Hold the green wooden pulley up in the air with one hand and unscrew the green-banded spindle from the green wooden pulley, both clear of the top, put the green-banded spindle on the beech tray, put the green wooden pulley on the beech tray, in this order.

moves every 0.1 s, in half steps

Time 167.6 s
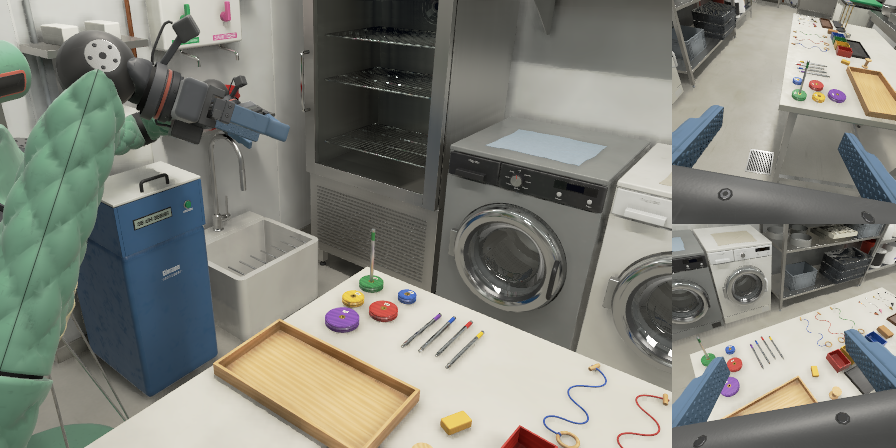C526 R480556426586543528542473414110e406627333 L458607586573535442436506423110e335634701

R497498502 L497498502
L498496501
L503494501499498498500
R496496500 L513490502495498496500
L523486503493496495500
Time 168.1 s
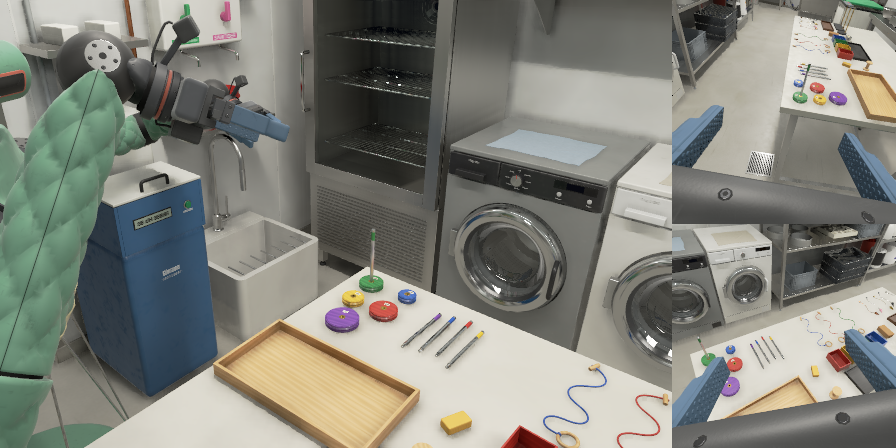C526 R480556426586543528542473414110e406627333 L459606586574535442437506423110e336635701

L533480504491494492500e524502493
L541476506488492488500e527504491
L547472505487492486500e533506490
L553468504485492486500e540508489
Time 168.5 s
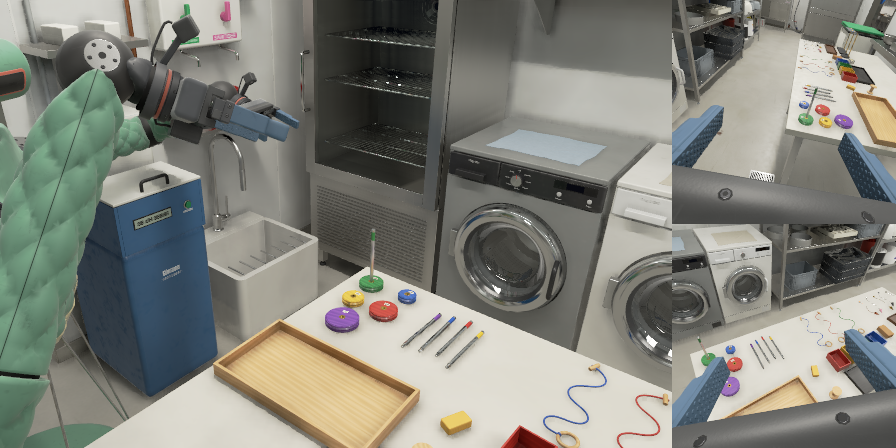C526 R480556426586543528542473414110e405626333 L469602587579524444441504419110e341635699

L558464504481492483500e543510487
L563462500480494482500e546512487
L563460498481496479500e553512480
L561458494480498477500e552512481
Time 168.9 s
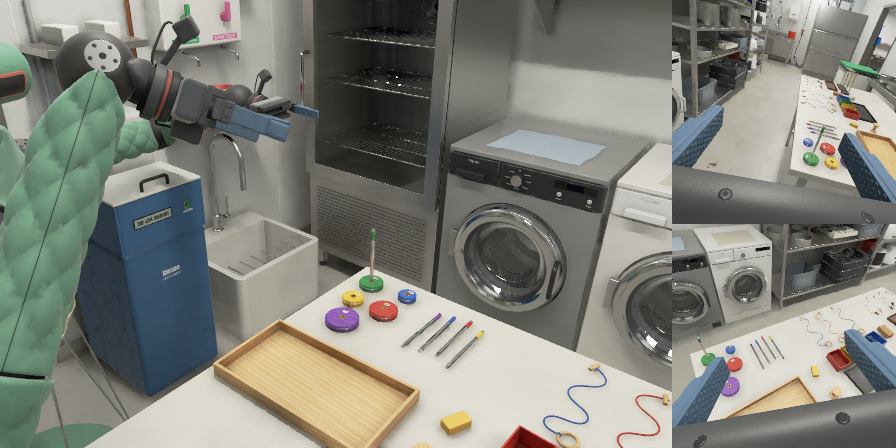C526 R480556426586543528542473414110e406627333 L483594587583506445445500416110e350637697

L560458488479500475500e555512479
R497498502 L557462483481504476500e561512474
L555466475484508477500e561510474
L550474466486512476500e564510470
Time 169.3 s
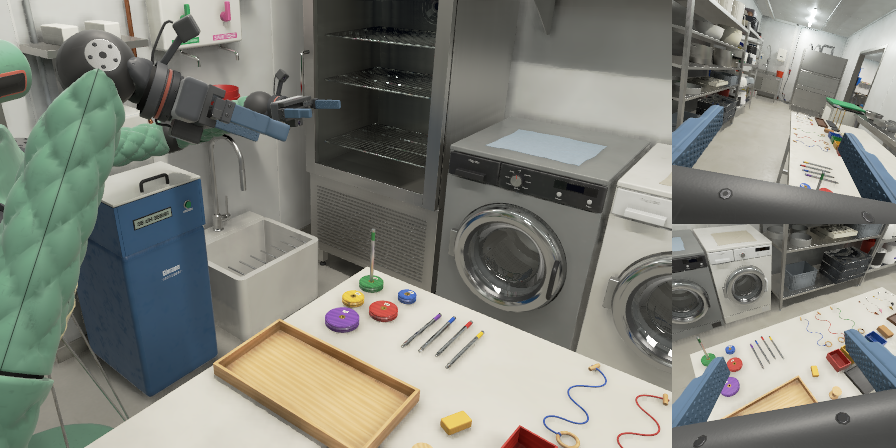C526 R480556426586543528542473414110e406627333 L496586583581484443442498418110e362638692

L544482456489518477500e566514466
L539488447492522479500e568512462
L534500439496526481500e569510460
L526512434501528486500e566508459
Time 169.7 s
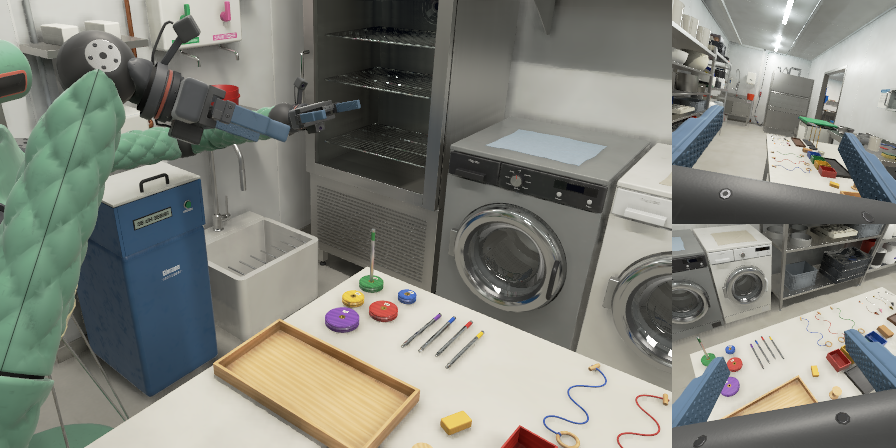C526 R480556426586543528542473414110e406627333 L504584573569470435432502427110e375639685

L524526426506530490500e569504455
L520540423512530493500e566504455
L516550424517532497500e563502454
L513564423522532501500e562502452
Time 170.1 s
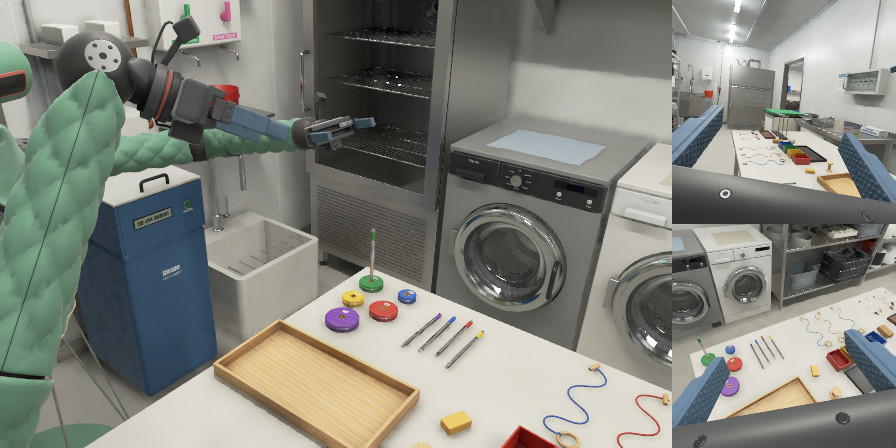C526 R480556426586543528542473414110e406627333 L511593555548472417416512447110e388640676

L513574423526530505500e561500450
L512584428528528509500e556496453
L512588437532526511500e553496453
L511590447533522513500e551500452
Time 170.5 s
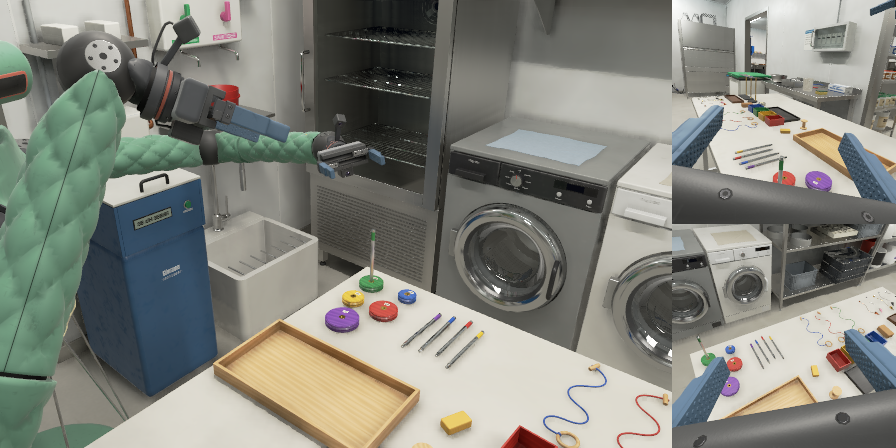C526 R480556426586543528542473414110e406627334 L514612539529493405406516470110e399639667

L511592455534518515500e546496455
L510594462534516515500e546498452
L510588469534512515500e541500455
L510582478534510515500e539498456
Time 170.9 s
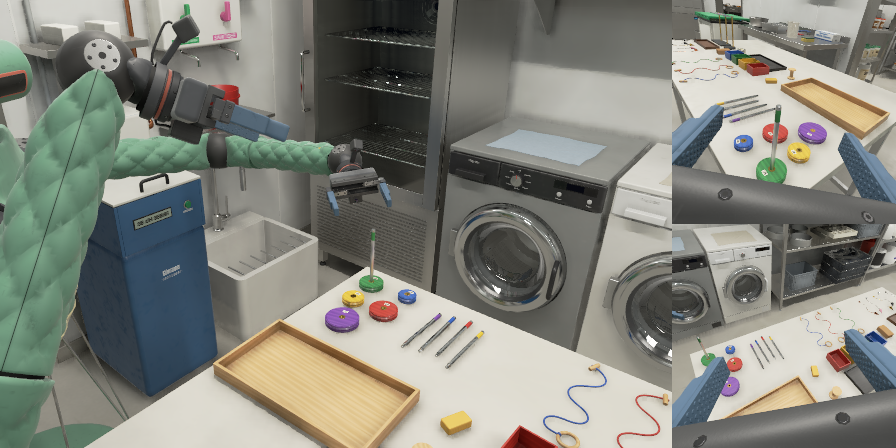C526 R480556426586543528542473414110e406627333 L517632530517519403402510485110e407638659

L511574487531506514500e533496462
L508564491529504513500e532496463
L507556496525502511500e526498469
L505544497521502509500e522502471
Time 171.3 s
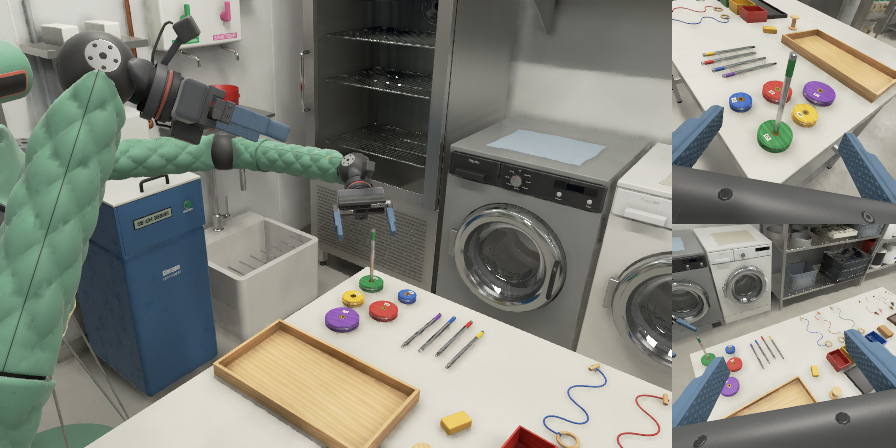C526 R480556426586543528542473414110e406627334 L519647527511540409401503490110e413637653

L503536501518500508500e520502475
L501524502515500505500e514502480
L501512502508500502500
hold
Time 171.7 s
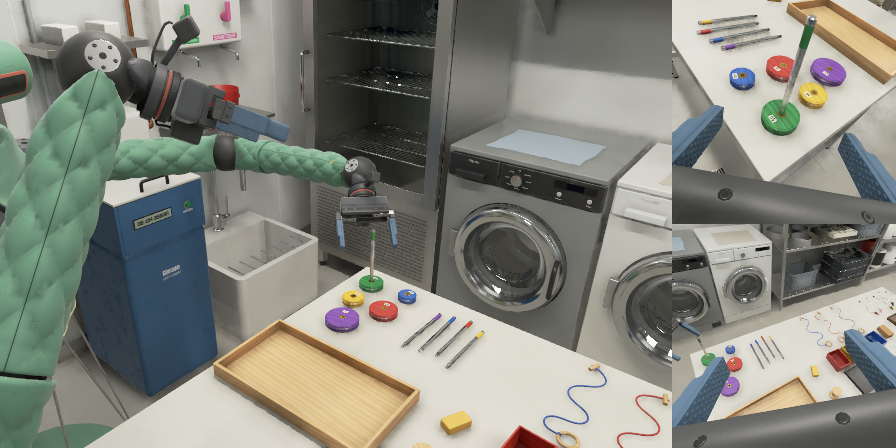C526 R480556426586543528542473414110e406627334 L520653527508549413400500490110e415637651

L498498501
hold
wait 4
L495494503
L495492503
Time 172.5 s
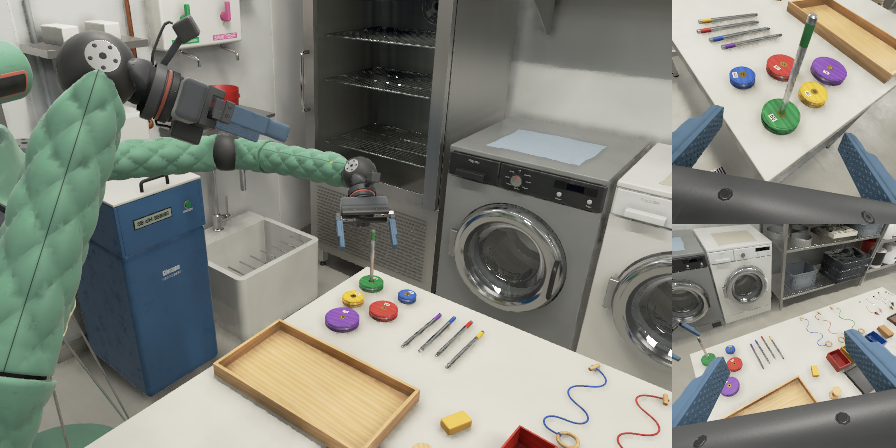C526 R480556426586543528542473414110e406627334 L520653527508550414400500490110e415637651

L497494502
hold
hold
R498510508499496505492 L499504491500500500464
R501526513498492513479 L501512481
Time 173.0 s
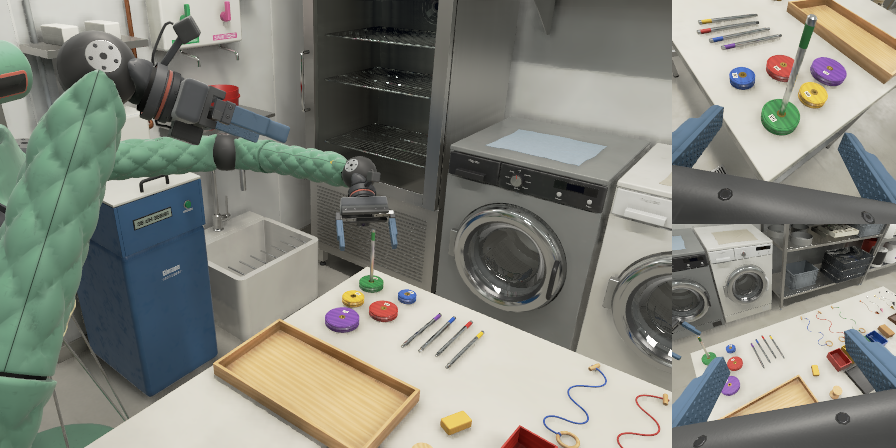C526 R480556426586543529543473414110e406627334 L520653527508550414400500490110e415637650

R504542519500488521500 L502520471
R502552524499486526485 L500524465
R501556525497484527500 L500526461
R501556525498484529486 L503526461
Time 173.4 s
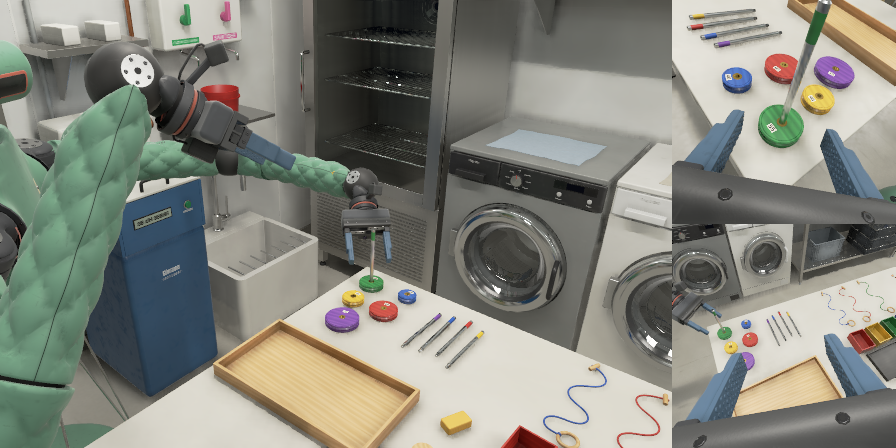C526 R481568431573558537556481419074e408629335 L521659519508550414400500491074e418639646

R501558525500484528500 L501526467
R501556525499484526487 L500524472
R501554525498484529500 L500520479
R502552524498484529493 L499518487
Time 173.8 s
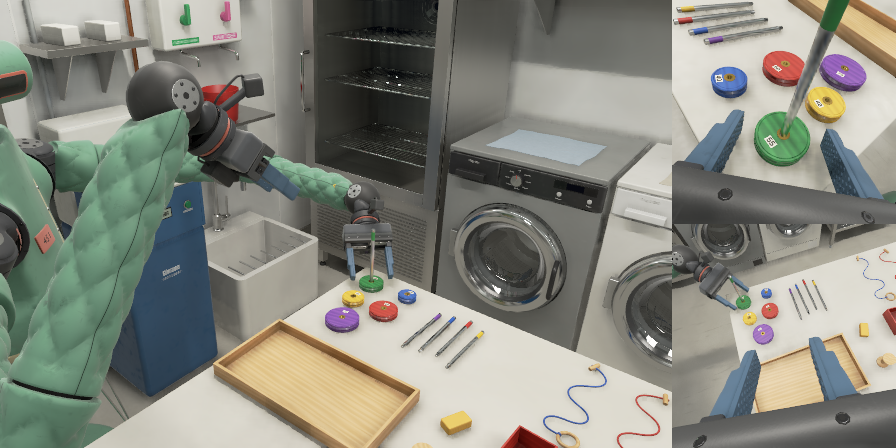C526 R482581436554572544568494427047e412633337 L522665513508550414400500491074e420642642

R500544521499488522500 L498514492
R499530514499492514500 L497508495
R495512507498496508500 L496502498502500499500
R495500503499498503500 L497498499
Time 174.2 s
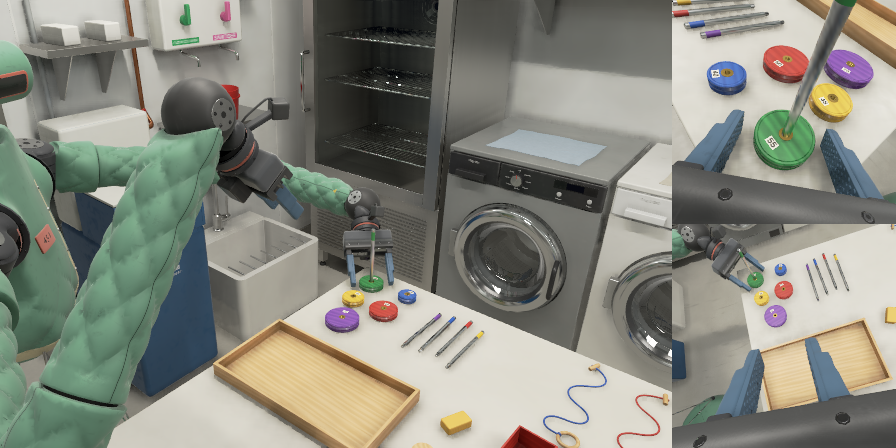C526 R483589439542578546573502431040e415635339 L522668511508550414400500491074e420644641

R497496502 L498496501500500500500
L498496501500500500460
L498496501500500500460
L498496501500500500460
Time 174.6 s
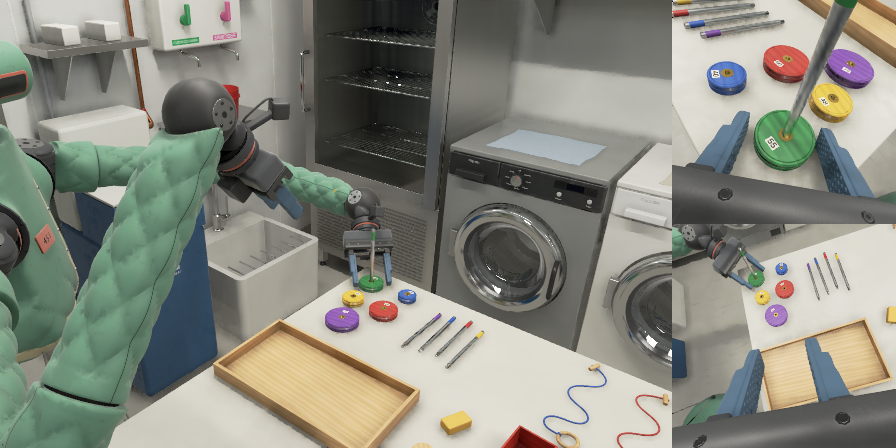C526 R483589439541578547573502432040e415636339 L522668511508550414400500491054e421643640

L497496502500500500460
L497496502500500500490
L498496501500500500490
L498496501500500500490
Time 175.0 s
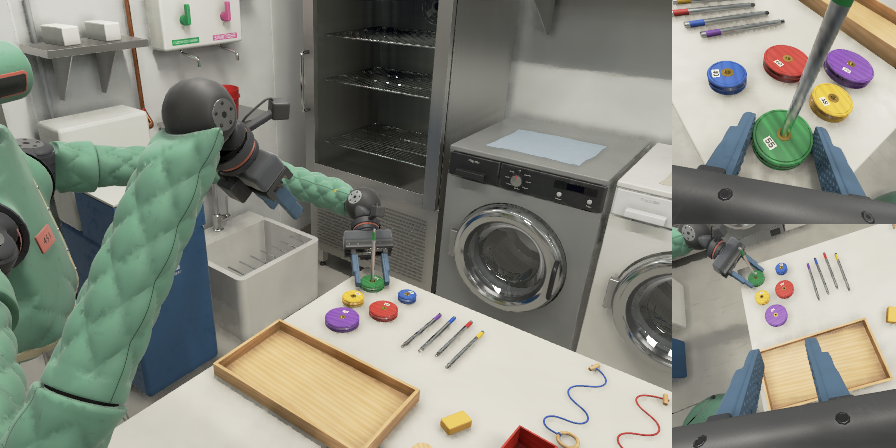C526 R483589439541578547573502432040e415636339 L522668511508550414400500491054e421643640

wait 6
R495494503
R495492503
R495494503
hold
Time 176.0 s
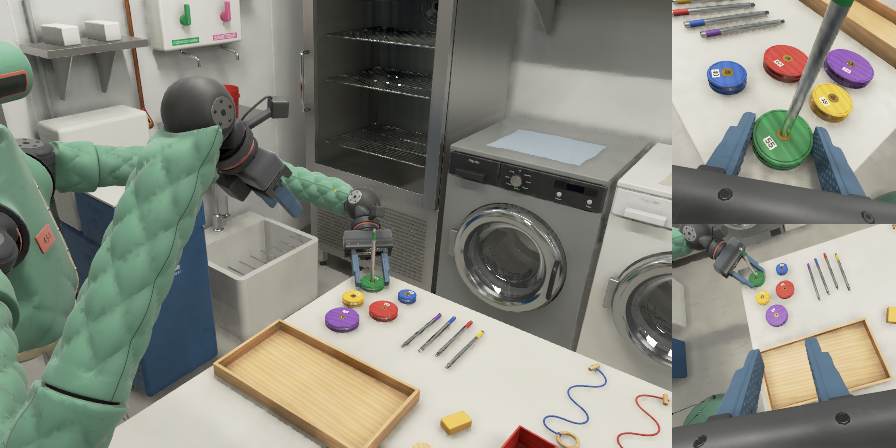C526 R483588439541578547573502432040e415635340 L522668511508551414400500491054e421643640

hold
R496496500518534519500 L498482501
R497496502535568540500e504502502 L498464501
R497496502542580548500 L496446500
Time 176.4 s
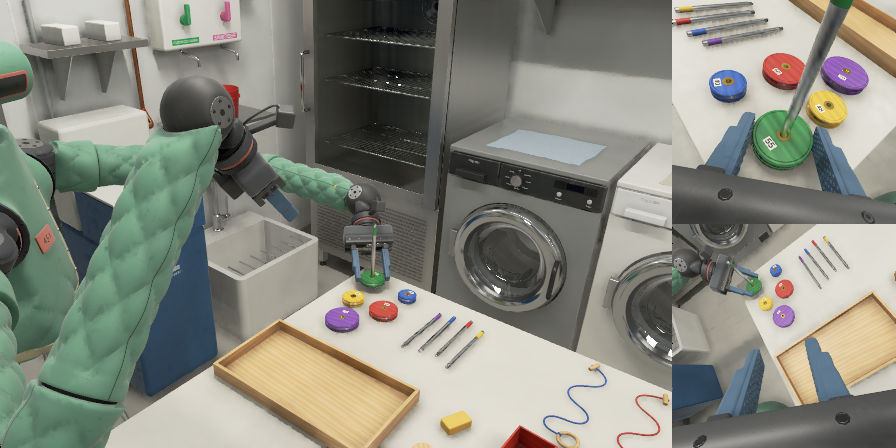C526 R483588439541578546546526415040e414635339 L522663511508551414400500491055e421642640

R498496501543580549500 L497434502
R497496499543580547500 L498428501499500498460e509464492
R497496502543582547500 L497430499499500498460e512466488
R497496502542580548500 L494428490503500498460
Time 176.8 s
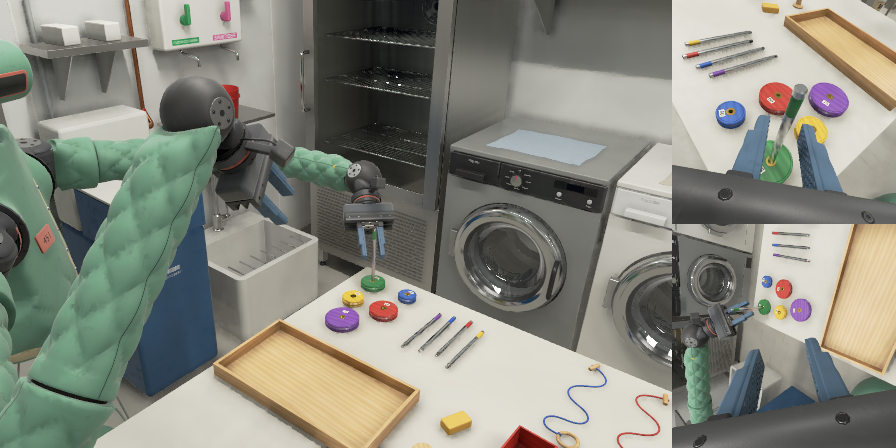C526 R482588439542578547477558422040e412632337 L522649511508551414400500490017e422633641

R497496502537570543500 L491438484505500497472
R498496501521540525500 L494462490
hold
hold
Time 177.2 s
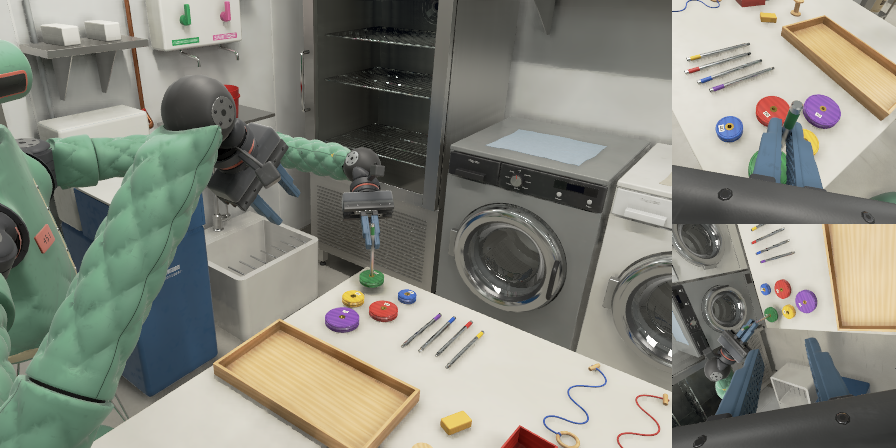C526 R483588439541578547450562439040e412631337 L521643509509552415400502491007e423627640

hold
R496496500500500500500
R496496500 L496498500
L499510505494500501500
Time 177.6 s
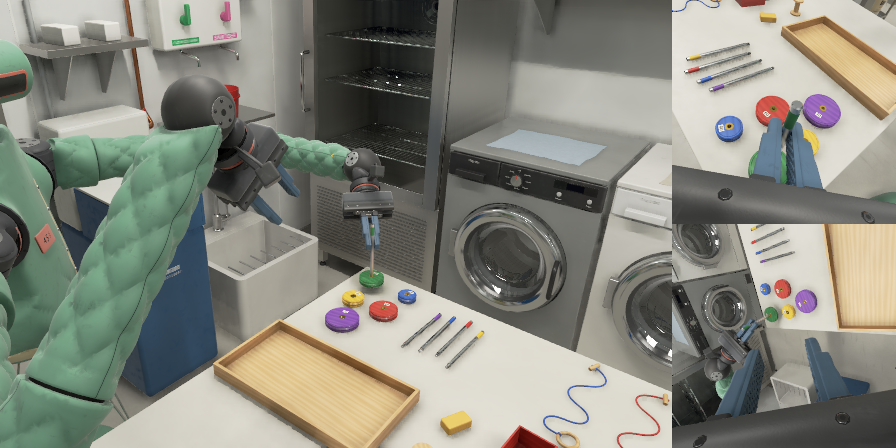C526 R483588439541578547450562439040e411631337 L521643509509552415400502491007e423628640

L501522509490500503540
L501518509493500504540
L499502503498500501540
L498494501499500498540
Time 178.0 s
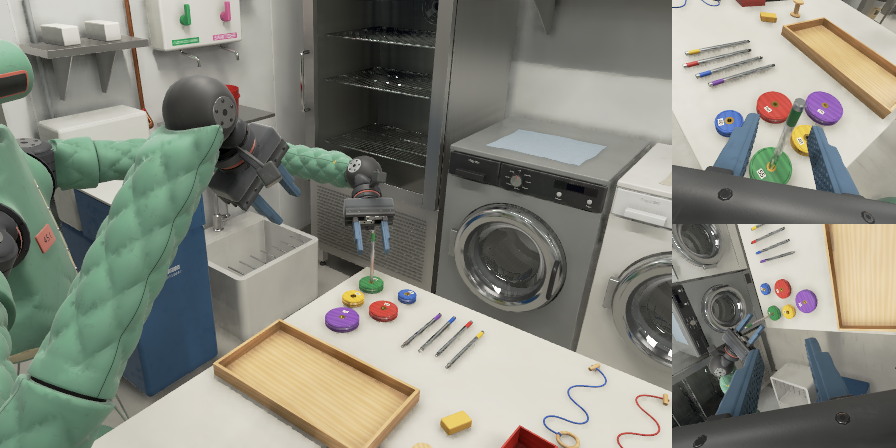C526 R483588439541578547450562439040e411631337 L522646510508549413400499491047e422633641

L496496500499500498528
hold
hold
hold
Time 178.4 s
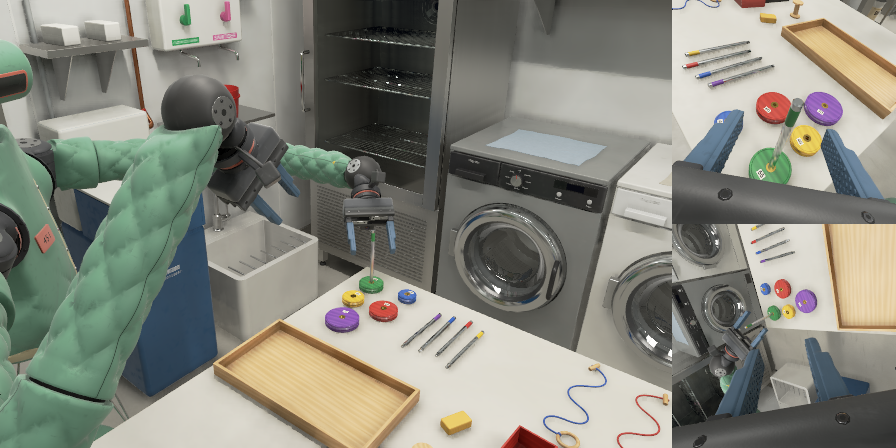C526 R483588439541578547450562439040e411631337 L522647510508548413400500490075e422633641

hold
hold
R497496502511520510486 L498510504
R497496502520540523500 L497526506
R497496502523546528500 L498542508503500501500
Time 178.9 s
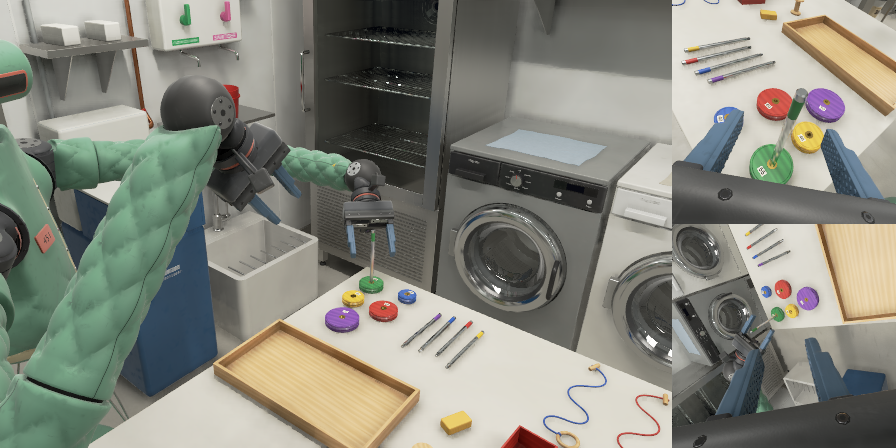C526 R483588439541578547437561452035e411631337 L522650511508548413400500491075e422635641

R498496501523546528500 L499552510
R498498501525548527500 L498556508
R497498502525546527500 L497552506
R496496500525546527500 L497542499
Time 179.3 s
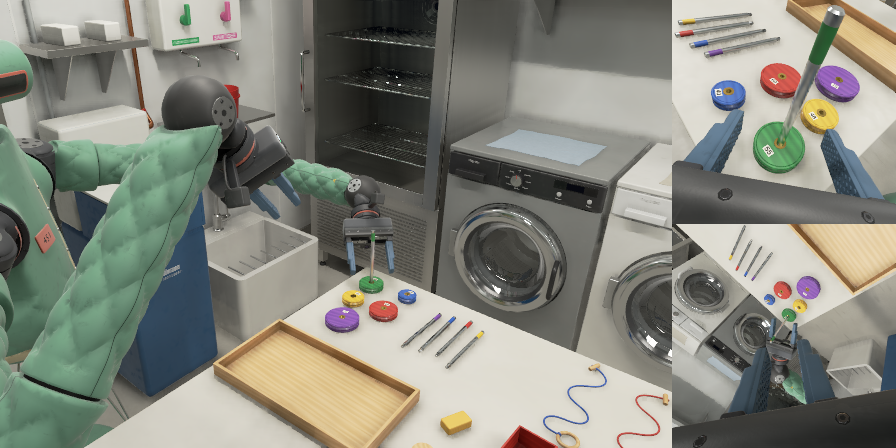C526 R483588439541578547415551489026e410629336 L522662512508549413400500491075e420641641

R496496500525546527500 L499530494502500499500
R497496502525546527500 L499520491
R497496502522544526500 L498512492
R498496501514526515500 L496504498
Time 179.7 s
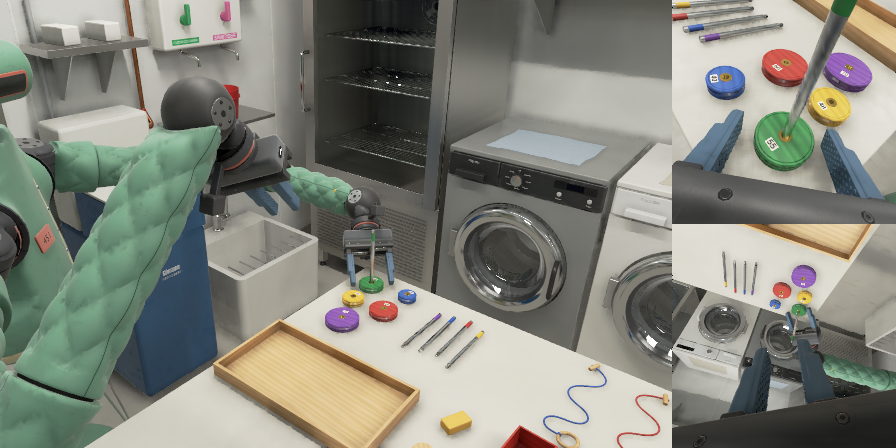C526 R483588439541578547409531528026e409628335 L522667510508550414400500491075e421644640

hold
R497496502500502500500
L497496499500500500460
L498498501500500500460
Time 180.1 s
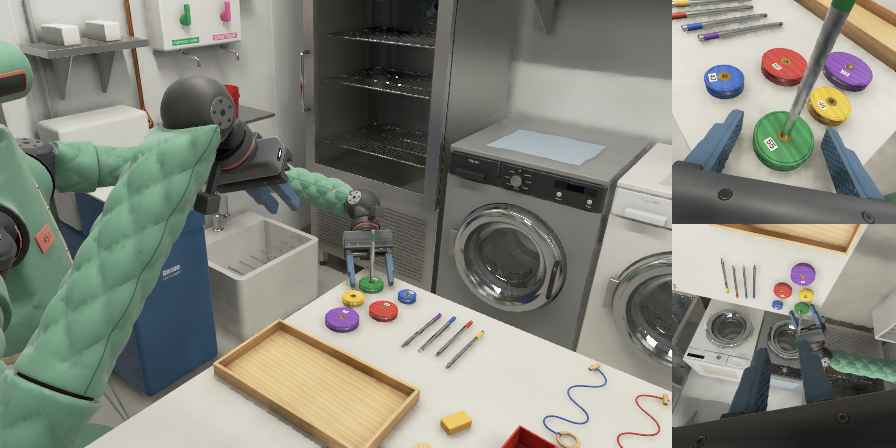C526 R483588439542578546410529532026e409628335 L522667510508550414400500491075e421644640

L498498501500500500460
L498496501500500500460
L497496502500500500460
L497496502500500500490
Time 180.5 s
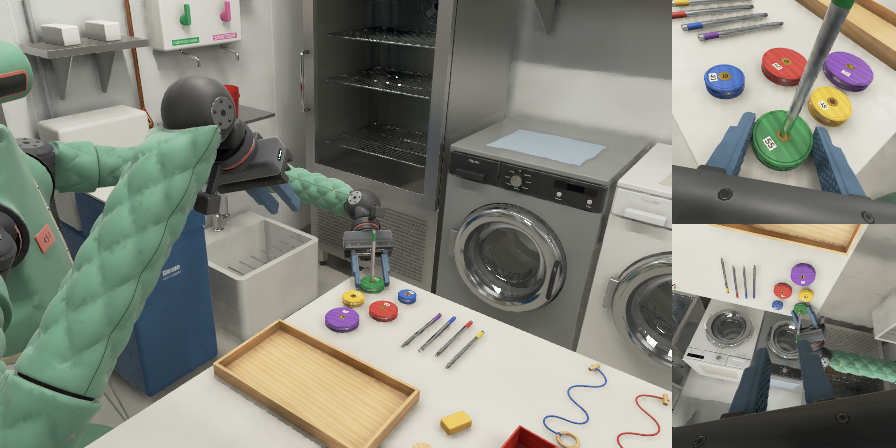C526 R483588439541578546410529532026e409628335 L522668510508550414400500491054e421644640

L497496502500500500490
L497496499500500500490
hold
L498496501
hold
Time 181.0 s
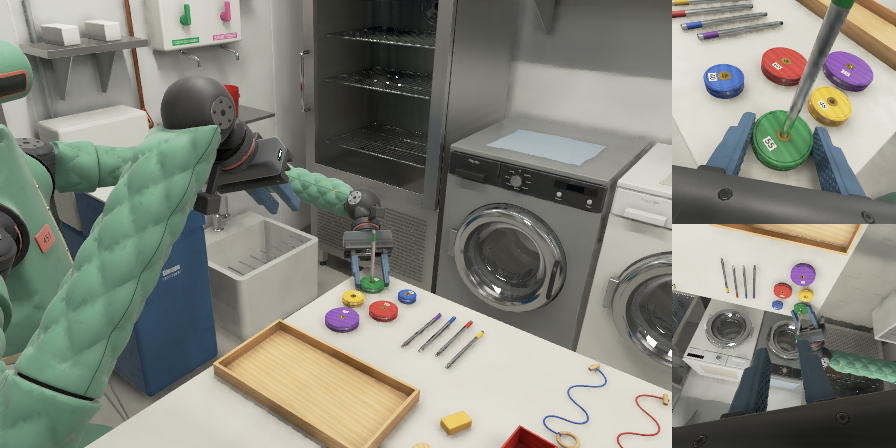C526 R483588439541578546410529532026e409628335 L522668510508550414400499491054e421644640

hold
hold
R497498502 L497480502e507492492
R499500503 L498464501e508486491
R500502504 L498446501e510478489
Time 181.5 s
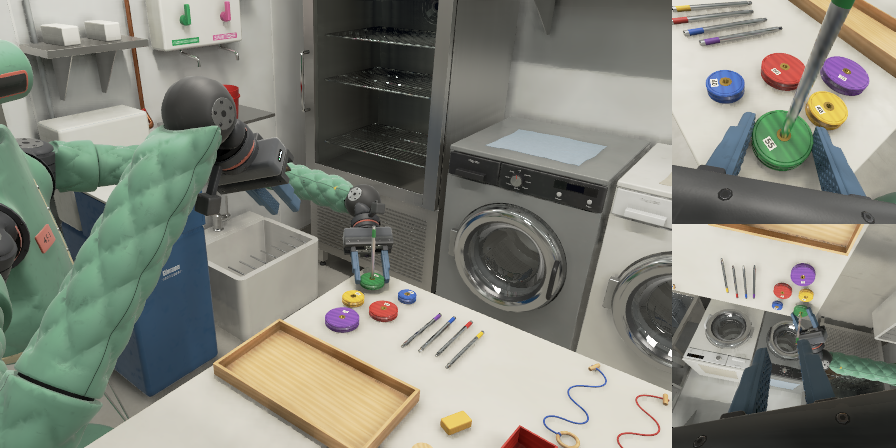C526 R483589439541578546410529532026e409628335 L522664510508550414400499491054e421641640

R501504506 L498436501e510476489
R500504507 L498428501e509466492
R500504507 L497430499
R501502506 L493426492501500497500
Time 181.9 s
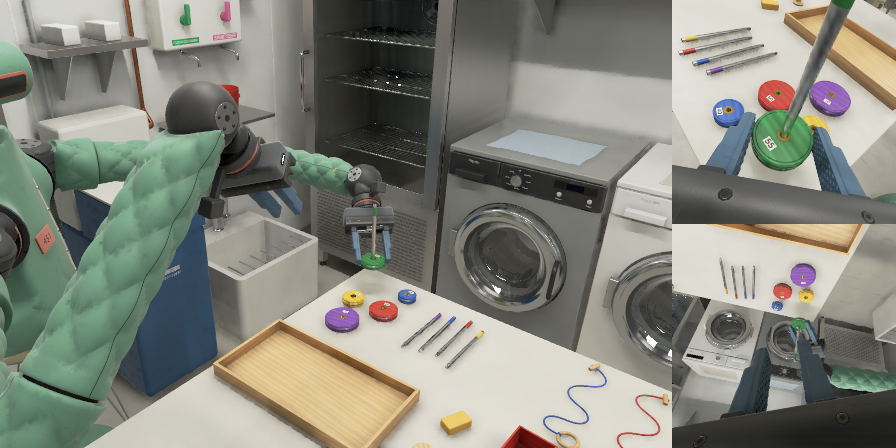C526 R484590440541578546410529532026e409629336 L522651510508550414400500491054e422633640

R500502504 L489428481506500494500
R500504504 L481438460512500488500
R500504504 L474450439516500484500
R500504504 L470462425521500481500
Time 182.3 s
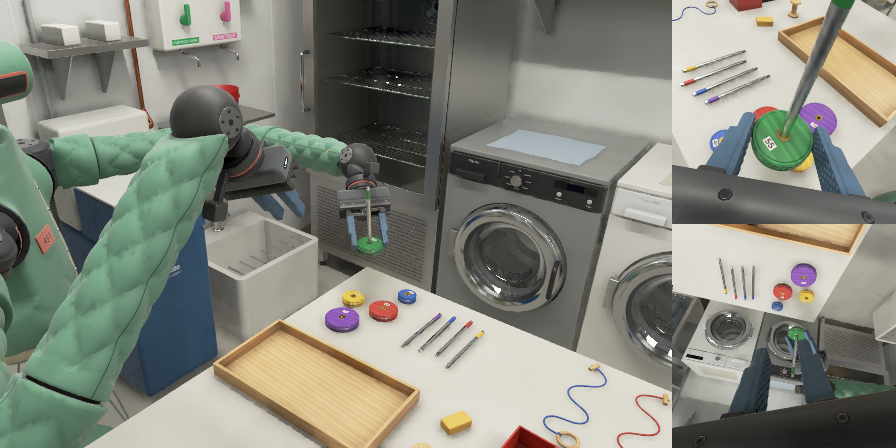C526 R485592441541578546410529532026e409630336 L519638501512556418401508491054e425621637

R501504506 L467470420523500480500
R501504506 L465474416525500479500
R501504506 L464474419525500479500e520406435
R501502506 L464474419525500479500
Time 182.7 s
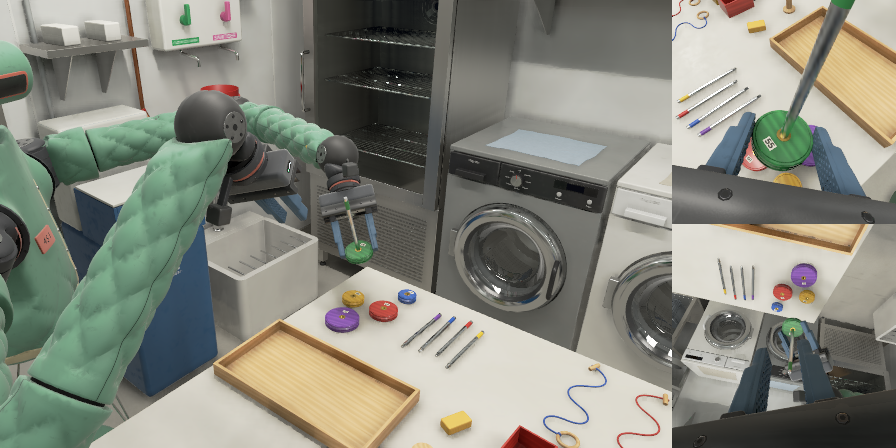C526 R486594442541578546410529532026e410630336 L512633483521567429403524494054e428600627

R499502505 L464472419522500478500
R501504506 L465474416522500478500
R501504506 L468474421523500480500
R501502506 L471478434520500483500
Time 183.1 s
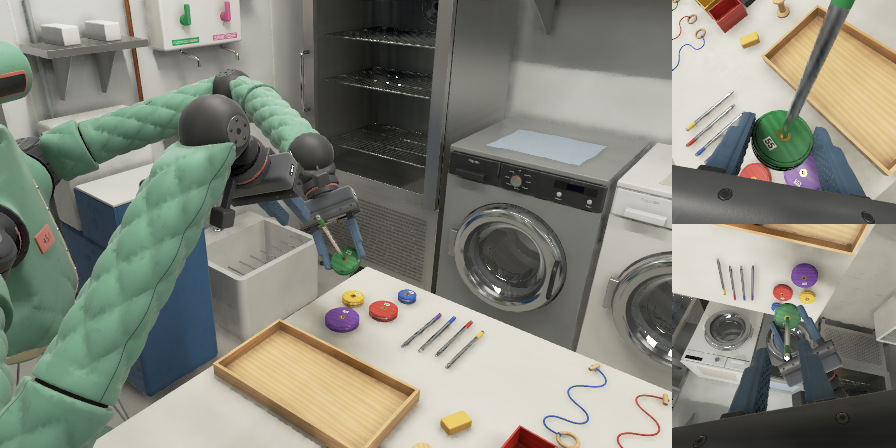C526 R486595443541578546410529532026e410631336 L505628465532574442408540500054e430580610

R498500504 L478482455514498487500
R499498505 L488488479508500493500
hold
hold
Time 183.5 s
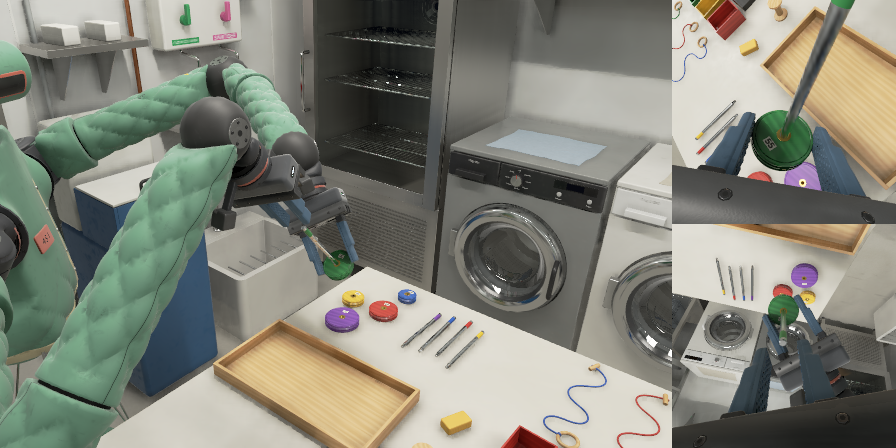C526 R487596443541578546410529532026e411631337 L503626459537576447411545503054e429573603

hold
hold
hold
R496496500 L496496500
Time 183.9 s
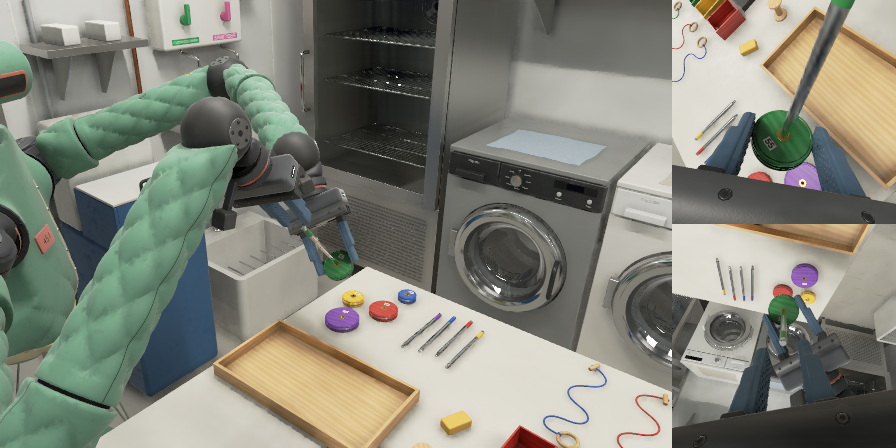C526 R487596443541578546410529532026e410631336 L503627459537576447411545503054e430573603

L496496500
hold
hold
hold
R501504506
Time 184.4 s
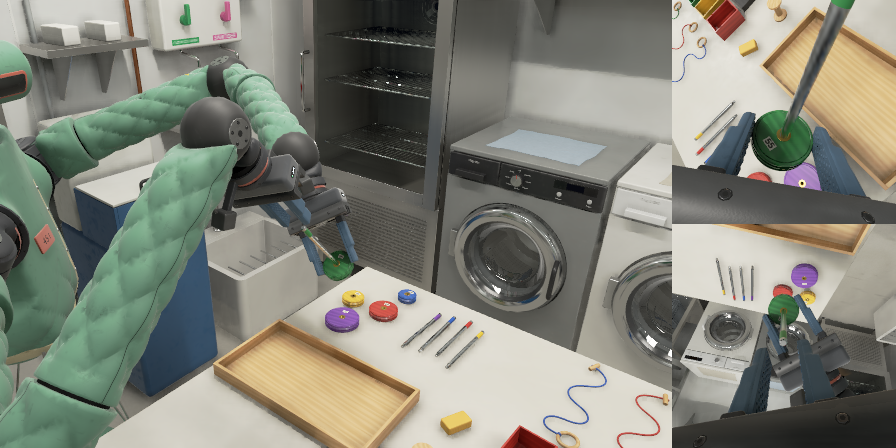C526 R487596443541578546410529532026e410631336 L503627459537576447411545503054e430573603

R506514510501500502497
R513526518502502503500
R517532520
R518534522503504501500
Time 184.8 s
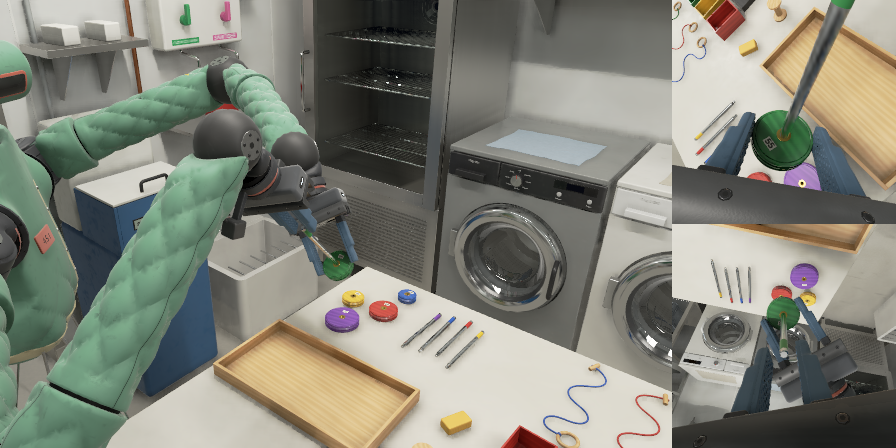C526 R490601446541579547410527533023e412633337 L503627459537576447411545503054e430573603

R516532523503504501497
R511526519501502502500
R508518514
R504508507
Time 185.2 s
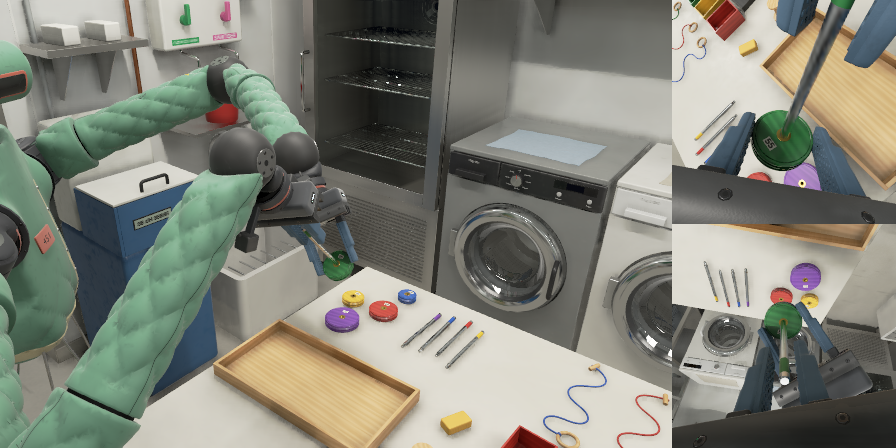C526 R493608450540578547410525535020e413636339 L503627459537576447411545503054e430573603

hold
hold
R497496502500500500480
hold
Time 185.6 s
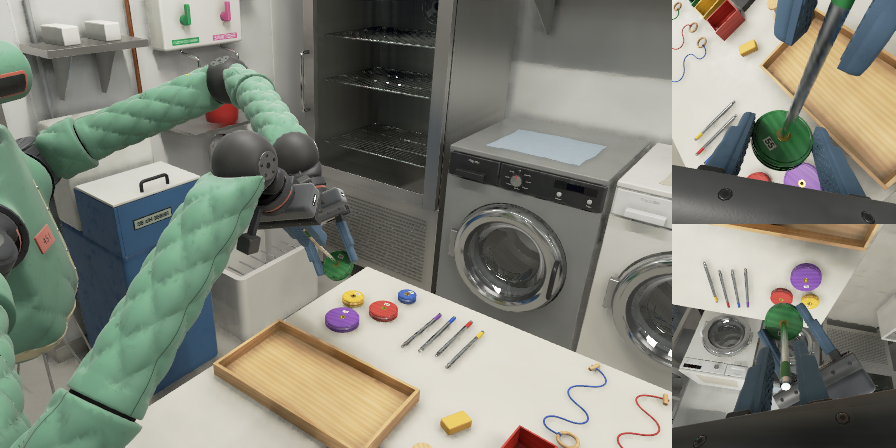C526 R493608450540578547410525535020e413636339 L503626459537576447411545503054e430573603

hold
hold
L497496502499500498500
R497494502
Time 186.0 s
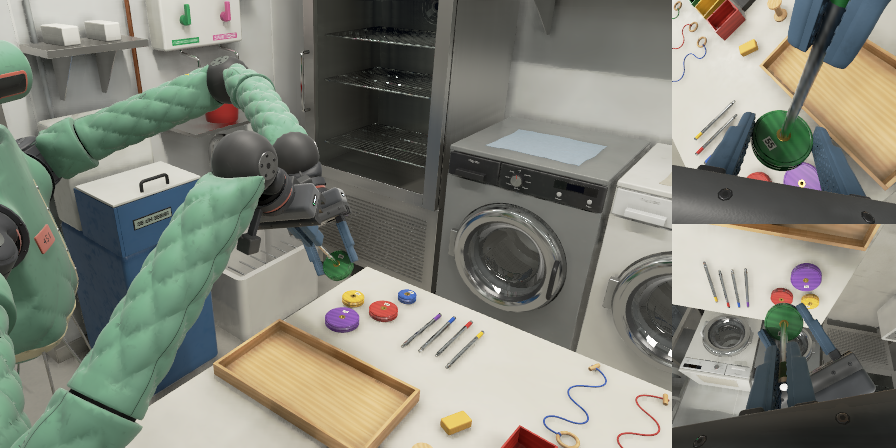C526 R493608450540578547410525535007e413636339 L503627459537576447411545502054e429573603

hold
hold
hold
R497496502482464478500
R497496502463428457500
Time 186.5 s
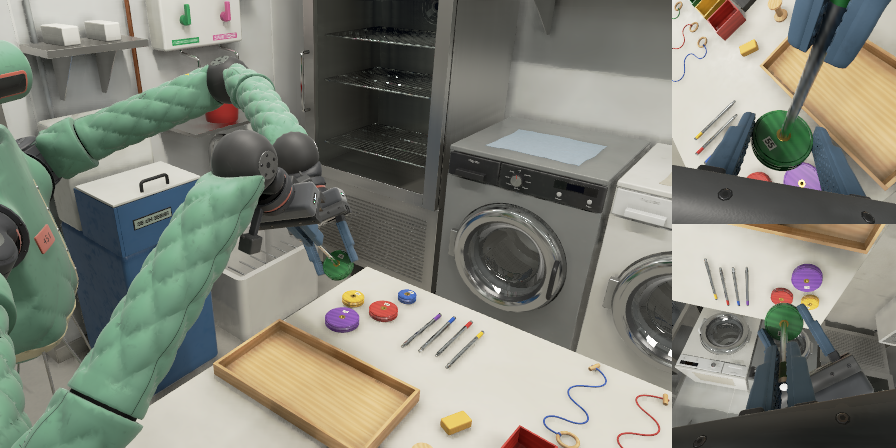C526 R493608450541578547409533525007e413636339 L503626459537576447411545502054e429573603

R497494502455414447500
R497494502455412447500
R496494500455412447500
R496494500456414449500
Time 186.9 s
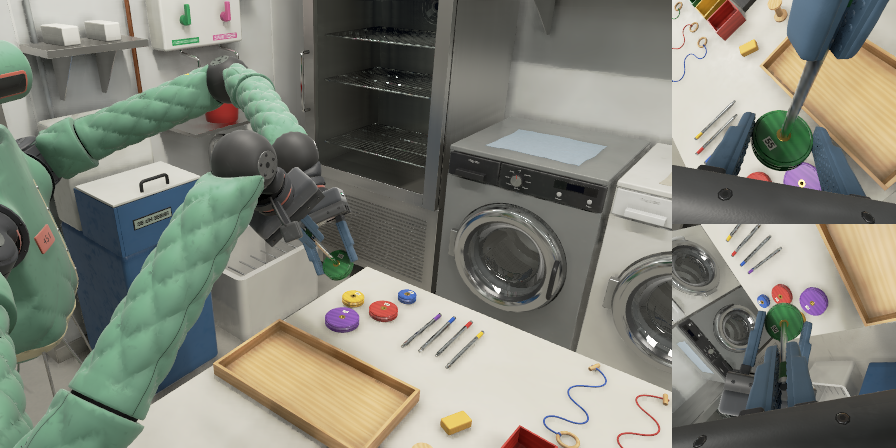C526 R493608450541578547435561454007e414637339 L503626459537576447411545502054e429573603

R496494500456414449500 L498496501
R496494500454412448500
R496494500454412448500
R496496500454412448500
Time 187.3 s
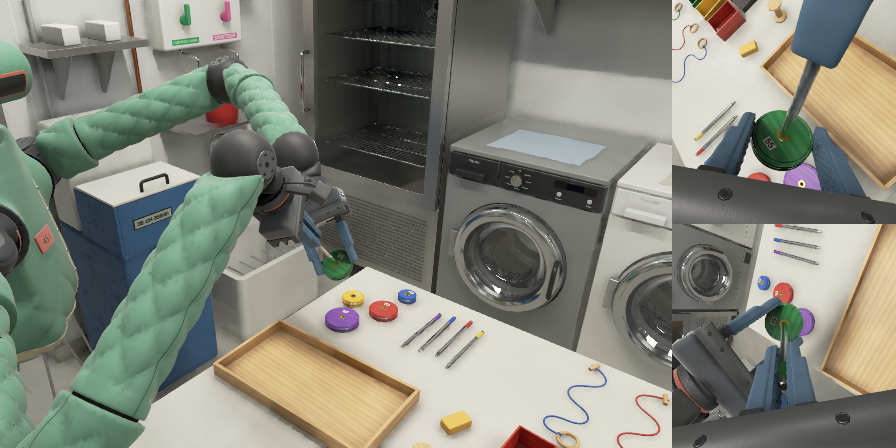C526 R493608450541578547504550414007e414637339 L503626459537576447411545502054e429573603

R496496500454412448500
R496494500454412448500
R496494500454412448500
R495494499454412448500
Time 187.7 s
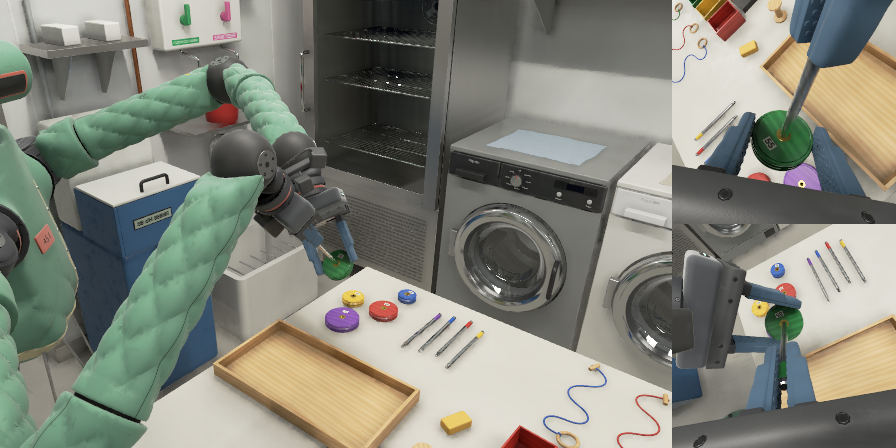C526 R493608450541578547570506429007e415638340 L503626459537576447411545502054e429573603

R495494499454414448500
R495494499454412448500
R495494499454412448500
R496494498454414448500
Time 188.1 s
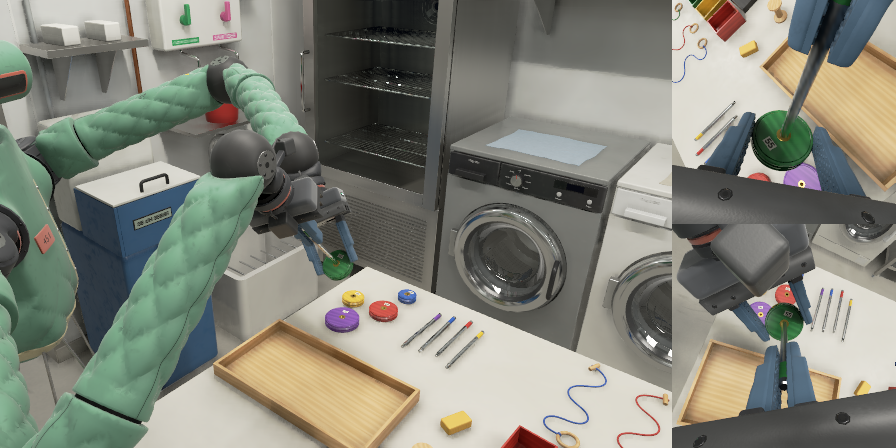C526 R493608450541578548591459490007e415639340 L503626459537576447411545502054e429573603

R496494498453412447500
R496494498454414448500
R495492499454416448500
R495492499454414448500
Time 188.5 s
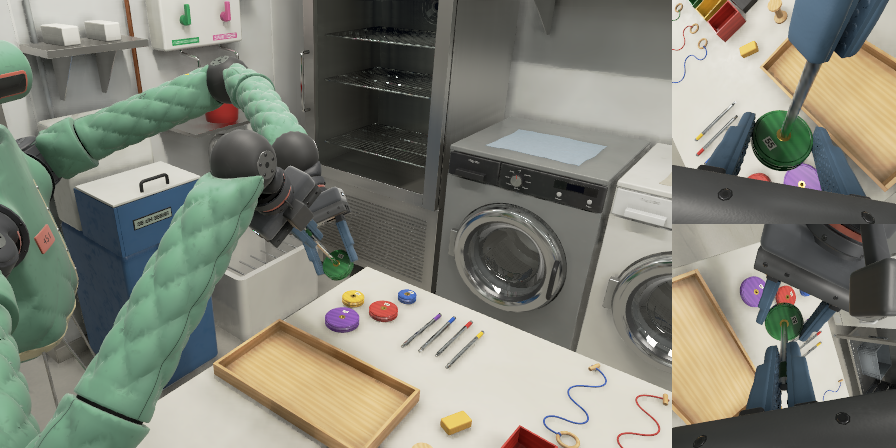C526 R493608450541578547552437558007e415640340 L503626459537576446411545502054e429573603

R497492499454412448500
R496492498455414447500
R496492498455414447500
R495492499453412447500
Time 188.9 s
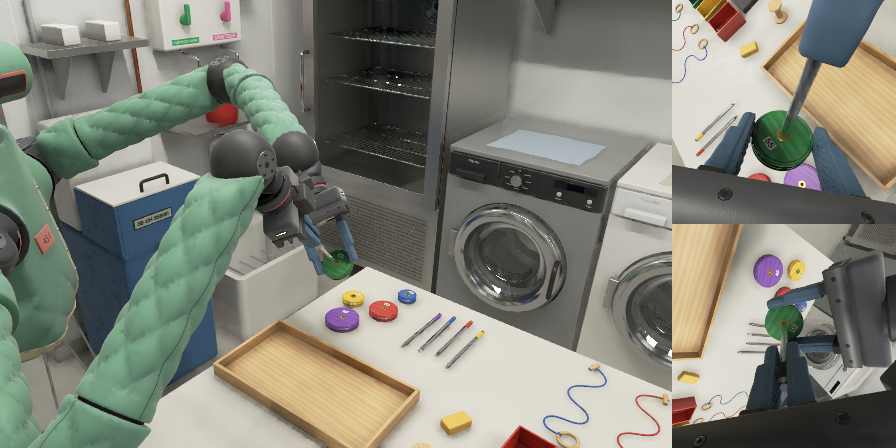C526 R493608450541578548480457588007e416640341 L503626459537576447411545502054e429573603

R495492499453412447500
R496492500458420452500
R495492499473448469500
hold
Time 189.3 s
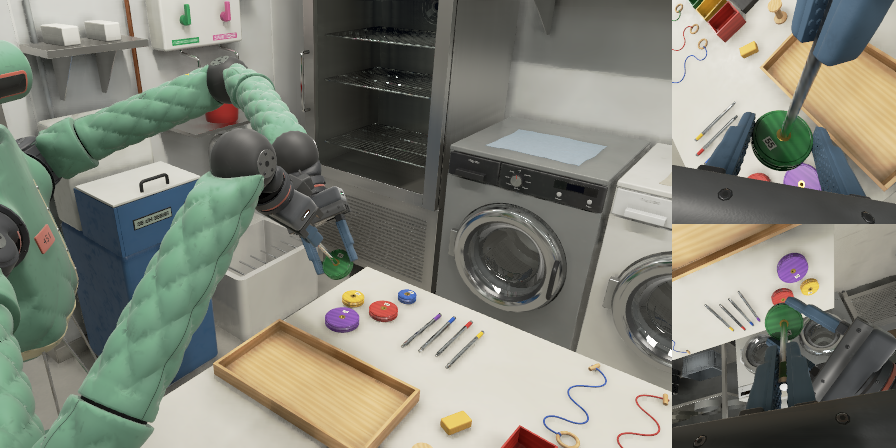C526 R493608450541578547427496569007e416641341 L503626459537576446411545502054e429573603

R495492499499498498500
hold
R496492500500500500510
hold
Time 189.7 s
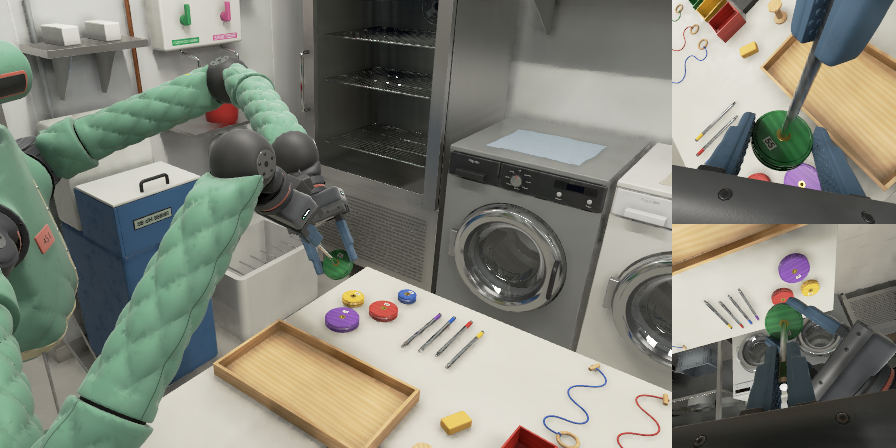C526 R493607450541578547426498568016e416641341 L503626459537576447411545502054e429573603

hold
hold
R498496501503506505500
R498496501519536521500
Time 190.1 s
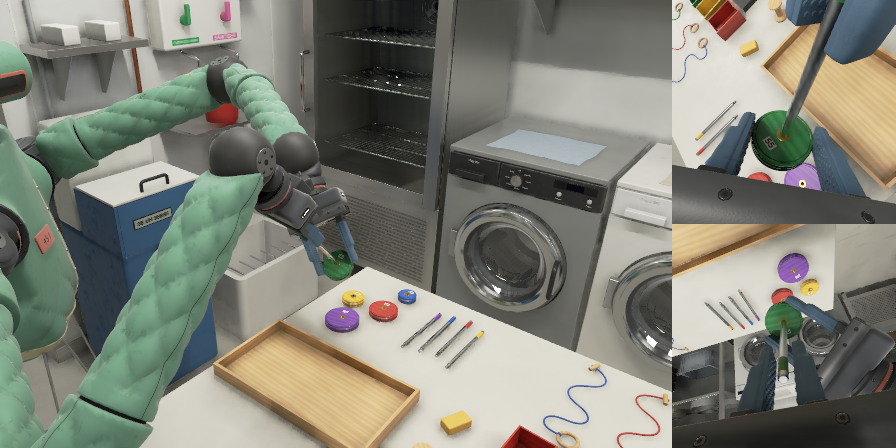C526 R493607449540578547430493571017e416641341 L503626459537576447411545503054e429573603

R497498502536570542500
R497498502544584551500
R497496502545586553500
R498496501545588553500
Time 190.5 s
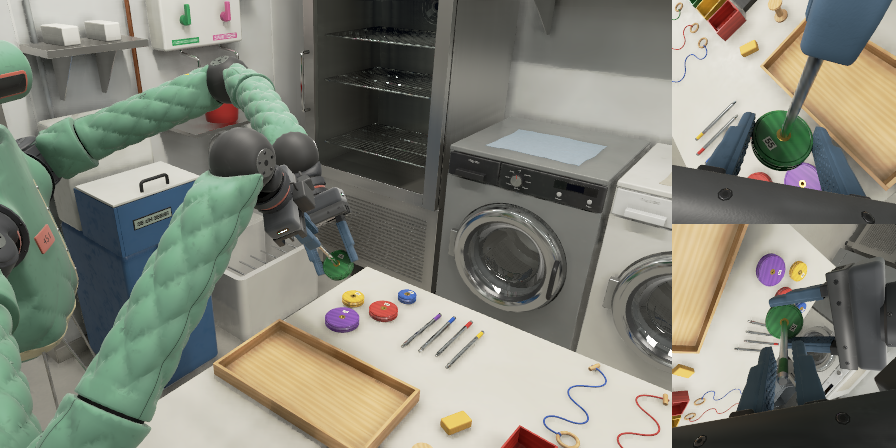C526 R493607449540578547493451587017e416640341 L503626459537576447411545503054e429573603

R498498501545586553500
R498498504546586552500
R498496504544586551500
R497496502545588553500
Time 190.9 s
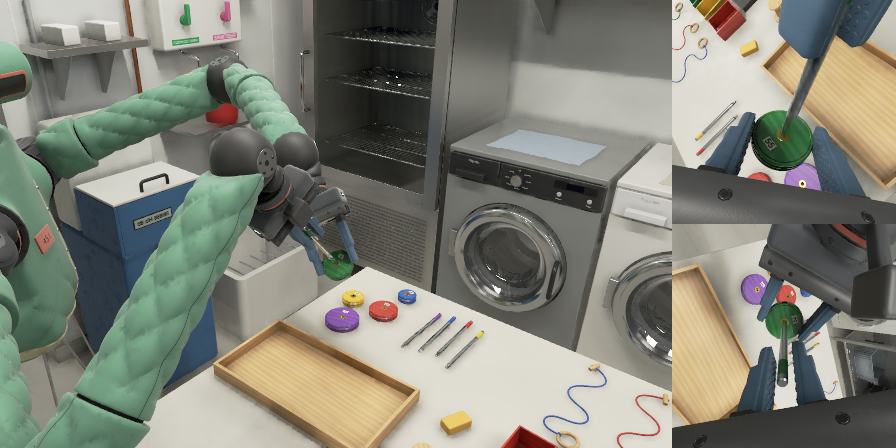C526 R493607450540578547562439549017e415639341 L503626459537576447411545503054e429573603

R497496502544586551500
R497496502546588552500
R498496501546588552500
R498498501546588552500
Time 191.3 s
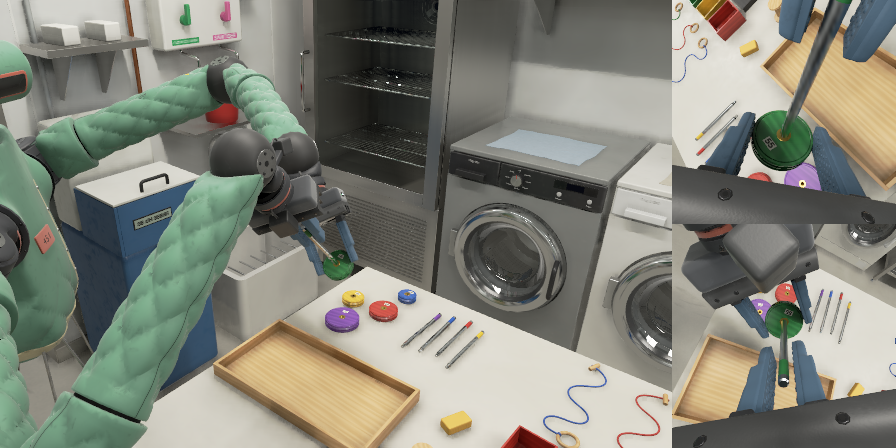C526 R493608449541578547591461486017e415638340 L503626459537576447411545503054e429573603

R497496502545586553500
R497496502545586553500
R498496504545588553500
R498498504544586551500
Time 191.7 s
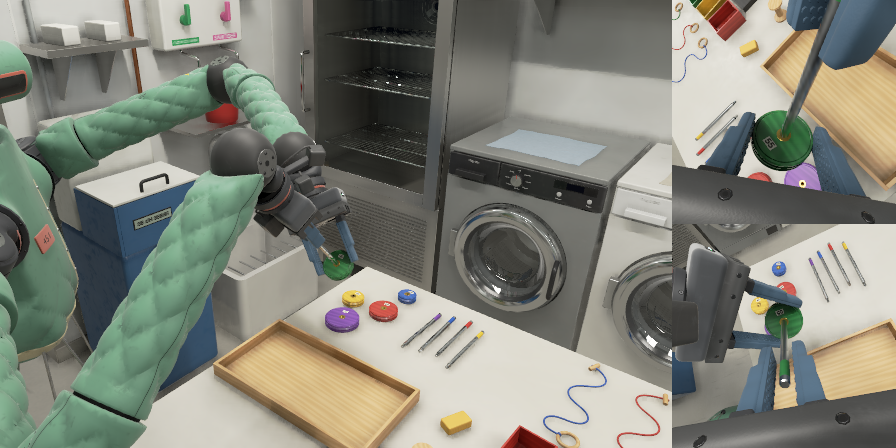C526 R493608450540578547561515422017e415638340 L503626459537576447411545503054e429573603

R497498502544586551500
R498498501546588552500
R498496501546588552500
R497496502545588553500
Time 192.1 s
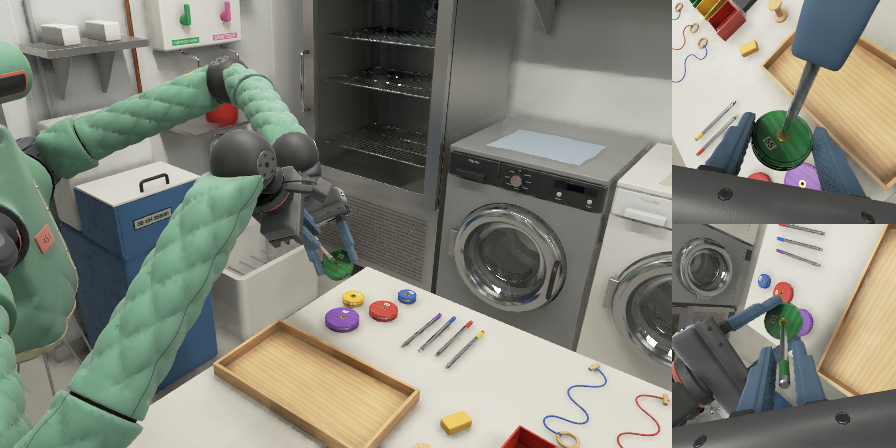C526 R493608450541578547490555417017e414637339 L503626459537576447411545503054e429573603

R498496504545586553500
R498498504545586553500
R497498502545586553500
R497496502546588552500
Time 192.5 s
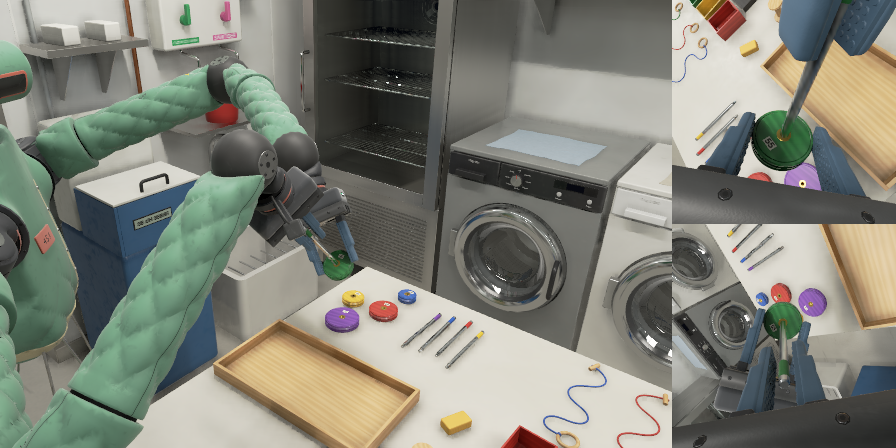C526 R493608450540578547426558466017e414636339 L503626459537576447411545503054e429573603

R498496501546588552500
R498496501545586553500
R498496501541582550500
R498496504525552532500
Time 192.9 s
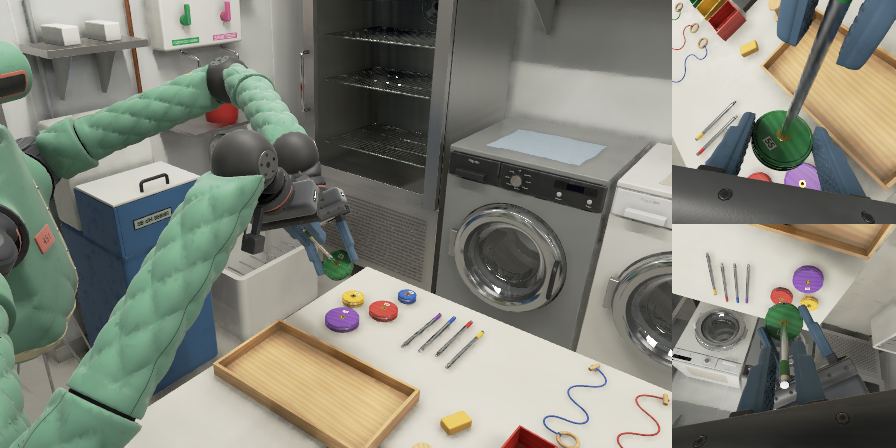C526 R493608450540578547409527532017e413636339 L503626459537576447411545503054e429573603

hold
R497496502503502501500
R497496499502500499483
hold
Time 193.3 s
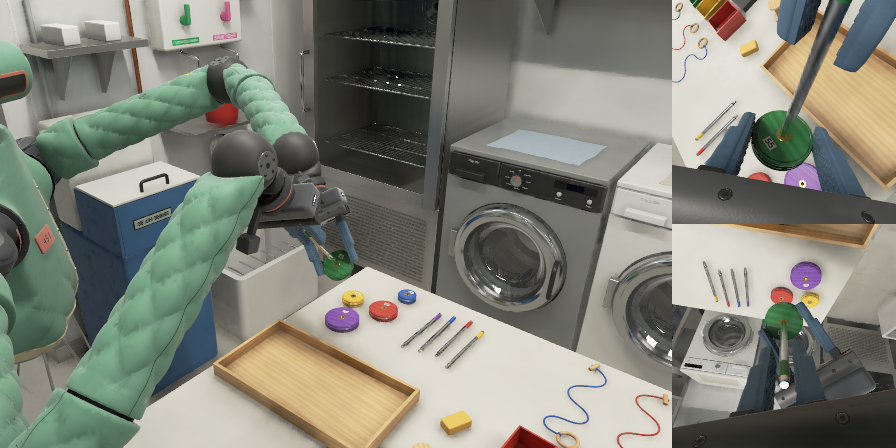C526 R493608450541578548410525536017e413635338 L503626459537576447411545503054e429573603

hold
hold
R497496502495494496500
R497496502480464477500
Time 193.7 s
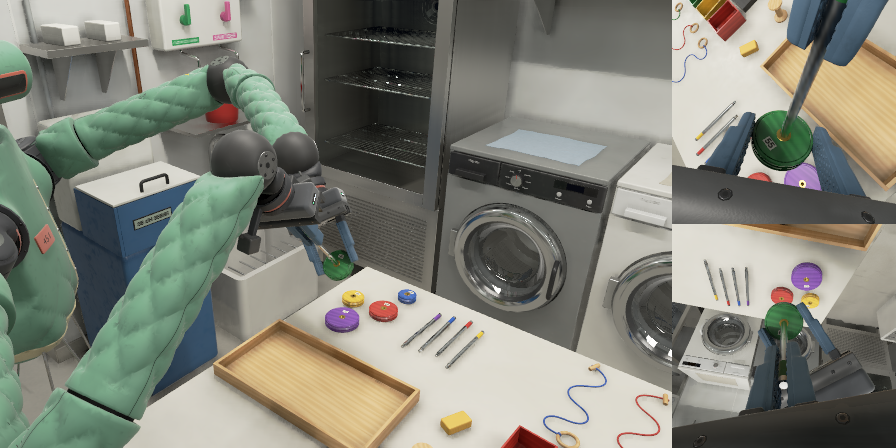C526 R493608450541578547409529530007e413635338 L503626459537576447411545502054e429573603

R497496502464432458500
R497496502457416451500
R497496502454414448500
R497496502454414448500
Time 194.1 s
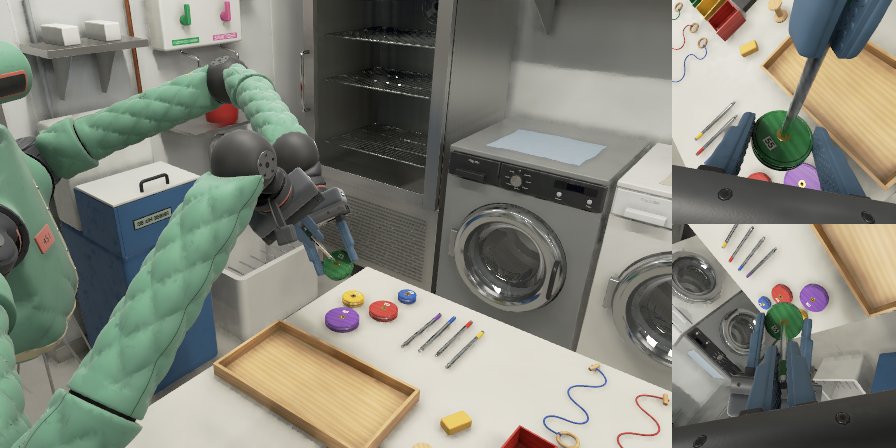C526 R493608450541578547423557471007e413636339 L503626459537576447411545502054e429573603

R497496502455414447500
R496494500456414449500
R496494500454414448500
R496494500453412447500
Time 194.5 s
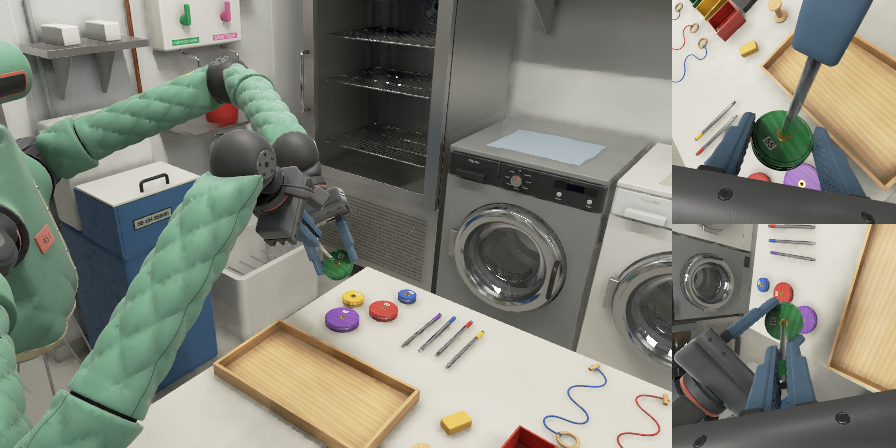C526 R493608450541578547485557419007e414637339 L503626459537576447411545502054e429573603

R496496500455414450500
R496494500454412448500
R496494500454412448500
R496494500453410447500
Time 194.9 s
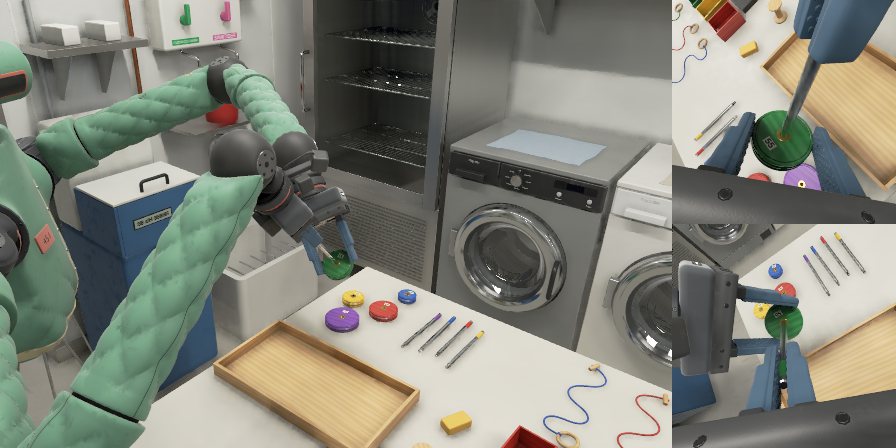C526 R493608450541578547556519420007e414638339 L503626459537576446411545502054e429573603

R496494500454412448500
R496494500454412448500
R496494500454412448500
R495494499454414448500
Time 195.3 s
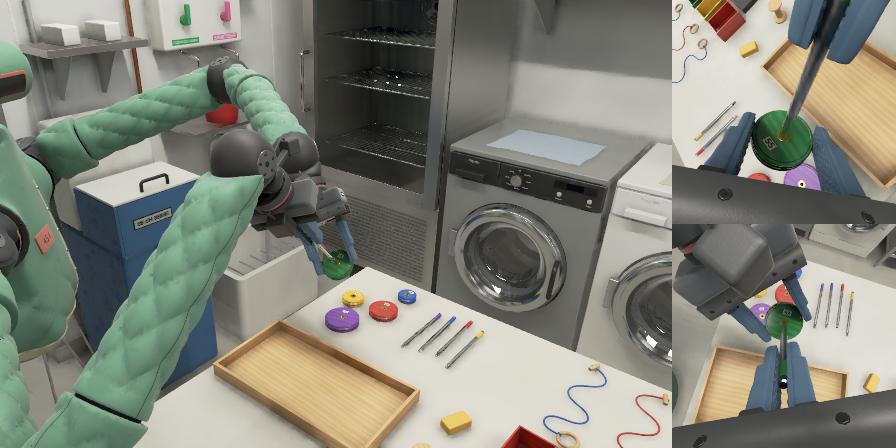C526 R493608450541578547591463482007e415639340 L503626459537576446411545502054e429573603

R495494499455414447500
R495492499454414448500
R496492500454412448500
R496494500454414448500
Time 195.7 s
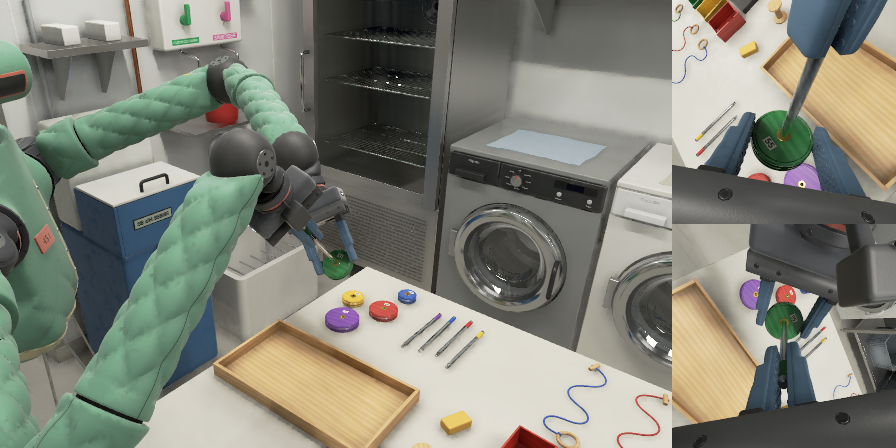C526 R493608450541578547559438552007e415639340 L503626459537576446411545502054e429573603

R496494500455412447500 L499500503
R495492499456414449500
R495492499453412447500
R495492499453412447500
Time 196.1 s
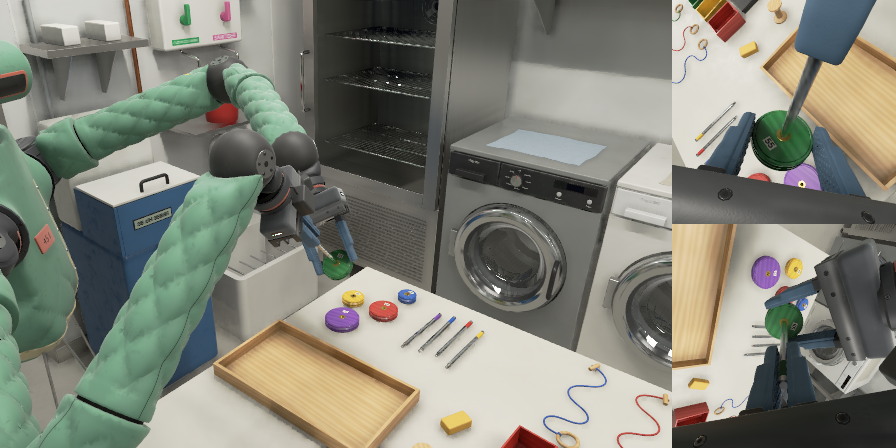C526 R493607449541578547489453588007e415640341 L502626459537576446411545503054e429573603

R496492500454412448500
R496492500454414448500
R495492499457420451500
R495492499473448469500
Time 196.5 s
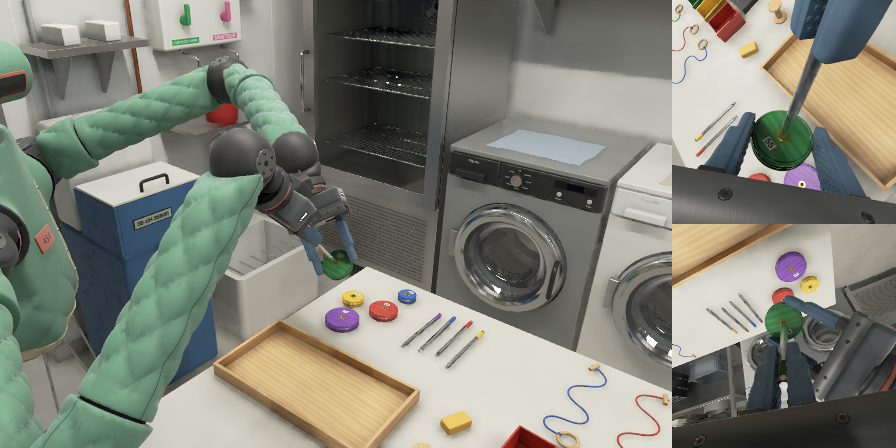C526 R493607450541578547429495570007e416641341 L503626459537576446411545503054e429573603

hold
hold
hold
R495492499500500500510
hold
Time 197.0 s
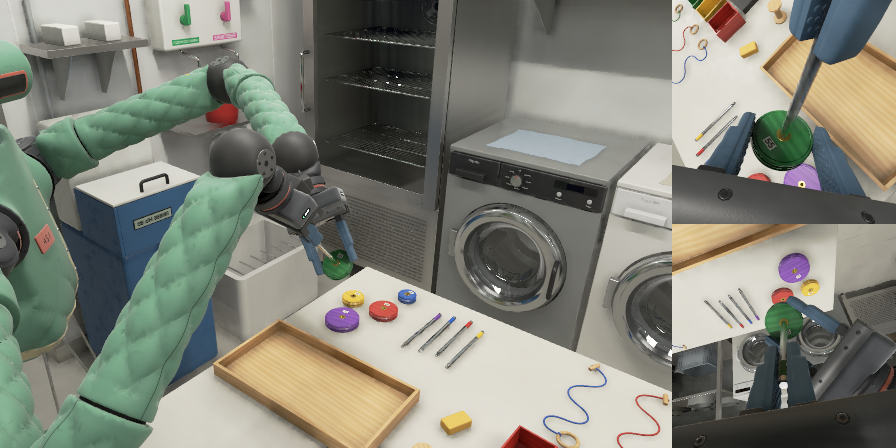C526 R493607450541578547426498568009e416641341 L503626459537576446411545503054e429573603

hold
hold
R499498503510520513500
R499498503528554532500
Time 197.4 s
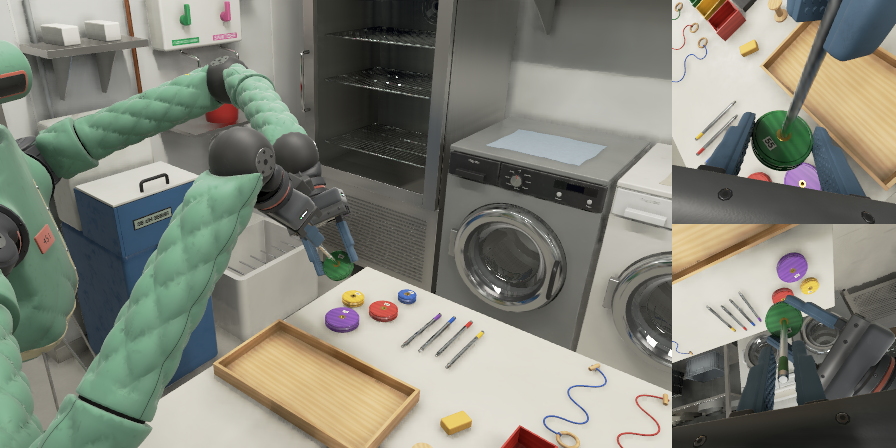C526 R493607449541578547435489575017e416640341 L503627459537576447411545503054e429573603

R497498502542578548500
R497496502545588553500
R497496502545588553500
R498496504546588552500
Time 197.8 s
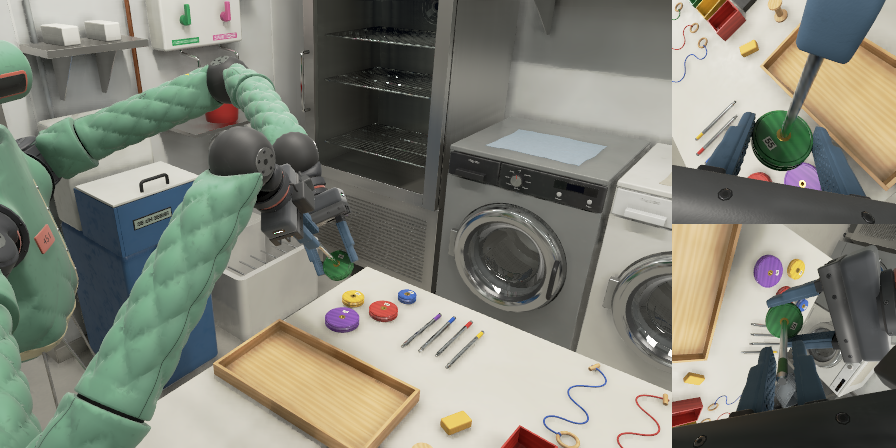C526 R493607449541578547502448585017e416640341 L503626459537576447411545503054e429573603

R497498502546586552500
R498498501545588553500
R498496501545588553500
R498496504546588552500
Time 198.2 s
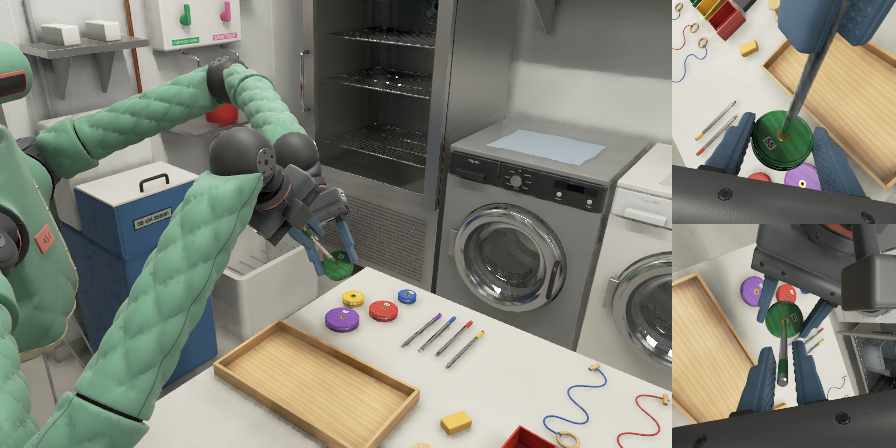C526 R493607449541578547569440540017e415639340 L503626459537576447411545503054e429573603

R497496502546586552500
R497496502546586552500
R497496502545588553500
R497498502545588553500
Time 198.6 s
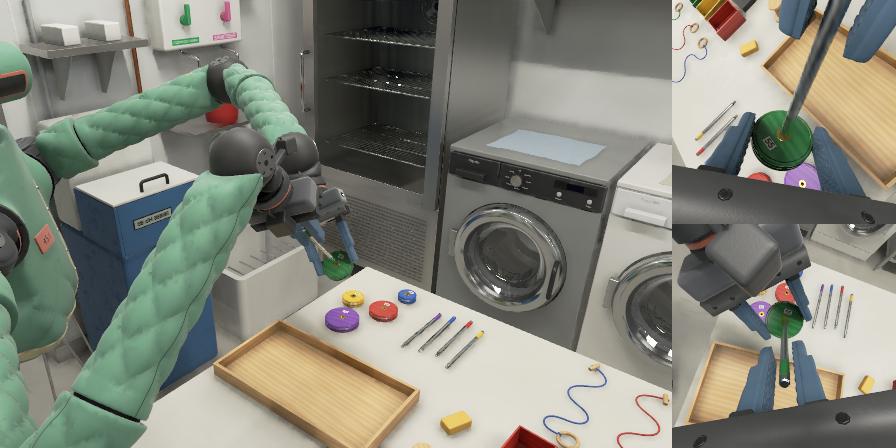C526 R493607449541578547591472469017e415638340 L503626459537576447411545503054e429573603

R499496503545586550500
R498496501546586552500
R497498502545586553500
R497498502545588553500
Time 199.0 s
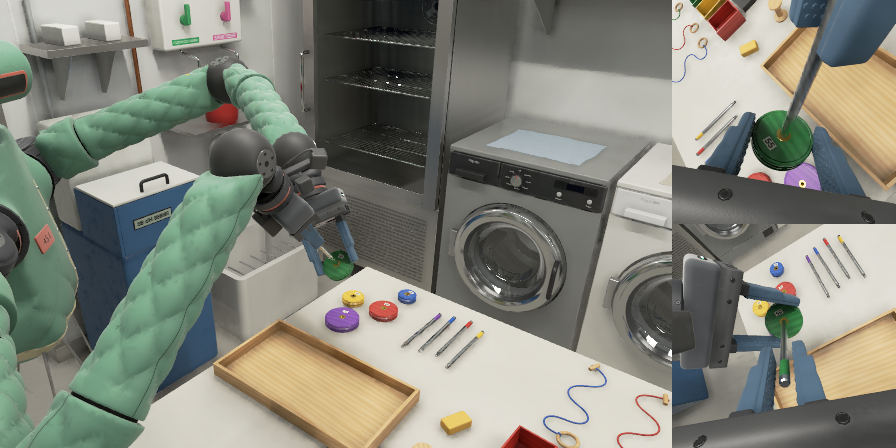C526 R493608449541578547553522418017e414637339 L503626459537576447411545503054e429573603

R498498504545586553500
R498496504545586553500
R498496501545588553500
R498496501544588551500
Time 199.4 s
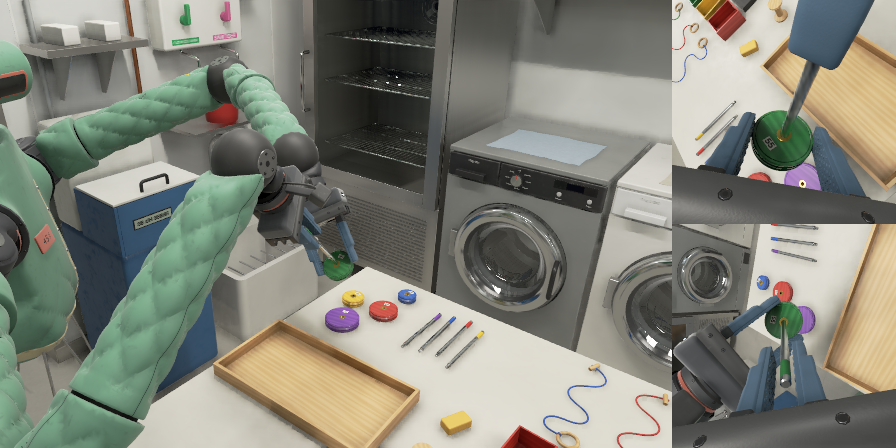C526 R493608450540578547480558421017e414637339 L503626459537576447411545503054e429573603

R497496502546586552500
R497496502545586550500
R498498501544586551500
R498498504545586553500
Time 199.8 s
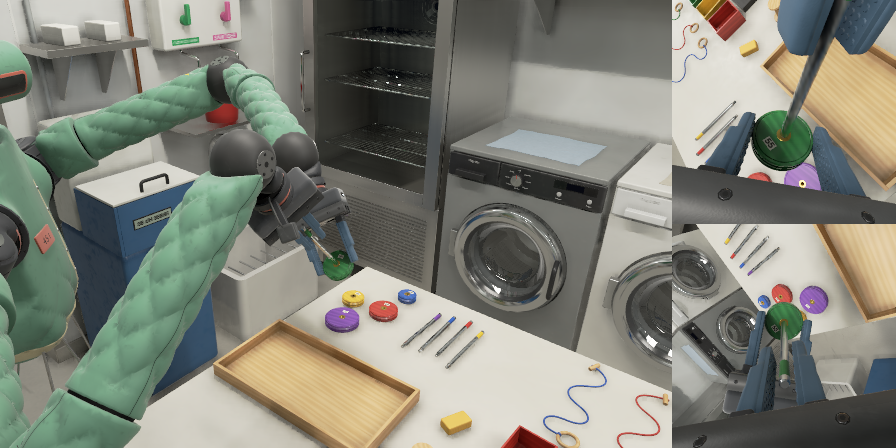C526 R493608450541578547421556475017e413636339 L503626459537576447411545503054e429573603

R498496504546586554500
R498496501545586553500
R498496501536570542500
R497496502517534520500
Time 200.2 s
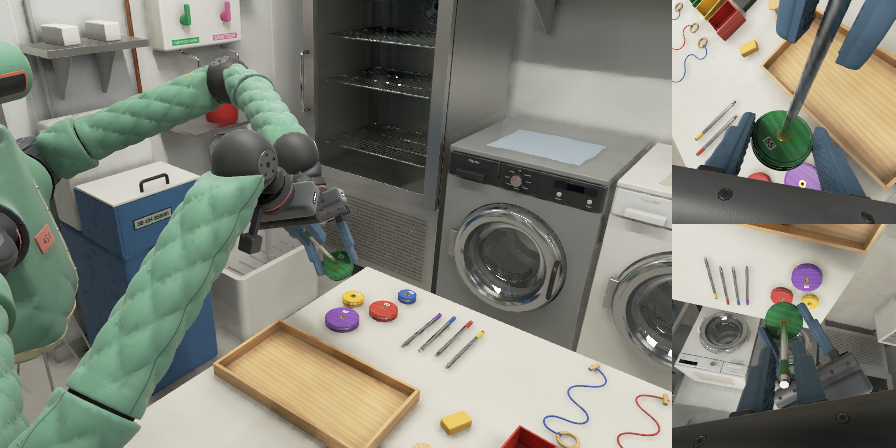C526 R493608450540578547410526535017e413635338 L503626459537576447411545503054e429573603

hold
hold
R498496501499500498483
hold
R497496502
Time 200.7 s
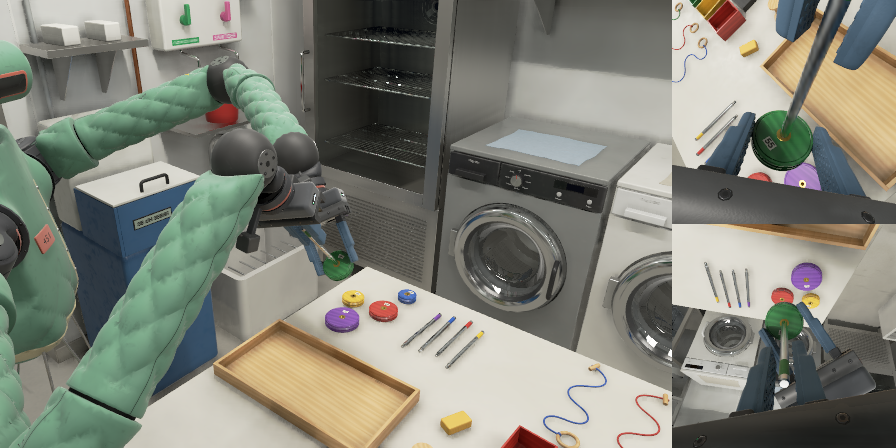C526 R493608450541578547410525536009e413635339 L503626459537576447411545503054e429573603

hold
hold
hold
R497496502491480489500
R497496502474446467500
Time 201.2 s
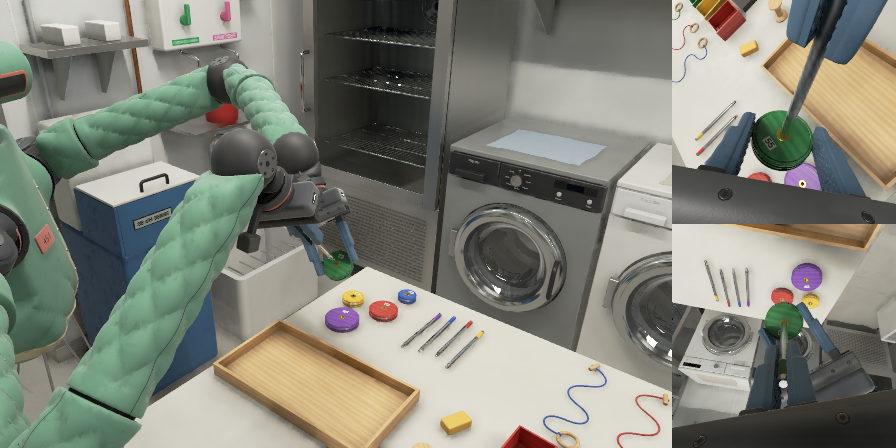C526 R493608450541578547410526534007e413635339 L503626459537576447411545503054e429573603

R497496502460420451500
R496496500455412447500
R497496502454412448500
R497494502454414448500
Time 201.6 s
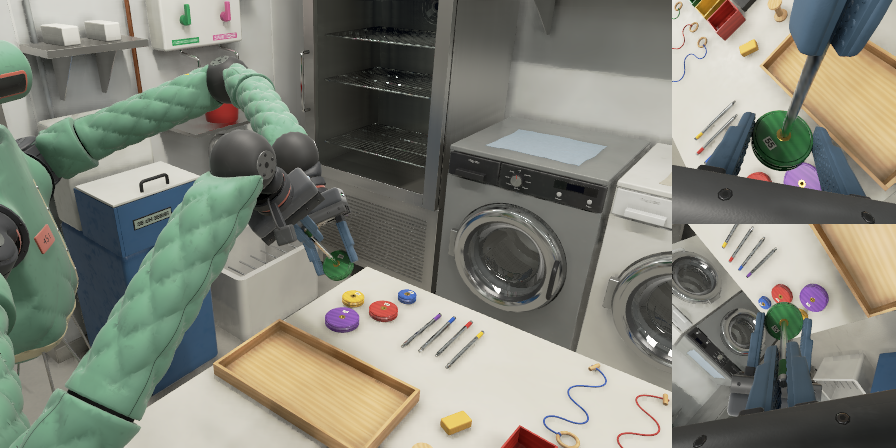C526 R493608450541578547429560463007e413636339 L503626459537576447411545502054e429573603

R497494502455412447500
R496496500455412447500
R496494500454412448500
R496494500454412448500
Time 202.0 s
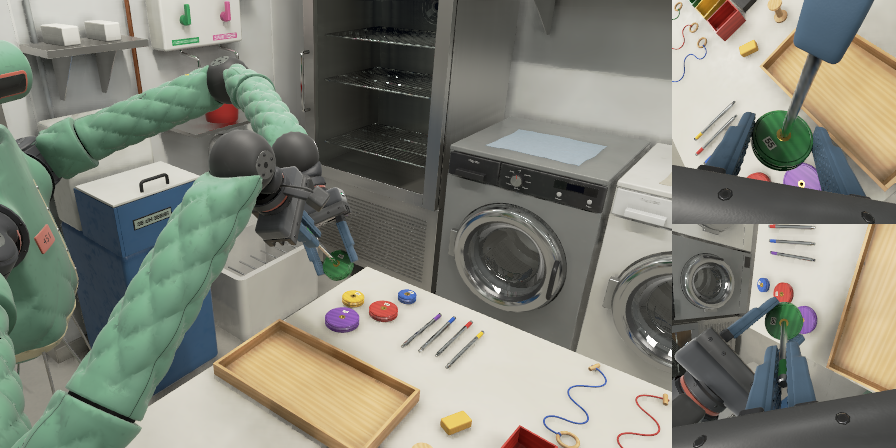C526 R493608450541578547495554416007e414637339 L503626459537576447411545502054e430573603

R497494502455414450500
R496496500454412448500
R496494500454414448500
R496494500454414448500
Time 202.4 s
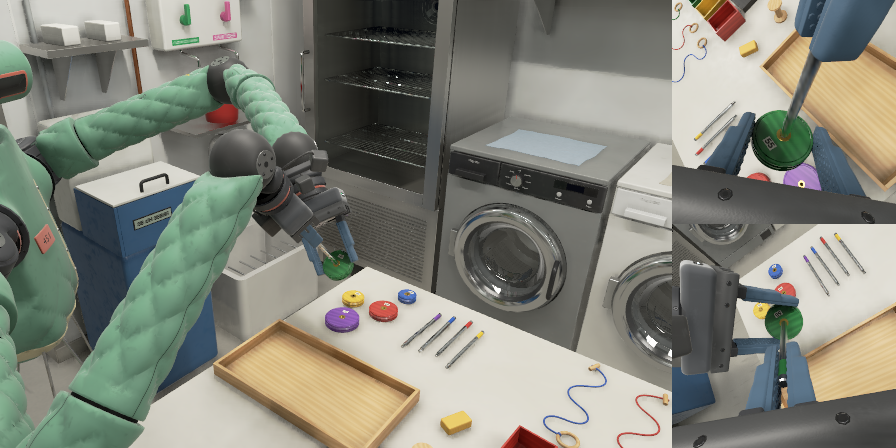C526 R493608450541578547556519420007e414638339 L503626459537576446411545502054e430573603

R496494500454412448500
R496494500454410448500
R495494499455414450500
R495494499453412447500
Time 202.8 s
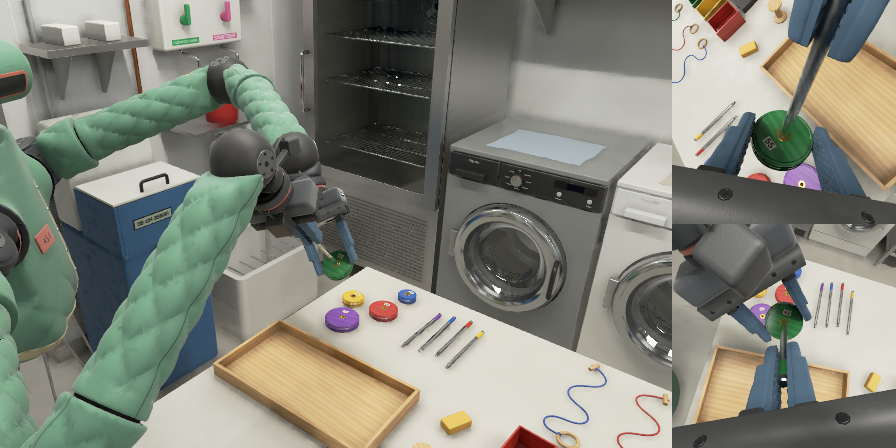C526 R493608450541578547591464481007e415638340 L503626459537576446411545502054e430573603

R496494500453412447500
R496492500454414448500
R496492500455414447500
R497492499455412447500
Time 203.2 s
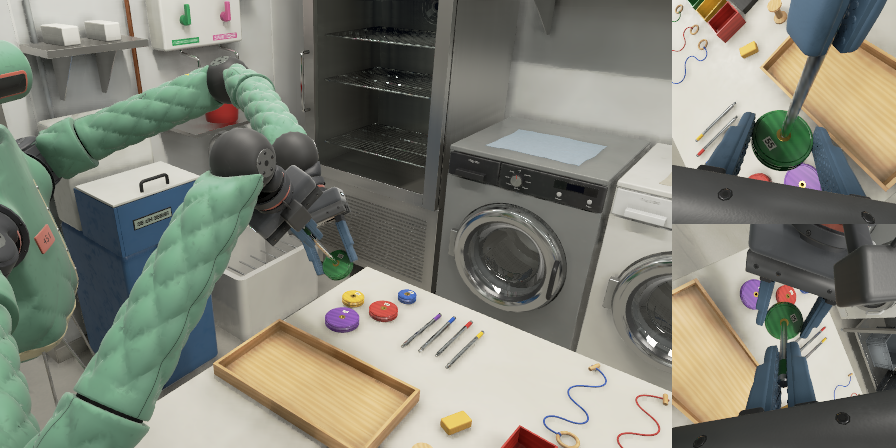C526 R493607450541578547560438551007e415639340 L503626459537576446411546503054e429573603

R495492499455412447500
R495494499454412446500
R495494499454414446500
R496492500455416447500
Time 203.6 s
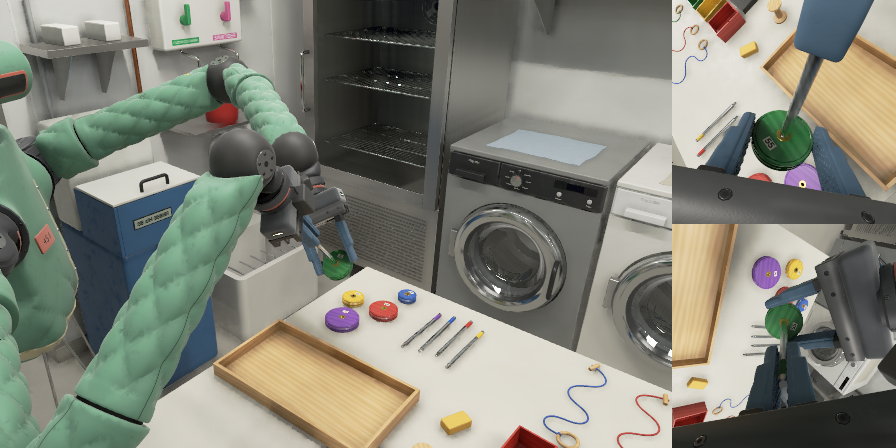C526 R493607449541578548497449586007e415640341 L503626459537576447411546503054e429573603

R496492500455414447500
R496492500454412446500
R495492499464432458500
R495492499481466479500
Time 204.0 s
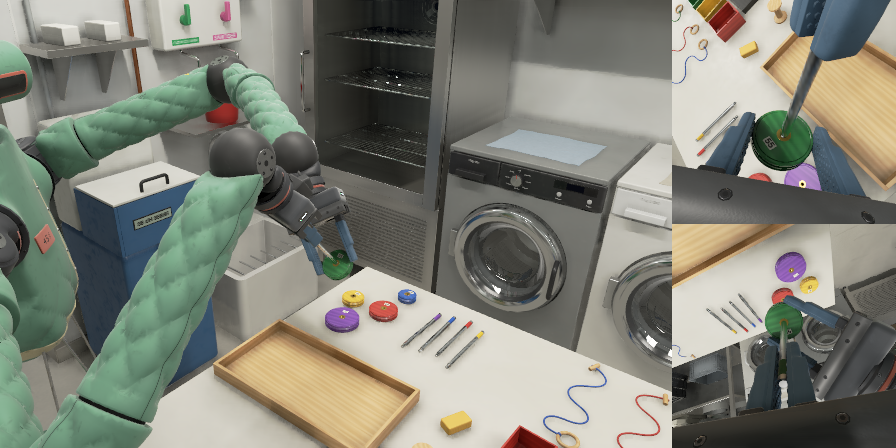C526 R493607449541578547429494570007e416641341 L502626459537576447411546503054e429573603

hold
hold
R496492500500500500510
hold
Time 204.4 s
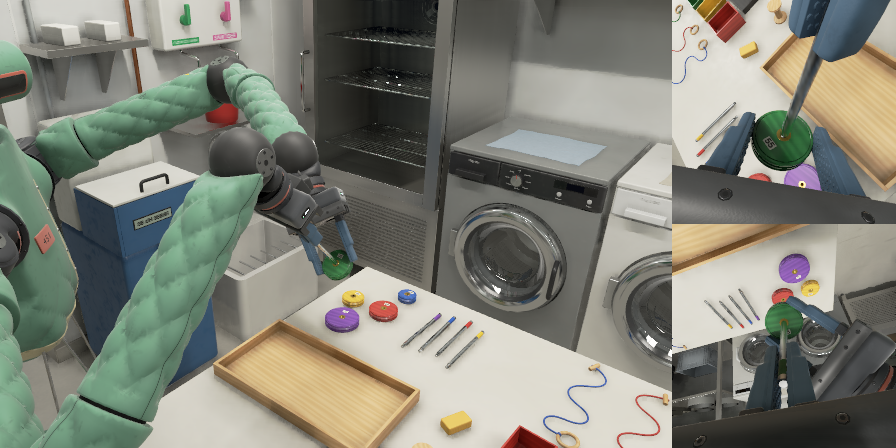C526 R493607449541578547426498567007e416641341 L502626459537576446411545503054e429573603

hold
hold
R498498501505508504500
R498498501520538523500
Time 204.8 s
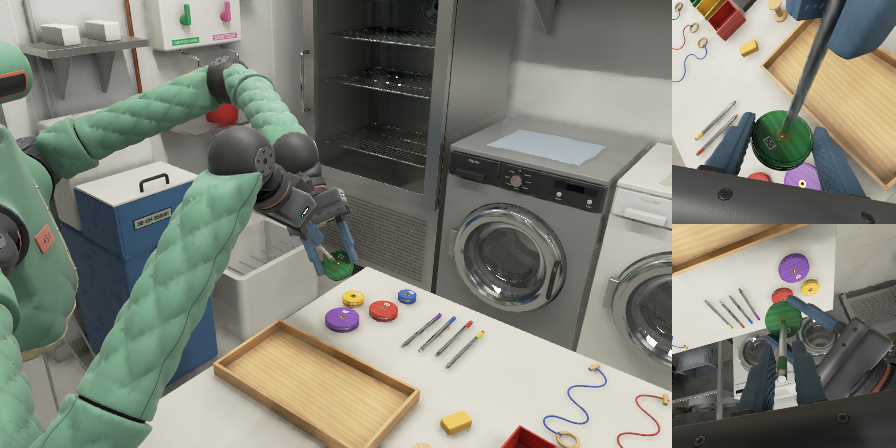C526 R493607449541578547428496569017e416640341 L503627459537576447411545503054e429573603

R497498502536568542500
R497496502544584551500
R498496504544586551500
R498496504545586553500
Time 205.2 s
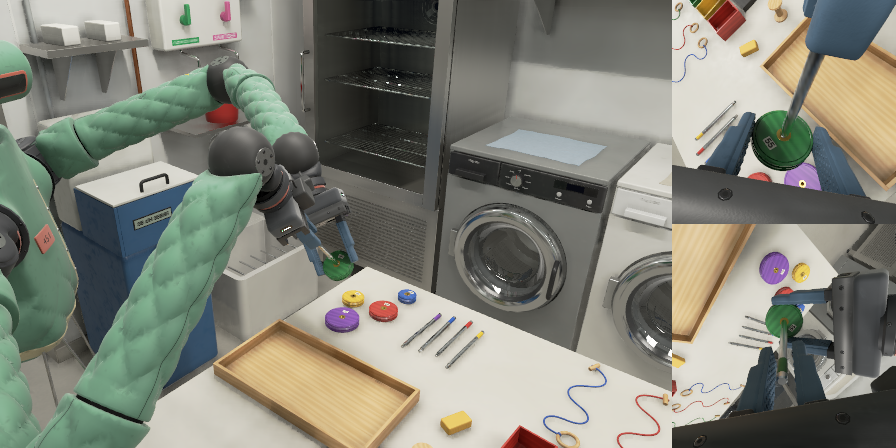C526 R493607449541578547474461588017e416640341 L503626459537576447411545503054e429573603

R497498502547588553500
R498498501546588552500
R498496501545588553500
R497496502545588553500
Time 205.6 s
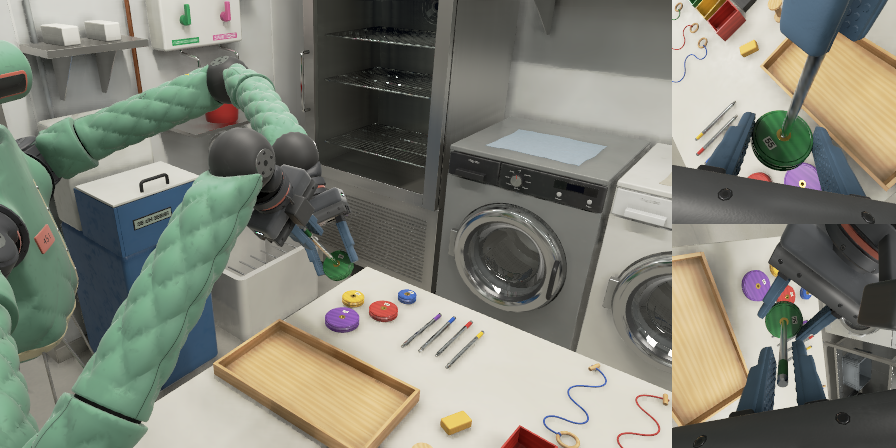C526 R493607449541578547555438556017e415639340 L503626459537576447411545503054e429573603

R497496502546588554500
R497496502546586552500
R498496501546588552500
R498496501545588553500
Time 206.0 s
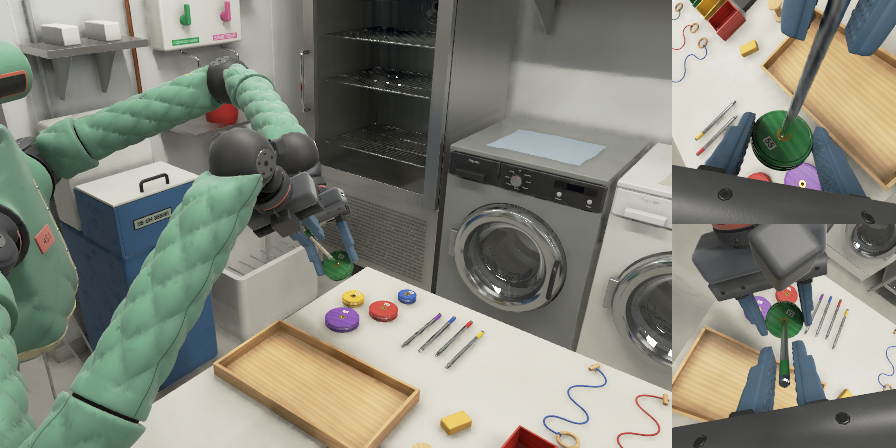C526 R493607449540578548590456497017e414638340 L503626459537576447411545503054e429573603

R498496504545588553500
R498498504545586553500
R497498502545586553500
R497498502545588553500
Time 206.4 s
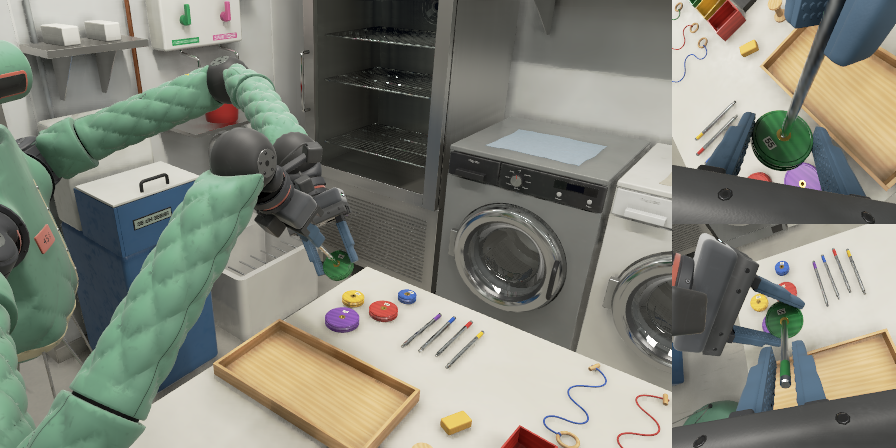C526 R493607449540578547567510427017e414637339 L503626459537576447411545503054e429573603

R497496502544586551500
R498496501545588553500
R498496501546588552500
R498498504544586551500
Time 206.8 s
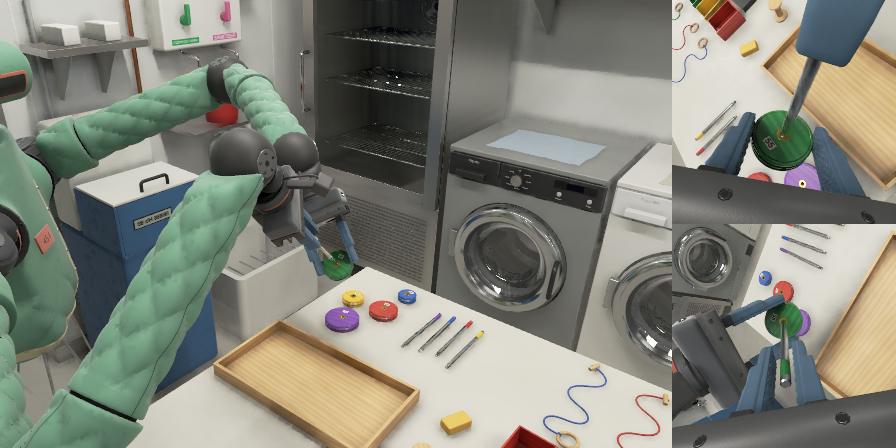C526 R493607449541578547500552415017e413636339 L503626459537576447411545503054e429573603

R498498504544586551500
R498496504545586553500
R497496502547588553500
R498496501545588553500
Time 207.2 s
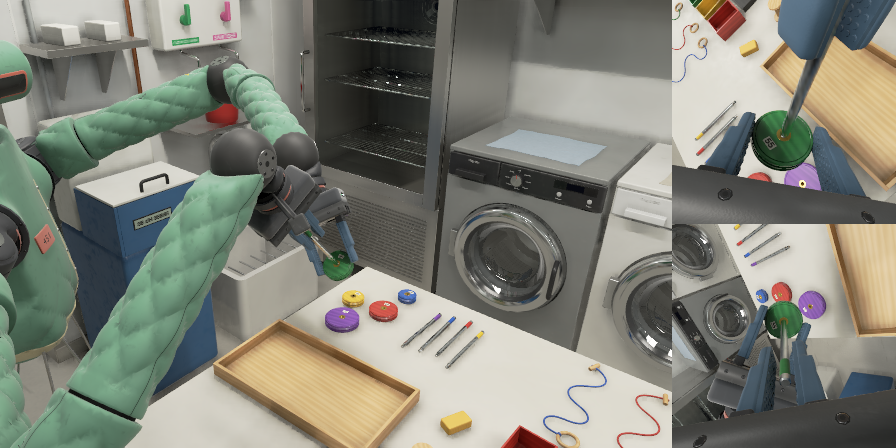C526 R493608450540578548433561457017e413636339 L503626459537576447411545503054e429573603

R498496501545588553500
R497496502545586553500
R497498502543582549500
R498498501527552531500
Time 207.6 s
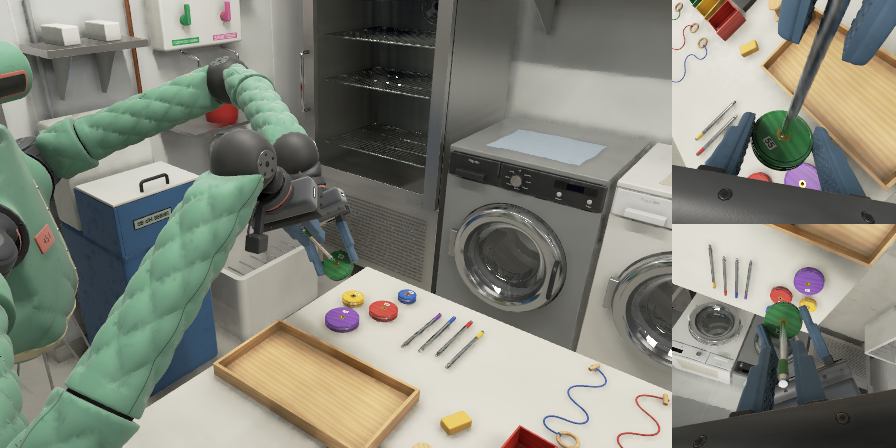C526 R493608450540578547409536519017e413635338 L503626459537576447411545503054e429573603

hold
R497496502501502502500
R497496502500500500483
hold
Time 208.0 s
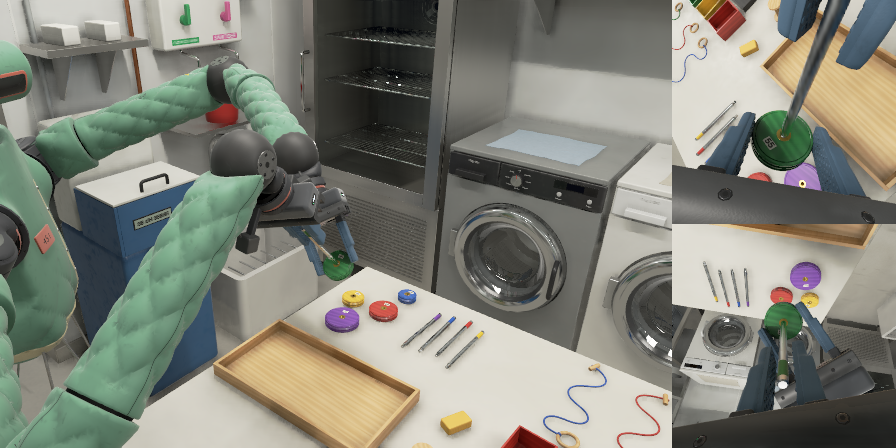C526 R493608450540578547410525536017e413635338 L503626459537576447411545503054e429573603

hold
hold
R497496502495494496500
R497494502481464479500
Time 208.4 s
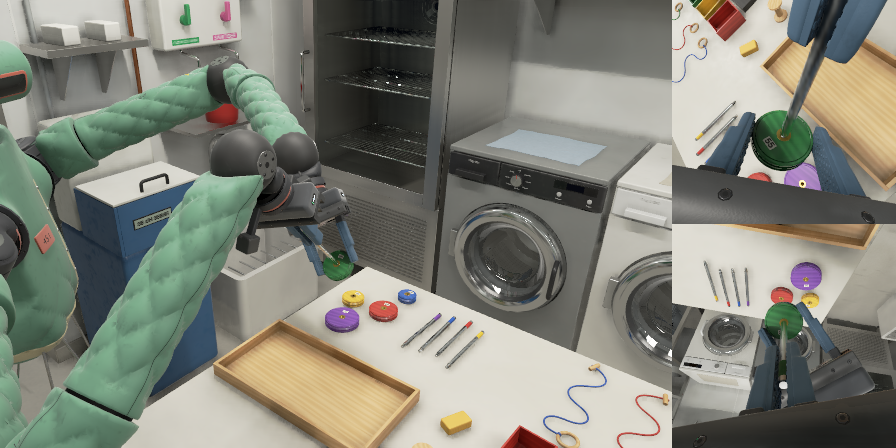C526 R493608450541578547410527534007e413635338 L503626459537576447411545503054e429573603

R497494502464432458500
R497496502456416449500
R496496500455414447500
R496494500455414447500
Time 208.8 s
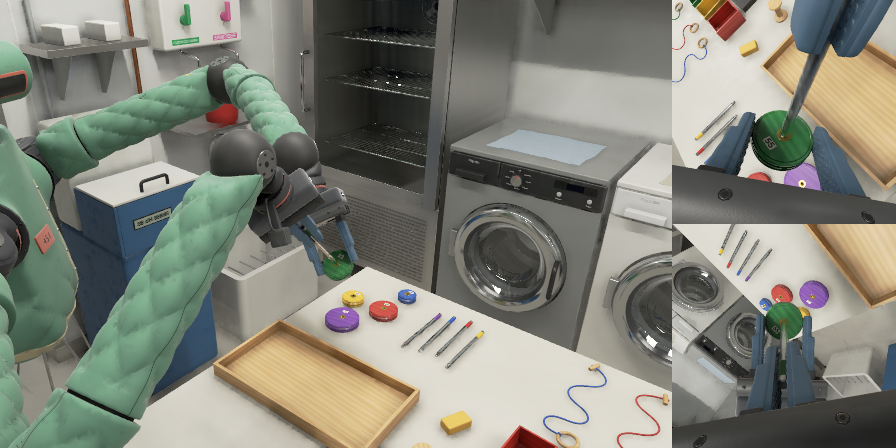C526 R493608450541578547424558471007e413636338 L503626459537576447411545502054e430573603

R496494500455414450500
R497494502454412448500
R497494502454414448500
R496494500454412448500
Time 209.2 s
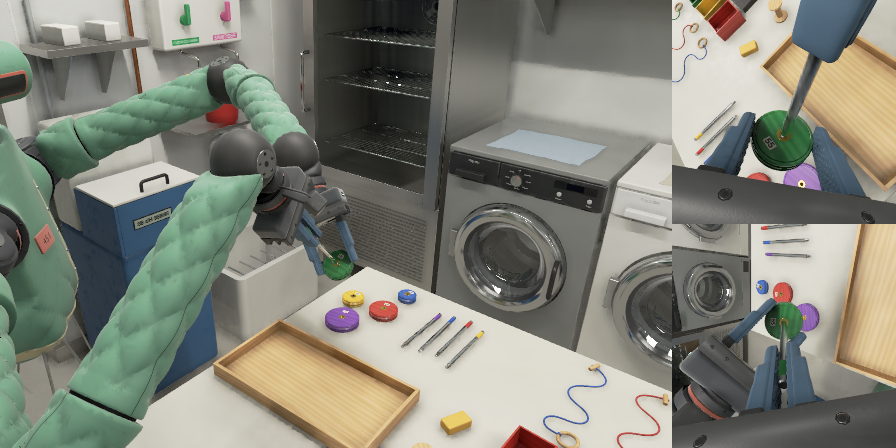C526 R493608450541578547484557419007e414637339 L503626459537576446411545502054e430573603

R496494500455412447500
R496494500456414449500
R496494500454412448500
R496494500454412448500
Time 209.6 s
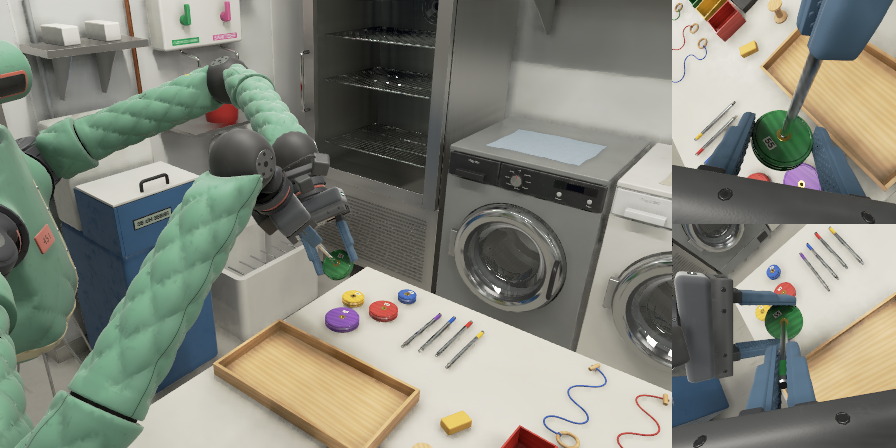C526 R493607450541578547556519420007e414637339 L503626459537576446411545502054e430573603

R496494500454414448500
R495494499453412447500
R495494499454412448500
R495492499454412448500
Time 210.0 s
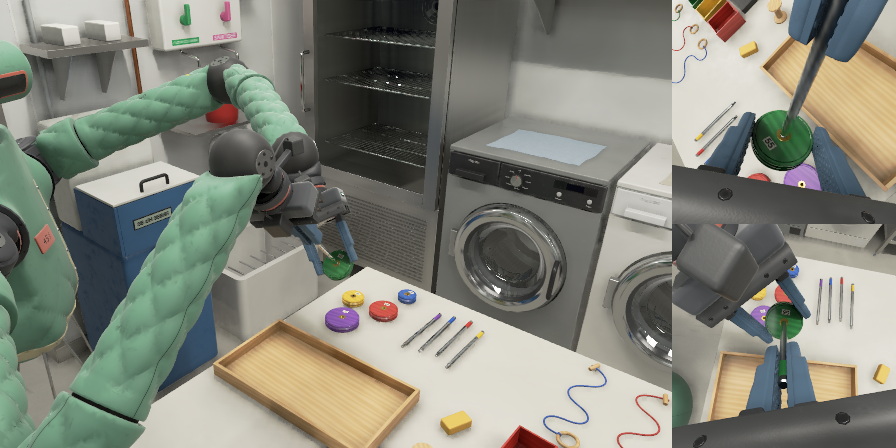C526 R493607449541578547591469473007e414638340 L503626459537576446411545502054e430573603

R496492500454414448500
R496492500455414447500
R496492500455412447500
R495492499454412448500
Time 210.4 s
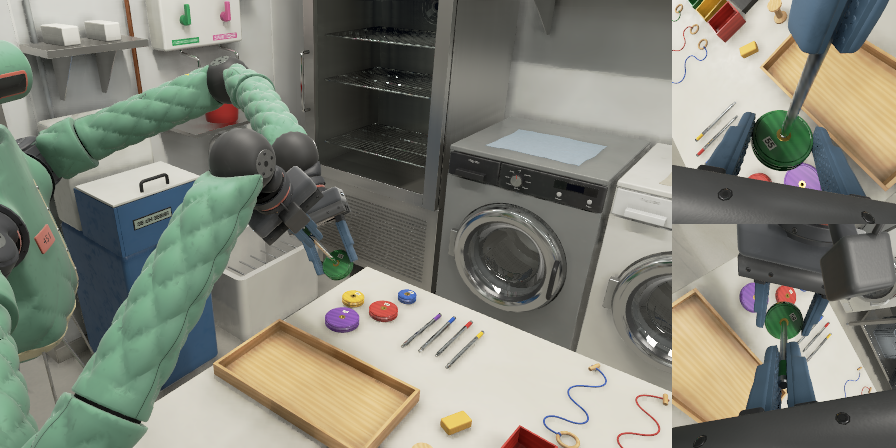C526 R493607449541578547567439543007e415639340 L503626459537576446411545503054e429573603

R495492499453412447500
R495492499455414447500
R495492499455414447500
R495492499455414447500
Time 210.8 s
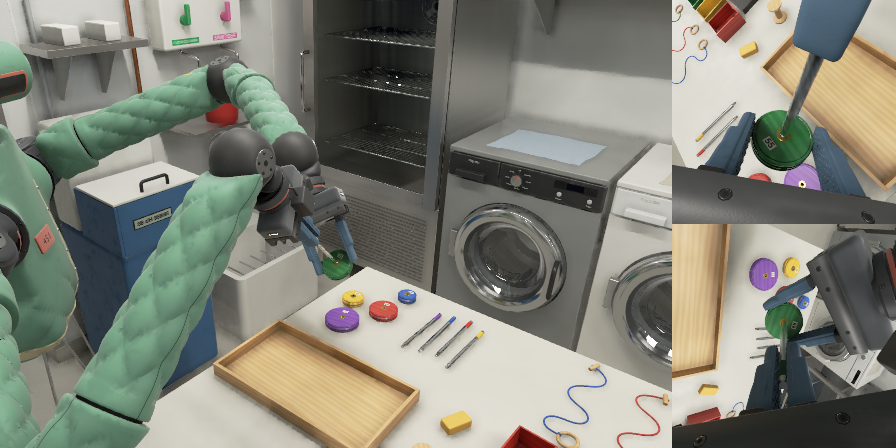C526 R493607449541578547498449586007e415640341 L502626459537576447411546503054e429573603

R495492499455414447500
R495492499454414448500
R495492499457418451500
R496492500473450469500
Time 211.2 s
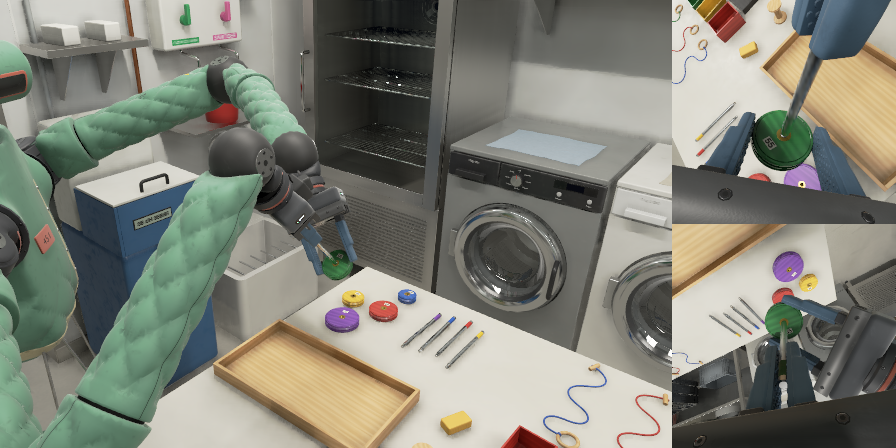C526 R493607449541578548432491573007e416640341 L502626459537576446411545503054e429573603

R495492499489482490500
hold
R495492499
R495492499500502500510
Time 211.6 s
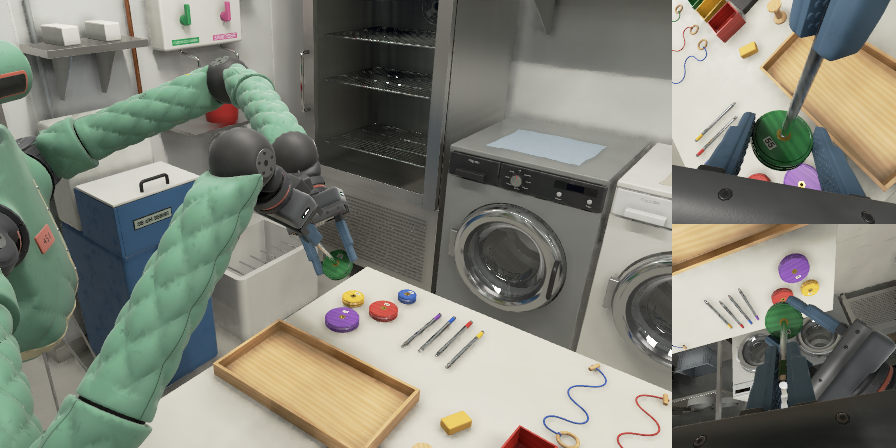C526 R493607449541578547426497568007e416641341 L502626458537576446411545503054e429573603

hold
hold
hold
R497496502503506505500
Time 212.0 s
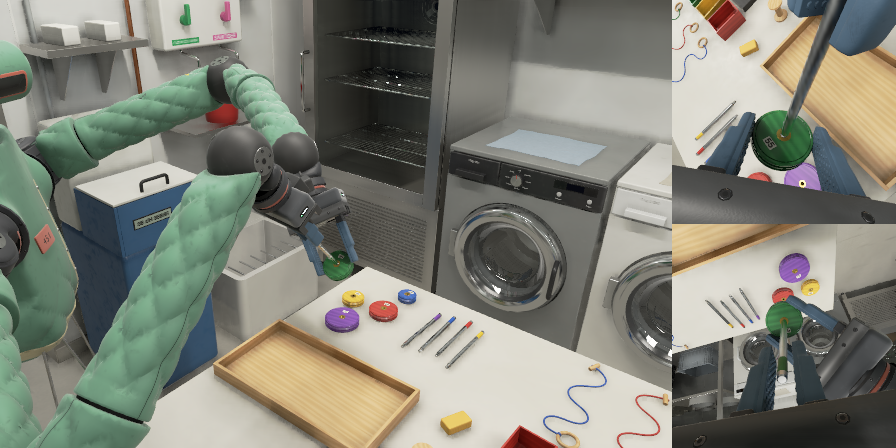C526 R492607449541578547427497568017e416640341 L503627459537576447411545502054e430573603

R498498504519536521500
R499498503536568542500
R498496501544584551500
R497496502545588553500
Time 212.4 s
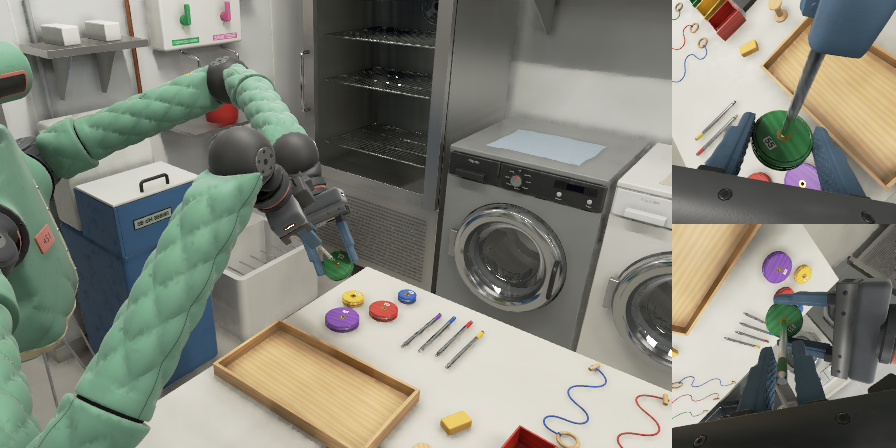C526 R493607449541578547475460588017e416640341 L503626459537576447411545503054e429573603

R497496502544586551500
R497496502546586552500
R497498502546586552500
R498498501545586553500
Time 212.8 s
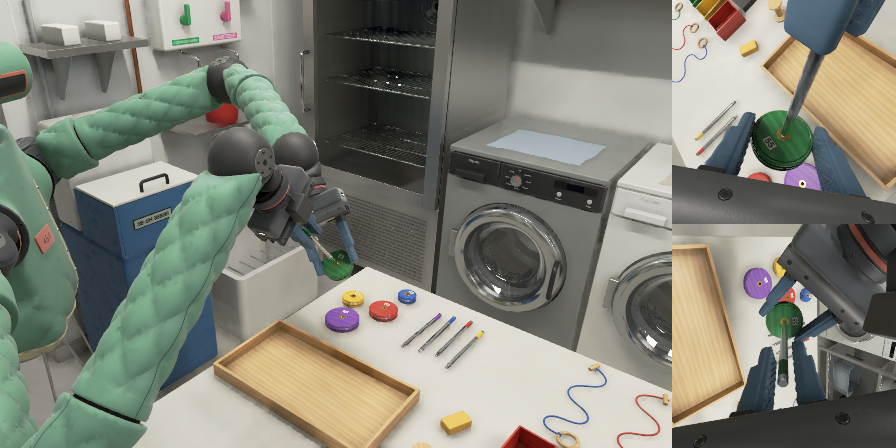C526 R492607449540578547548438562017e415639340 L503626459537576447411545503054e430573603

R499496503545588553500
R498496504544586551500
R497496502546588552500
R497496502546588552500
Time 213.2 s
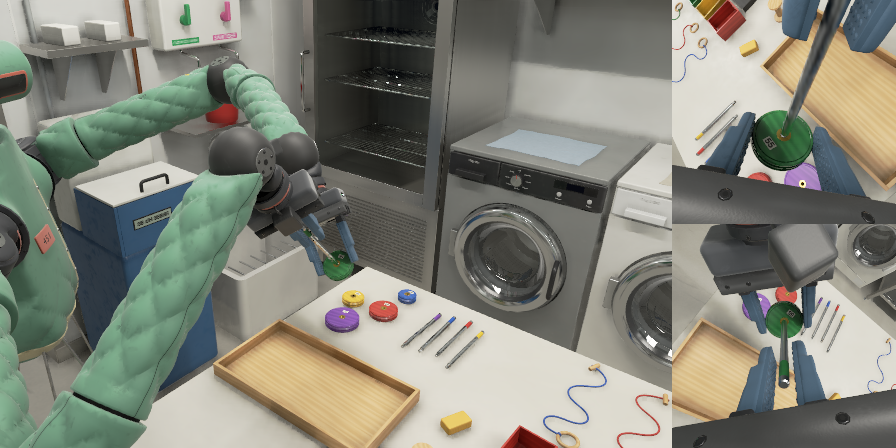C526 R493607449541578547590456496017e415638340 L503626459537576447411545503054e430573603

R497496502545586553500
R497496502545588553500
R498498501544586551500
R498498501546588552500
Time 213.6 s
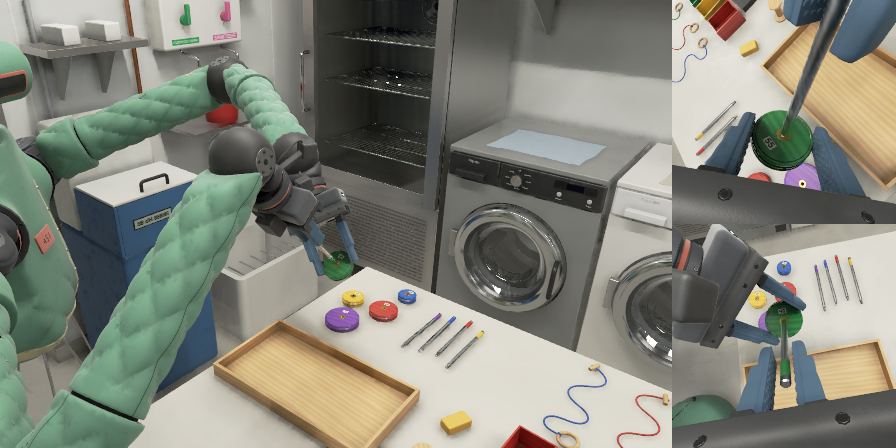C526 R493607449541578547574502433017e414637339 L503626459537576447411545503054e430573603

R498498504547588553500
R498498504545588553500
R499496503545588553500
R497496502545586553500
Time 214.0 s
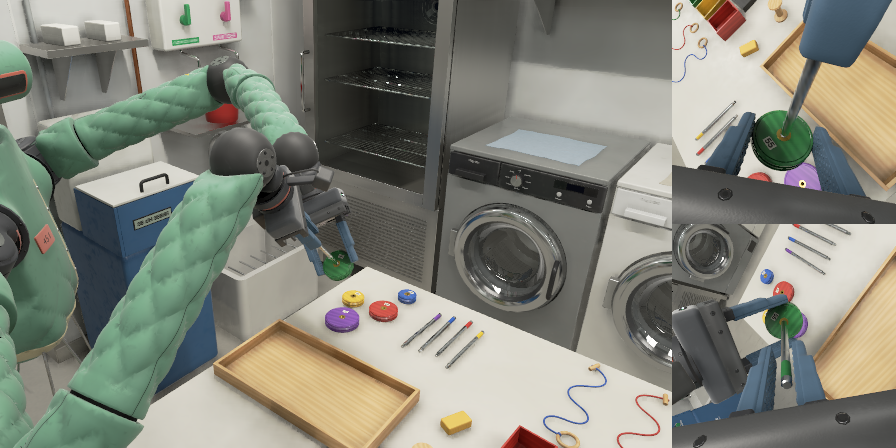C526 R493607449540578547509548413017e414637339 L503626459537576447411545503054e429573603

R497496502546588552500
R497496502545588553500
R498496501545588553500
R498496501545588553500
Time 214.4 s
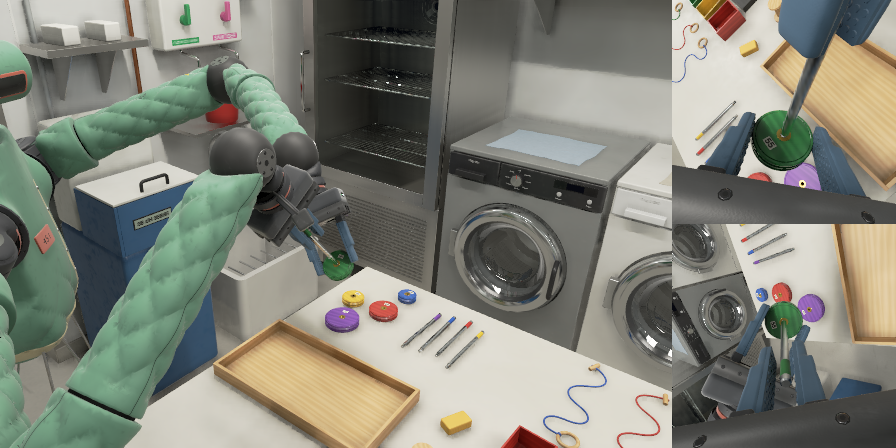C526 R493607449541578547439562450017e413636339 L503626459537576447411545503054e429573603

R497498502545586553500
R497498502546586552500
R498496501546588552500
R497496502543582549500
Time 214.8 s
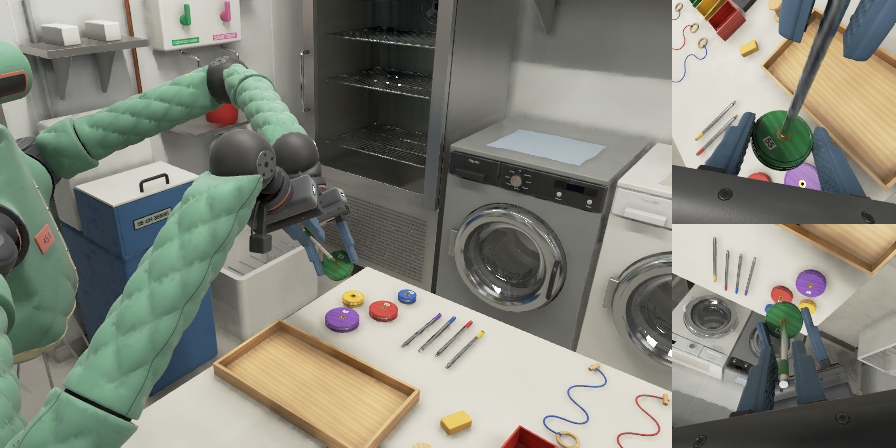C526 R493607449541578547409536519017e412635338 L503626459537576447411545503054e429573603

R498496504524550530500
R497496502509518511500
R498496501501502502500
R498496501500500500483
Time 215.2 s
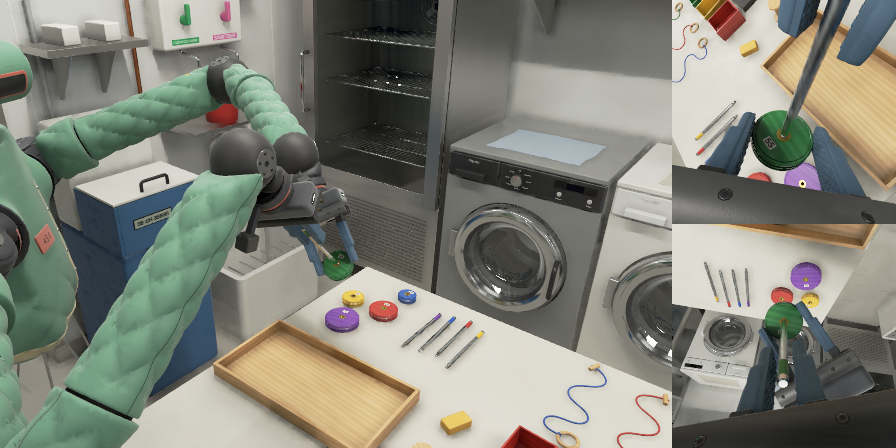C526 R493607450541578547410525536017e413635338 L503626459537576447411545503054e430573603

hold
hold
hold
hold
hold
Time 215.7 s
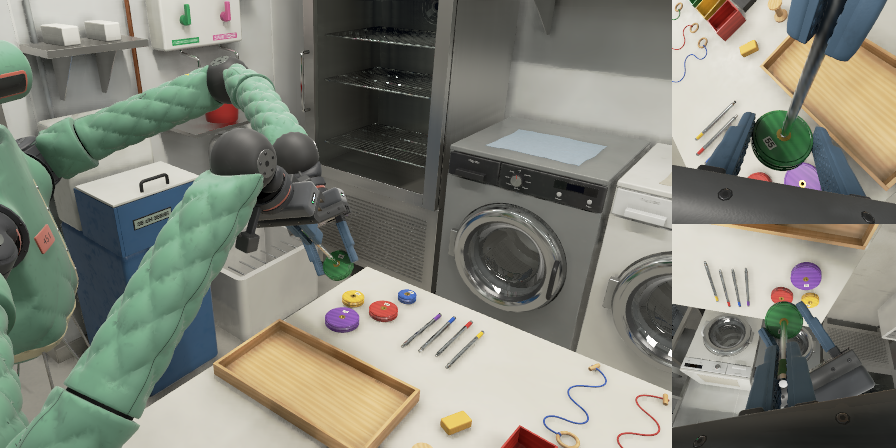C526 R493607450541578547410525536007e413635338 L503626459537576447411545503054e429573603

R497496502498494497500
R497496502481464479500
R496496500464432458500
R496496500456416449500
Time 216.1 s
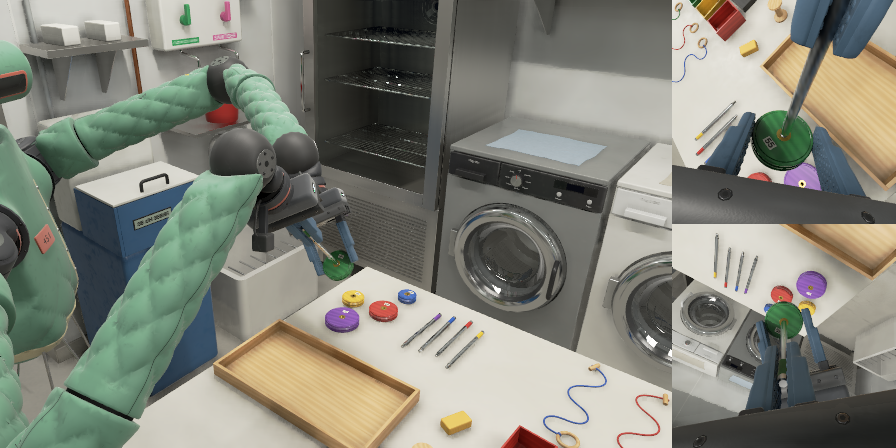C526 R493608450541578547412547498007e413635338 L503626459537576447411545502054e430573603

R496496500455412447500
R497494502454414448500
R497494502454412448500
R497494502454412448500
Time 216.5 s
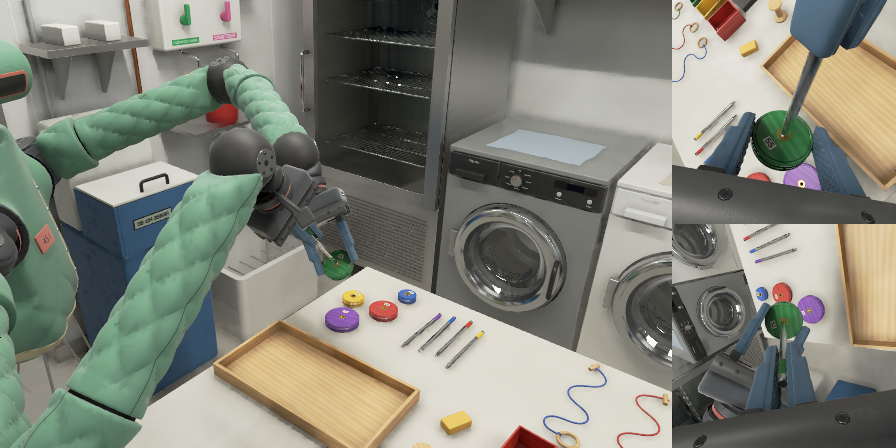C526 R493607450541578547458562433007e414636339 L503626459537576447410545502054e430573603

R496496500455412447500
R496494500456414449500
R496494500454414448500
R496494500453412447500
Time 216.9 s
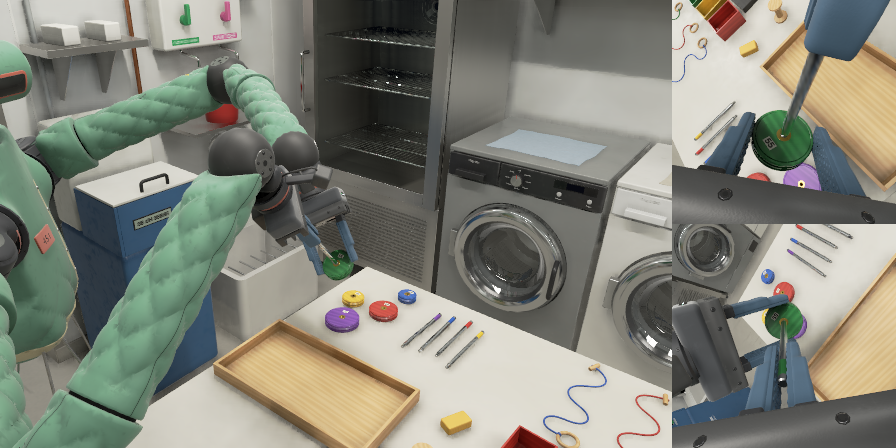C526 R493607449541578547531537412007e414637339 L503626459537576446411545502054e430573603

R496494500455414450500
R496494500454412448500
R496494500454414448500
R496494500454412448500
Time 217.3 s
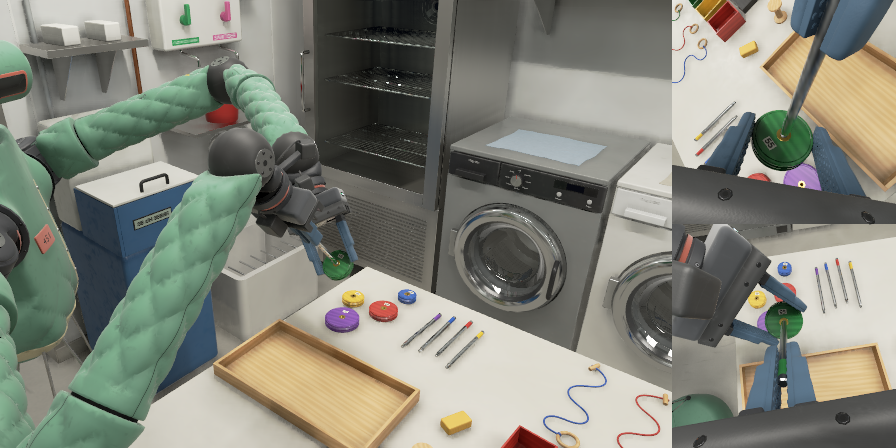C526 R493607449541578547585486449007e414638339 L503626459537576446411545502054e430573603

R496494500455414450500
R496494500456414449500
R496492500455412447500
R496492500454412448500
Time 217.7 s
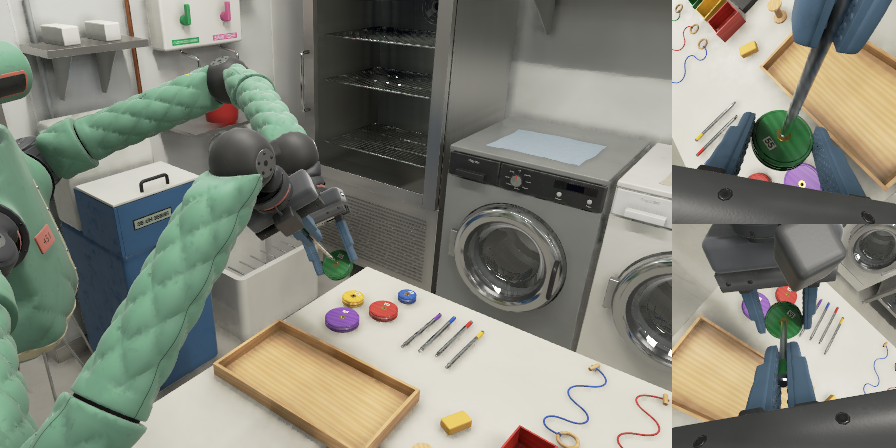C526 R493607449541578547583446517007e415638340 L503626459537576446411545503054e429573603

R496492500454412448500
R496494500454412446500
R495494499455414447500
R495492499455414447500
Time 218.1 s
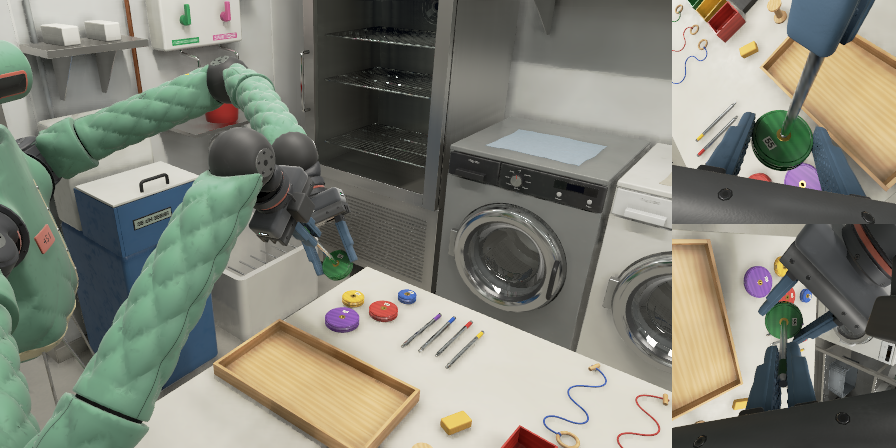C526 R493607449541578547526441576007e415639340 L502626459537576447411546503054e429573603

R496492500455414447500
R496492500455414447500
R495492499455414447500
R495492499455412447500
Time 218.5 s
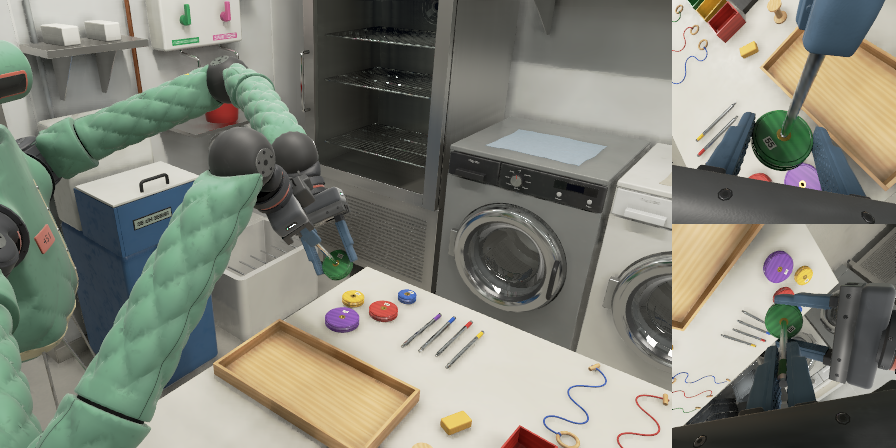C526 R493607449541578547453473584007e416640341 L502626459537576446411546503054e429573603

R495492499457420451500
R495492499473450469500
hold
hold
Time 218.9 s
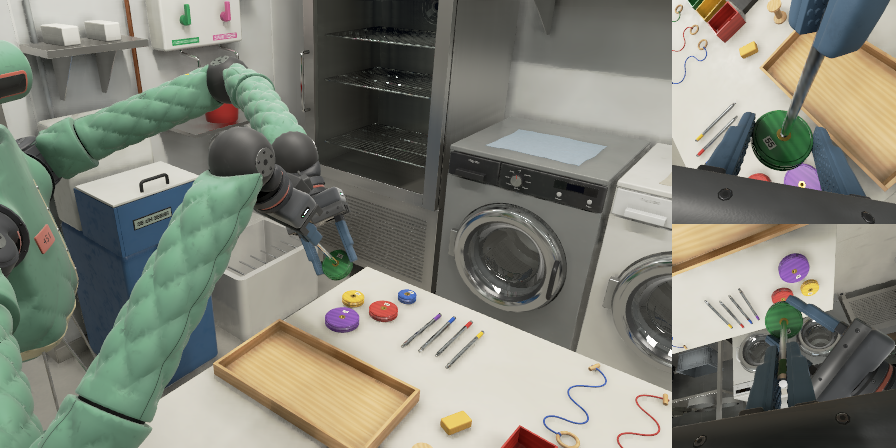C526 R493607449541578547426497568007e416641341 L502626458537576446411545503054e429573603

hold
R496492500500500500510
hold
hold
R496496500
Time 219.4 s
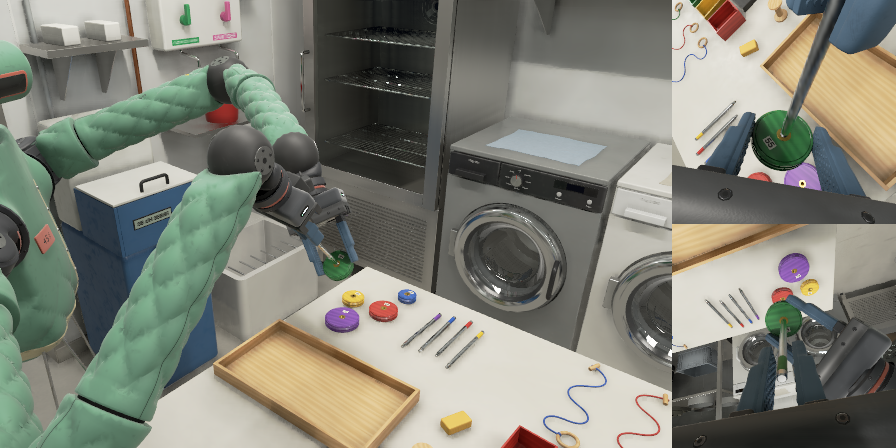C526 R492606449541578547426497568017e416640341 L503627459537576447411545503054e430573603

R497498502510520513500
R497498502528554532500
R499498503542578548500
R498496501545586553500
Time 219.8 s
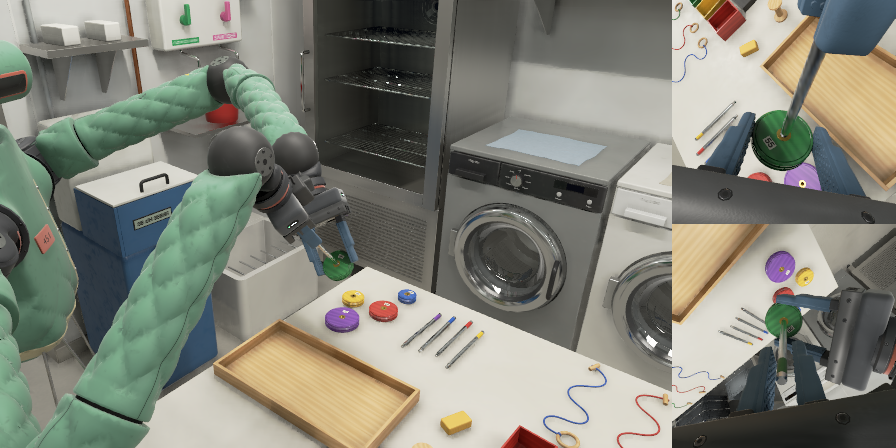C526 R492607449540578548464466587017e415640341 L503626459537576447411545503054e430573603

R497496502545588553500
R497496502545590553500
R497496502547590553500
R497496502546588552500
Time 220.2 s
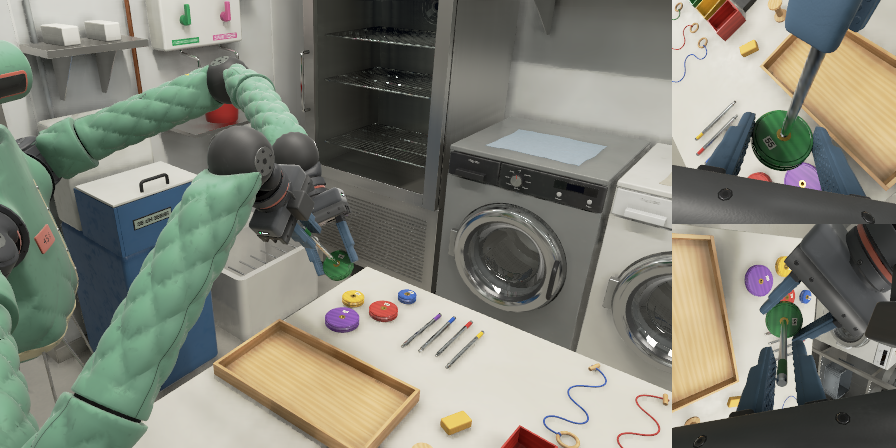C526 R492606449541578547531440573017e415639340 L503626459537576447411545503054e430573603

R498498501544584551500
R499498503545586553500
R498496504545586553500
R497496502544586551500
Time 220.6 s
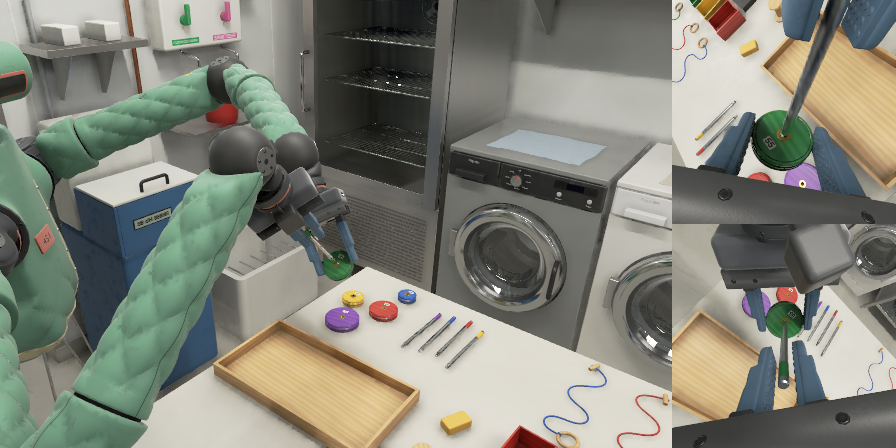C526 R492607449540578547584448515017e415638340 L503626459537576447411545503054e430573603

R497496502546588552500
R497496502546588552500
R498496501544586551500
R498498501544586551500
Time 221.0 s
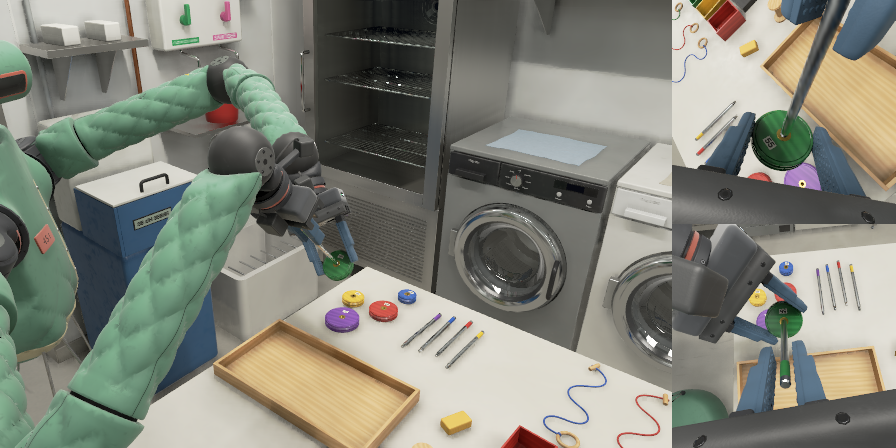C526 R493607449541578547578496438017e414637339 L503626459537576447411545503054e429573603

R498498504544586551500
R498498504545586553500
R498496504547588553500
R498496501546586552500
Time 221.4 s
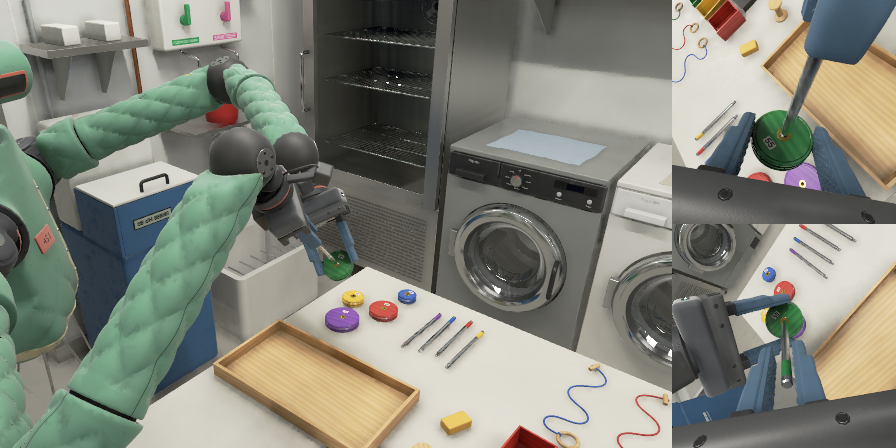C526 R493607449540578548519544412017e414637339 L503627459537576447411545503054e430573603

R497496502544586551500
R497498502545588553500
R497496502545588553500
R498496501545586553500
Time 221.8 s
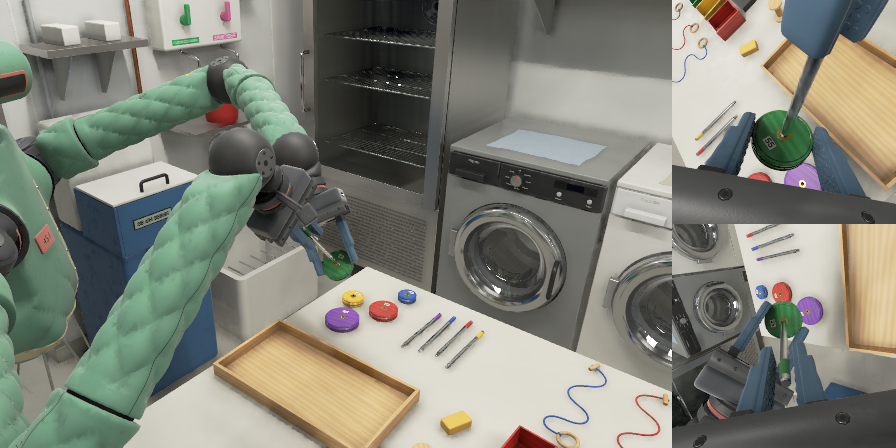C526 R493607449541578547447562443017e413636339 L503626459537576447411545503054e430573603

R498496501545586553500
R497498502545586553500
R497498502545588553500
R498496504545588553500
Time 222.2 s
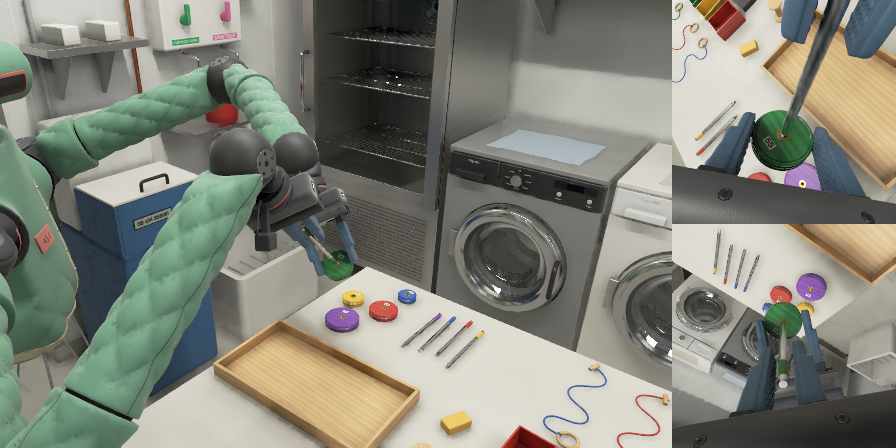C526 R493607449540578547411545502017e413635338 L503626459537576447411545503054e430573603

R499496503535568540500
R498496501517532518500
R496496500505508504500
hold
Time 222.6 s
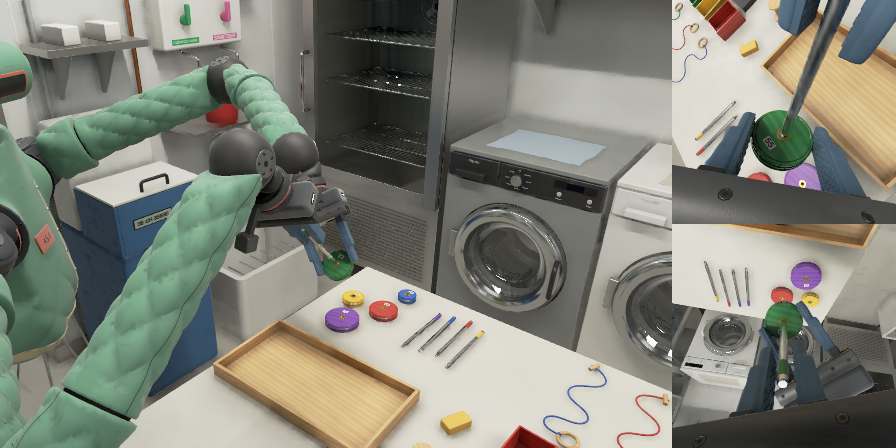C526 R493607449541578547410525536017e412635338 L503626459537576447411545503054e430573603

R497496502500500500483
hold
hold
hold
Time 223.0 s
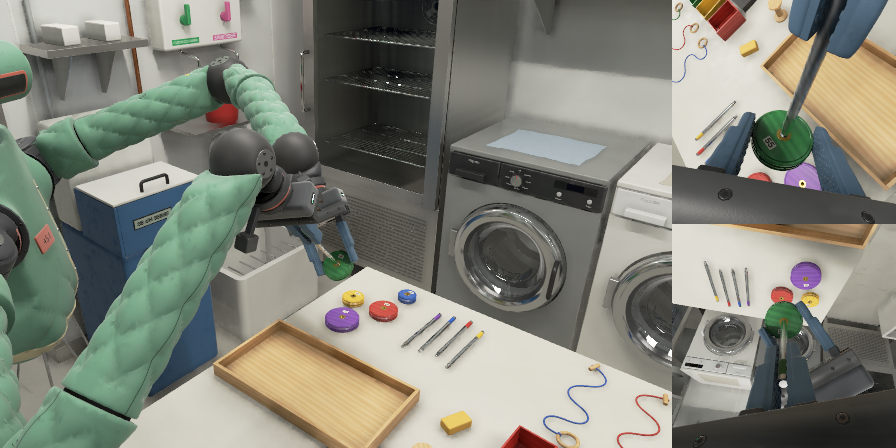C526 R493607449541578547410525536007e412635338 L503626459537576447411545503054e430573603

R497496502488480488500
R497496502472446468500
R497496502458422452500
R497496502455414447500
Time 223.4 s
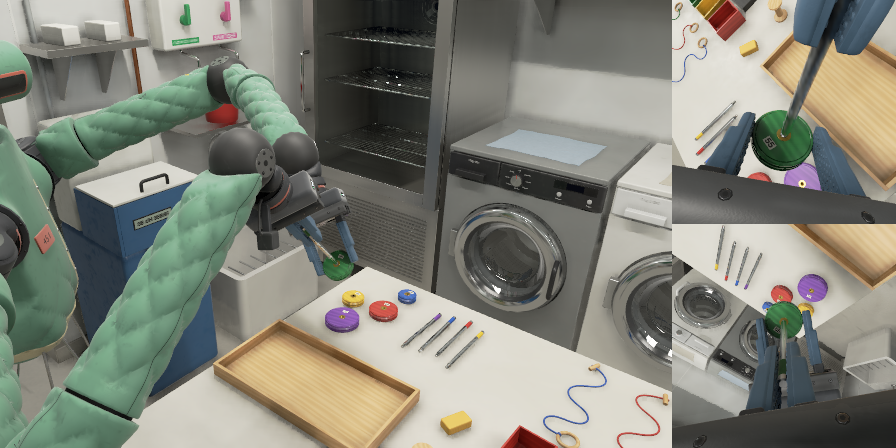C526 R493607449541578547415551489007e413635338 L503626459537576447411545502054e430573603

R498496501455414447500
R497496499454414448500
R496494500454412448500
R497494502454414448500
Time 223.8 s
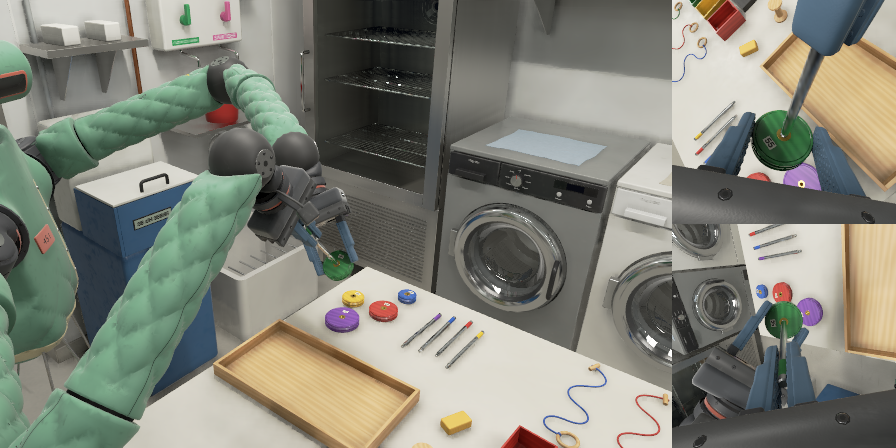C526 R493607449541578547458562434007e413636339 L503626459537576447411545502054e430573603

R497494502454412448500
R496494500454412448500
R496494500455412447500
R496494500454412448500
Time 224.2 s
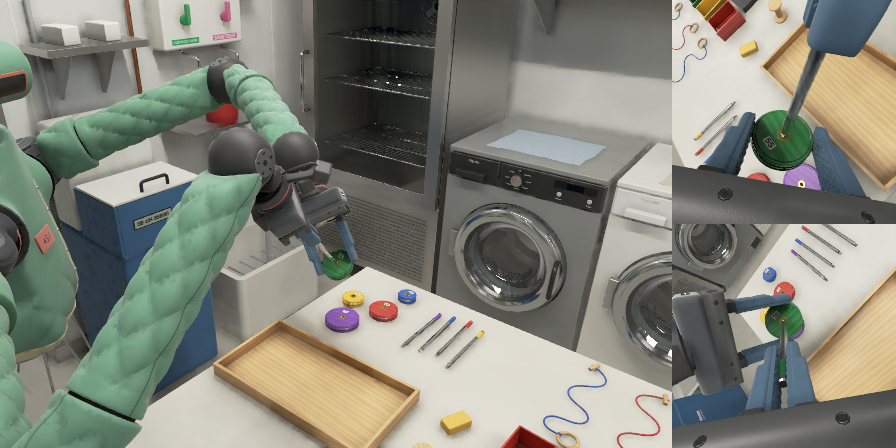C526 R493607449541578547540531414007e414637339 L503626459537576446411545502054e430573603

R496494500454412448500
R497496502455412447500
R496496500455414447500
R496494500454414448500
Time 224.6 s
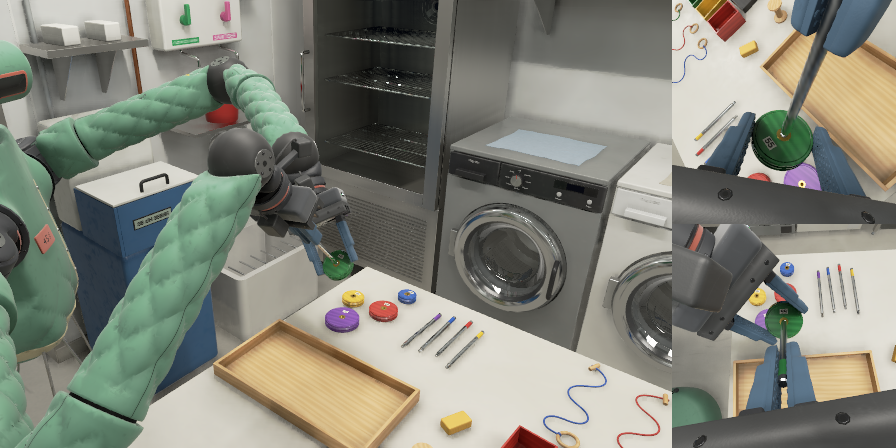C526 R493607449541578547587481455007e414638339 L503626459537576446411545502054e430573603

R496492500454412448500
R496492500454412448500
R496494500455412447500
R496494500455414447500
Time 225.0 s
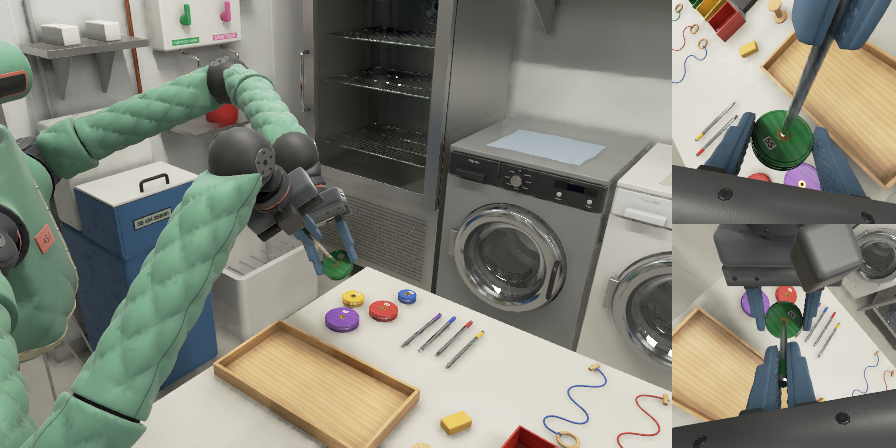C526 R493607449541578547582446518007e415638340 L503626459537576446411545503054e430573603

R496492500455412447500
R496492500454414448500
R496494500453412447500
R496494500456414449500
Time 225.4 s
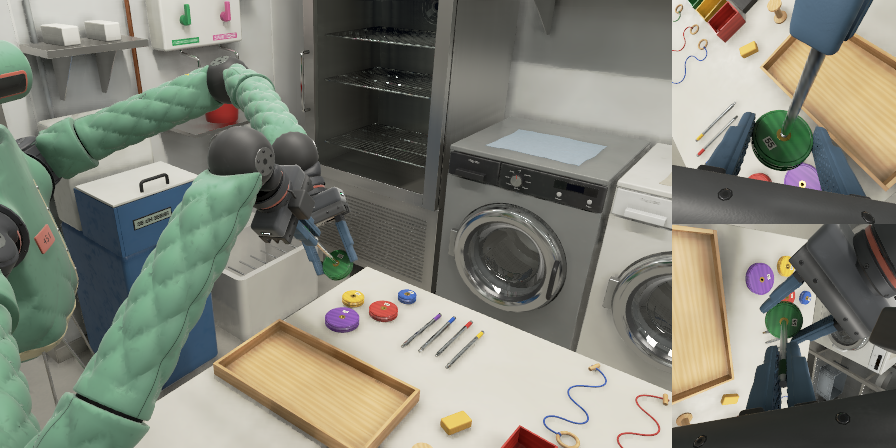C526 R493607449541578547526441576007e415639341 L503626459537576446411546503054e429573603

R495492499456414449500
R495492499455412447500
R495492499455414447500
R496492500453412447500
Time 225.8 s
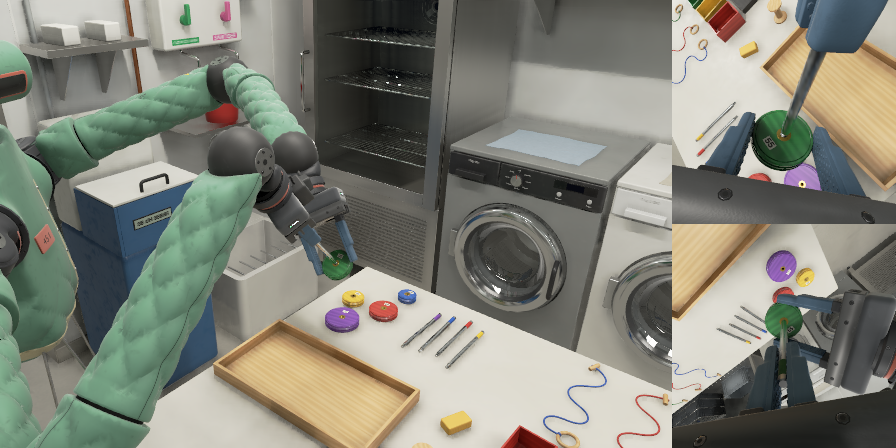C526 R492607449541578547445479581007e416640341 L502626458537576447411546503054e429573603

R496492500464432458500
R496494500483466480500
R495494499
hold
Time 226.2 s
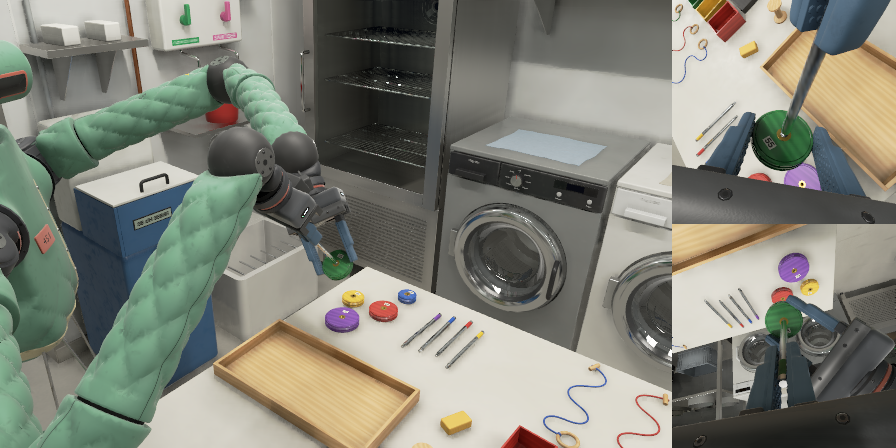C526 R492607449541578548426497568007e416640341 L502626459537576447411545503054e429573603

hold
R496492500498500501510
hold
hold
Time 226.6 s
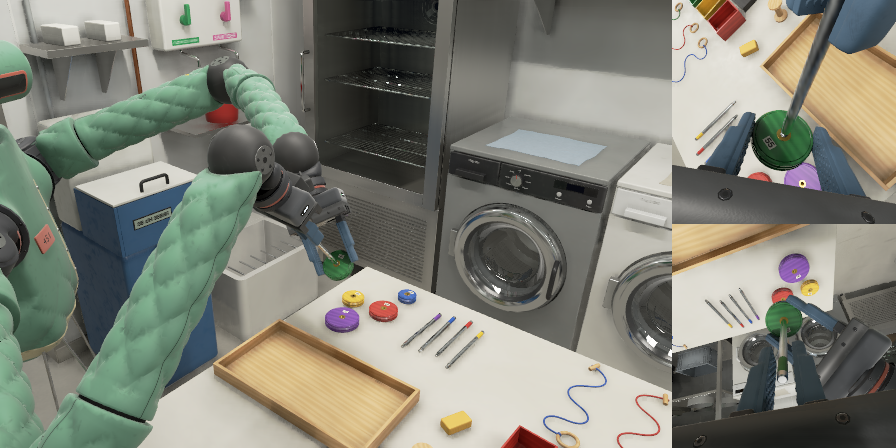C526 R492606449540578547426497567017e416640341 L503627459537576447411545502054e429573603

hold
R497498502512520512500
R497498502528556532500
R497498502541578546500
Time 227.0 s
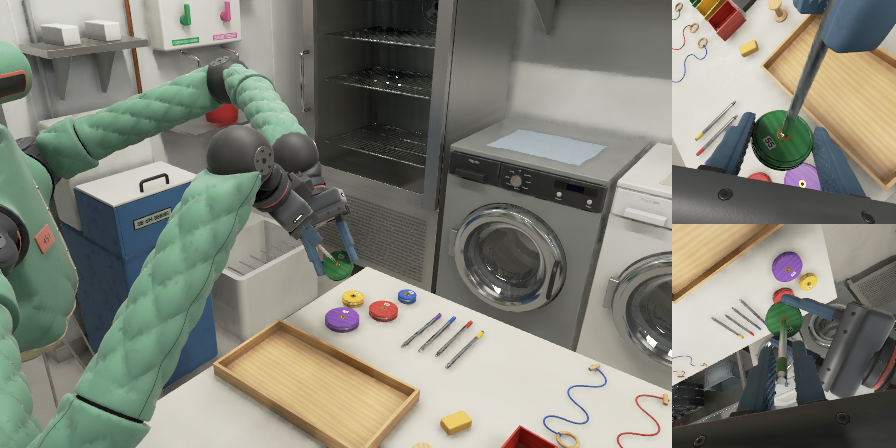C526 R492606449541578547448478583017e416640341 L503626459537576447411545503054e430573603

R498496504545586553500
R498496501546588554500
R498496501545588553500
R497496502545586550500
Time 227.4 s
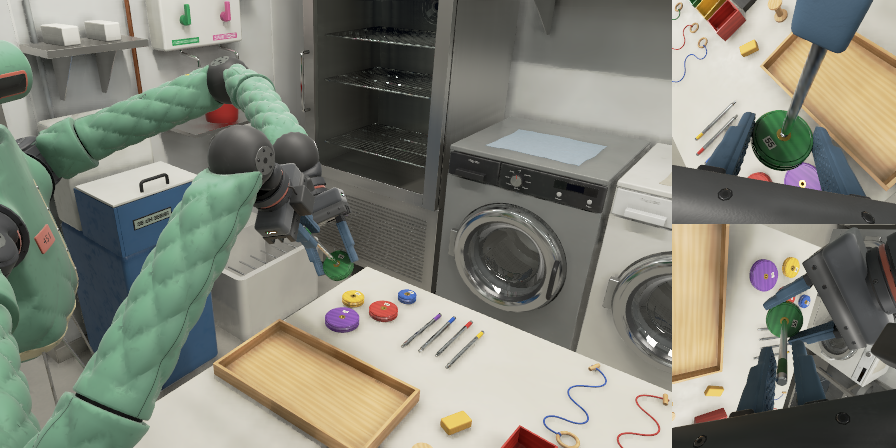C526 R492606449540578547521442579017e415639341 L503627459537576447411545503054e430573603

R497496502546588552500
R497498502545588553500
R498498504545588553500
R499498503546588552500
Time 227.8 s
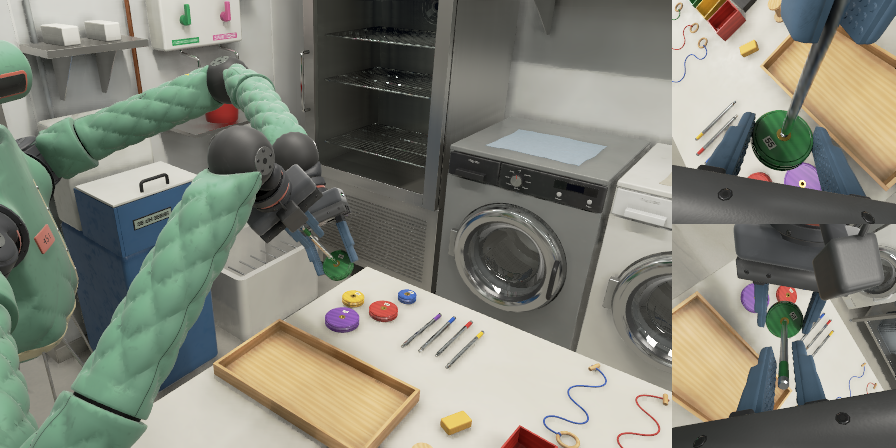C526 R492607449541578547580445523017e415638340 L503626459537576447411545503054e430573603

R498496501545586550500
R496496500546588552500
R497496502546588554500
R498496504546588554500
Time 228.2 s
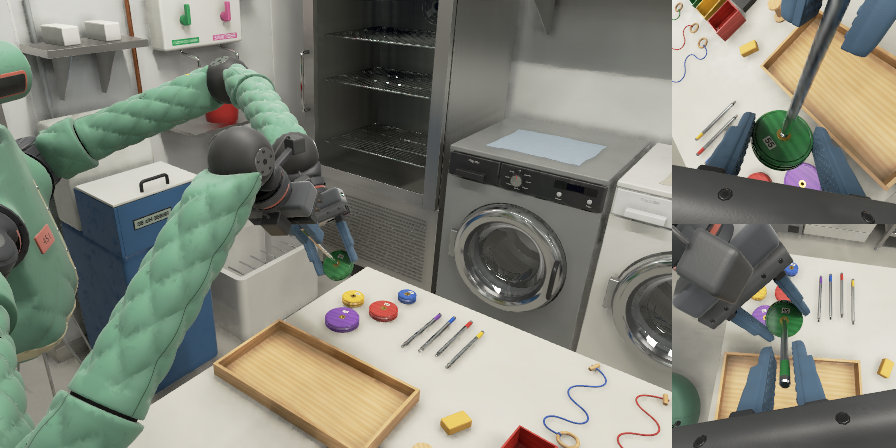C526 R492607449540578547586484452017e414637339 L503626459537576447411545503054e430573603

R498496504544586551500
R498498501544586551500
R498498501546586552500
R497496502545586550500
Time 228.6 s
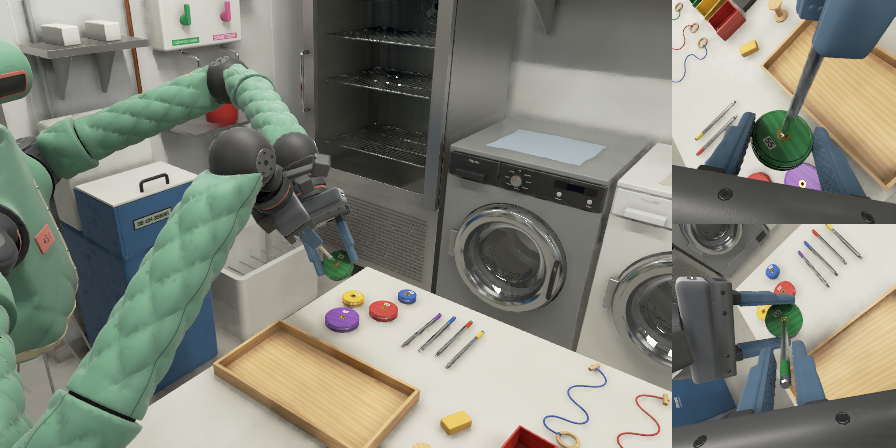C526 R493607449540578548536534413017e414637339 L503626459537576447411545503054e430573603

R497496502544586551500
R498496504544586551500
R499498503545588553500
R498498501545586553500
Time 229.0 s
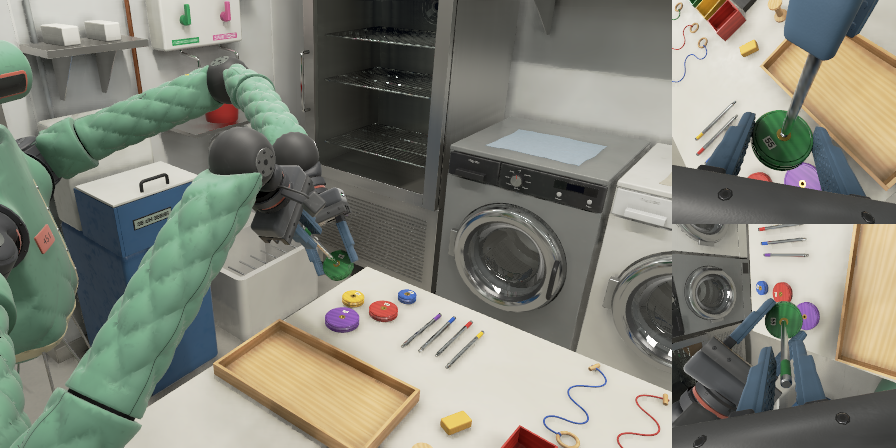C526 R493607449541578547472560425017e413636339 L503626459537576447411545503054e430573603

R497496502546586552500
R497496502546586552500
R497496502545586553500
R497496502545588553500
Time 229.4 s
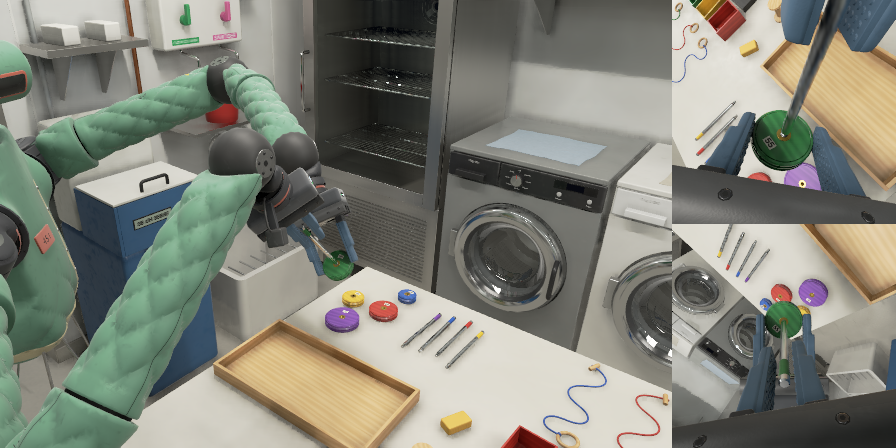C526 R493607449541578547414550492017e413635338 L503626459537576447411545503054e430573603

R497498502545588553500
R498498501536568542500
R498496501517532520500
hold
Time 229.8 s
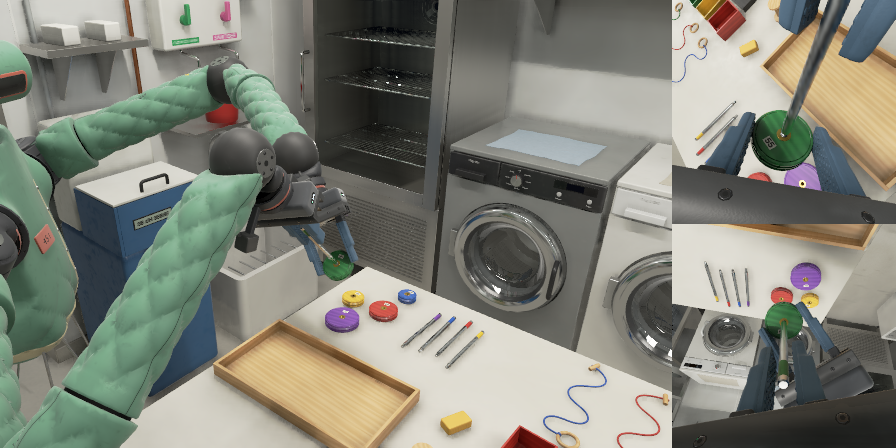C526 R493607449540578547410525536017e413635338 L503626459537576447411545503054e430573603

hold
R497496502500500500483
hold
hold
hold
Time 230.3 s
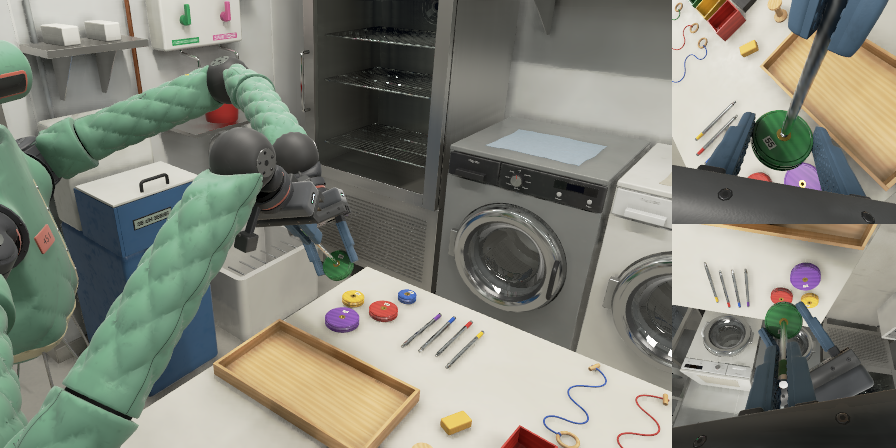C526 R493607449540578547410525536007e413635338 L503626459537576447411545503054e430573603

hold
hold
R497496502490480487500
R497496502471446466500
R497496502458422452500
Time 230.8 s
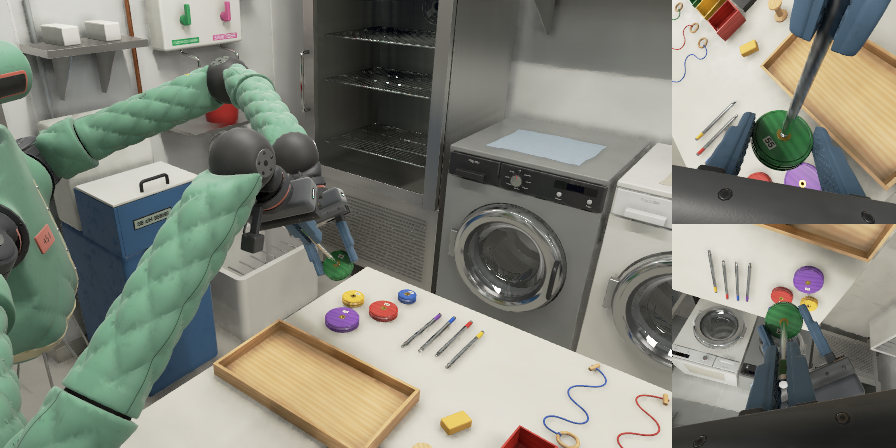C526 R493607449541578547409538517007e413635338 L503626459537576447411545503054e429573603

R497496502455412447500
R497496502455412447500
R496494500456414449500
R497494502455414450500
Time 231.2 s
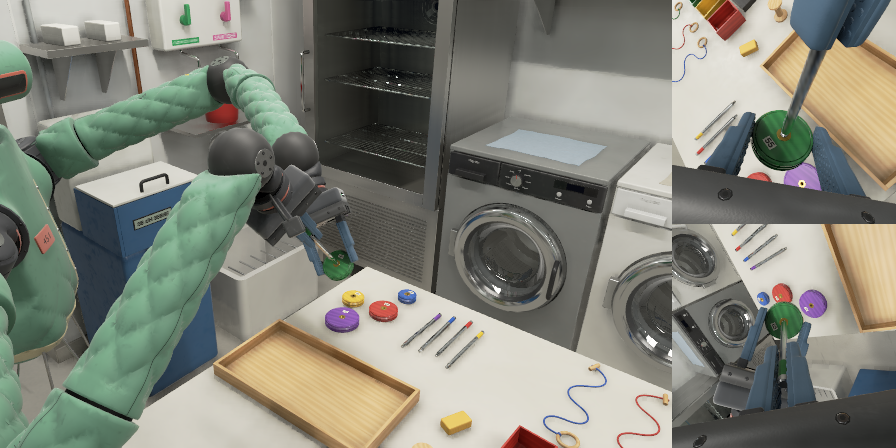C526 R493607449541578547442562448007e413636338 L503626459537576447411545502054e430573603

R497494502454412448500
R497494502454412448500
R496494500455412447500
R496494500454412448500
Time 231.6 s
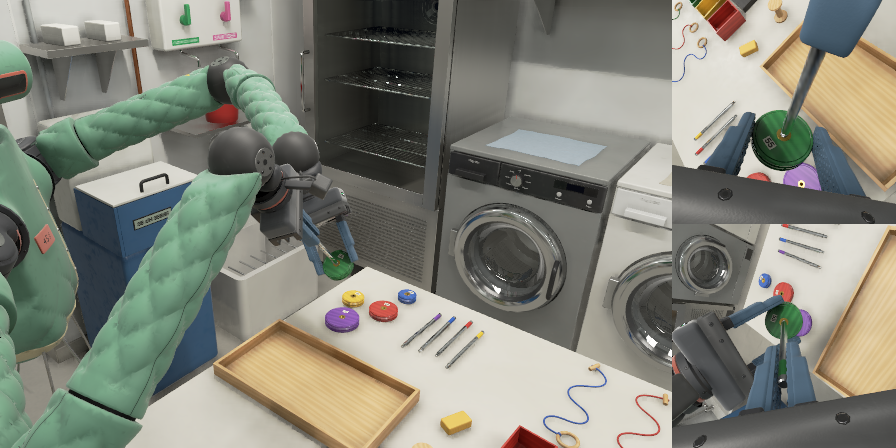C526 R493607449541578547513546412007e413636339 L503626459537576446411545502054e430573603

R496494500454412448500
R496494500454412448500
R496496500455414450500
R496494500454412448500
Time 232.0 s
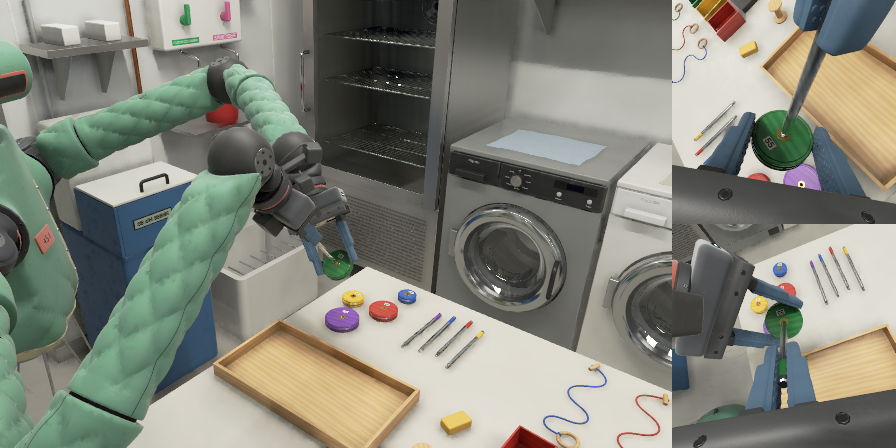C526 R493607449541578547576500435007e414637339 L503626459537576446411545502054e430573603

R496494500454414448500
R496494500454414448500
R495494499454412448500
R495492499454412448500
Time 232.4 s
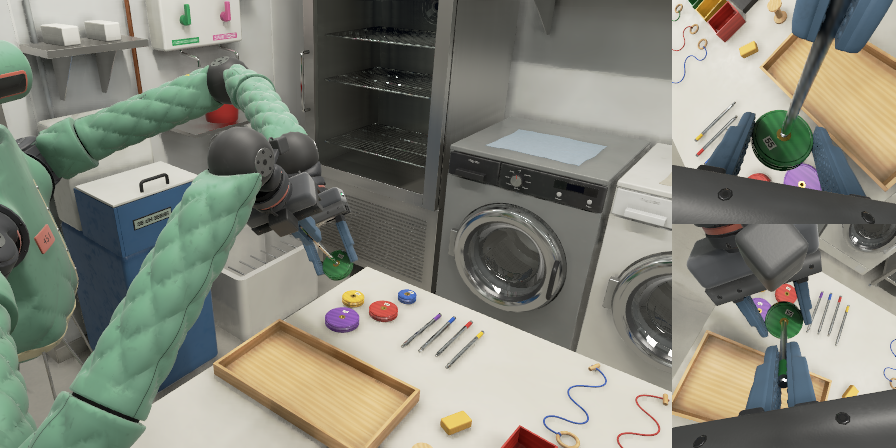C526 R492607449541578547589454500007e414638340 L503626459537576446411545503054e430573603

R496492500455414447500
R496492500455414447500
R496494500455414447500
R495492499455414447500
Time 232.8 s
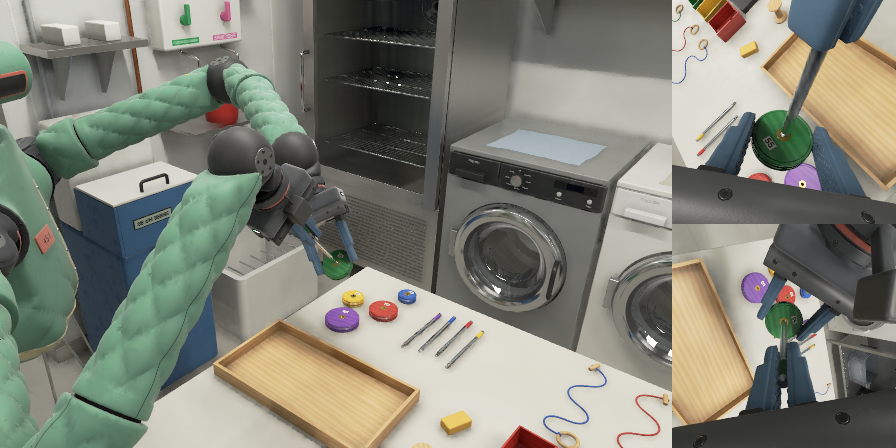C526 R492607449541578547543438565007e415639340 L503626459537576447411546503054e429573603

R495492499455414447500
R495492499455414447500
R496492500455414447500
R496492500455414447500
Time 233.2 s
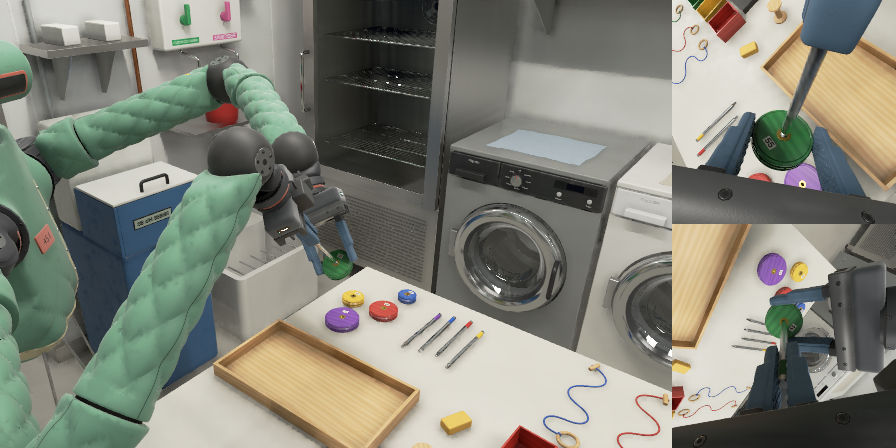C526 R492607449540578547470462588007e416640341 L502626459537576447411546503054e429573603

R496492500455414447500
R495492499464432458500
R495492499483466480500
hold
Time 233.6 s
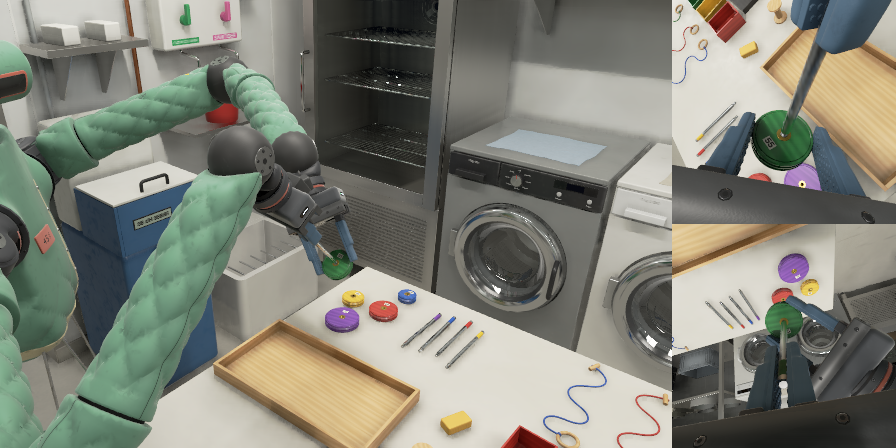C526 R492607449540578547427497568007e416641341 L502626459537576447411546503054e429573603

R496492500500500500500
hold
R496492500500502500510
hold
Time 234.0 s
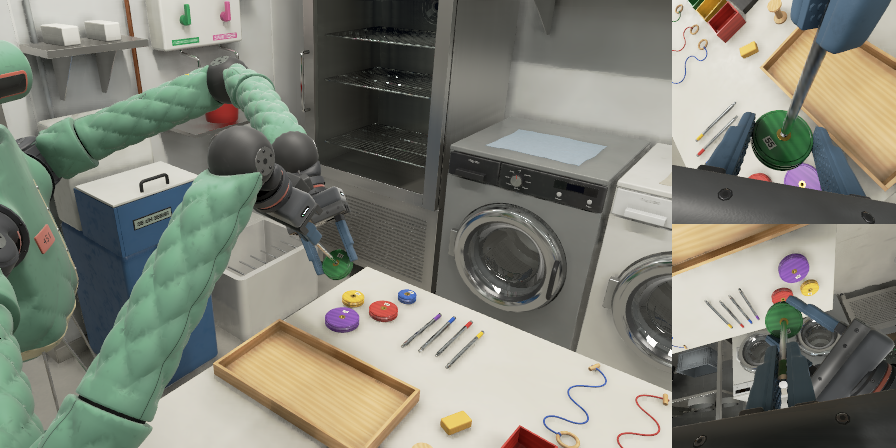C526 R492606449541578547426497568007e416641341 L503626459537576446411545503054e429573603

hold
R496496500500500500500
R497498502510520513500
R498498504528554532500
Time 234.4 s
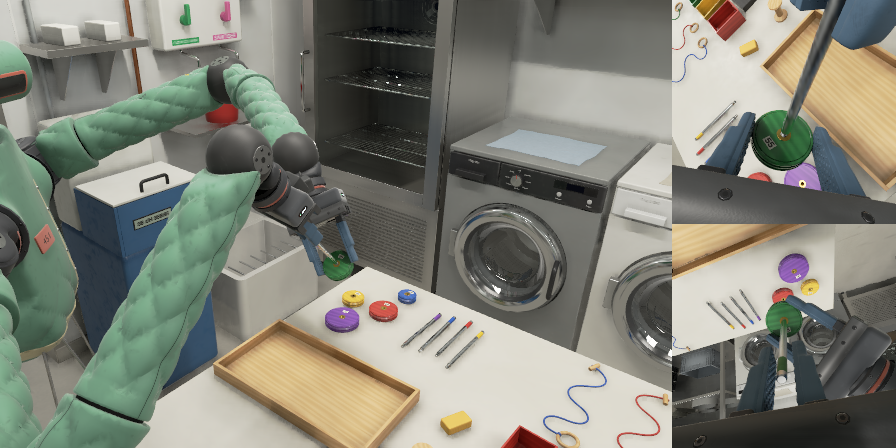C526 R492606448541578547428496569017e416640341 L503627459537576447411545503054e430573603

R499498503541578546500
R498496501546586552500
R497496502546586552500
R497496502545588553500
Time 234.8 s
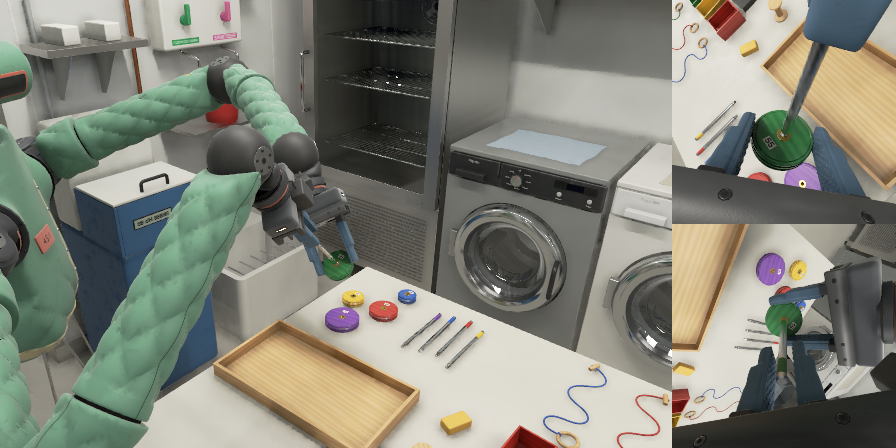C526 R492606449541578547493451587017e415639340 L503626459537576447411545503054e430573603

R497496502545586553500
R497496502545586553500
R498498501545588553500
R498498501546588552500
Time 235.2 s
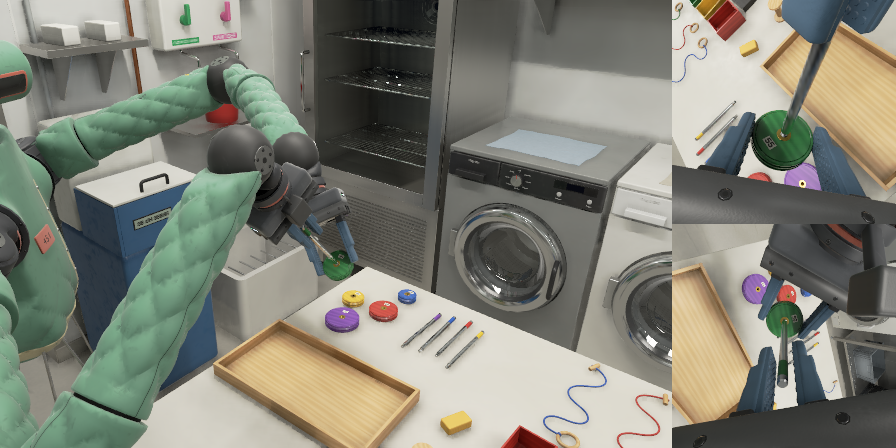C526 R492606449540579547563439548017e415638340 L503626459537576447411545503054e430573603

R498496504545586550500
R497496502545588553500
R498496504545588553500
R498496501546588552500
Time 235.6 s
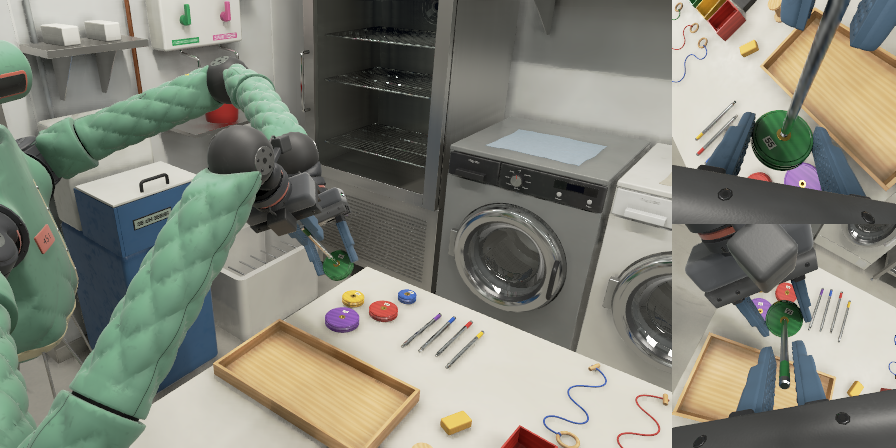C526 R492606449541579547591466477017e415638340 L503626459537576447411545503054e430573603

R497498502545586550500
R497498502546586552500
R498496504545586553500
R499496503545586553500
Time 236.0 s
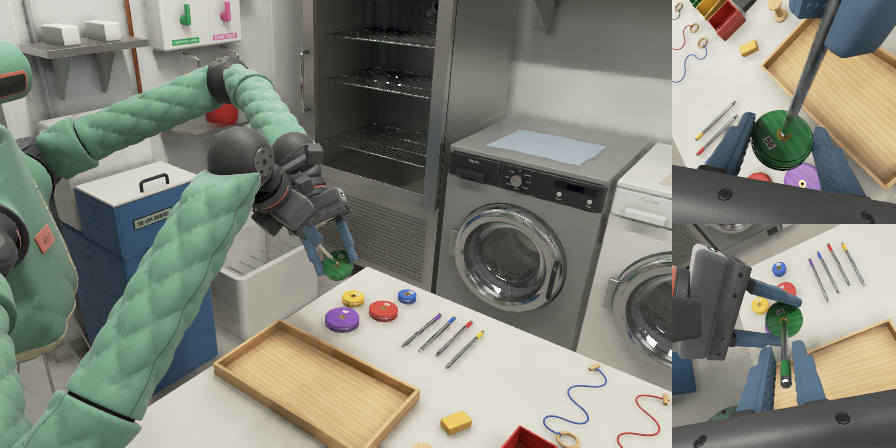C526 R492607449541578547560516422017e414637339 L503626459537576447411545503054e430573603

R499498503545586553500
R497498502545586553500
R497496502545588553500
R497496502544588551500
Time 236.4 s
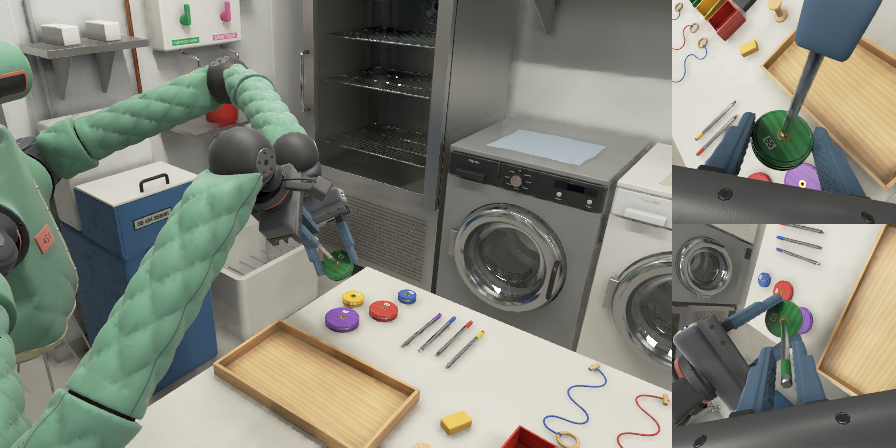C526 R493607449540578547490555417017e414636339 L503626459537576447411545503054e430573603

R497496502544586551500
R498496501545586553500
R498496501545586553500
R497498502545588553500
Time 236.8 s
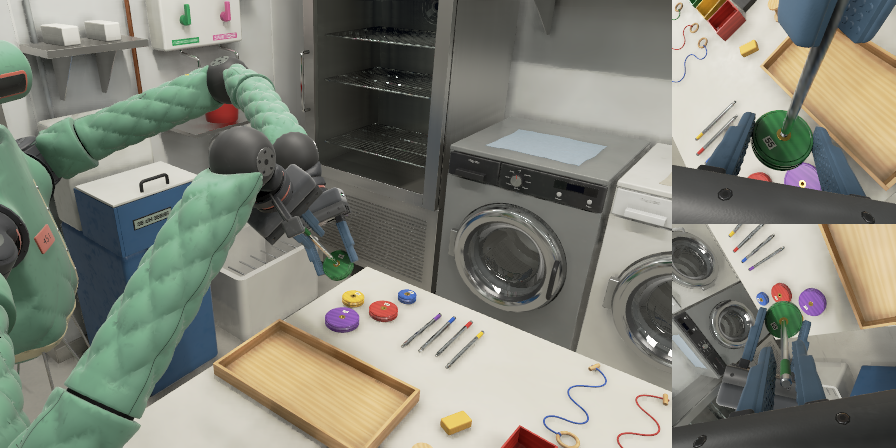C526 R493607449540578547433560457017e413635339 L503626459537576447411545503054e430573603

R497498502546588552500
R497496502545586550500
R497496502535566540500
R498496501517534520500
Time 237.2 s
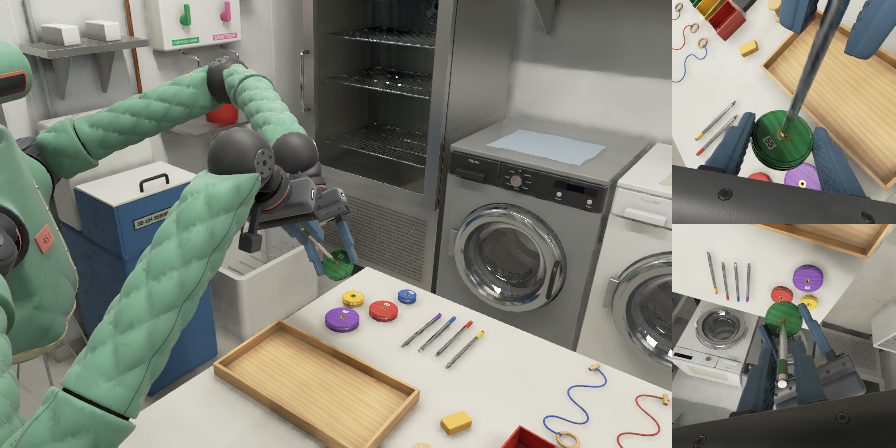C526 R492607449541578547409528532017e412634338 L503626459537576447411545503054e430573603

hold
hold
R497496502500498500483
hold
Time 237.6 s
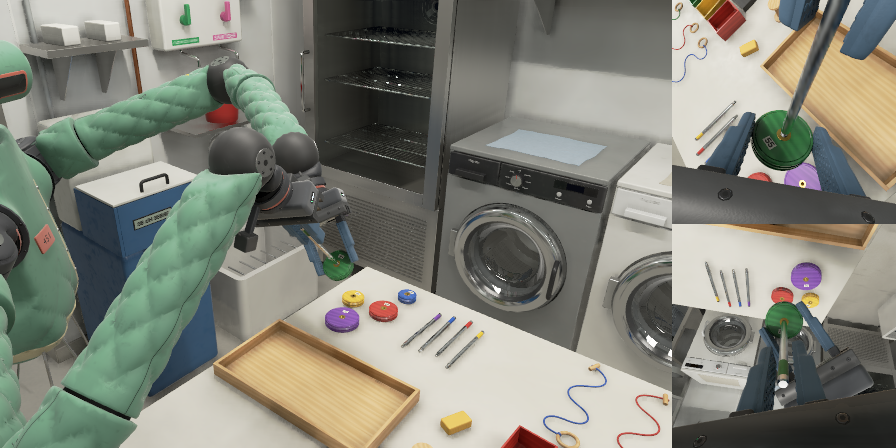C526 R493607449541578547410525536017e412634338 L503626459537576447411545503054e430573603

hold
hold
hold
hold
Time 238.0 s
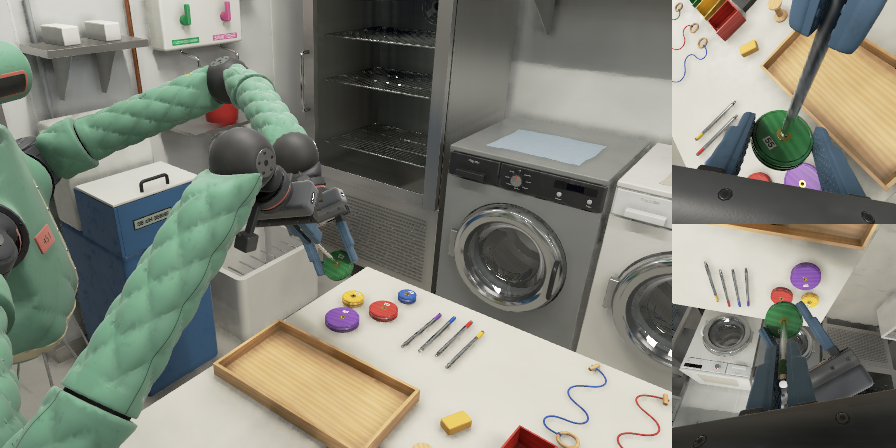C526 R493607449540578547410525535007e412634338 L503626459537576447411545503054e430573603

R497496502490482487500
R497496502472446468500
R497496502458422452500
R497496502455412447500
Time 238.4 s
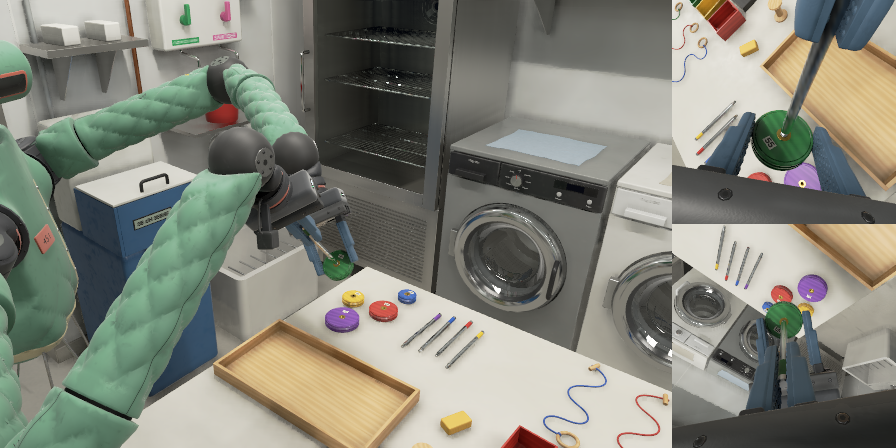C526 R493607449541578547415551489007e413635338 L503626459537576447411545502054e430573603

R497496502456414449500
R497494502455414447500
R497494502454414448500
R497494502454412448500
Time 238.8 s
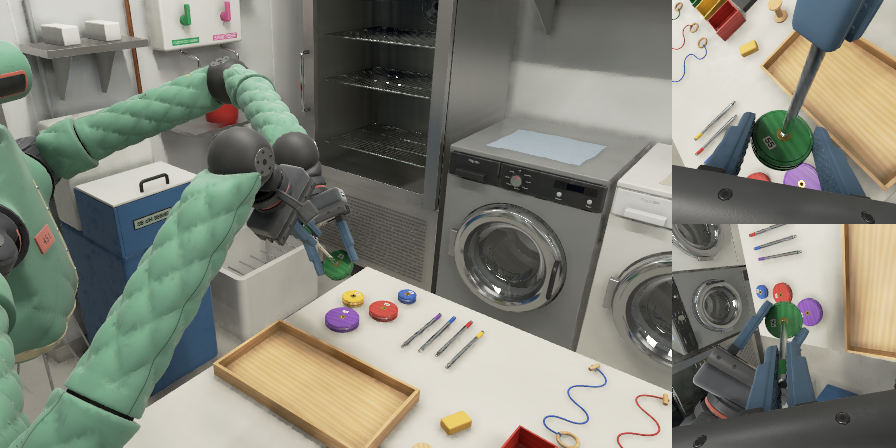C526 R493607449541578547467561428007e413636339 L503626459537576447411545502054e430573603

R496496500454412448500
R496496500456414449500
R496494500455414450500
R496494500454412448500
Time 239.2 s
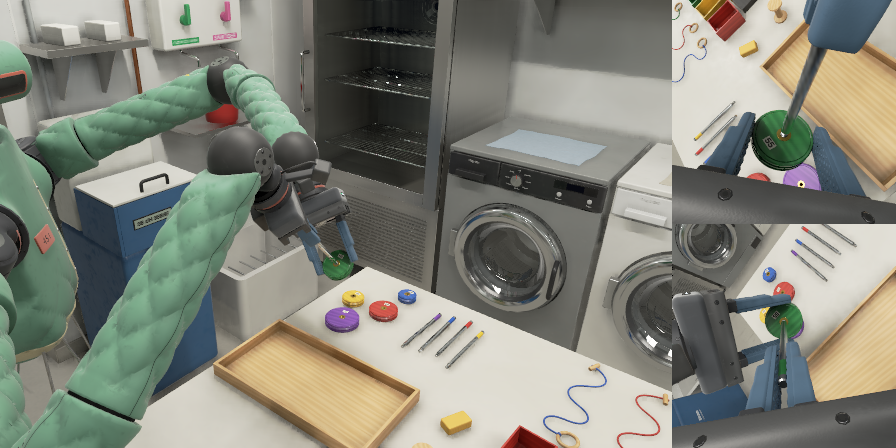C526 R492607449541578547540531414007e414637339 L503626459537576446411545502054e430573603

R497494502454412448500
R496494500453410447500
R496494500455414450500
R496494500456414449500
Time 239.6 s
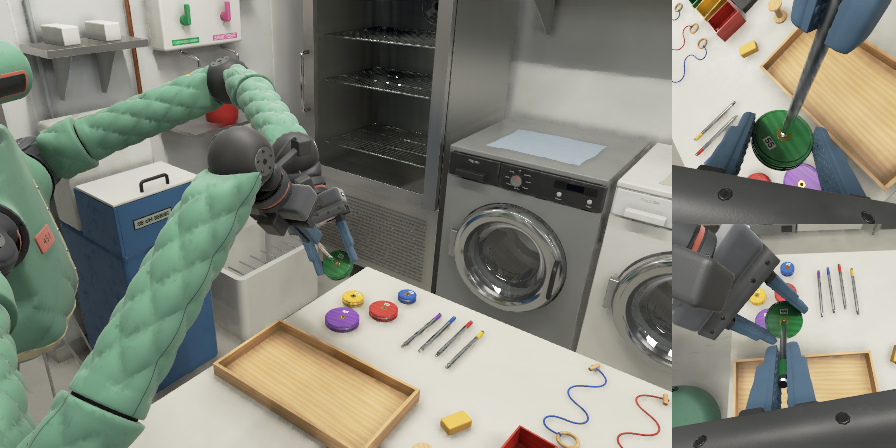C526 R492607449541578547588481456007e414638340 L503626459537576446411545502054e430573603

R496494500455414447500
R496494500455414447500
R496492500453412447500
R496492500454412448500
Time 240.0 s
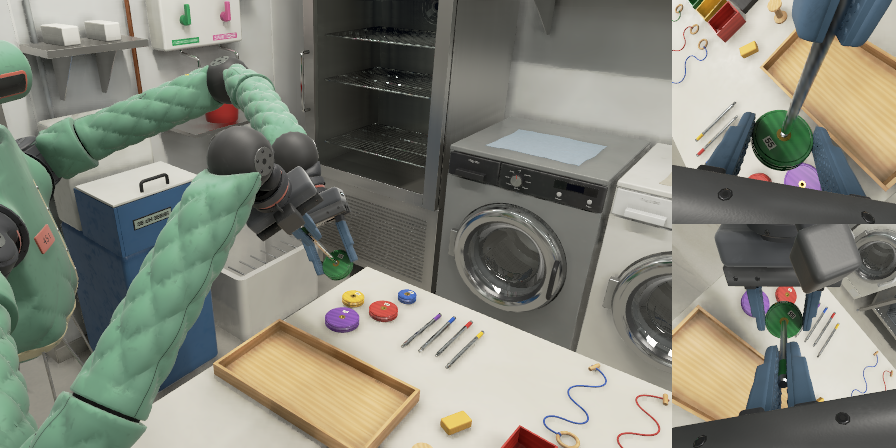C526 R492606449541578547578443527007e415638340 L503626459537576446411545503054e429573603

R496494500455414447500
R495494499455414447500
R495492499455412447500
R496492500454412448500
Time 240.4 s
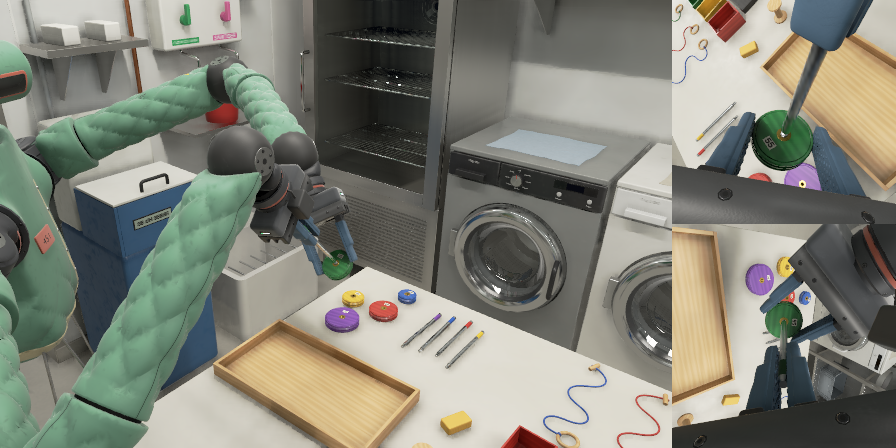C526 R492606449541578547527440576007e415639340 L502626459537576447411546503054e429573603

R496492500455414447500
R496494500454412446500
R495492499454412446500
R495492499455414447500
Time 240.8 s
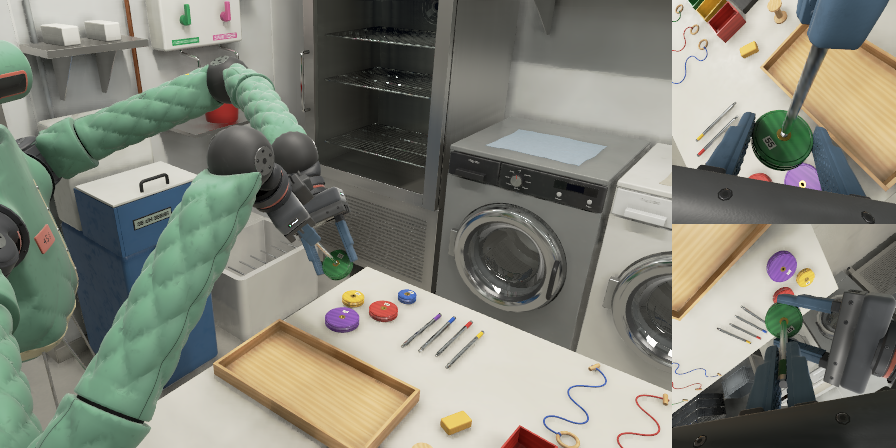C526 R492606449541578547453474584007e416640341 L503626459537576447411546503054e429573603

R495492499465434460500
R496492500482466481500
hold
hold
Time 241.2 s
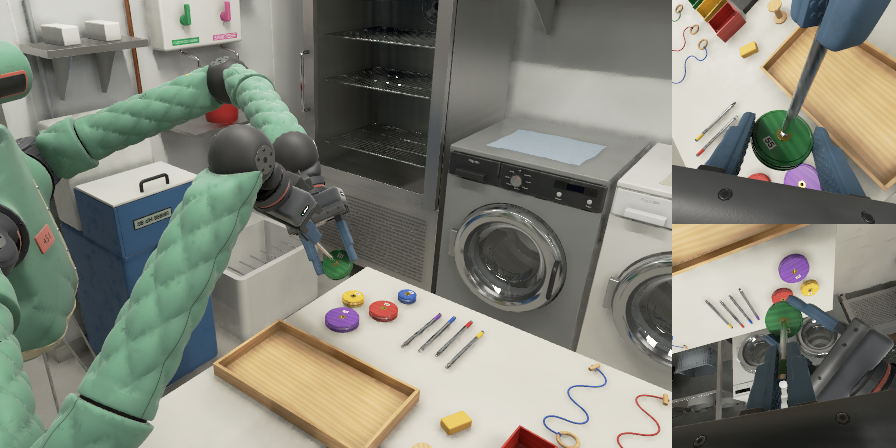C526 R492606449540578547426497568007e417641341 L503626459537576446411545503054e429573603

R495494499
R495494499502502499510
hold
hold
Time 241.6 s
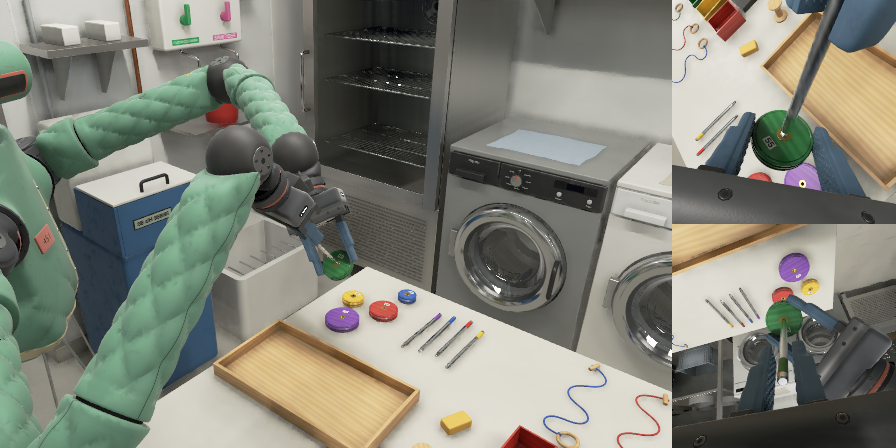C526 R492606449541578547427497568017e416640341 L503626459537576447411546503054e429573603

hold
R497496502510520513500
R497498502528554532500
R498498504541576546500
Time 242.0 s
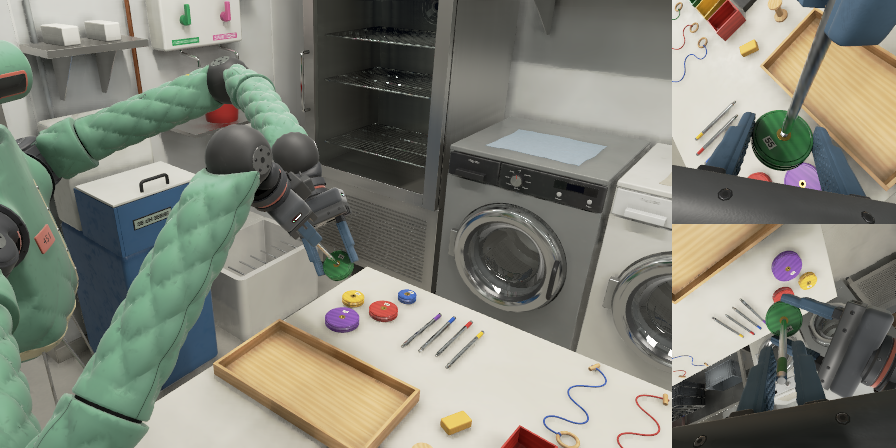C526 R492606449541578547448477583017e415640341 L503627459537576447411545503054e430573603

R497498502545584553500
R498496501546588554500
R498496501545586553500
R498496504545586553500
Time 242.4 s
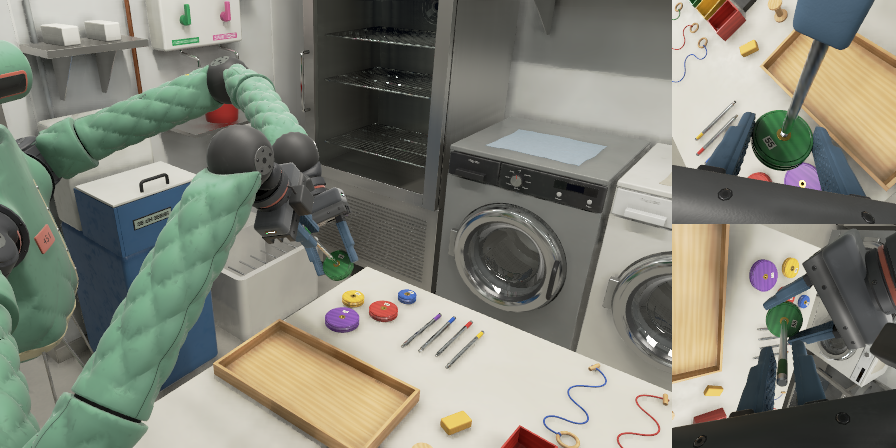C526 R492606449540578547521442579017e415639340 L503626459537576447411545503054e430573603

R497496502545588553500
R498496501544588551500
R498496501546588552500
R497498502546588552500
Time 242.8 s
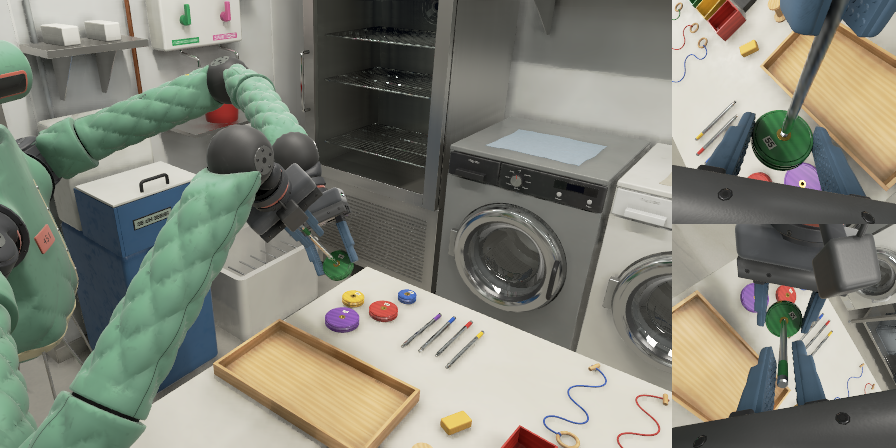C526 R492606449541578547580444524017e415638340 L503626459537576447411545503054e430573603

R497498502545588553500
R498496504545588553500
R498496504546588552500
R498498501546588552500
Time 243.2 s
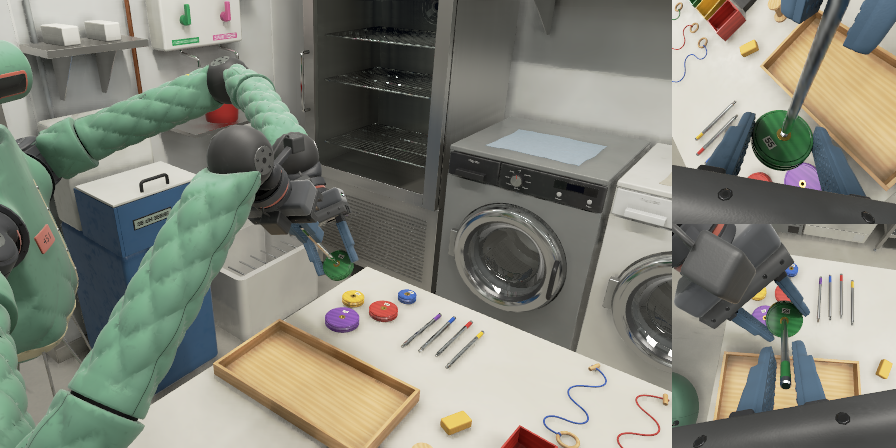C526 R492606449541578547586484452017e414637339 L503627459537576447411545503054e430573603

R498498501546586552500
R497496502545586553500
R497496502545586553500
R498496504545588553500
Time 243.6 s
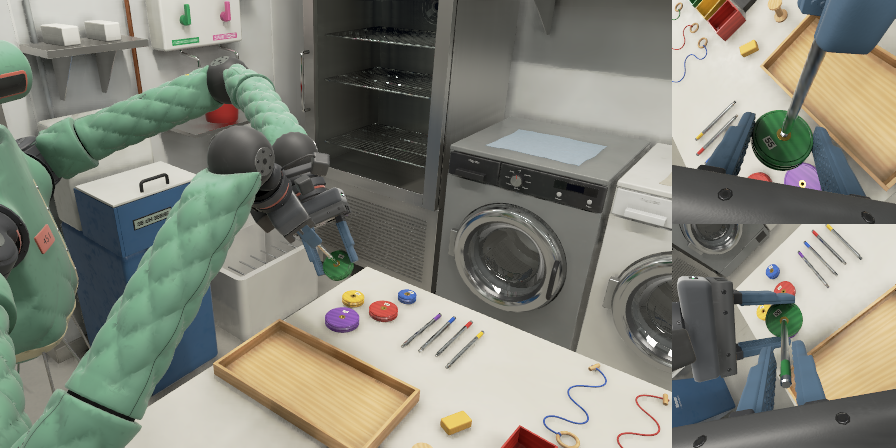C526 R492606449540578547536534413017e414636339 L503626459537576447411545503054e430573603

R498498504544586551500
R497498502544586551500
R498496501545586553500
R498496501546586552500
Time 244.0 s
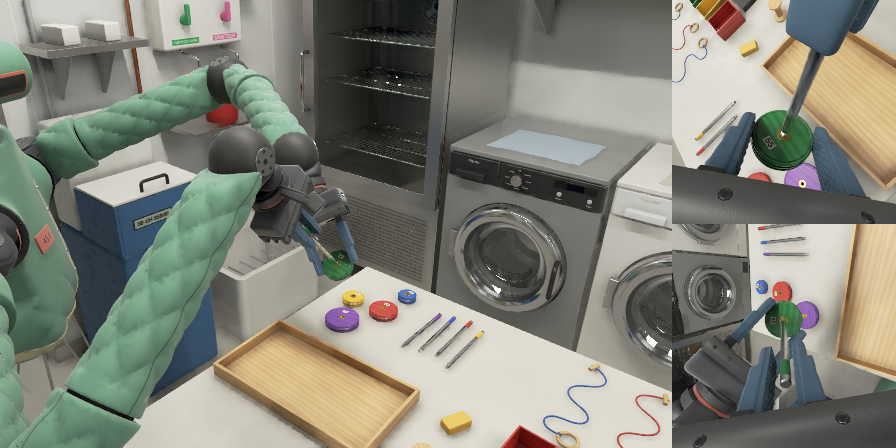C526 R493607449540578547463561430017e413636339 L503626459537576447411545503054e430573603

R497496502545586553500
R497496502545588553500
R498496504544586551500
R497498502545588553500
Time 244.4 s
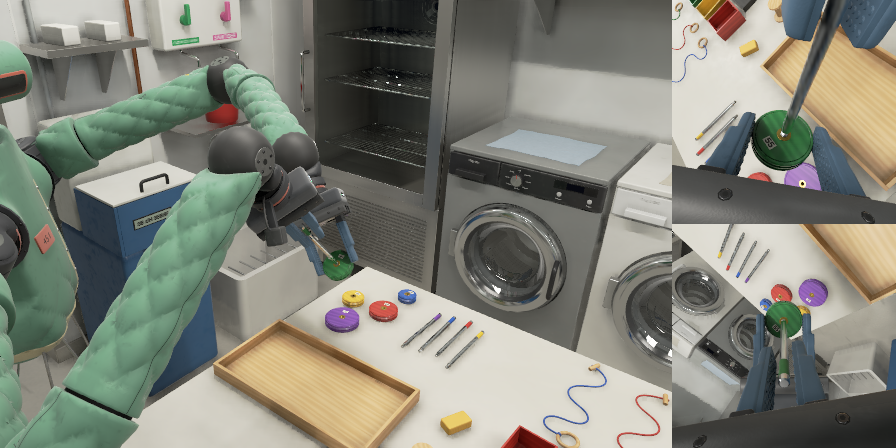C526 R492607449541578547413549493017e413635338 L503626459537576447411545503054e430573603

R498498501545588553500
R498496501535568540500
R497496502518532519500
R497496502
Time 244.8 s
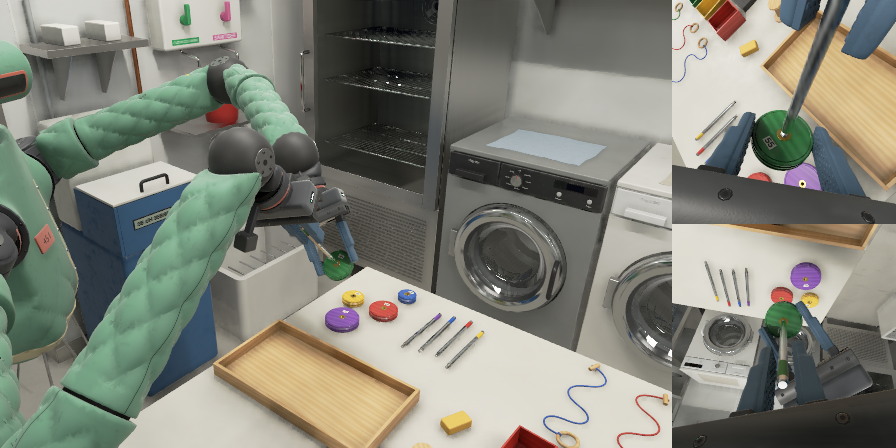C526 R492607449541578547410525536017e412634338 L503626459537576447411545503054e430573603

R497496502500500500500
R497496502500500500483
hold
hold
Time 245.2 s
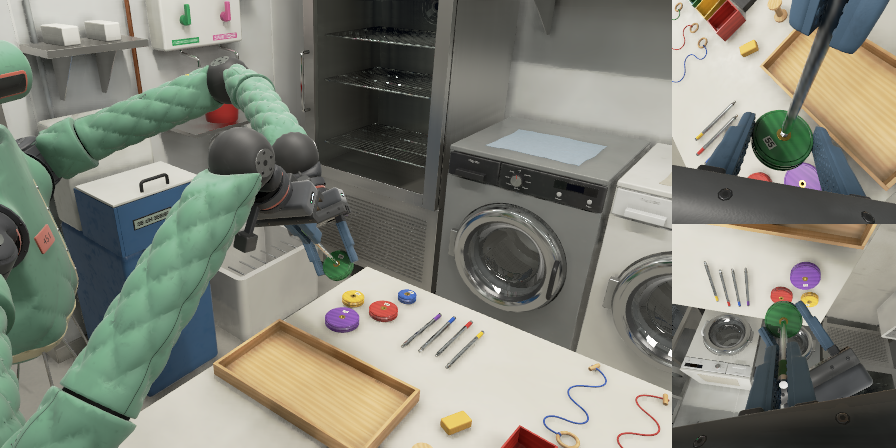C526 R492607449541578548410525536007e412634338 L503627459537576447411545503054e430573603

hold
R497496502488480488500
R497496502472446468500
R498496501458422452500
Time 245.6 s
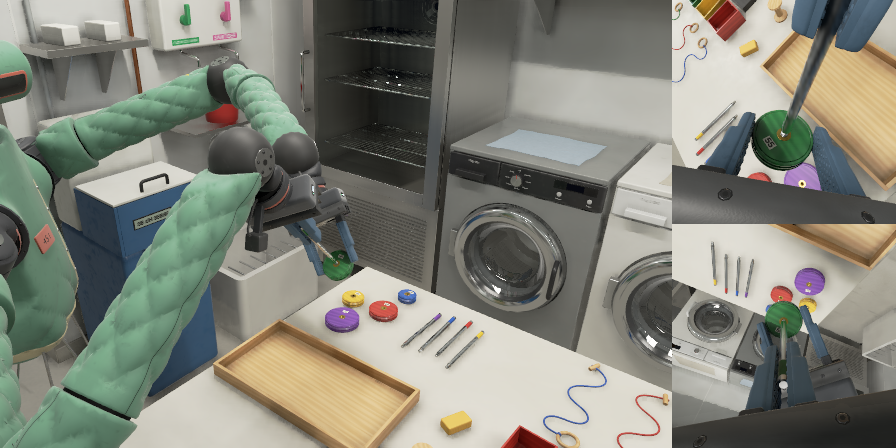C526 R492607449541578547410543507007e412635338 L503626459537576447411545502054e430573603

R496496500454414448500
R496496500455414447500
R497494502455412447500
R496494500454414448500
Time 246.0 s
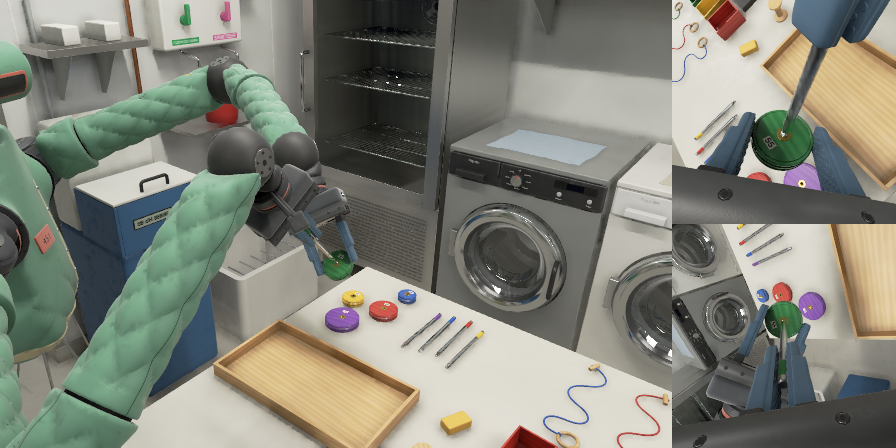C526 R492607449541578547450563440007e413635338 L503626459537576447411545502054e430573603

R497494502454412448500
R498494501454412448500
R496494500455414447500
R496494500456414449500
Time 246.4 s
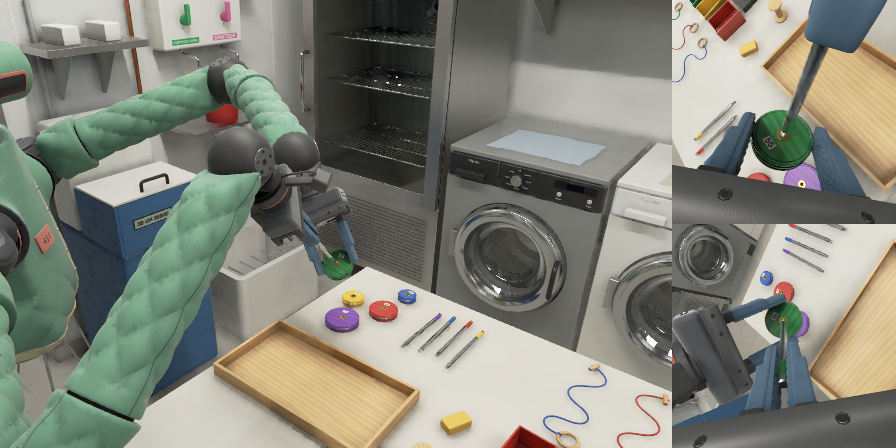C526 R492607449541578547523542412007e413636339 L503626459537576446411545502054e430573603

R496494500454414448500
R496494500454412448500
R496494500456414449500
R496494500456414449500
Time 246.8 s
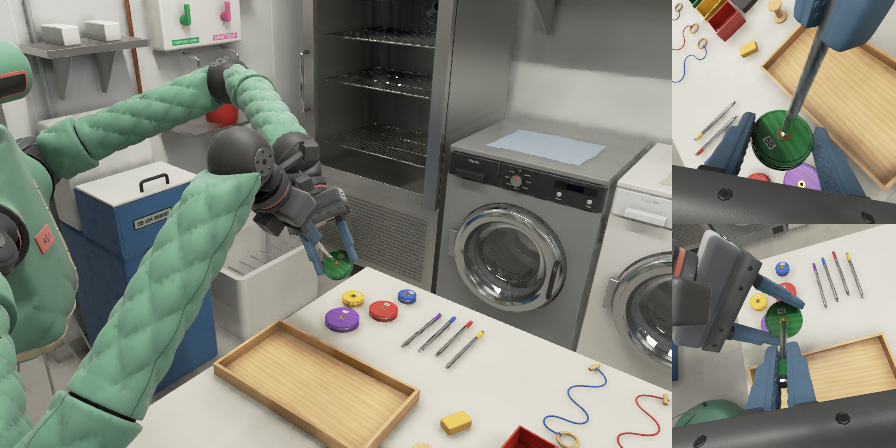C526 R492607449541578547575501434007e414637339 L503626459537576446411545502054e430573603

R496494500453412447500
R496494500454412448500
R496492500454414448500
R496492500455412447500
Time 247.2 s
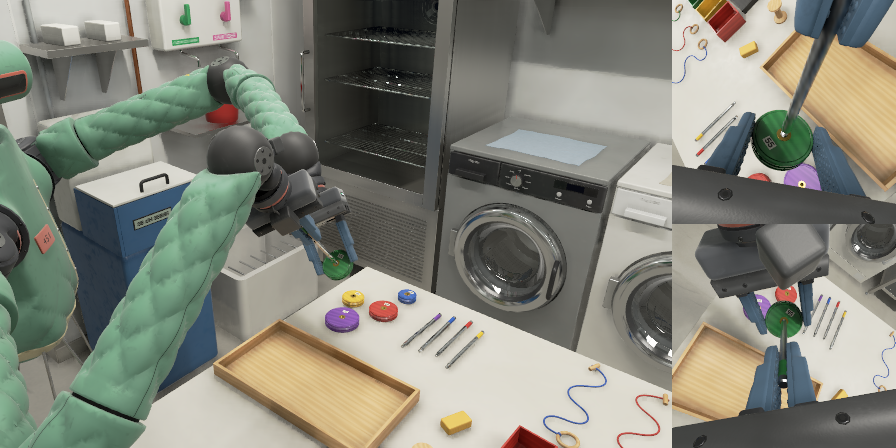C526 R492606449541578547586450509007e415638340 L503626459537576446411545503054e430573603

R496492500455412447500
R496494500455412447500
R496494500455414447500
R495492499454412448500
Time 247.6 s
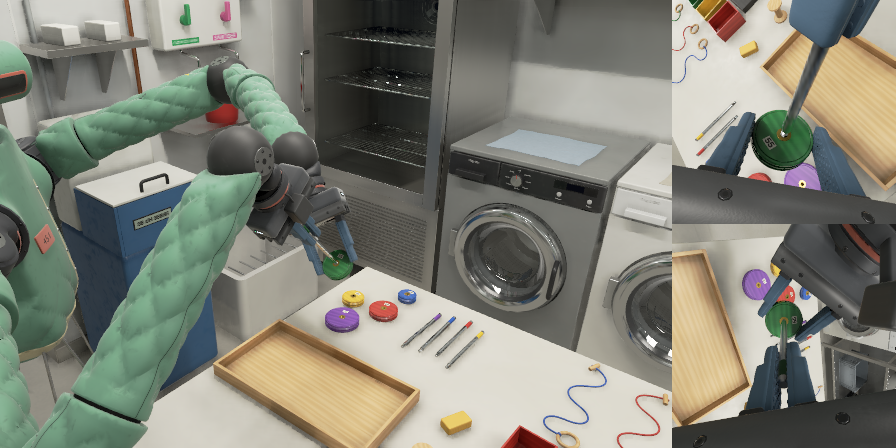C526 R492606449541578547536439571007e415639340 L503626459537576447411546503054e430573603

R495492499454412448500
R496492500455412447500
R495492499455414447500
R495492499455412447500
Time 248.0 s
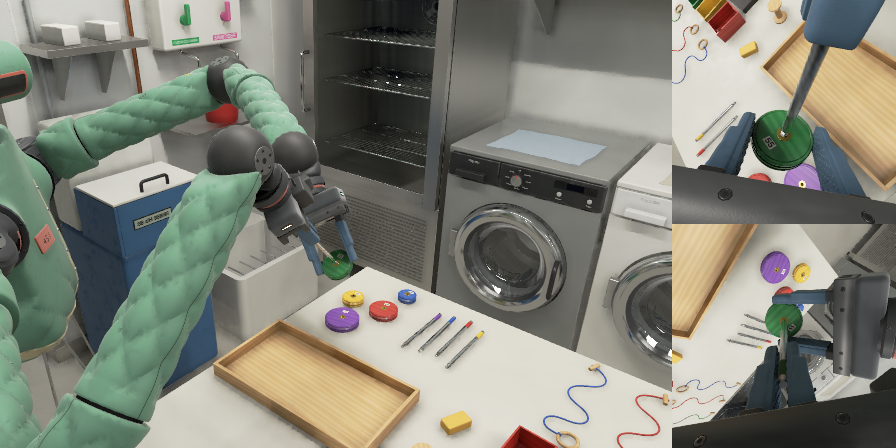C526 R492606449541578547462467586007e416640341 L502626458537576447411546503054e429573603

R495492499455414447500
R496492500464432458500
R496492500482468481500
hold
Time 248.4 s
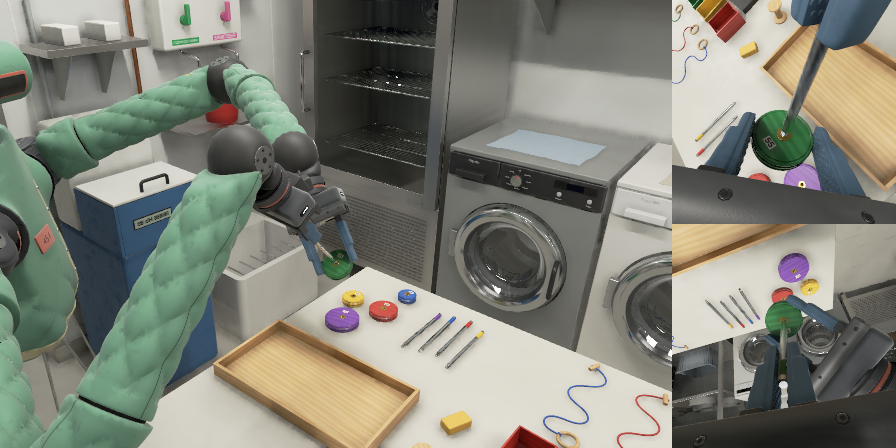C526 R492606449541578547427497568007e416641341 L503626459537576446411545503054e430573603

hold
R495494499500500500500
hold
R495492499
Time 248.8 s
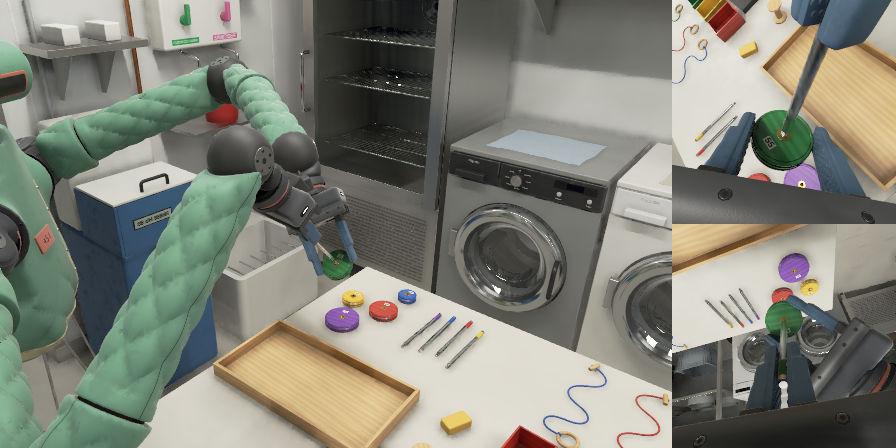C526 R492606449541578547426497568007e416641341 L502626458537576446411545503054e430573603

R495492499500502500510
hold
hold
hold
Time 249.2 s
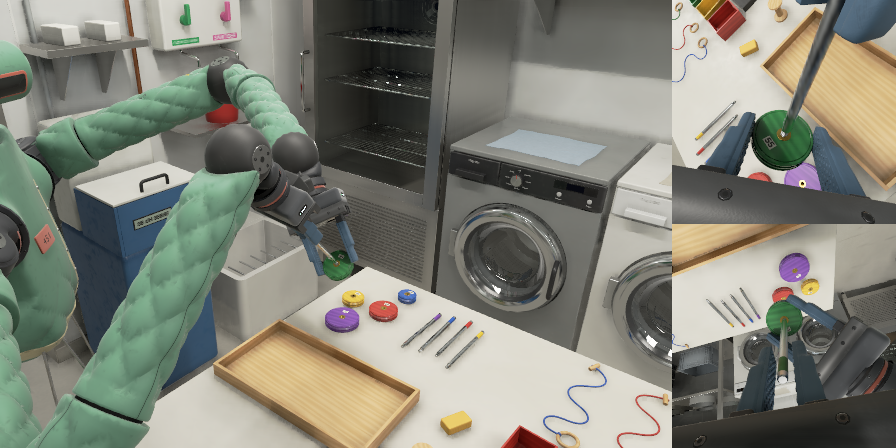C526 R492606448541578547427497568017e416640341 L503627459537576447411545503054e430573603

R497496502510520513500
R497496502528554532500
R497496502542578548500
R496494500545584553500
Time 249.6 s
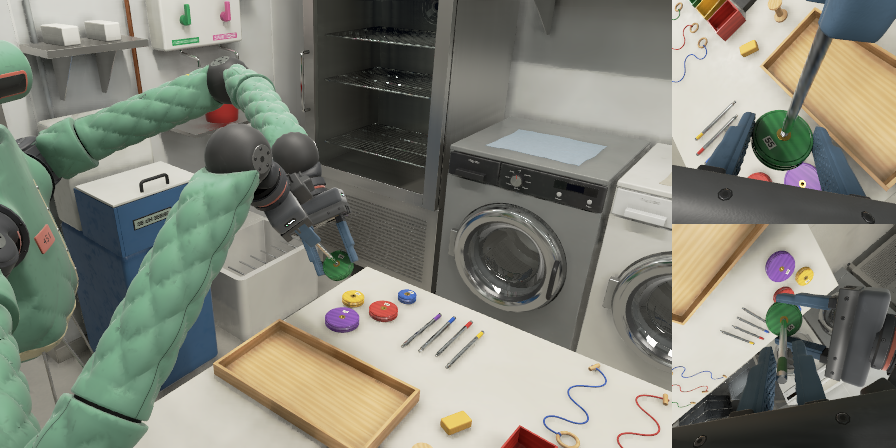C526 R492605448541578547465465587017e415640341 L503627459537576447411545503054e430573603

R496494500545586553500
R496494500545588553500
R496494500544586551500
R496494500545586550500
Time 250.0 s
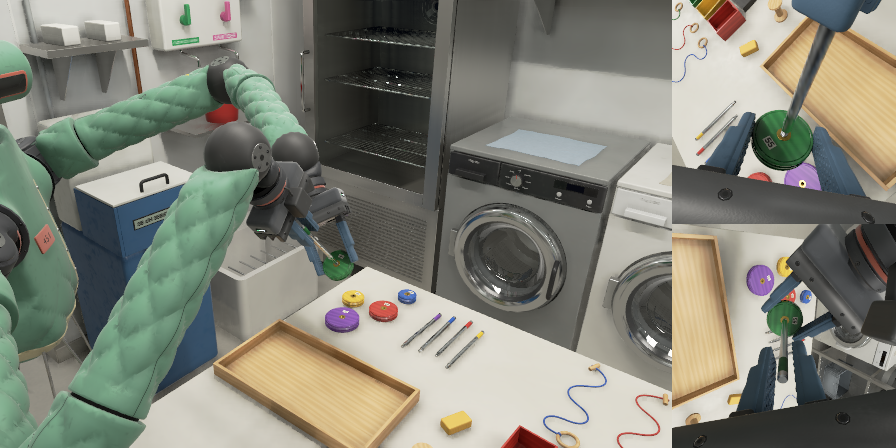C526 R491605448540579547530440574017e415638340 L503626459537576447411545503054e430573603

R497494499546588552500
R497494499545588553500
R497494502545586553500
R497494502546586552500
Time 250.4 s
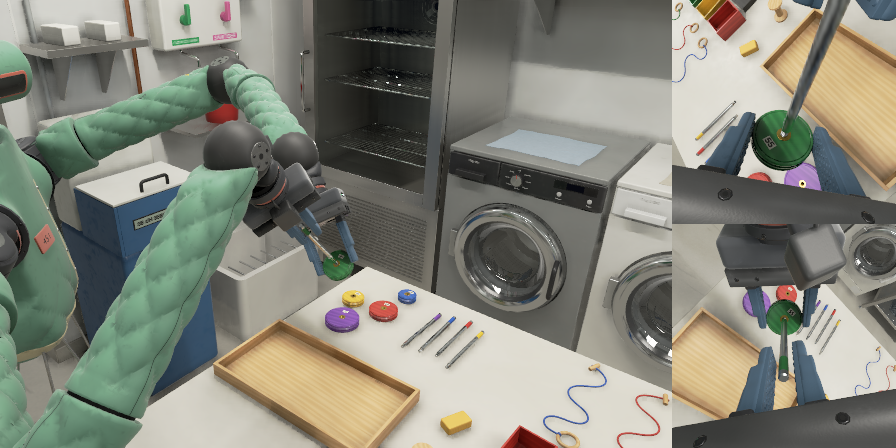C526 R491605448540578547584448515017e414637339 L503626459537576447411545503054e430573603

R496494500546588552500
R496494500545586553500
R496494500546588554500
R496494500545588553500
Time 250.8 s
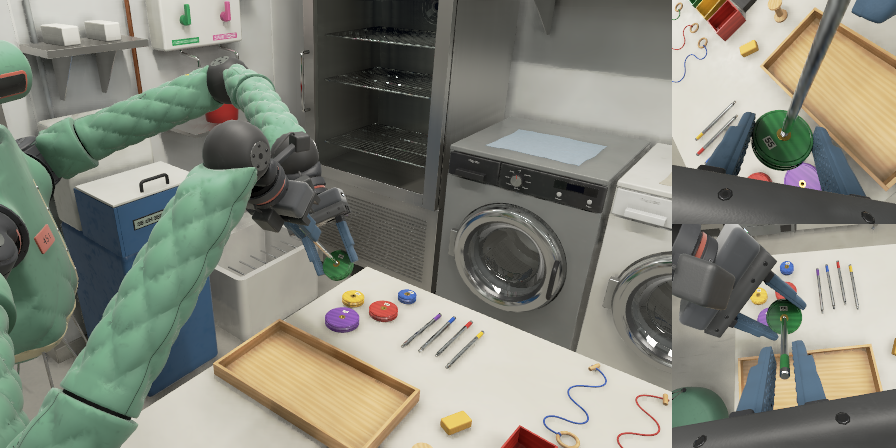C526 R491604447540578547579496439017e413636339 L503626459537576447411545503054e430573603

R496494500544588551500
R497494502546588552500
R497494502546586552500
R496494500545586553500
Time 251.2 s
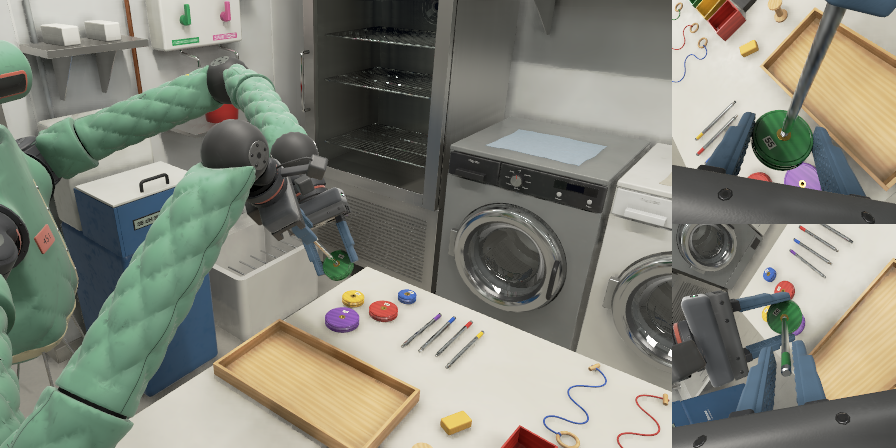C526 R491604447541578548528539412017e412635338 L503626459537576447411545503054e430573603

R496494500544586551500
R496494500545588553500
R496494500545588553500
R497494499544586551500
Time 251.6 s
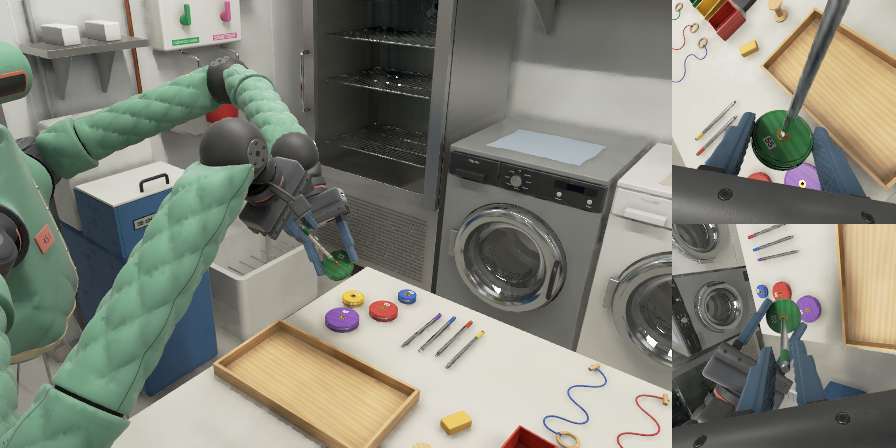C526 R491603447541578547446562443017e412633337 L503626459537576447411545503054e430573603

R496494500546588552500
R496494500546586552500
R496494500545586553500
R497494502545586553500
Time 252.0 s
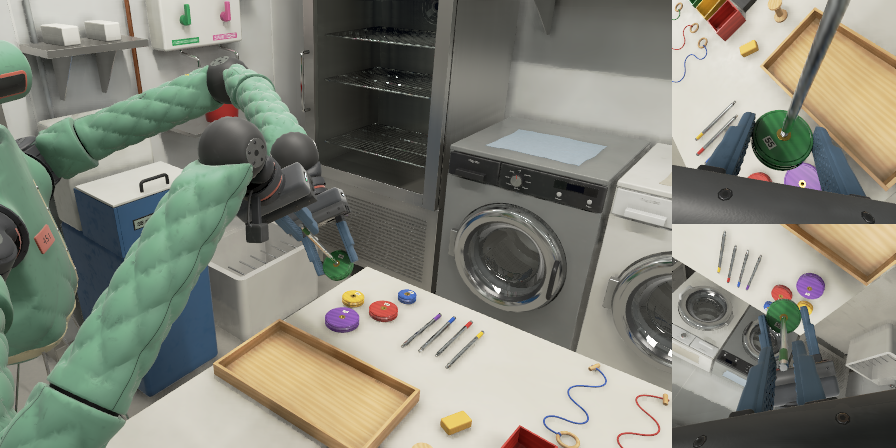C526 R490603447541578547409541511017e411632337 L503626459537576447411545503054e430573603

R497494502536568542500
R498496501517532520500
hold
R497496502
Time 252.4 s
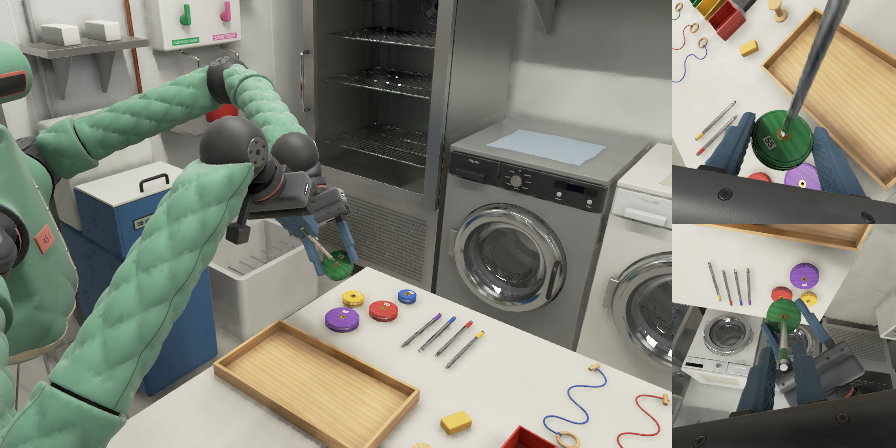C526 R490603447540578547410525536017e411632337 L503626459537576447411545503054e430573603

R496496500500500500483
hold
R497496502
hold
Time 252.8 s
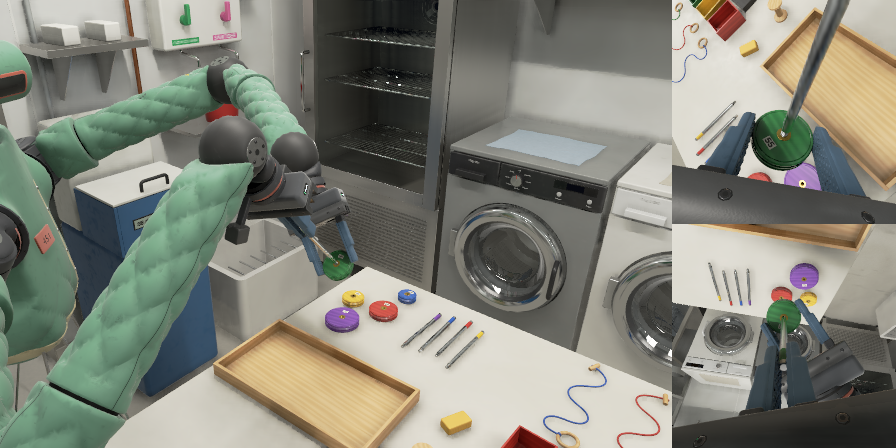C526 R490603446540578547410525536007e411632337 L503626459537576447411545503054e430573603

hold
hold
R497496502490480487500
R497494502474446467500
R497494502460422451500
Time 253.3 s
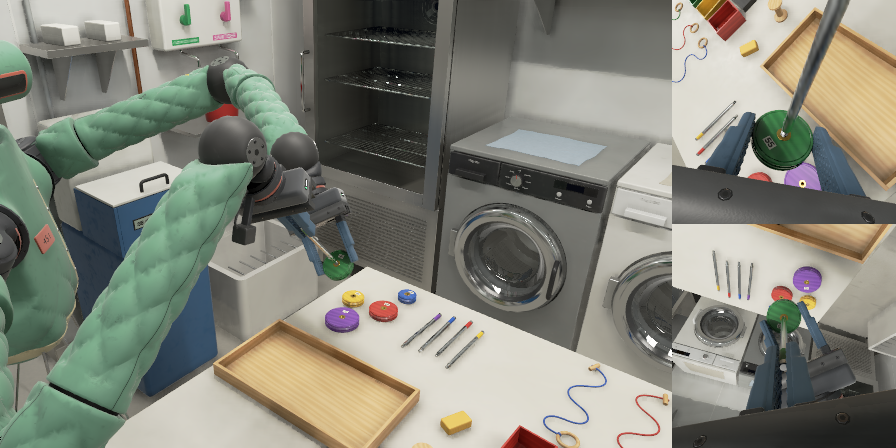C526 R490603446541578547409538516006e411632337 L503626459537576447411545503054e430573603

R497494502456416449500
R497496502455412447500
R497496502455412447500
R496494500455414447500
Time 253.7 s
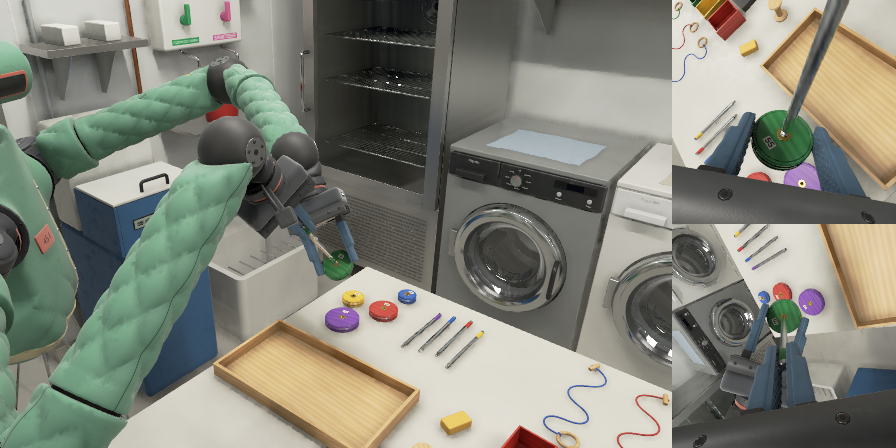C526 R490603446541578547442562447006e411633337 L503626459537576447411545502054e430573603

R496494500456414449500
R496494500455414450500
R496494500455414450500
R496494500454412448500
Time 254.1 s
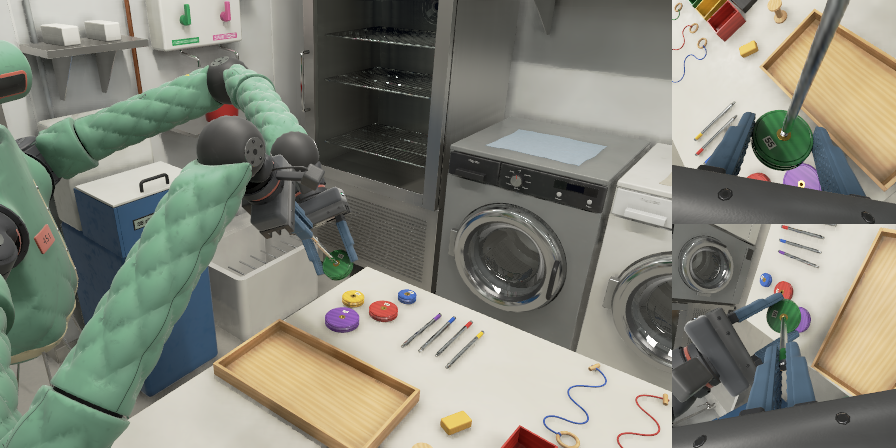C526 R490602446541578547513546412006e412634338 L503626459537576446411545502054e430573603

R496494500454414448500
R496492500454414448500
R496492500454412448500
R496492500454412448500
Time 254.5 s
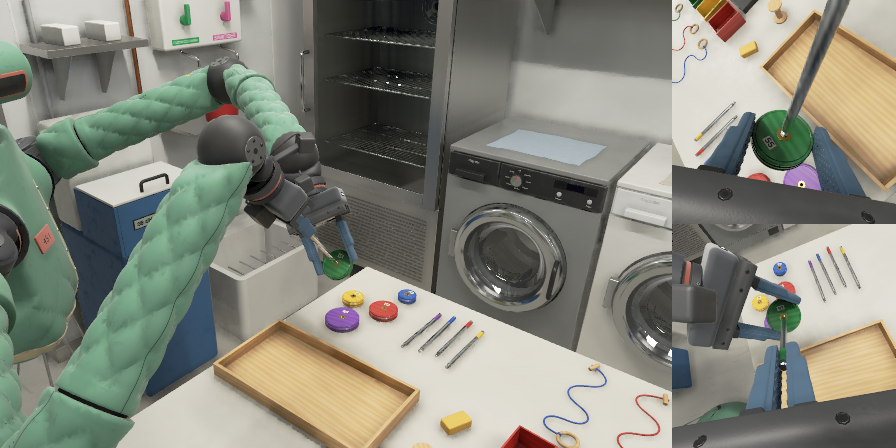C526 R490602446541578547570507428006e413635338 L503626459537576446411545502054e430573603

R495494499456414449500
R495492499455414447500
R495492499455414447500
R496492500454414448500
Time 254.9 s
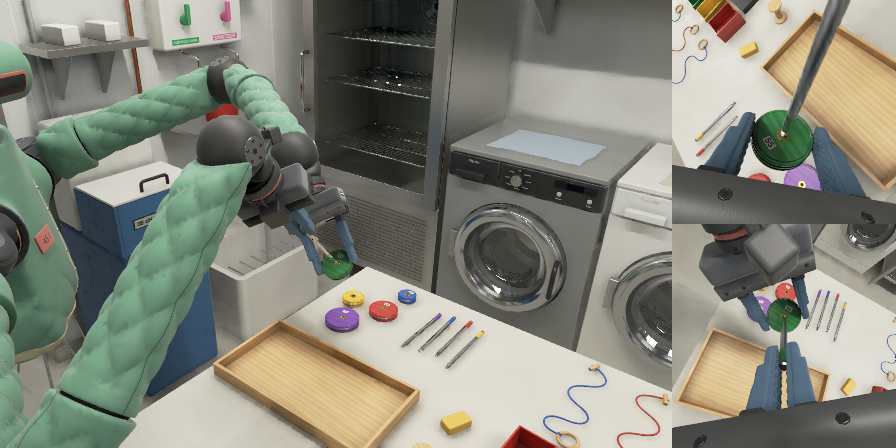C526 R490602446541578547591459489006e413637339 L503626459537576446411545502054e430573603

R496492500454414448500
R496492500455414447500
R495492499456414449500
R495492499464432458500
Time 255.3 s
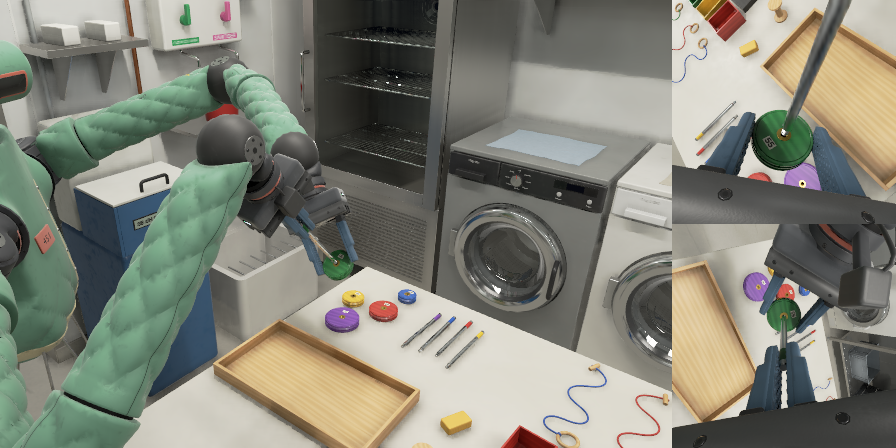C526 R490602446541578547545438564006e414638340 L503626459537576447411545502054e430573603

R496494500482468481500
R497496502495492496500
hold
hold
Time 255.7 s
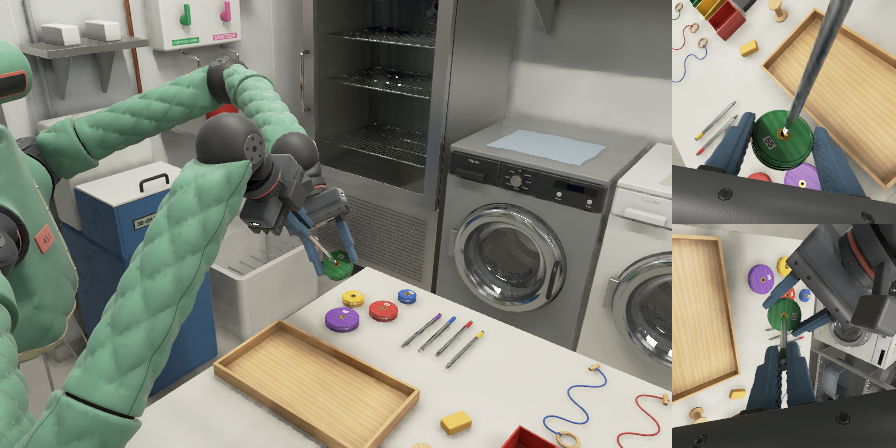C526 R490601446541578547530440574006e415638340 L503626459537576447411545502054e430573603

hold
R489482493502510503500
R484468484507522508500
R480460474512536512500
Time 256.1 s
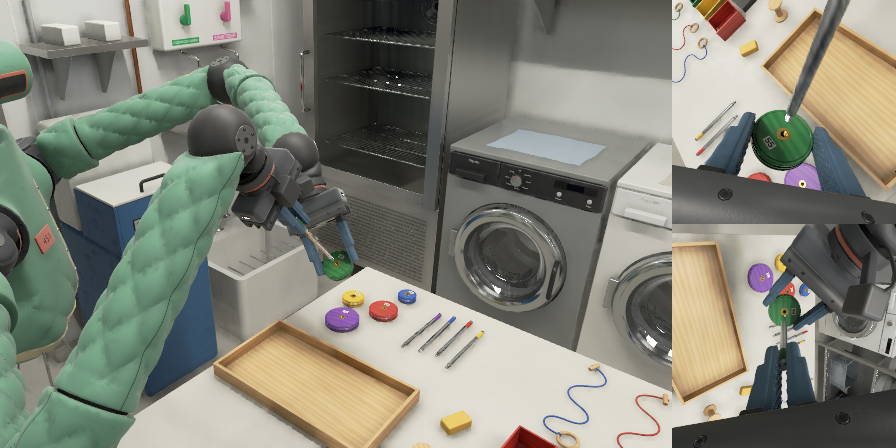C526 R488599444542578546538439570006e414636339 L503626459537576447411545503054e430573603

R481464472515548517500
R492482475519554517500
R505506481521556516500
R512520484522560517500
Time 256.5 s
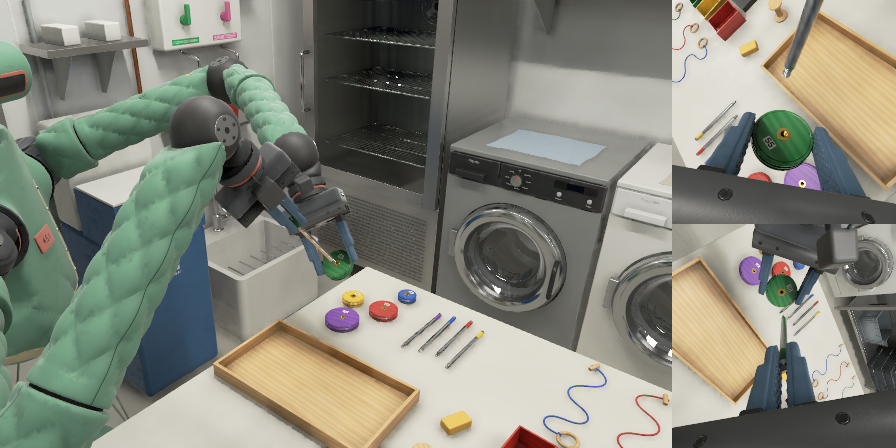C526 R488596438549579538570439536006e410632336 L503626459537576447411545502054e430573603

R515526486523562516500
R517528485522560515500
R515530486521558513500
R514530487523560512500
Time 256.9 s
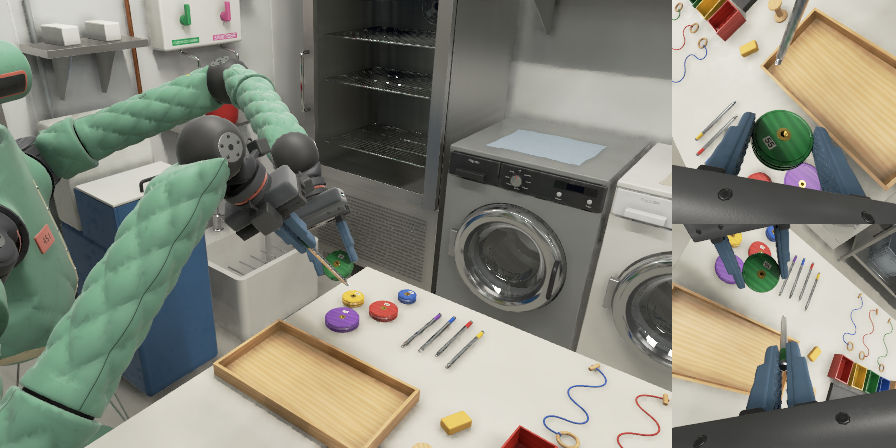C526 R492603434555579527583445490006e406631334 L503626459537576447411545502054e430573603

R515532486524560514500
R515534486525560511500
R515538486526560508500
R515542486527560507500
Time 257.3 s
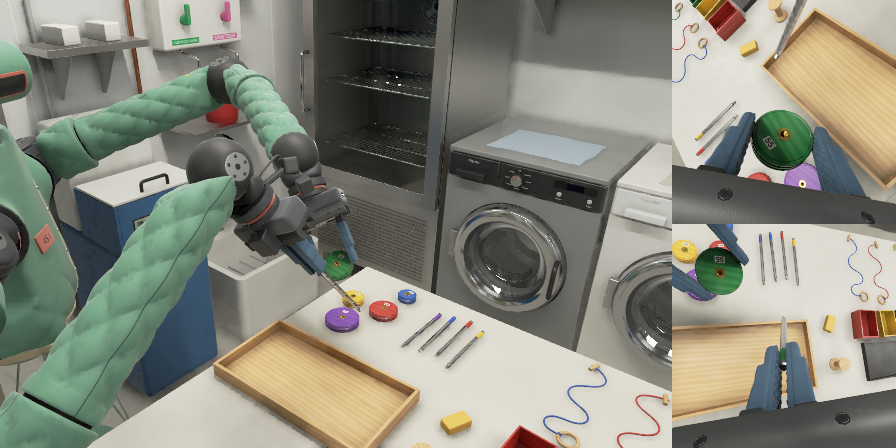C526 R495611431558579518575456450006e403631332 L503626459537576447411545502054e430573603

R515546486528560504500
R514546487526558501500
R515548486528558500500
R515550486530560499500
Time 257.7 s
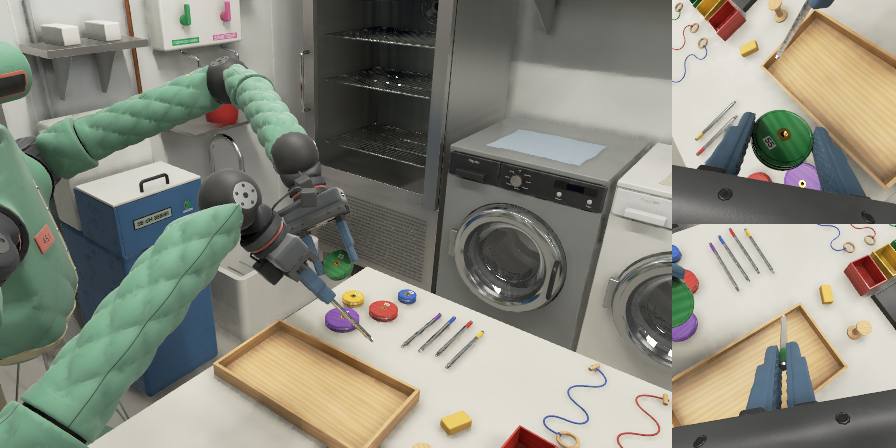C526 R500623428562578507540475412006e400631331 L503626459537576447411545502054e430573603

R515552486530560499500
R514552487529560497500
R514550487527556498500
R510540489522548499500
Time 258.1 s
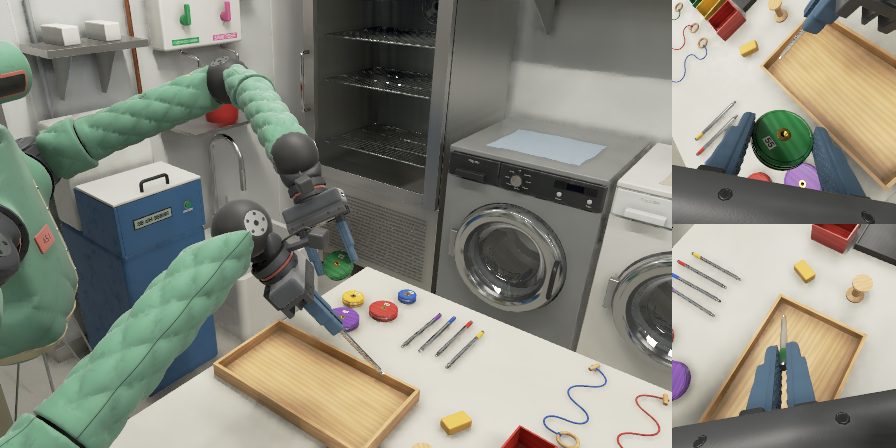C526 R503635425564577495499495400006e400634331 L503626459537576447411545502054e430573603

R507528492516536500500
R501512497509518499500
hold
hold
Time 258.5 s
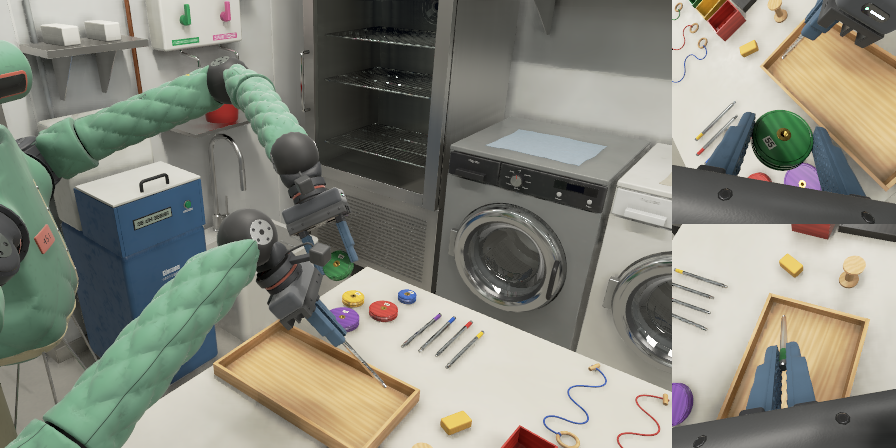C526 R504638424563577492488500401006e401637332 L503626459537576447411545503054e430573603

hold
R498496501
hold
R498496501
R499496503
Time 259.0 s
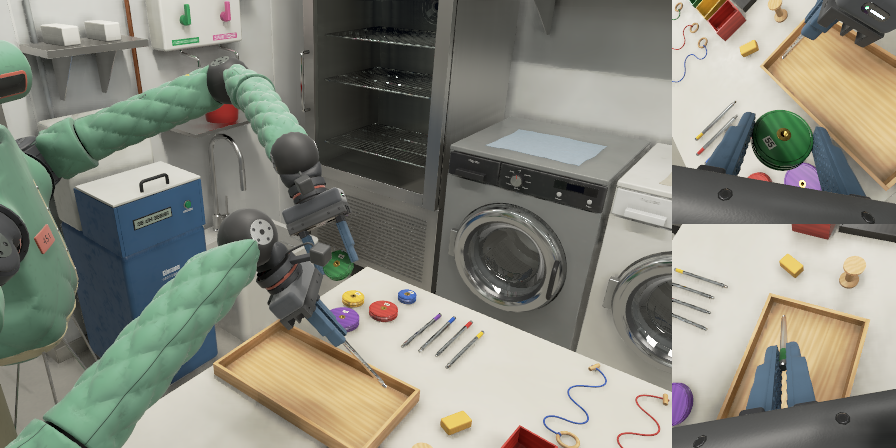C526 R504638424563577492488500401006e401637332 L503626459537576447411545502054e430573603

hold
hold
hold
R496506500500502500506
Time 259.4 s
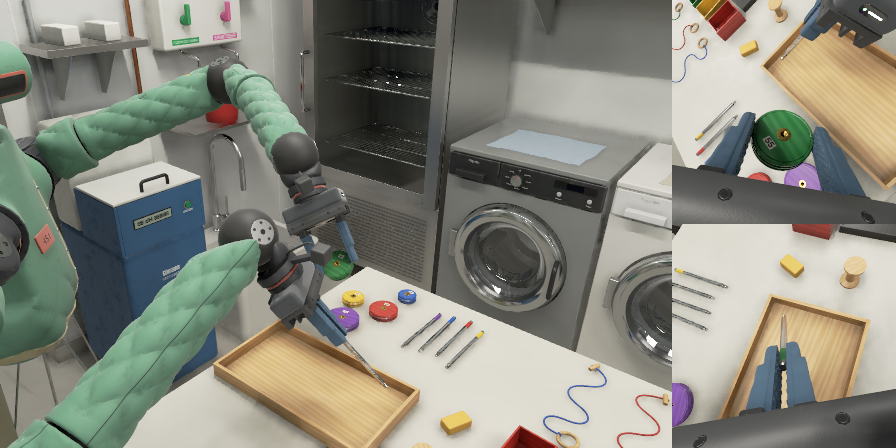C526 R504638424563577492488500401006e401637332 L503626459537576447411545502054e430573603

R496518500
R495532499
R490538499
R479540503
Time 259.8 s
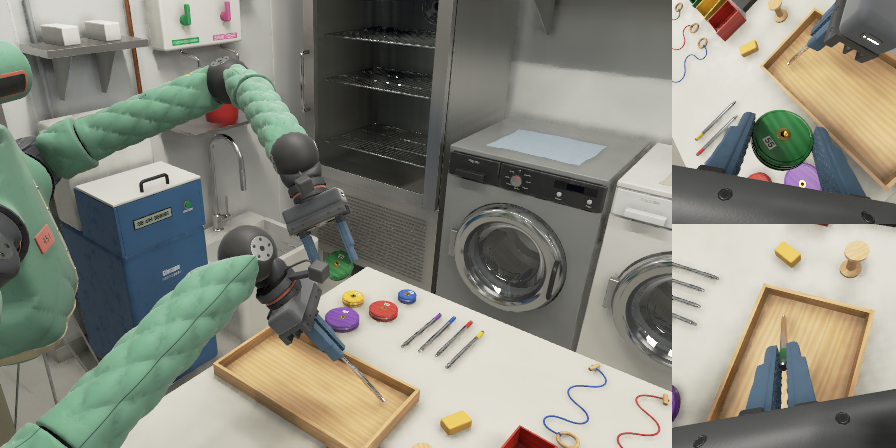C526 R504645423563577492487500401007e398635330 L503626459537576447411545502054e430573603

R468538505
R464538505
R466542506
R472544504499500503506
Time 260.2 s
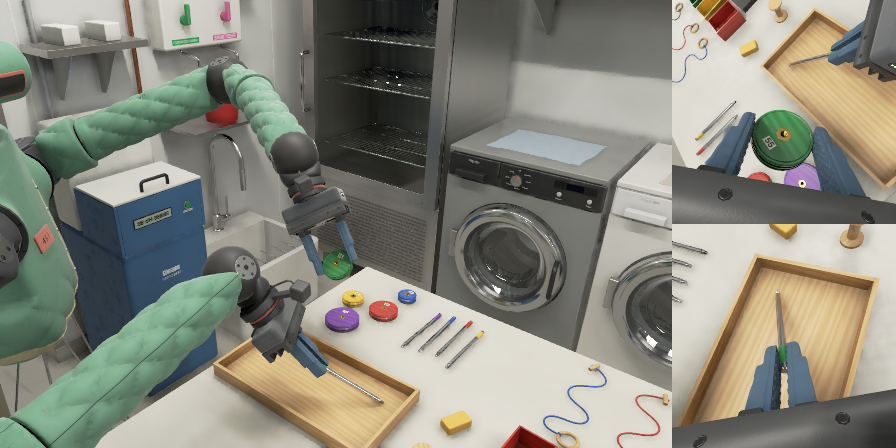C526 R496656425563577492487500401008e391627327 L503626459537576447411545502054e430573603

R477546504
R481542504
R485538502
R489526502
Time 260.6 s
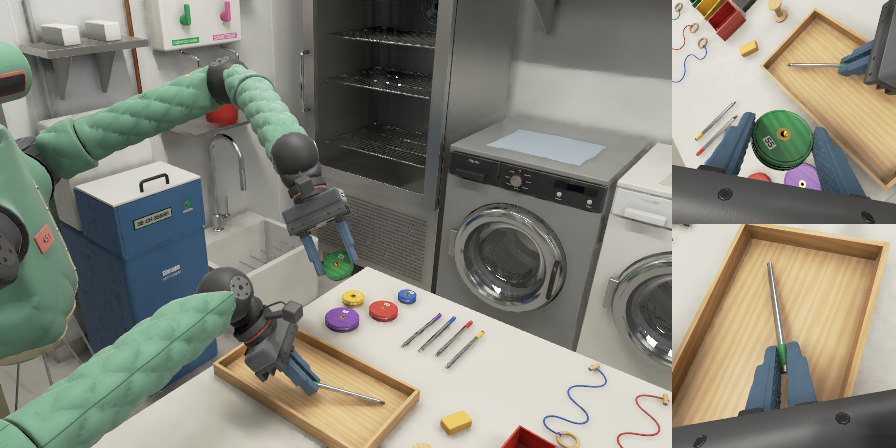C526 R493665425563577492487500401008e388624325 L503626459537576447411545503054e430573603

R492518502500500500512
hold
hold
R497496499
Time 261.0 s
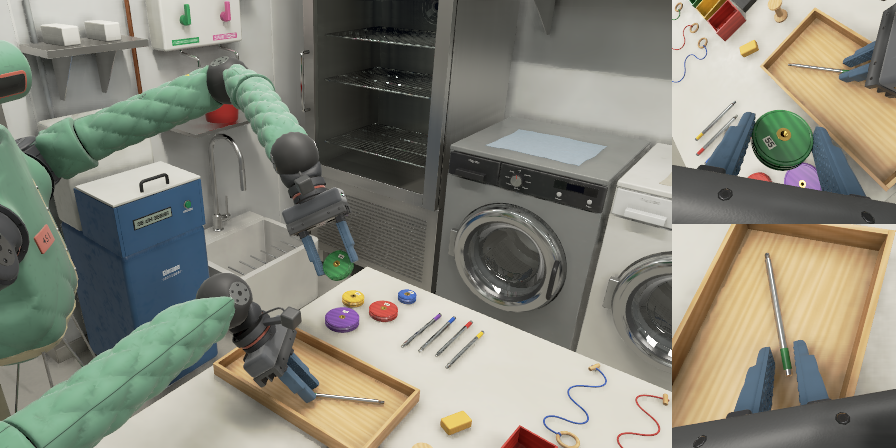C526 R493667425563577492487500401020e388624325 L503626459537576447411545502054e430573603

hold
hold
hold
R495476503500500500503 L489504497494494501500
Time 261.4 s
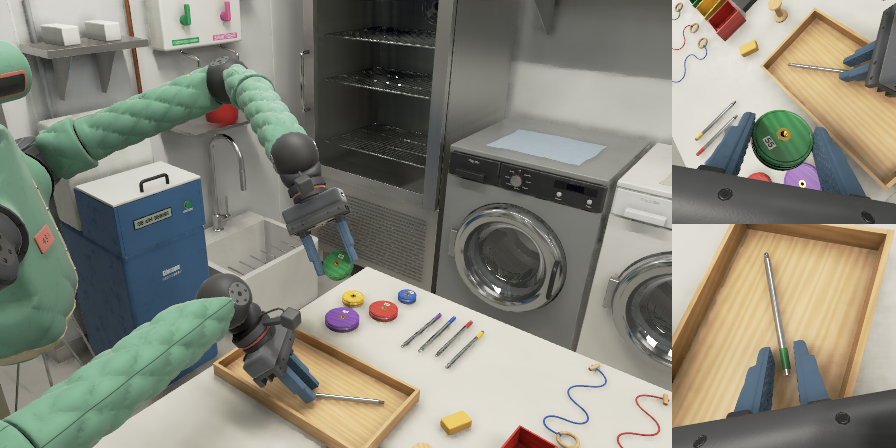C526 R493667425563577492487500401020e388623325 L503627459537576447411545502054e430573603

R492452502500500500510 L483514494489486504500e504502491
R492428498 L476524491484480505500
R497416488500500500529 L470528488481476504500
R520420467499498498500 L467534487478472506500
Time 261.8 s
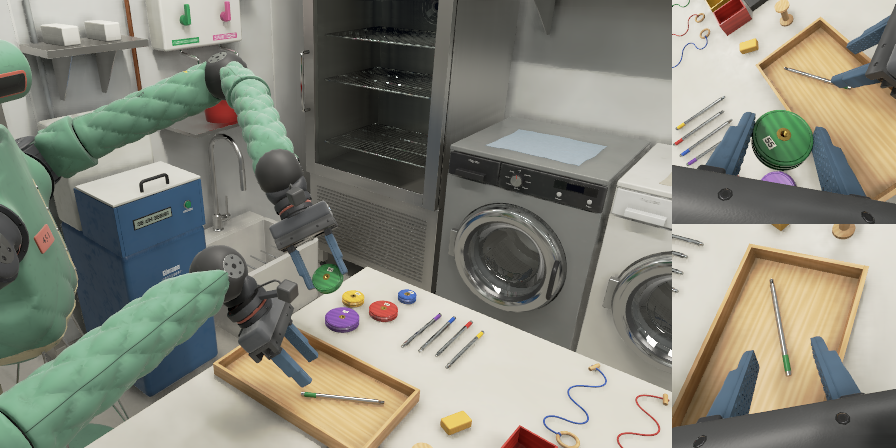C526 R492652423563577492487500401052e387620325 L498632456543570444411541482054e429571603

R542432445499496498524 L469532486479472508500
R556438433501496497500 L469536486479472508500
R558442429501496497526 L469534486478472506500
R558446429 L468534489476472507500
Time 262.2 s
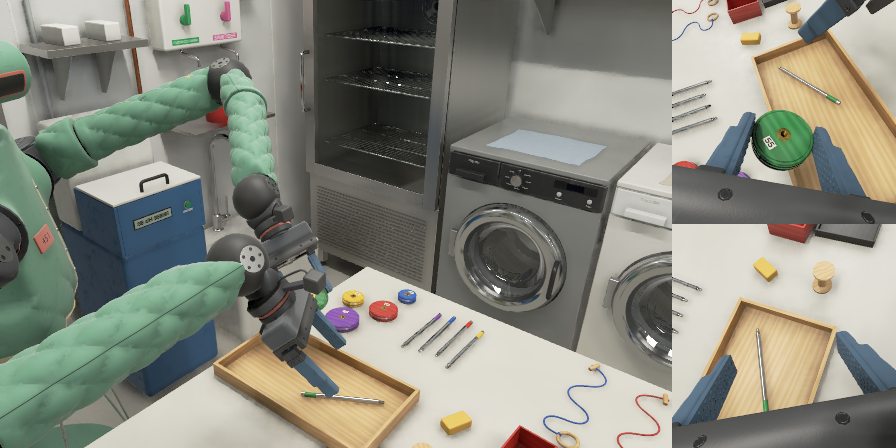C526 R505640409564577494490500401099e381610323 L491641453552564443415531458054e430574603

R556448433499498498515 L468534489476474507500e525572499
R545456446500496496500 L470534488478474506500
R531464459 L467534487478472506500
R513480479 L468532489478472506500
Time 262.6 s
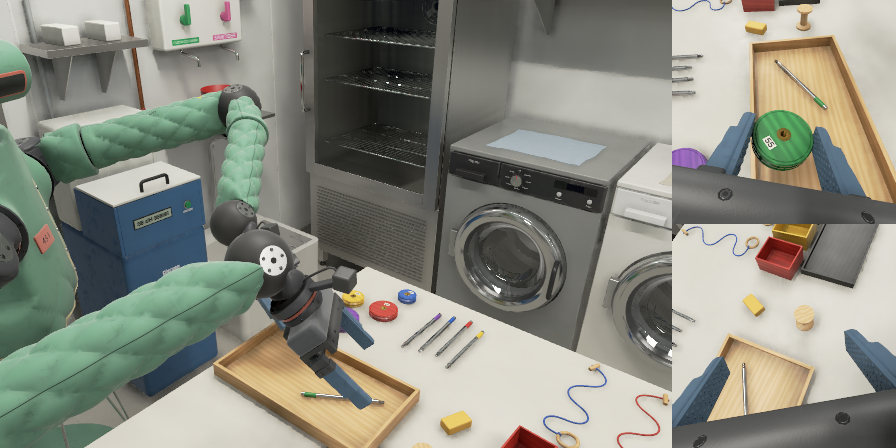C526 R514632398565576495492500400110e379607323 L485648450560557444424518437054e435591604

L471532489478472506500e521590485
R498496501 L468534489478474506500
L469532490480474505500
L474526492484478505500
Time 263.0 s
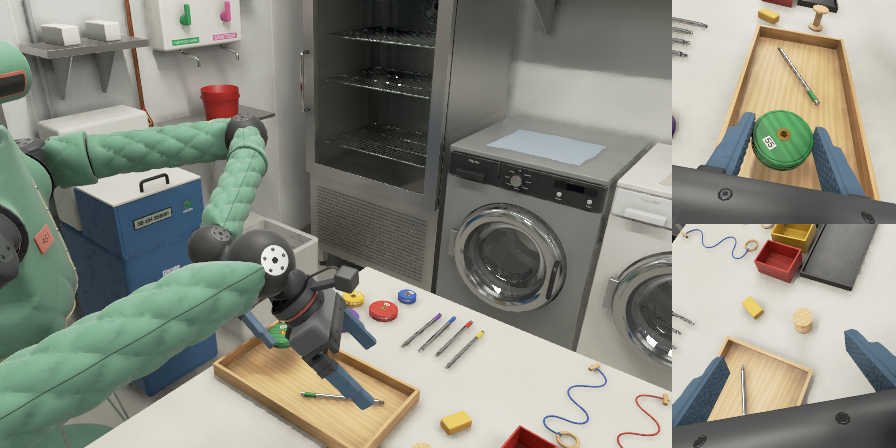C526 R514632397565576495492500400110e380608323 L479656448568552448437504422054e439609602

L482516492488484503500
L489508497492492502500
hold
hold
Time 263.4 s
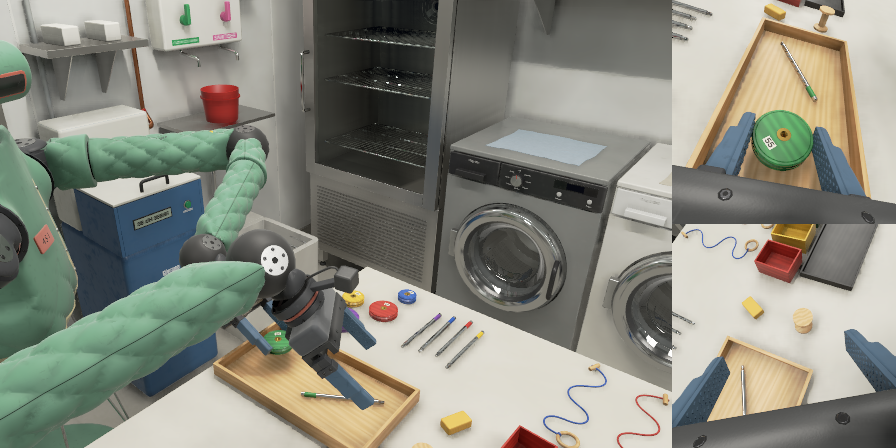C526 R514632398565575495492500400110e380608323 L478658447570551449442500419054e439616600

hold
hold
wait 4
L498514501e502510492
L498530501e502520492
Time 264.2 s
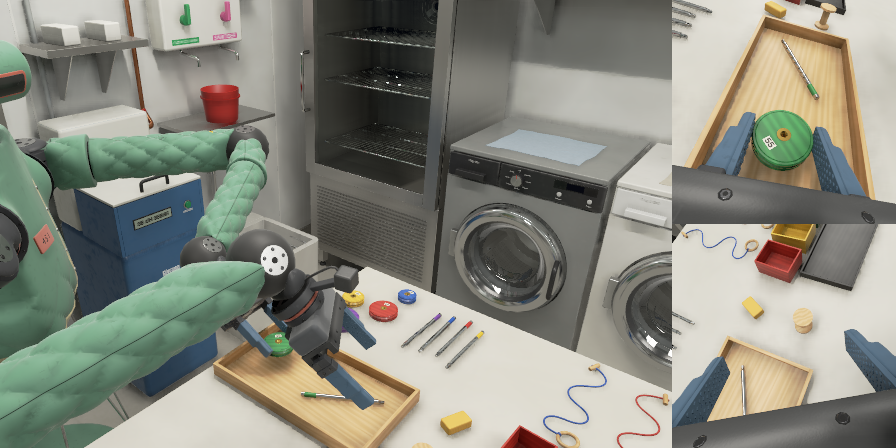C526 R514632397565575495492500400110e380608323 L478661447570551450442500419054e439617600

L498538501501500497500
L498532501501498497515
L498518501
L497504502
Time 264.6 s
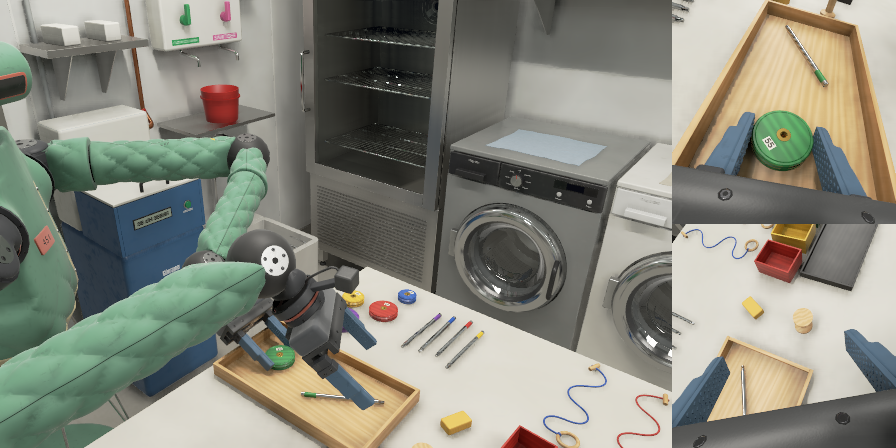C526 R514632397565576495492500400110e380609323 L478667447571550450442501418066e440622599

hold
hold
hold
L497480502
L491462505e500478500
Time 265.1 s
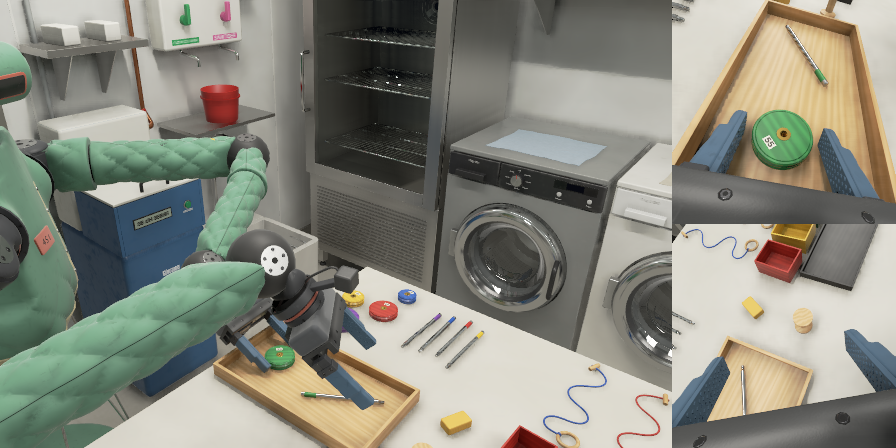C526 R514632397565576495492500400110e380609323 L478665447571550450442501418069e440621599

L485444511501500502503e499462505
L481430518502500503513e495446512
L471426533505500509500e490434519
L462434545510502513511e485430530
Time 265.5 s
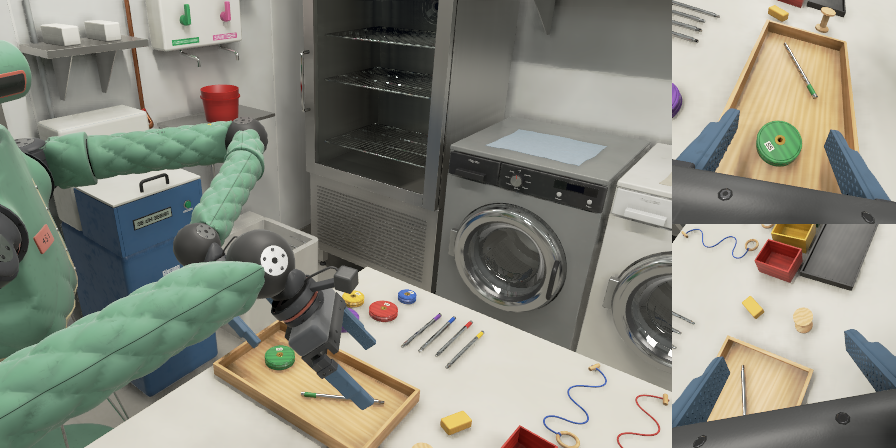C526 R514632398565576495492500400110e380608323 L474653451569554451442500418082e438610603

L458432552511500515500e481426539
L454434557512500516511e477430536
L453434555512500516500e475432537
L455438554512500516506e475440533
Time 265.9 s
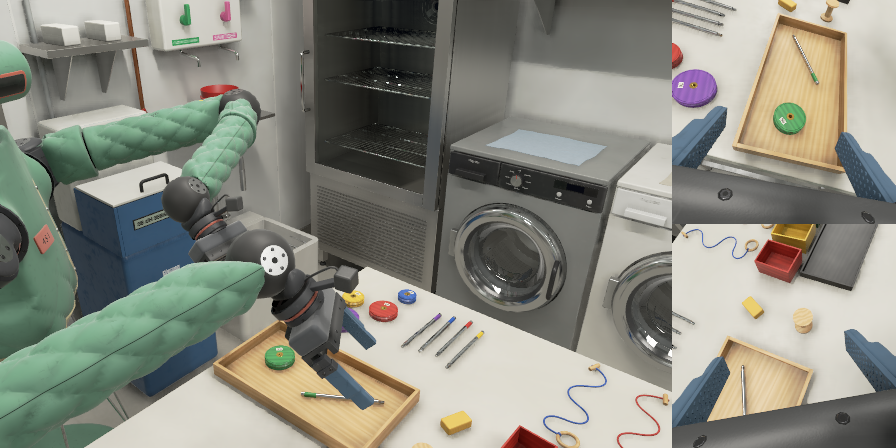C526 R514632397565575495492500400110e380608323 L465639463562565456442500419104e433593612

L462448545511500515500e478452526
L472462532507500512500e485468518
L485478518
hold
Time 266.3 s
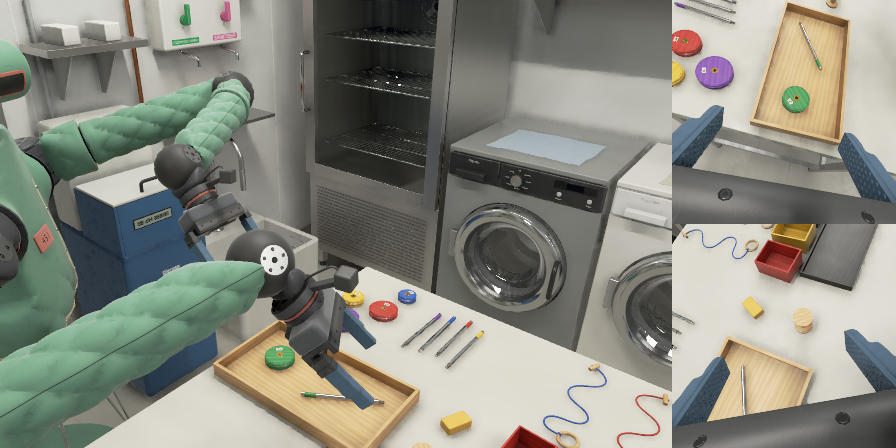C526 R514632397565575495492500400110e380607323 L459631470557571459442500419110e429585618

hold
hold
hold
hold
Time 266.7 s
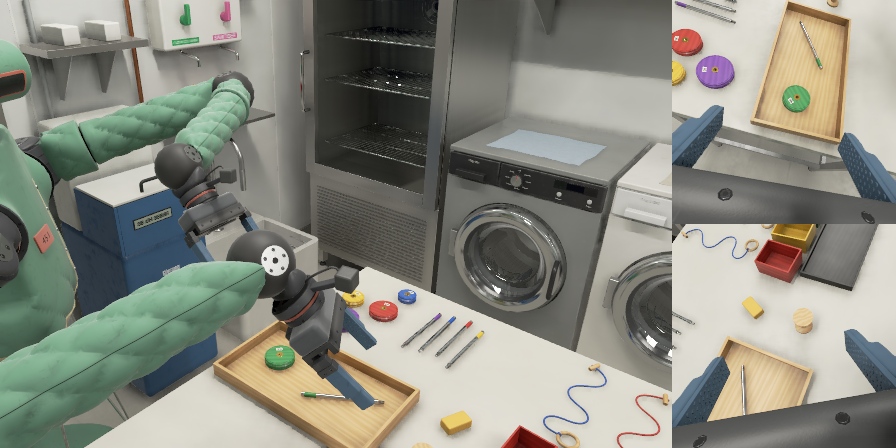C526 R514632398565575495492500400110e380607323 L459631470557572460442500419110e429585618

hold
hold
hold
hold
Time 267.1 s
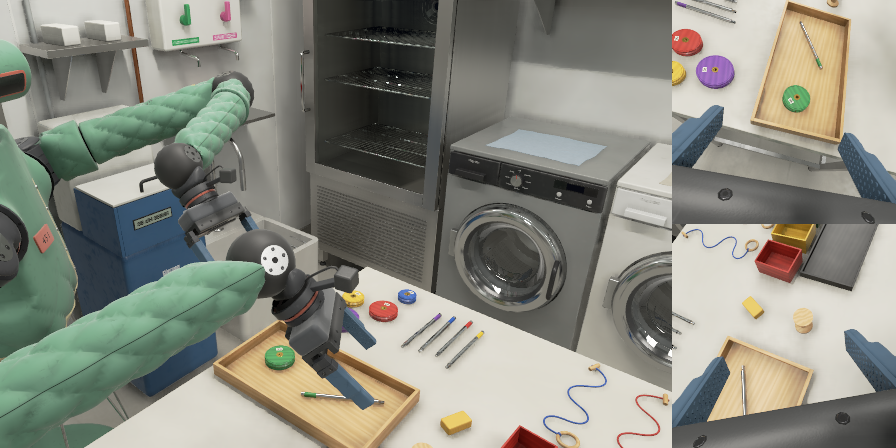C526 R514632398565575495492500400110e380607323 L459631470557572460442500419110e429585618

hold
hold
hold
hold
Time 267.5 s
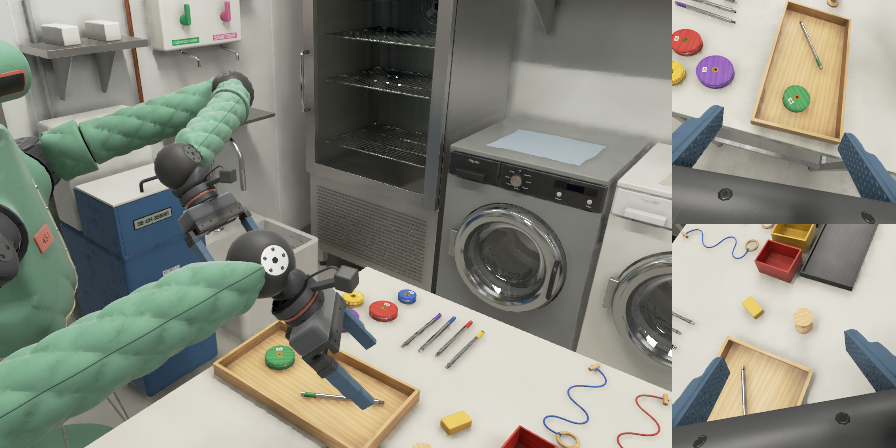C526 R514632398565575495492500400110e380607323 L459631470557572460442500419110e429585618

done
